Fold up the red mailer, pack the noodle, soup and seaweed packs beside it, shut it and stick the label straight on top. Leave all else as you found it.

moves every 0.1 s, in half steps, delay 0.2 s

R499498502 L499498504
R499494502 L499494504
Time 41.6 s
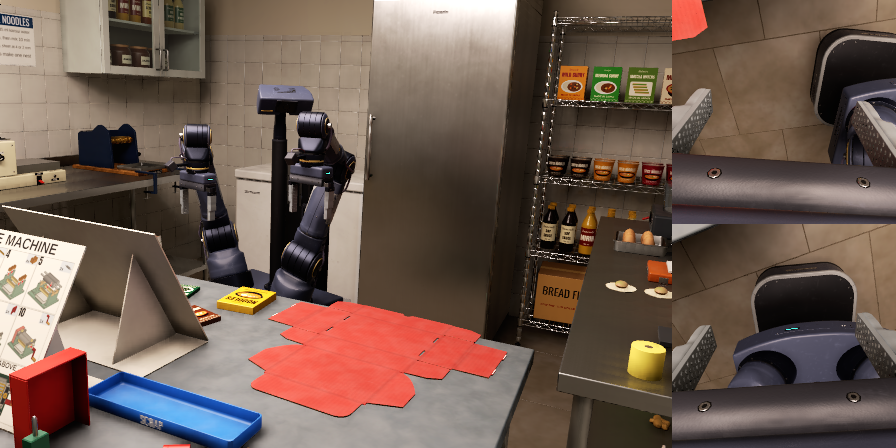C512 R405599684500600500423500564110e389561758 L488585641500600500423500564110e505559710

R501484504e500486500 L501484502e500486500
R501470504e501468502 L501468502e500468500
R501458504e501458502 L499456504e500458500
R499448502e501458498 L499446504e499458496
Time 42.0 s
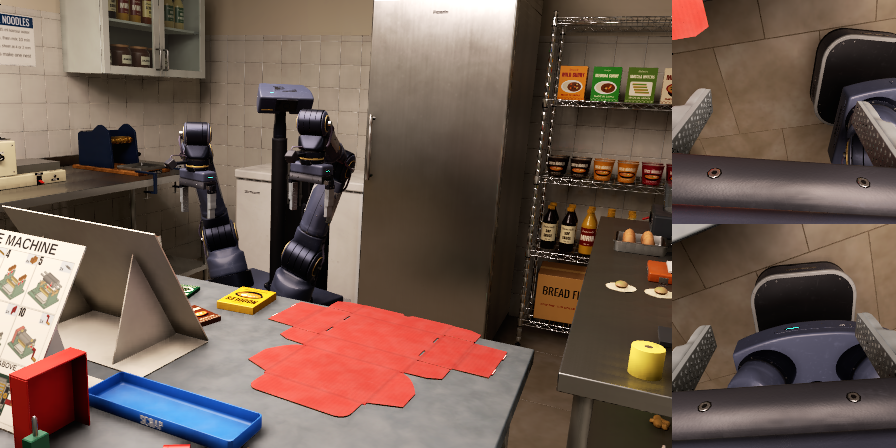C512 R405596684500600500423500564110e389558758 L488582641500600500423500564110e505556709

R499448502e501460498 L501448502e499460496
R501454502e500458500 L501456502e499458498
R501456504e500458500 L499456504e500456500
R499458504e500458500 L499456504e500458500
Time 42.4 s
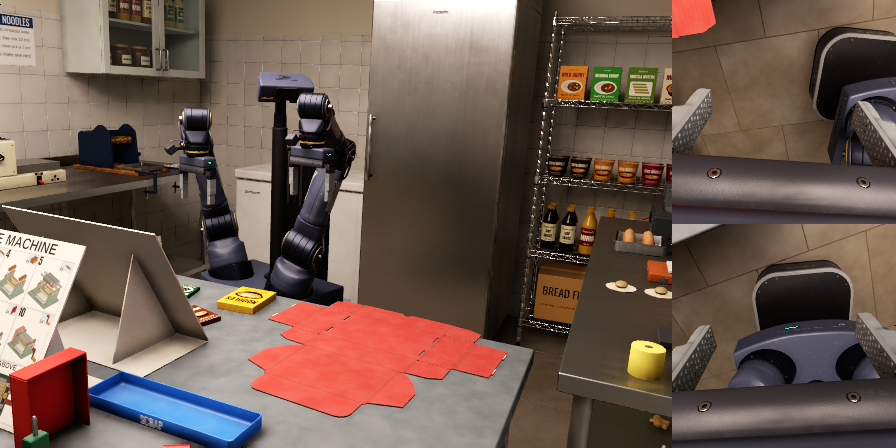C512 R405585684500600500423500564110e389549757 L488571641500600500423500564110e505547709

R499456502e500458500 L499454502e500458500
R501456502e500456500 L501454502e500456500
R501456502e500456500 L501456504e500456500
R499456504e499456502 L499456504e501458502
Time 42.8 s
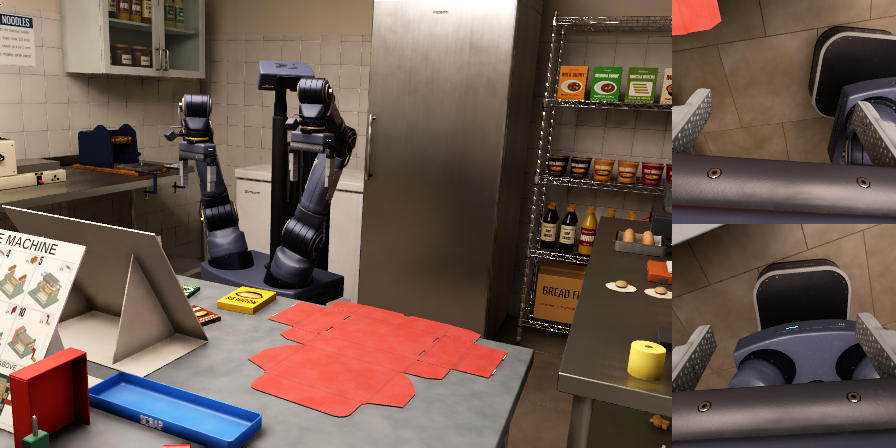C512 R405577684500600500423500564110e389542757 L487563641500600500423500564110e505540709

R499462504e499458502 L499462504e501458504
R499470504e497458505 L499470502e502460506
Re499476502 L501486502e502476506
L499494504
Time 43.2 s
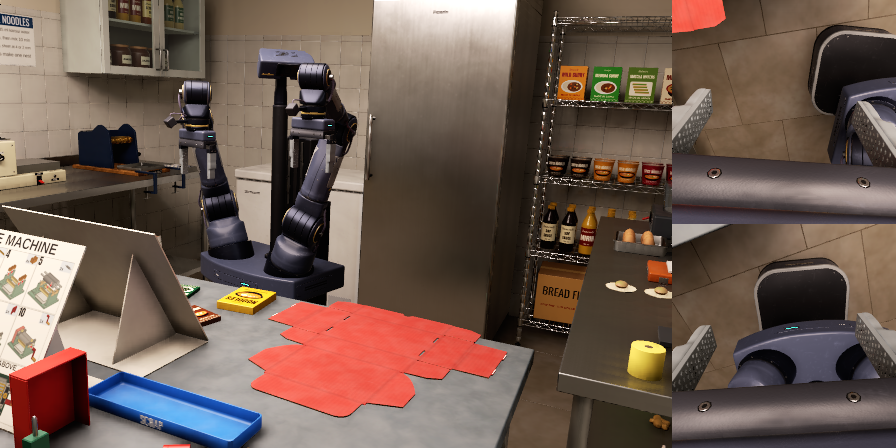C512 R405568684500600500423500564110e389530758 L488554641500600500423500564110e505529709

hold
hold
hold
hold
B500503500
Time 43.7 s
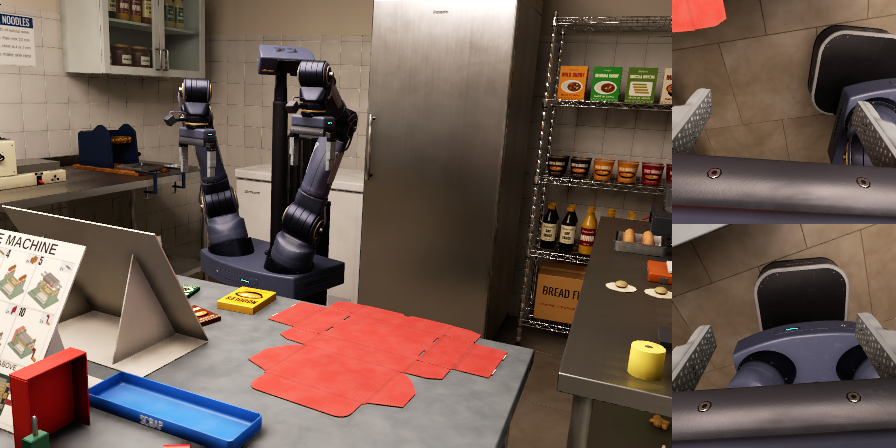C512 R405568684500600500423500564110e389529758 L487554641500600500423500564110e505528710

B500508501
L502498501 B500516503
B500523504
B500531505
B500537505
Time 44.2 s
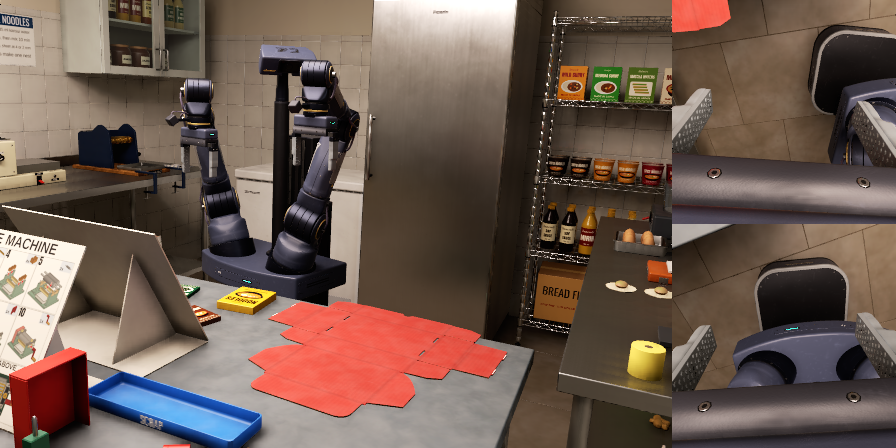C512 R408568681500600500423500564110e394529753 L491554638500600500423500564110e510528706

B500543506
R502498501 B500548507
B500555509
B500559509
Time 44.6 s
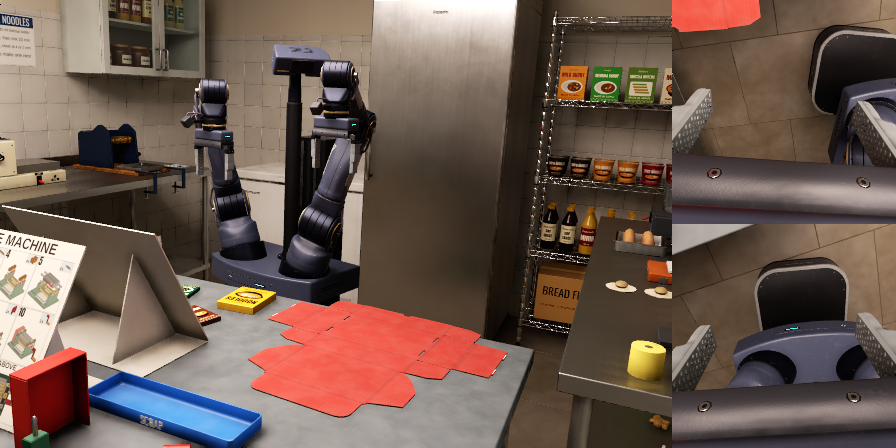C512 R423568670500600500422500562110e408529741 L506554628500600500422500562110e525528696

B500562510
B499567510
B499570511
B500571511
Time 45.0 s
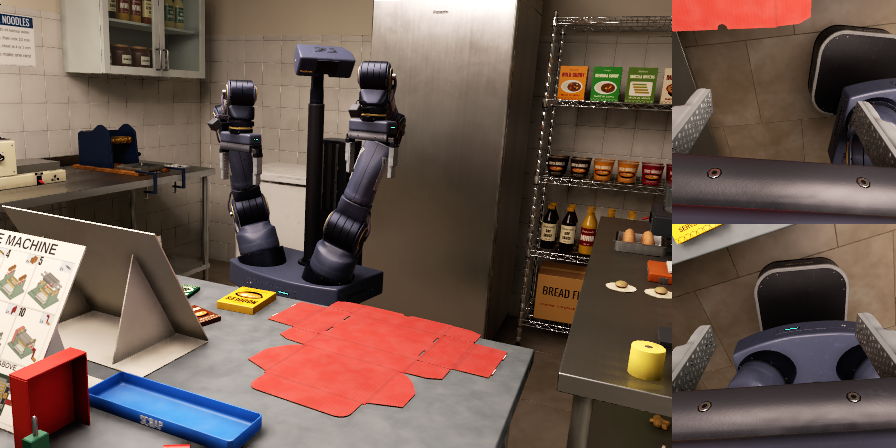C512 R446568652500600500420500560110e429529723 L530554613500600500420500560110e548528681

B500572511
B500574511
B499573511
B499572511
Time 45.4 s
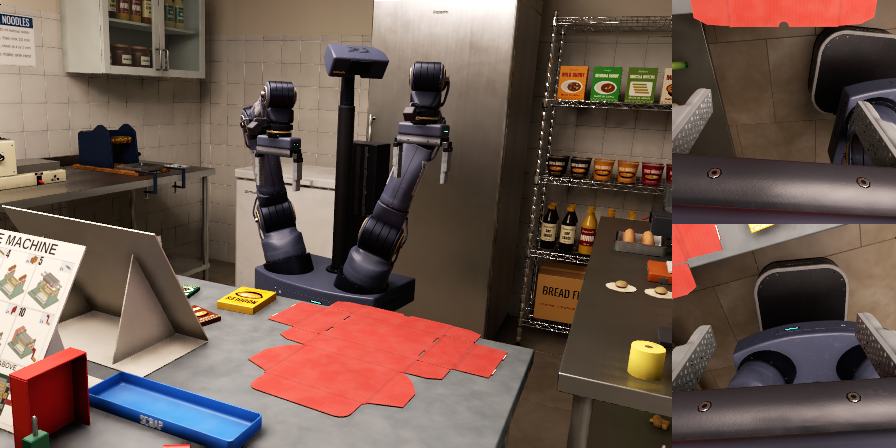C512 R473568632500600500418500557110e455529702 L560554596500600500418500557110e575528664

B500571511
B500567510
B500564510
B500561509
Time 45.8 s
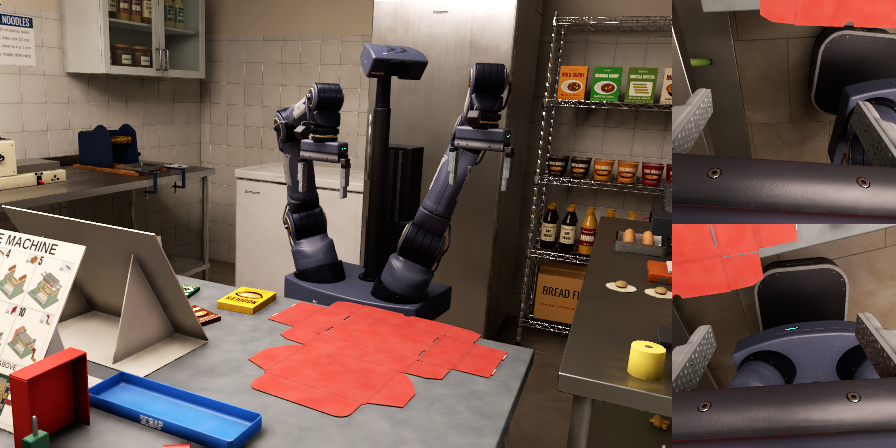C512 R502568614500600500416500555110e481529683 L590554580500600500416500555110e602528649

B500555509
B499551508
B499545507
B500540506
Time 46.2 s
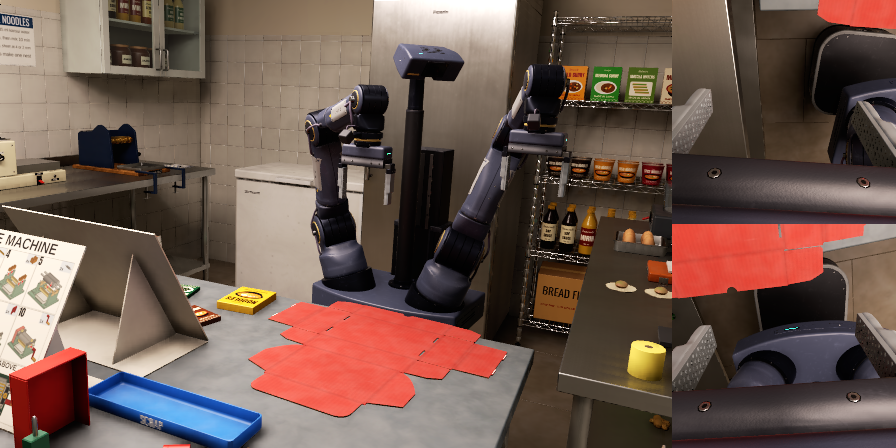C512 R526568599500600500415500552110e502529669 L614554568500600500415500552110e624528638

B500534505
B500527504
B500520503
B500512502
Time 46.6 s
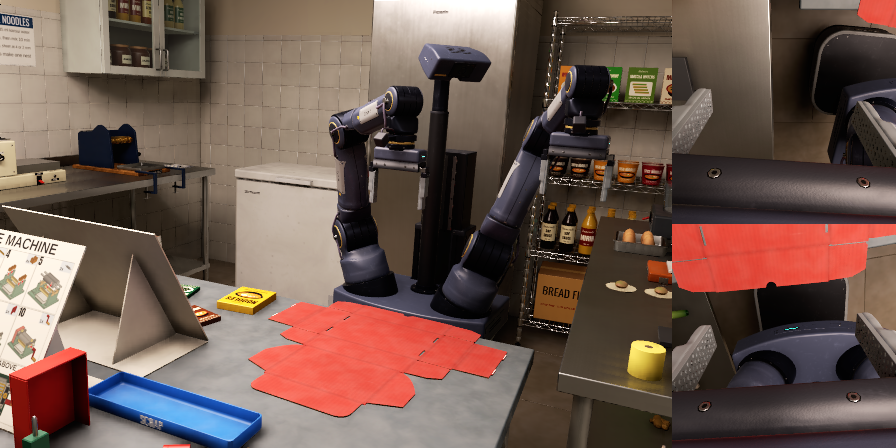C512 R541568590500600500414500551110e515529660 L630554561500600500414500551110e637528631

hold
hold
hold
hold
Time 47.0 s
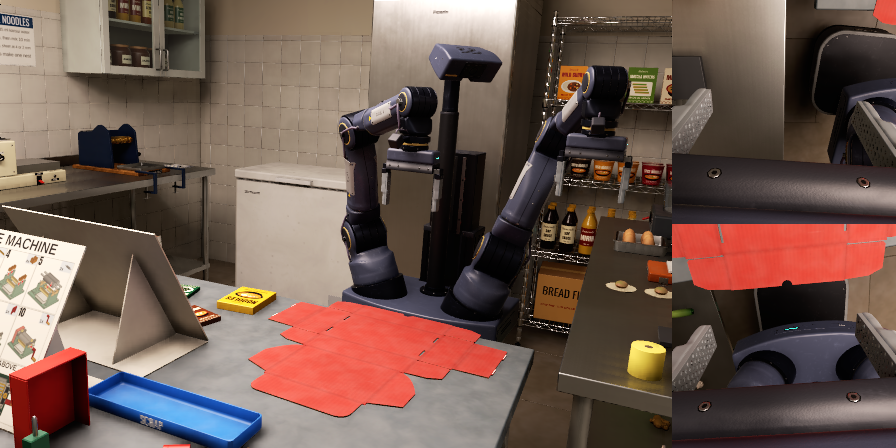C512 R545568588500600500414500550110e517529659 L634554559500600500414500550110e640528630

hold
hold
hold
R474528518500500500486 L474534505500500500486
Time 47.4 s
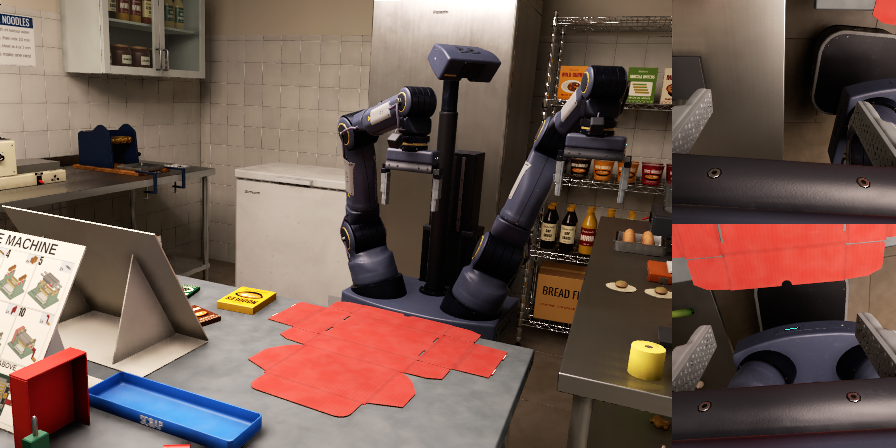C512 R545568588500600500414500550110e517529658 L634554559500600500414500550110e640528630

R449558534500500500472 L450570508500500500472
R437568541 L439584512
R440568538500500500463 L440584509498500501460
R442568538 L444584508498500501460
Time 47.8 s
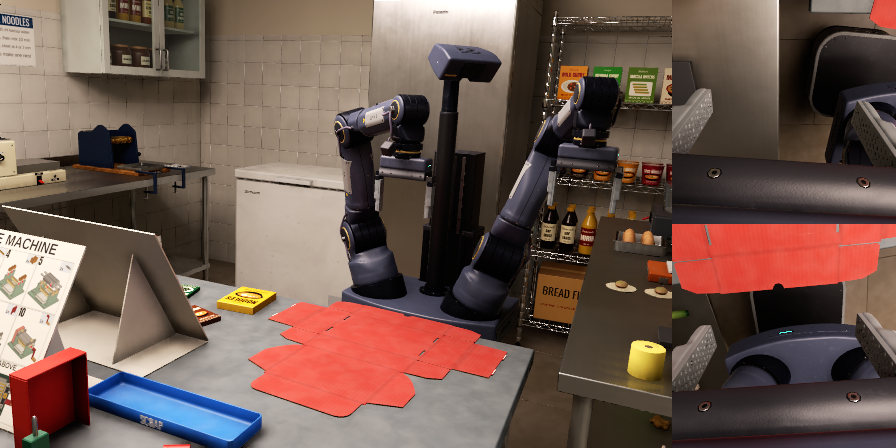C512 R538576592500600500414500551098e511527667 L627564560500600501414500550110e641528634

R440568538500500500478 L442586509500500500460
R440566538 L440584509500500500470
R440568538498500501485 L440584507500500500470
R440568538 L442584507
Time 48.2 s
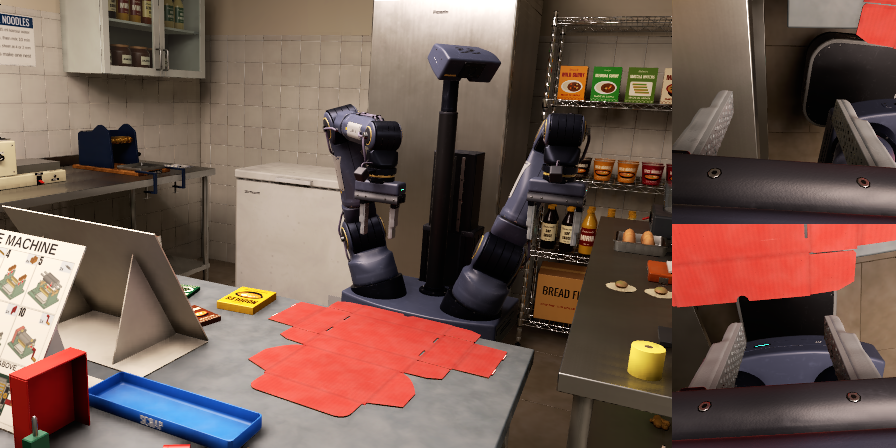C512 R526591600500600501414500551054e505527676 L615583561501600500414500550070e641528634

R442566538500500500485 L444582508499500502469
R440568538 L442586509
R442568538500500500486 L442584509498500501484
R446572535 L444586508
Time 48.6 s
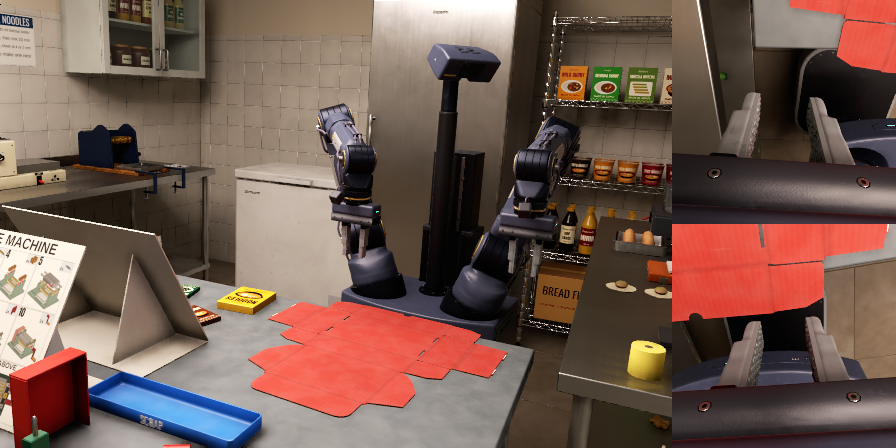C512 R513606607500600500414500550025e502527683 L602601562500600500414500550027e640528628

R453570531500500500488 L452584506500500500487
R467564522 L466578504
R483556513 L480566504499500502500
R492542509 L491548505
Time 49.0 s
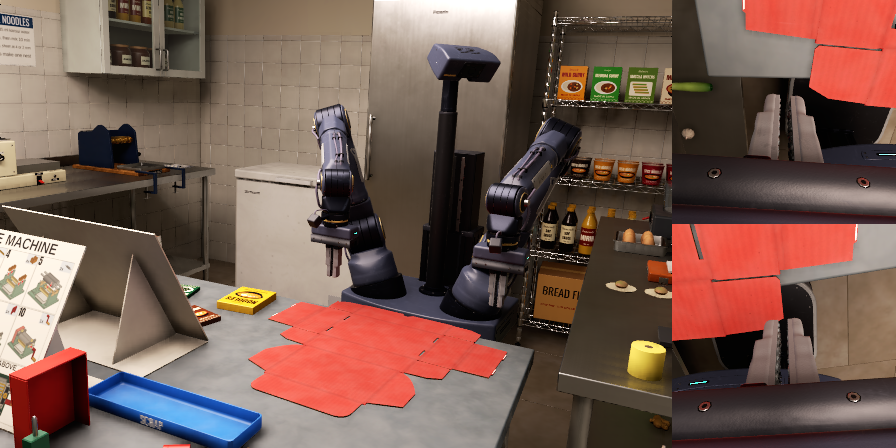C512 R502621614500600500414500551000e499528684 L591620563501600500414501550000e636529617

R497524503 L499528502
L501512502
R501502502 L501502502
hold
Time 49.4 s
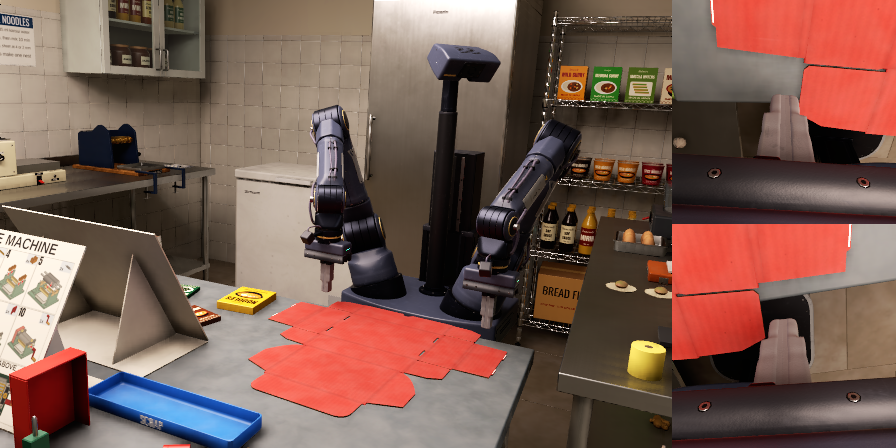C512 R500629615500600500414500550000e499528681 L589629564500600500414500550000e634530613

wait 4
R501498502 L501498502
hold
hold
R504520499 L498520501
R507540496 L496540501
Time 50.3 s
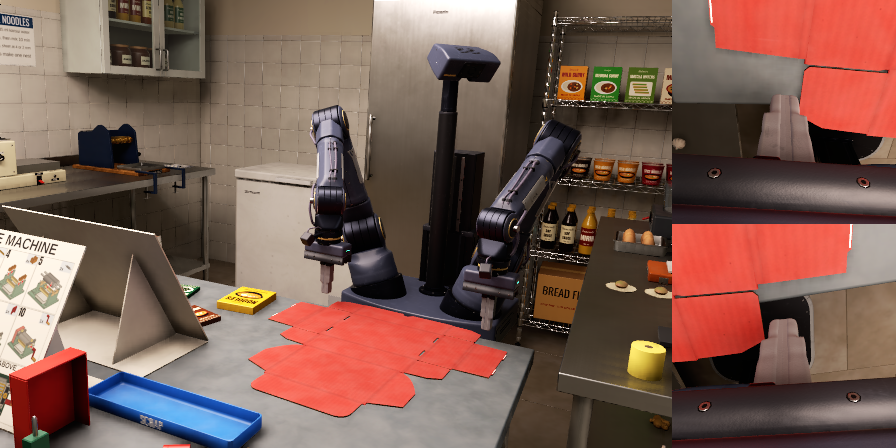C512 R500629615500600500414500551000e499528681 L589629564500600500414500550000e634529613

R507540496 L496540501
R506526498 L497524503
R508510498498498501500 L494510508
R511500495 L490500509
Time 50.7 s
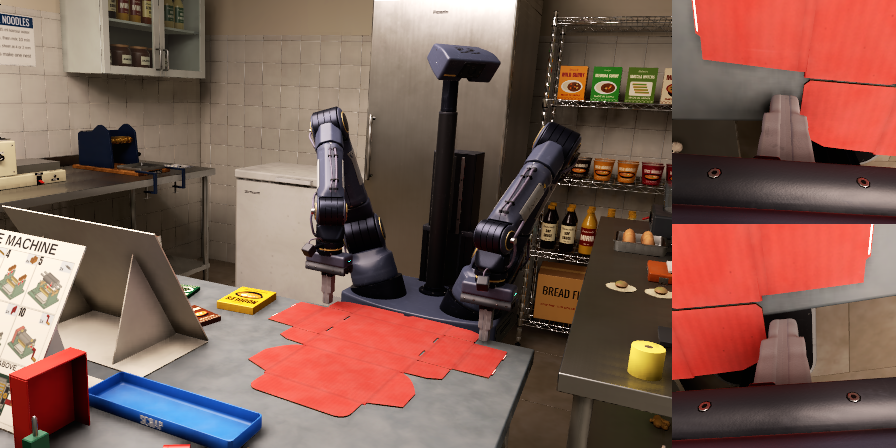C512 R502637614500600500414500551000e498529675 L588637563500600500413500550000e632531608

R509496495 L490498507
R504492499 L493494504
R506480498 L493482504
R510470497 L492470507
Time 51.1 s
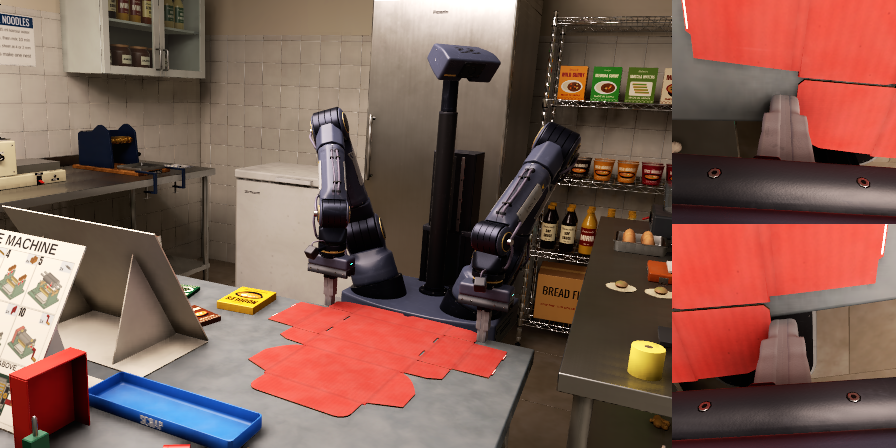C512 R502637613500600500413499550000e499529674 L587637564500600500413501550000e632531608

R515460494 L486460510
R517460493 L484460511
R504482499 L497482503
R488510508 L511510495
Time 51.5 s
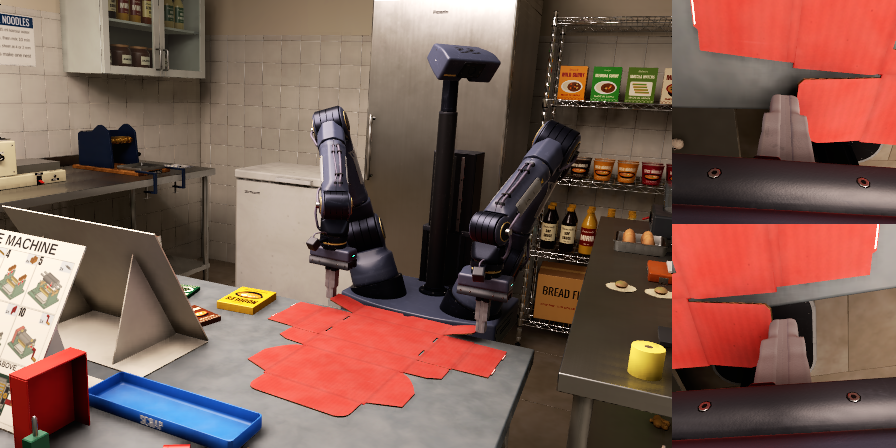C512 R504629613499600500414499550000e500528678 L586629565501600499413501550000e633530612

R484532511 L516530491
R490538509 L511536495
R502528501 L499528502500500500500
R512512497 L488512510
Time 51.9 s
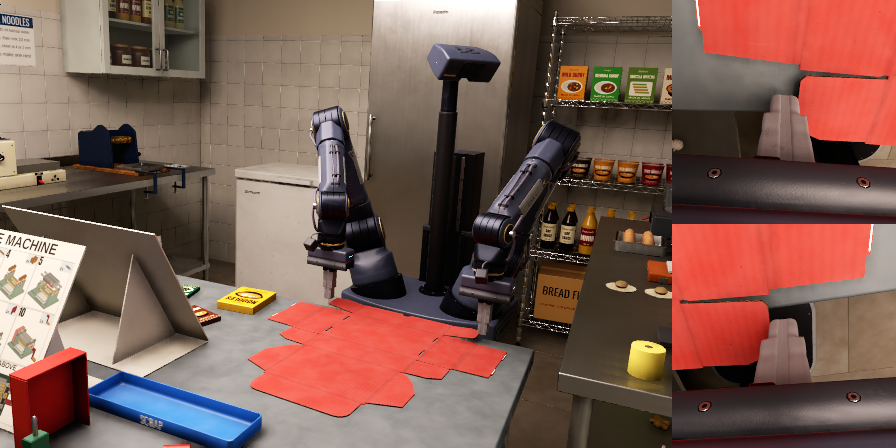C512 R502635614500600500413500550000e499529676 L588634564500600500414500550000e633530609

R513492494 L486490510
R513474494 L488474510
R518462491 L482464511
R526460488 L475462516
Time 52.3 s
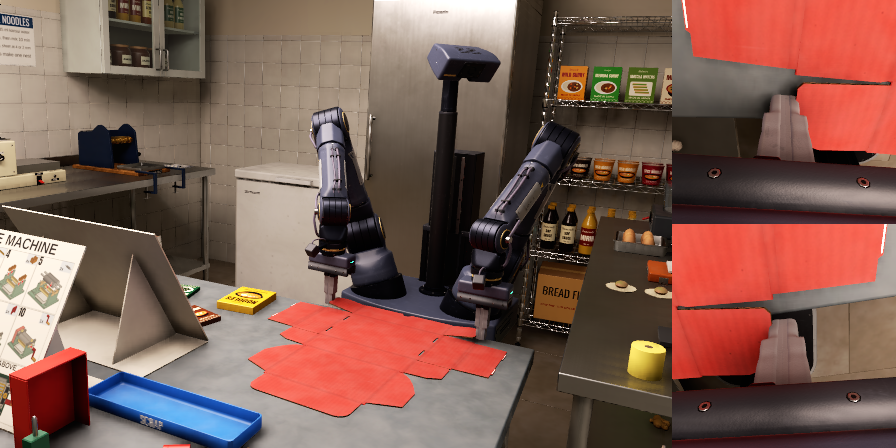C512 R503634613499600500414499550000e499529676 L586634565501600500414501550000e632530609

R534464482 L466464520
R545470476497500497500 L456468528501500504500
R557476469492500488500 L441476534508500512500
R570486461487500479500 L430488539513500523500
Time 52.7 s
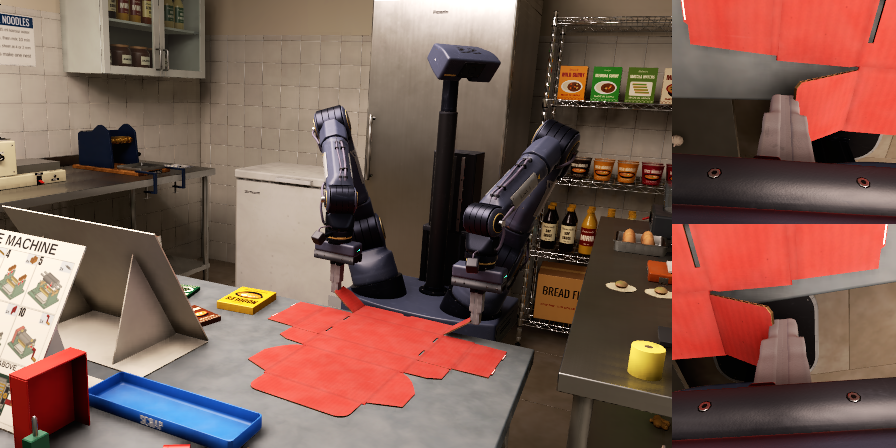C512 R508625610499600500414499550000e501528677 L582625568501600499414501550000e633529613

R569498459486500475500 L430498539514500527500
R567512464484500475500 L437512541514500525500
R557532469487500479500 L442532538512500519500
R545544476489500484500 L457546529508500514500
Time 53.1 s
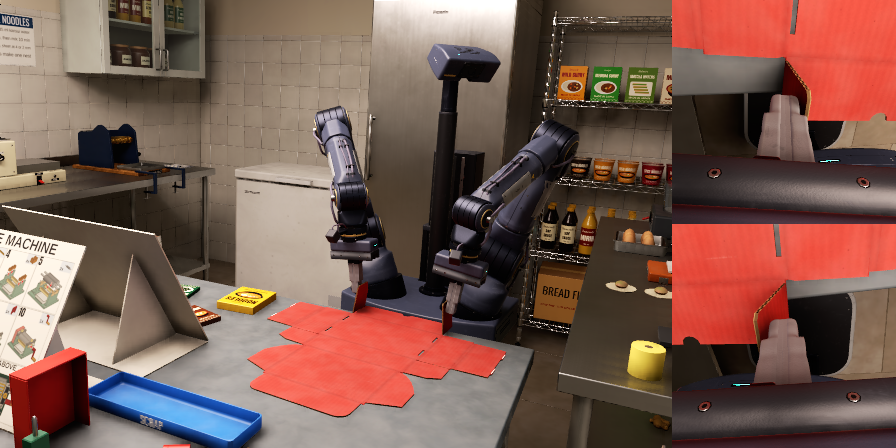C512 R521625603513599493415515550000e501528675 L569625575486599508415484550000e632529612

R527542486 L474540518505500509500
R513528494 L488528510
R506514500 L495516506
R499498504500500500500 L502498501
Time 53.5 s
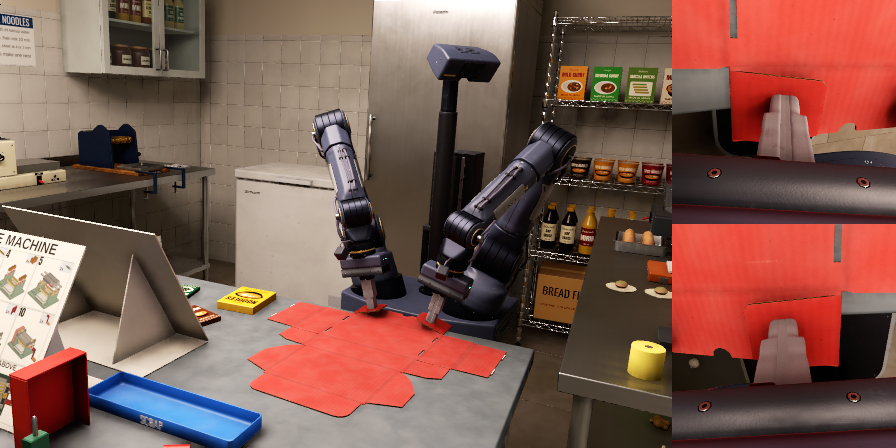C512 R529633598522597487416526549000e500530668 L561633580478597513417474549000e629531606

R485464513504500505500 L516462491496500495500
R464430521507500508500 L534428480493500490500
R449420523505500511500 L543420469493500490500
R437430519505500511500 L547432455495500489500
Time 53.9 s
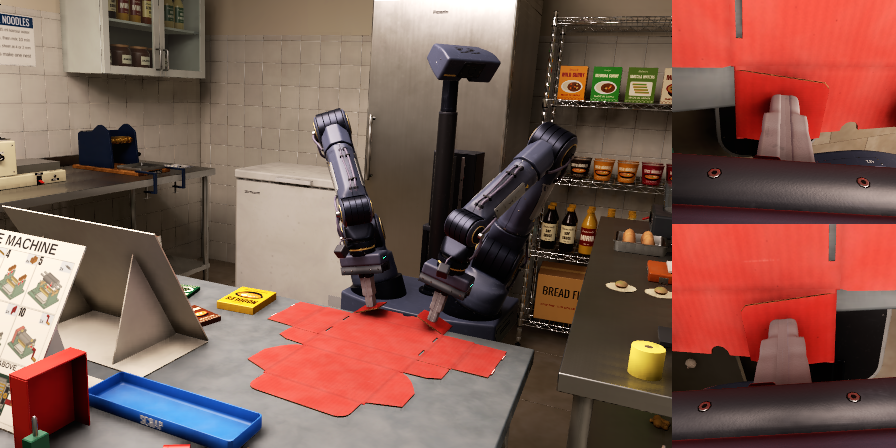C512 R526627600519598489416522549000e501529672 L564627577481598511416478549000e631530610

R422448512507500510500 L548450438495500489500
R411466509507500508500 L551466427495500491500
R404486507505500509500 L552486422495500491500
R405504503505500509500 L550504421495500491500
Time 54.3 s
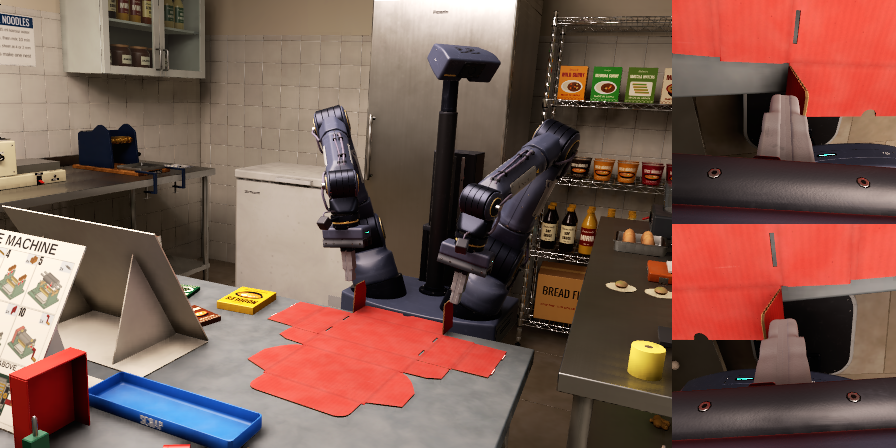C512 R509615603512599493414514550000e499528680 L574615565488599507414486550000e633529613

R404518499505500509500 L547518418495500491500
R406528498504500507500 L544528416496500493500
R406534498504500507500 L543534419494500493500
R412536499505500509500 L542538423493500492500
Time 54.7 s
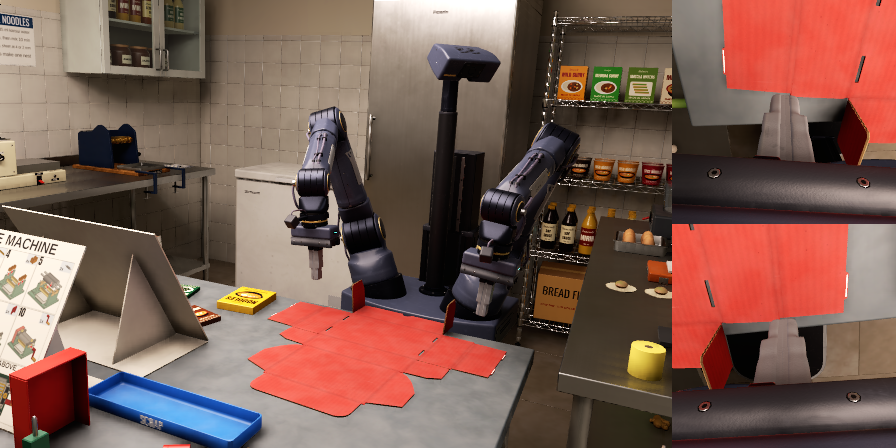C512 R489618603506600496414507550000e496530676 L584618547494600504414493550000e630532604

R431540499502500508500 L533540440496500493500e493524454
R454540501502500506500 L522538460496500495500e498520463
R471532502502500506500 L514530475494500495500
R485518500 L507520488
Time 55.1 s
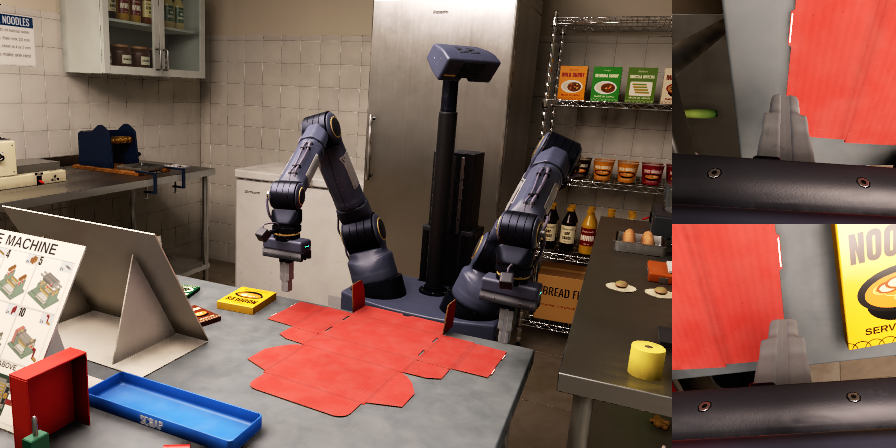C512 R474627602502600499414502550000e492533670 L592627533499600501414498550000e629537595

R494508502501500502500
hold
hold
hold
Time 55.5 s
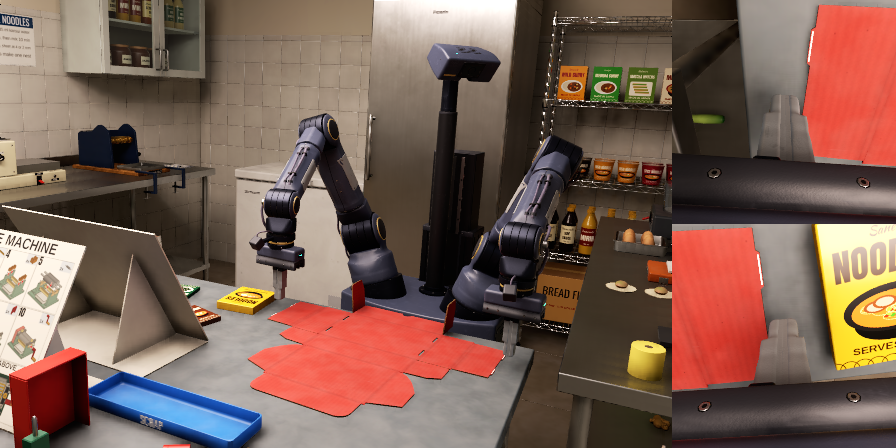C512 R472630602500600500414500550000e491533668 L592630532500600500414500550000e628537593

R502518499 L495520504
R504538499 L493538506
R504538499 L493538504
R504522499 L497524503
R508512498 L493510506
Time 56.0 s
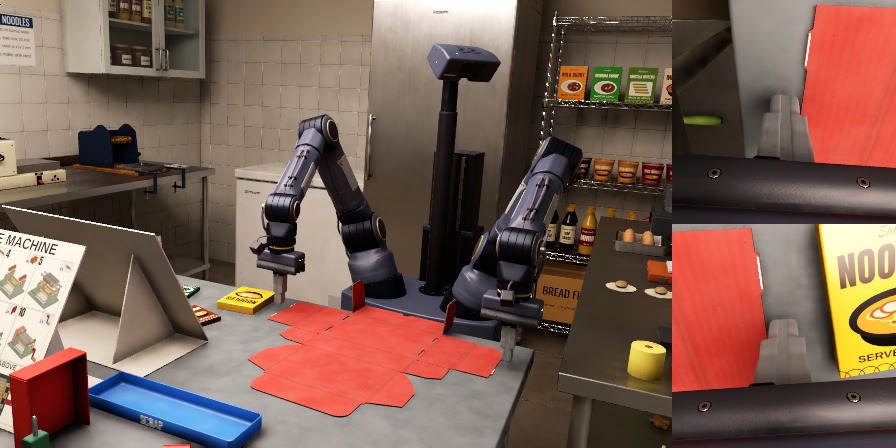C512 R472634602500600500413500550000e491534666 L592634532500600500414500550000e627538591

R511502495 L490502509
R513500494 L488500508
R508496498 L492496507
R506486498 L493486506
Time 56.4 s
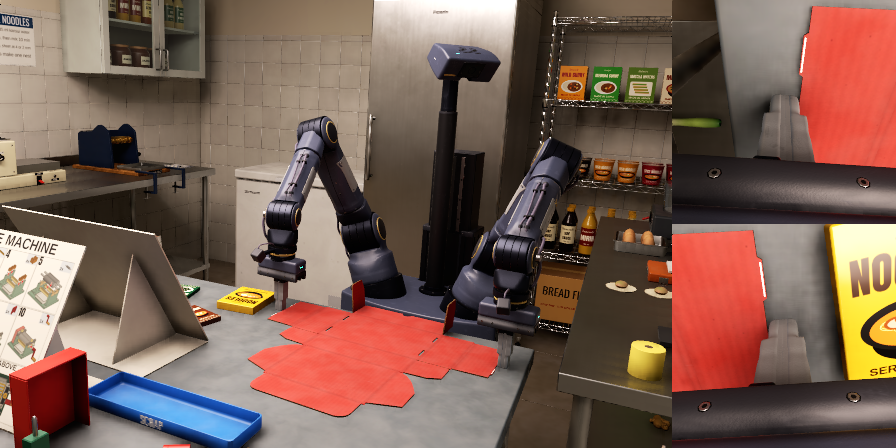C512 R473637601500600500414499550000e491535664 L590637533500600500414501550000e626539590

R508476498 L492476507
R513466494 L488466508
R519462492 L482460511
R524458489 L477458515
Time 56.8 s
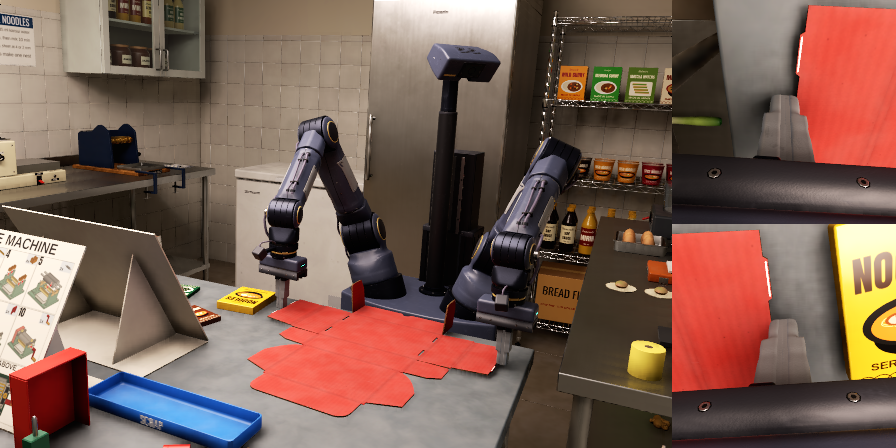C512 R474634601499600501414499550000e492534666 L590634533501600499414501550000e627538592

R531458485 L470460519
R536464479 L464464521
R536472481 L464470521
R511490495 L490490507
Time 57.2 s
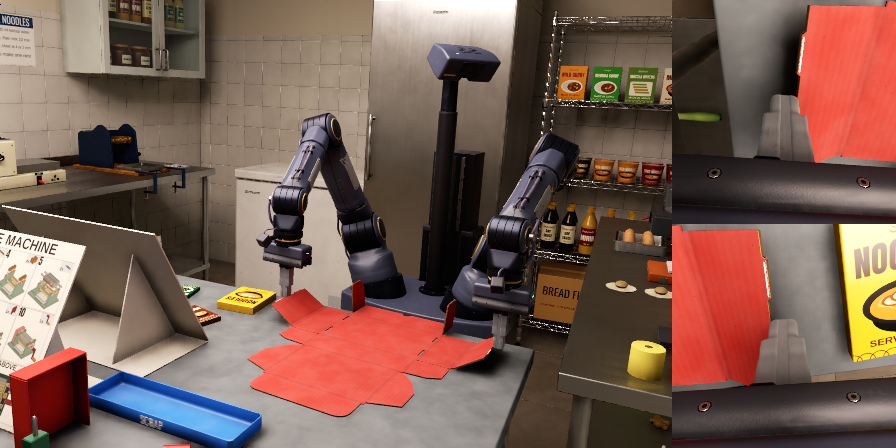C512 R477625599499600501414498551000e494532667 L586625535501600499413502550000e626536595

R482504503 L513506486
R462504471 L493504454
R460496428 L455496432
R470500405 L431500427
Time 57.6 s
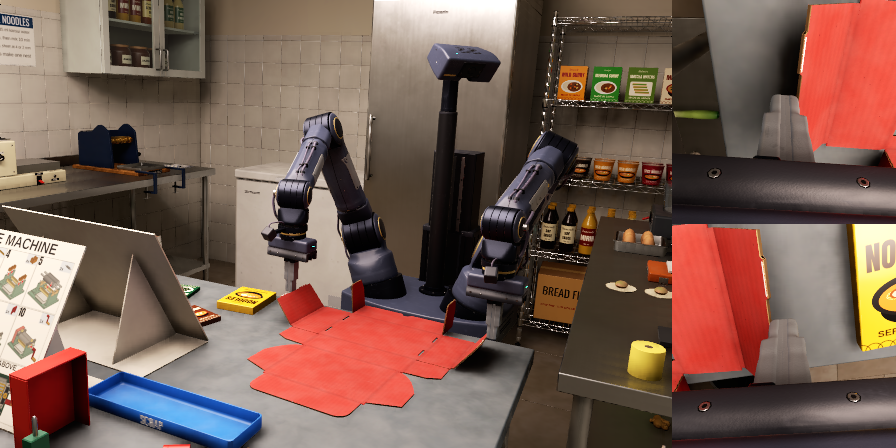C512 R477623597500600500414499550000e493534665 L585623534501600500414501550000e625537593

R485506406 L424506439
R503518424 L431518464
R514528442 L444528485
R517528466 L465526500
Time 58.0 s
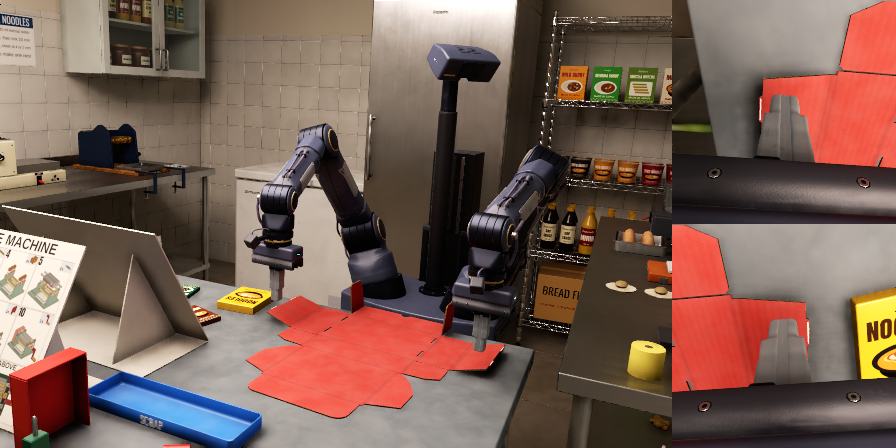C512 R471624577500600500414500550000e491543648 L570624519500600500414500551000e613546580

R514520485 L478518504
R508508498 L491510505
L497504505500500500500
hold
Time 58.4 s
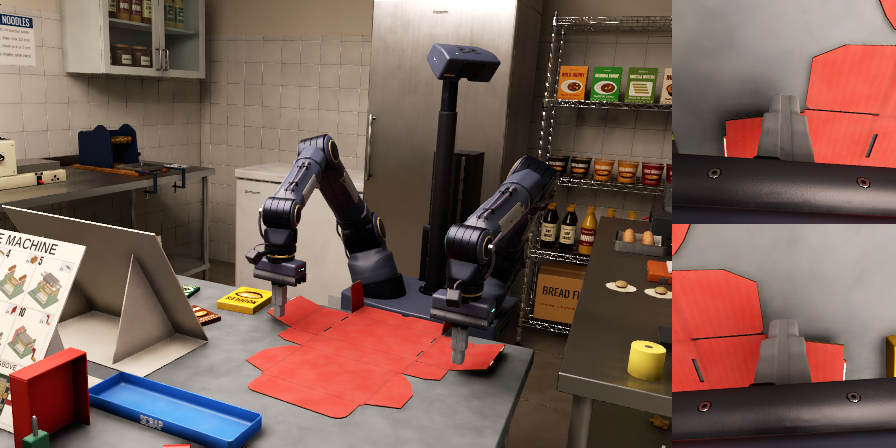C512 R475630571500600500414500550000e492545643 L563630519500600500414500550000e610548578

R501500502 L501498502
R500502500 L500500500
R498520494 L495518497
R497536490 L491534496
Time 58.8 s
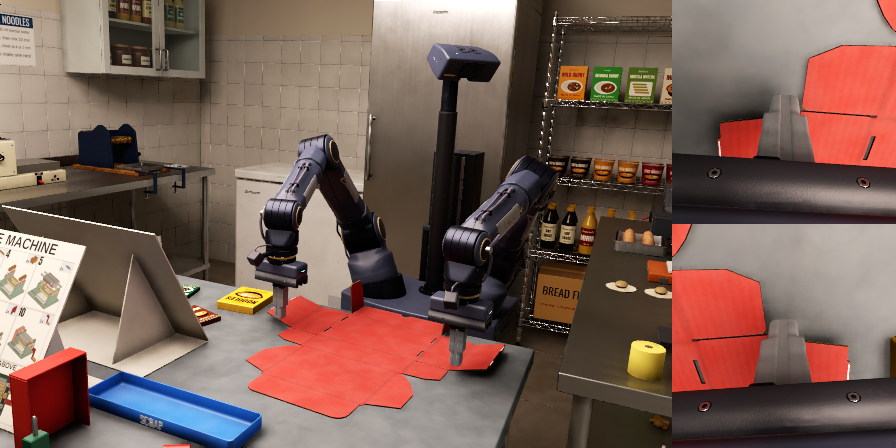C512 R475630571500600500414500550000e492546643 L563630519500600500414500550000e610548578

R500536494 L491536498
R503524497 L496522501
R508510498 L493508506
R512502497 L488502510
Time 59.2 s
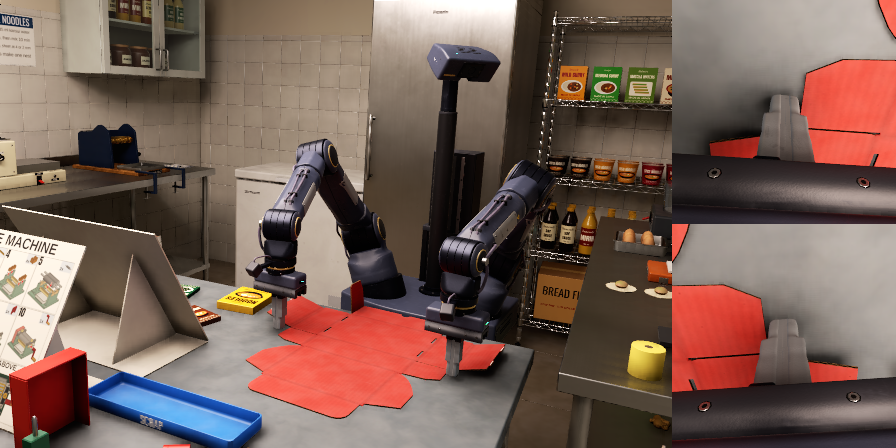C512 R474636569500600500413500550000e491548640 L562636518500600500414500550000e608551576

R513500496 L488498508
R510496497 L493494504
R508484498 L495482504501500502500
R510472497 L493470506
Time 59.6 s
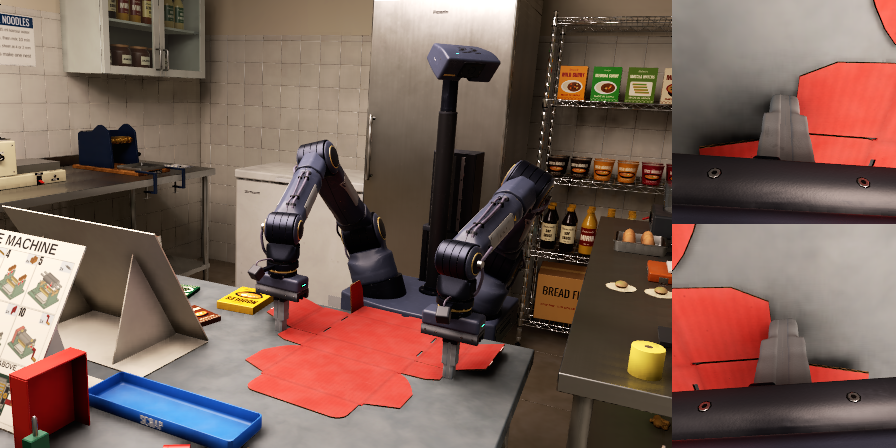C512 R475637568499600500414499550000e492549639 L560637519501600500414501550000e607551576

R515460495 L487458512
R517458493 L485458513
R506480498 L495480506
R492508509 L511510495
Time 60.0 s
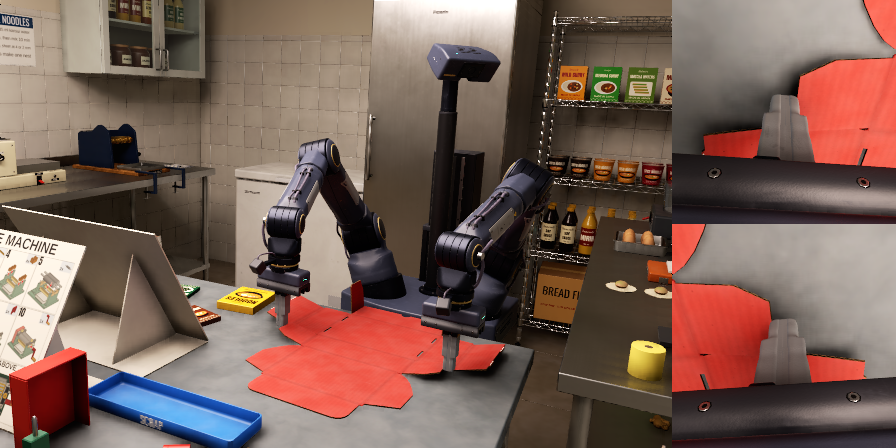C512 R476631567499600500414499550000e493547640 L560631519501600500413501550000e607548578

R484532511 L516532491
R490536509 L511536495
R502528501 L499526502
R511510495 L490512509
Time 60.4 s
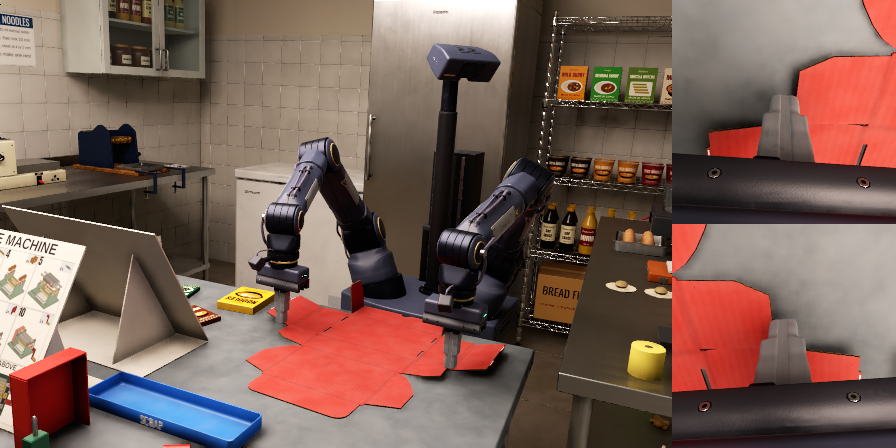C512 R475634568500600500414500550000e492548640 L561634518500600500414500550000e608550576

R513490494 L486490510
R513474496 L486474510
R521464492 L481462514
R528462488 L474462518
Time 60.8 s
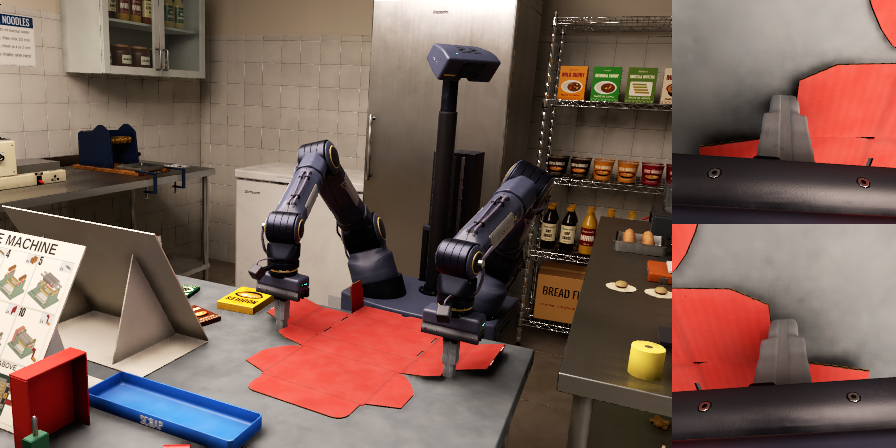C512 R476635568499600500414499550000e493548640 L560635519500600500413500550000e607550577

R536464481 L465464523e491498505
R545468476497500497500 L454470528503500503500
R559476468492500488500 L440478536508500512500
R574488460487498477500 L428488544513500523500
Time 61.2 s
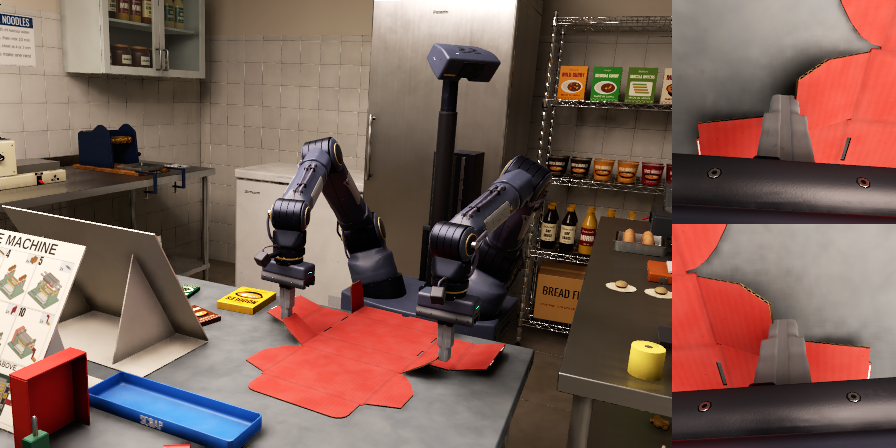C512 R480627566499600501414499550000e496547639 L556626521501600499413501550000e606548579

R568502461486500475500 L435500540514500525500
R568510463484500475500 L433508543514500525500
R557532469488500481500 L444530535512500519500
R545544476491500484500 L456544528508500514500
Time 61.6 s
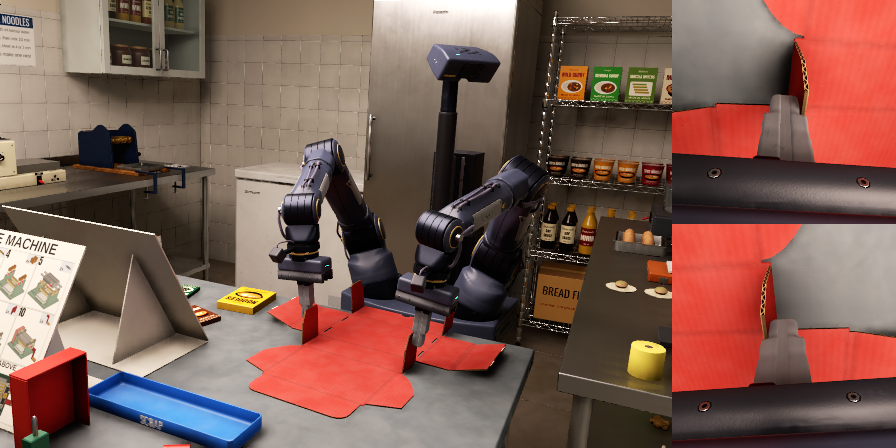C512 R494625557513599492414515549000e495548637 L542625529487599508415484550000e605549578

R529542485 L474542518505500509500
R513530494497500497500 L486530510
R504514501 L495514506
R501500502 L499500502
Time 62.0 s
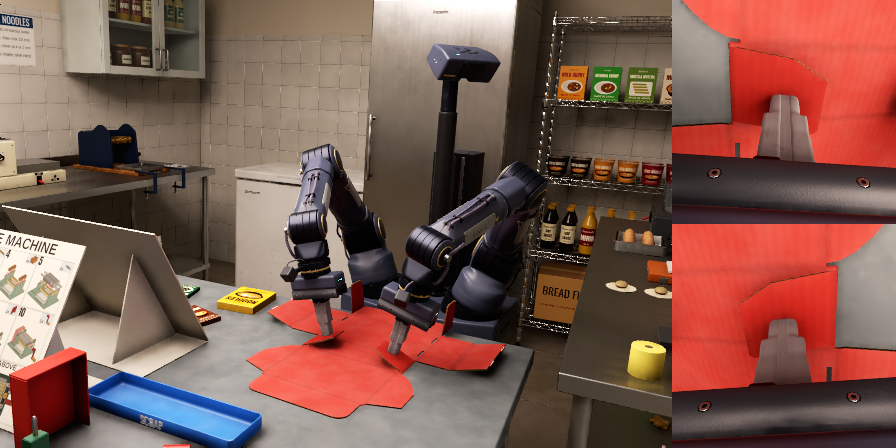C512 R502633553522597488416526548000e495551635 L534633534478597513416474548000e604552576

R501474504 L501472502
R502446501 L499444502
R511428501 L495426510
R517428501498498501510 L494428521498502501512
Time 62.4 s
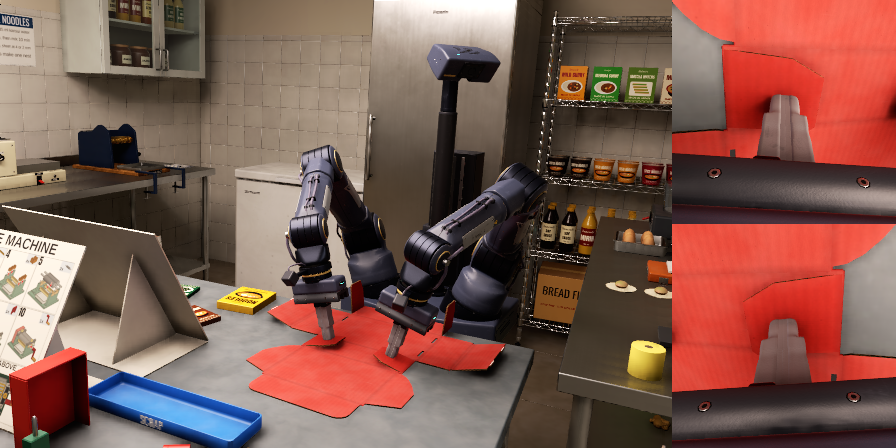C512 R503631552523597487416526548000e495550636 L534631534478597513416474548000e604551577

R517450509494486502509 L508450533496516501500
R512480519490470501516 L524480547493530504524
R509498522489464499500 L534496551491536505500
R509500522487464500517 L532496551491538505530
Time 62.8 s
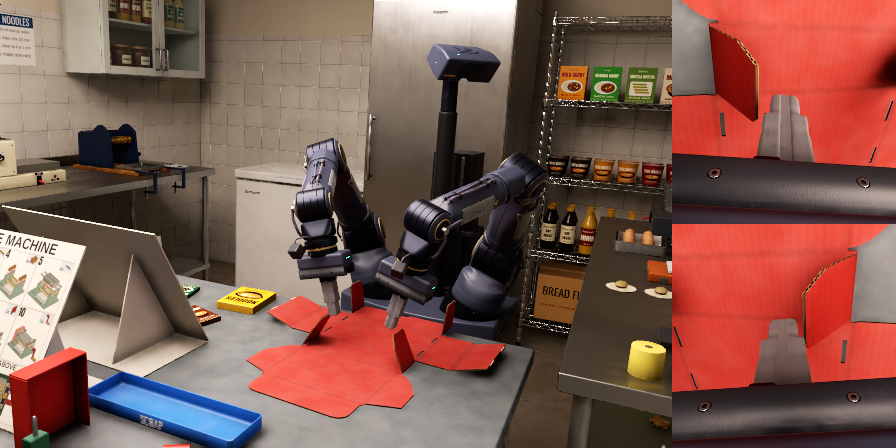C512 R506619553523596486413527541000e496546640 L534619539478597513421474555000e608545582

R511502522488462501500 L529498548492538502500
R511504522488462503520 L527500548492538502509
R512508519488462503500 L522502546492538500500
R514510519487464504509 L519504542489538499508
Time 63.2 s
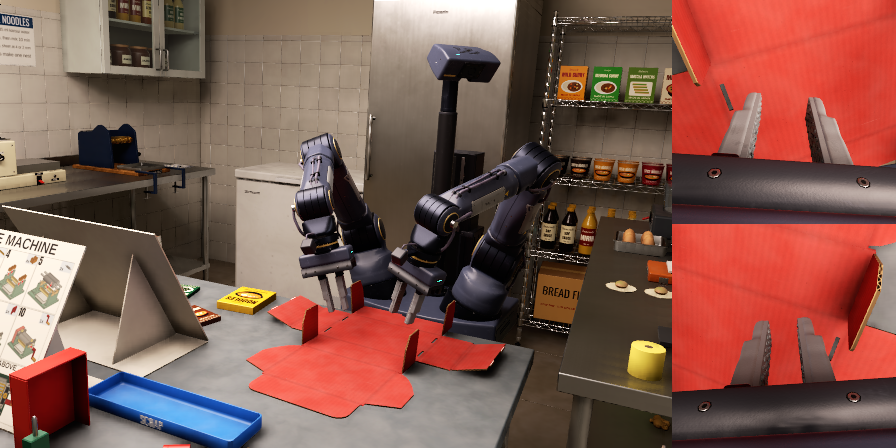C512 R508619558527595484405529513031e493545644 L541618550478597513440477576041e615540587

R514510519487464504500 L516506541489538497500
R514510521489464505509 L514506540491536496509
R514510521489462505500 L516508539491536496500
R514510519487464504509 L516508539489538497508
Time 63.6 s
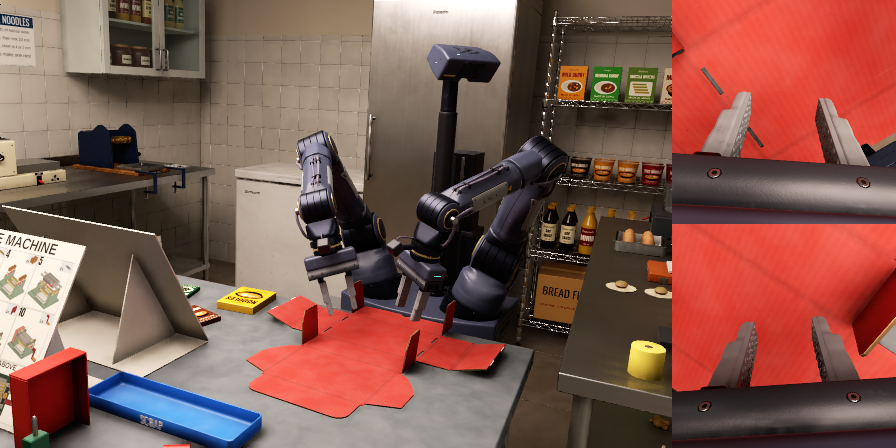C512 R510622562528594483405526484049e490544647 L544620559483598511464483592057e619537591

R518512518486464502500 L514510542489538497500
R517512514486466502510 L510510541490536495508e508496506
R520512511484466501500 L507514538490536495500
R521514508481466499510 L507516538488538495508
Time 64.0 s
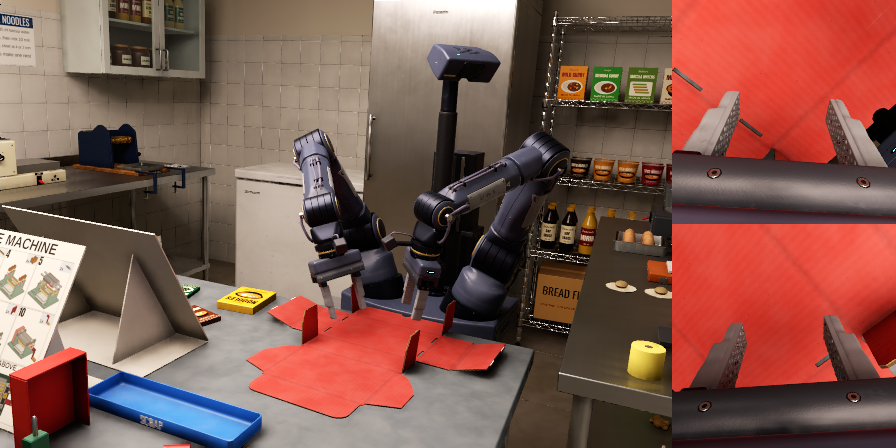C512 R514624565530594482412520457067e488544650 L547622567487599507490491599074e621536594

R523514508479468498500 L505516538488538495500
R523514508480468497509 L505516538488536495508
R523514508480466497500 L504518541490536495500
R523514508480466497510 L503516539491536496509
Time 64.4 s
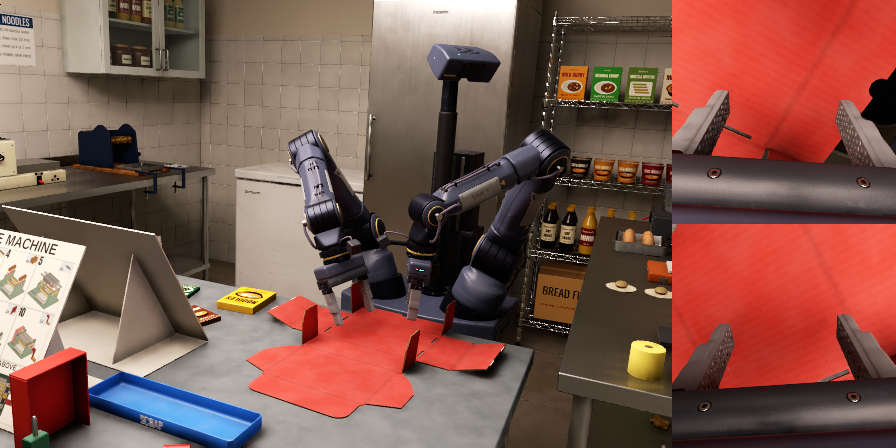C512 R518628567536590477426513434087e484545652 L548626575493600502518500598090e621535596

R521514506480470497500 L504514534491534496500
R519512507482474497500 L505512530491530496500
R512506505489484497500 L502510522493520498500
R507504504494490500500 L502506514496512499500
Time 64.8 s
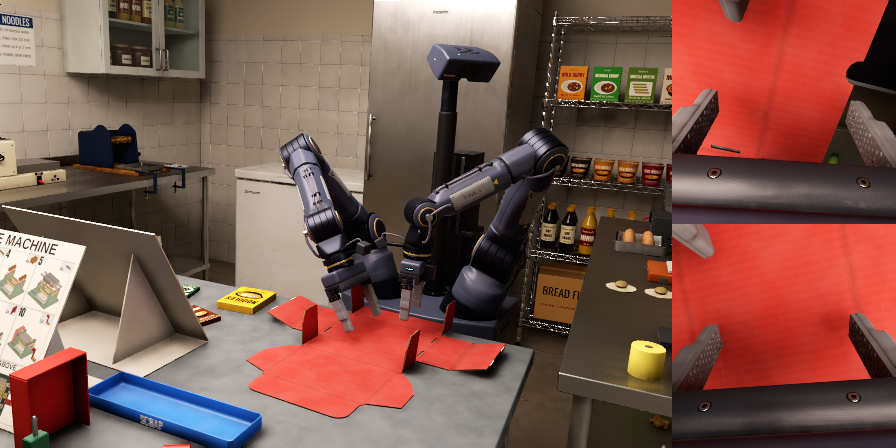C512 R522631568543587474442504419100e480548652 L549629581495600496540505591100e620534597

hold
R502500501500498500500 L501498504
hold
hold
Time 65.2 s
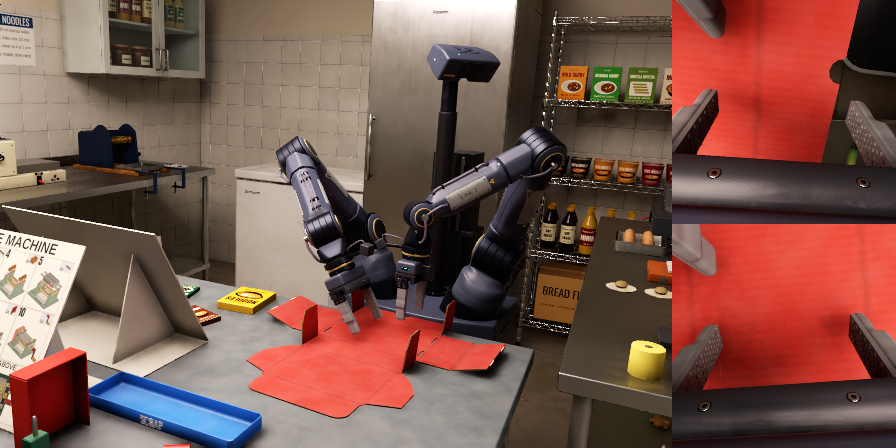C512 R524632568546585473450500414100e478549652 L549630584496600493550508586100e620534598

R502510501 L500516500
R502522501 L499532498499500498500
R504528501 L501532498
R504524501 L499520498500500500500
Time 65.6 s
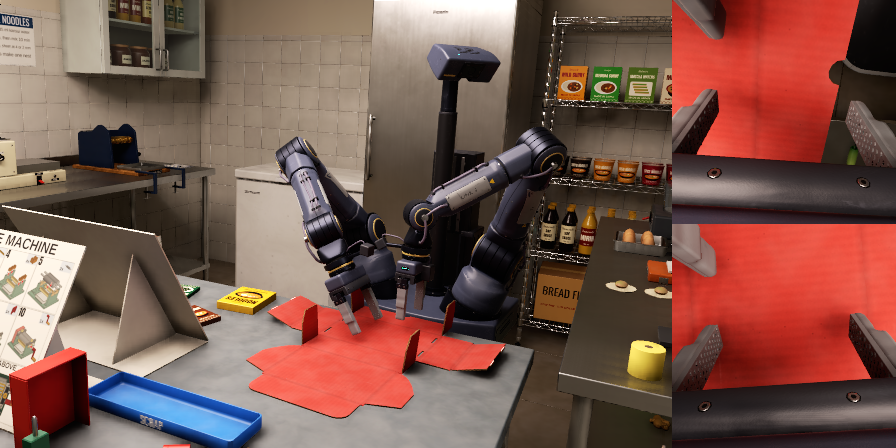C512 R525633568546585474450500413100e477550651 L549633584496600493550508586100e618535596

R505522503500500500500 L498510494
L494502487
L491498484
L492498486
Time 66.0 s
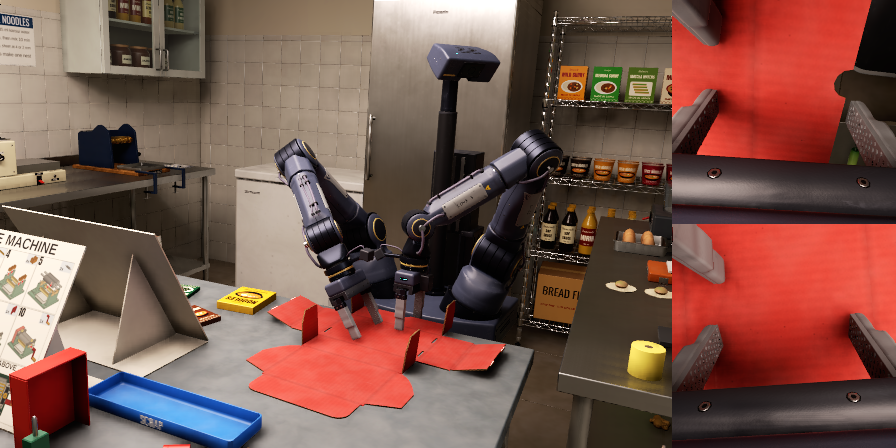C512 R525635568547584473450500413099e477551651 L549637583496600493550508586100e616536593

L492492486
L492486488
R506524505 L493476490499500502500
L493468490501500502500
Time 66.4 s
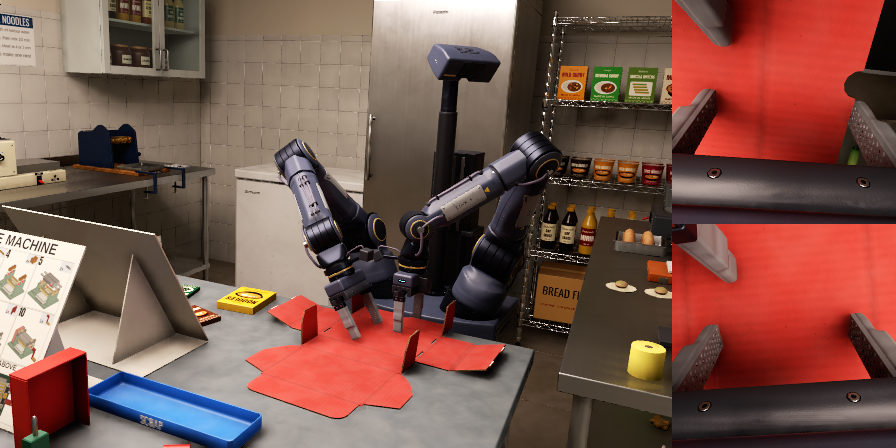C512 R524635568546584473449500414099e477551651 L548636582498600495550506586103e616536593

L490464486
L489462484501498502500
L486464481
L489472482500498500500
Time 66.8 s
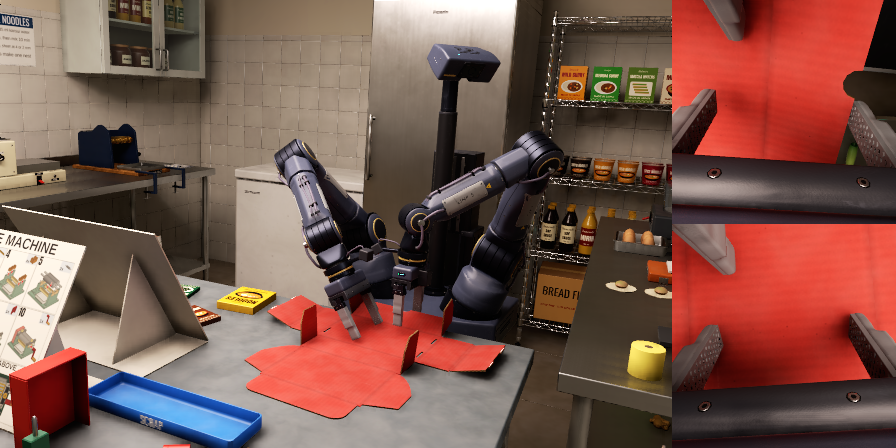C512 R524635568546584472449500414099e477551651 L548631581498600496551504586103e617536594

L498490501499500502500
L510512520497500503500
L515538529495498504500
L515556529495500504500
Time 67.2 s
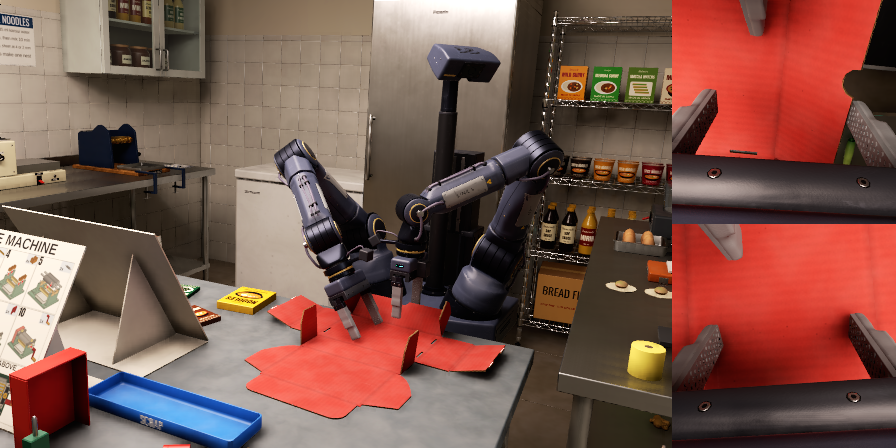C512 R524635568547584473449500414099e477551651 L547627580498600497551504586101e618535595

L512542519
hold
hold
hold
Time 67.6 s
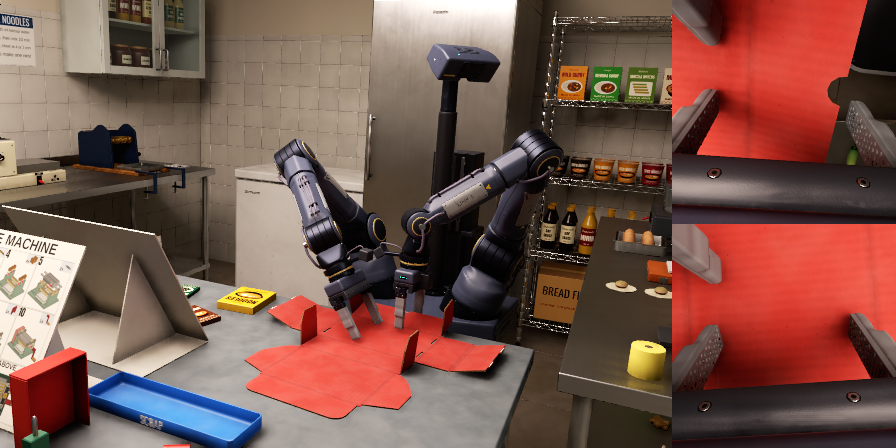C512 R524635568547584473449500414099e477551651 L549636584497600494550507586100e617535594

L494498487
L490496474500502500500
L490482474502502499500
L491466484
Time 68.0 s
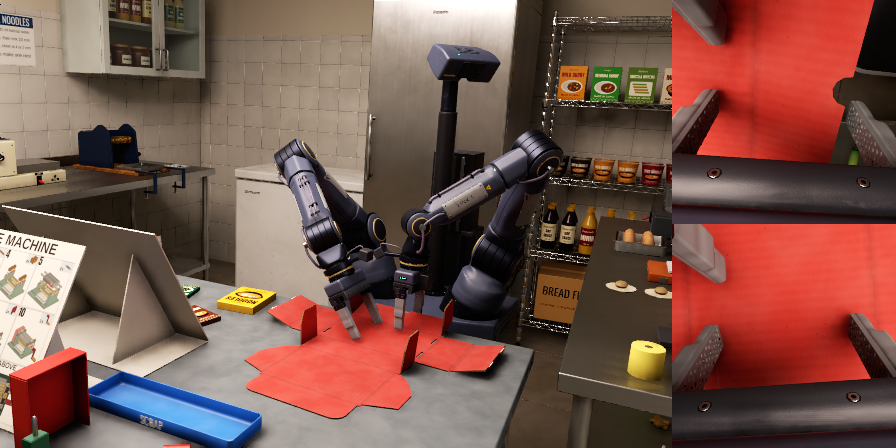C512 R524635568547584473449500414099e477551651 L548635582497600494551507586100e616536593

L491460482502500499500
L487462479
L486464475501500498500
L483466472501500498500
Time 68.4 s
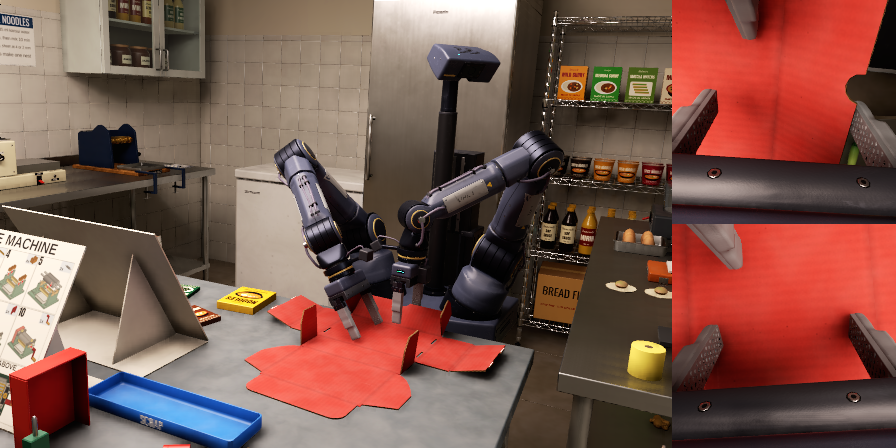C512 R524635568547584472449500414099e477551651 L546628578498600497551504586101e617536593

L480474468504500499500
L479480463
L478492461502500499500
L479506463501500498500
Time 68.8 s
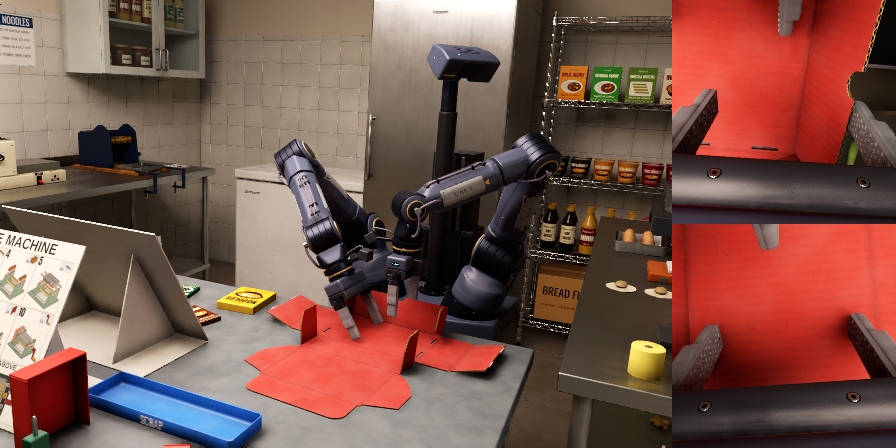C512 R524635568547584472449500414099e477551651 L542623572499600499551501586101e614538590

L485530477505500496500e477526465
L496552495507500496500
L502562499507500496500
L502560499505500496500
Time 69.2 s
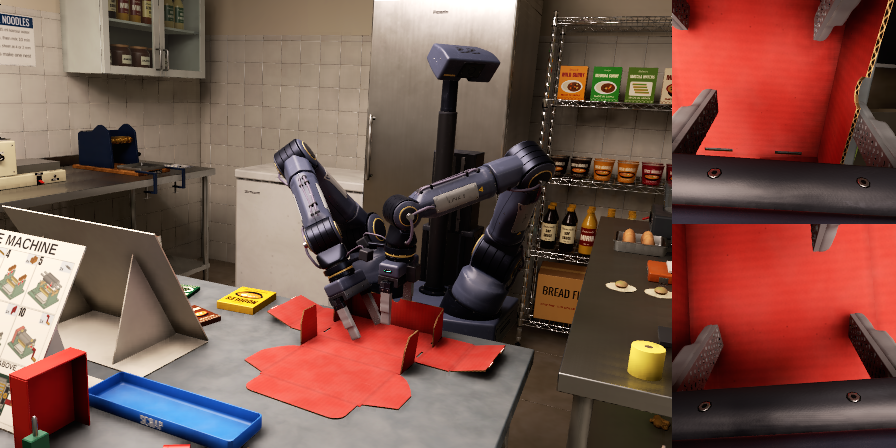C512 R524635568547584472449500414099e477551651 L539626567502600503551496586101e610541586

L499544498504500499500
R506520505501498502486 L499528496
R506508505 L499522496502500499500
R501492502503498503460
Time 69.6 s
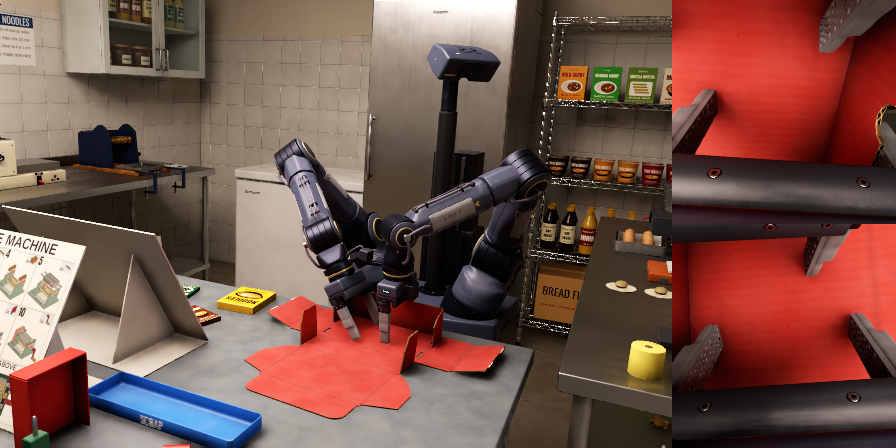C512 R524635568547584472449500414099e477551651 L540635568504600506551493586102e607545581

R479474485503500510460
R451462460501504516460
R434468446502504520460
R428482438502504522460
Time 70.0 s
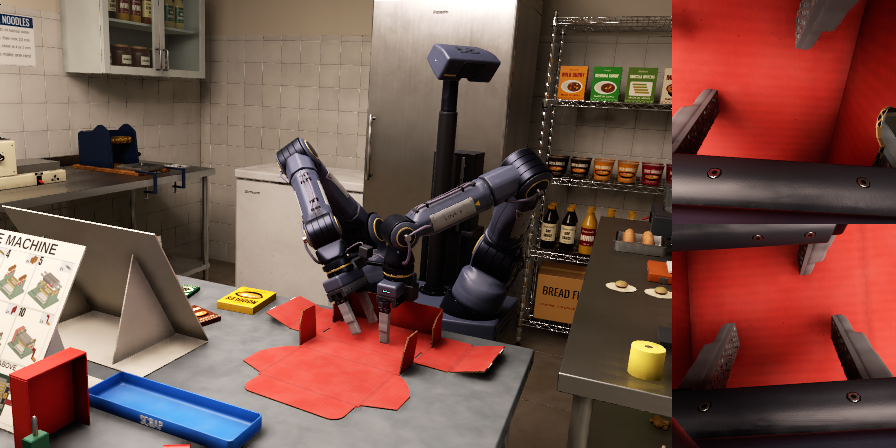C512 R520630564541587474449498414058e479549650 L539635567503600505551494586100e607545581

R426490432502504522460
R423492429502504522471
R420496432502504522500
R417502439502504522500
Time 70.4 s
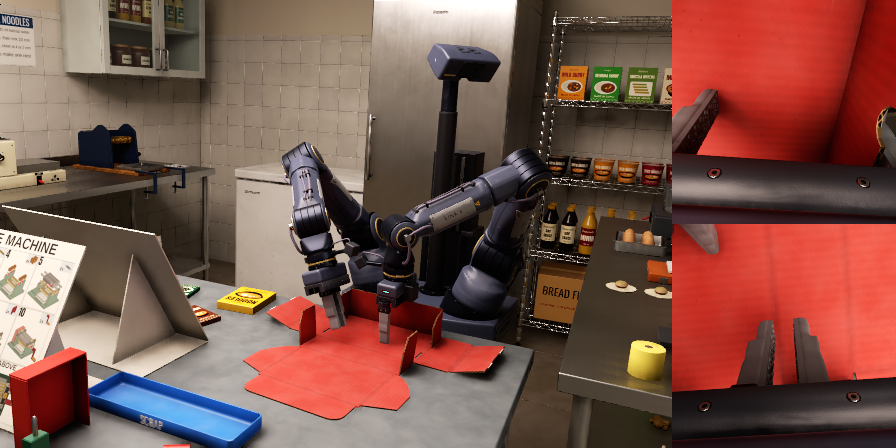C512 R503627550526593475447492415000e483554640 L539635567503600505551494586100e607545581

R423508464502504522500
R438510493502504520500
R455508511500504515500
R472506517498502509500
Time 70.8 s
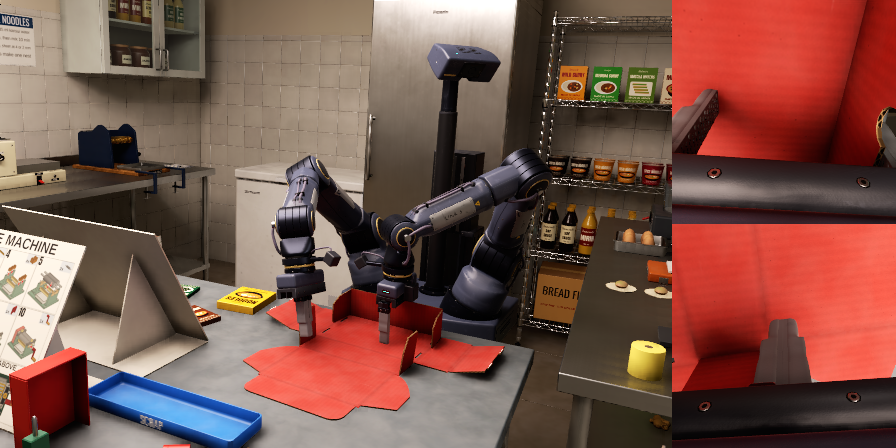C512 R488629542510597476447485417000e486559633 L539635567503600505551495586100e607545581

R487502512499500504500
hold
hold
hold
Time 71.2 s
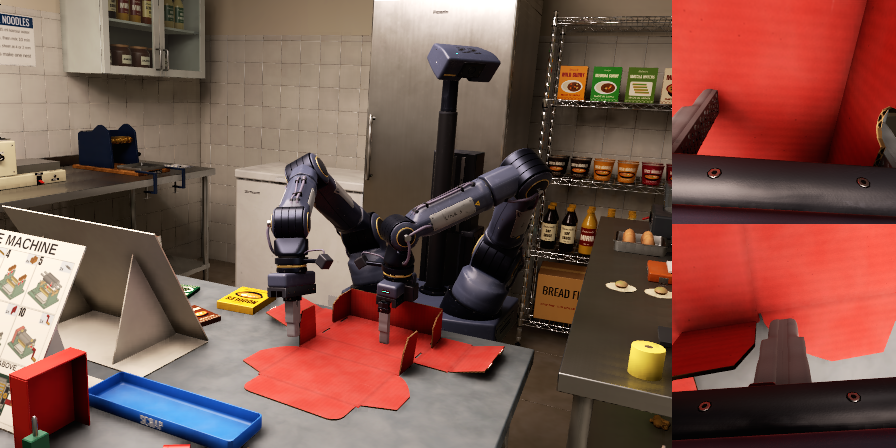C512 R484629544506597476447483417000e485558634 L539635567503600505551495586100e607545581

R505500511
R510500520
R511486524499502502500
R513474521
R516468525497500503500
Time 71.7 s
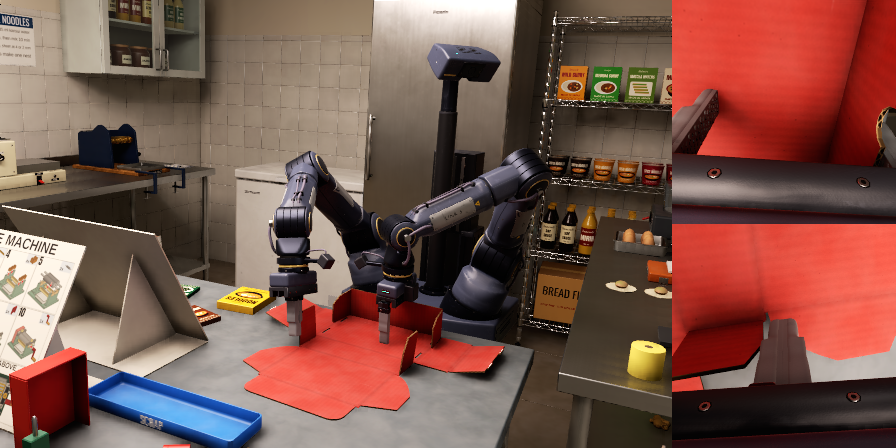C512 R485629546506597476447482417000e485555637 L539635567503600505551495586100e607545581

R517464528495500504500
R521462537495502504500
R527466542494502502500
R531474547494500502500
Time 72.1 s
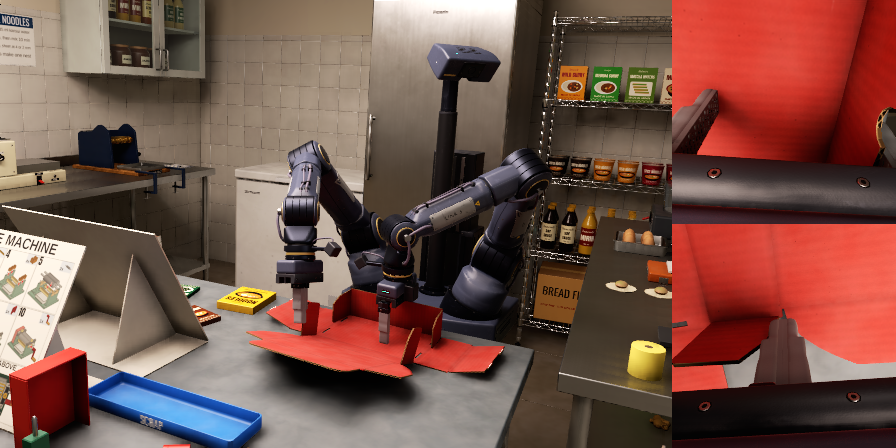C512 R488622551503596472447478418000e487547645 L539635567503600505551495586100e607545581

R532484553493500504500
R535494556495500504500
R536506558495502504500
R535520556495502504500
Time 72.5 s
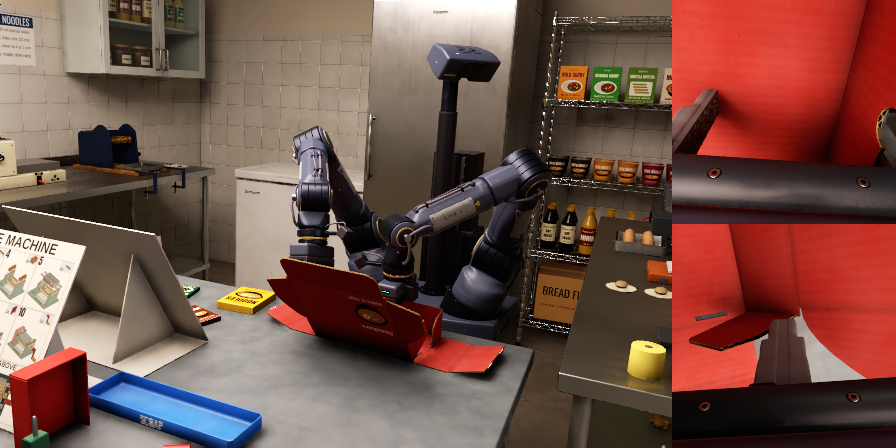C512 R493618559500594467446472420000e488541654 L539635567503600505551495586100e607545581

R533530555497500503512
R527522542509498495500
R524514533523496487533
R520510525528494483500
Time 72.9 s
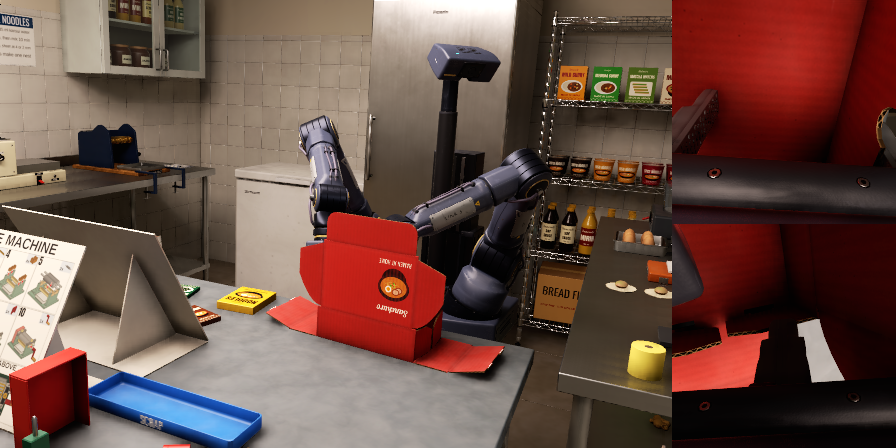C512 R500620571497592462447466423000e492534664 L539635567503600505551495586100e607545581

R515506523527494484538
R514508521525494484500
R517514524525494486500 L502512501505500496500
R517520522520496490500 L502478501500498500500
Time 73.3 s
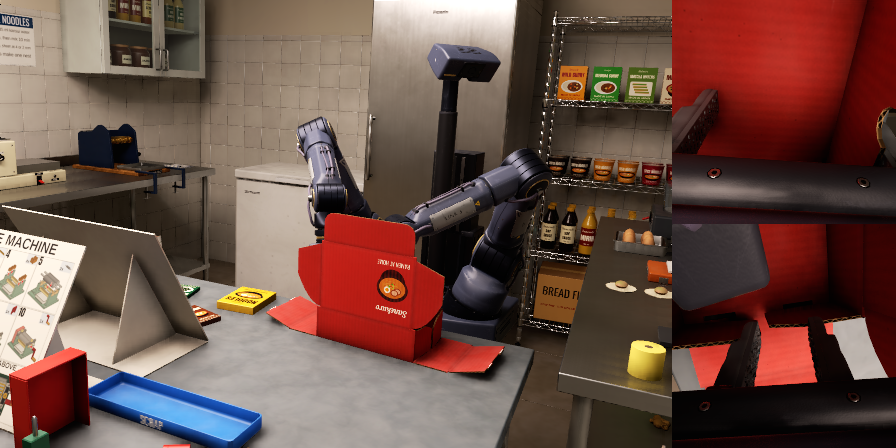C512 R503621576506597477447484417042e490536662 L539635567503600504551495586101e607545581

L503440503494498502500
L507416502494494502500
R505518509 L517422495498488501488
L530442483500478500500
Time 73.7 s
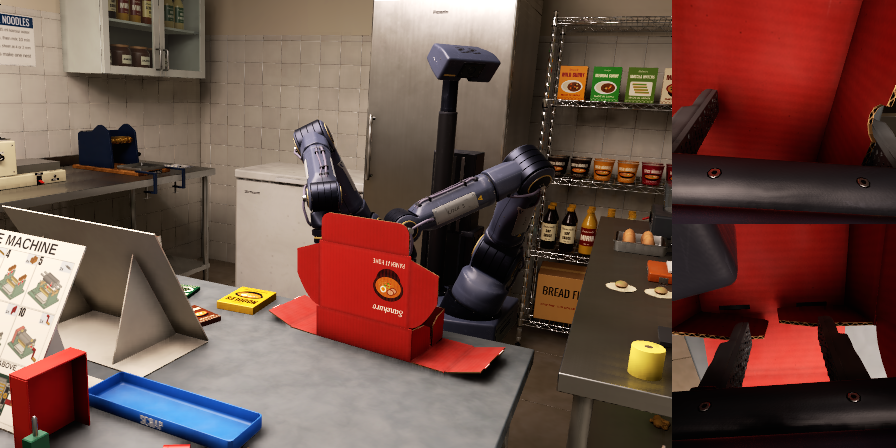C512 R504621578513598487448496415052e488538659 L540627567501600500551499586100e611540587

L540462472500470500479
L544472466500464500500
L546476466500464500472
L548478465500462500500
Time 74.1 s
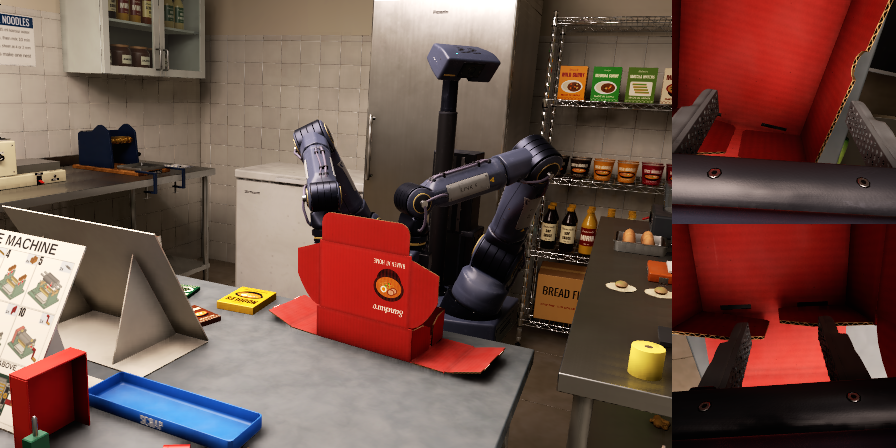C512 R504621578513598488448496415052e488538659 L545617563500600500538500593098e616538591

L546480466500462500491
L548486463500462500500
L549494463499464498491
L549502463499464498500
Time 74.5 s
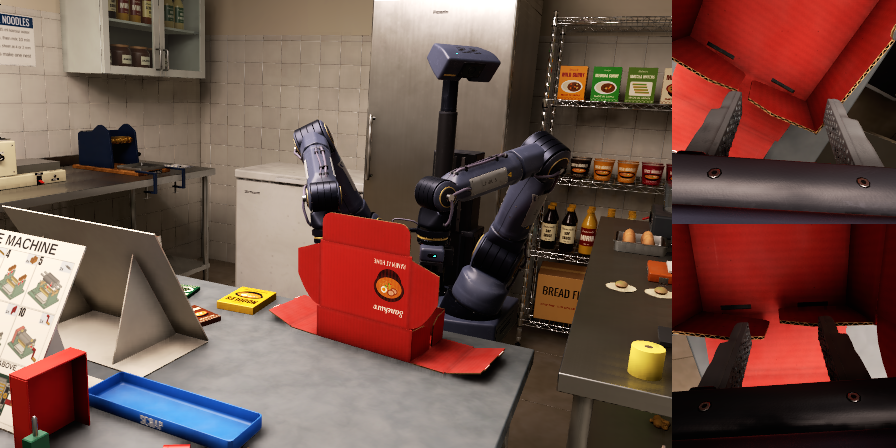C512 R504621578513598488448496415052e488538659 L555612555500600500510500599061e621536594

L549506463500462500492
L548508465500464500500
L550508464500464500491
L551510462500462500500
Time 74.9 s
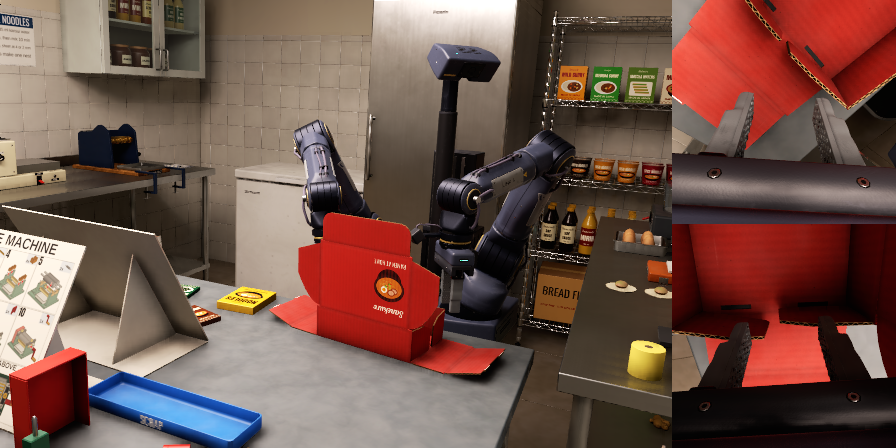C512 R504621578513598488448496415052e488538659 L567612546500600500479500598044e625535596

L549510463500462500491
L549510463500464500500
L549508463500462500491
L548510465499462498500
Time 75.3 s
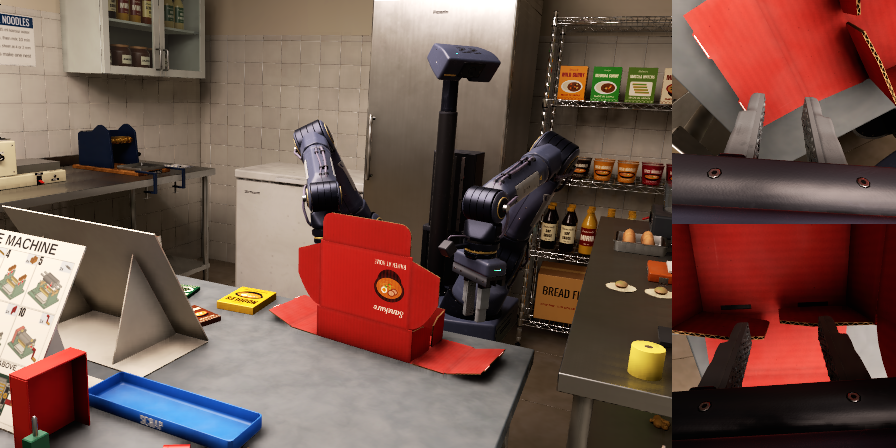C512 R504621578513598488448496415052e488538659 L578615538500600501453499588026e627536595

L543514469499464498492
L534526475498464501500
L522536483498464501492
L510542493500468500500
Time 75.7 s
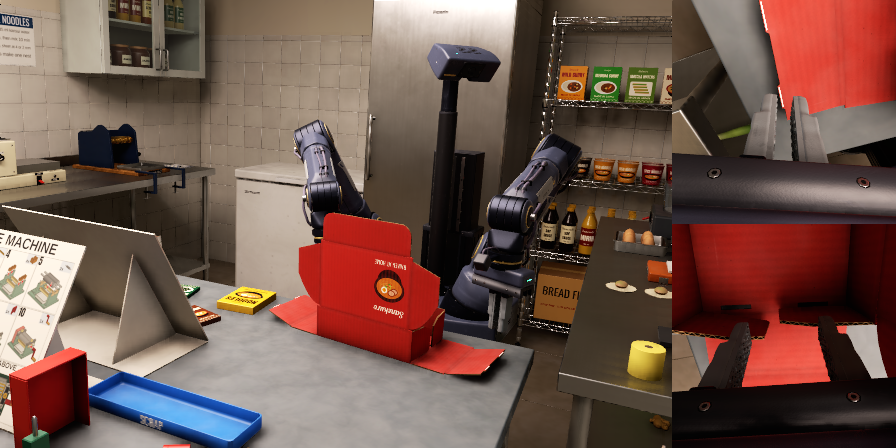C512 R504621578513598488448496415052e488538659 L588618530500600501430500572008e628537593

L502540499500474500500e499512484
L501532502500480500500
L501520502500488500500
L501506502
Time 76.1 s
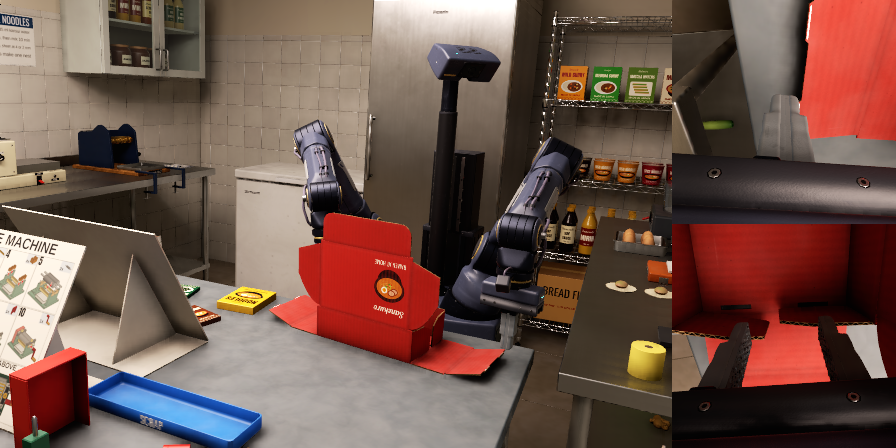C512 R504621578513598488448496415052e488538659 L590627528500600501416499554000e628539590

hold
hold
L488520489498506501500
L477538478498510501500
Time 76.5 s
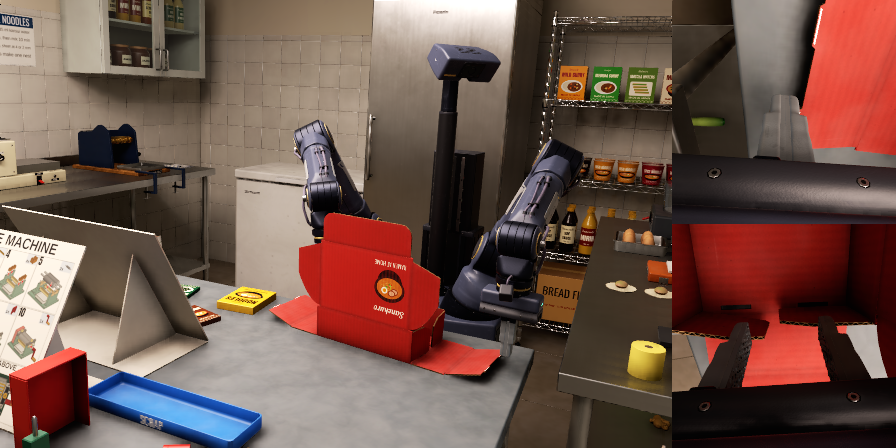C512 R504621578513598488448496415052e488538659 L590628528500600501414499552000e627540590

L475528486499508498500
L482502503500504500500
L482476511505502511500
L482464516512500519500
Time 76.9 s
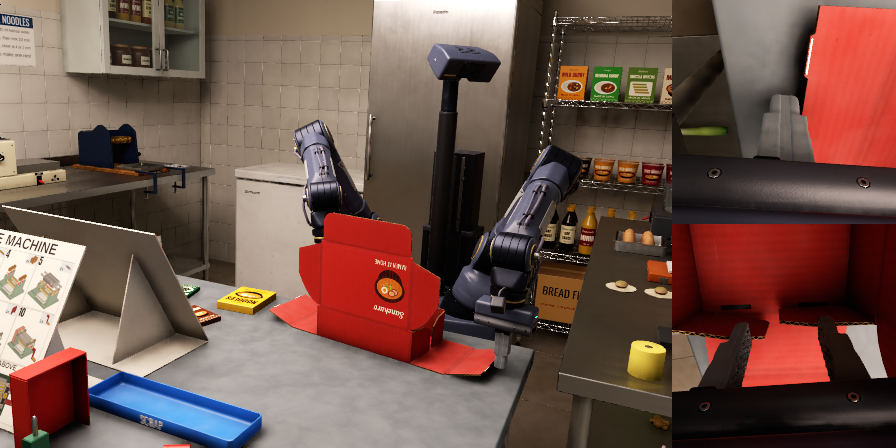C512 R505621578513598488448496415052e488538660 L586634525500600500417500556000e625542585

L480464516517500524500
L480472516521500527500
L476482517519500530500
L471482521520500532500
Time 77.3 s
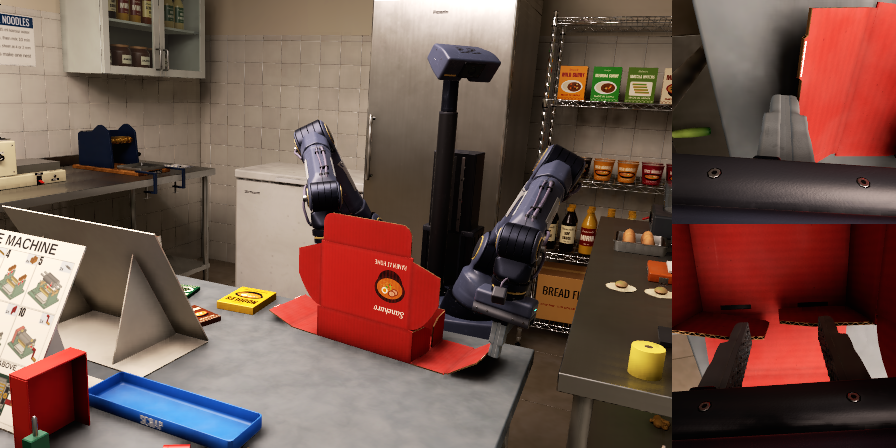C512 R505621578513598488448496415052e488538659 L583627528487599510418483555000e628543586

L467476524522500533500
L467466524522500531520
L467462524519500530500
L466466525519500528533
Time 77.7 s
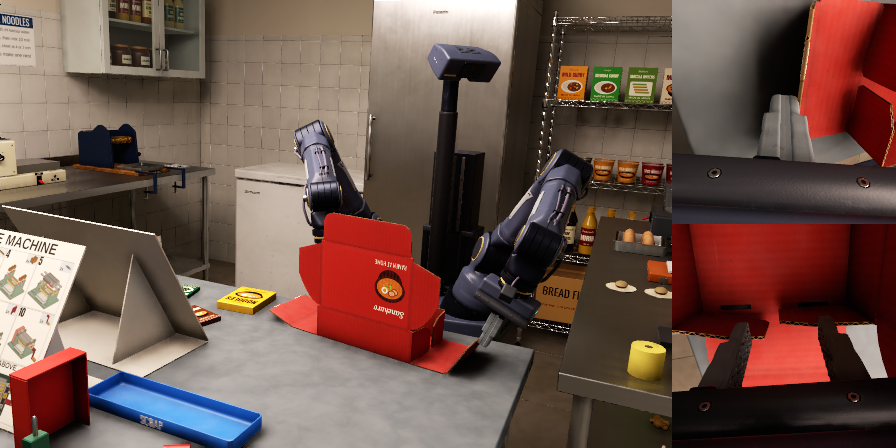C512 R505621578513598488448496415052e488538659 L577622531465590524425457551000e632545584

L464478525514500521500
L462490528508500512540
L460498528507500510529
L460504528507500510521
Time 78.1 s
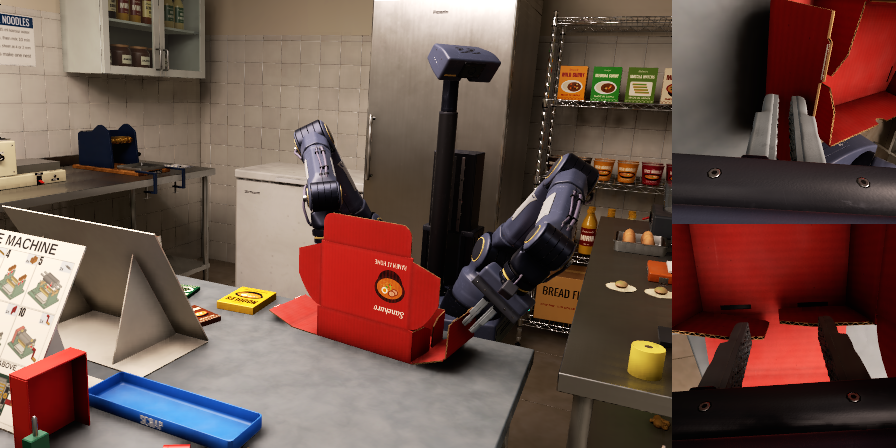C512 R505621578513598488448496415052e488538659 L570617536450580534434440545023e633546583

L462508528507496517500
L458508529501492518503
L453504531489490505500
L448502530478488490500
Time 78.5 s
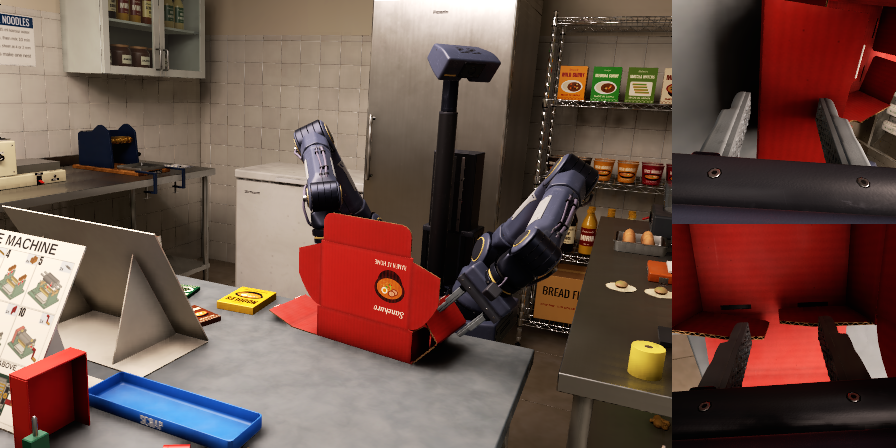C512 R505621578513598488448496415052e488538659 L561618542441572537440431540054e634547583

L457508523473490485500
L476514511475492485500
L483518507475492485500
L483518505475492485496
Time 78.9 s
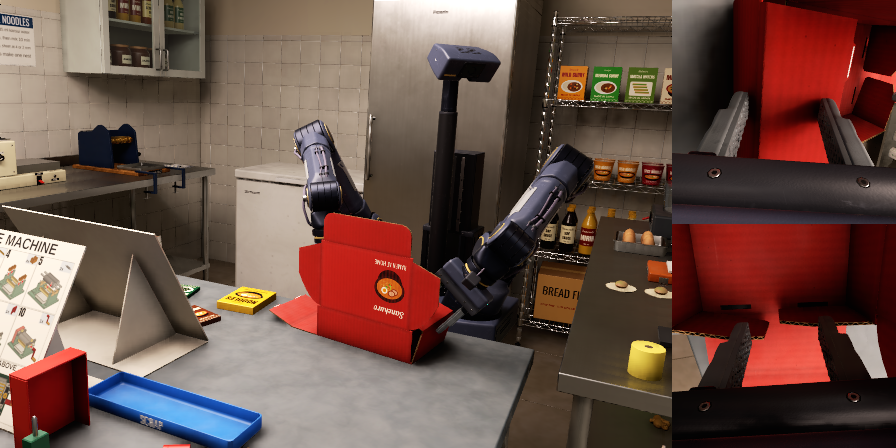C512 R505621578513598488448496415052e488538659 L552619547443580521434441546054e631540590

L488516501472492483500
L495514497470494482491
L496514495470494482500
L494514495470494482494
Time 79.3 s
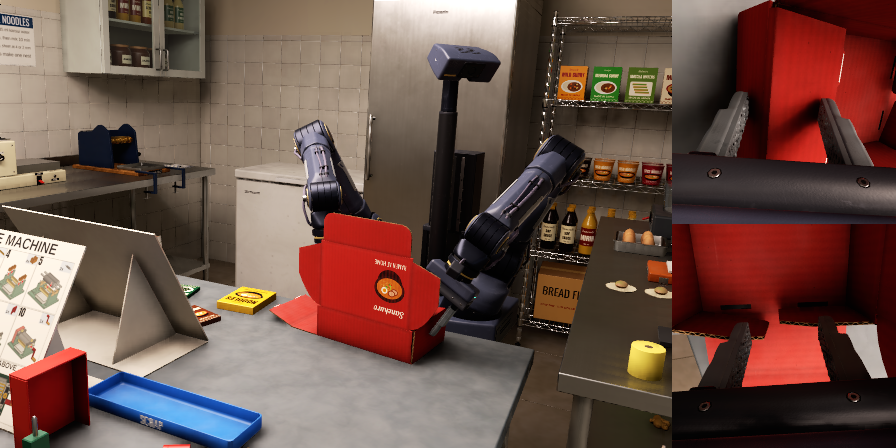C512 R505621578513598488448496415052e488538659 L549623547453588501424459551047e628536596

L496514495471496486500
L496512495474498491494
L498512492476498490495
L496512493476496490490
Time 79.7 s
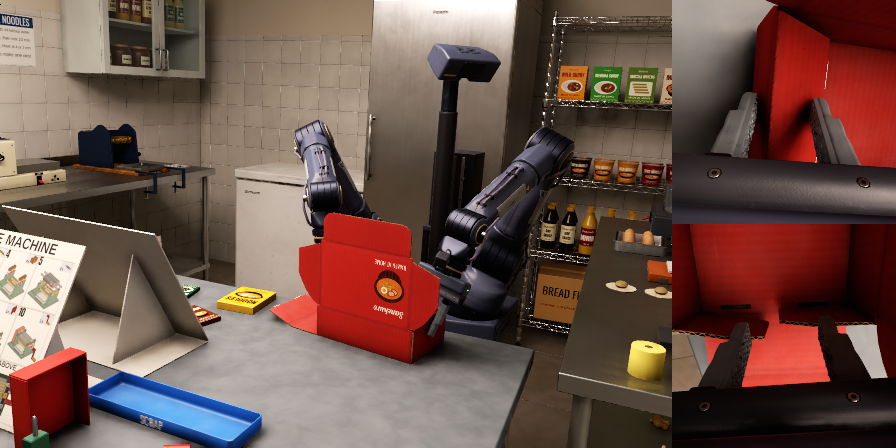C512 R504621578513598488448496415052e488538659 L549625546464591480419481555037e623533600

L501518489471496494490
L502524487470498496478
L507522490479500498500
L508518493492500500490
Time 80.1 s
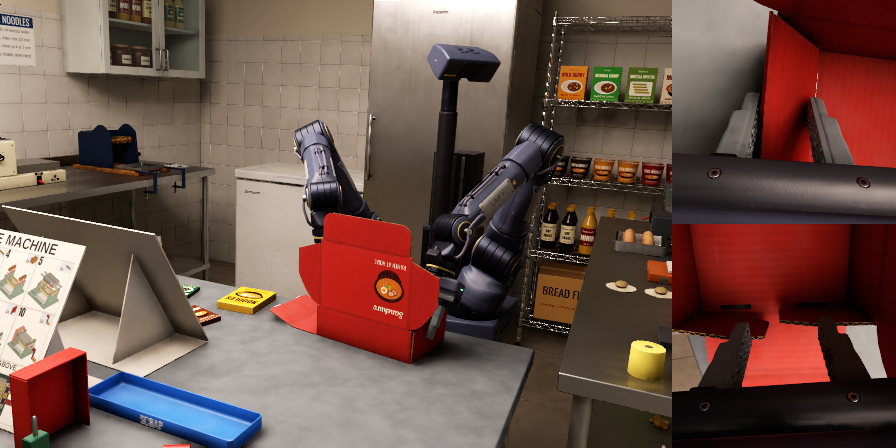C512 R504621578513598488448496415052e488538659 L549628544470587461417496556029e618531603

L507518496500500500490
L509516495501498498491
L509514495
L509512495
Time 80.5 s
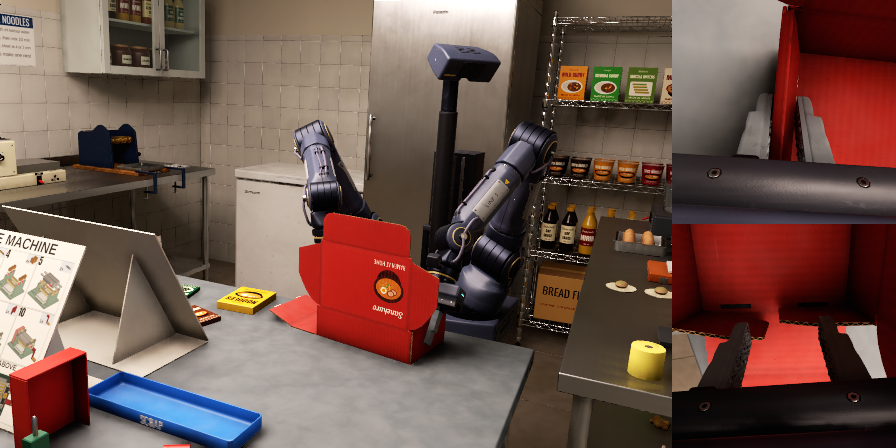C512 R504621578513598488448496415052e488538659 L550631542469584456418500557017e616531603

L508520498
L504532499
L504538501
L504538501
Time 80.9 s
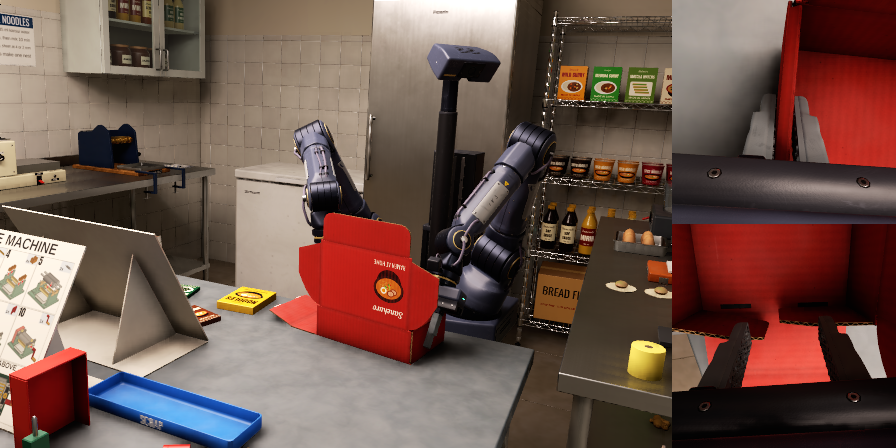C512 R504621578513598488448496415052e488538659 L550633542469584456418500557011e615531602

L504536501502500499497
L504532499
hold
hold
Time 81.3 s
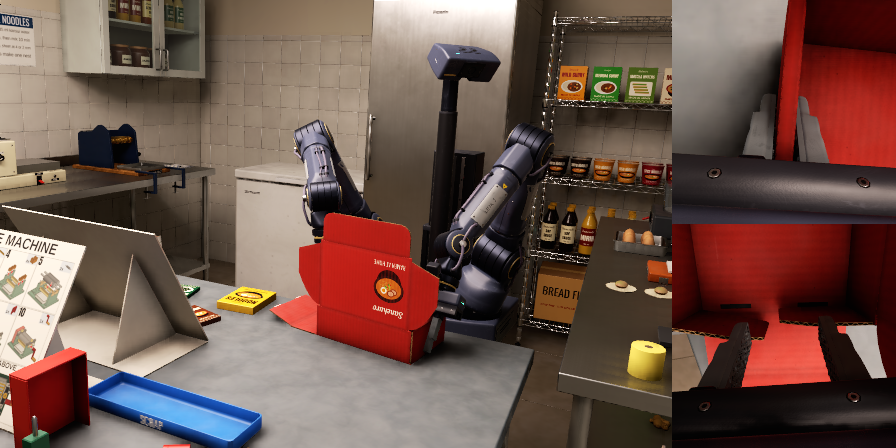C512 R504621578513598488448496415052e488538659 L551635542471586459417500556011e615532600

hold
hold
R497494511504508499494 L503518495
R491474519504518499490 L503510495
R485470525504528501500 L503508495
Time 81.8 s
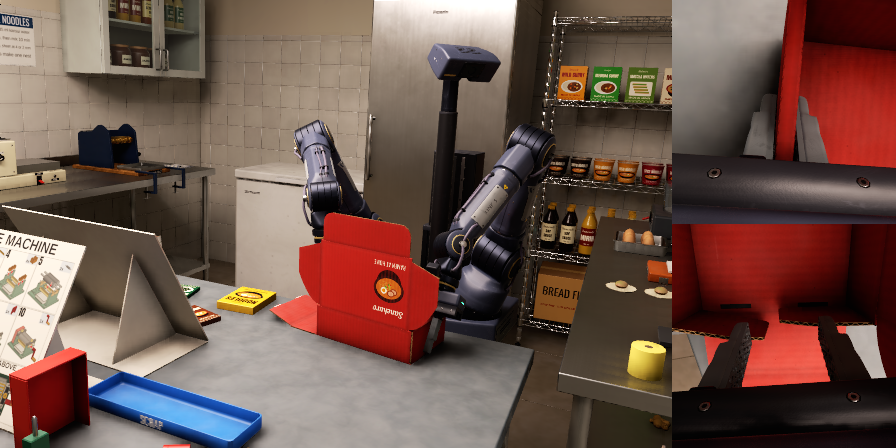C512 R504620579513598488448497415053e488538659 L551635542471587459418500557011e615532600

R479478529504534501484
R474488531504536501500
R472494531504536501492
R474494533504538501500
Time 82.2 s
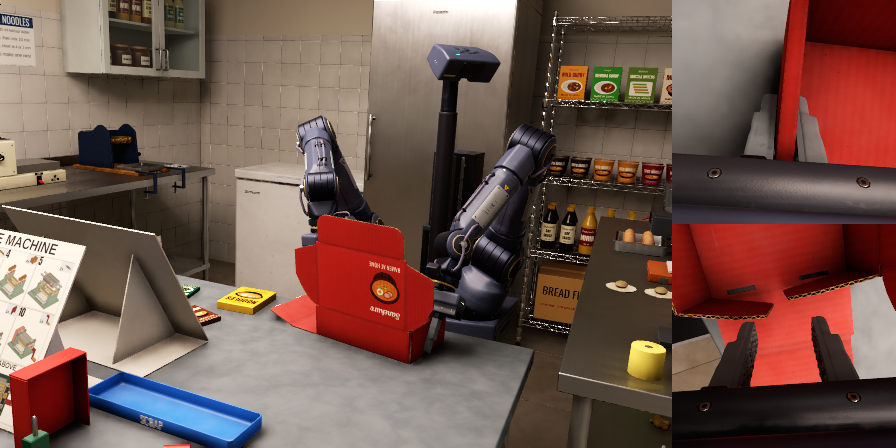C512 R501616584511599489431499428038e490536665 L550635543471587459418499557010e615532601

R474494533504538501495
R474496531504538501500
R471500527504538499496
R469502524504538499500
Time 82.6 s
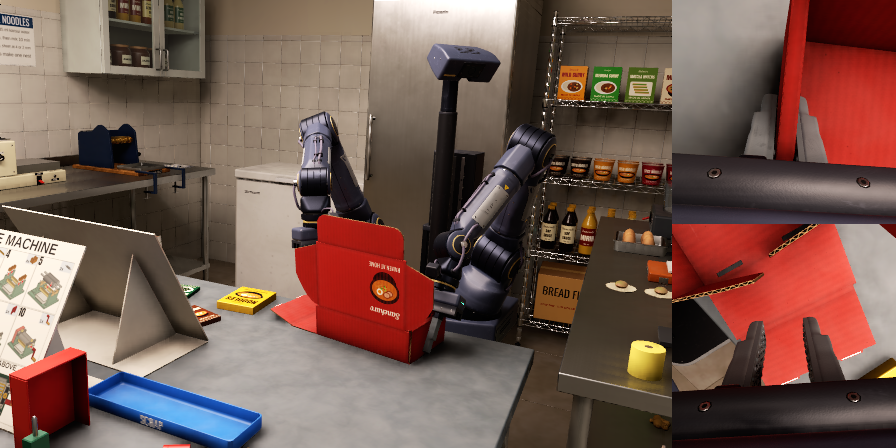C512 R494615592507599490412501453029e492532672 L550635543471587459418499557010e615532601

R464506521506538500496
R466506518506536500500
R463506517504536501496
R463506517504538501500
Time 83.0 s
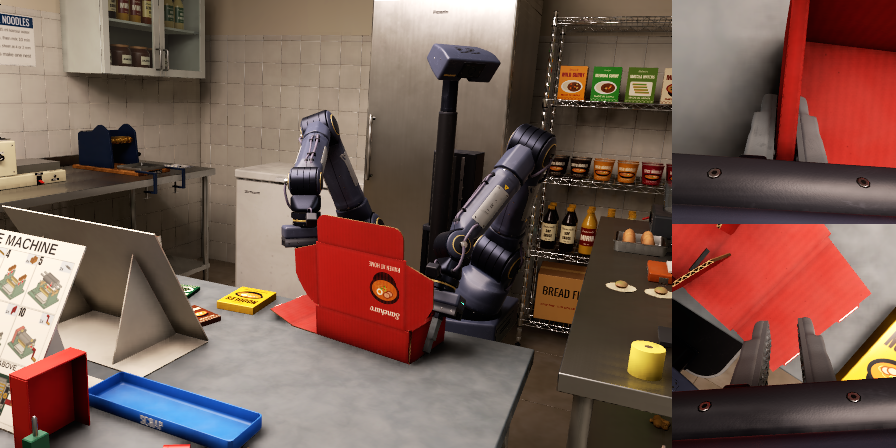C512 R486616596505600492402503480021e492532675 L550635543471587459418499557010e615532600

R464508519504538501496
R464508519504538501500
R466508518504536501496
R469512515504538501500
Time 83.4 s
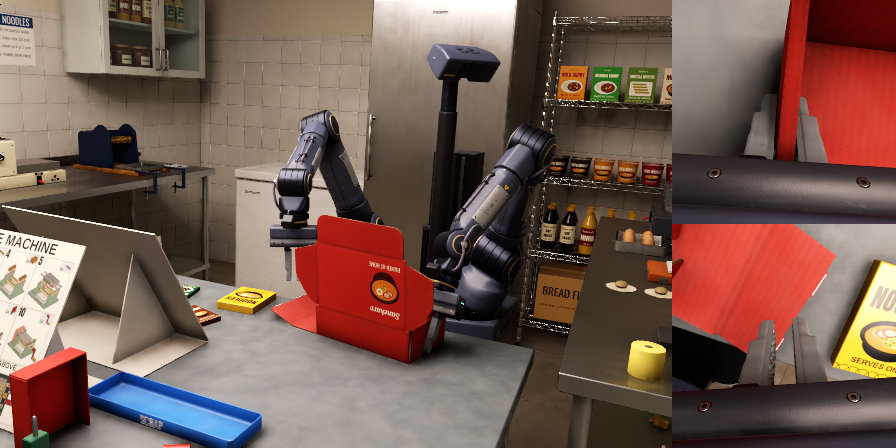C512 R478617600502600494400503508013e492532675 L550635543471587459418499557010e615532600

R474518512504538501500
R486526508504538501500
R495532506504536501492
R501534502504532501500
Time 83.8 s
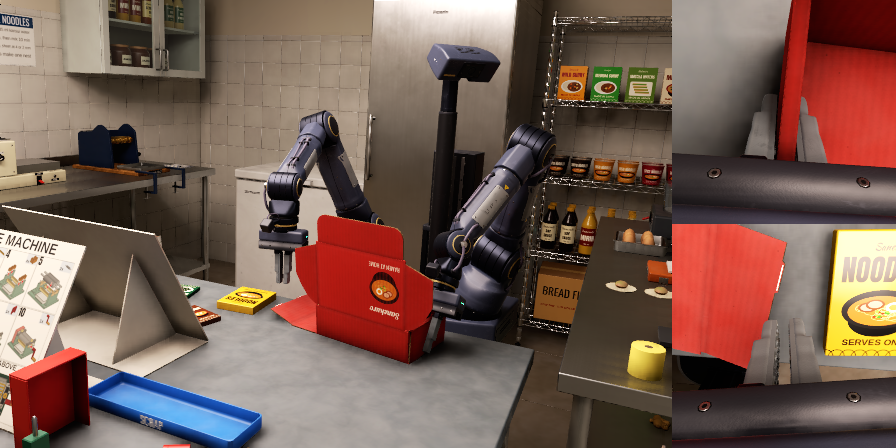C512 R473621602501600497407502536008e491532674 L550635543471587459418499557010e615532600

R500530500504528501500
R502522499502520501500
R502512501502512499500
hold
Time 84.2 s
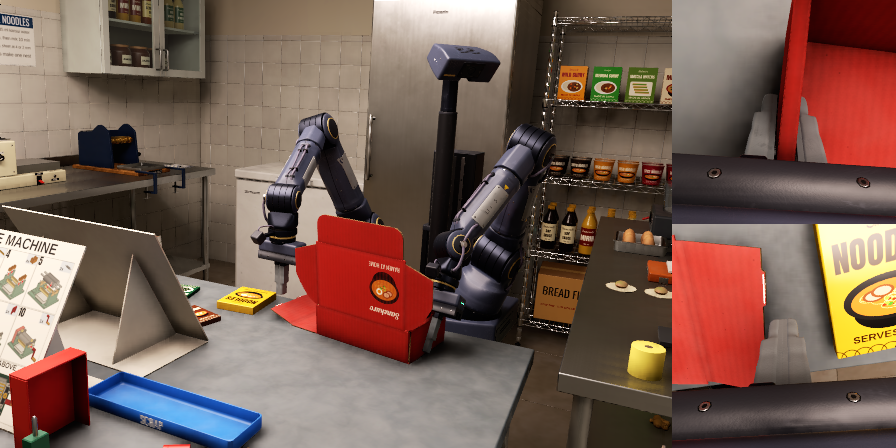C512 R473628602500600500416500554000e491533670 L550635543471587459418499557010e615532601

R501500502500502500500
hold
hold
R507520508498504501500
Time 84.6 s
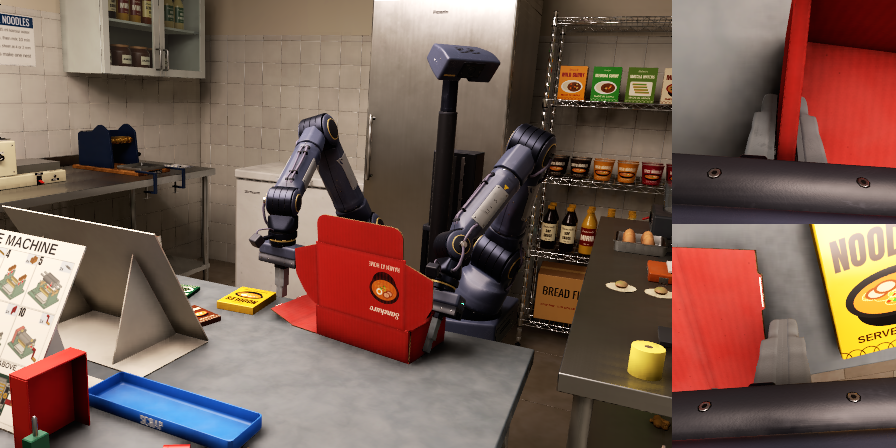C512 R473628602500600500418500557000e491533669 L550635543471587459418499557010e615532601

R514538513498506501500
R516530506500504500500
R515504495499502498500
R516478489493500492500
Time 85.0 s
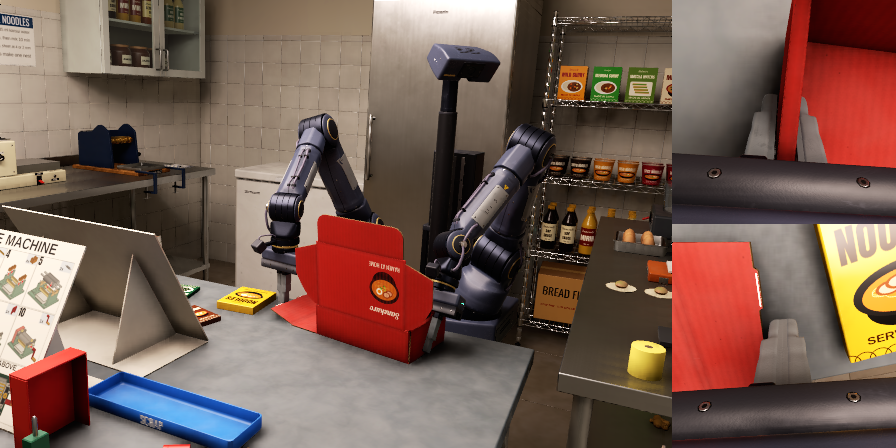C512 R475634604500600500419500559000e491534668 L550635543471587459418499557010e615532601

R518462489487500483500
R519464488483500476500
R519474488479500473500
R525480484479500471500
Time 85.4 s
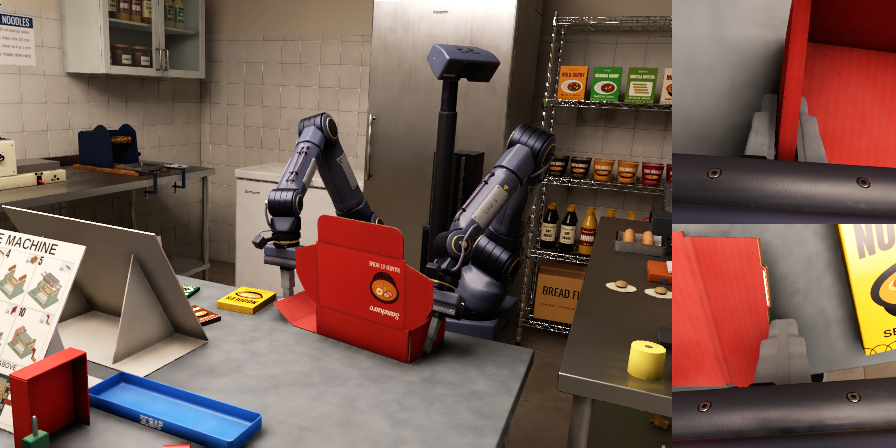C512 R478628601511599492420514559000e490533673 L550635543471586459418499557010e615532601

R530482481477500471500
R533476478477500471500
R533468478478500469520
R533464478479500471500
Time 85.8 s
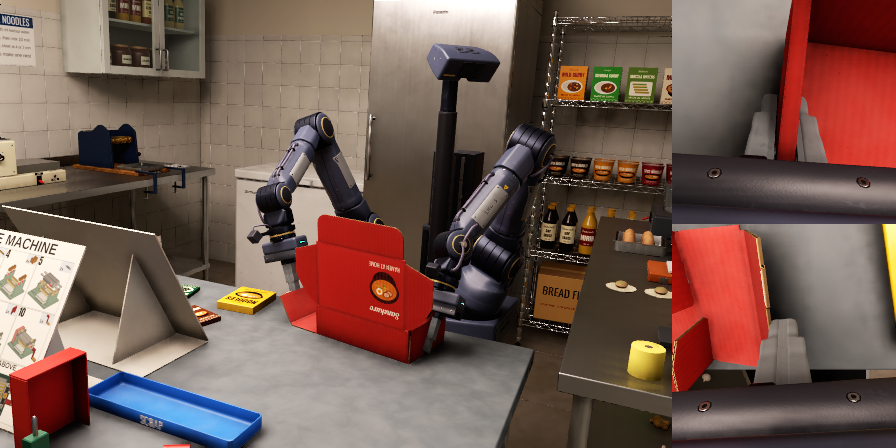C512 R483623598531592476426539555000e487533677 L550635543471586459418499557010e615532601

R533466478480500475533
R536476475486500481500
R536490475490500488540
R538500474493500490529
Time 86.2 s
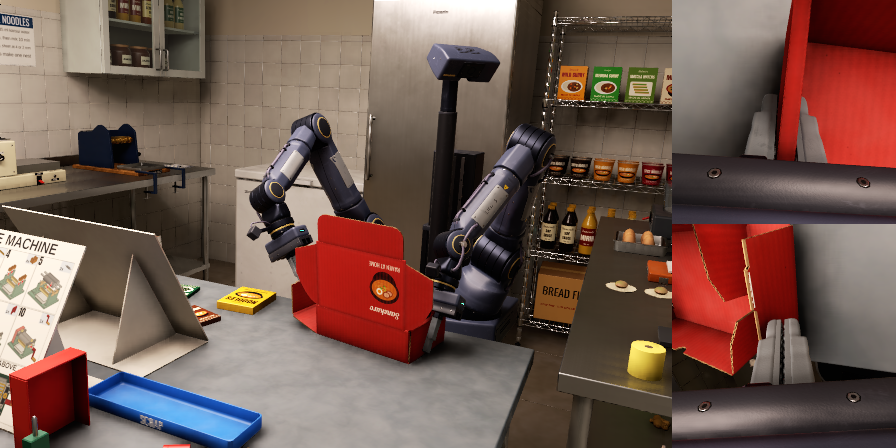C512 R490617593547581465435559548016e486534679 L550635543471586459418499557010e615532601

R540506472490500488521
R540508472486502487500
R540508472483508491503
R544506466492510509500
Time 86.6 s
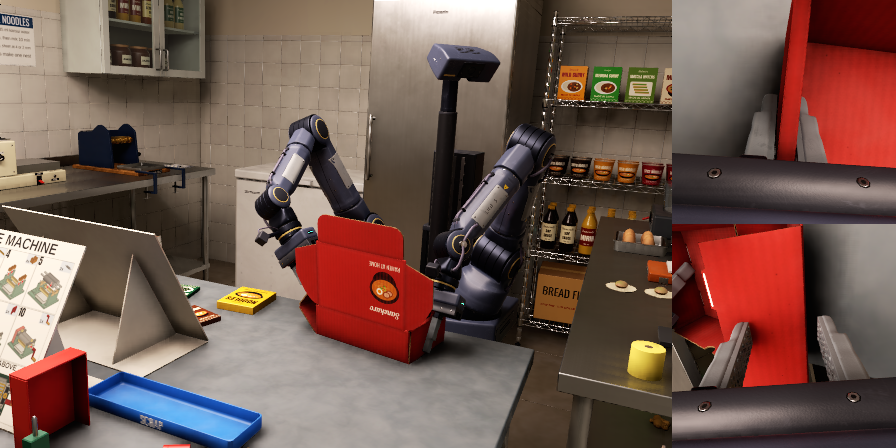C512 R498618586554574458441568544051e484536677 L550635543471586459418499557010e615532601

R543504462503510526500
R536506467505510532500
R519512480505510530500
R511516488506508527500
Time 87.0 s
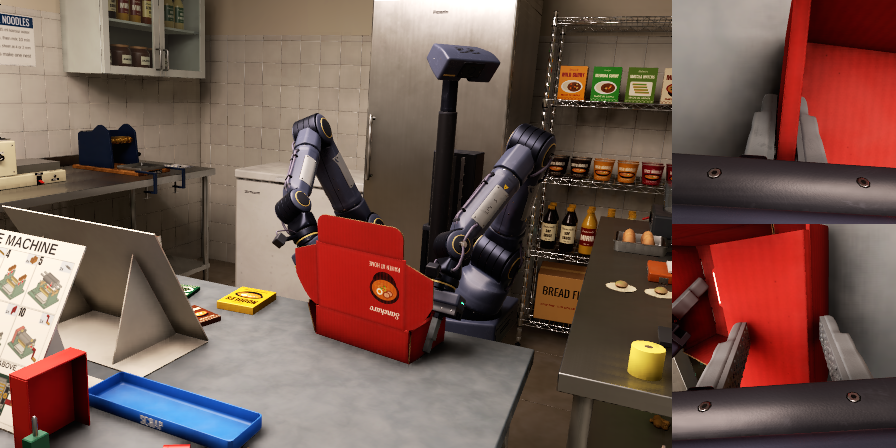C512 R507619579540579454436560547054e489533674 L550635543471586459418499557010e615532601

R511518488506508527496
R505516490507508531500
R500514492508506535491
R496514495506506536500
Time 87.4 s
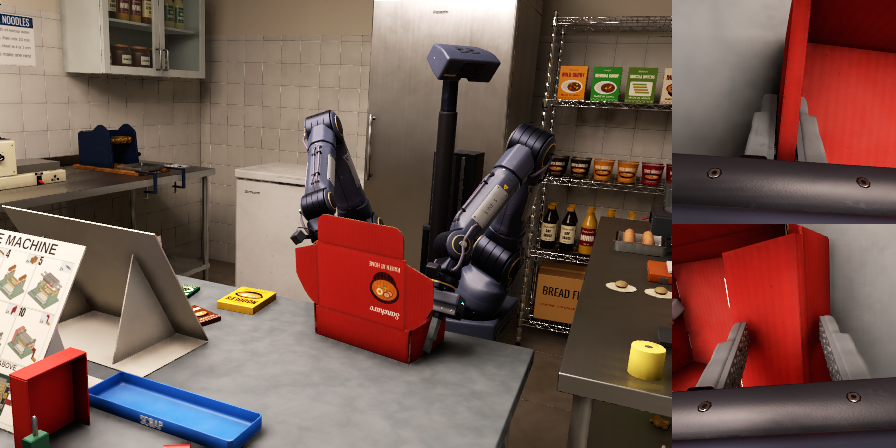C512 R509622577523586455429546552054e494531671 L550635543471586459418499557010e615532601

R494514495506506536488
R495512497505504532500
R494512495502502527494
R491512498501502525495
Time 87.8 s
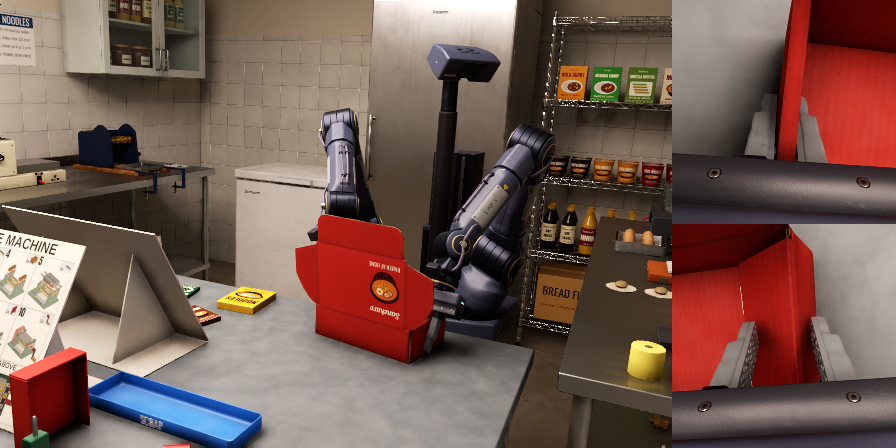C512 R508625575496591459421522558041e508529665 L550635543471586459418499557010e615532601

R493514496499502525490
R489520497496504530490
R485524500494502531479e567504474
R487520504496500522500e544504481
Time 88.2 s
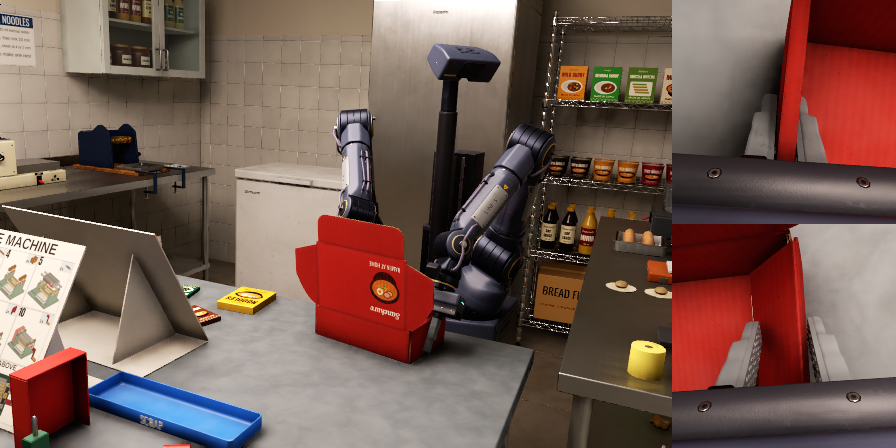C512 R506628574477588459419506559036e519528661 L550635543471586459418499557010e615532601

R486518508498502509472
R482514511
R490510507
R493508506
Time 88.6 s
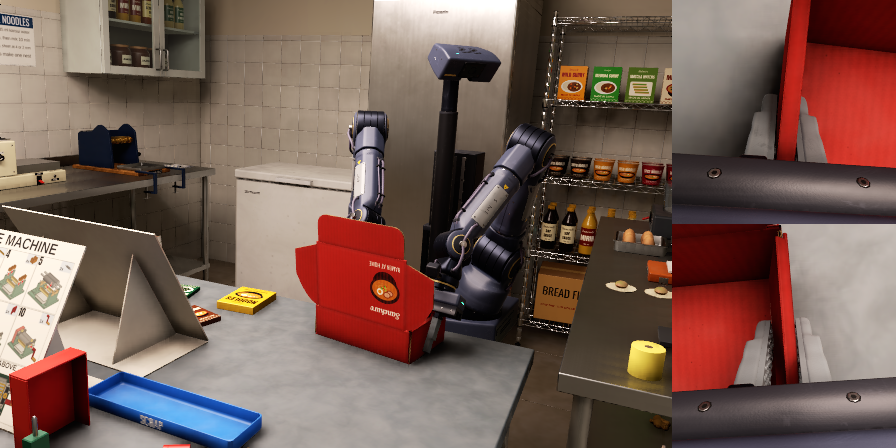C512 R503631575468584456419500559012e525529658 L550635543471586459418499557010e615532601

R493512504
R495524504502500501497
R495534506
R495538506
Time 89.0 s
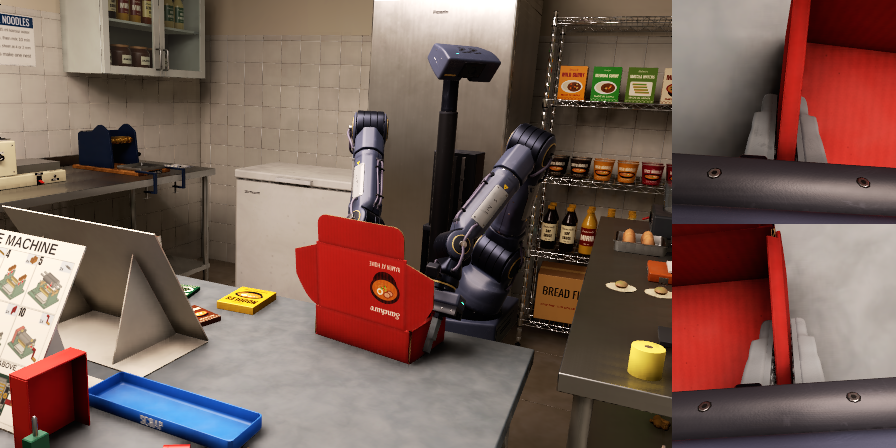C512 R503632575468584456419500559010e525529658 L550635543471586459418499557010e615532601

R497540505
R495538506
hold
hold
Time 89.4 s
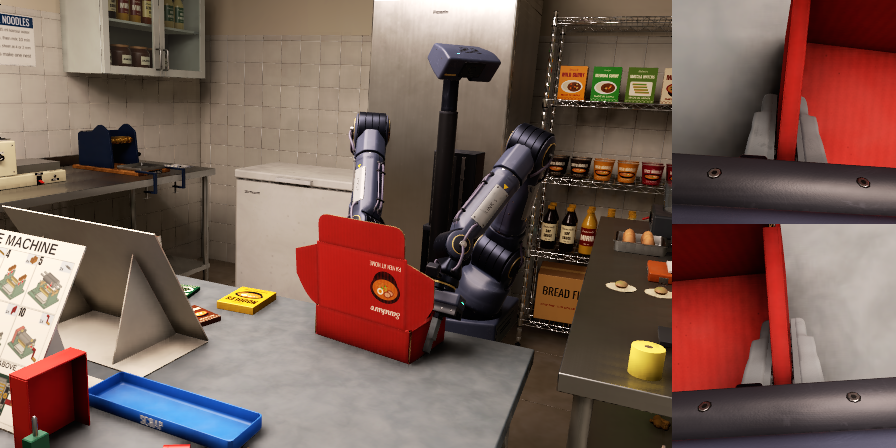C512 R503634576469585458419500559010e525529656 L550635543471586459418499557010e614532600

hold
hold
hold
R494514500 L500504494494502502500
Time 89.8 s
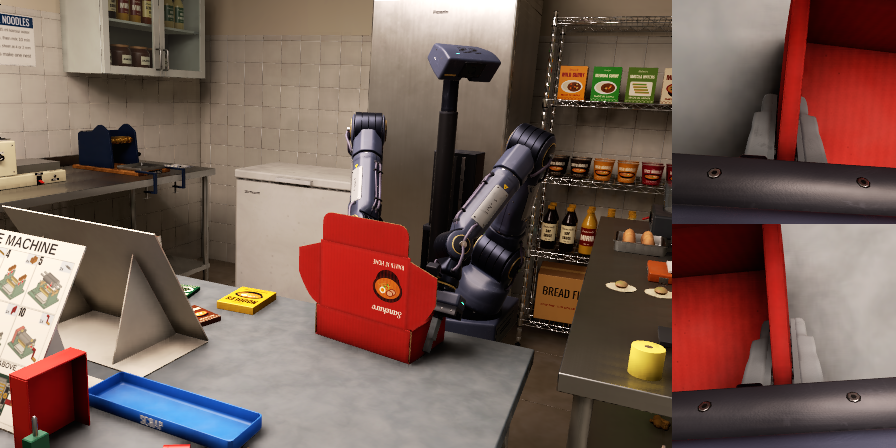C512 R503635576470586459419500559009e524530656 L550635543471586458418499557010e615532600

R498502499495498504500 L500498494
R505500490495492504500 L516498497495496504500
R516498483495484504500 L534498503495488504500e509490518
R519500486495484504500 L537500506496486501500e509490518
R514502492495490504500 L528500504496490501500
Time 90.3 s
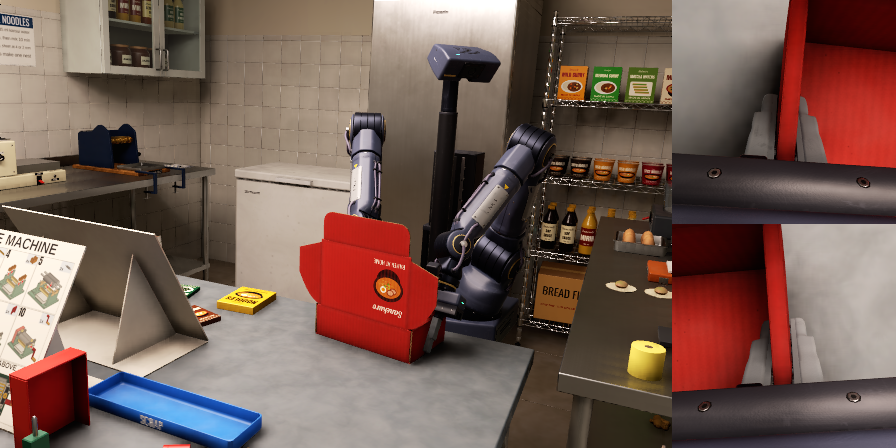C512 R504634575471586458417500556010e523530656 L552634543471586457417499555009e616531603

R509502495497494503500 L517502501
hold
R502502499496498501500
hold
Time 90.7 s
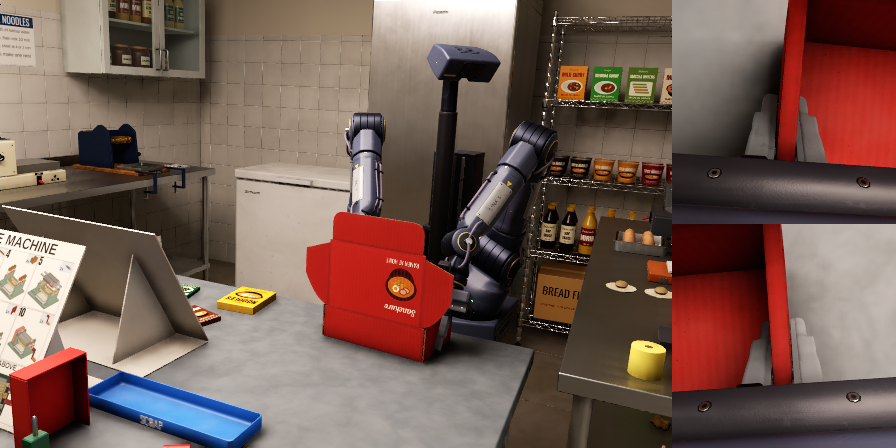C512 R507634573473586456414499551009e523530656 L556634544473585455414500551009e618530604

hold
R502502499496498501515 L505502496498498501515
hold
hold
hold
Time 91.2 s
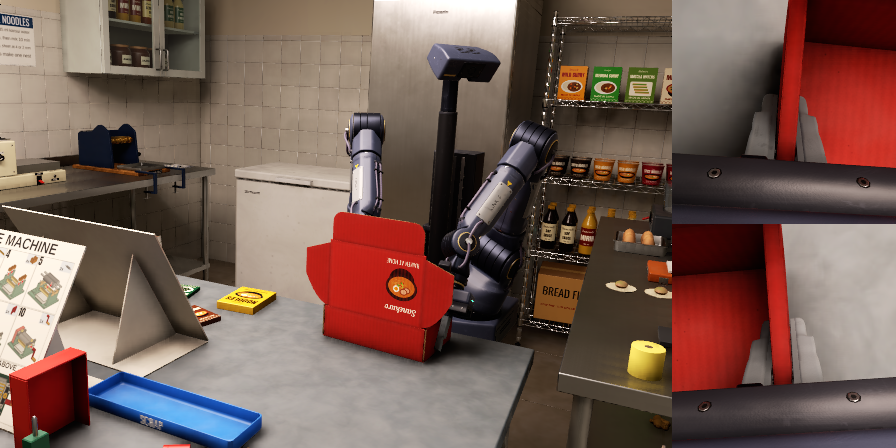C512 R507634573474586455414500551009e523530656 L556634544473585455414500551009e618530605

R500504500
hold
R501502502499500502516 L504500499498500501516
R504490507 L506488505
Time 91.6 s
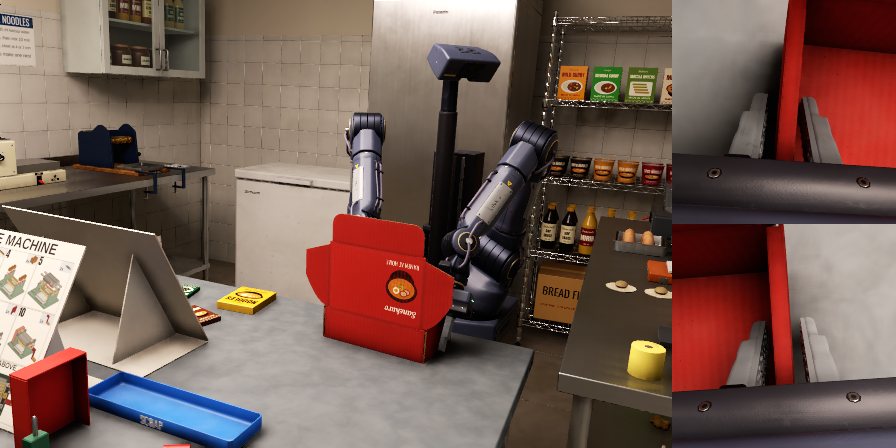C512 R507634573474585454414500550024e523530656 L557634544474585455413500550024e617530605

R510472514498500501509 L508472514498502501505
R516442527500500500500 L516444527499504498500
R521422542503498497509 L523424535500508494500
R512418549509496495500 L525422536503516489500
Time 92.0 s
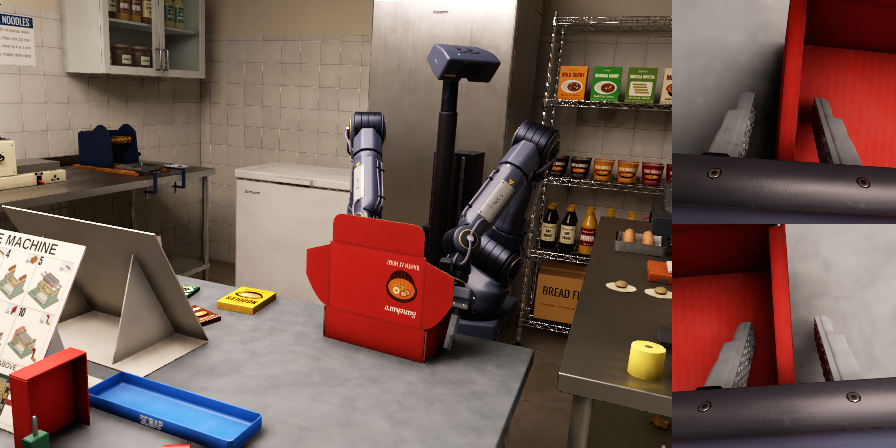C512 R508630574473585454414500550047e522527662 L558630546473585455414500551043e623529609

R496430551513496494509 L526430532508524483497
R467454549515496494500 L530436523511530480500
R440476553515494494509 L536440515510532478500
R422494552516494491500 L542444507510530478500
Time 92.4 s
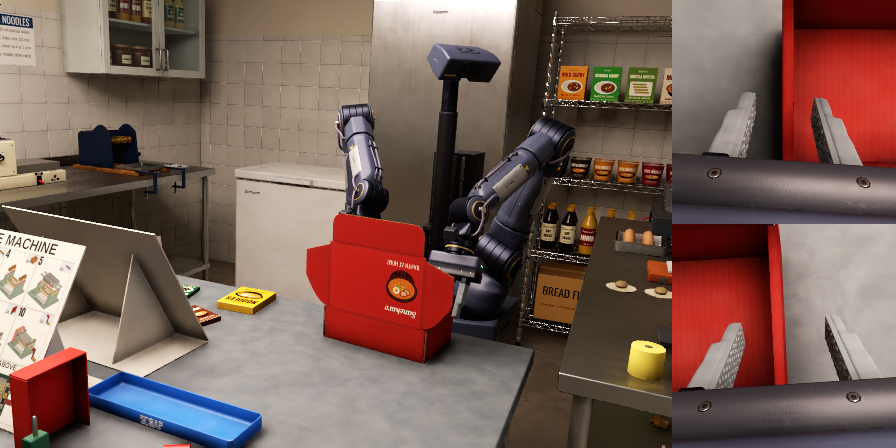C512 R509614584477589460412499548065e513525678 L564614552476589461422506562043e634528619

R414502554516494491509 L546446501511530480500
R409504554517494493500 L546450499509528481500
R411504553515494494509 L539458499508524483500
R411504553515496494500 L529472500505516488500
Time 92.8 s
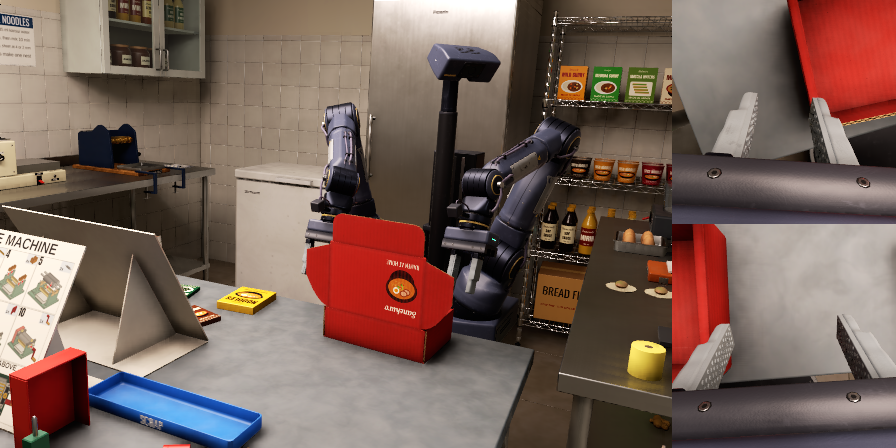C512 R492613595484594469410499544083e505526685 L573602553482594473439511579040e638528623

R410504556515496494509 L518482499502510493500
R411504553515494494500 L509492502501504496500
R411504553517494493508
R422504548515494494500
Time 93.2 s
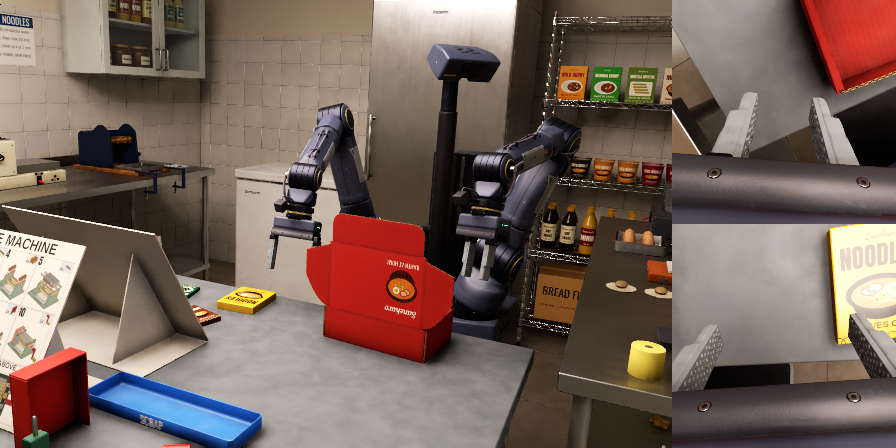C512 R475614605489597478409499541102e502527687 L578597553486596477449513585040e638528623

R438502539511496495500
R458500527508498498500
R472500517
R488500508502500499500
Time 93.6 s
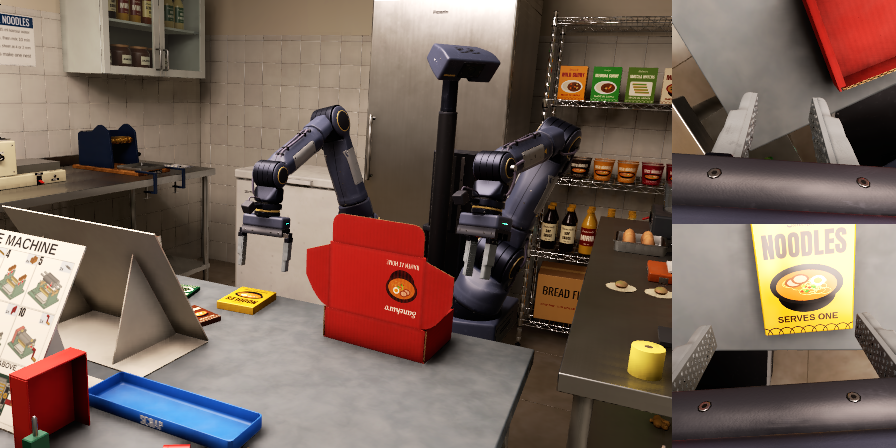C512 R457615616496599488407500537110e498528684 L578597553487597477449513585040e638528623

hold
R501500502
hold
R499504498
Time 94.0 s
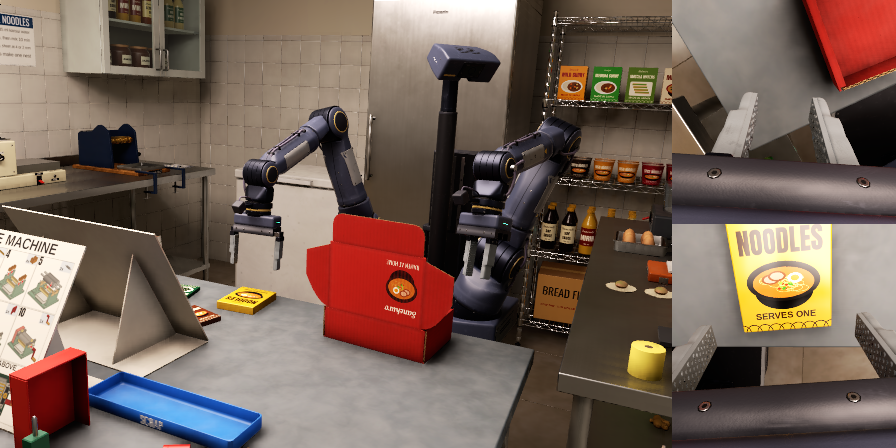C512 R455615617496599490407500536110e498528684 L578597553487597477449513585040e638528623

R493528483
R486556467
R485574465
R490572474
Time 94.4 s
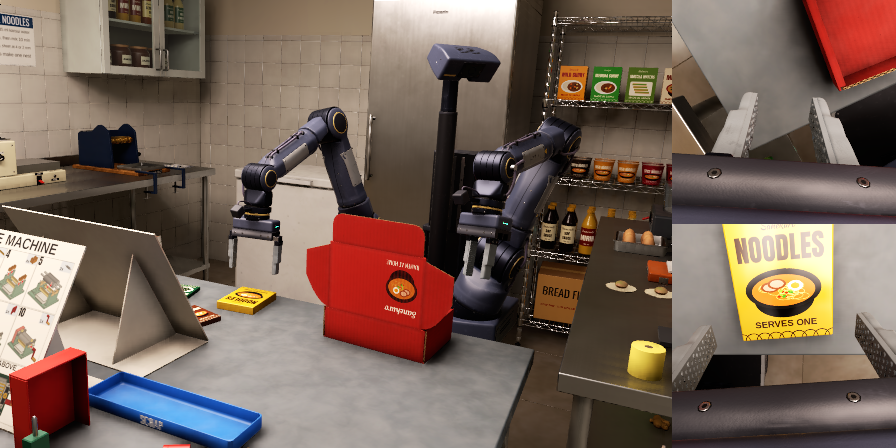C512 R453621613496599490407500536110e496530677 L578597553487597477449513585040e638528623

R494562487
R498550494
R499528498
hold
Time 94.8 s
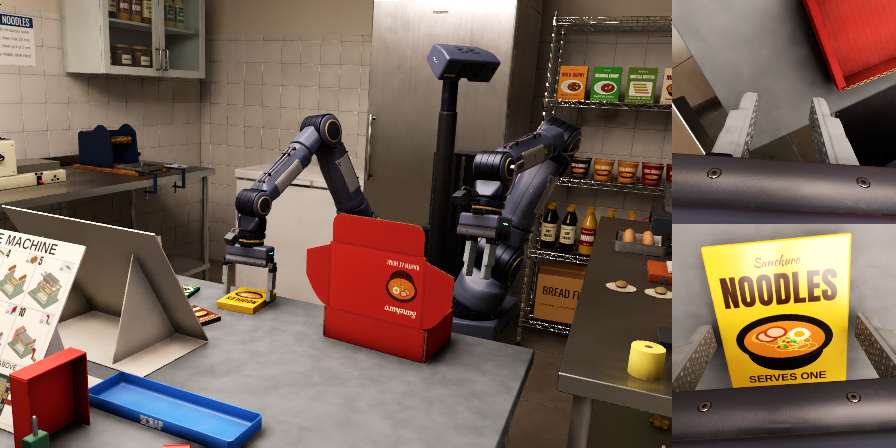C512 R451635609496599490407500536110e492533668 L578597553487597477449513585040e638528623

hold
R501498502500500500480
hold
hold
hold
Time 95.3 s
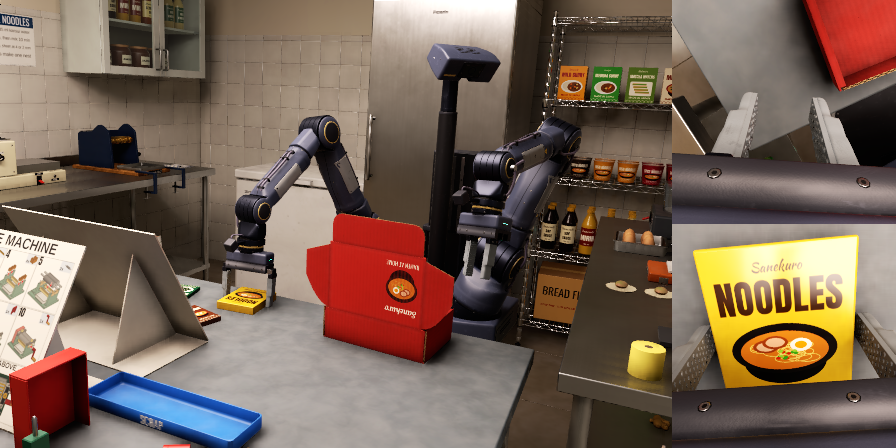C512 R451636609496599490407500536110e492534667 L578597553487597477449513585040e638528623

hold
hold
R501496502
R501488502
R502476501
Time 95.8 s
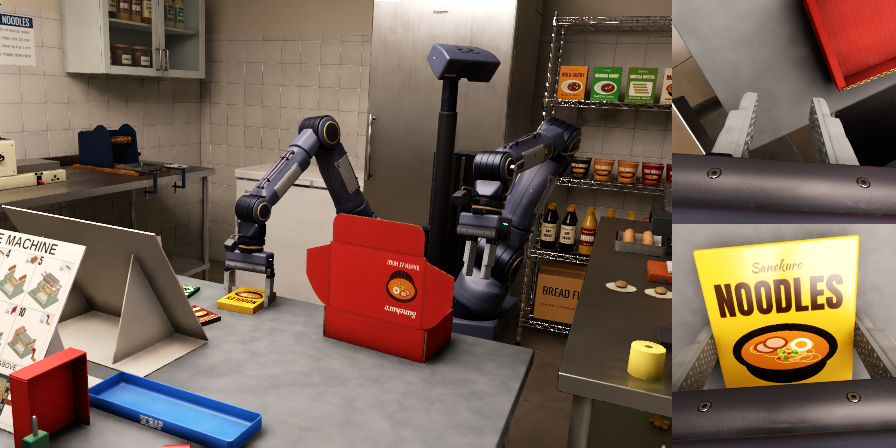C512 R451636609496599490407500536100e492534667 L578597553487597477449513585040e638528623

R502454501
R500440500
R500456500
Re508496498
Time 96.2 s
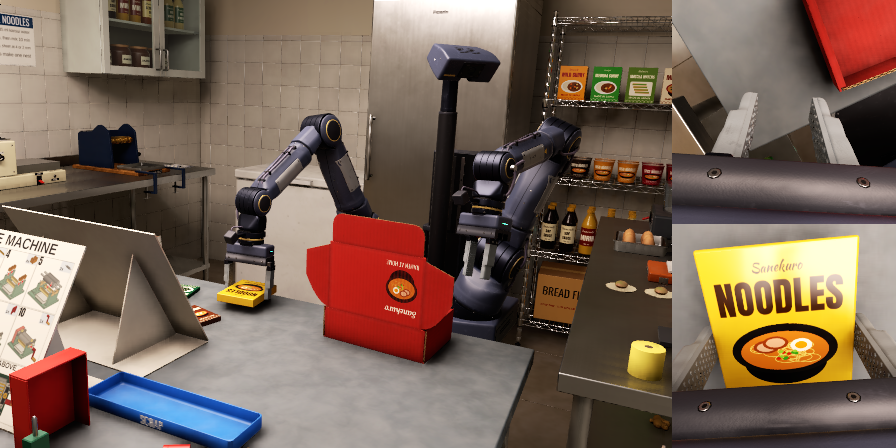C512 R451629609496599490407500536100e493532669 L578597553487597477449513585040e638528623

hold
R502498501
R506494500
R531470485500502500500
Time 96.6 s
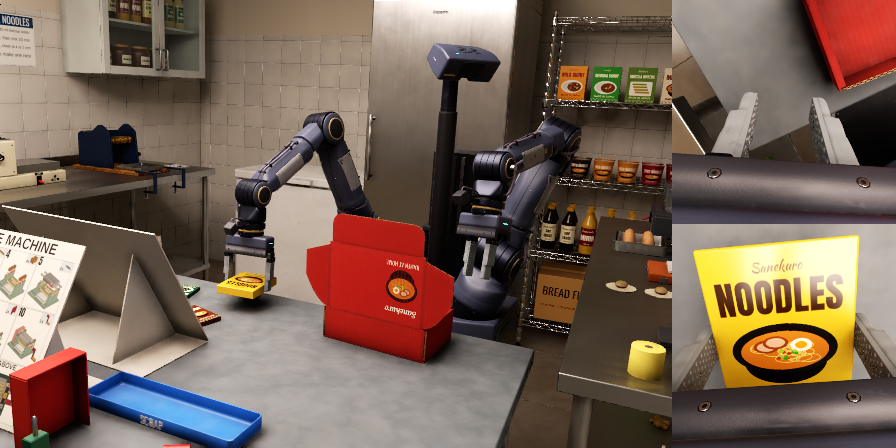C512 R451626609496599490407500536100e494531671 L578597553487597477449513585040e638528623

R557446469500504500500
R574442462501504502500
R579452458500506500500
R585468454500506500500
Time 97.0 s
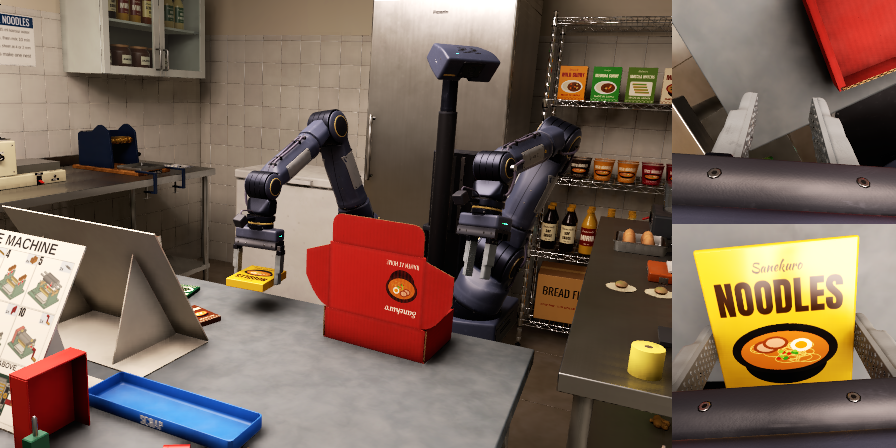C512 R462618603495599490408500539100e499529672 L578597553487597477449513585040e638528623

R588482453500504500500
R592490452500504500500
R592490452499506498500
R592492452499506498500
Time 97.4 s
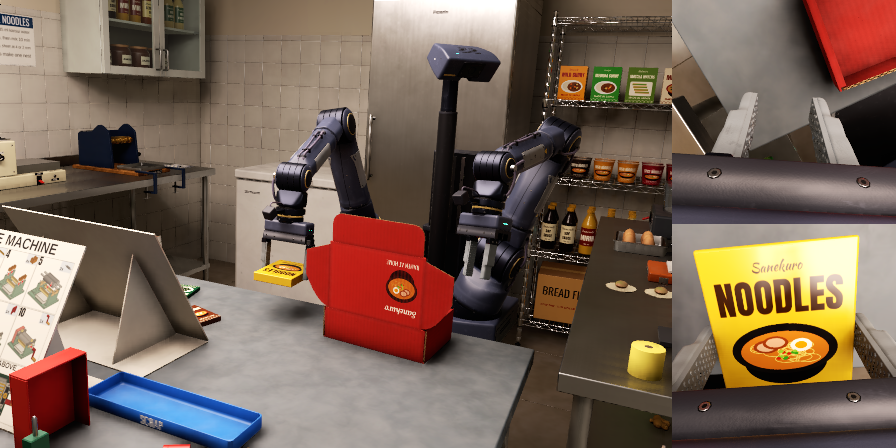C512 R480613593495599491409499542100e504528669 L578597553487597477449513585040e638528623

R592494452500506500500
R594496452
R594498452498504501500
R597498453498506499500 L501498502
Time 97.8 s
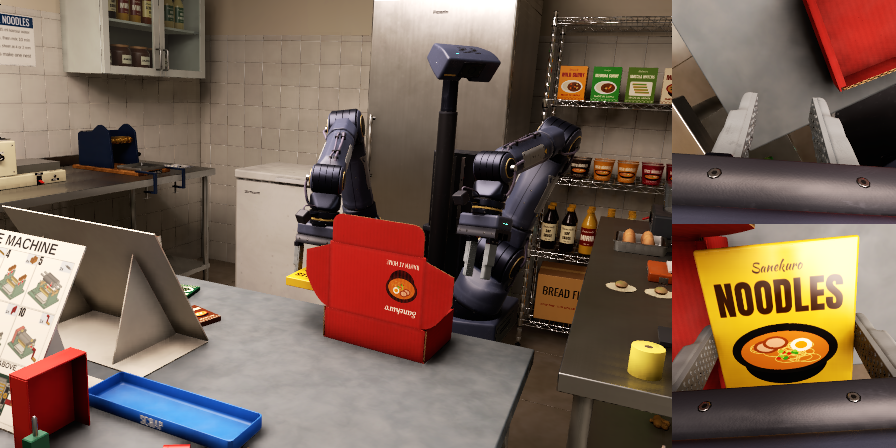C512 R500612582495599491411499546100e511529661 L578597553487597477449513585040e638528623

R595498453499506498500
R592500452500504500500e553518453
R586510454500504500500
R577530457498504501500
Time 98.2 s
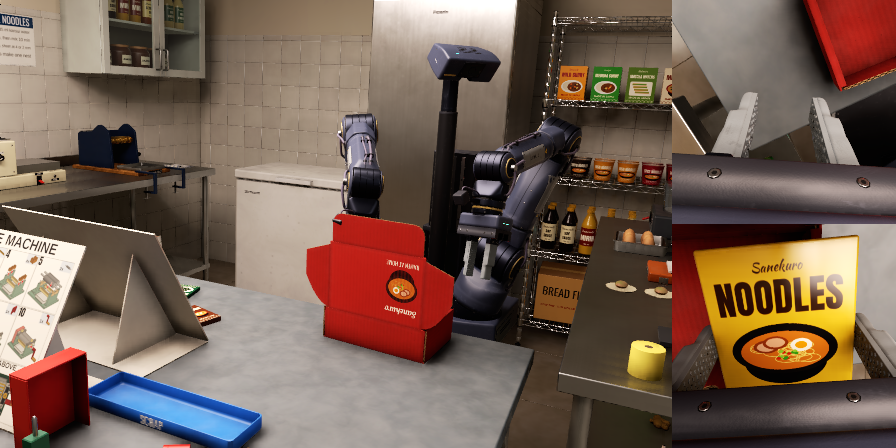C512 R520612571494599492413499550100e521532652 L578597553487597477449513585040e638528623

R562552461
R536572473
R513580486
R499572496
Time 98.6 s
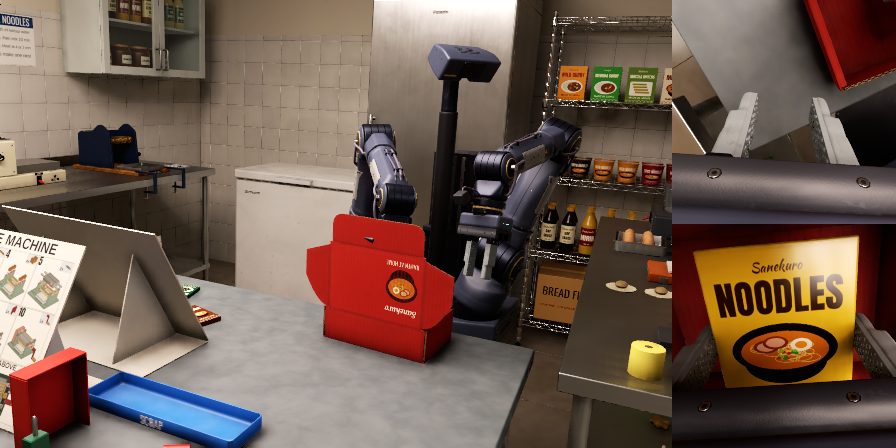C512 R534623563494599491414499551100e530538641 L578597553487597477449513585040e638528623

R498554501
R499530502
hold
hold
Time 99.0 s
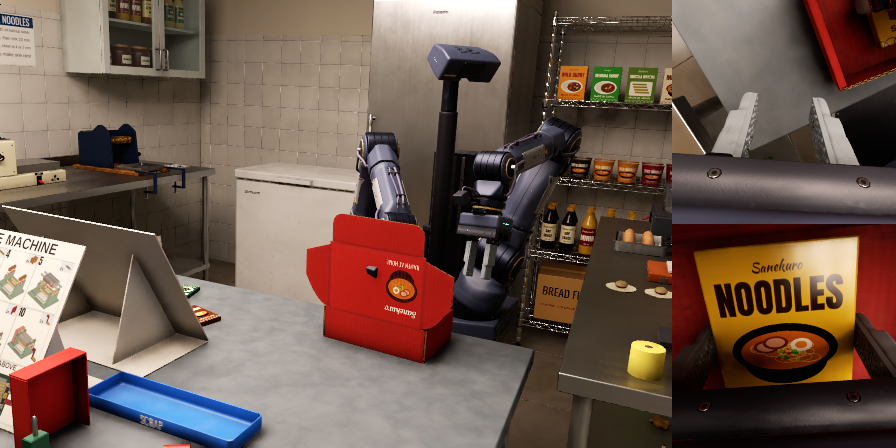C512 R534635562494599491414499551100e530541637 L578597553487597477449513585040e638528623

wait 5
R499498502500500500510
R499498502500500500509
hold
hold
hold
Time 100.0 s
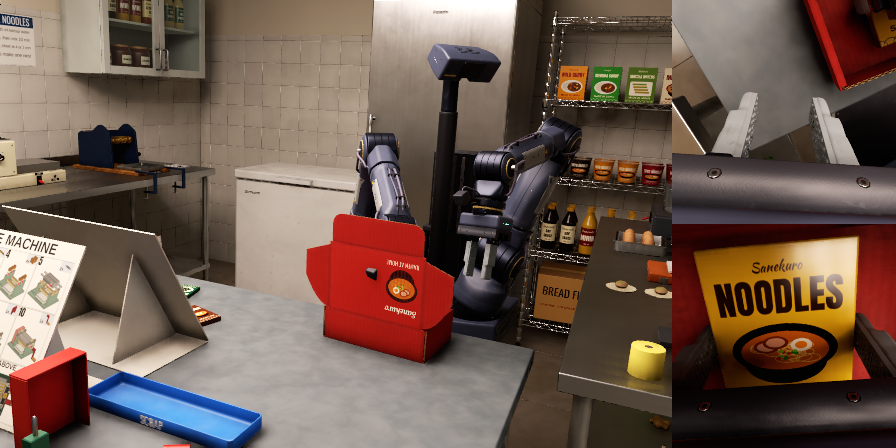C512 R534635562494599491414499551101e530541637 L578597553487597477449513585040e638528623

hold
R499474504
R500430508
R495402518500496500500
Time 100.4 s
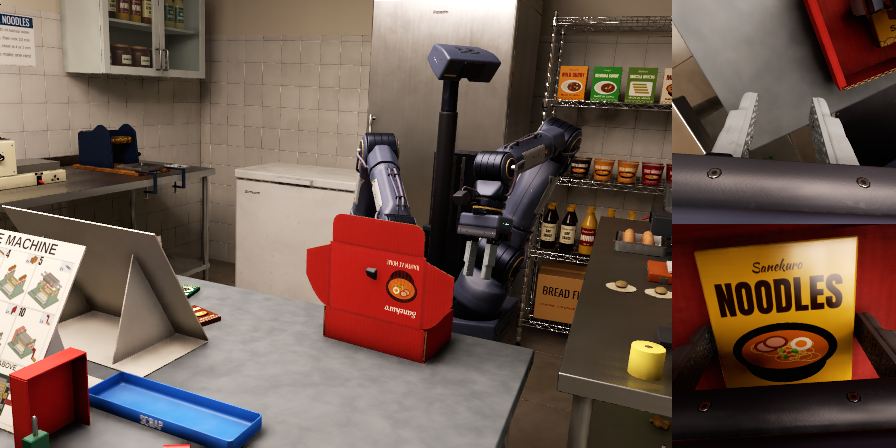C512 R534635562494599491414499551109e530541638 L578597553487597477449513585040e638528623

R481406528500488500500
R459420539500480500494
R439440553500472500500
R422460560502468499500
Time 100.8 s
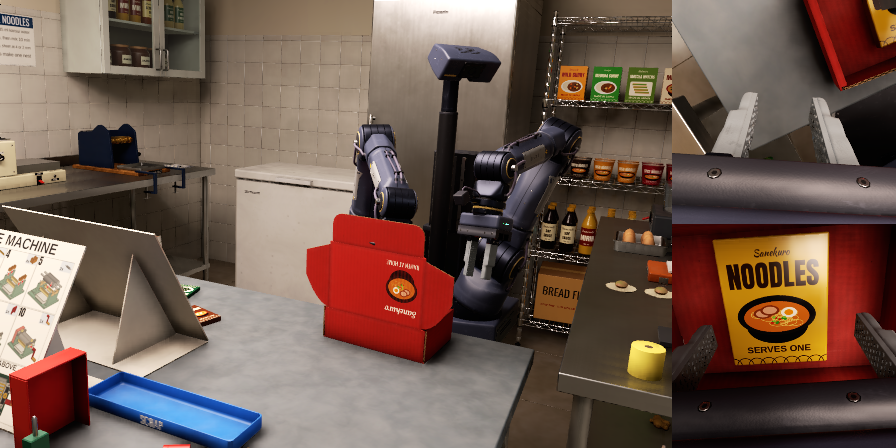C512 R532618565494599490412500548109e527535645 L578597553487597477449513585040e638528623

R411480559502466499500
R404494557500466500494
R404502555500466500500
R404504555500464500500 L495502504499496504500
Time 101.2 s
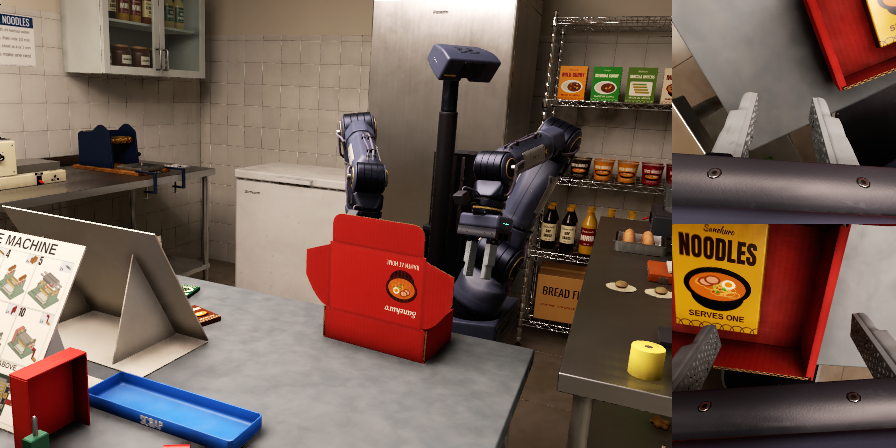C512 R514609578497599490403500523097e512529661 L578597553487597477449513585040e638528623

R404504555500464500500 L486510502496486509500
R402504550501466502494 L482516503494480514500
R398506542501466502500 L478518504492478515500
R395506527500464500500 L478516502492478515500
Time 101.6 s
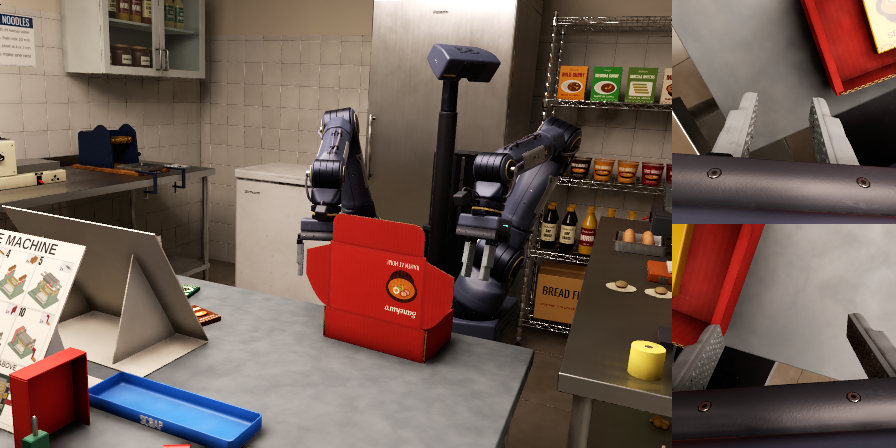C512 R493610589501599489400500497091e503528671 L576598553484596475443512581040e639528624

R392506509500464500500 L478516502494478516500
R391506497501464502494 L480516502494478516500
R390506493501464502500 L480518504492478517500
R387506491500464500500 L478518504492478515500
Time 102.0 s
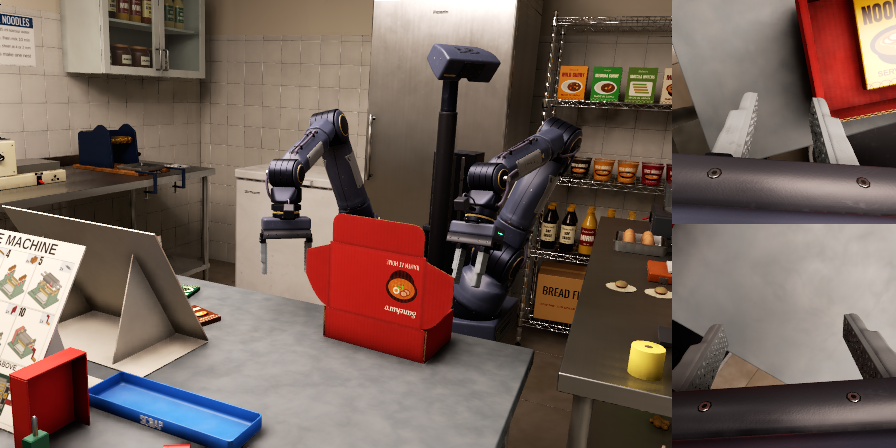C512 R470611593503599490404500471085e495532668 L571602553478592467429508570040e639528624

R391508490500466500500e455540453 L478516504494480514500
R389508491499466502493e452548450 L477522500494482514500
R391506490499464502500 L479528498495486512500
R395506491500466500500 L480530495496490507500
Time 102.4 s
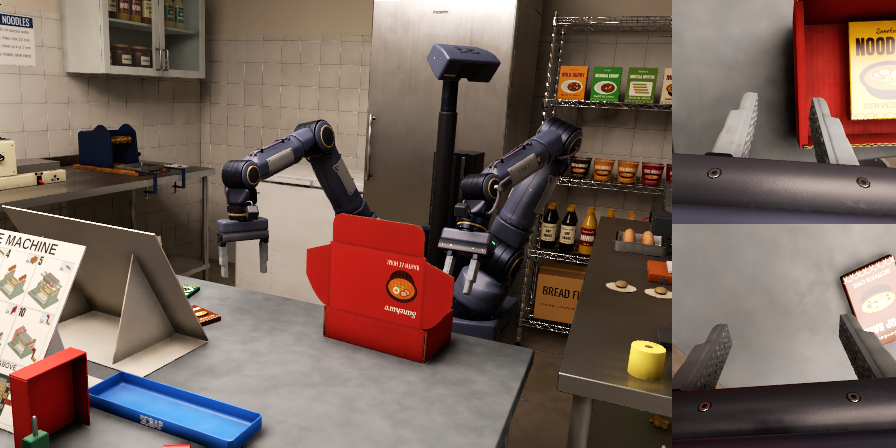C512 R446613591506599491415501447079e484541658 L566606553474587459418503558040e639528624

R408506492500470500500 L482528495499492504500
R427504494499476502500 L486524496499496502500
R451500496499484502500 L491516498
R477498499 L498506499
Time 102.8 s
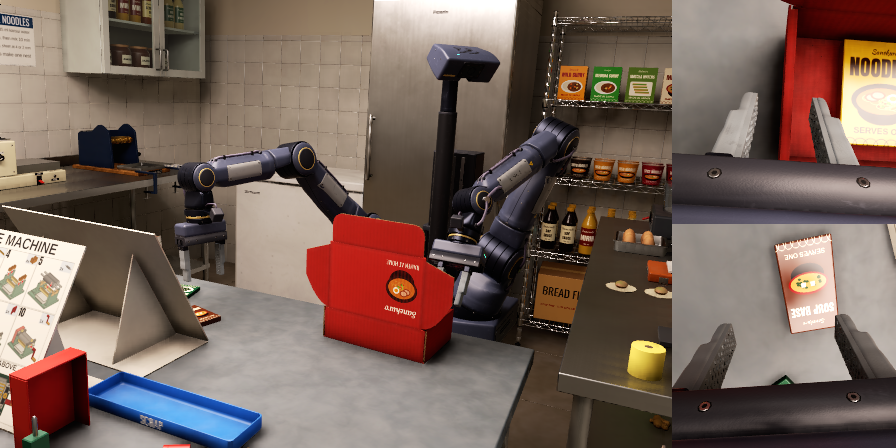C512 R424615589508599493430501428078e473556649 L562613552473585455414500551040e635528619

R492498500500498500500 L500502500
hold
hold
R502498501
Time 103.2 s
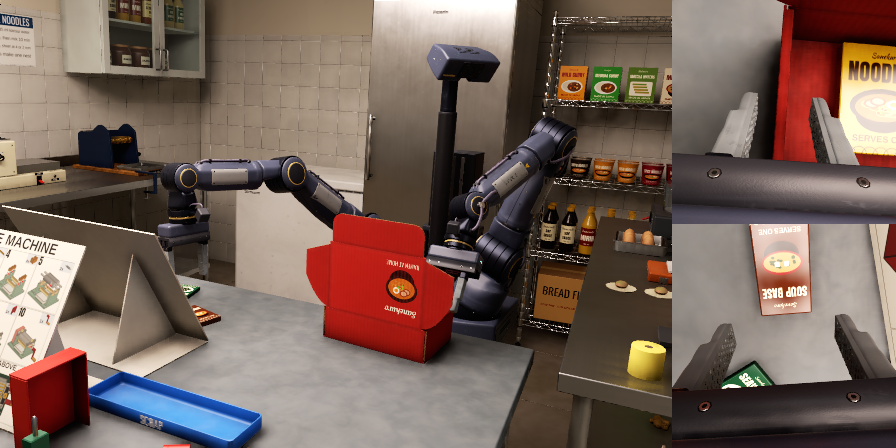C512 R419615589508599493434501425078e470560647 L561615552473585454414500552040e634528618

L498516492500500500494
L489546478
L480562468500498500480
L475560470
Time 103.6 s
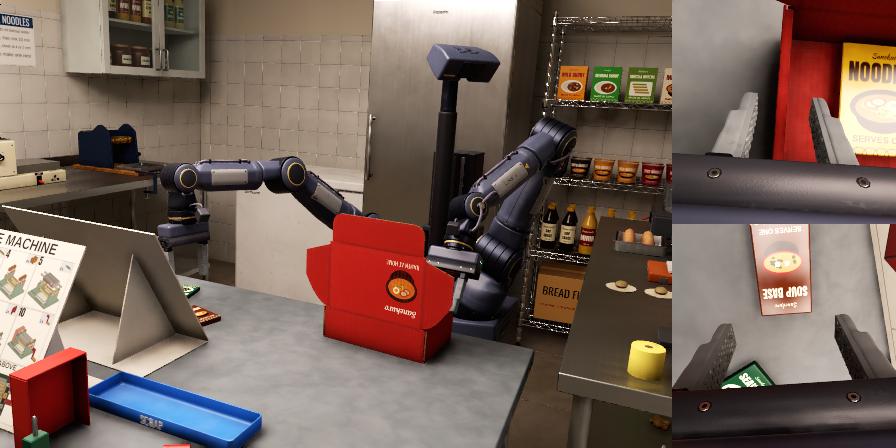C512 R419615589508599493434500425078e471560647 L560617550473585454414500552039e630528614

L479542477
L487526485
L497516490501500502487
L508512493
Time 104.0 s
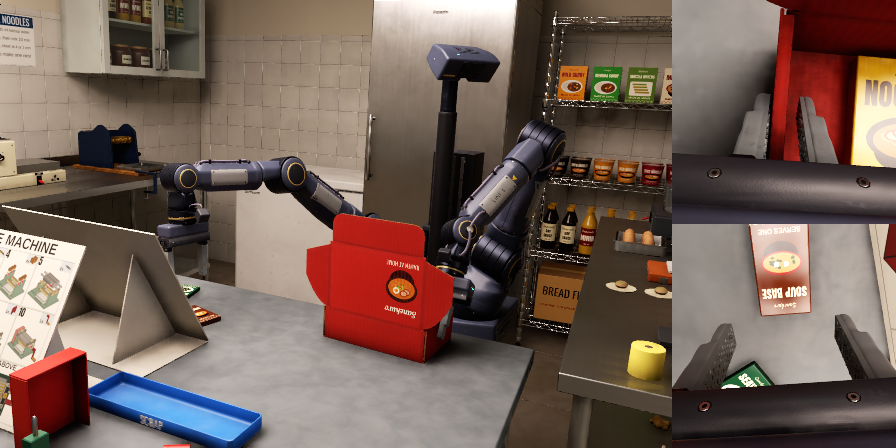C512 R419615589508599493434500425078e471560647 L555629544473585454414500551020e621530605

L511510495500500500500
hold
L508518498500500500497
L508534498
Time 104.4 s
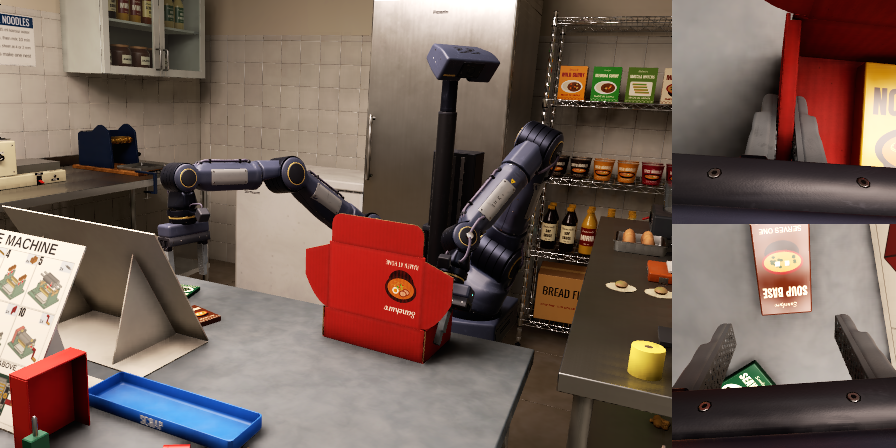C512 R419615589508599493434500425078e471560647 L556630543472585454414500551009e621530604

L508544500
L506544500
L506536500502500499504
L506532498500500500500
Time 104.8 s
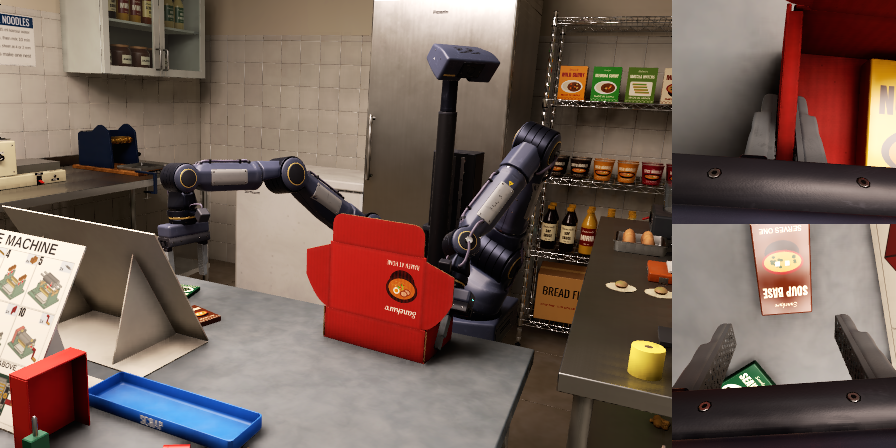C512 R419615589508599493434500425078e471560647 L556634543472584454414500551010e618531603

hold
hold
hold
hold
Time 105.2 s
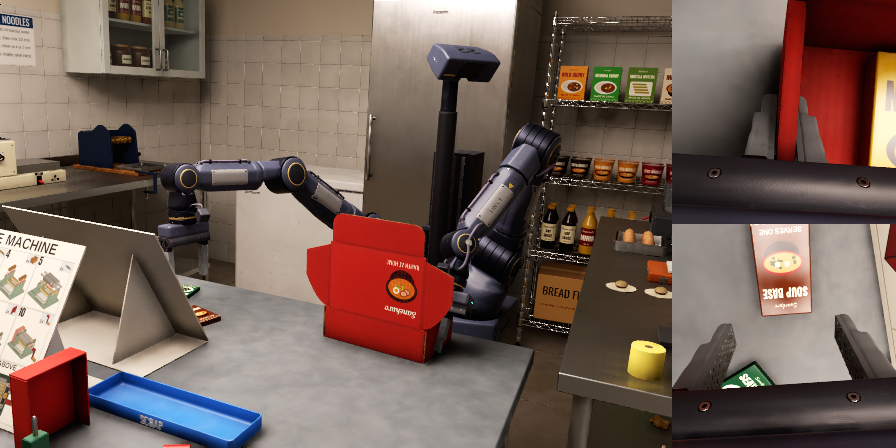C512 R419615589508599493434500425078e470560647 L556635543474587457414500551009e619531602

hold
hold
R504496499
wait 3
L505526494493500504515
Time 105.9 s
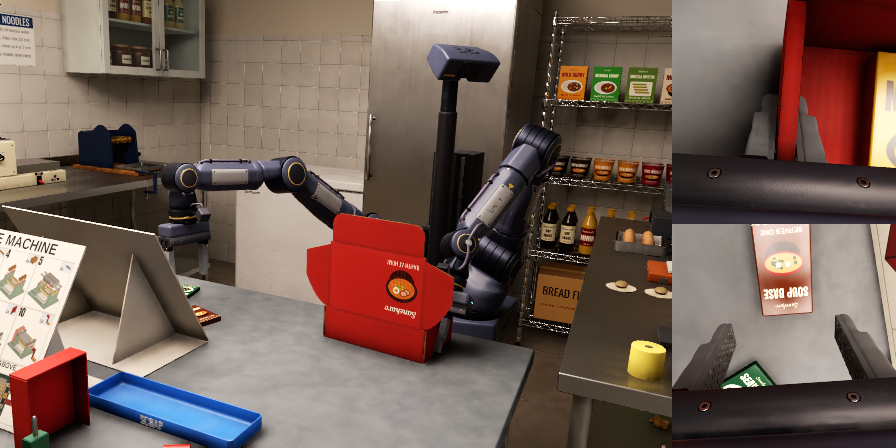C512 R419615589508599493434500425078e471560647 L556635543474587457414500551009e619532602

hold
hold
hold
L503526497495500504500
hold
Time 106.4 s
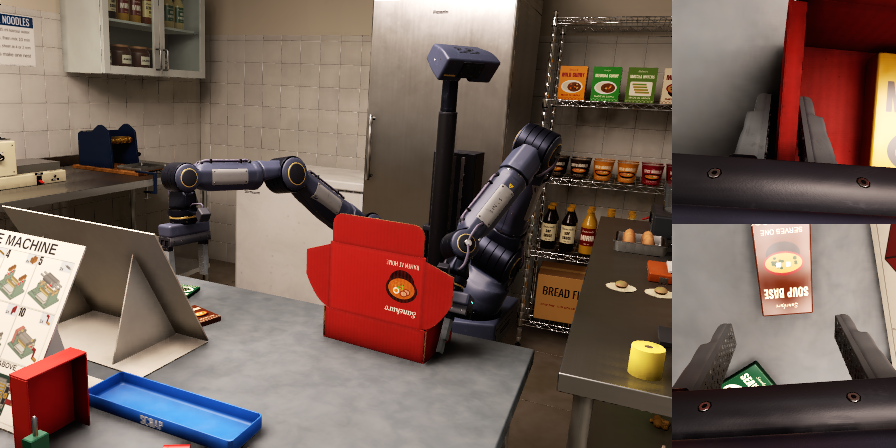C512 R419615589508599493434500425078e471560647 L556635543474586457414500551023e619532601

L506512498495500504517
L507484504
R502498499 L513450515492502502500
L520418525490506501500
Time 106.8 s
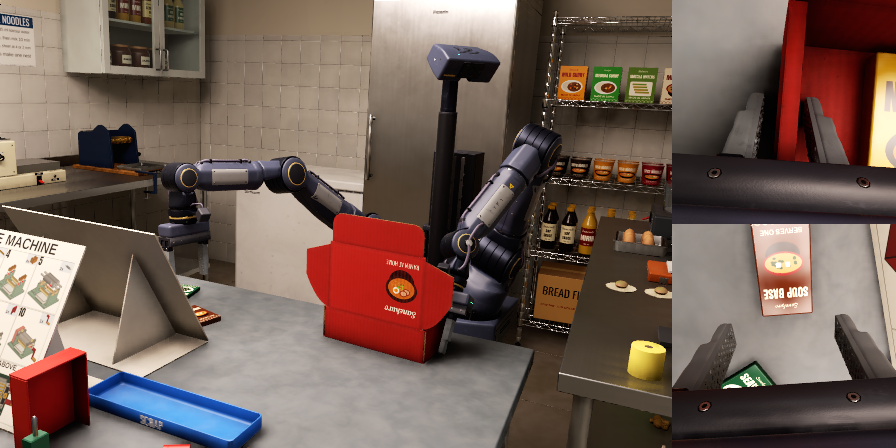C512 R419615588508599493434500425078e471560647 L556635544474587459414499552040e620531603

R503496503 L527414536498512494500
L529422533504520486500
R509512495 L529430527507528481500
R520534484 L535438519508532479500
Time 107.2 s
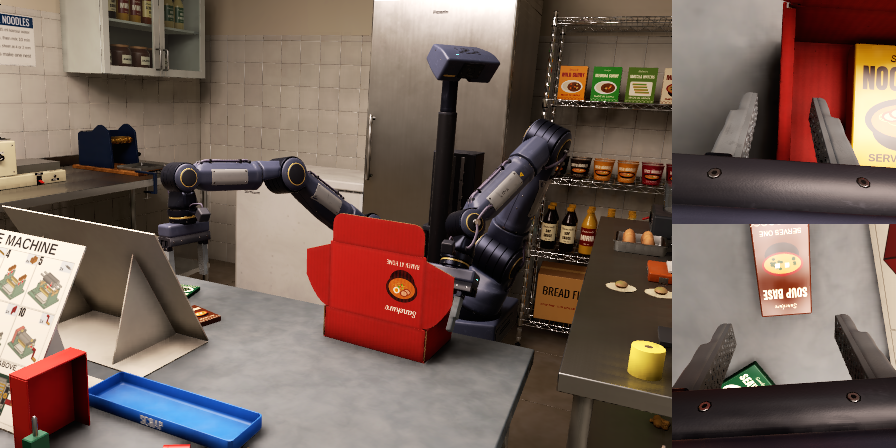C512 R419614589508599493434500425078e471560647 L561620549474587458418503557040e632528615

R527550478 L541442511511532480500
R527556478498502501500 L547446503511530480500
R522554483 L548448500509530481500
R516550489 L544454500508526483500
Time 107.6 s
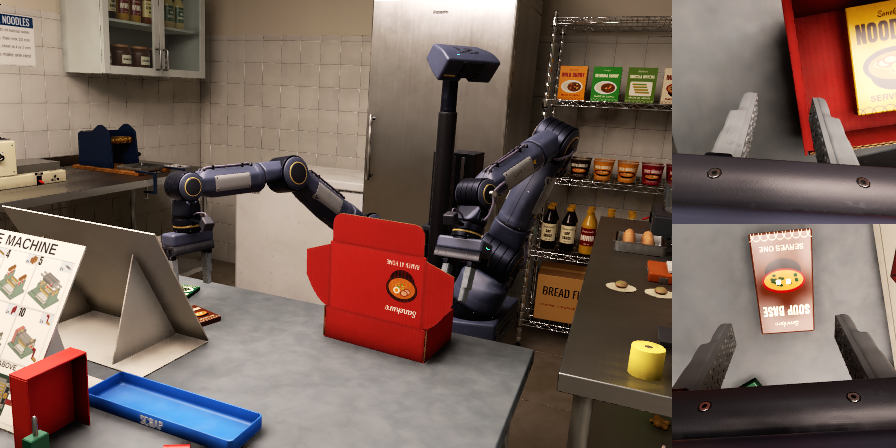C512 R423622585508599493434500425078e472559646 L568606552479593469433510574040e637528621

R510546493 L533466499506520486500
R507540496 L523480500505514490500
R504528499 L513488500
R502514501 L504494501499502498500
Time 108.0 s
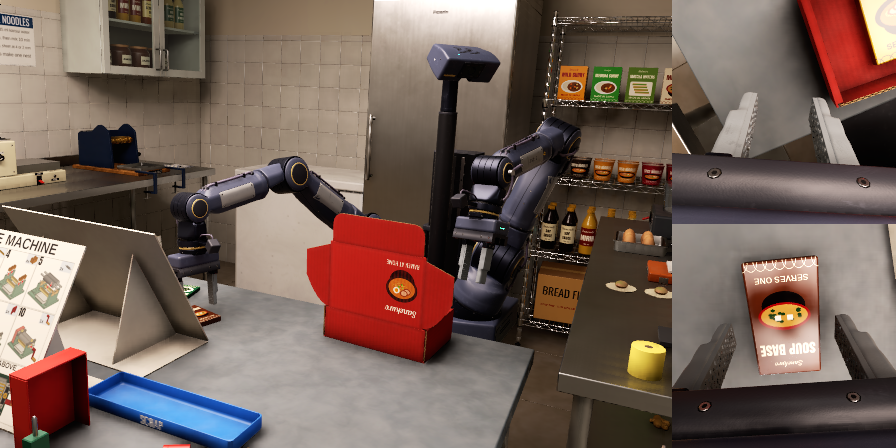C512 R426633582508599493433500425078e472560645 L576598552486596477449513585040e638528622

R501502502
hold
R501498502500500500470
hold
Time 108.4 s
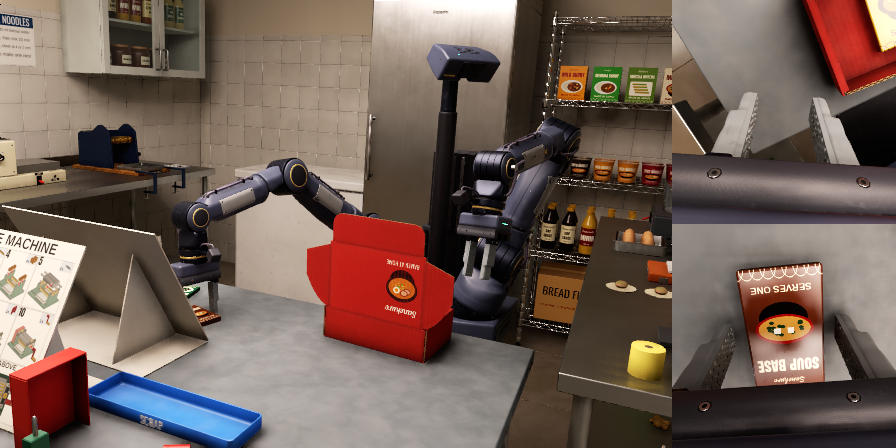C512 R426636582508599493433500425078e472561645 L577597552487597478450513586040e638528622

hold
hold
hold
L502500501
hold
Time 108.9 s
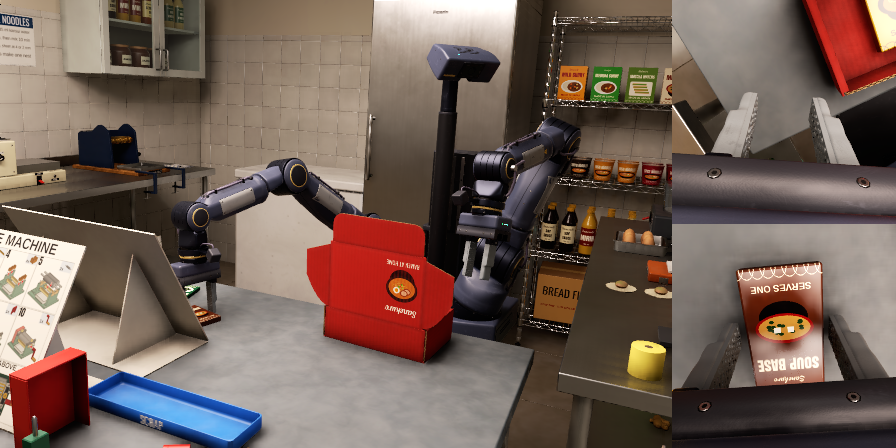C512 R426636582508599493433500425058e472561645 L577597552487597478450513586040e638528622

hold
R501494502
R501484502
R501466502
R502446501
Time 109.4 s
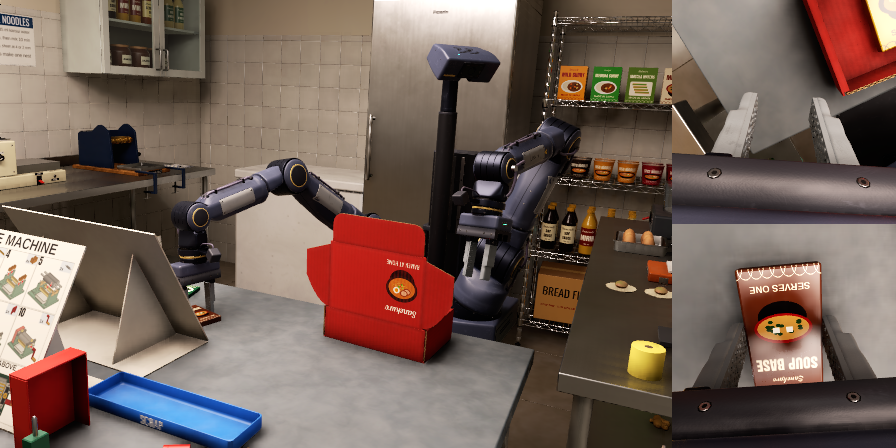C512 R426635582508599493433500425057e472561645 L577597552487597478450513586040e638528622

R502448501
R502470501
hold
hold
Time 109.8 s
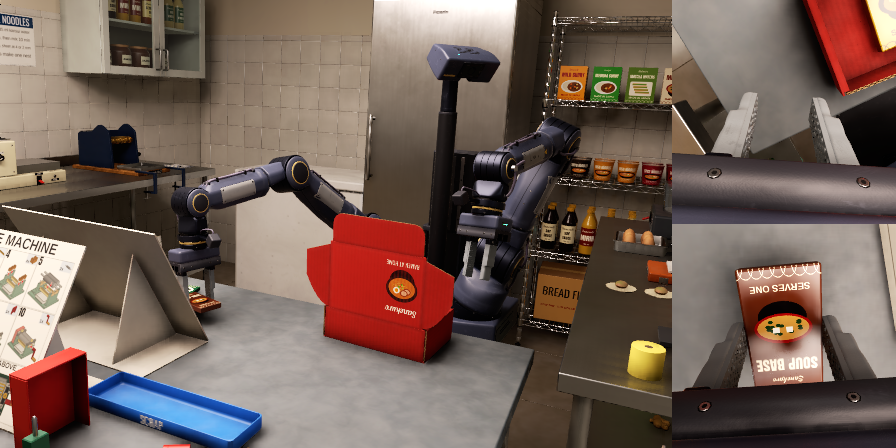C512 R426626582508599493433500425057e473559646 L577597552487597478450513586040e638528622

hold
hold
hold
R501500502
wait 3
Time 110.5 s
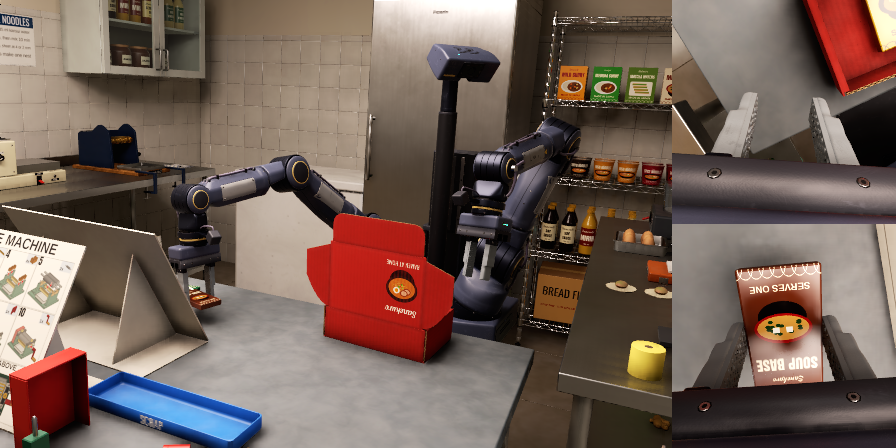C512 R426626582508599493433500425057e473559645 L577597552487597478450513586040e638528622

R536470510501516502500
R572442518501532502500
R594434522500538500500
R597452524499538498500
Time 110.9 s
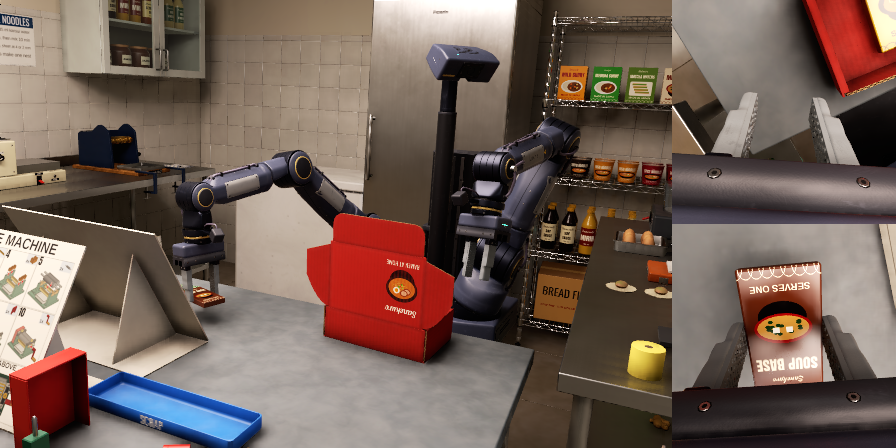C512 R434620584506599492425499434057e478550650 L577597552487597478450513586040e638528622

R603470524500538500500
R608482527502538499500
R608488527501538498500
R606488527500538500500
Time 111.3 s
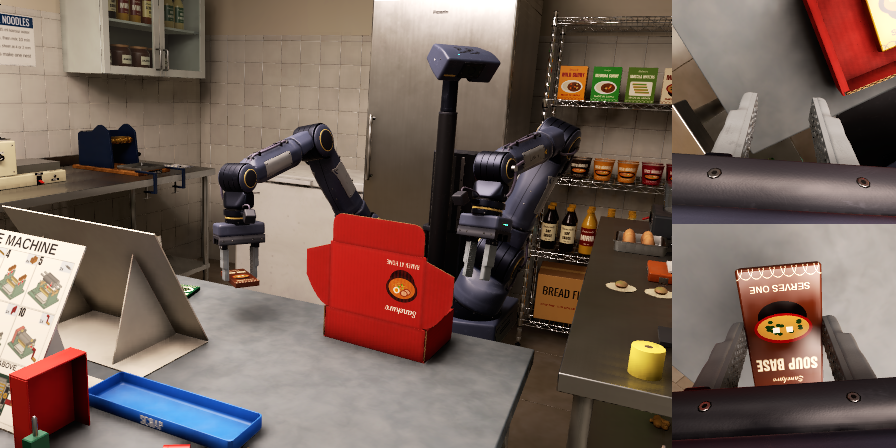C512 R453613588504599490411499454057e488539659 L577597552487597478450513586040e638528622

R607488525500538500500
R609490518499538498500
R604494499501538498500
R602496478502538499500e540490486
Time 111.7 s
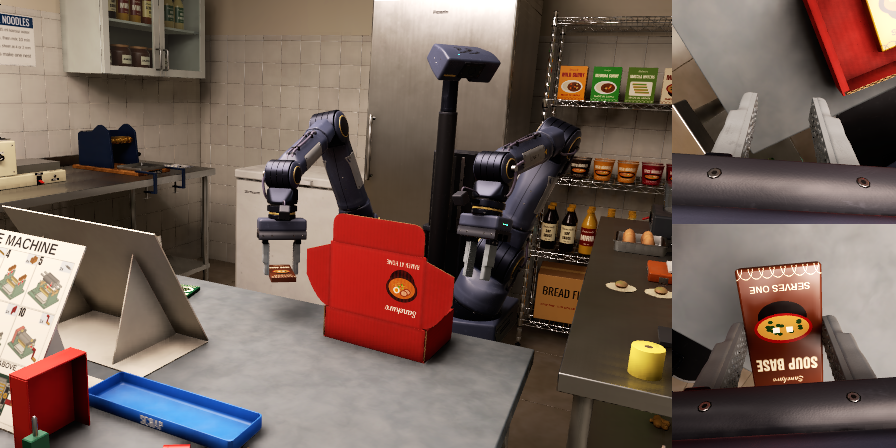C512 R478611593501599489401499484057e500529672 L577597552487597478450513586040e638528622

R596498459500538500500e544496464
R599500446499538498500
R594502443499538498500
R596502443500540500500
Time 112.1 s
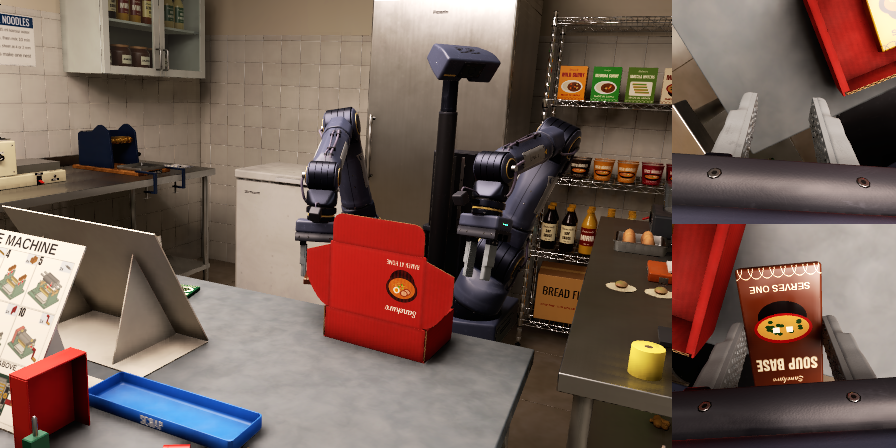C512 R500611586498599490401499513057e509528666 L577597552487597478450513586040e637528622

R596500445500540500500
R596502443498538501500
R588512445498532499500
R584528446498524499500
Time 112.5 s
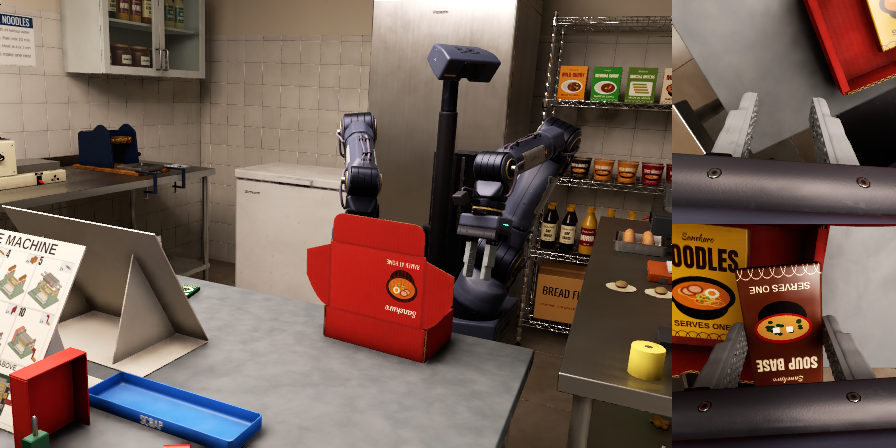C512 R520612573495599491409499541057e520531654 L578597552487597478450513586040e638528622

R560552457499514498500
R537570470
R516570485
R503556495498500501500
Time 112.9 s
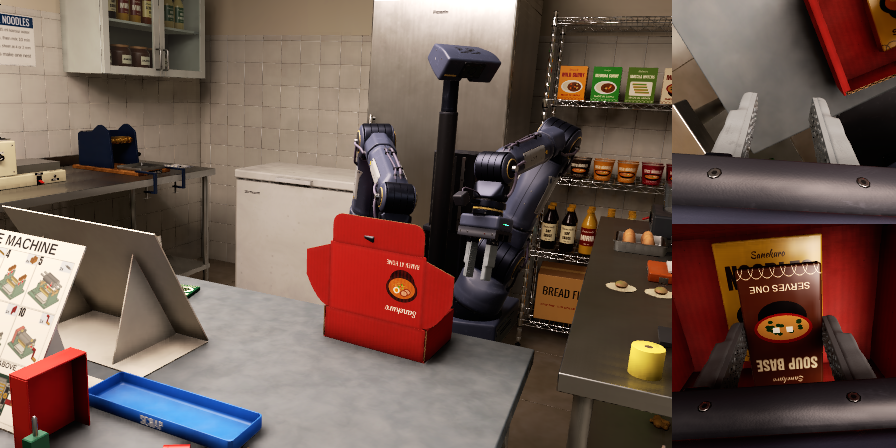C512 R534622563494600492414499551057e530537642 L578597551487597478450513586040e638528622

R498532501
hold
hold
hold
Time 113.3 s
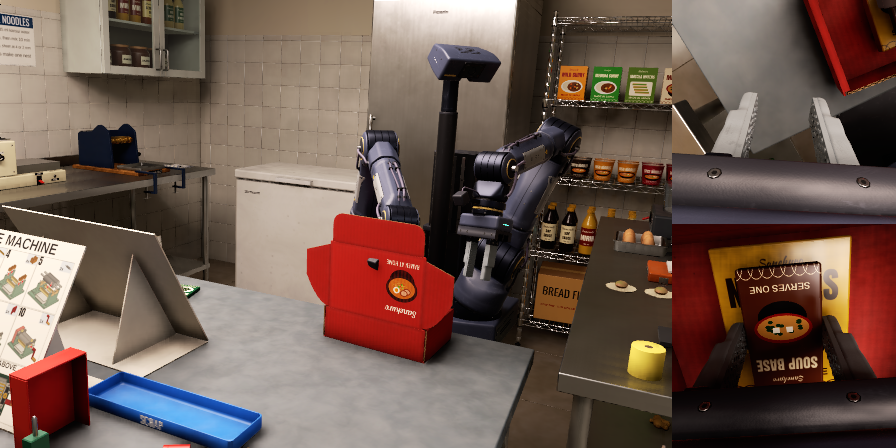C512 R535630562494599491414500551057e530540639 L578597551487597478450513586040e638528622

R499500504500500500517
hold
hold
R499500502
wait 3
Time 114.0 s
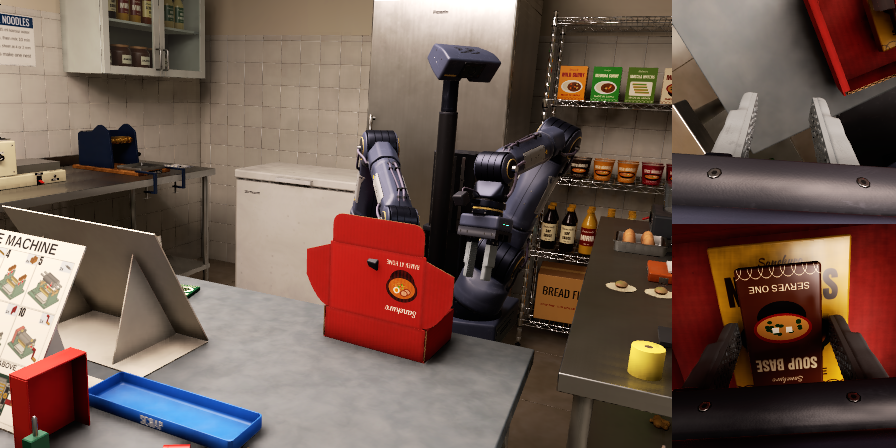C512 R534630562494599491414500551074e530540639 L578597551487597478450513586040e638528622

hold
R498474507
R496432514
R485410525500498500500
R464418540500496500500
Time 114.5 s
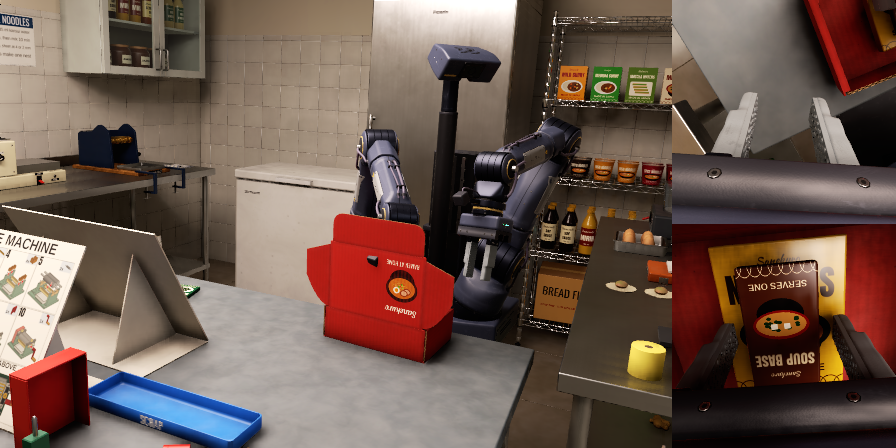C512 R534624563494599491414500551074e530537642 L578597551487597478450513586040e638528622

R440436553500494500500
R424456560500494500500
R414476561500492500500
R408492556500492500500
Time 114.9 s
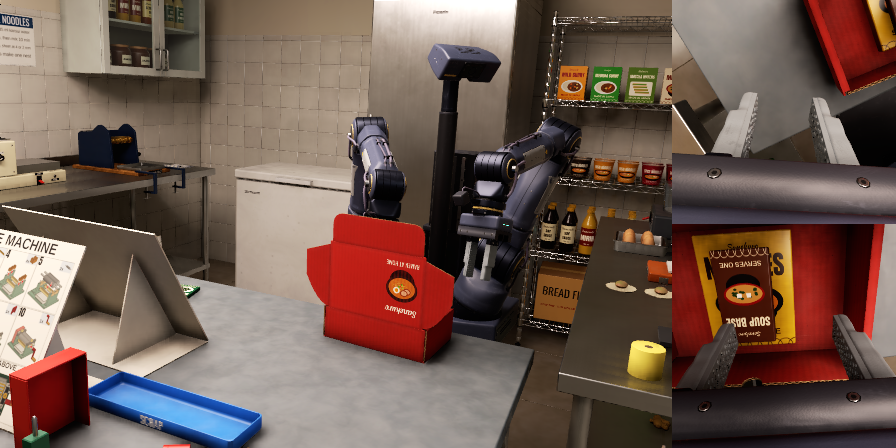C512 R523610573495599491412500548074e522530655 L578597552487597478450513586040e638528622

R404502555500492500500
R402504556502492501500
R402504556502494501500
R402504556500494500500e470496540
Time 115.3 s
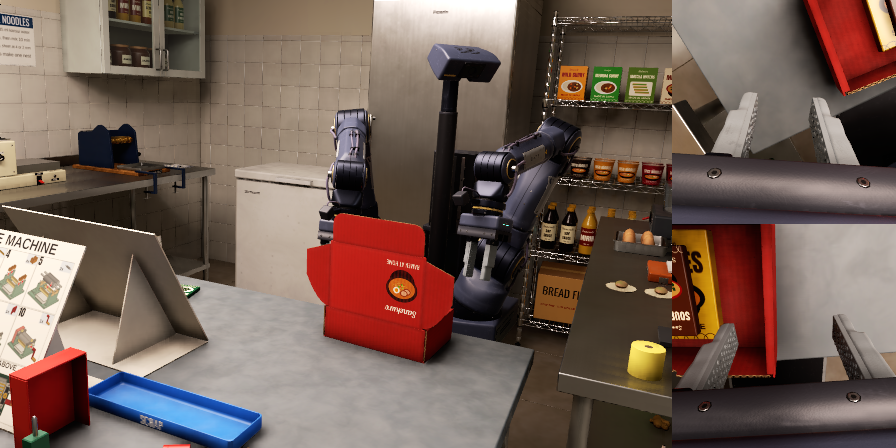C512 R503609585495599491409500542074e512528665 L577597552487597478450513586040e638528622

R404506555500492500504
R401506554500492500500
R401504552501494502500
R400504550501494502500
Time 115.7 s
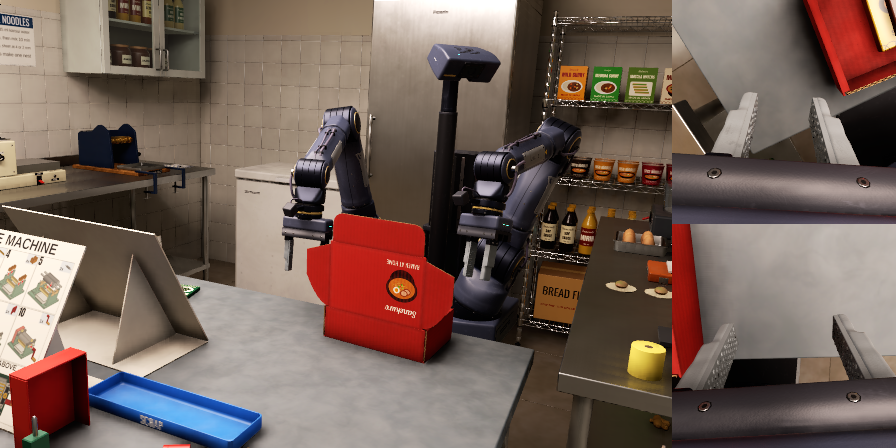C512 R481611596496599490407500537074e505527673 L577597552487597478450513586040e638528622

R400504550500492500500
R398504551500492500500
R401504548500492500500
R401504548501492502500
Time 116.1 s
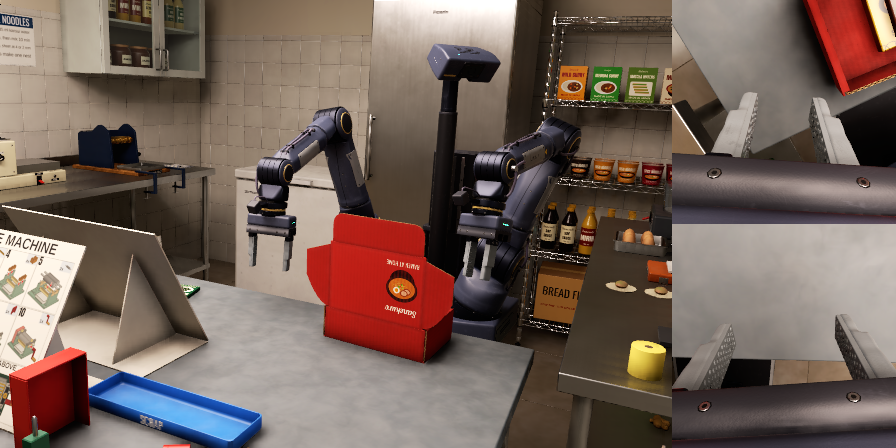C512 R459612607497599490405500532078e499529677 L577597552487597478450513586040e638528622

R398506551501494502500
R400506550500494500500
R402504550500492500500
R402504550499492502500
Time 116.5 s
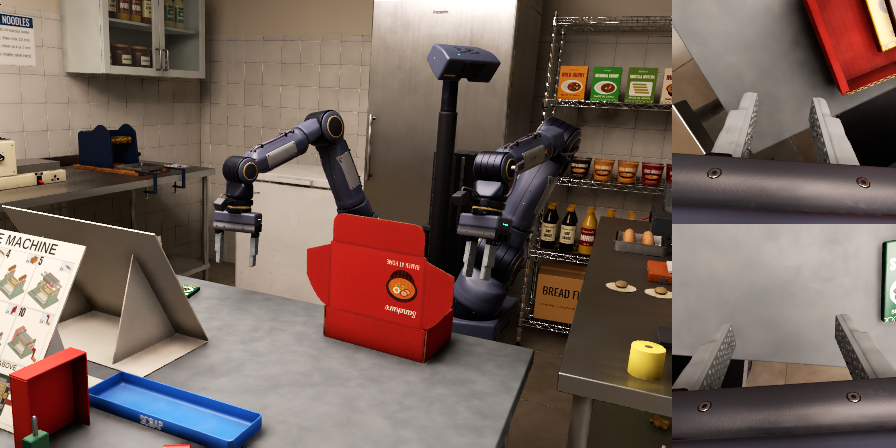C512 R437613617497599490404500527078e492531675 L577597552487597478450513586040e638528622

R407504546499494502500
R414504542500494500500
R433504534500494500500
R457502523
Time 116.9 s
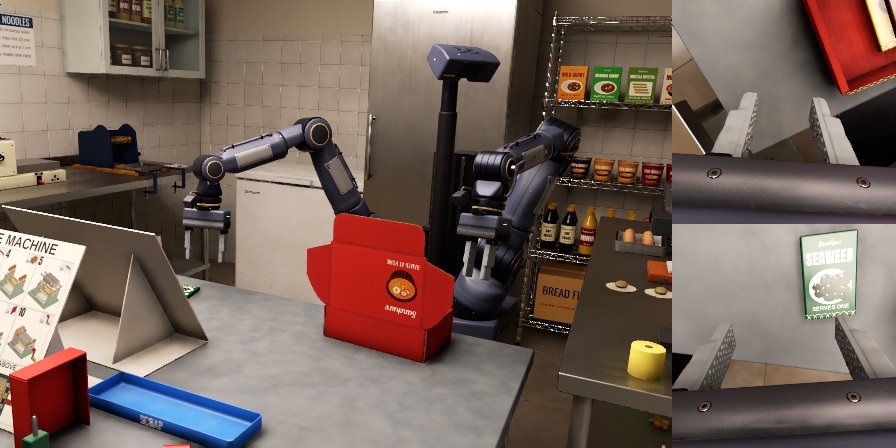C512 R417614627498599490402500522078e483537672 L577597552487597478450513586040e638528622

R479498513
hold
hold
hold
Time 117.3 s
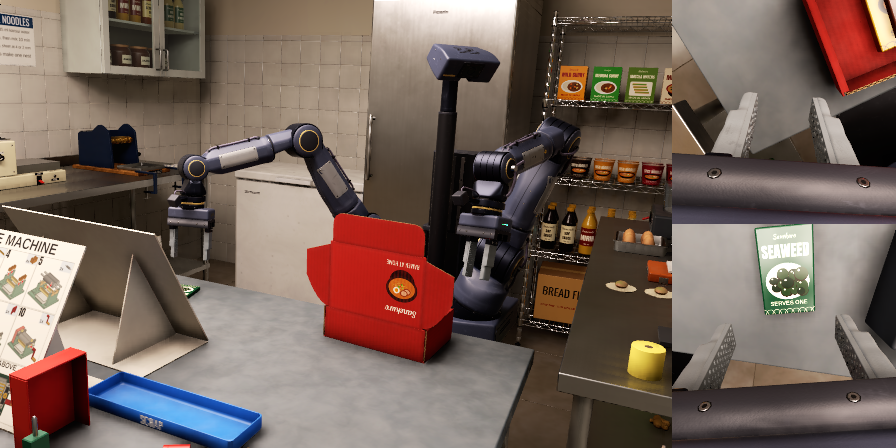C512 R411615630498599489402500520078e480539671 L577597552487597478450513586040e638528622

hold
R495530483
R489560468e479526458
R488574466
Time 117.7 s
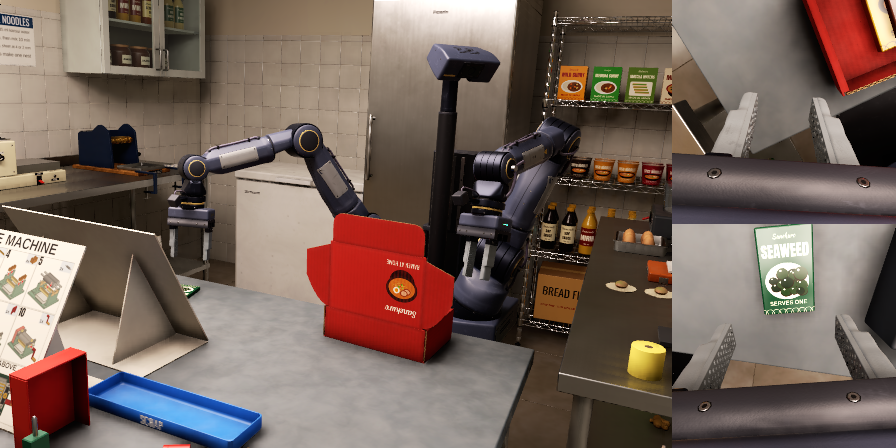C512 R410617629498599489402500520078e479540670 L577597552487597478450513586040e638528622

R493570475
R498560486
R500546494
R501526498
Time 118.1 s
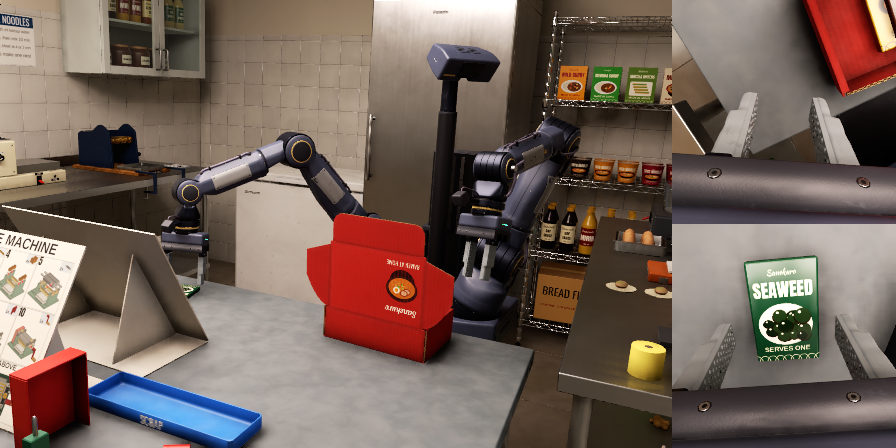C512 R408632623498599490402500520078e475546663 L577597552487597478450513586040e638528622

hold
R502498501
R502498501500500500470
hold
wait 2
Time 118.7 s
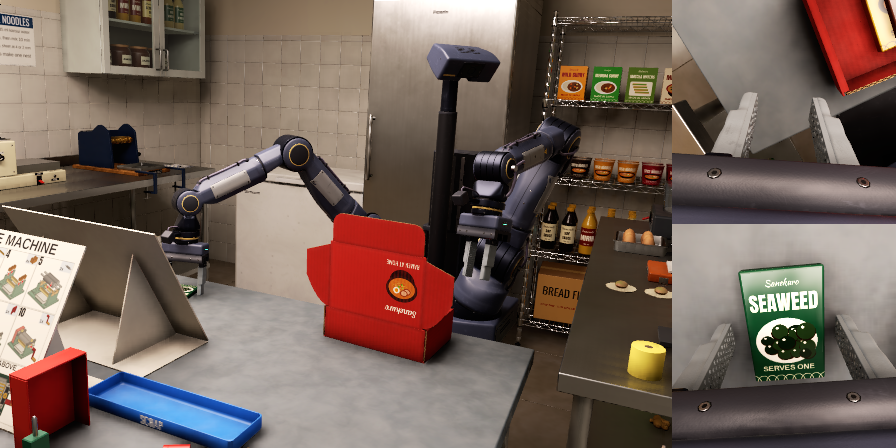C512 R409636622498599490402500520078e474547662 L577597552487597478450513586040e638528622

hold
hold
R501498502
R501490502
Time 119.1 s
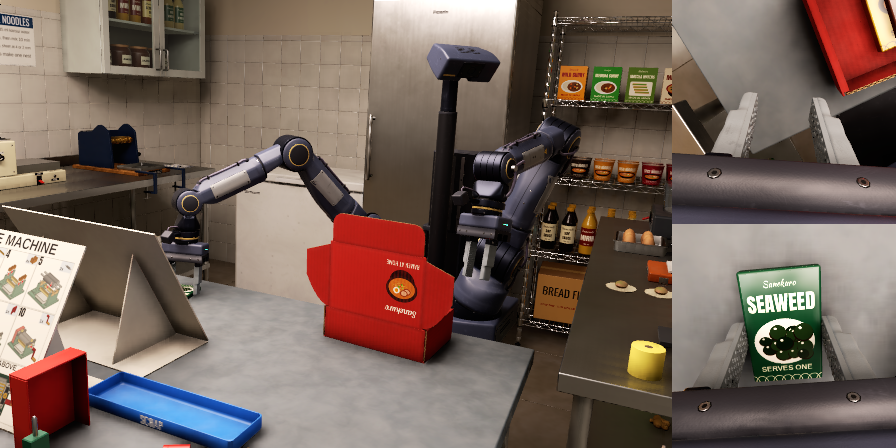C512 R409636622498599490402500520056e474547662 L577597552487597478450513586040e638528622

R501476502
R502454499
R502442501
R501458502
R501484502
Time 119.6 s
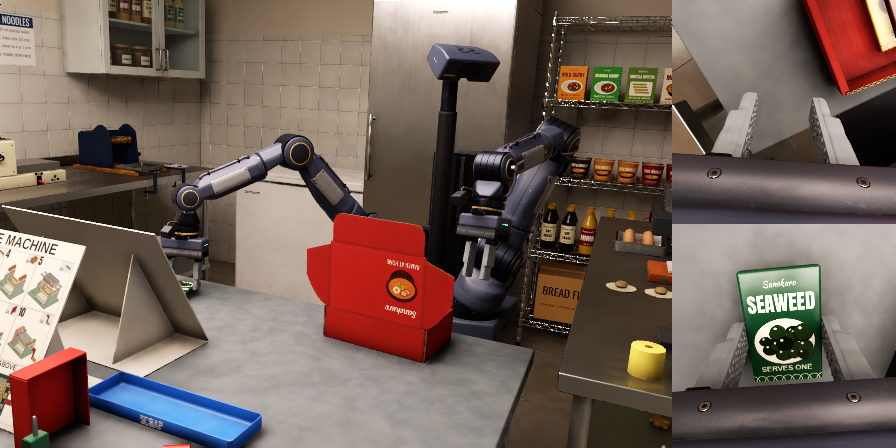C512 R408631622498599490402500520056e475546663 L577597552487597478450513586040e638528622

hold
hold
R534470488500502500500 L500496485502514499500
R568444476500506500500 L499492469504530501500
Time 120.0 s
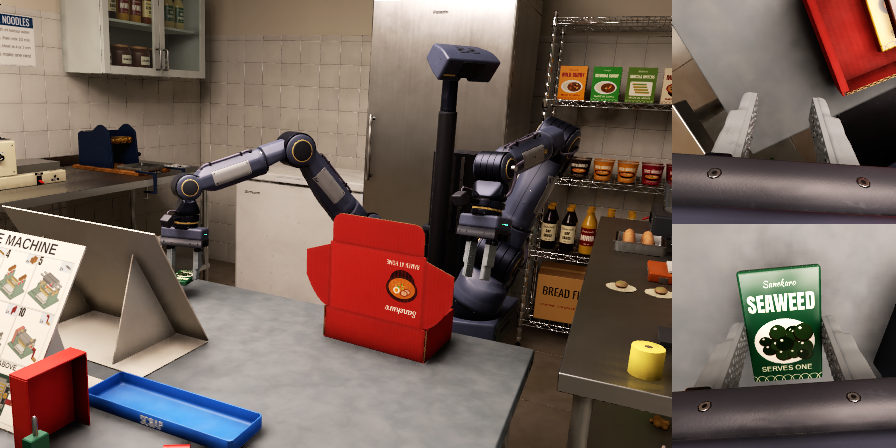C512 R408626622498599490402500520056e476545664 L577597552487597478450513586040e638528622

R587440470501508502500 L501492462506536500500
R590454472500508500500 L499492463504536501500
R595470468500508500500 L497492461504536501500
R598484465499508498500 L497490461504534501500
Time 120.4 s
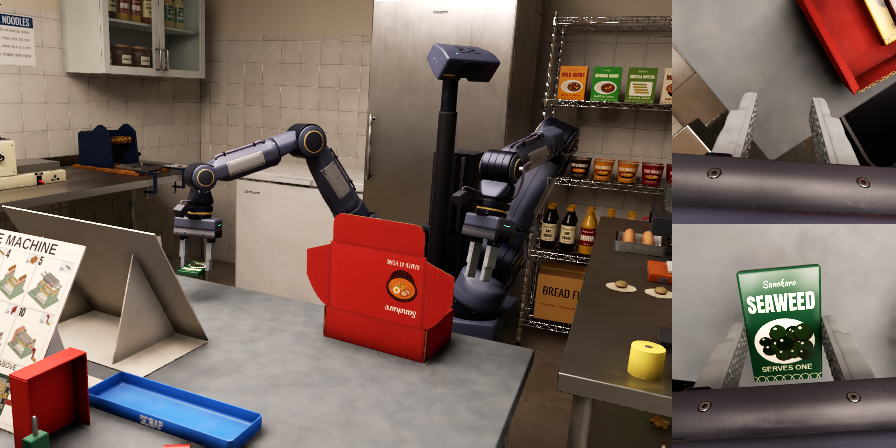C512 R420617618497599490403499524056e484538667 L577596546483597483466510593040e635528618

R600492464501506498500 L498492463504534499500
R601492466502506499500 L496492464504536499500
R601492466500508500500 L492492465504536501500
R601492466499508498500 L488494466504536501500
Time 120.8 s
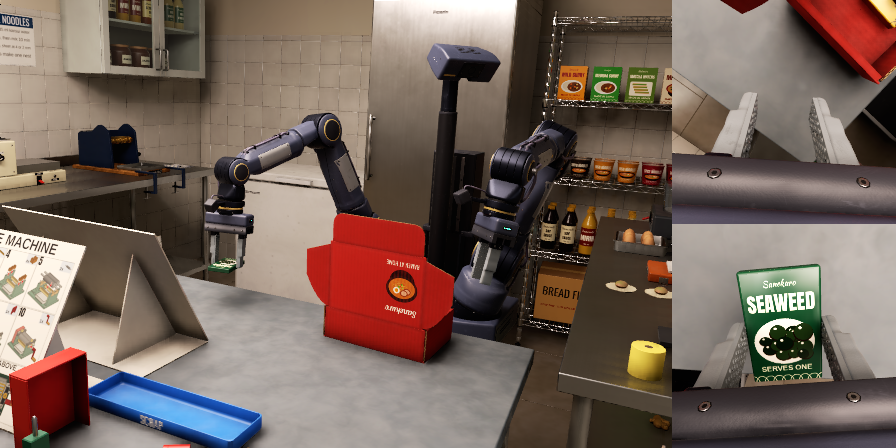C512 R443613610496599490405499530056e496531672 L576594537480598493495506600040e629531606

R603492466499508498500 L482494468504536501500
R600494464500506500500 L478496469506534498500
R598494465500506500500e533492490 L479496471504534499500
R602492464500508500500 L476496469504536501500
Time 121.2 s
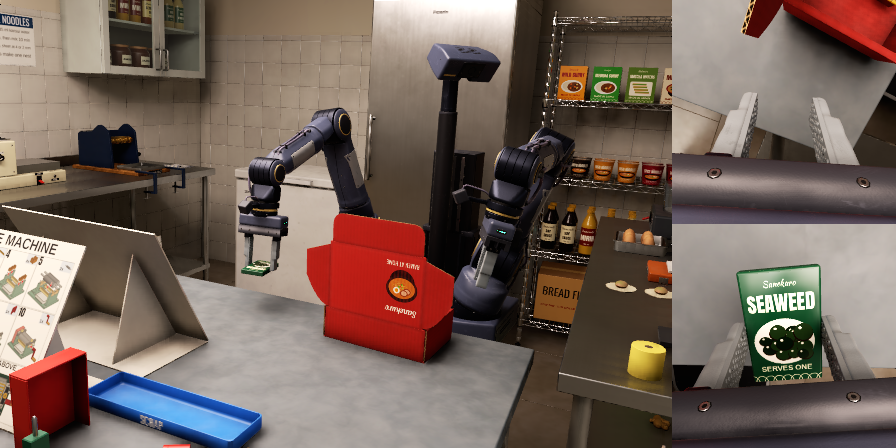C512 R462612603496599490406500535056e500528674 L573593530479598501519503598040e625534598

R601494460500508500500 L480496475504532501500
R597498453499508498500 L483498478504526499500
R592500450499506498500 L490496486502516499500
R592500446499506498500 L493496492500510500500
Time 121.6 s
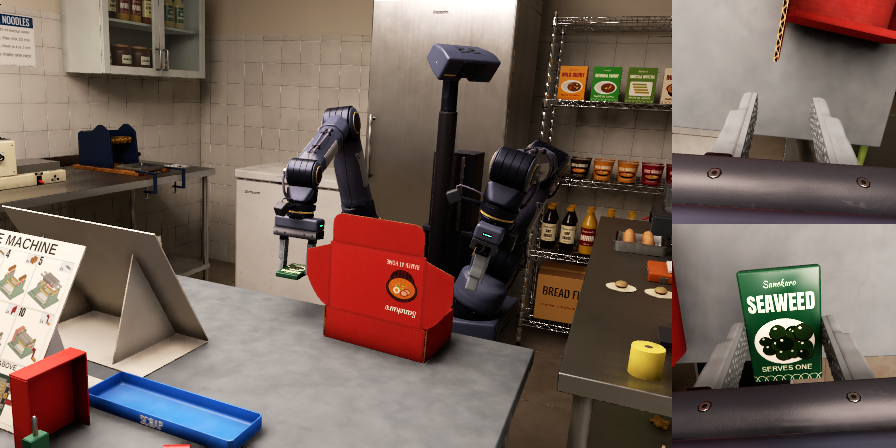C512 R486611593495599491409499541056e509527670 L568592523481598511545499589040e616542584

R591500446500508500500 L498498499
R589502447498508501500 L499498502500502500500
R591502448498506501500 L499498502
R591502446499506498500
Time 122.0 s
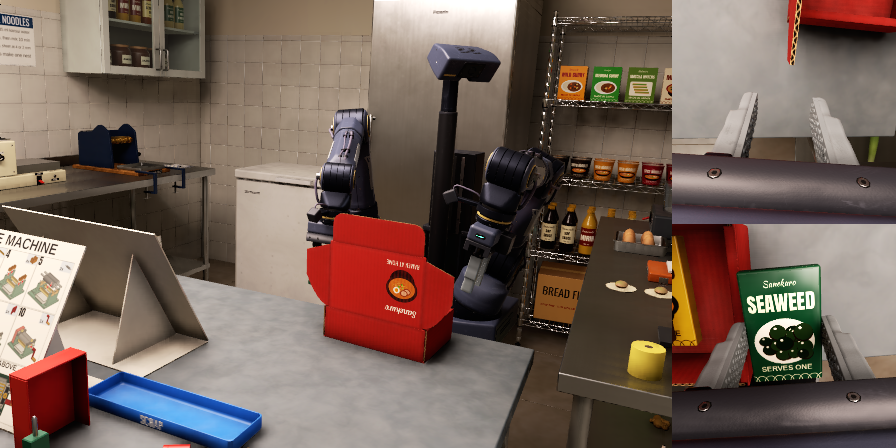C512 R506611581495599492411499546056e517529660 L567592521482598513551498586040e614544582

R590508444499506498500
R585518448500506500500
R566538456498504501500
R548558465
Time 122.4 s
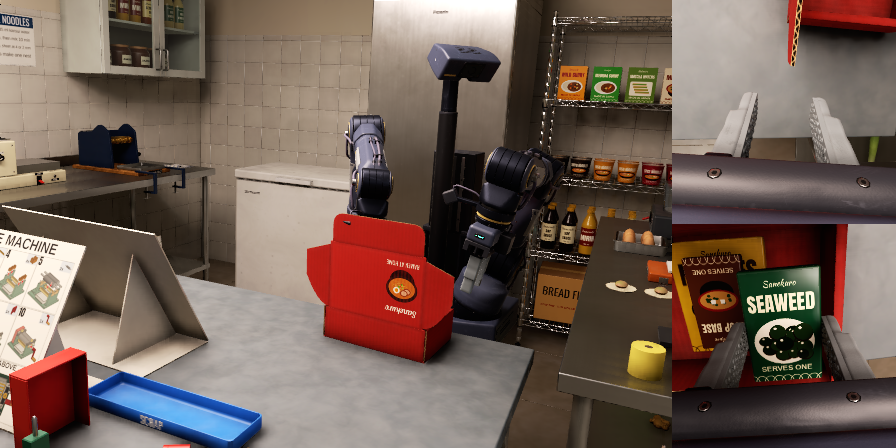C512 R525613569494600492413499550056e527533648 L567592521482597513551498586040e614544582

R523560479e525524464
R506550492
R500528500
R499510502
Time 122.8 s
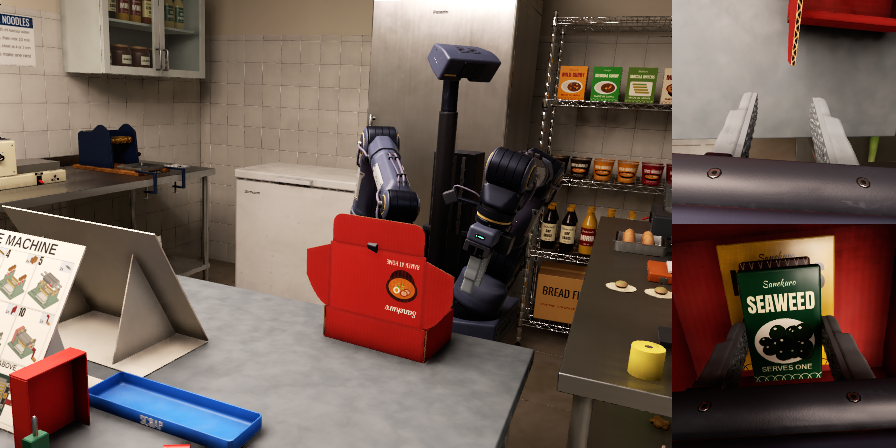C512 R534623563494599492414499551056e532538641 L567592521482597513551498586040e614544582

hold
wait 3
R497498503 L499498504
hold
hold
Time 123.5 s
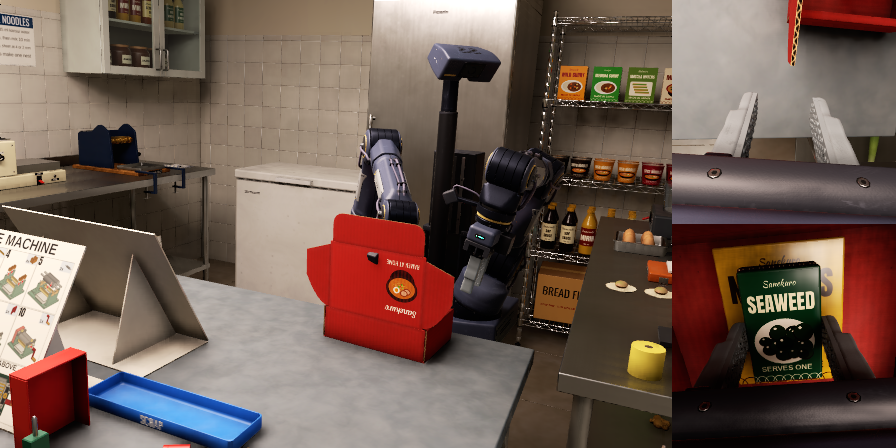C512 R534627562494599491414500551056e532539640 L567592521482597513551498586040e614544582

hold
R499498502500500500512
hold
hold
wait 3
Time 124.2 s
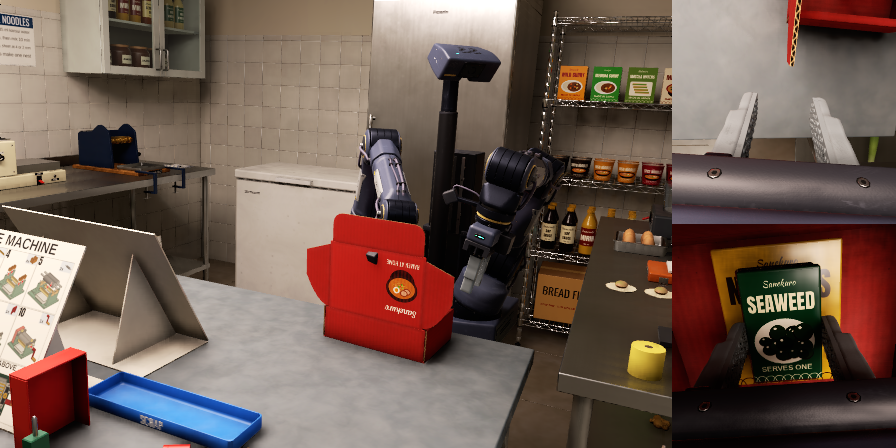C512 R534627562494599491414499551060e532539640 L567592521482597513551498586040e614544582

R499492504
R499462511500496500500
R495432518498490501500
R485428527498482499500
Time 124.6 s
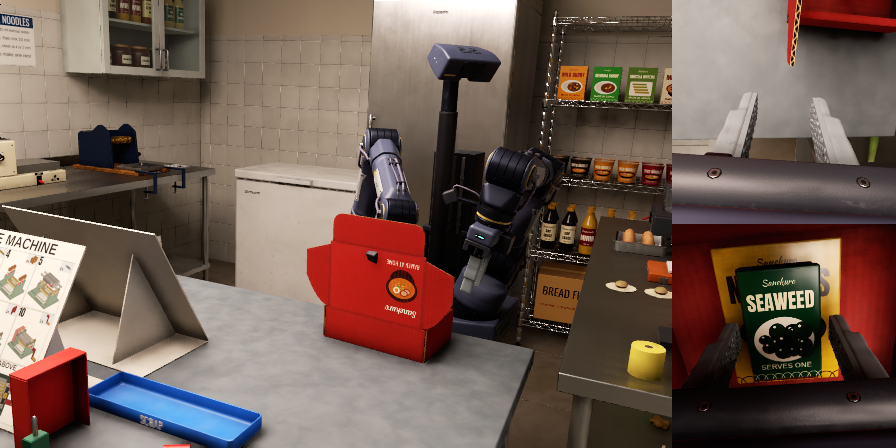C512 R534624563494599491414499550068e532537642 L567592521482597513551498586040e614544582

R474444533498472499495
R466456535498466499500
R465460537498464499500
R463462538498462499500
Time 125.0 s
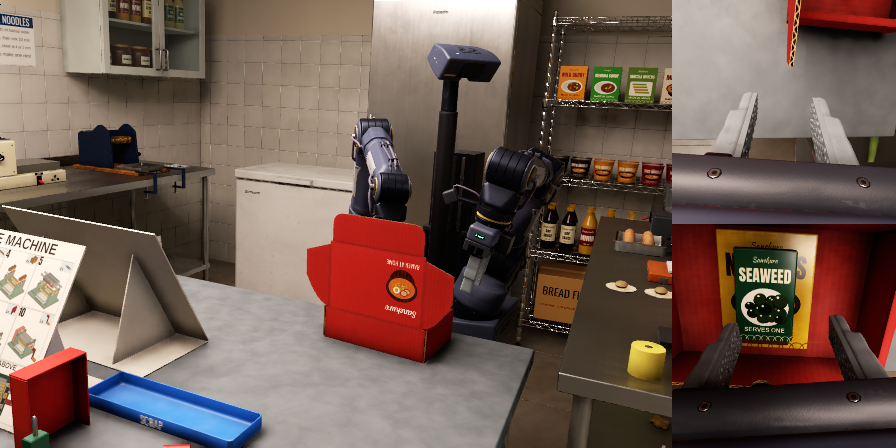C512 R530612568496599489407501536068e527533649 L567592521482597513551498586040e614544582

R463464536498462499494
R460466533498464499500
R457468529498464499500
R451476525498462499500
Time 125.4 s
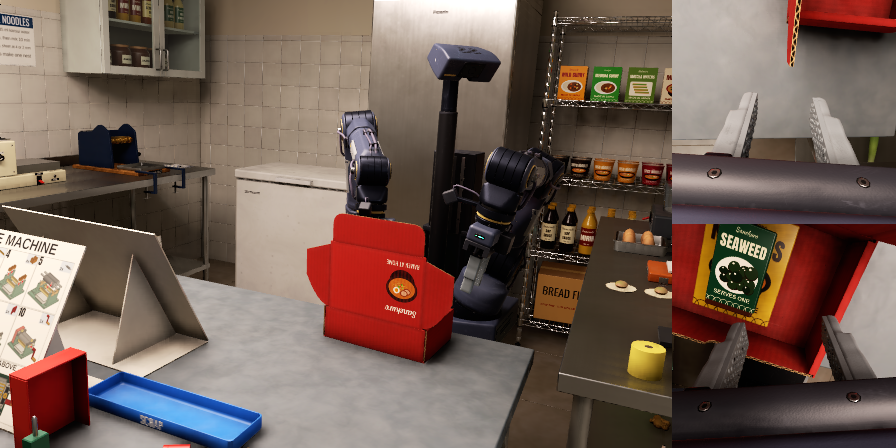C512 R521603576502599486400502505057e516528661 L567592521482597513551498586040e614544582

R444480521498462499494
R442484517498464499500
R444482514496462499500
R442482517496462499500
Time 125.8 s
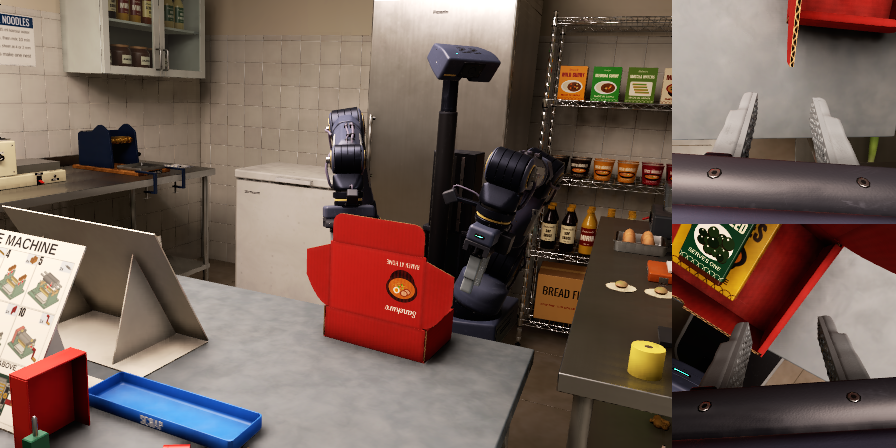C512 R509599580507599485403503478051e508528667 L567592521482597513551498586040e614544582

R441482517498462499494
R441484517498462499500
R444484514498464501500
R447484505496462501500
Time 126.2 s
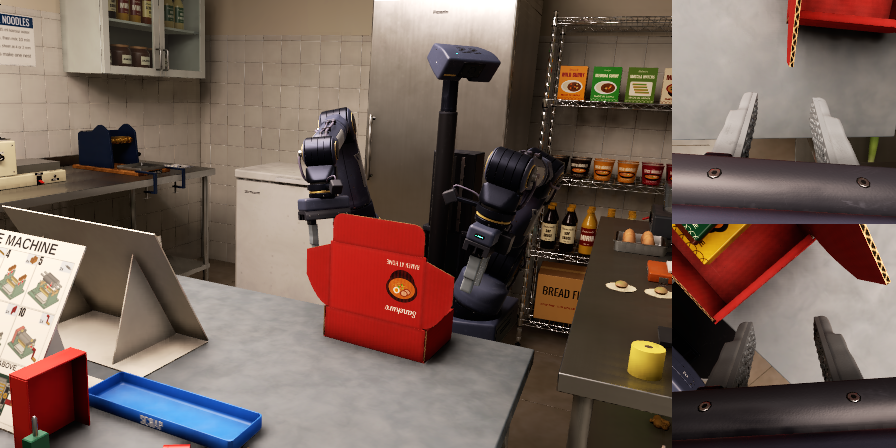C512 R497596583512598486413504451045e502529669 L567592521482597513551498586040e614544582

R452486493496462499495
R461492474498462499500
R467494460498462499500
R475496457498466499500
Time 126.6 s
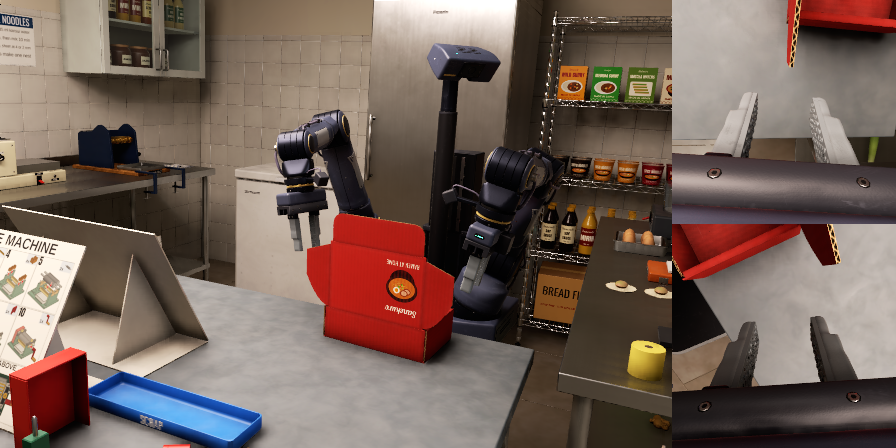C512 R486593581516598487430502429040e498532665 L567592521482598513551498586040e614544582

R481494462498472499500
R488496472498482501500
R491498484498490501500
R496498495498494501500
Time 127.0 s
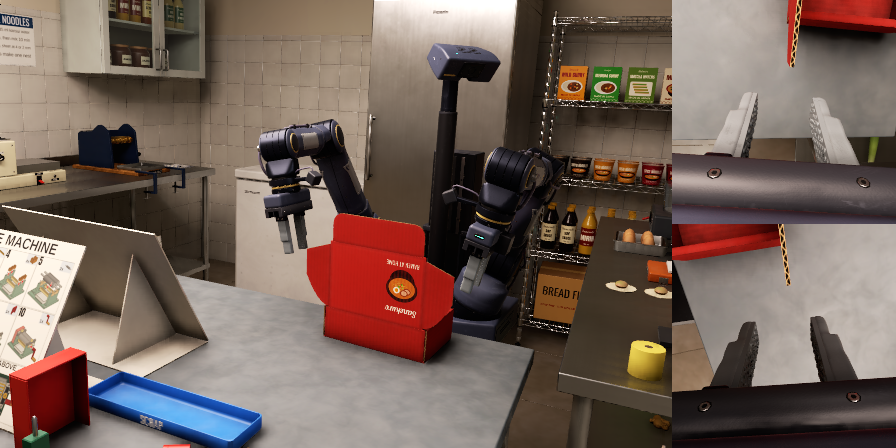C512 R482592573520598490447502416040e495537654 L567592521482598513551498586040e614544582

hold
hold
R519500492500502500488 L483500513500500500488
R539504482498500501476 L466504525498500501476
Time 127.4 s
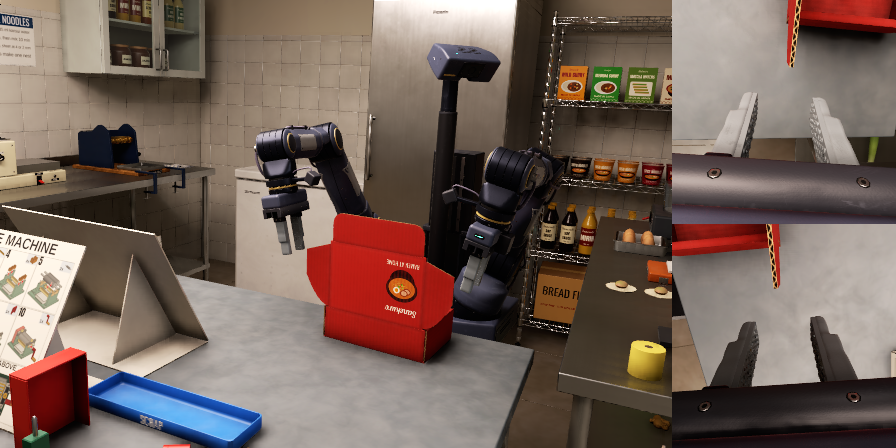C512 R481592572520597490449501414040e494538653 L567592521482597513551498586040e614544582

R547506476 L457504531
R542504479 L463502530499498502500
R528502488 L476500517
R510500497 L492500509
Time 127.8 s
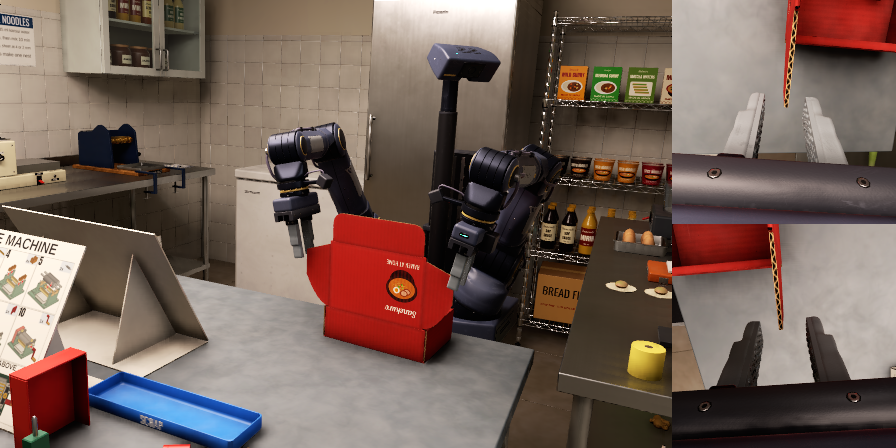C512 R490593567520597489449501414019e497538650 L559593526481597512551499586016e613542585

hold
R499498502500500500484 L501498502500500500484
L501498502
hold
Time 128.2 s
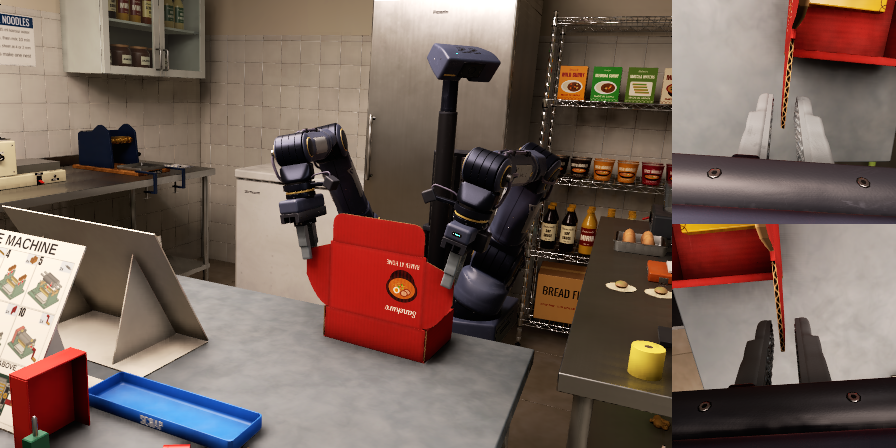C512 R491593567520597489449501414003e498538650 L558593527481597512551499586003e613542585

hold
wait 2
R501498502498504501500 L501500502500498500500
R504498507498516501500 L502500508500486500500
R508498512498530501500 L506500513500470500500
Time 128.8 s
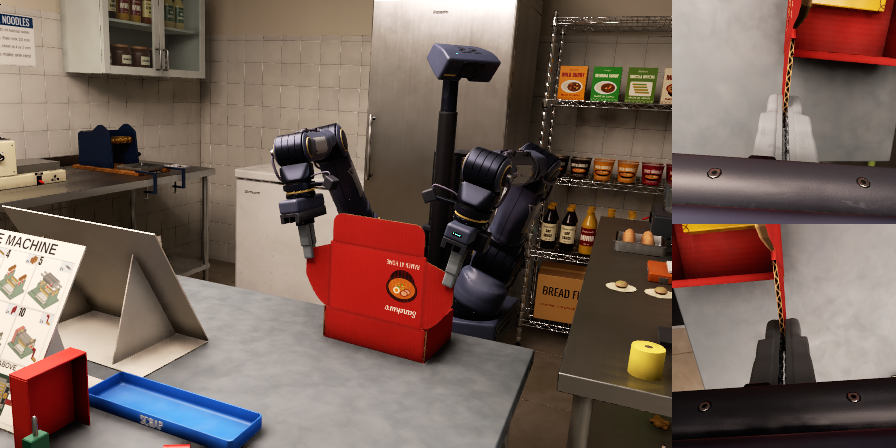C512 R491593567520597489448501414002e498538650 L558593527481597512550499586002e613542585

R511498516500538500500 L507500517500462500500
R513498515500540500500e521482523 L506500519500460500500
R512498513500538500500 L503500518500462500500
R514498513500538500500 L503500518500462500500
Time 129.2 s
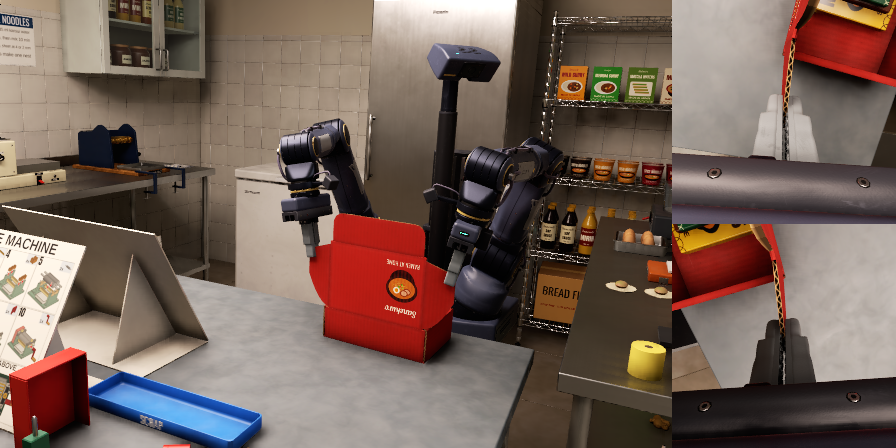C512 R493593569516597484429500430002e501535655 L559593530478597507528499596002e616538590

R514498511498538501500 L501500518500462500500
R514500511498536501500 L502500520498462501500
R515500510498536501500 L500500521498464501500
R515500510498536501500 L499500519498464501500
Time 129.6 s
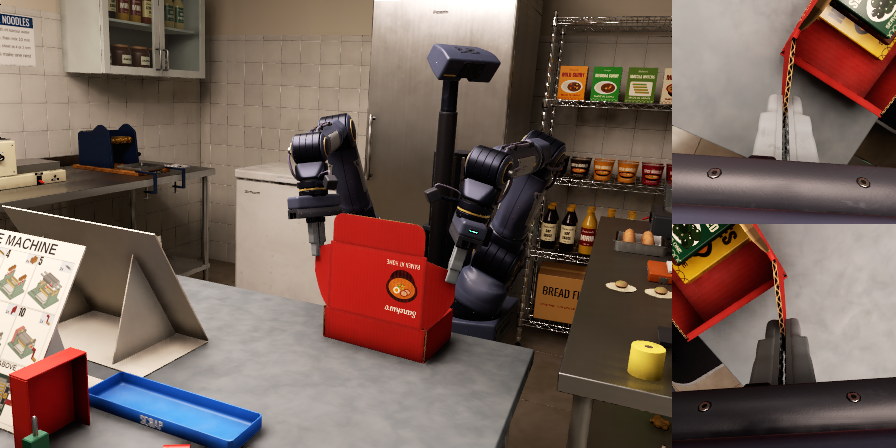C512 R496593571511597480412500452002e504531660 L560593533477597500499500600002e620534597

R517500509498538501500 L497500520498464501500
R517500508498536501500 L497500520498464501500
R517500508496536501500 L498500521499464502500
R519500507496536501500 L496502522497464503500
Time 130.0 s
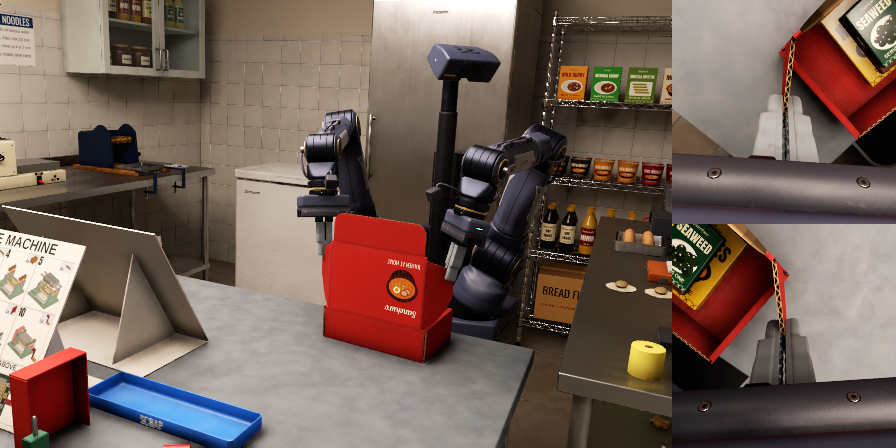C512 R499593573505597477403499475002e507529663 L560593536477597493476502597002e622532601

R519502507494538502500 L496502522497464503500
R519502507494536502500 L495502520497464505500
R519502507492536502500 L494502521497464505500
R519502507492536502500 L494504521495464506500
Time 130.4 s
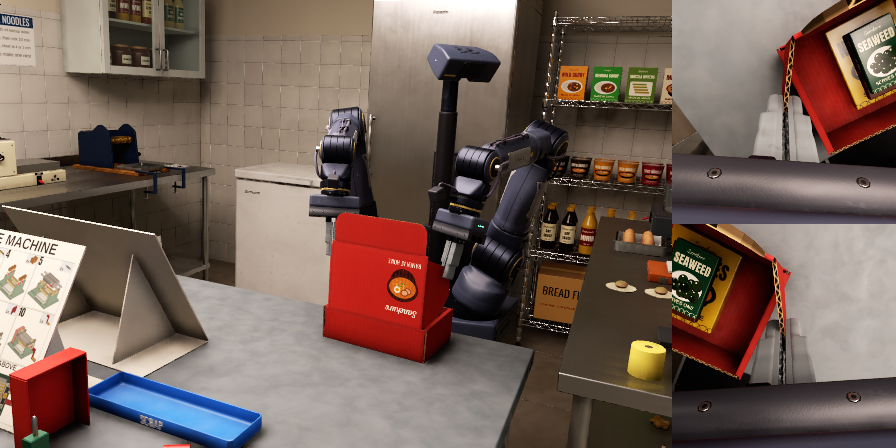C512 R503594574496596472400497506002e511527668 L559594541478596483447503585002e625529608

R520504505490536501500 L494504523494464508500
R520504505490536501500 L494504521494464508500
R520504505490536501500 L494506521495464510500
R520506505488534501500 L494506521493466512500
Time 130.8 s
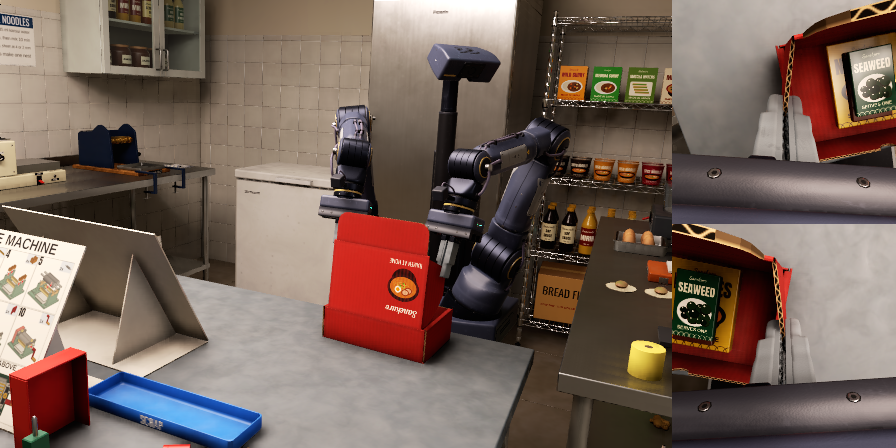C512 R507595575486594468405497532002e516526671 L557595545479594473426503568002e627528613

R519508507484528503500 L495510520491472513500
R518512511481524506500 L500512521486476515500
R515518516476514511500 L507518523480486516500
R513522523472504517500e523492541 L513522523474496518500
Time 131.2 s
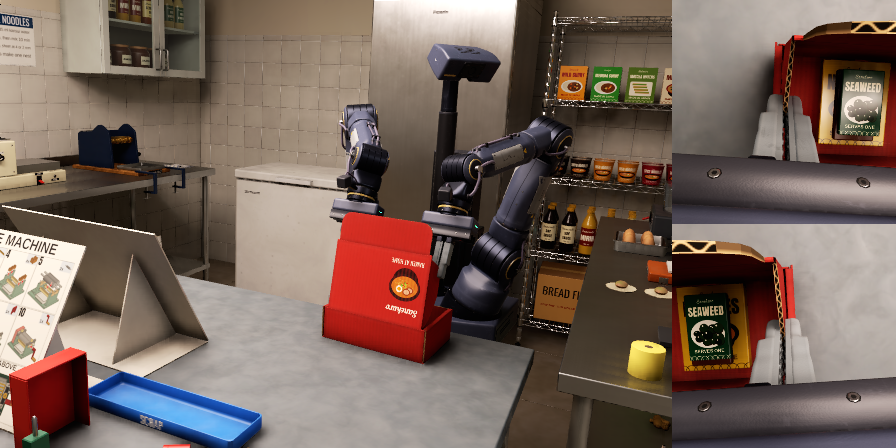C512 R511597576476589461415500553002e520524675 L557597549477589460413500550002e632527618

R514526525470500519500 L515526523470500517500
R513526523472502517500 L513528521472498517500
R509526518473502516500 L510526520473498516500
R509522516479500513500 L509524518479500514500
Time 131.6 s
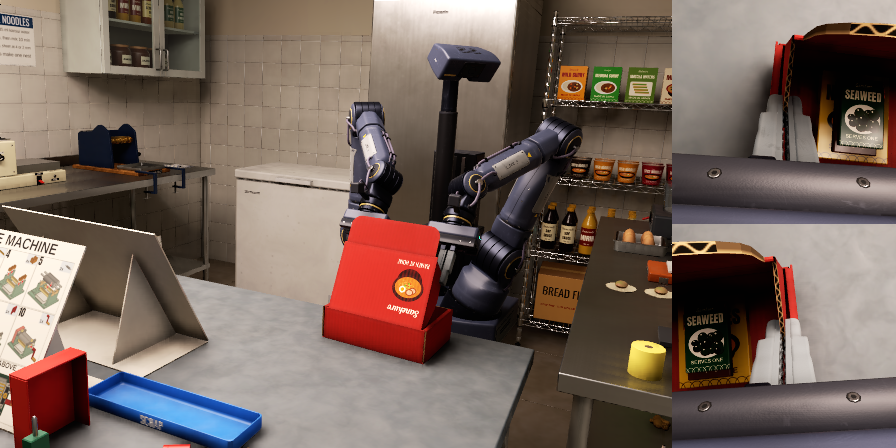C512 R514602580465574443416501554002e526523683 L559602553467574442412499548002e640528625

R506516513486500508500 L506516513486500510500
R502510508491502505500 L502510508492500507500
L499506504
L499502502500500500500
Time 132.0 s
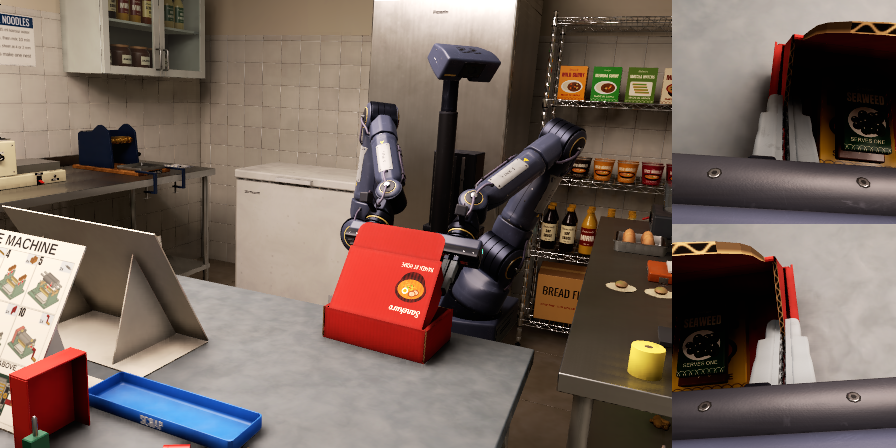C512 R515606582460563434415502553002e536523685 L560606556461563433413498548002e642529627

R499500502500500500500
hold
hold
L501500502502500499516
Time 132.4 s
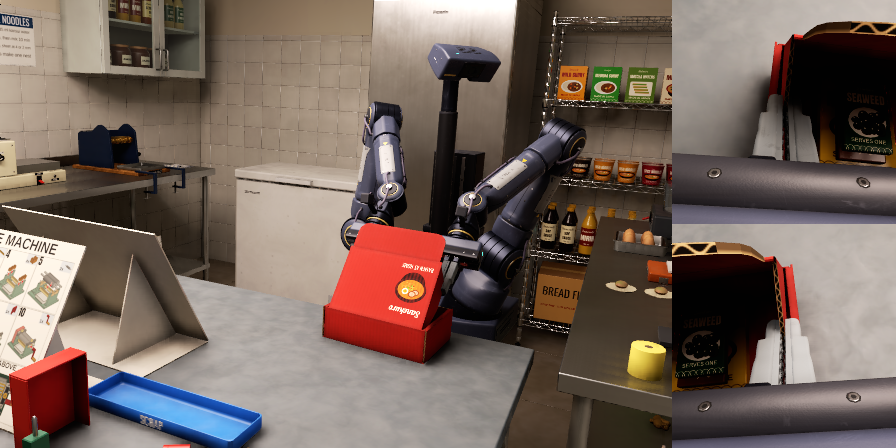C512 R515606582460563433415502553002e536523685 L560606556461563432413498548002e642529627

hold
hold
hold
L499498504
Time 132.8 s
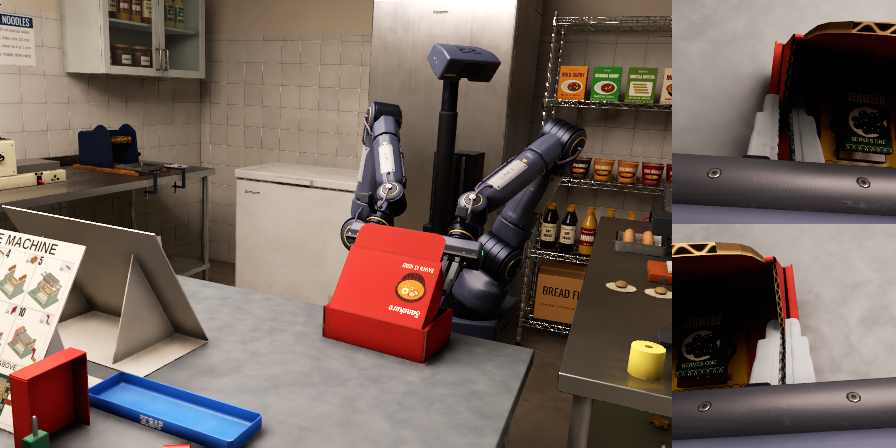C512 R515606582460563434415502553002e536523685 L561606556461563433413498548018e642529627

L506492515
L516482527500500500496
L529462529505500496500
L539444528512500492491e566530539
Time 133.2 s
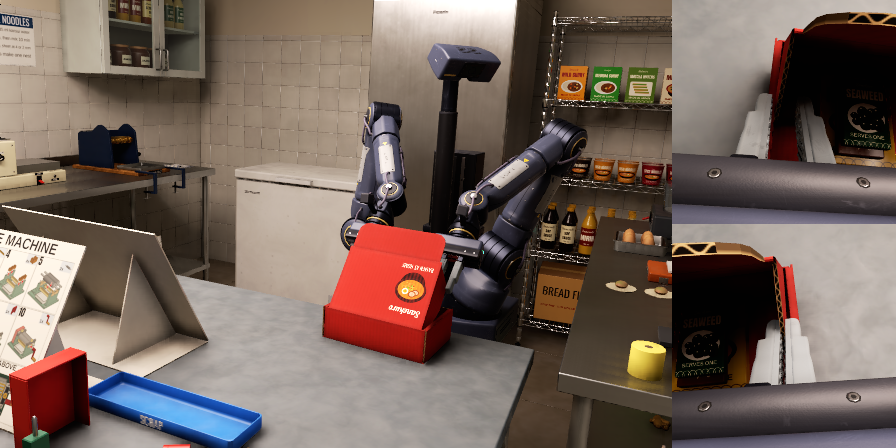C512 R515606582460563434415502553002e536523685 L562604558461563433412497548018e646530630

L538426516519502488500
L532412503527502484489
L513404500530502481500
L485406505532502480500
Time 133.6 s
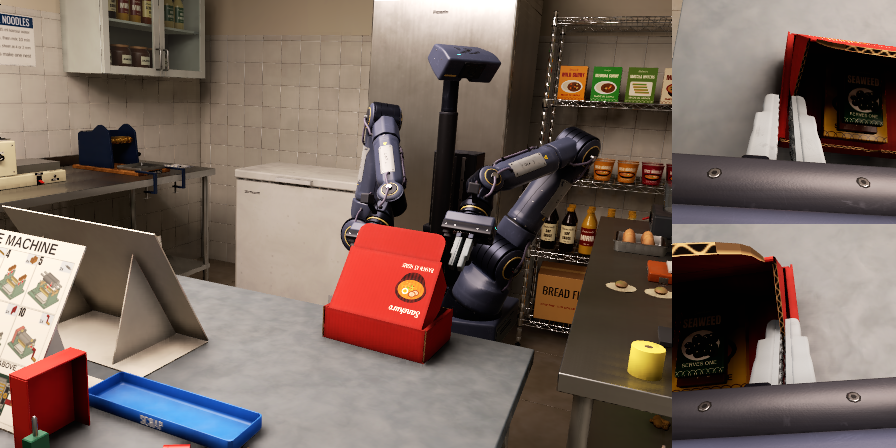C512 R515606583460563434415502553002e536524685 L570590561466574442412498548000e656535635

L456416513532504480500
L433438520530502481500
L417460529530502481500
L407480538530502481500
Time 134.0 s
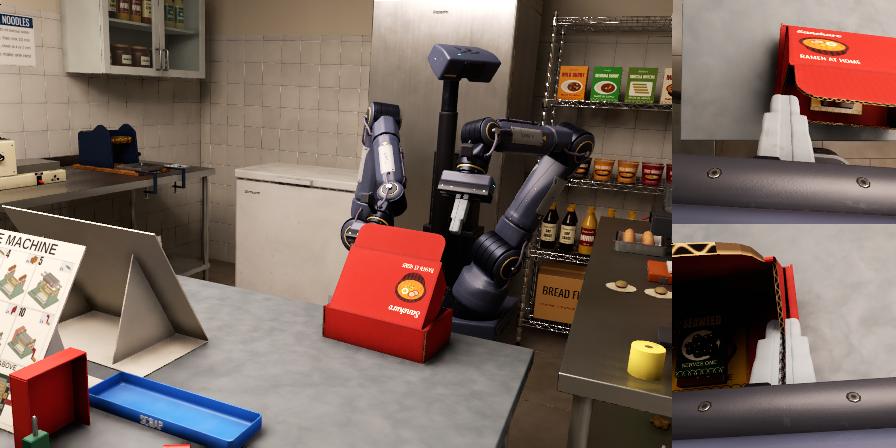C512 R515606583460563434416502553002e536524685 L563573564477589461413499550000e643529626

L416496541526502482500
L428504540521500486500
L449506532516500491500
L469506522511500495500
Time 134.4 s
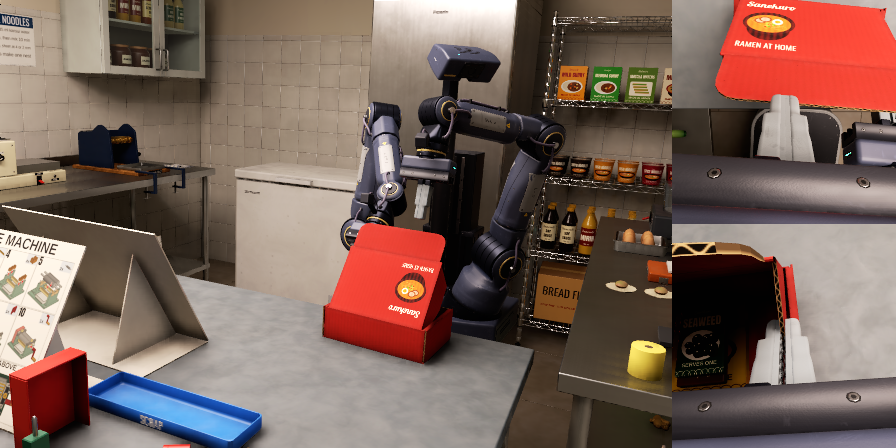C512 R515606583460563434415502553002e536524685 L545571571489597480414500551000e621526616

L485502513
hold
L501498502500500500500
hold
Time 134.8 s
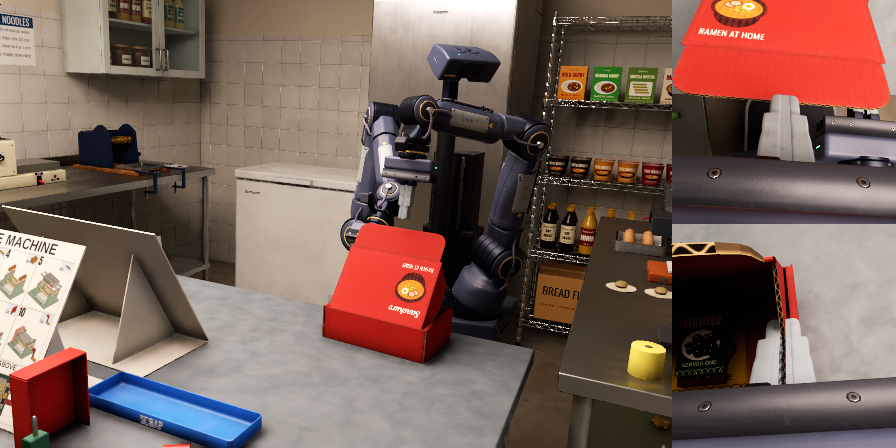C512 R515606583460563434415502553002e536524685 L541571574491598485414500551000e616526615

L501502502
L501516502
L498534501
L499536504
R500500500500502500516 L503524510
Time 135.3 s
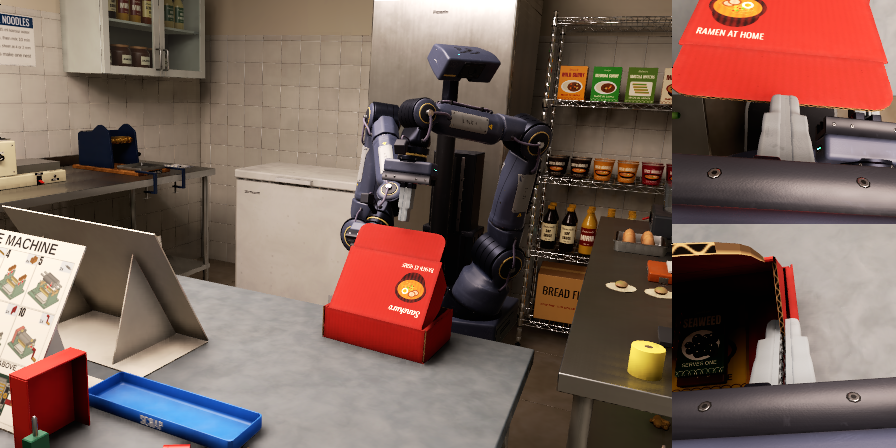C512 R515606583460563434415502553002e536524685 L541574574491598485414500551000e616526615

L504510507
hold
hold
R501498502
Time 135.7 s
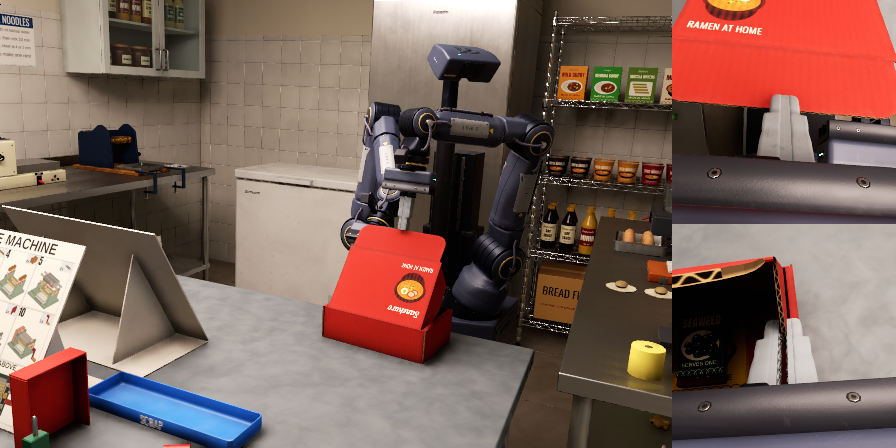C512 R515606583459563434416502554018e537524685 L541578575491598485414500551000e618526615

R506494515
R513486530500498500500
R501482548496498493500
R479482556491498484494
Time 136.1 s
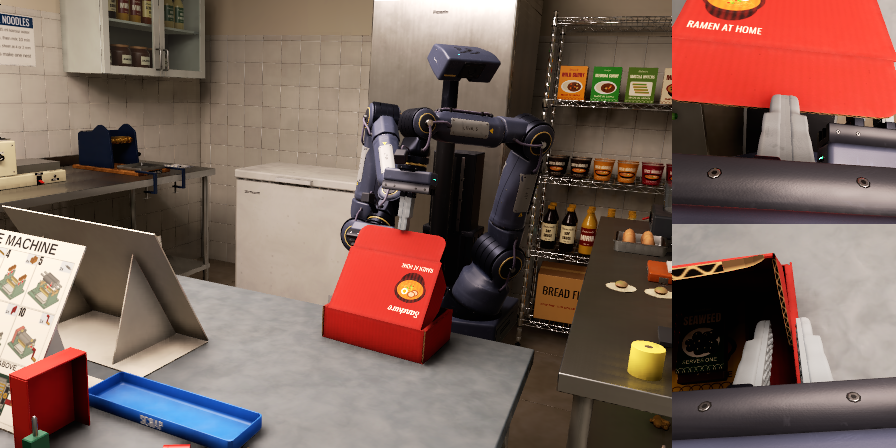C512 R516605585459563434416502554018e534523688 L541578575491598485414500551000e618526615

R458492535495496476500
R445502504504494472500
R444504479511492474500
R453502468512490478500
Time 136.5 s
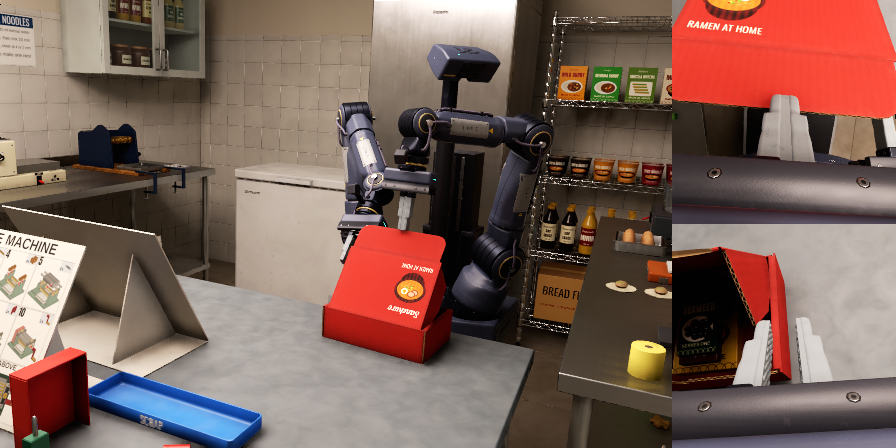C512 R509603592472567432416517551018e513525699 L541578575491598485414500551000e618526615

R460500464511488480496
R466502462511488480500
R468504461512488478500
R472506456514488477500e494502431
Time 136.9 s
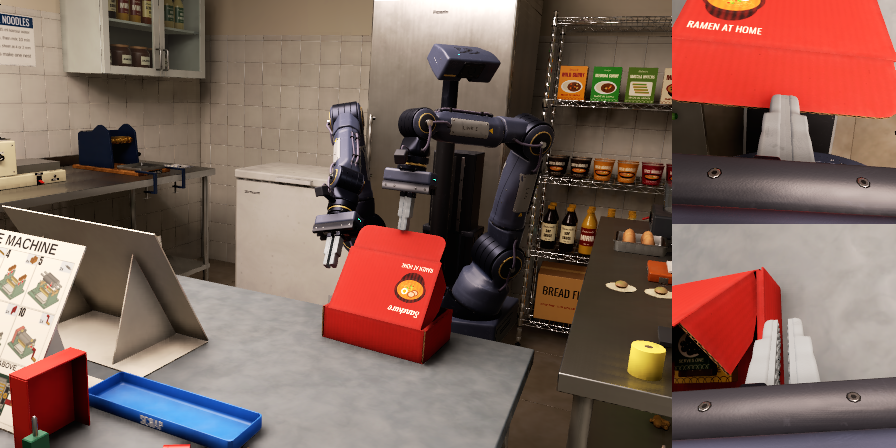C512 R500604585489576436415526546006e510525692 L541578575491598485414500551000e618526615

R484508446515486475500e494506414
R497512434516484470494
R502516429516484468500
R507516433516484470500
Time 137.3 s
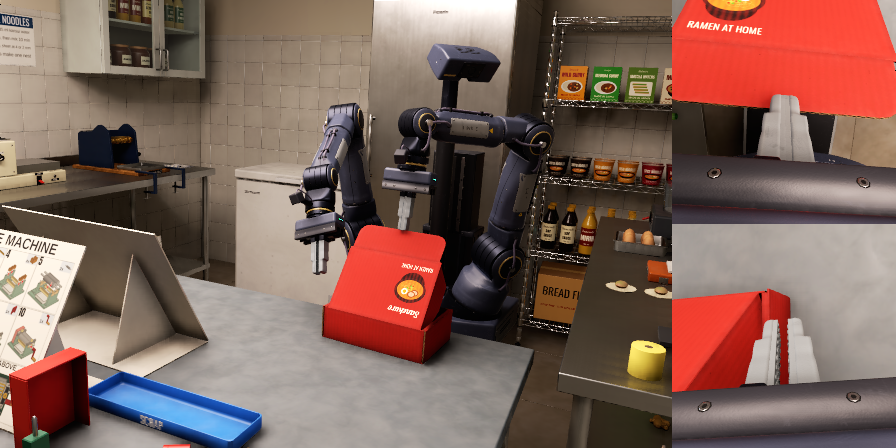C512 R496606573510584446417537542000e508526674 L541578575491598485414500551000e618526615

R517518439516486470500
R530520445516486470500
R544522452516484470500
R552522458517486472500
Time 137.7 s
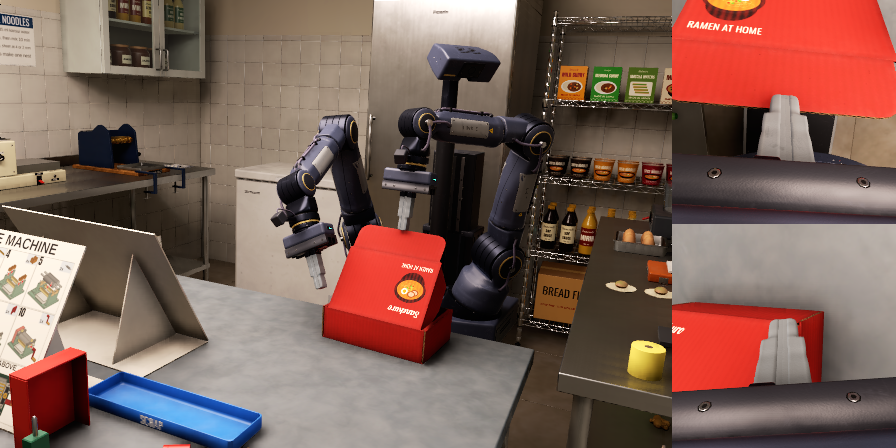C512 R499610559534585459422550538000e503535653 L541578575491598485414500551000e618526615

R555522459517486472500
R555524461516486470500
R554528463516486470500
R549528475514488477500 L503506503496500501500
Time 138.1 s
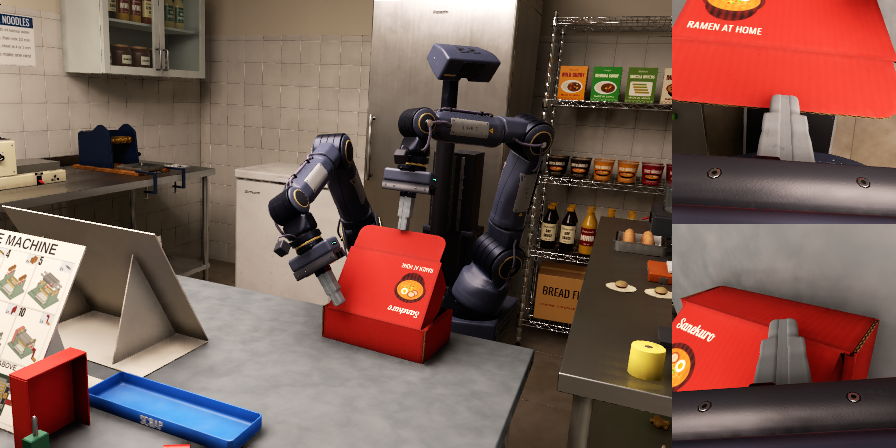C512 R509615551553580473429559537000e501543640 L541578575491598485414500551000e618526615

R538528495508492485500 L505514509486500508500
R526522509504496493500 L508522512477500513500
R514510511 L508522514473500516500
L505528509473500516500
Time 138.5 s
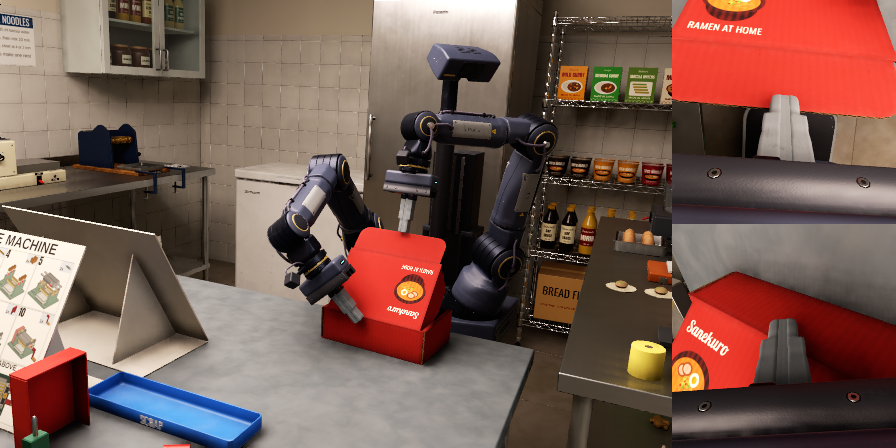C512 R518621547566573484435566538000e499555628 L542580577486596476414500551000e624526618

L504534507475500514500
L501538504478500511500
R507502508501498498500 L500540500482500509500
L499538498488500508500
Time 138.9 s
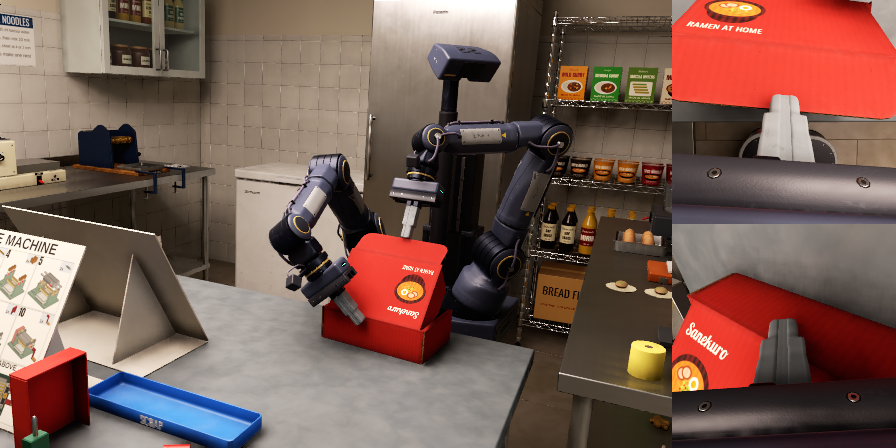C512 R519621547566573484436566538000e499555628 L543585579477589460414500551000e633527622

L499534498491500505500
L497532497
L493534492502500499500
L492534488507500496500
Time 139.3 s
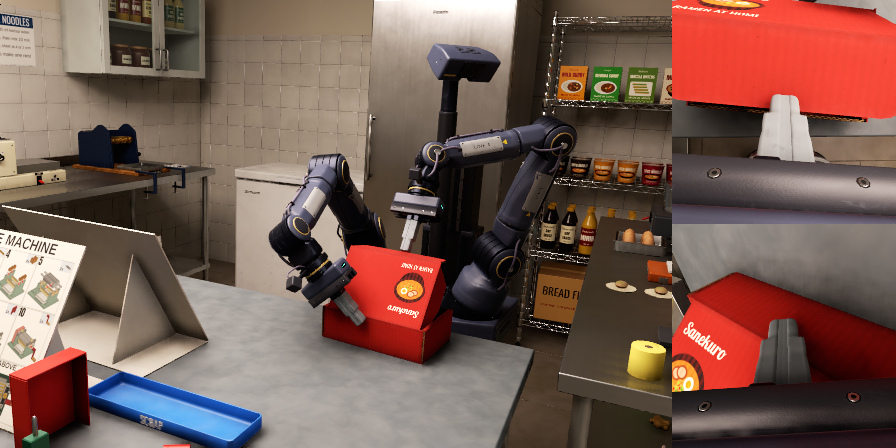C512 R519622547567573484436567538000e499555629 L543593579473585454414500551000e634527622

L491528484507500496500
L491520484507500496500
L492512488505500496500
L499500496505498496500
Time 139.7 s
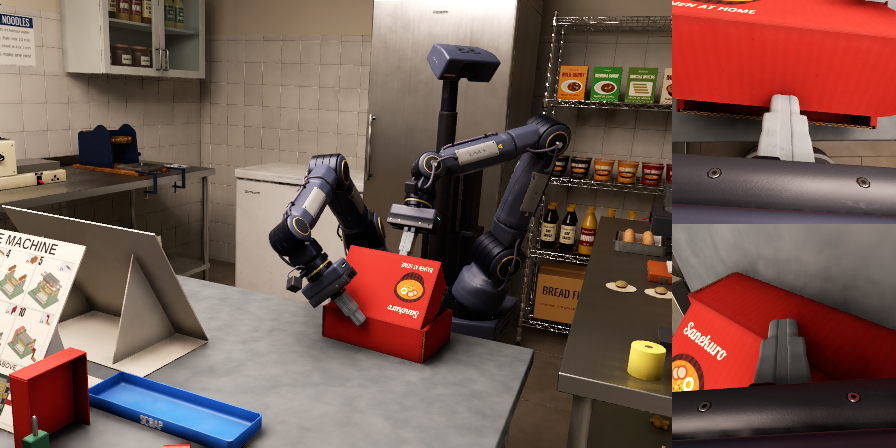C512 R519622547567573484436567538000e499555629 L542598576475587458414500551000e630526620

L507484510510498493500
R501494502 L512478519514500492500
R498484499 L509480518512500492500
R499468498499500502500 L505486511507500496500
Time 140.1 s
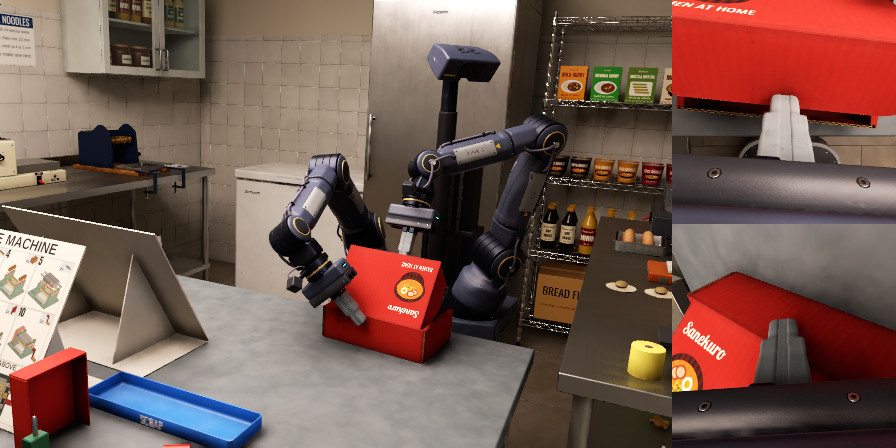C512 R519621547567573485436567538000e499555629 L542597577480592465414500551000e628526619

R511450503497502503500
R520442511495504504500 L499498502502500499500
R521452523
R516470525500502500500e514472525
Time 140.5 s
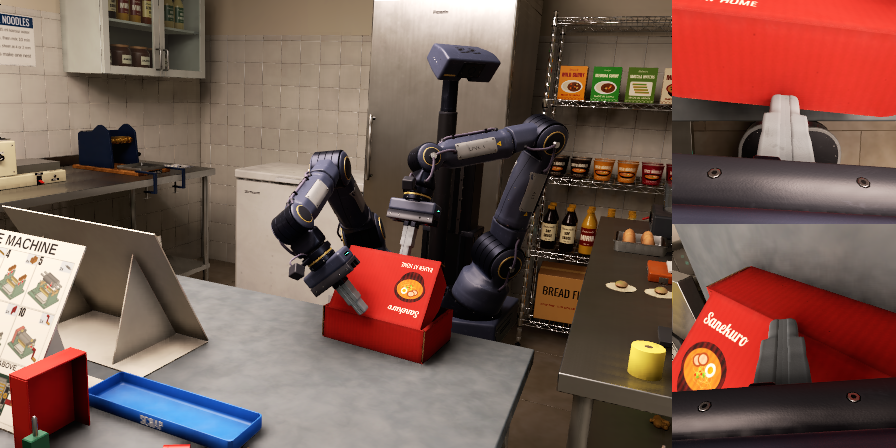C512 R521612547565573482435567537000e501551632 L543595578481593468414500551000e628526619

R508488514 L501500502
hold
hold
hold
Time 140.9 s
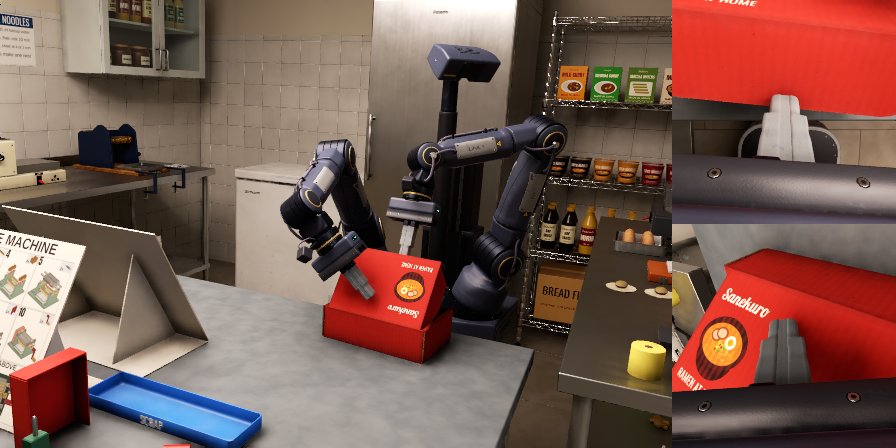C512 R523609550565573482436567538000e503547635 L543595578481593469414500551000e627526619

R500504508500502500500 L499504498496502501500
R502508514 L499512496495504504500
R504506513498502501500 L499520496495504504500
R505504509 L499528498495502504500
R505508511 L500536500494500502500
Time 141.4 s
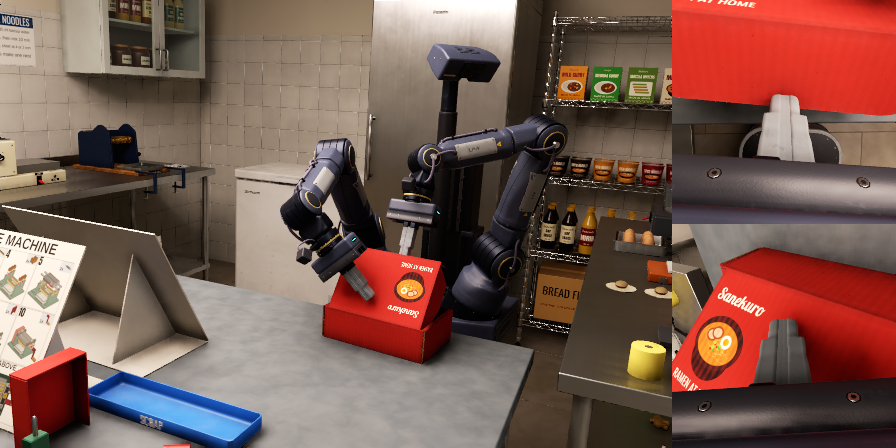C512 R523610552565573481436567539000e502545637 L543597578479592467415500552000e628526619

R507510510 L501544502
R507512510 L501546504
R505514511 L501544504
R505516511 L501542504
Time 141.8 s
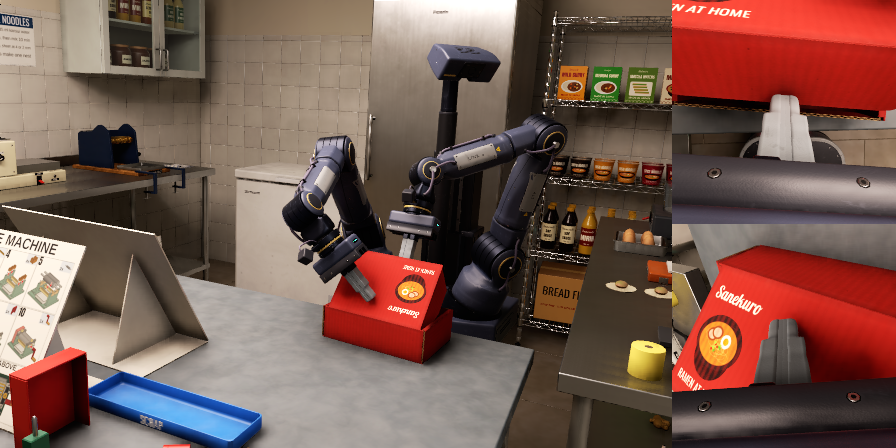C512 R524611553565573480436567538000e502544638 L543605578478591464415500553000e626526619

R505516509 L501538502
R504516507 L504534505
R504516507 L504528505
R504516505 L502518506
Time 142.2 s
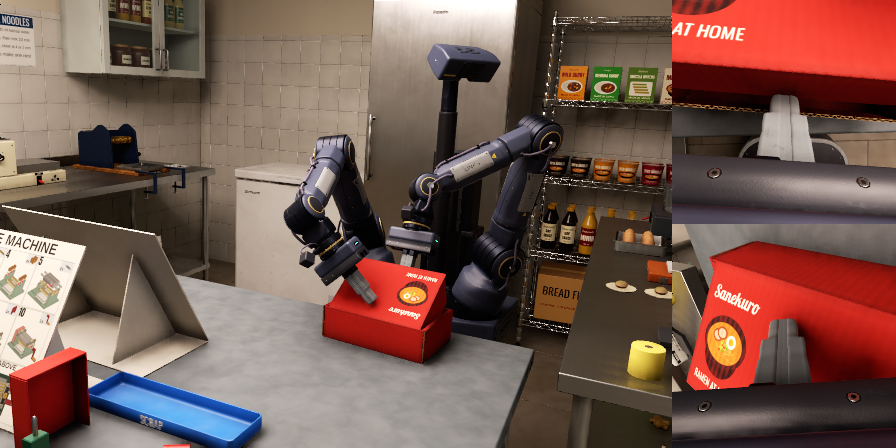C512 R525613554565573480437567538000e502544639 L543614578479591464415500552000e623526617

R501514504 L502508506
R501514504 L504496507504500499500
R501516504 L505488509507500496500
R501516504 L506478515507500496500
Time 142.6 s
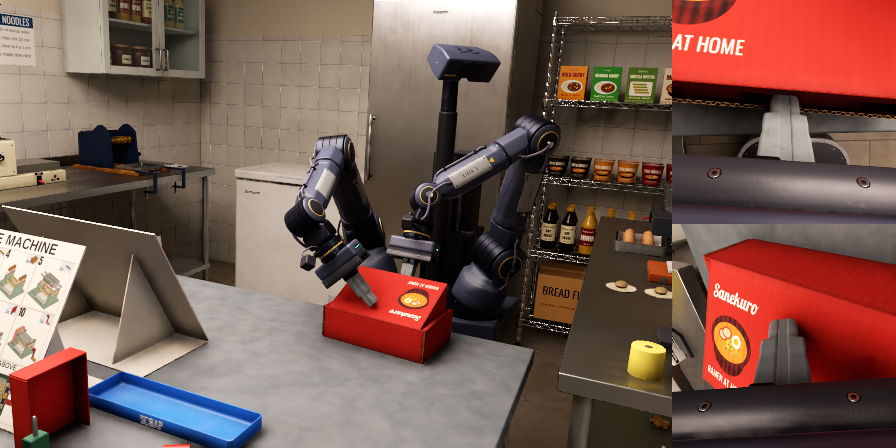C512 R525614555565573480437567538000e502544638 L544618580479591465415501553000e623526617

R501516502 L509474518
L508480514
hold
hold
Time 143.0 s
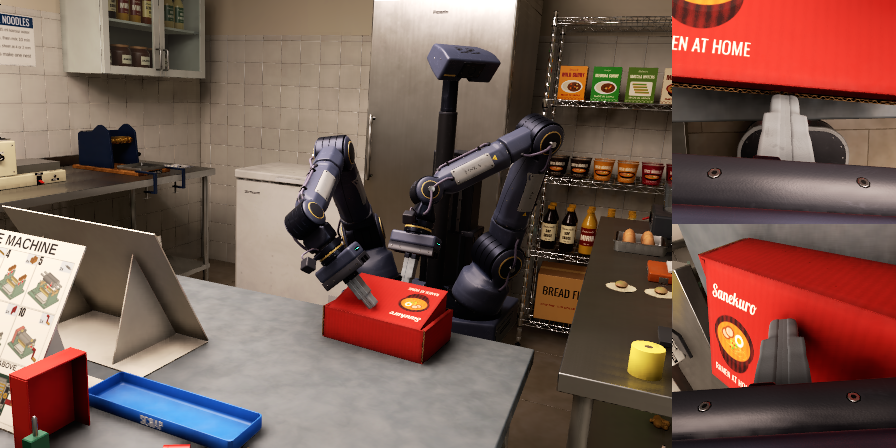C512 R526616555566573480437567538000e502545638 L546614583481593468415500552000e626526618

hold
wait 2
R500492500 L511476488512500511500
R495476506 L522456475525502522500
R474458526496492509500 L527462459528502525500
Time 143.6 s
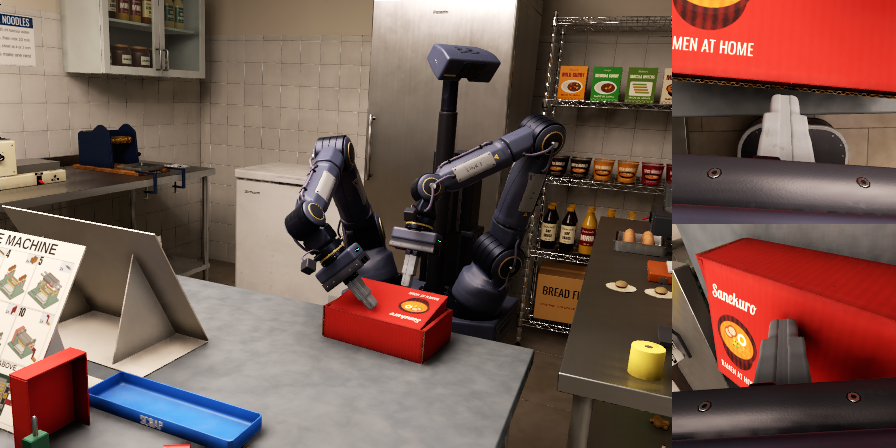C512 R526616555566573481437567538000e502544638 L546613583480593470415499553000e629527619

R448452549492482517510 L528478448528504525500
R434462567491478519508 L529490442528504525500
R429476577491478519500 L527498442528504525500
R431482583491476519500 L517516458526502524500
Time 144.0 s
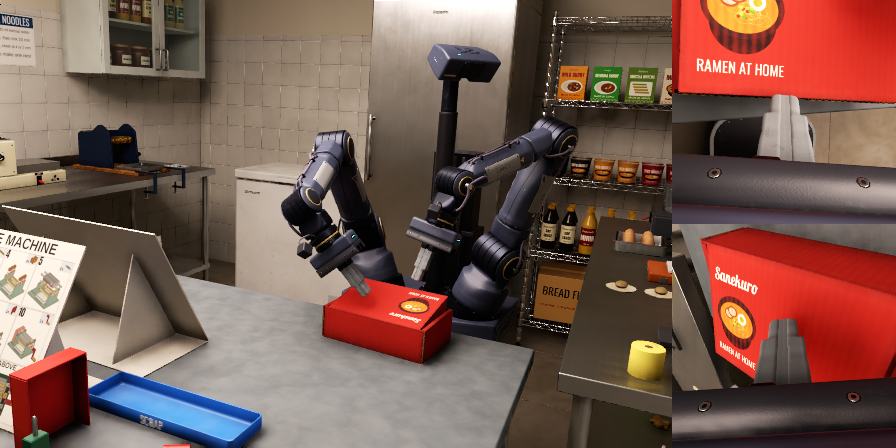C512 R518608562561578483429563531000e501539647 L552606573462592490419472551000e635528621

R431484583491476519500e494474556 L507534473522502519500
R430486581493478519504 L503542489514502511500
R427488578493478519500 L499542498504500505500
R423492577491478519500 L499538502
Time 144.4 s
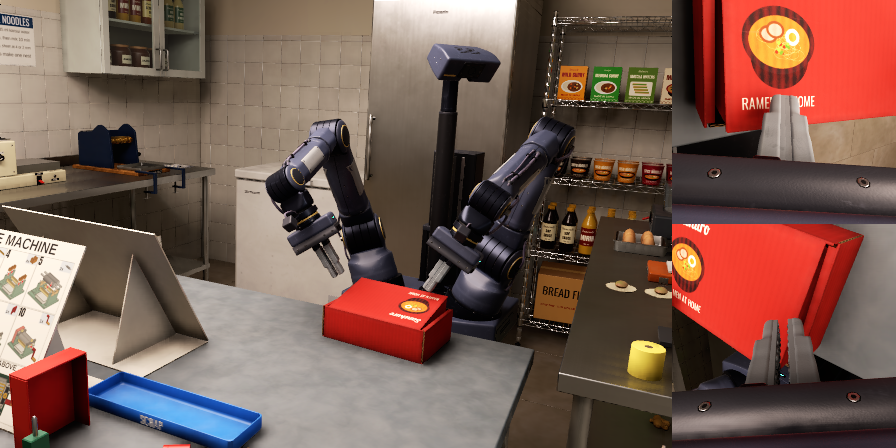C512 R503604579552584487416553514006e498533660 L555611564449586507425451545000e630528614

R415496573492476521508 L501534502500500500500
R416496568494476521500 L501520502
R415496567493478519500
R414498569491478519500
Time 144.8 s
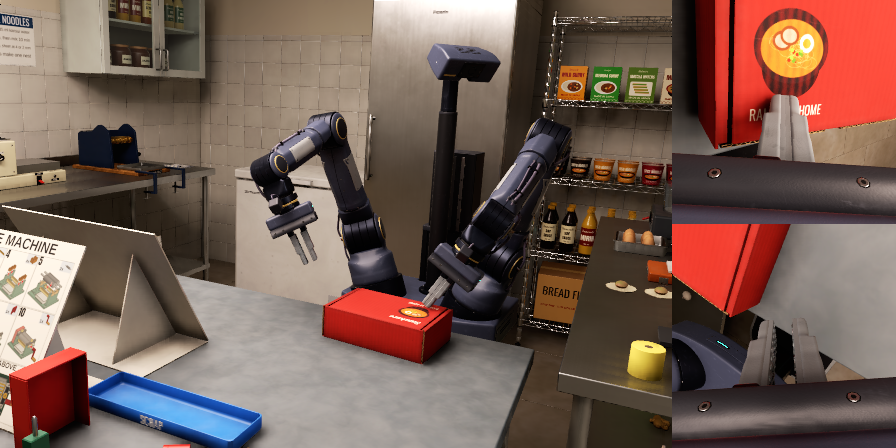C512 R486603595541591489409541496014e496531670 L555618564447585508426450545000e628529612

R418498568491478519505
R418496568492478521500
R414496569492478521500
R415498567491478519500
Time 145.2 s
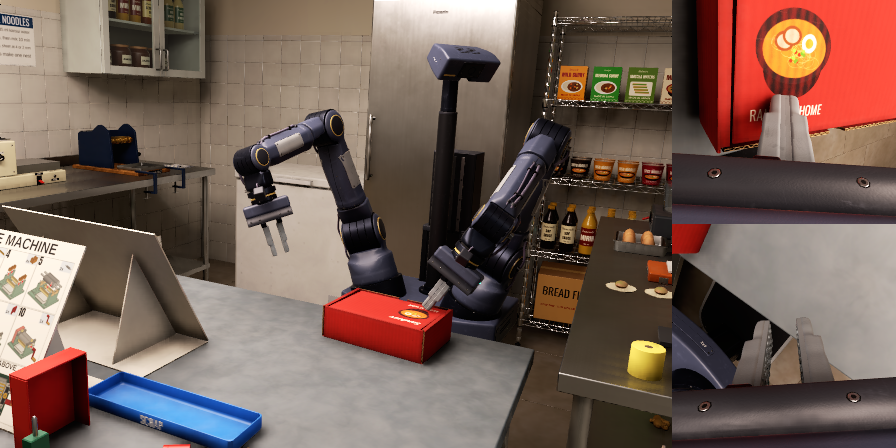C512 R467602609530595488406527478019e494530679 L555618564447585508426450545000e628529612

R417498566493478519504
R415498567493478519500
R415496567492478521500
R417496566492478521500
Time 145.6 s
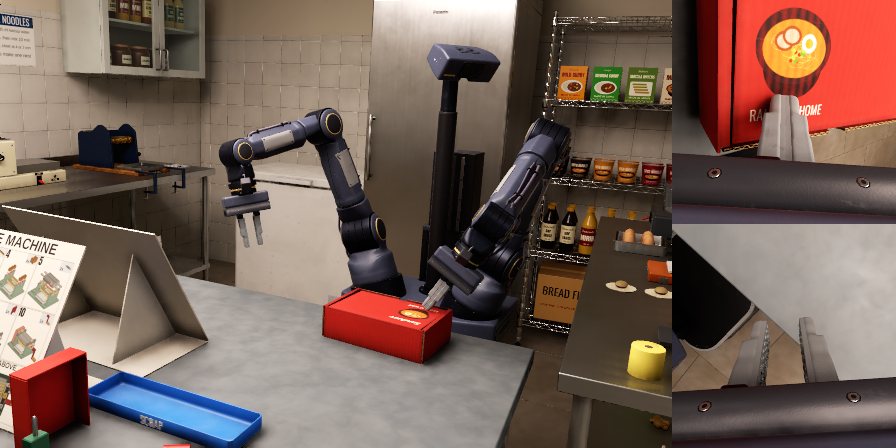C512 R449602623518597487409512461023e493530685 L555618564447585508426450545000e628529612

R417496566491478519504
R414496569491478519500
R418498568491478519500
R419498565491478519500
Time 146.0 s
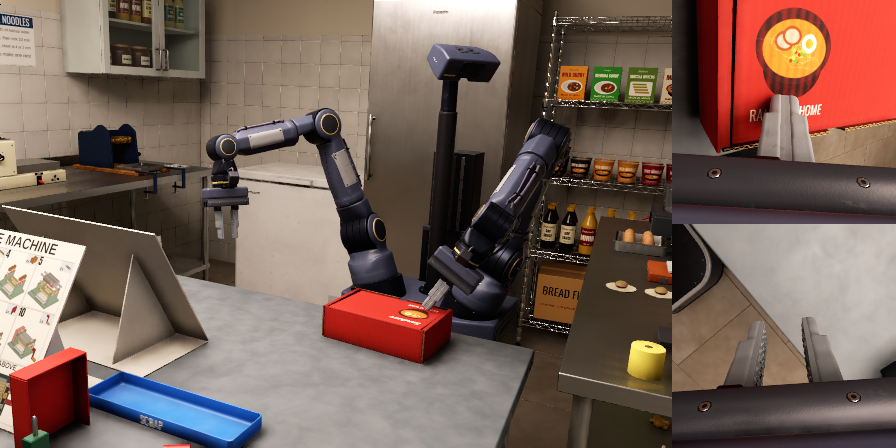C512 R430601637507598482416496446027e492531689 L555618564447585508426450545000e628529612

R417496566492478521504
R416496568492478521500
R416496568491478519500e469516493
R417498566491478519500e462522490
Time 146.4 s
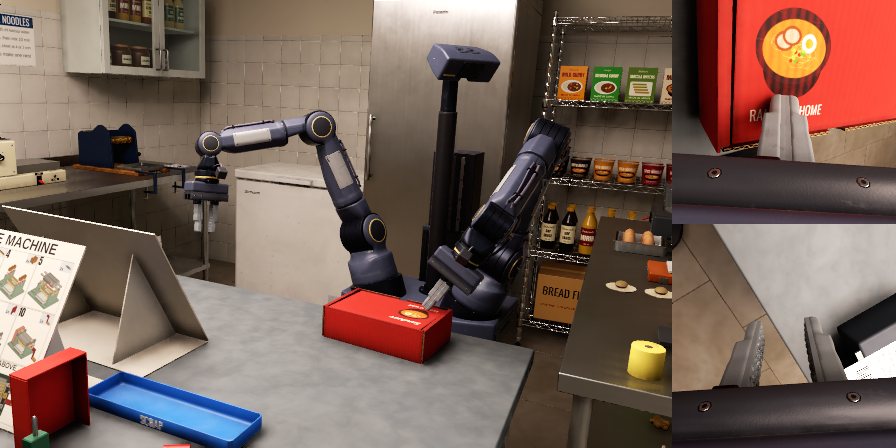C512 R412601652496597476427480434031e487533690 L555618564447585508426450545000e628529612

R419500563492478521504
R427512551492478521500
R436524531489478520500
R455540503491480517500
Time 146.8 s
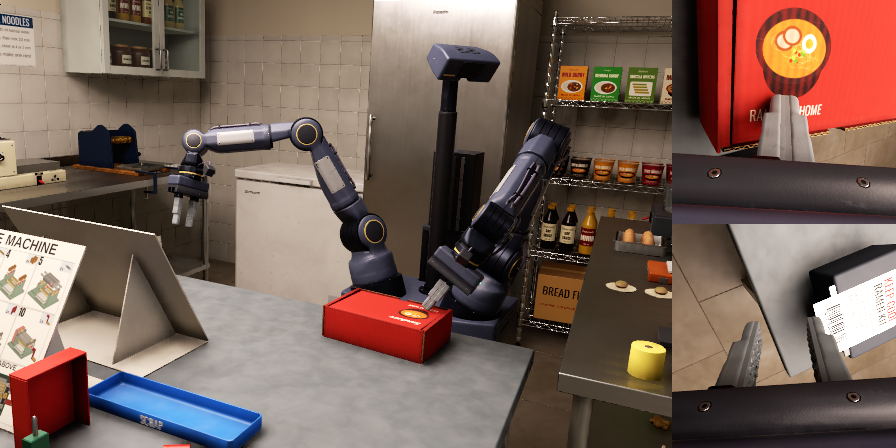C512 R394601665487594468443467425035e478538689 L555618564447585508426450545000e628529612

R473550485494484516500
R486544479495488512500
R494526485496494507500
R498512492
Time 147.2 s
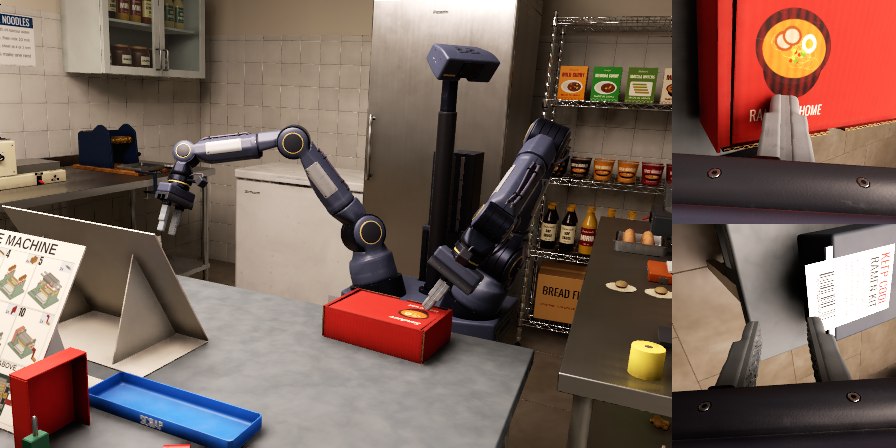C512 R385611665481590460458456420035e472543689 L555618564448585508426450545000e628529612

R502502499501500502500
R502498501
hold
hold
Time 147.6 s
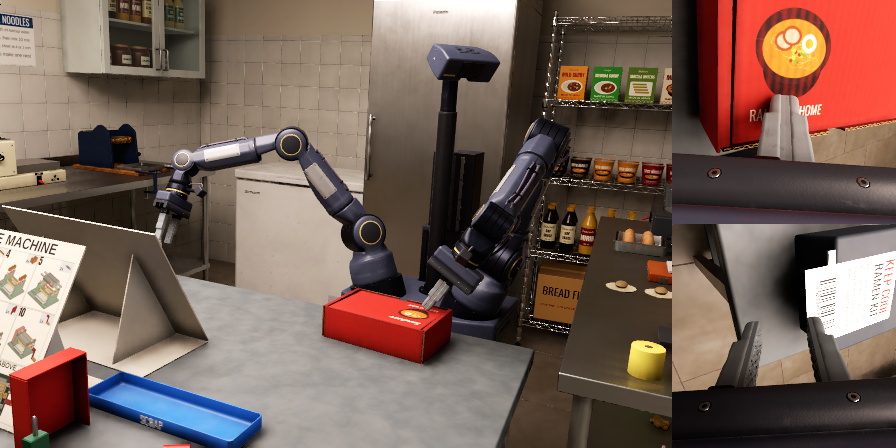C512 R384613664480589459461455420035e472543689 L555618564448585508426450545000e628529612

hold
hold
R504498499
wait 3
R494510485489498505500
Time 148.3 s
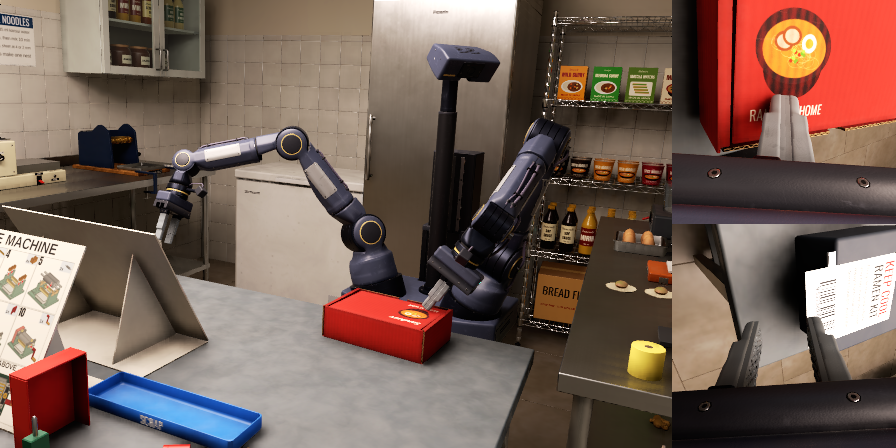C512 R384613664480589459461455420035e472543689 L555618564448585508426450545000e628529612

R483522470478498511496
R479524464480500510500
R482512466489502505500
R485506465
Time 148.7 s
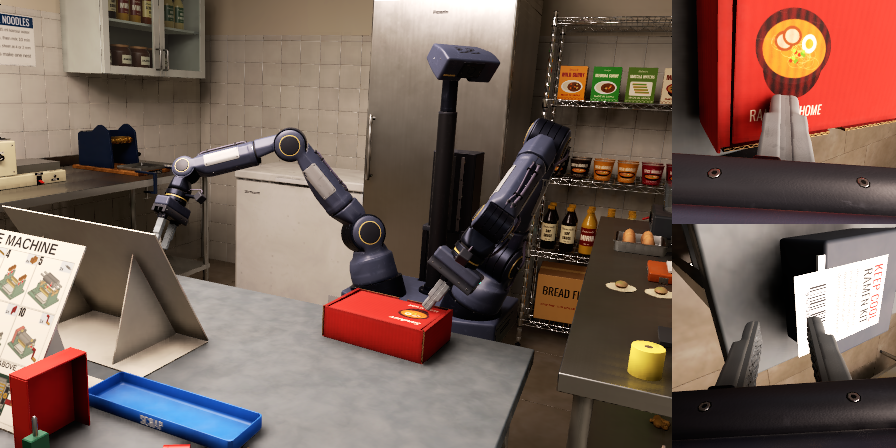C512 R381617659476583450464444425035e470545690 L555618564448585508426450545000e628529612

R487500469499500502500
R492494479499500502485
R498490494500500500476
R502486499
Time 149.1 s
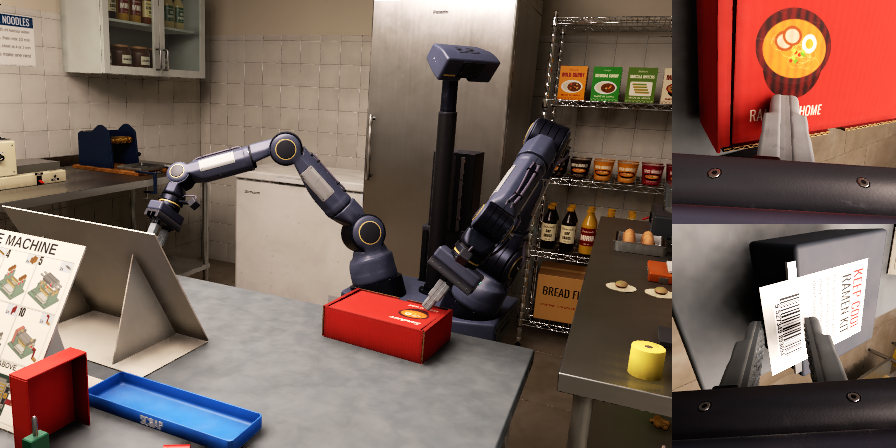C512 R378618653475582448464443426025e468547688 L555618564448585508426450545000e628529612

R502492499
R502494499
R502494499
hold
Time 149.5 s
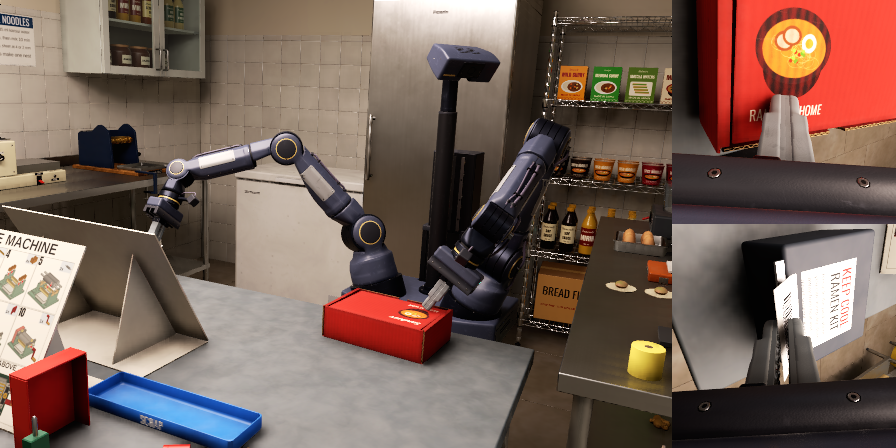C512 R378615652475582448464442427005e468546688 L555618564448585508426450545000e628529611

hold
R502498501500500500495
hold
hold
hold
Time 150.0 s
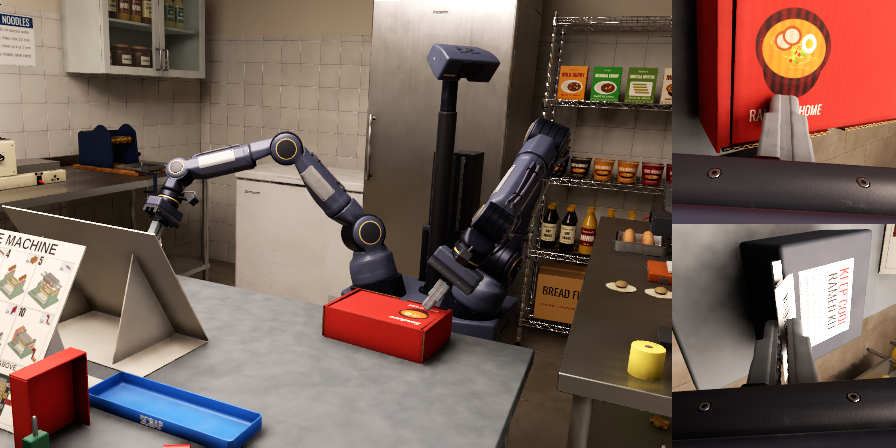C512 R378615652475582448464443427005e468546688 L555618564448585508426450545000e628529612

R506502507
R506484507
R503458503
R503434503
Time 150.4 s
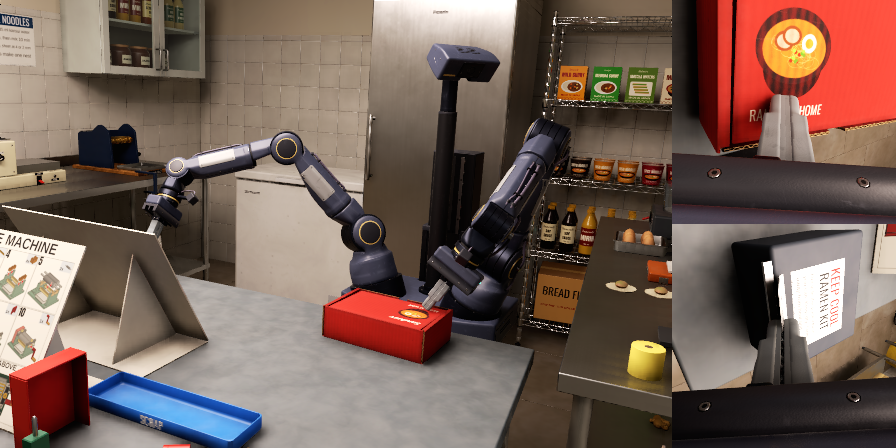C512 R377614651474581447464441427000e469546688 L555619564448585508426450545000e628529612

R504428499
R502432501
R504442505
R504458505
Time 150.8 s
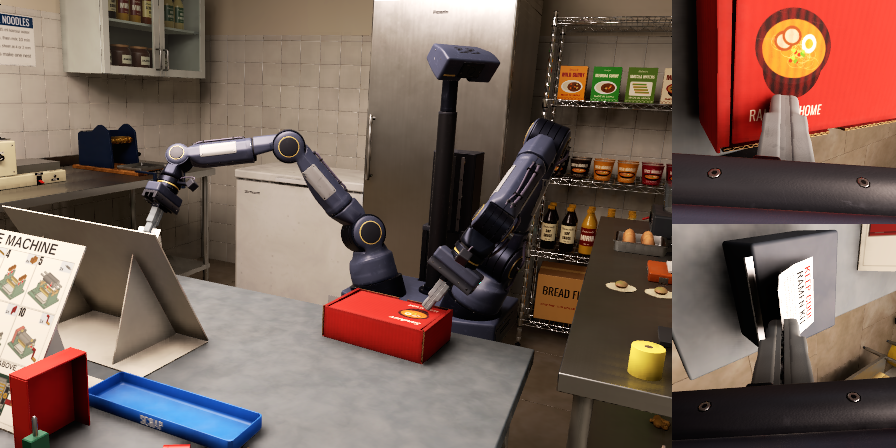C512 R378601651475582448464442427000e470544688 L555618564447585508426450545000e628529612

R503472503
hold
R502494501
hold
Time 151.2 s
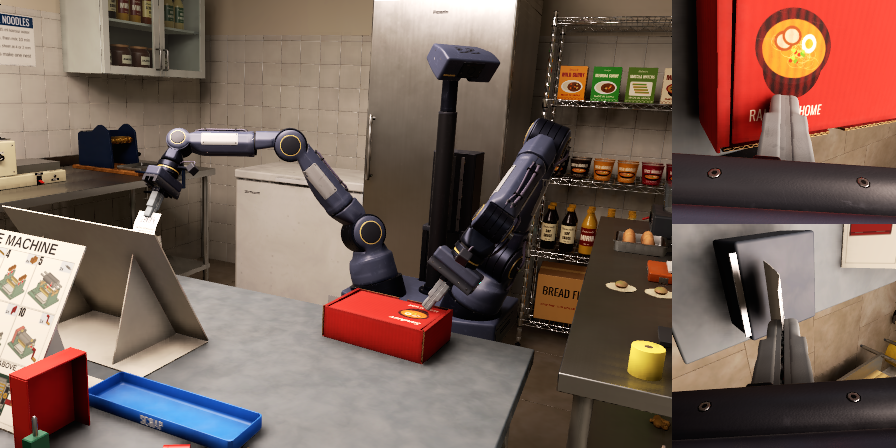C512 R378593652475582448464443426000e471544688 L555618564447585508426450545000e628529612

hold
R542496481498500501500
R584494461
R606490450497502503500
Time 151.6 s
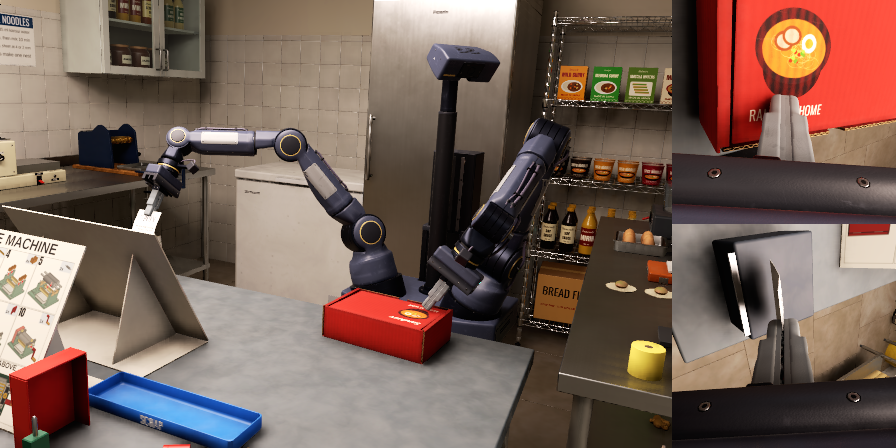C512 R379593652475582448464443427000e474541689 L555618564448585508426450545000e628529612

R606494450
R604494451498502501500
R602494451498502501500
R601494454496502501500
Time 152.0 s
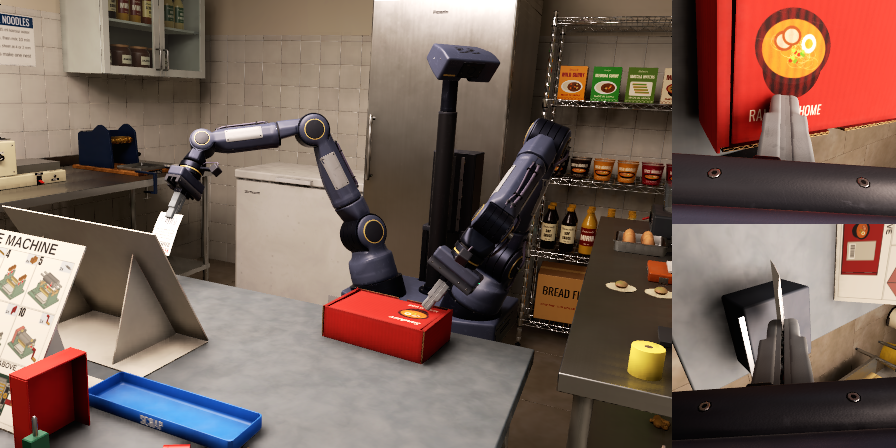C512 R400592641473580447464441428000e492531696 L555618564447585508426450545000e628529611

R603494453
R603494453498500501500
R602494451497502503500
R602494451
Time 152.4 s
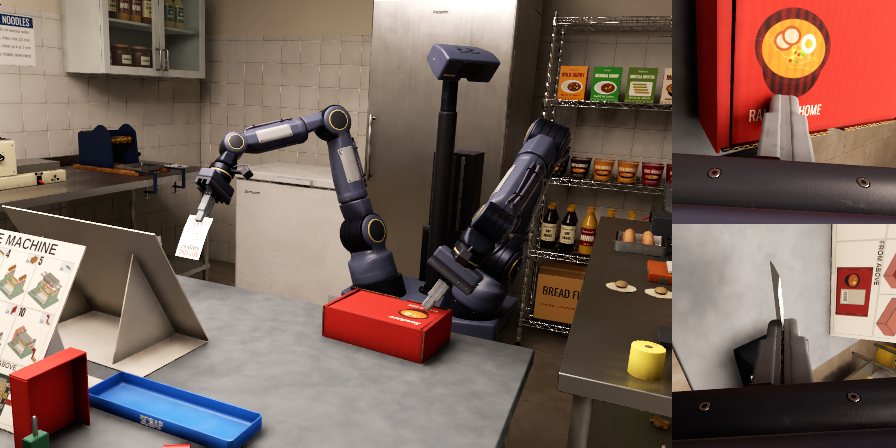C512 R422591631472579446463439430000e504528706 L555618564447585508426450545000e628529611

R600494452498502501500
R602496451
R600496452496502501500
R599498448
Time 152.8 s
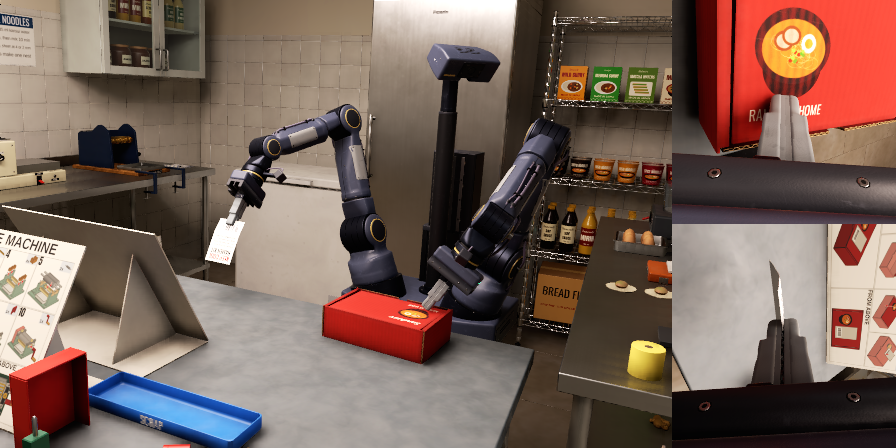C512 R443590620469577445463437432000e509528713 L555618564447585508426450545000e628529611

R599500446496502501500
R596504445
R593504441496502499500
R593504441496502499500
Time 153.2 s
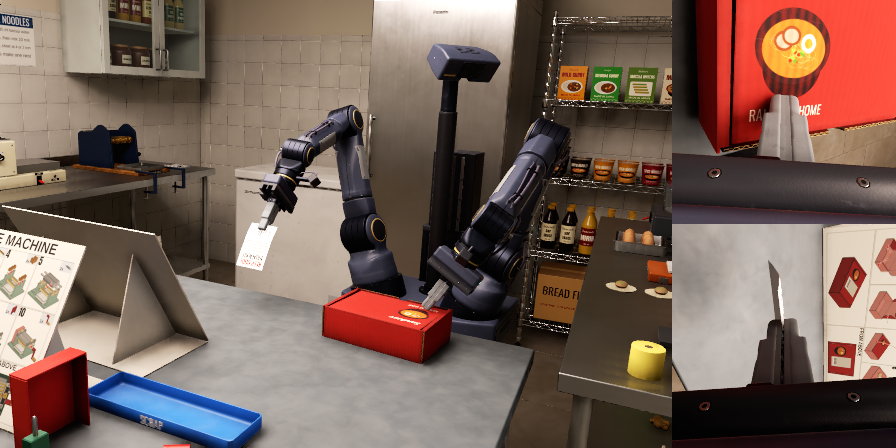C512 R465590608467576444464435434000e509528713 L555618564447585508426450545000e628529611

R593504441496502501500
R593506441
R597504440496502501500
R595504441
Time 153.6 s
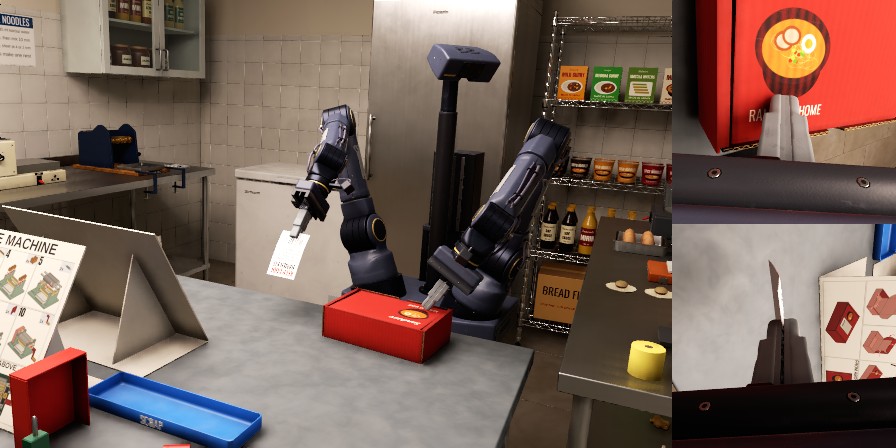C512 R485591596466574442463433435000e501528703 L555618564447585508426450545000e628529611

R595504441496502501500
R593506441496502501500
R594504443496502501500
R587504447
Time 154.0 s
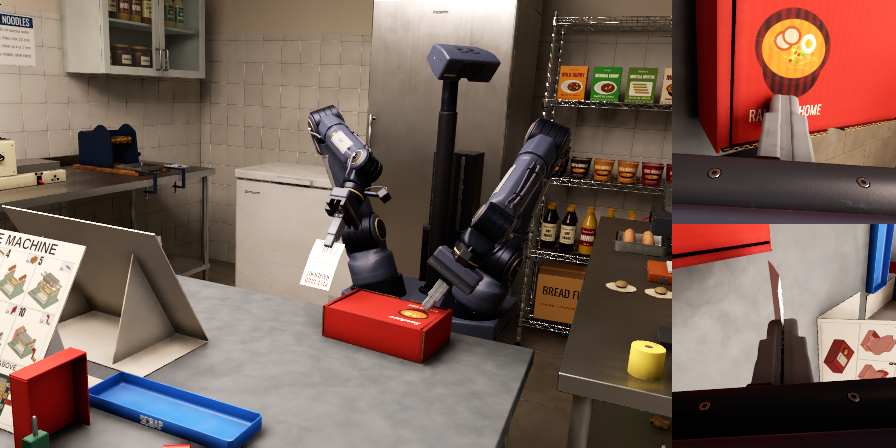C512 R505593582464573441463431437000e495529683 L555618564447585508426450545000e628529611

R582504451496500501500
R567504459 L502502501
R551502468498500501500 L502504501
R532500480498502501500
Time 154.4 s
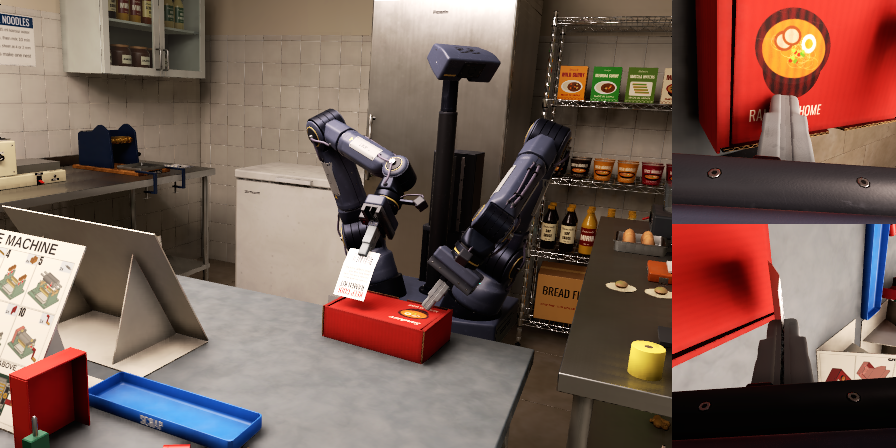C512 R524594571463571440463430439000e499532664 L555618564447584508426450545000e628529611

R521502487
R509506495
R502512501
R501514504
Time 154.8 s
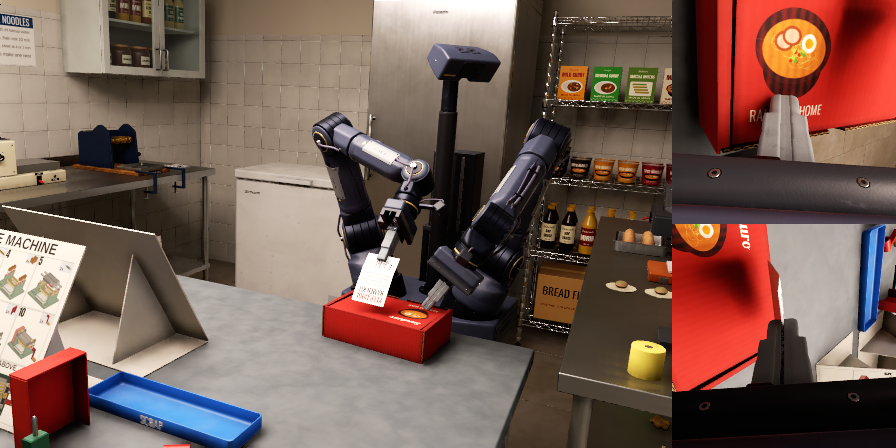C512 R530594567462571440463429440000e501533658 L555619564447584508426449545000e628529611

R501516504
R504518505
R505520509
R509526518
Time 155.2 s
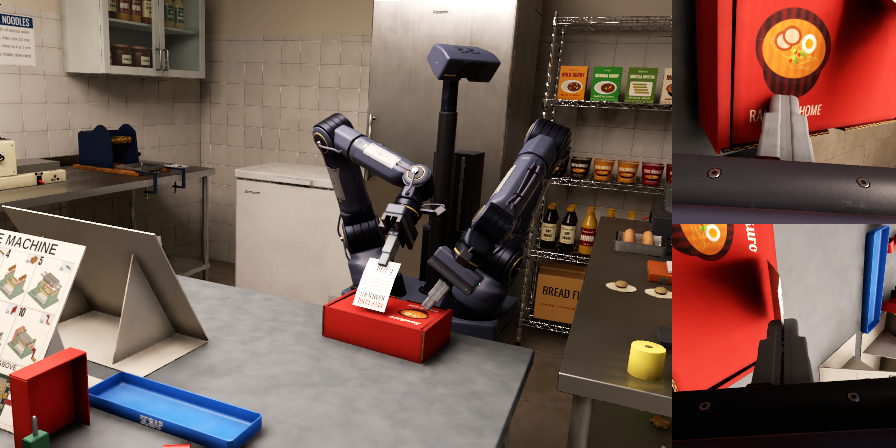C512 R530597567463571440463429440000e501533657 L555619564447584508426449545000e628529611

R513532523
R515536523
R512538519
R509540516
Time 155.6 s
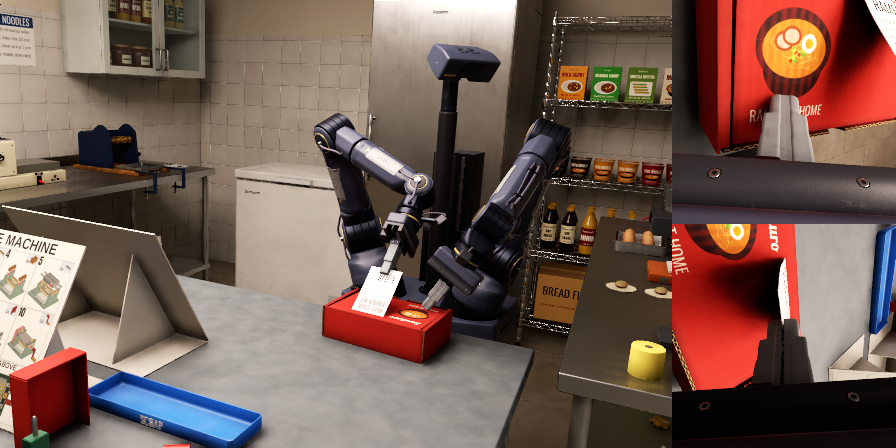C512 R532604570463570440463429440000e503533656 L555619564447584508426449545000e628529611

R508540514
R508534512
R505522509500500500513
R502512508
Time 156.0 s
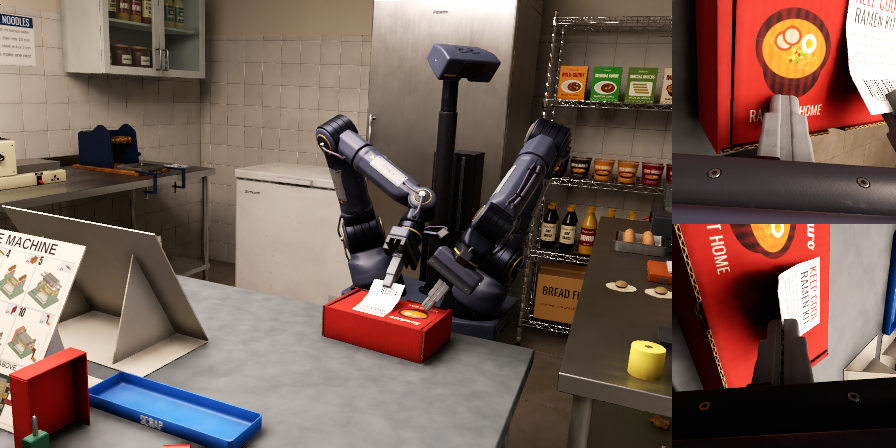C512 R534613573463570440463429440000e504534653 L555619564447584508426449545000e628529611

hold
hold
R501498504
hold
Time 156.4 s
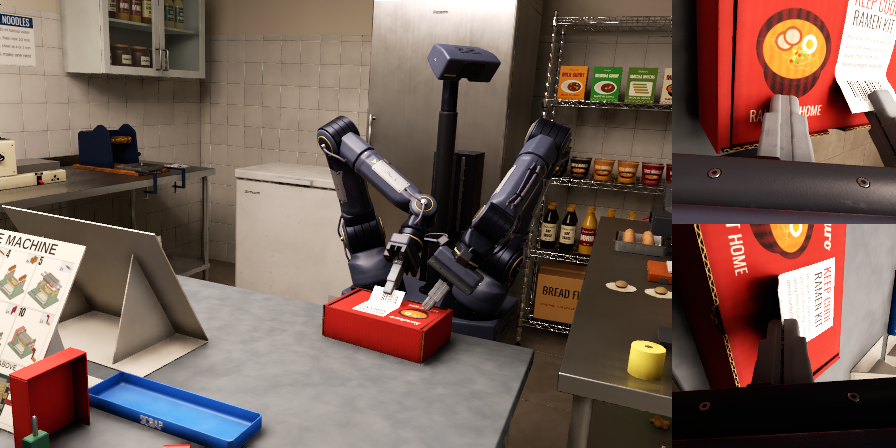C512 R535615574462570440463429440000e504535652 L555619564447584508426449545000e628529611

hold
hold
R501498502
R504498507
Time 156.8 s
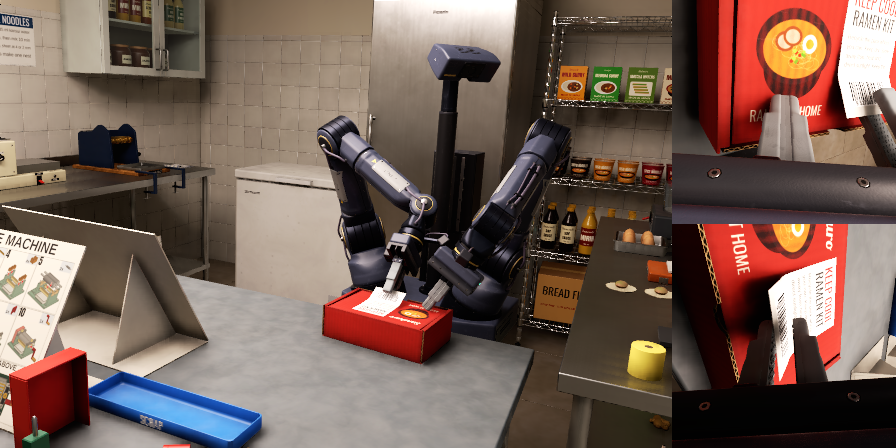C512 R535615574463571440463429440013e504535652 L555619564447584508426449545000e628529611

R508498514
R514496525
R517492530
R515482523
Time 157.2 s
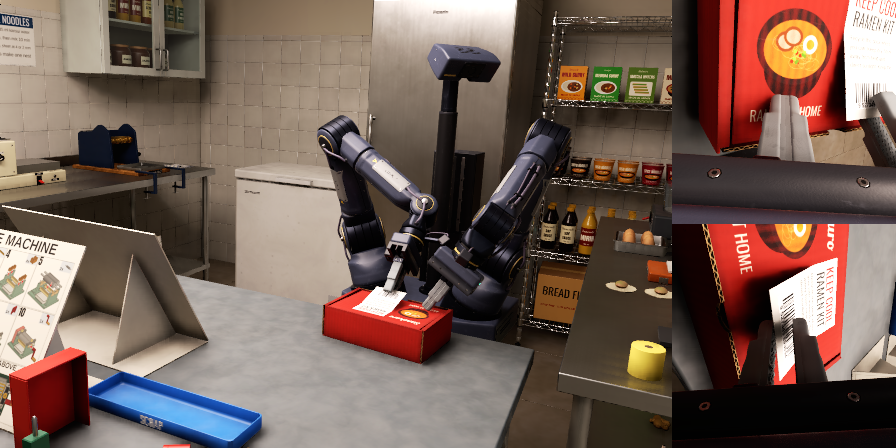C512 R536615576463571440463429440013e505534654 L555619564447584508426449545000e628529611

R504472507500500500496
R481474470
R459484437500500500487
R447498420
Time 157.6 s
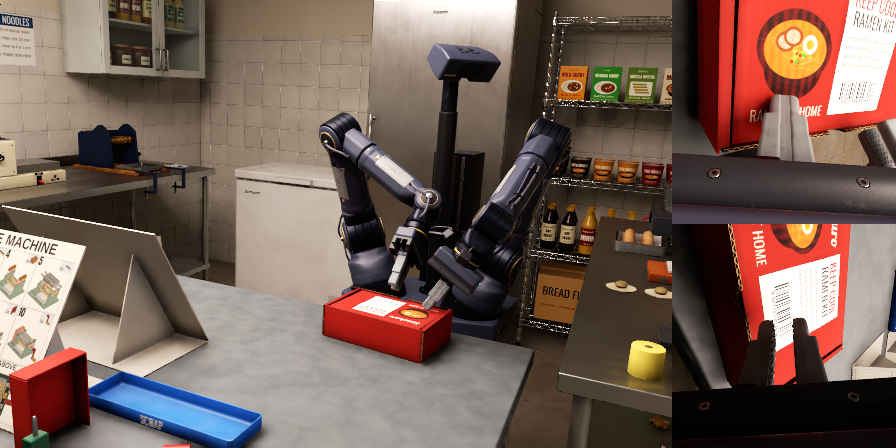C512 R538611579463570440463429440011e505533656 L555619564447584508426449545000e628529611

R447508418
R449520419
R454528428 L500504500
R471532457 L500506500
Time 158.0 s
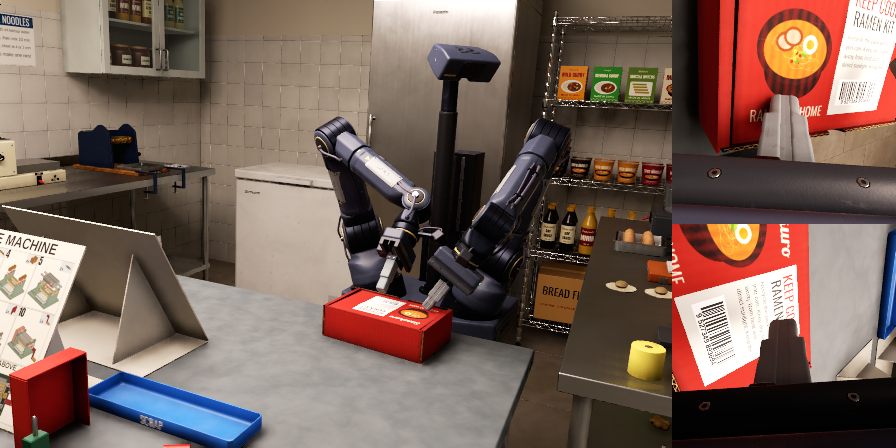C512 R527611562462571440463429440000e502538649 L555619564447584508426449545000e628529611

R492528488e492516479 L500508500
R500516500 L501508502
L501508502
hold
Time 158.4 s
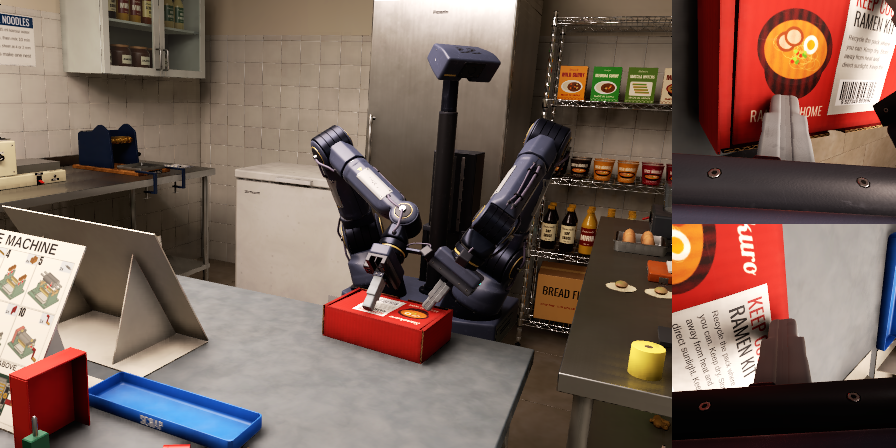C512 R522617554462570440463429440000e500541644 L555619564447584508426449545000e628528611

hold
R503502510502502499500
R508502519
R516502533500502500500
R524502541
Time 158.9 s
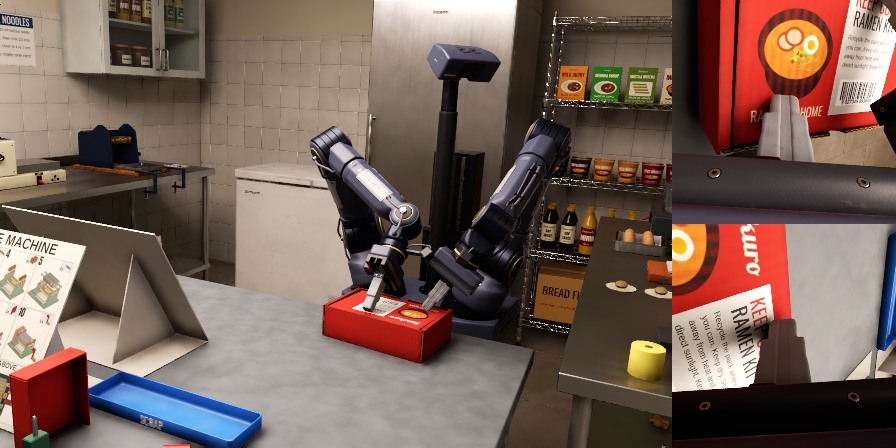C512 R522617554462570440462429441000e500541644 L555619564447584508426449545000e628529611

R527502542
R529502542
R527502542
R524502541
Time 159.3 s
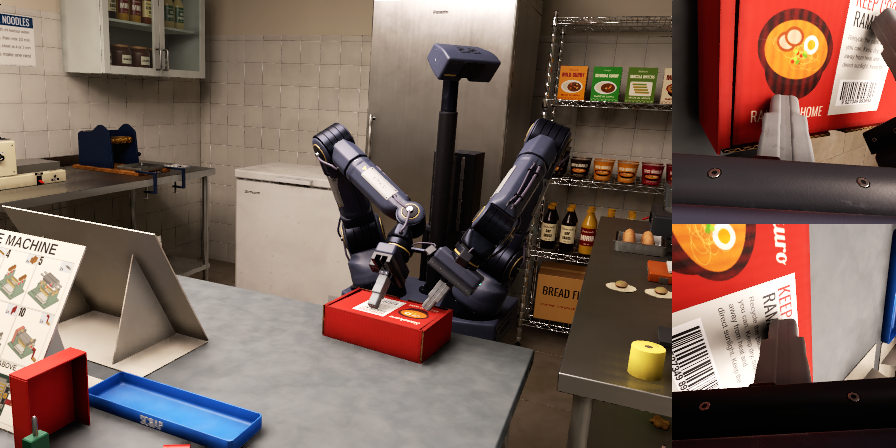C512 R527617562462570440462429441000e502538647 L555619564447584508426449545000e628529611

R524502541
R526502540
R526502540
R523500537
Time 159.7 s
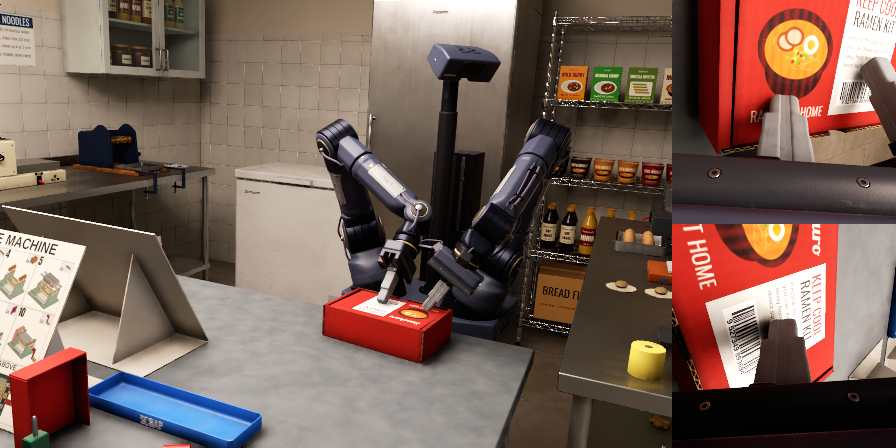C512 R532618570462570440462429441000e505536650 L555619564447584508426449545000e628529611

R516492527
R508484512
R501488504
hold
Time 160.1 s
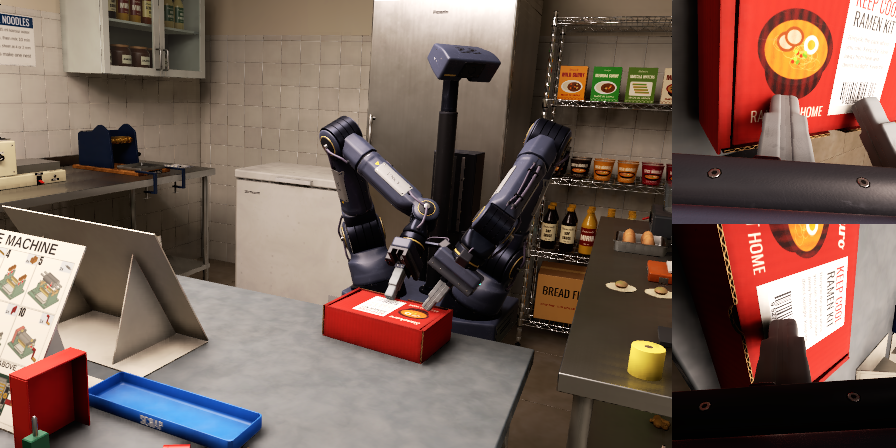C512 R536617576462570440462429441000e506534652 L555619564447584508426449545000e628529611

hold
hold
hold
R498498501
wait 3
R488468516505500496515 L500490500
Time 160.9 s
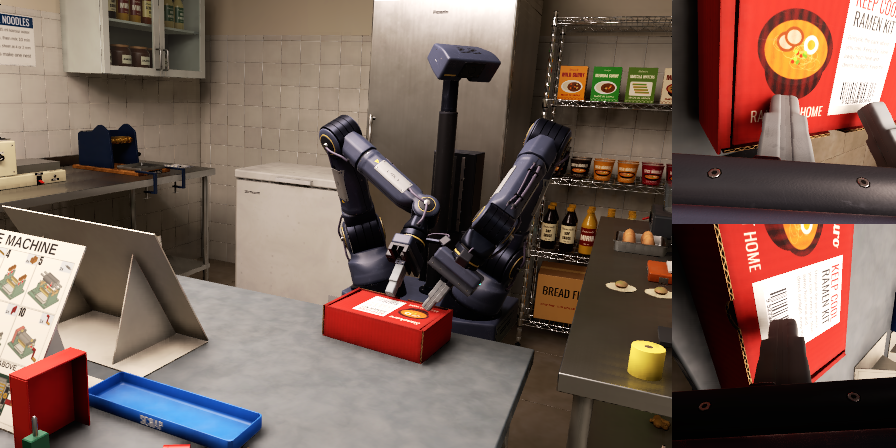C512 R536616576462570440462429441000e506534653 L555619564447584508426449545000e628529611

R474440533508500493530 L504470499498500499521
R455440553508500493500 L519448492
R438458566511500495540 L540434486500502500540
R425470572511500495500 L563438473500502500540
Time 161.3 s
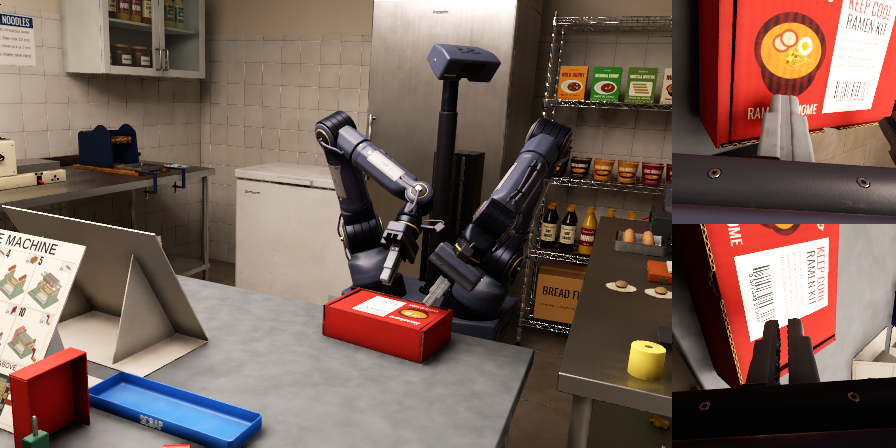C512 R531607582464574443460433437020e501530665 L556613563447585508426450545000e630528614

R425476570510500493522 L576452467500502500540
R431478564508502493500 L574462468500502500538
R441480555507502496503 L562470471500502500528
R457486540506500498500 L546480480
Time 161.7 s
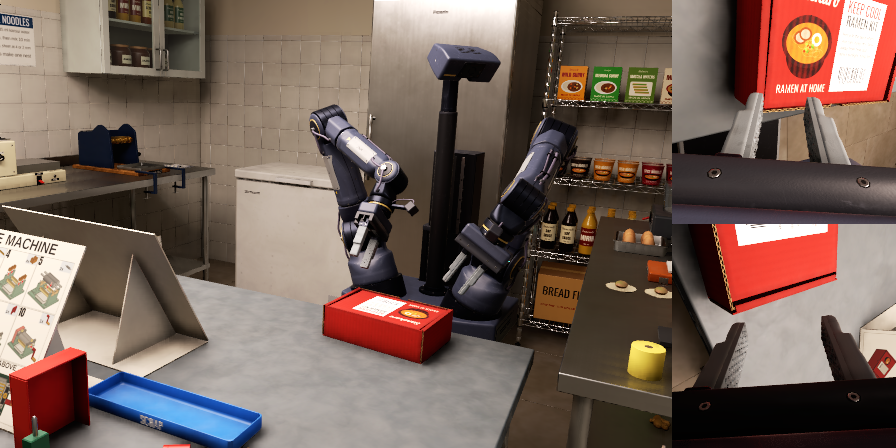C512 R515601596468580449457440433057e498528691 L571602556447585508427450546046e635528618

R476492524504500499500 L526488490
R489496512 L513492496
R495498506
hold
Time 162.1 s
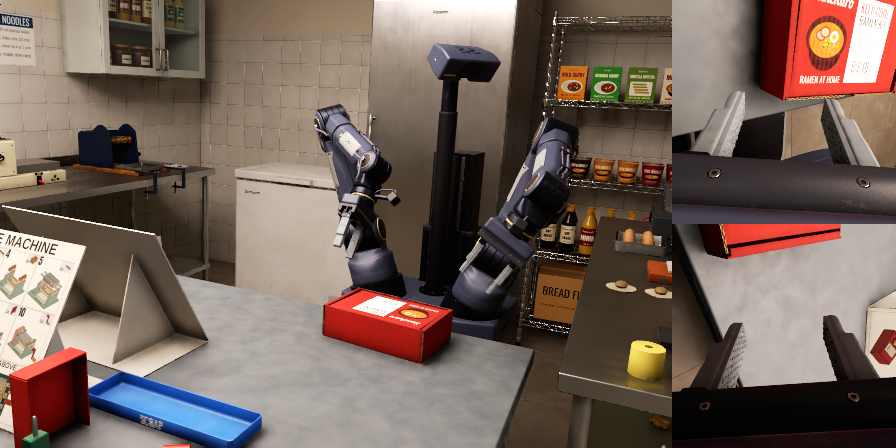C512 R509599602469582451456442431060e500528701 L578599553447585509427450547060e635528619

L499500502
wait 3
R501500504
hold
hold
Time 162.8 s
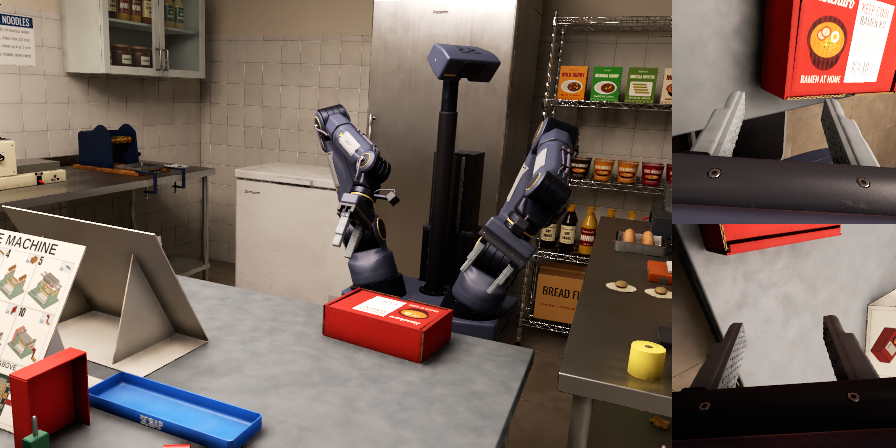C512 R509599602469582452456442431060e501528701 L578599553447585509427450547060e635528619

hold
hold
hold
hold
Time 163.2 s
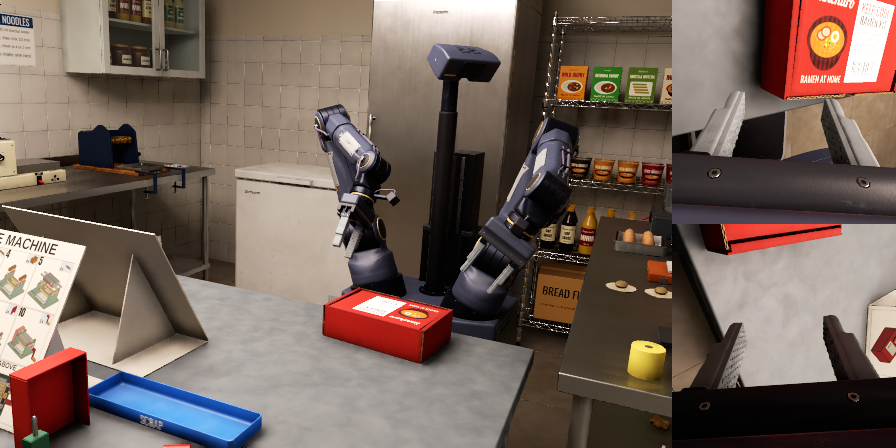C512 R509599602469582452456442431060e501528701 L578599553447585509427450547060e635528619

hold
hold
hold
hold
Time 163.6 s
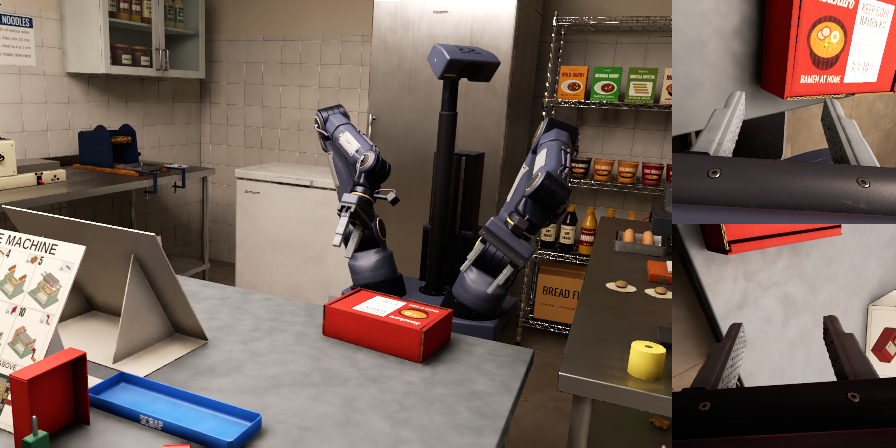C512 R509599602469582452456442431060e501528701 L578599553447585509427450547060e635528619

done
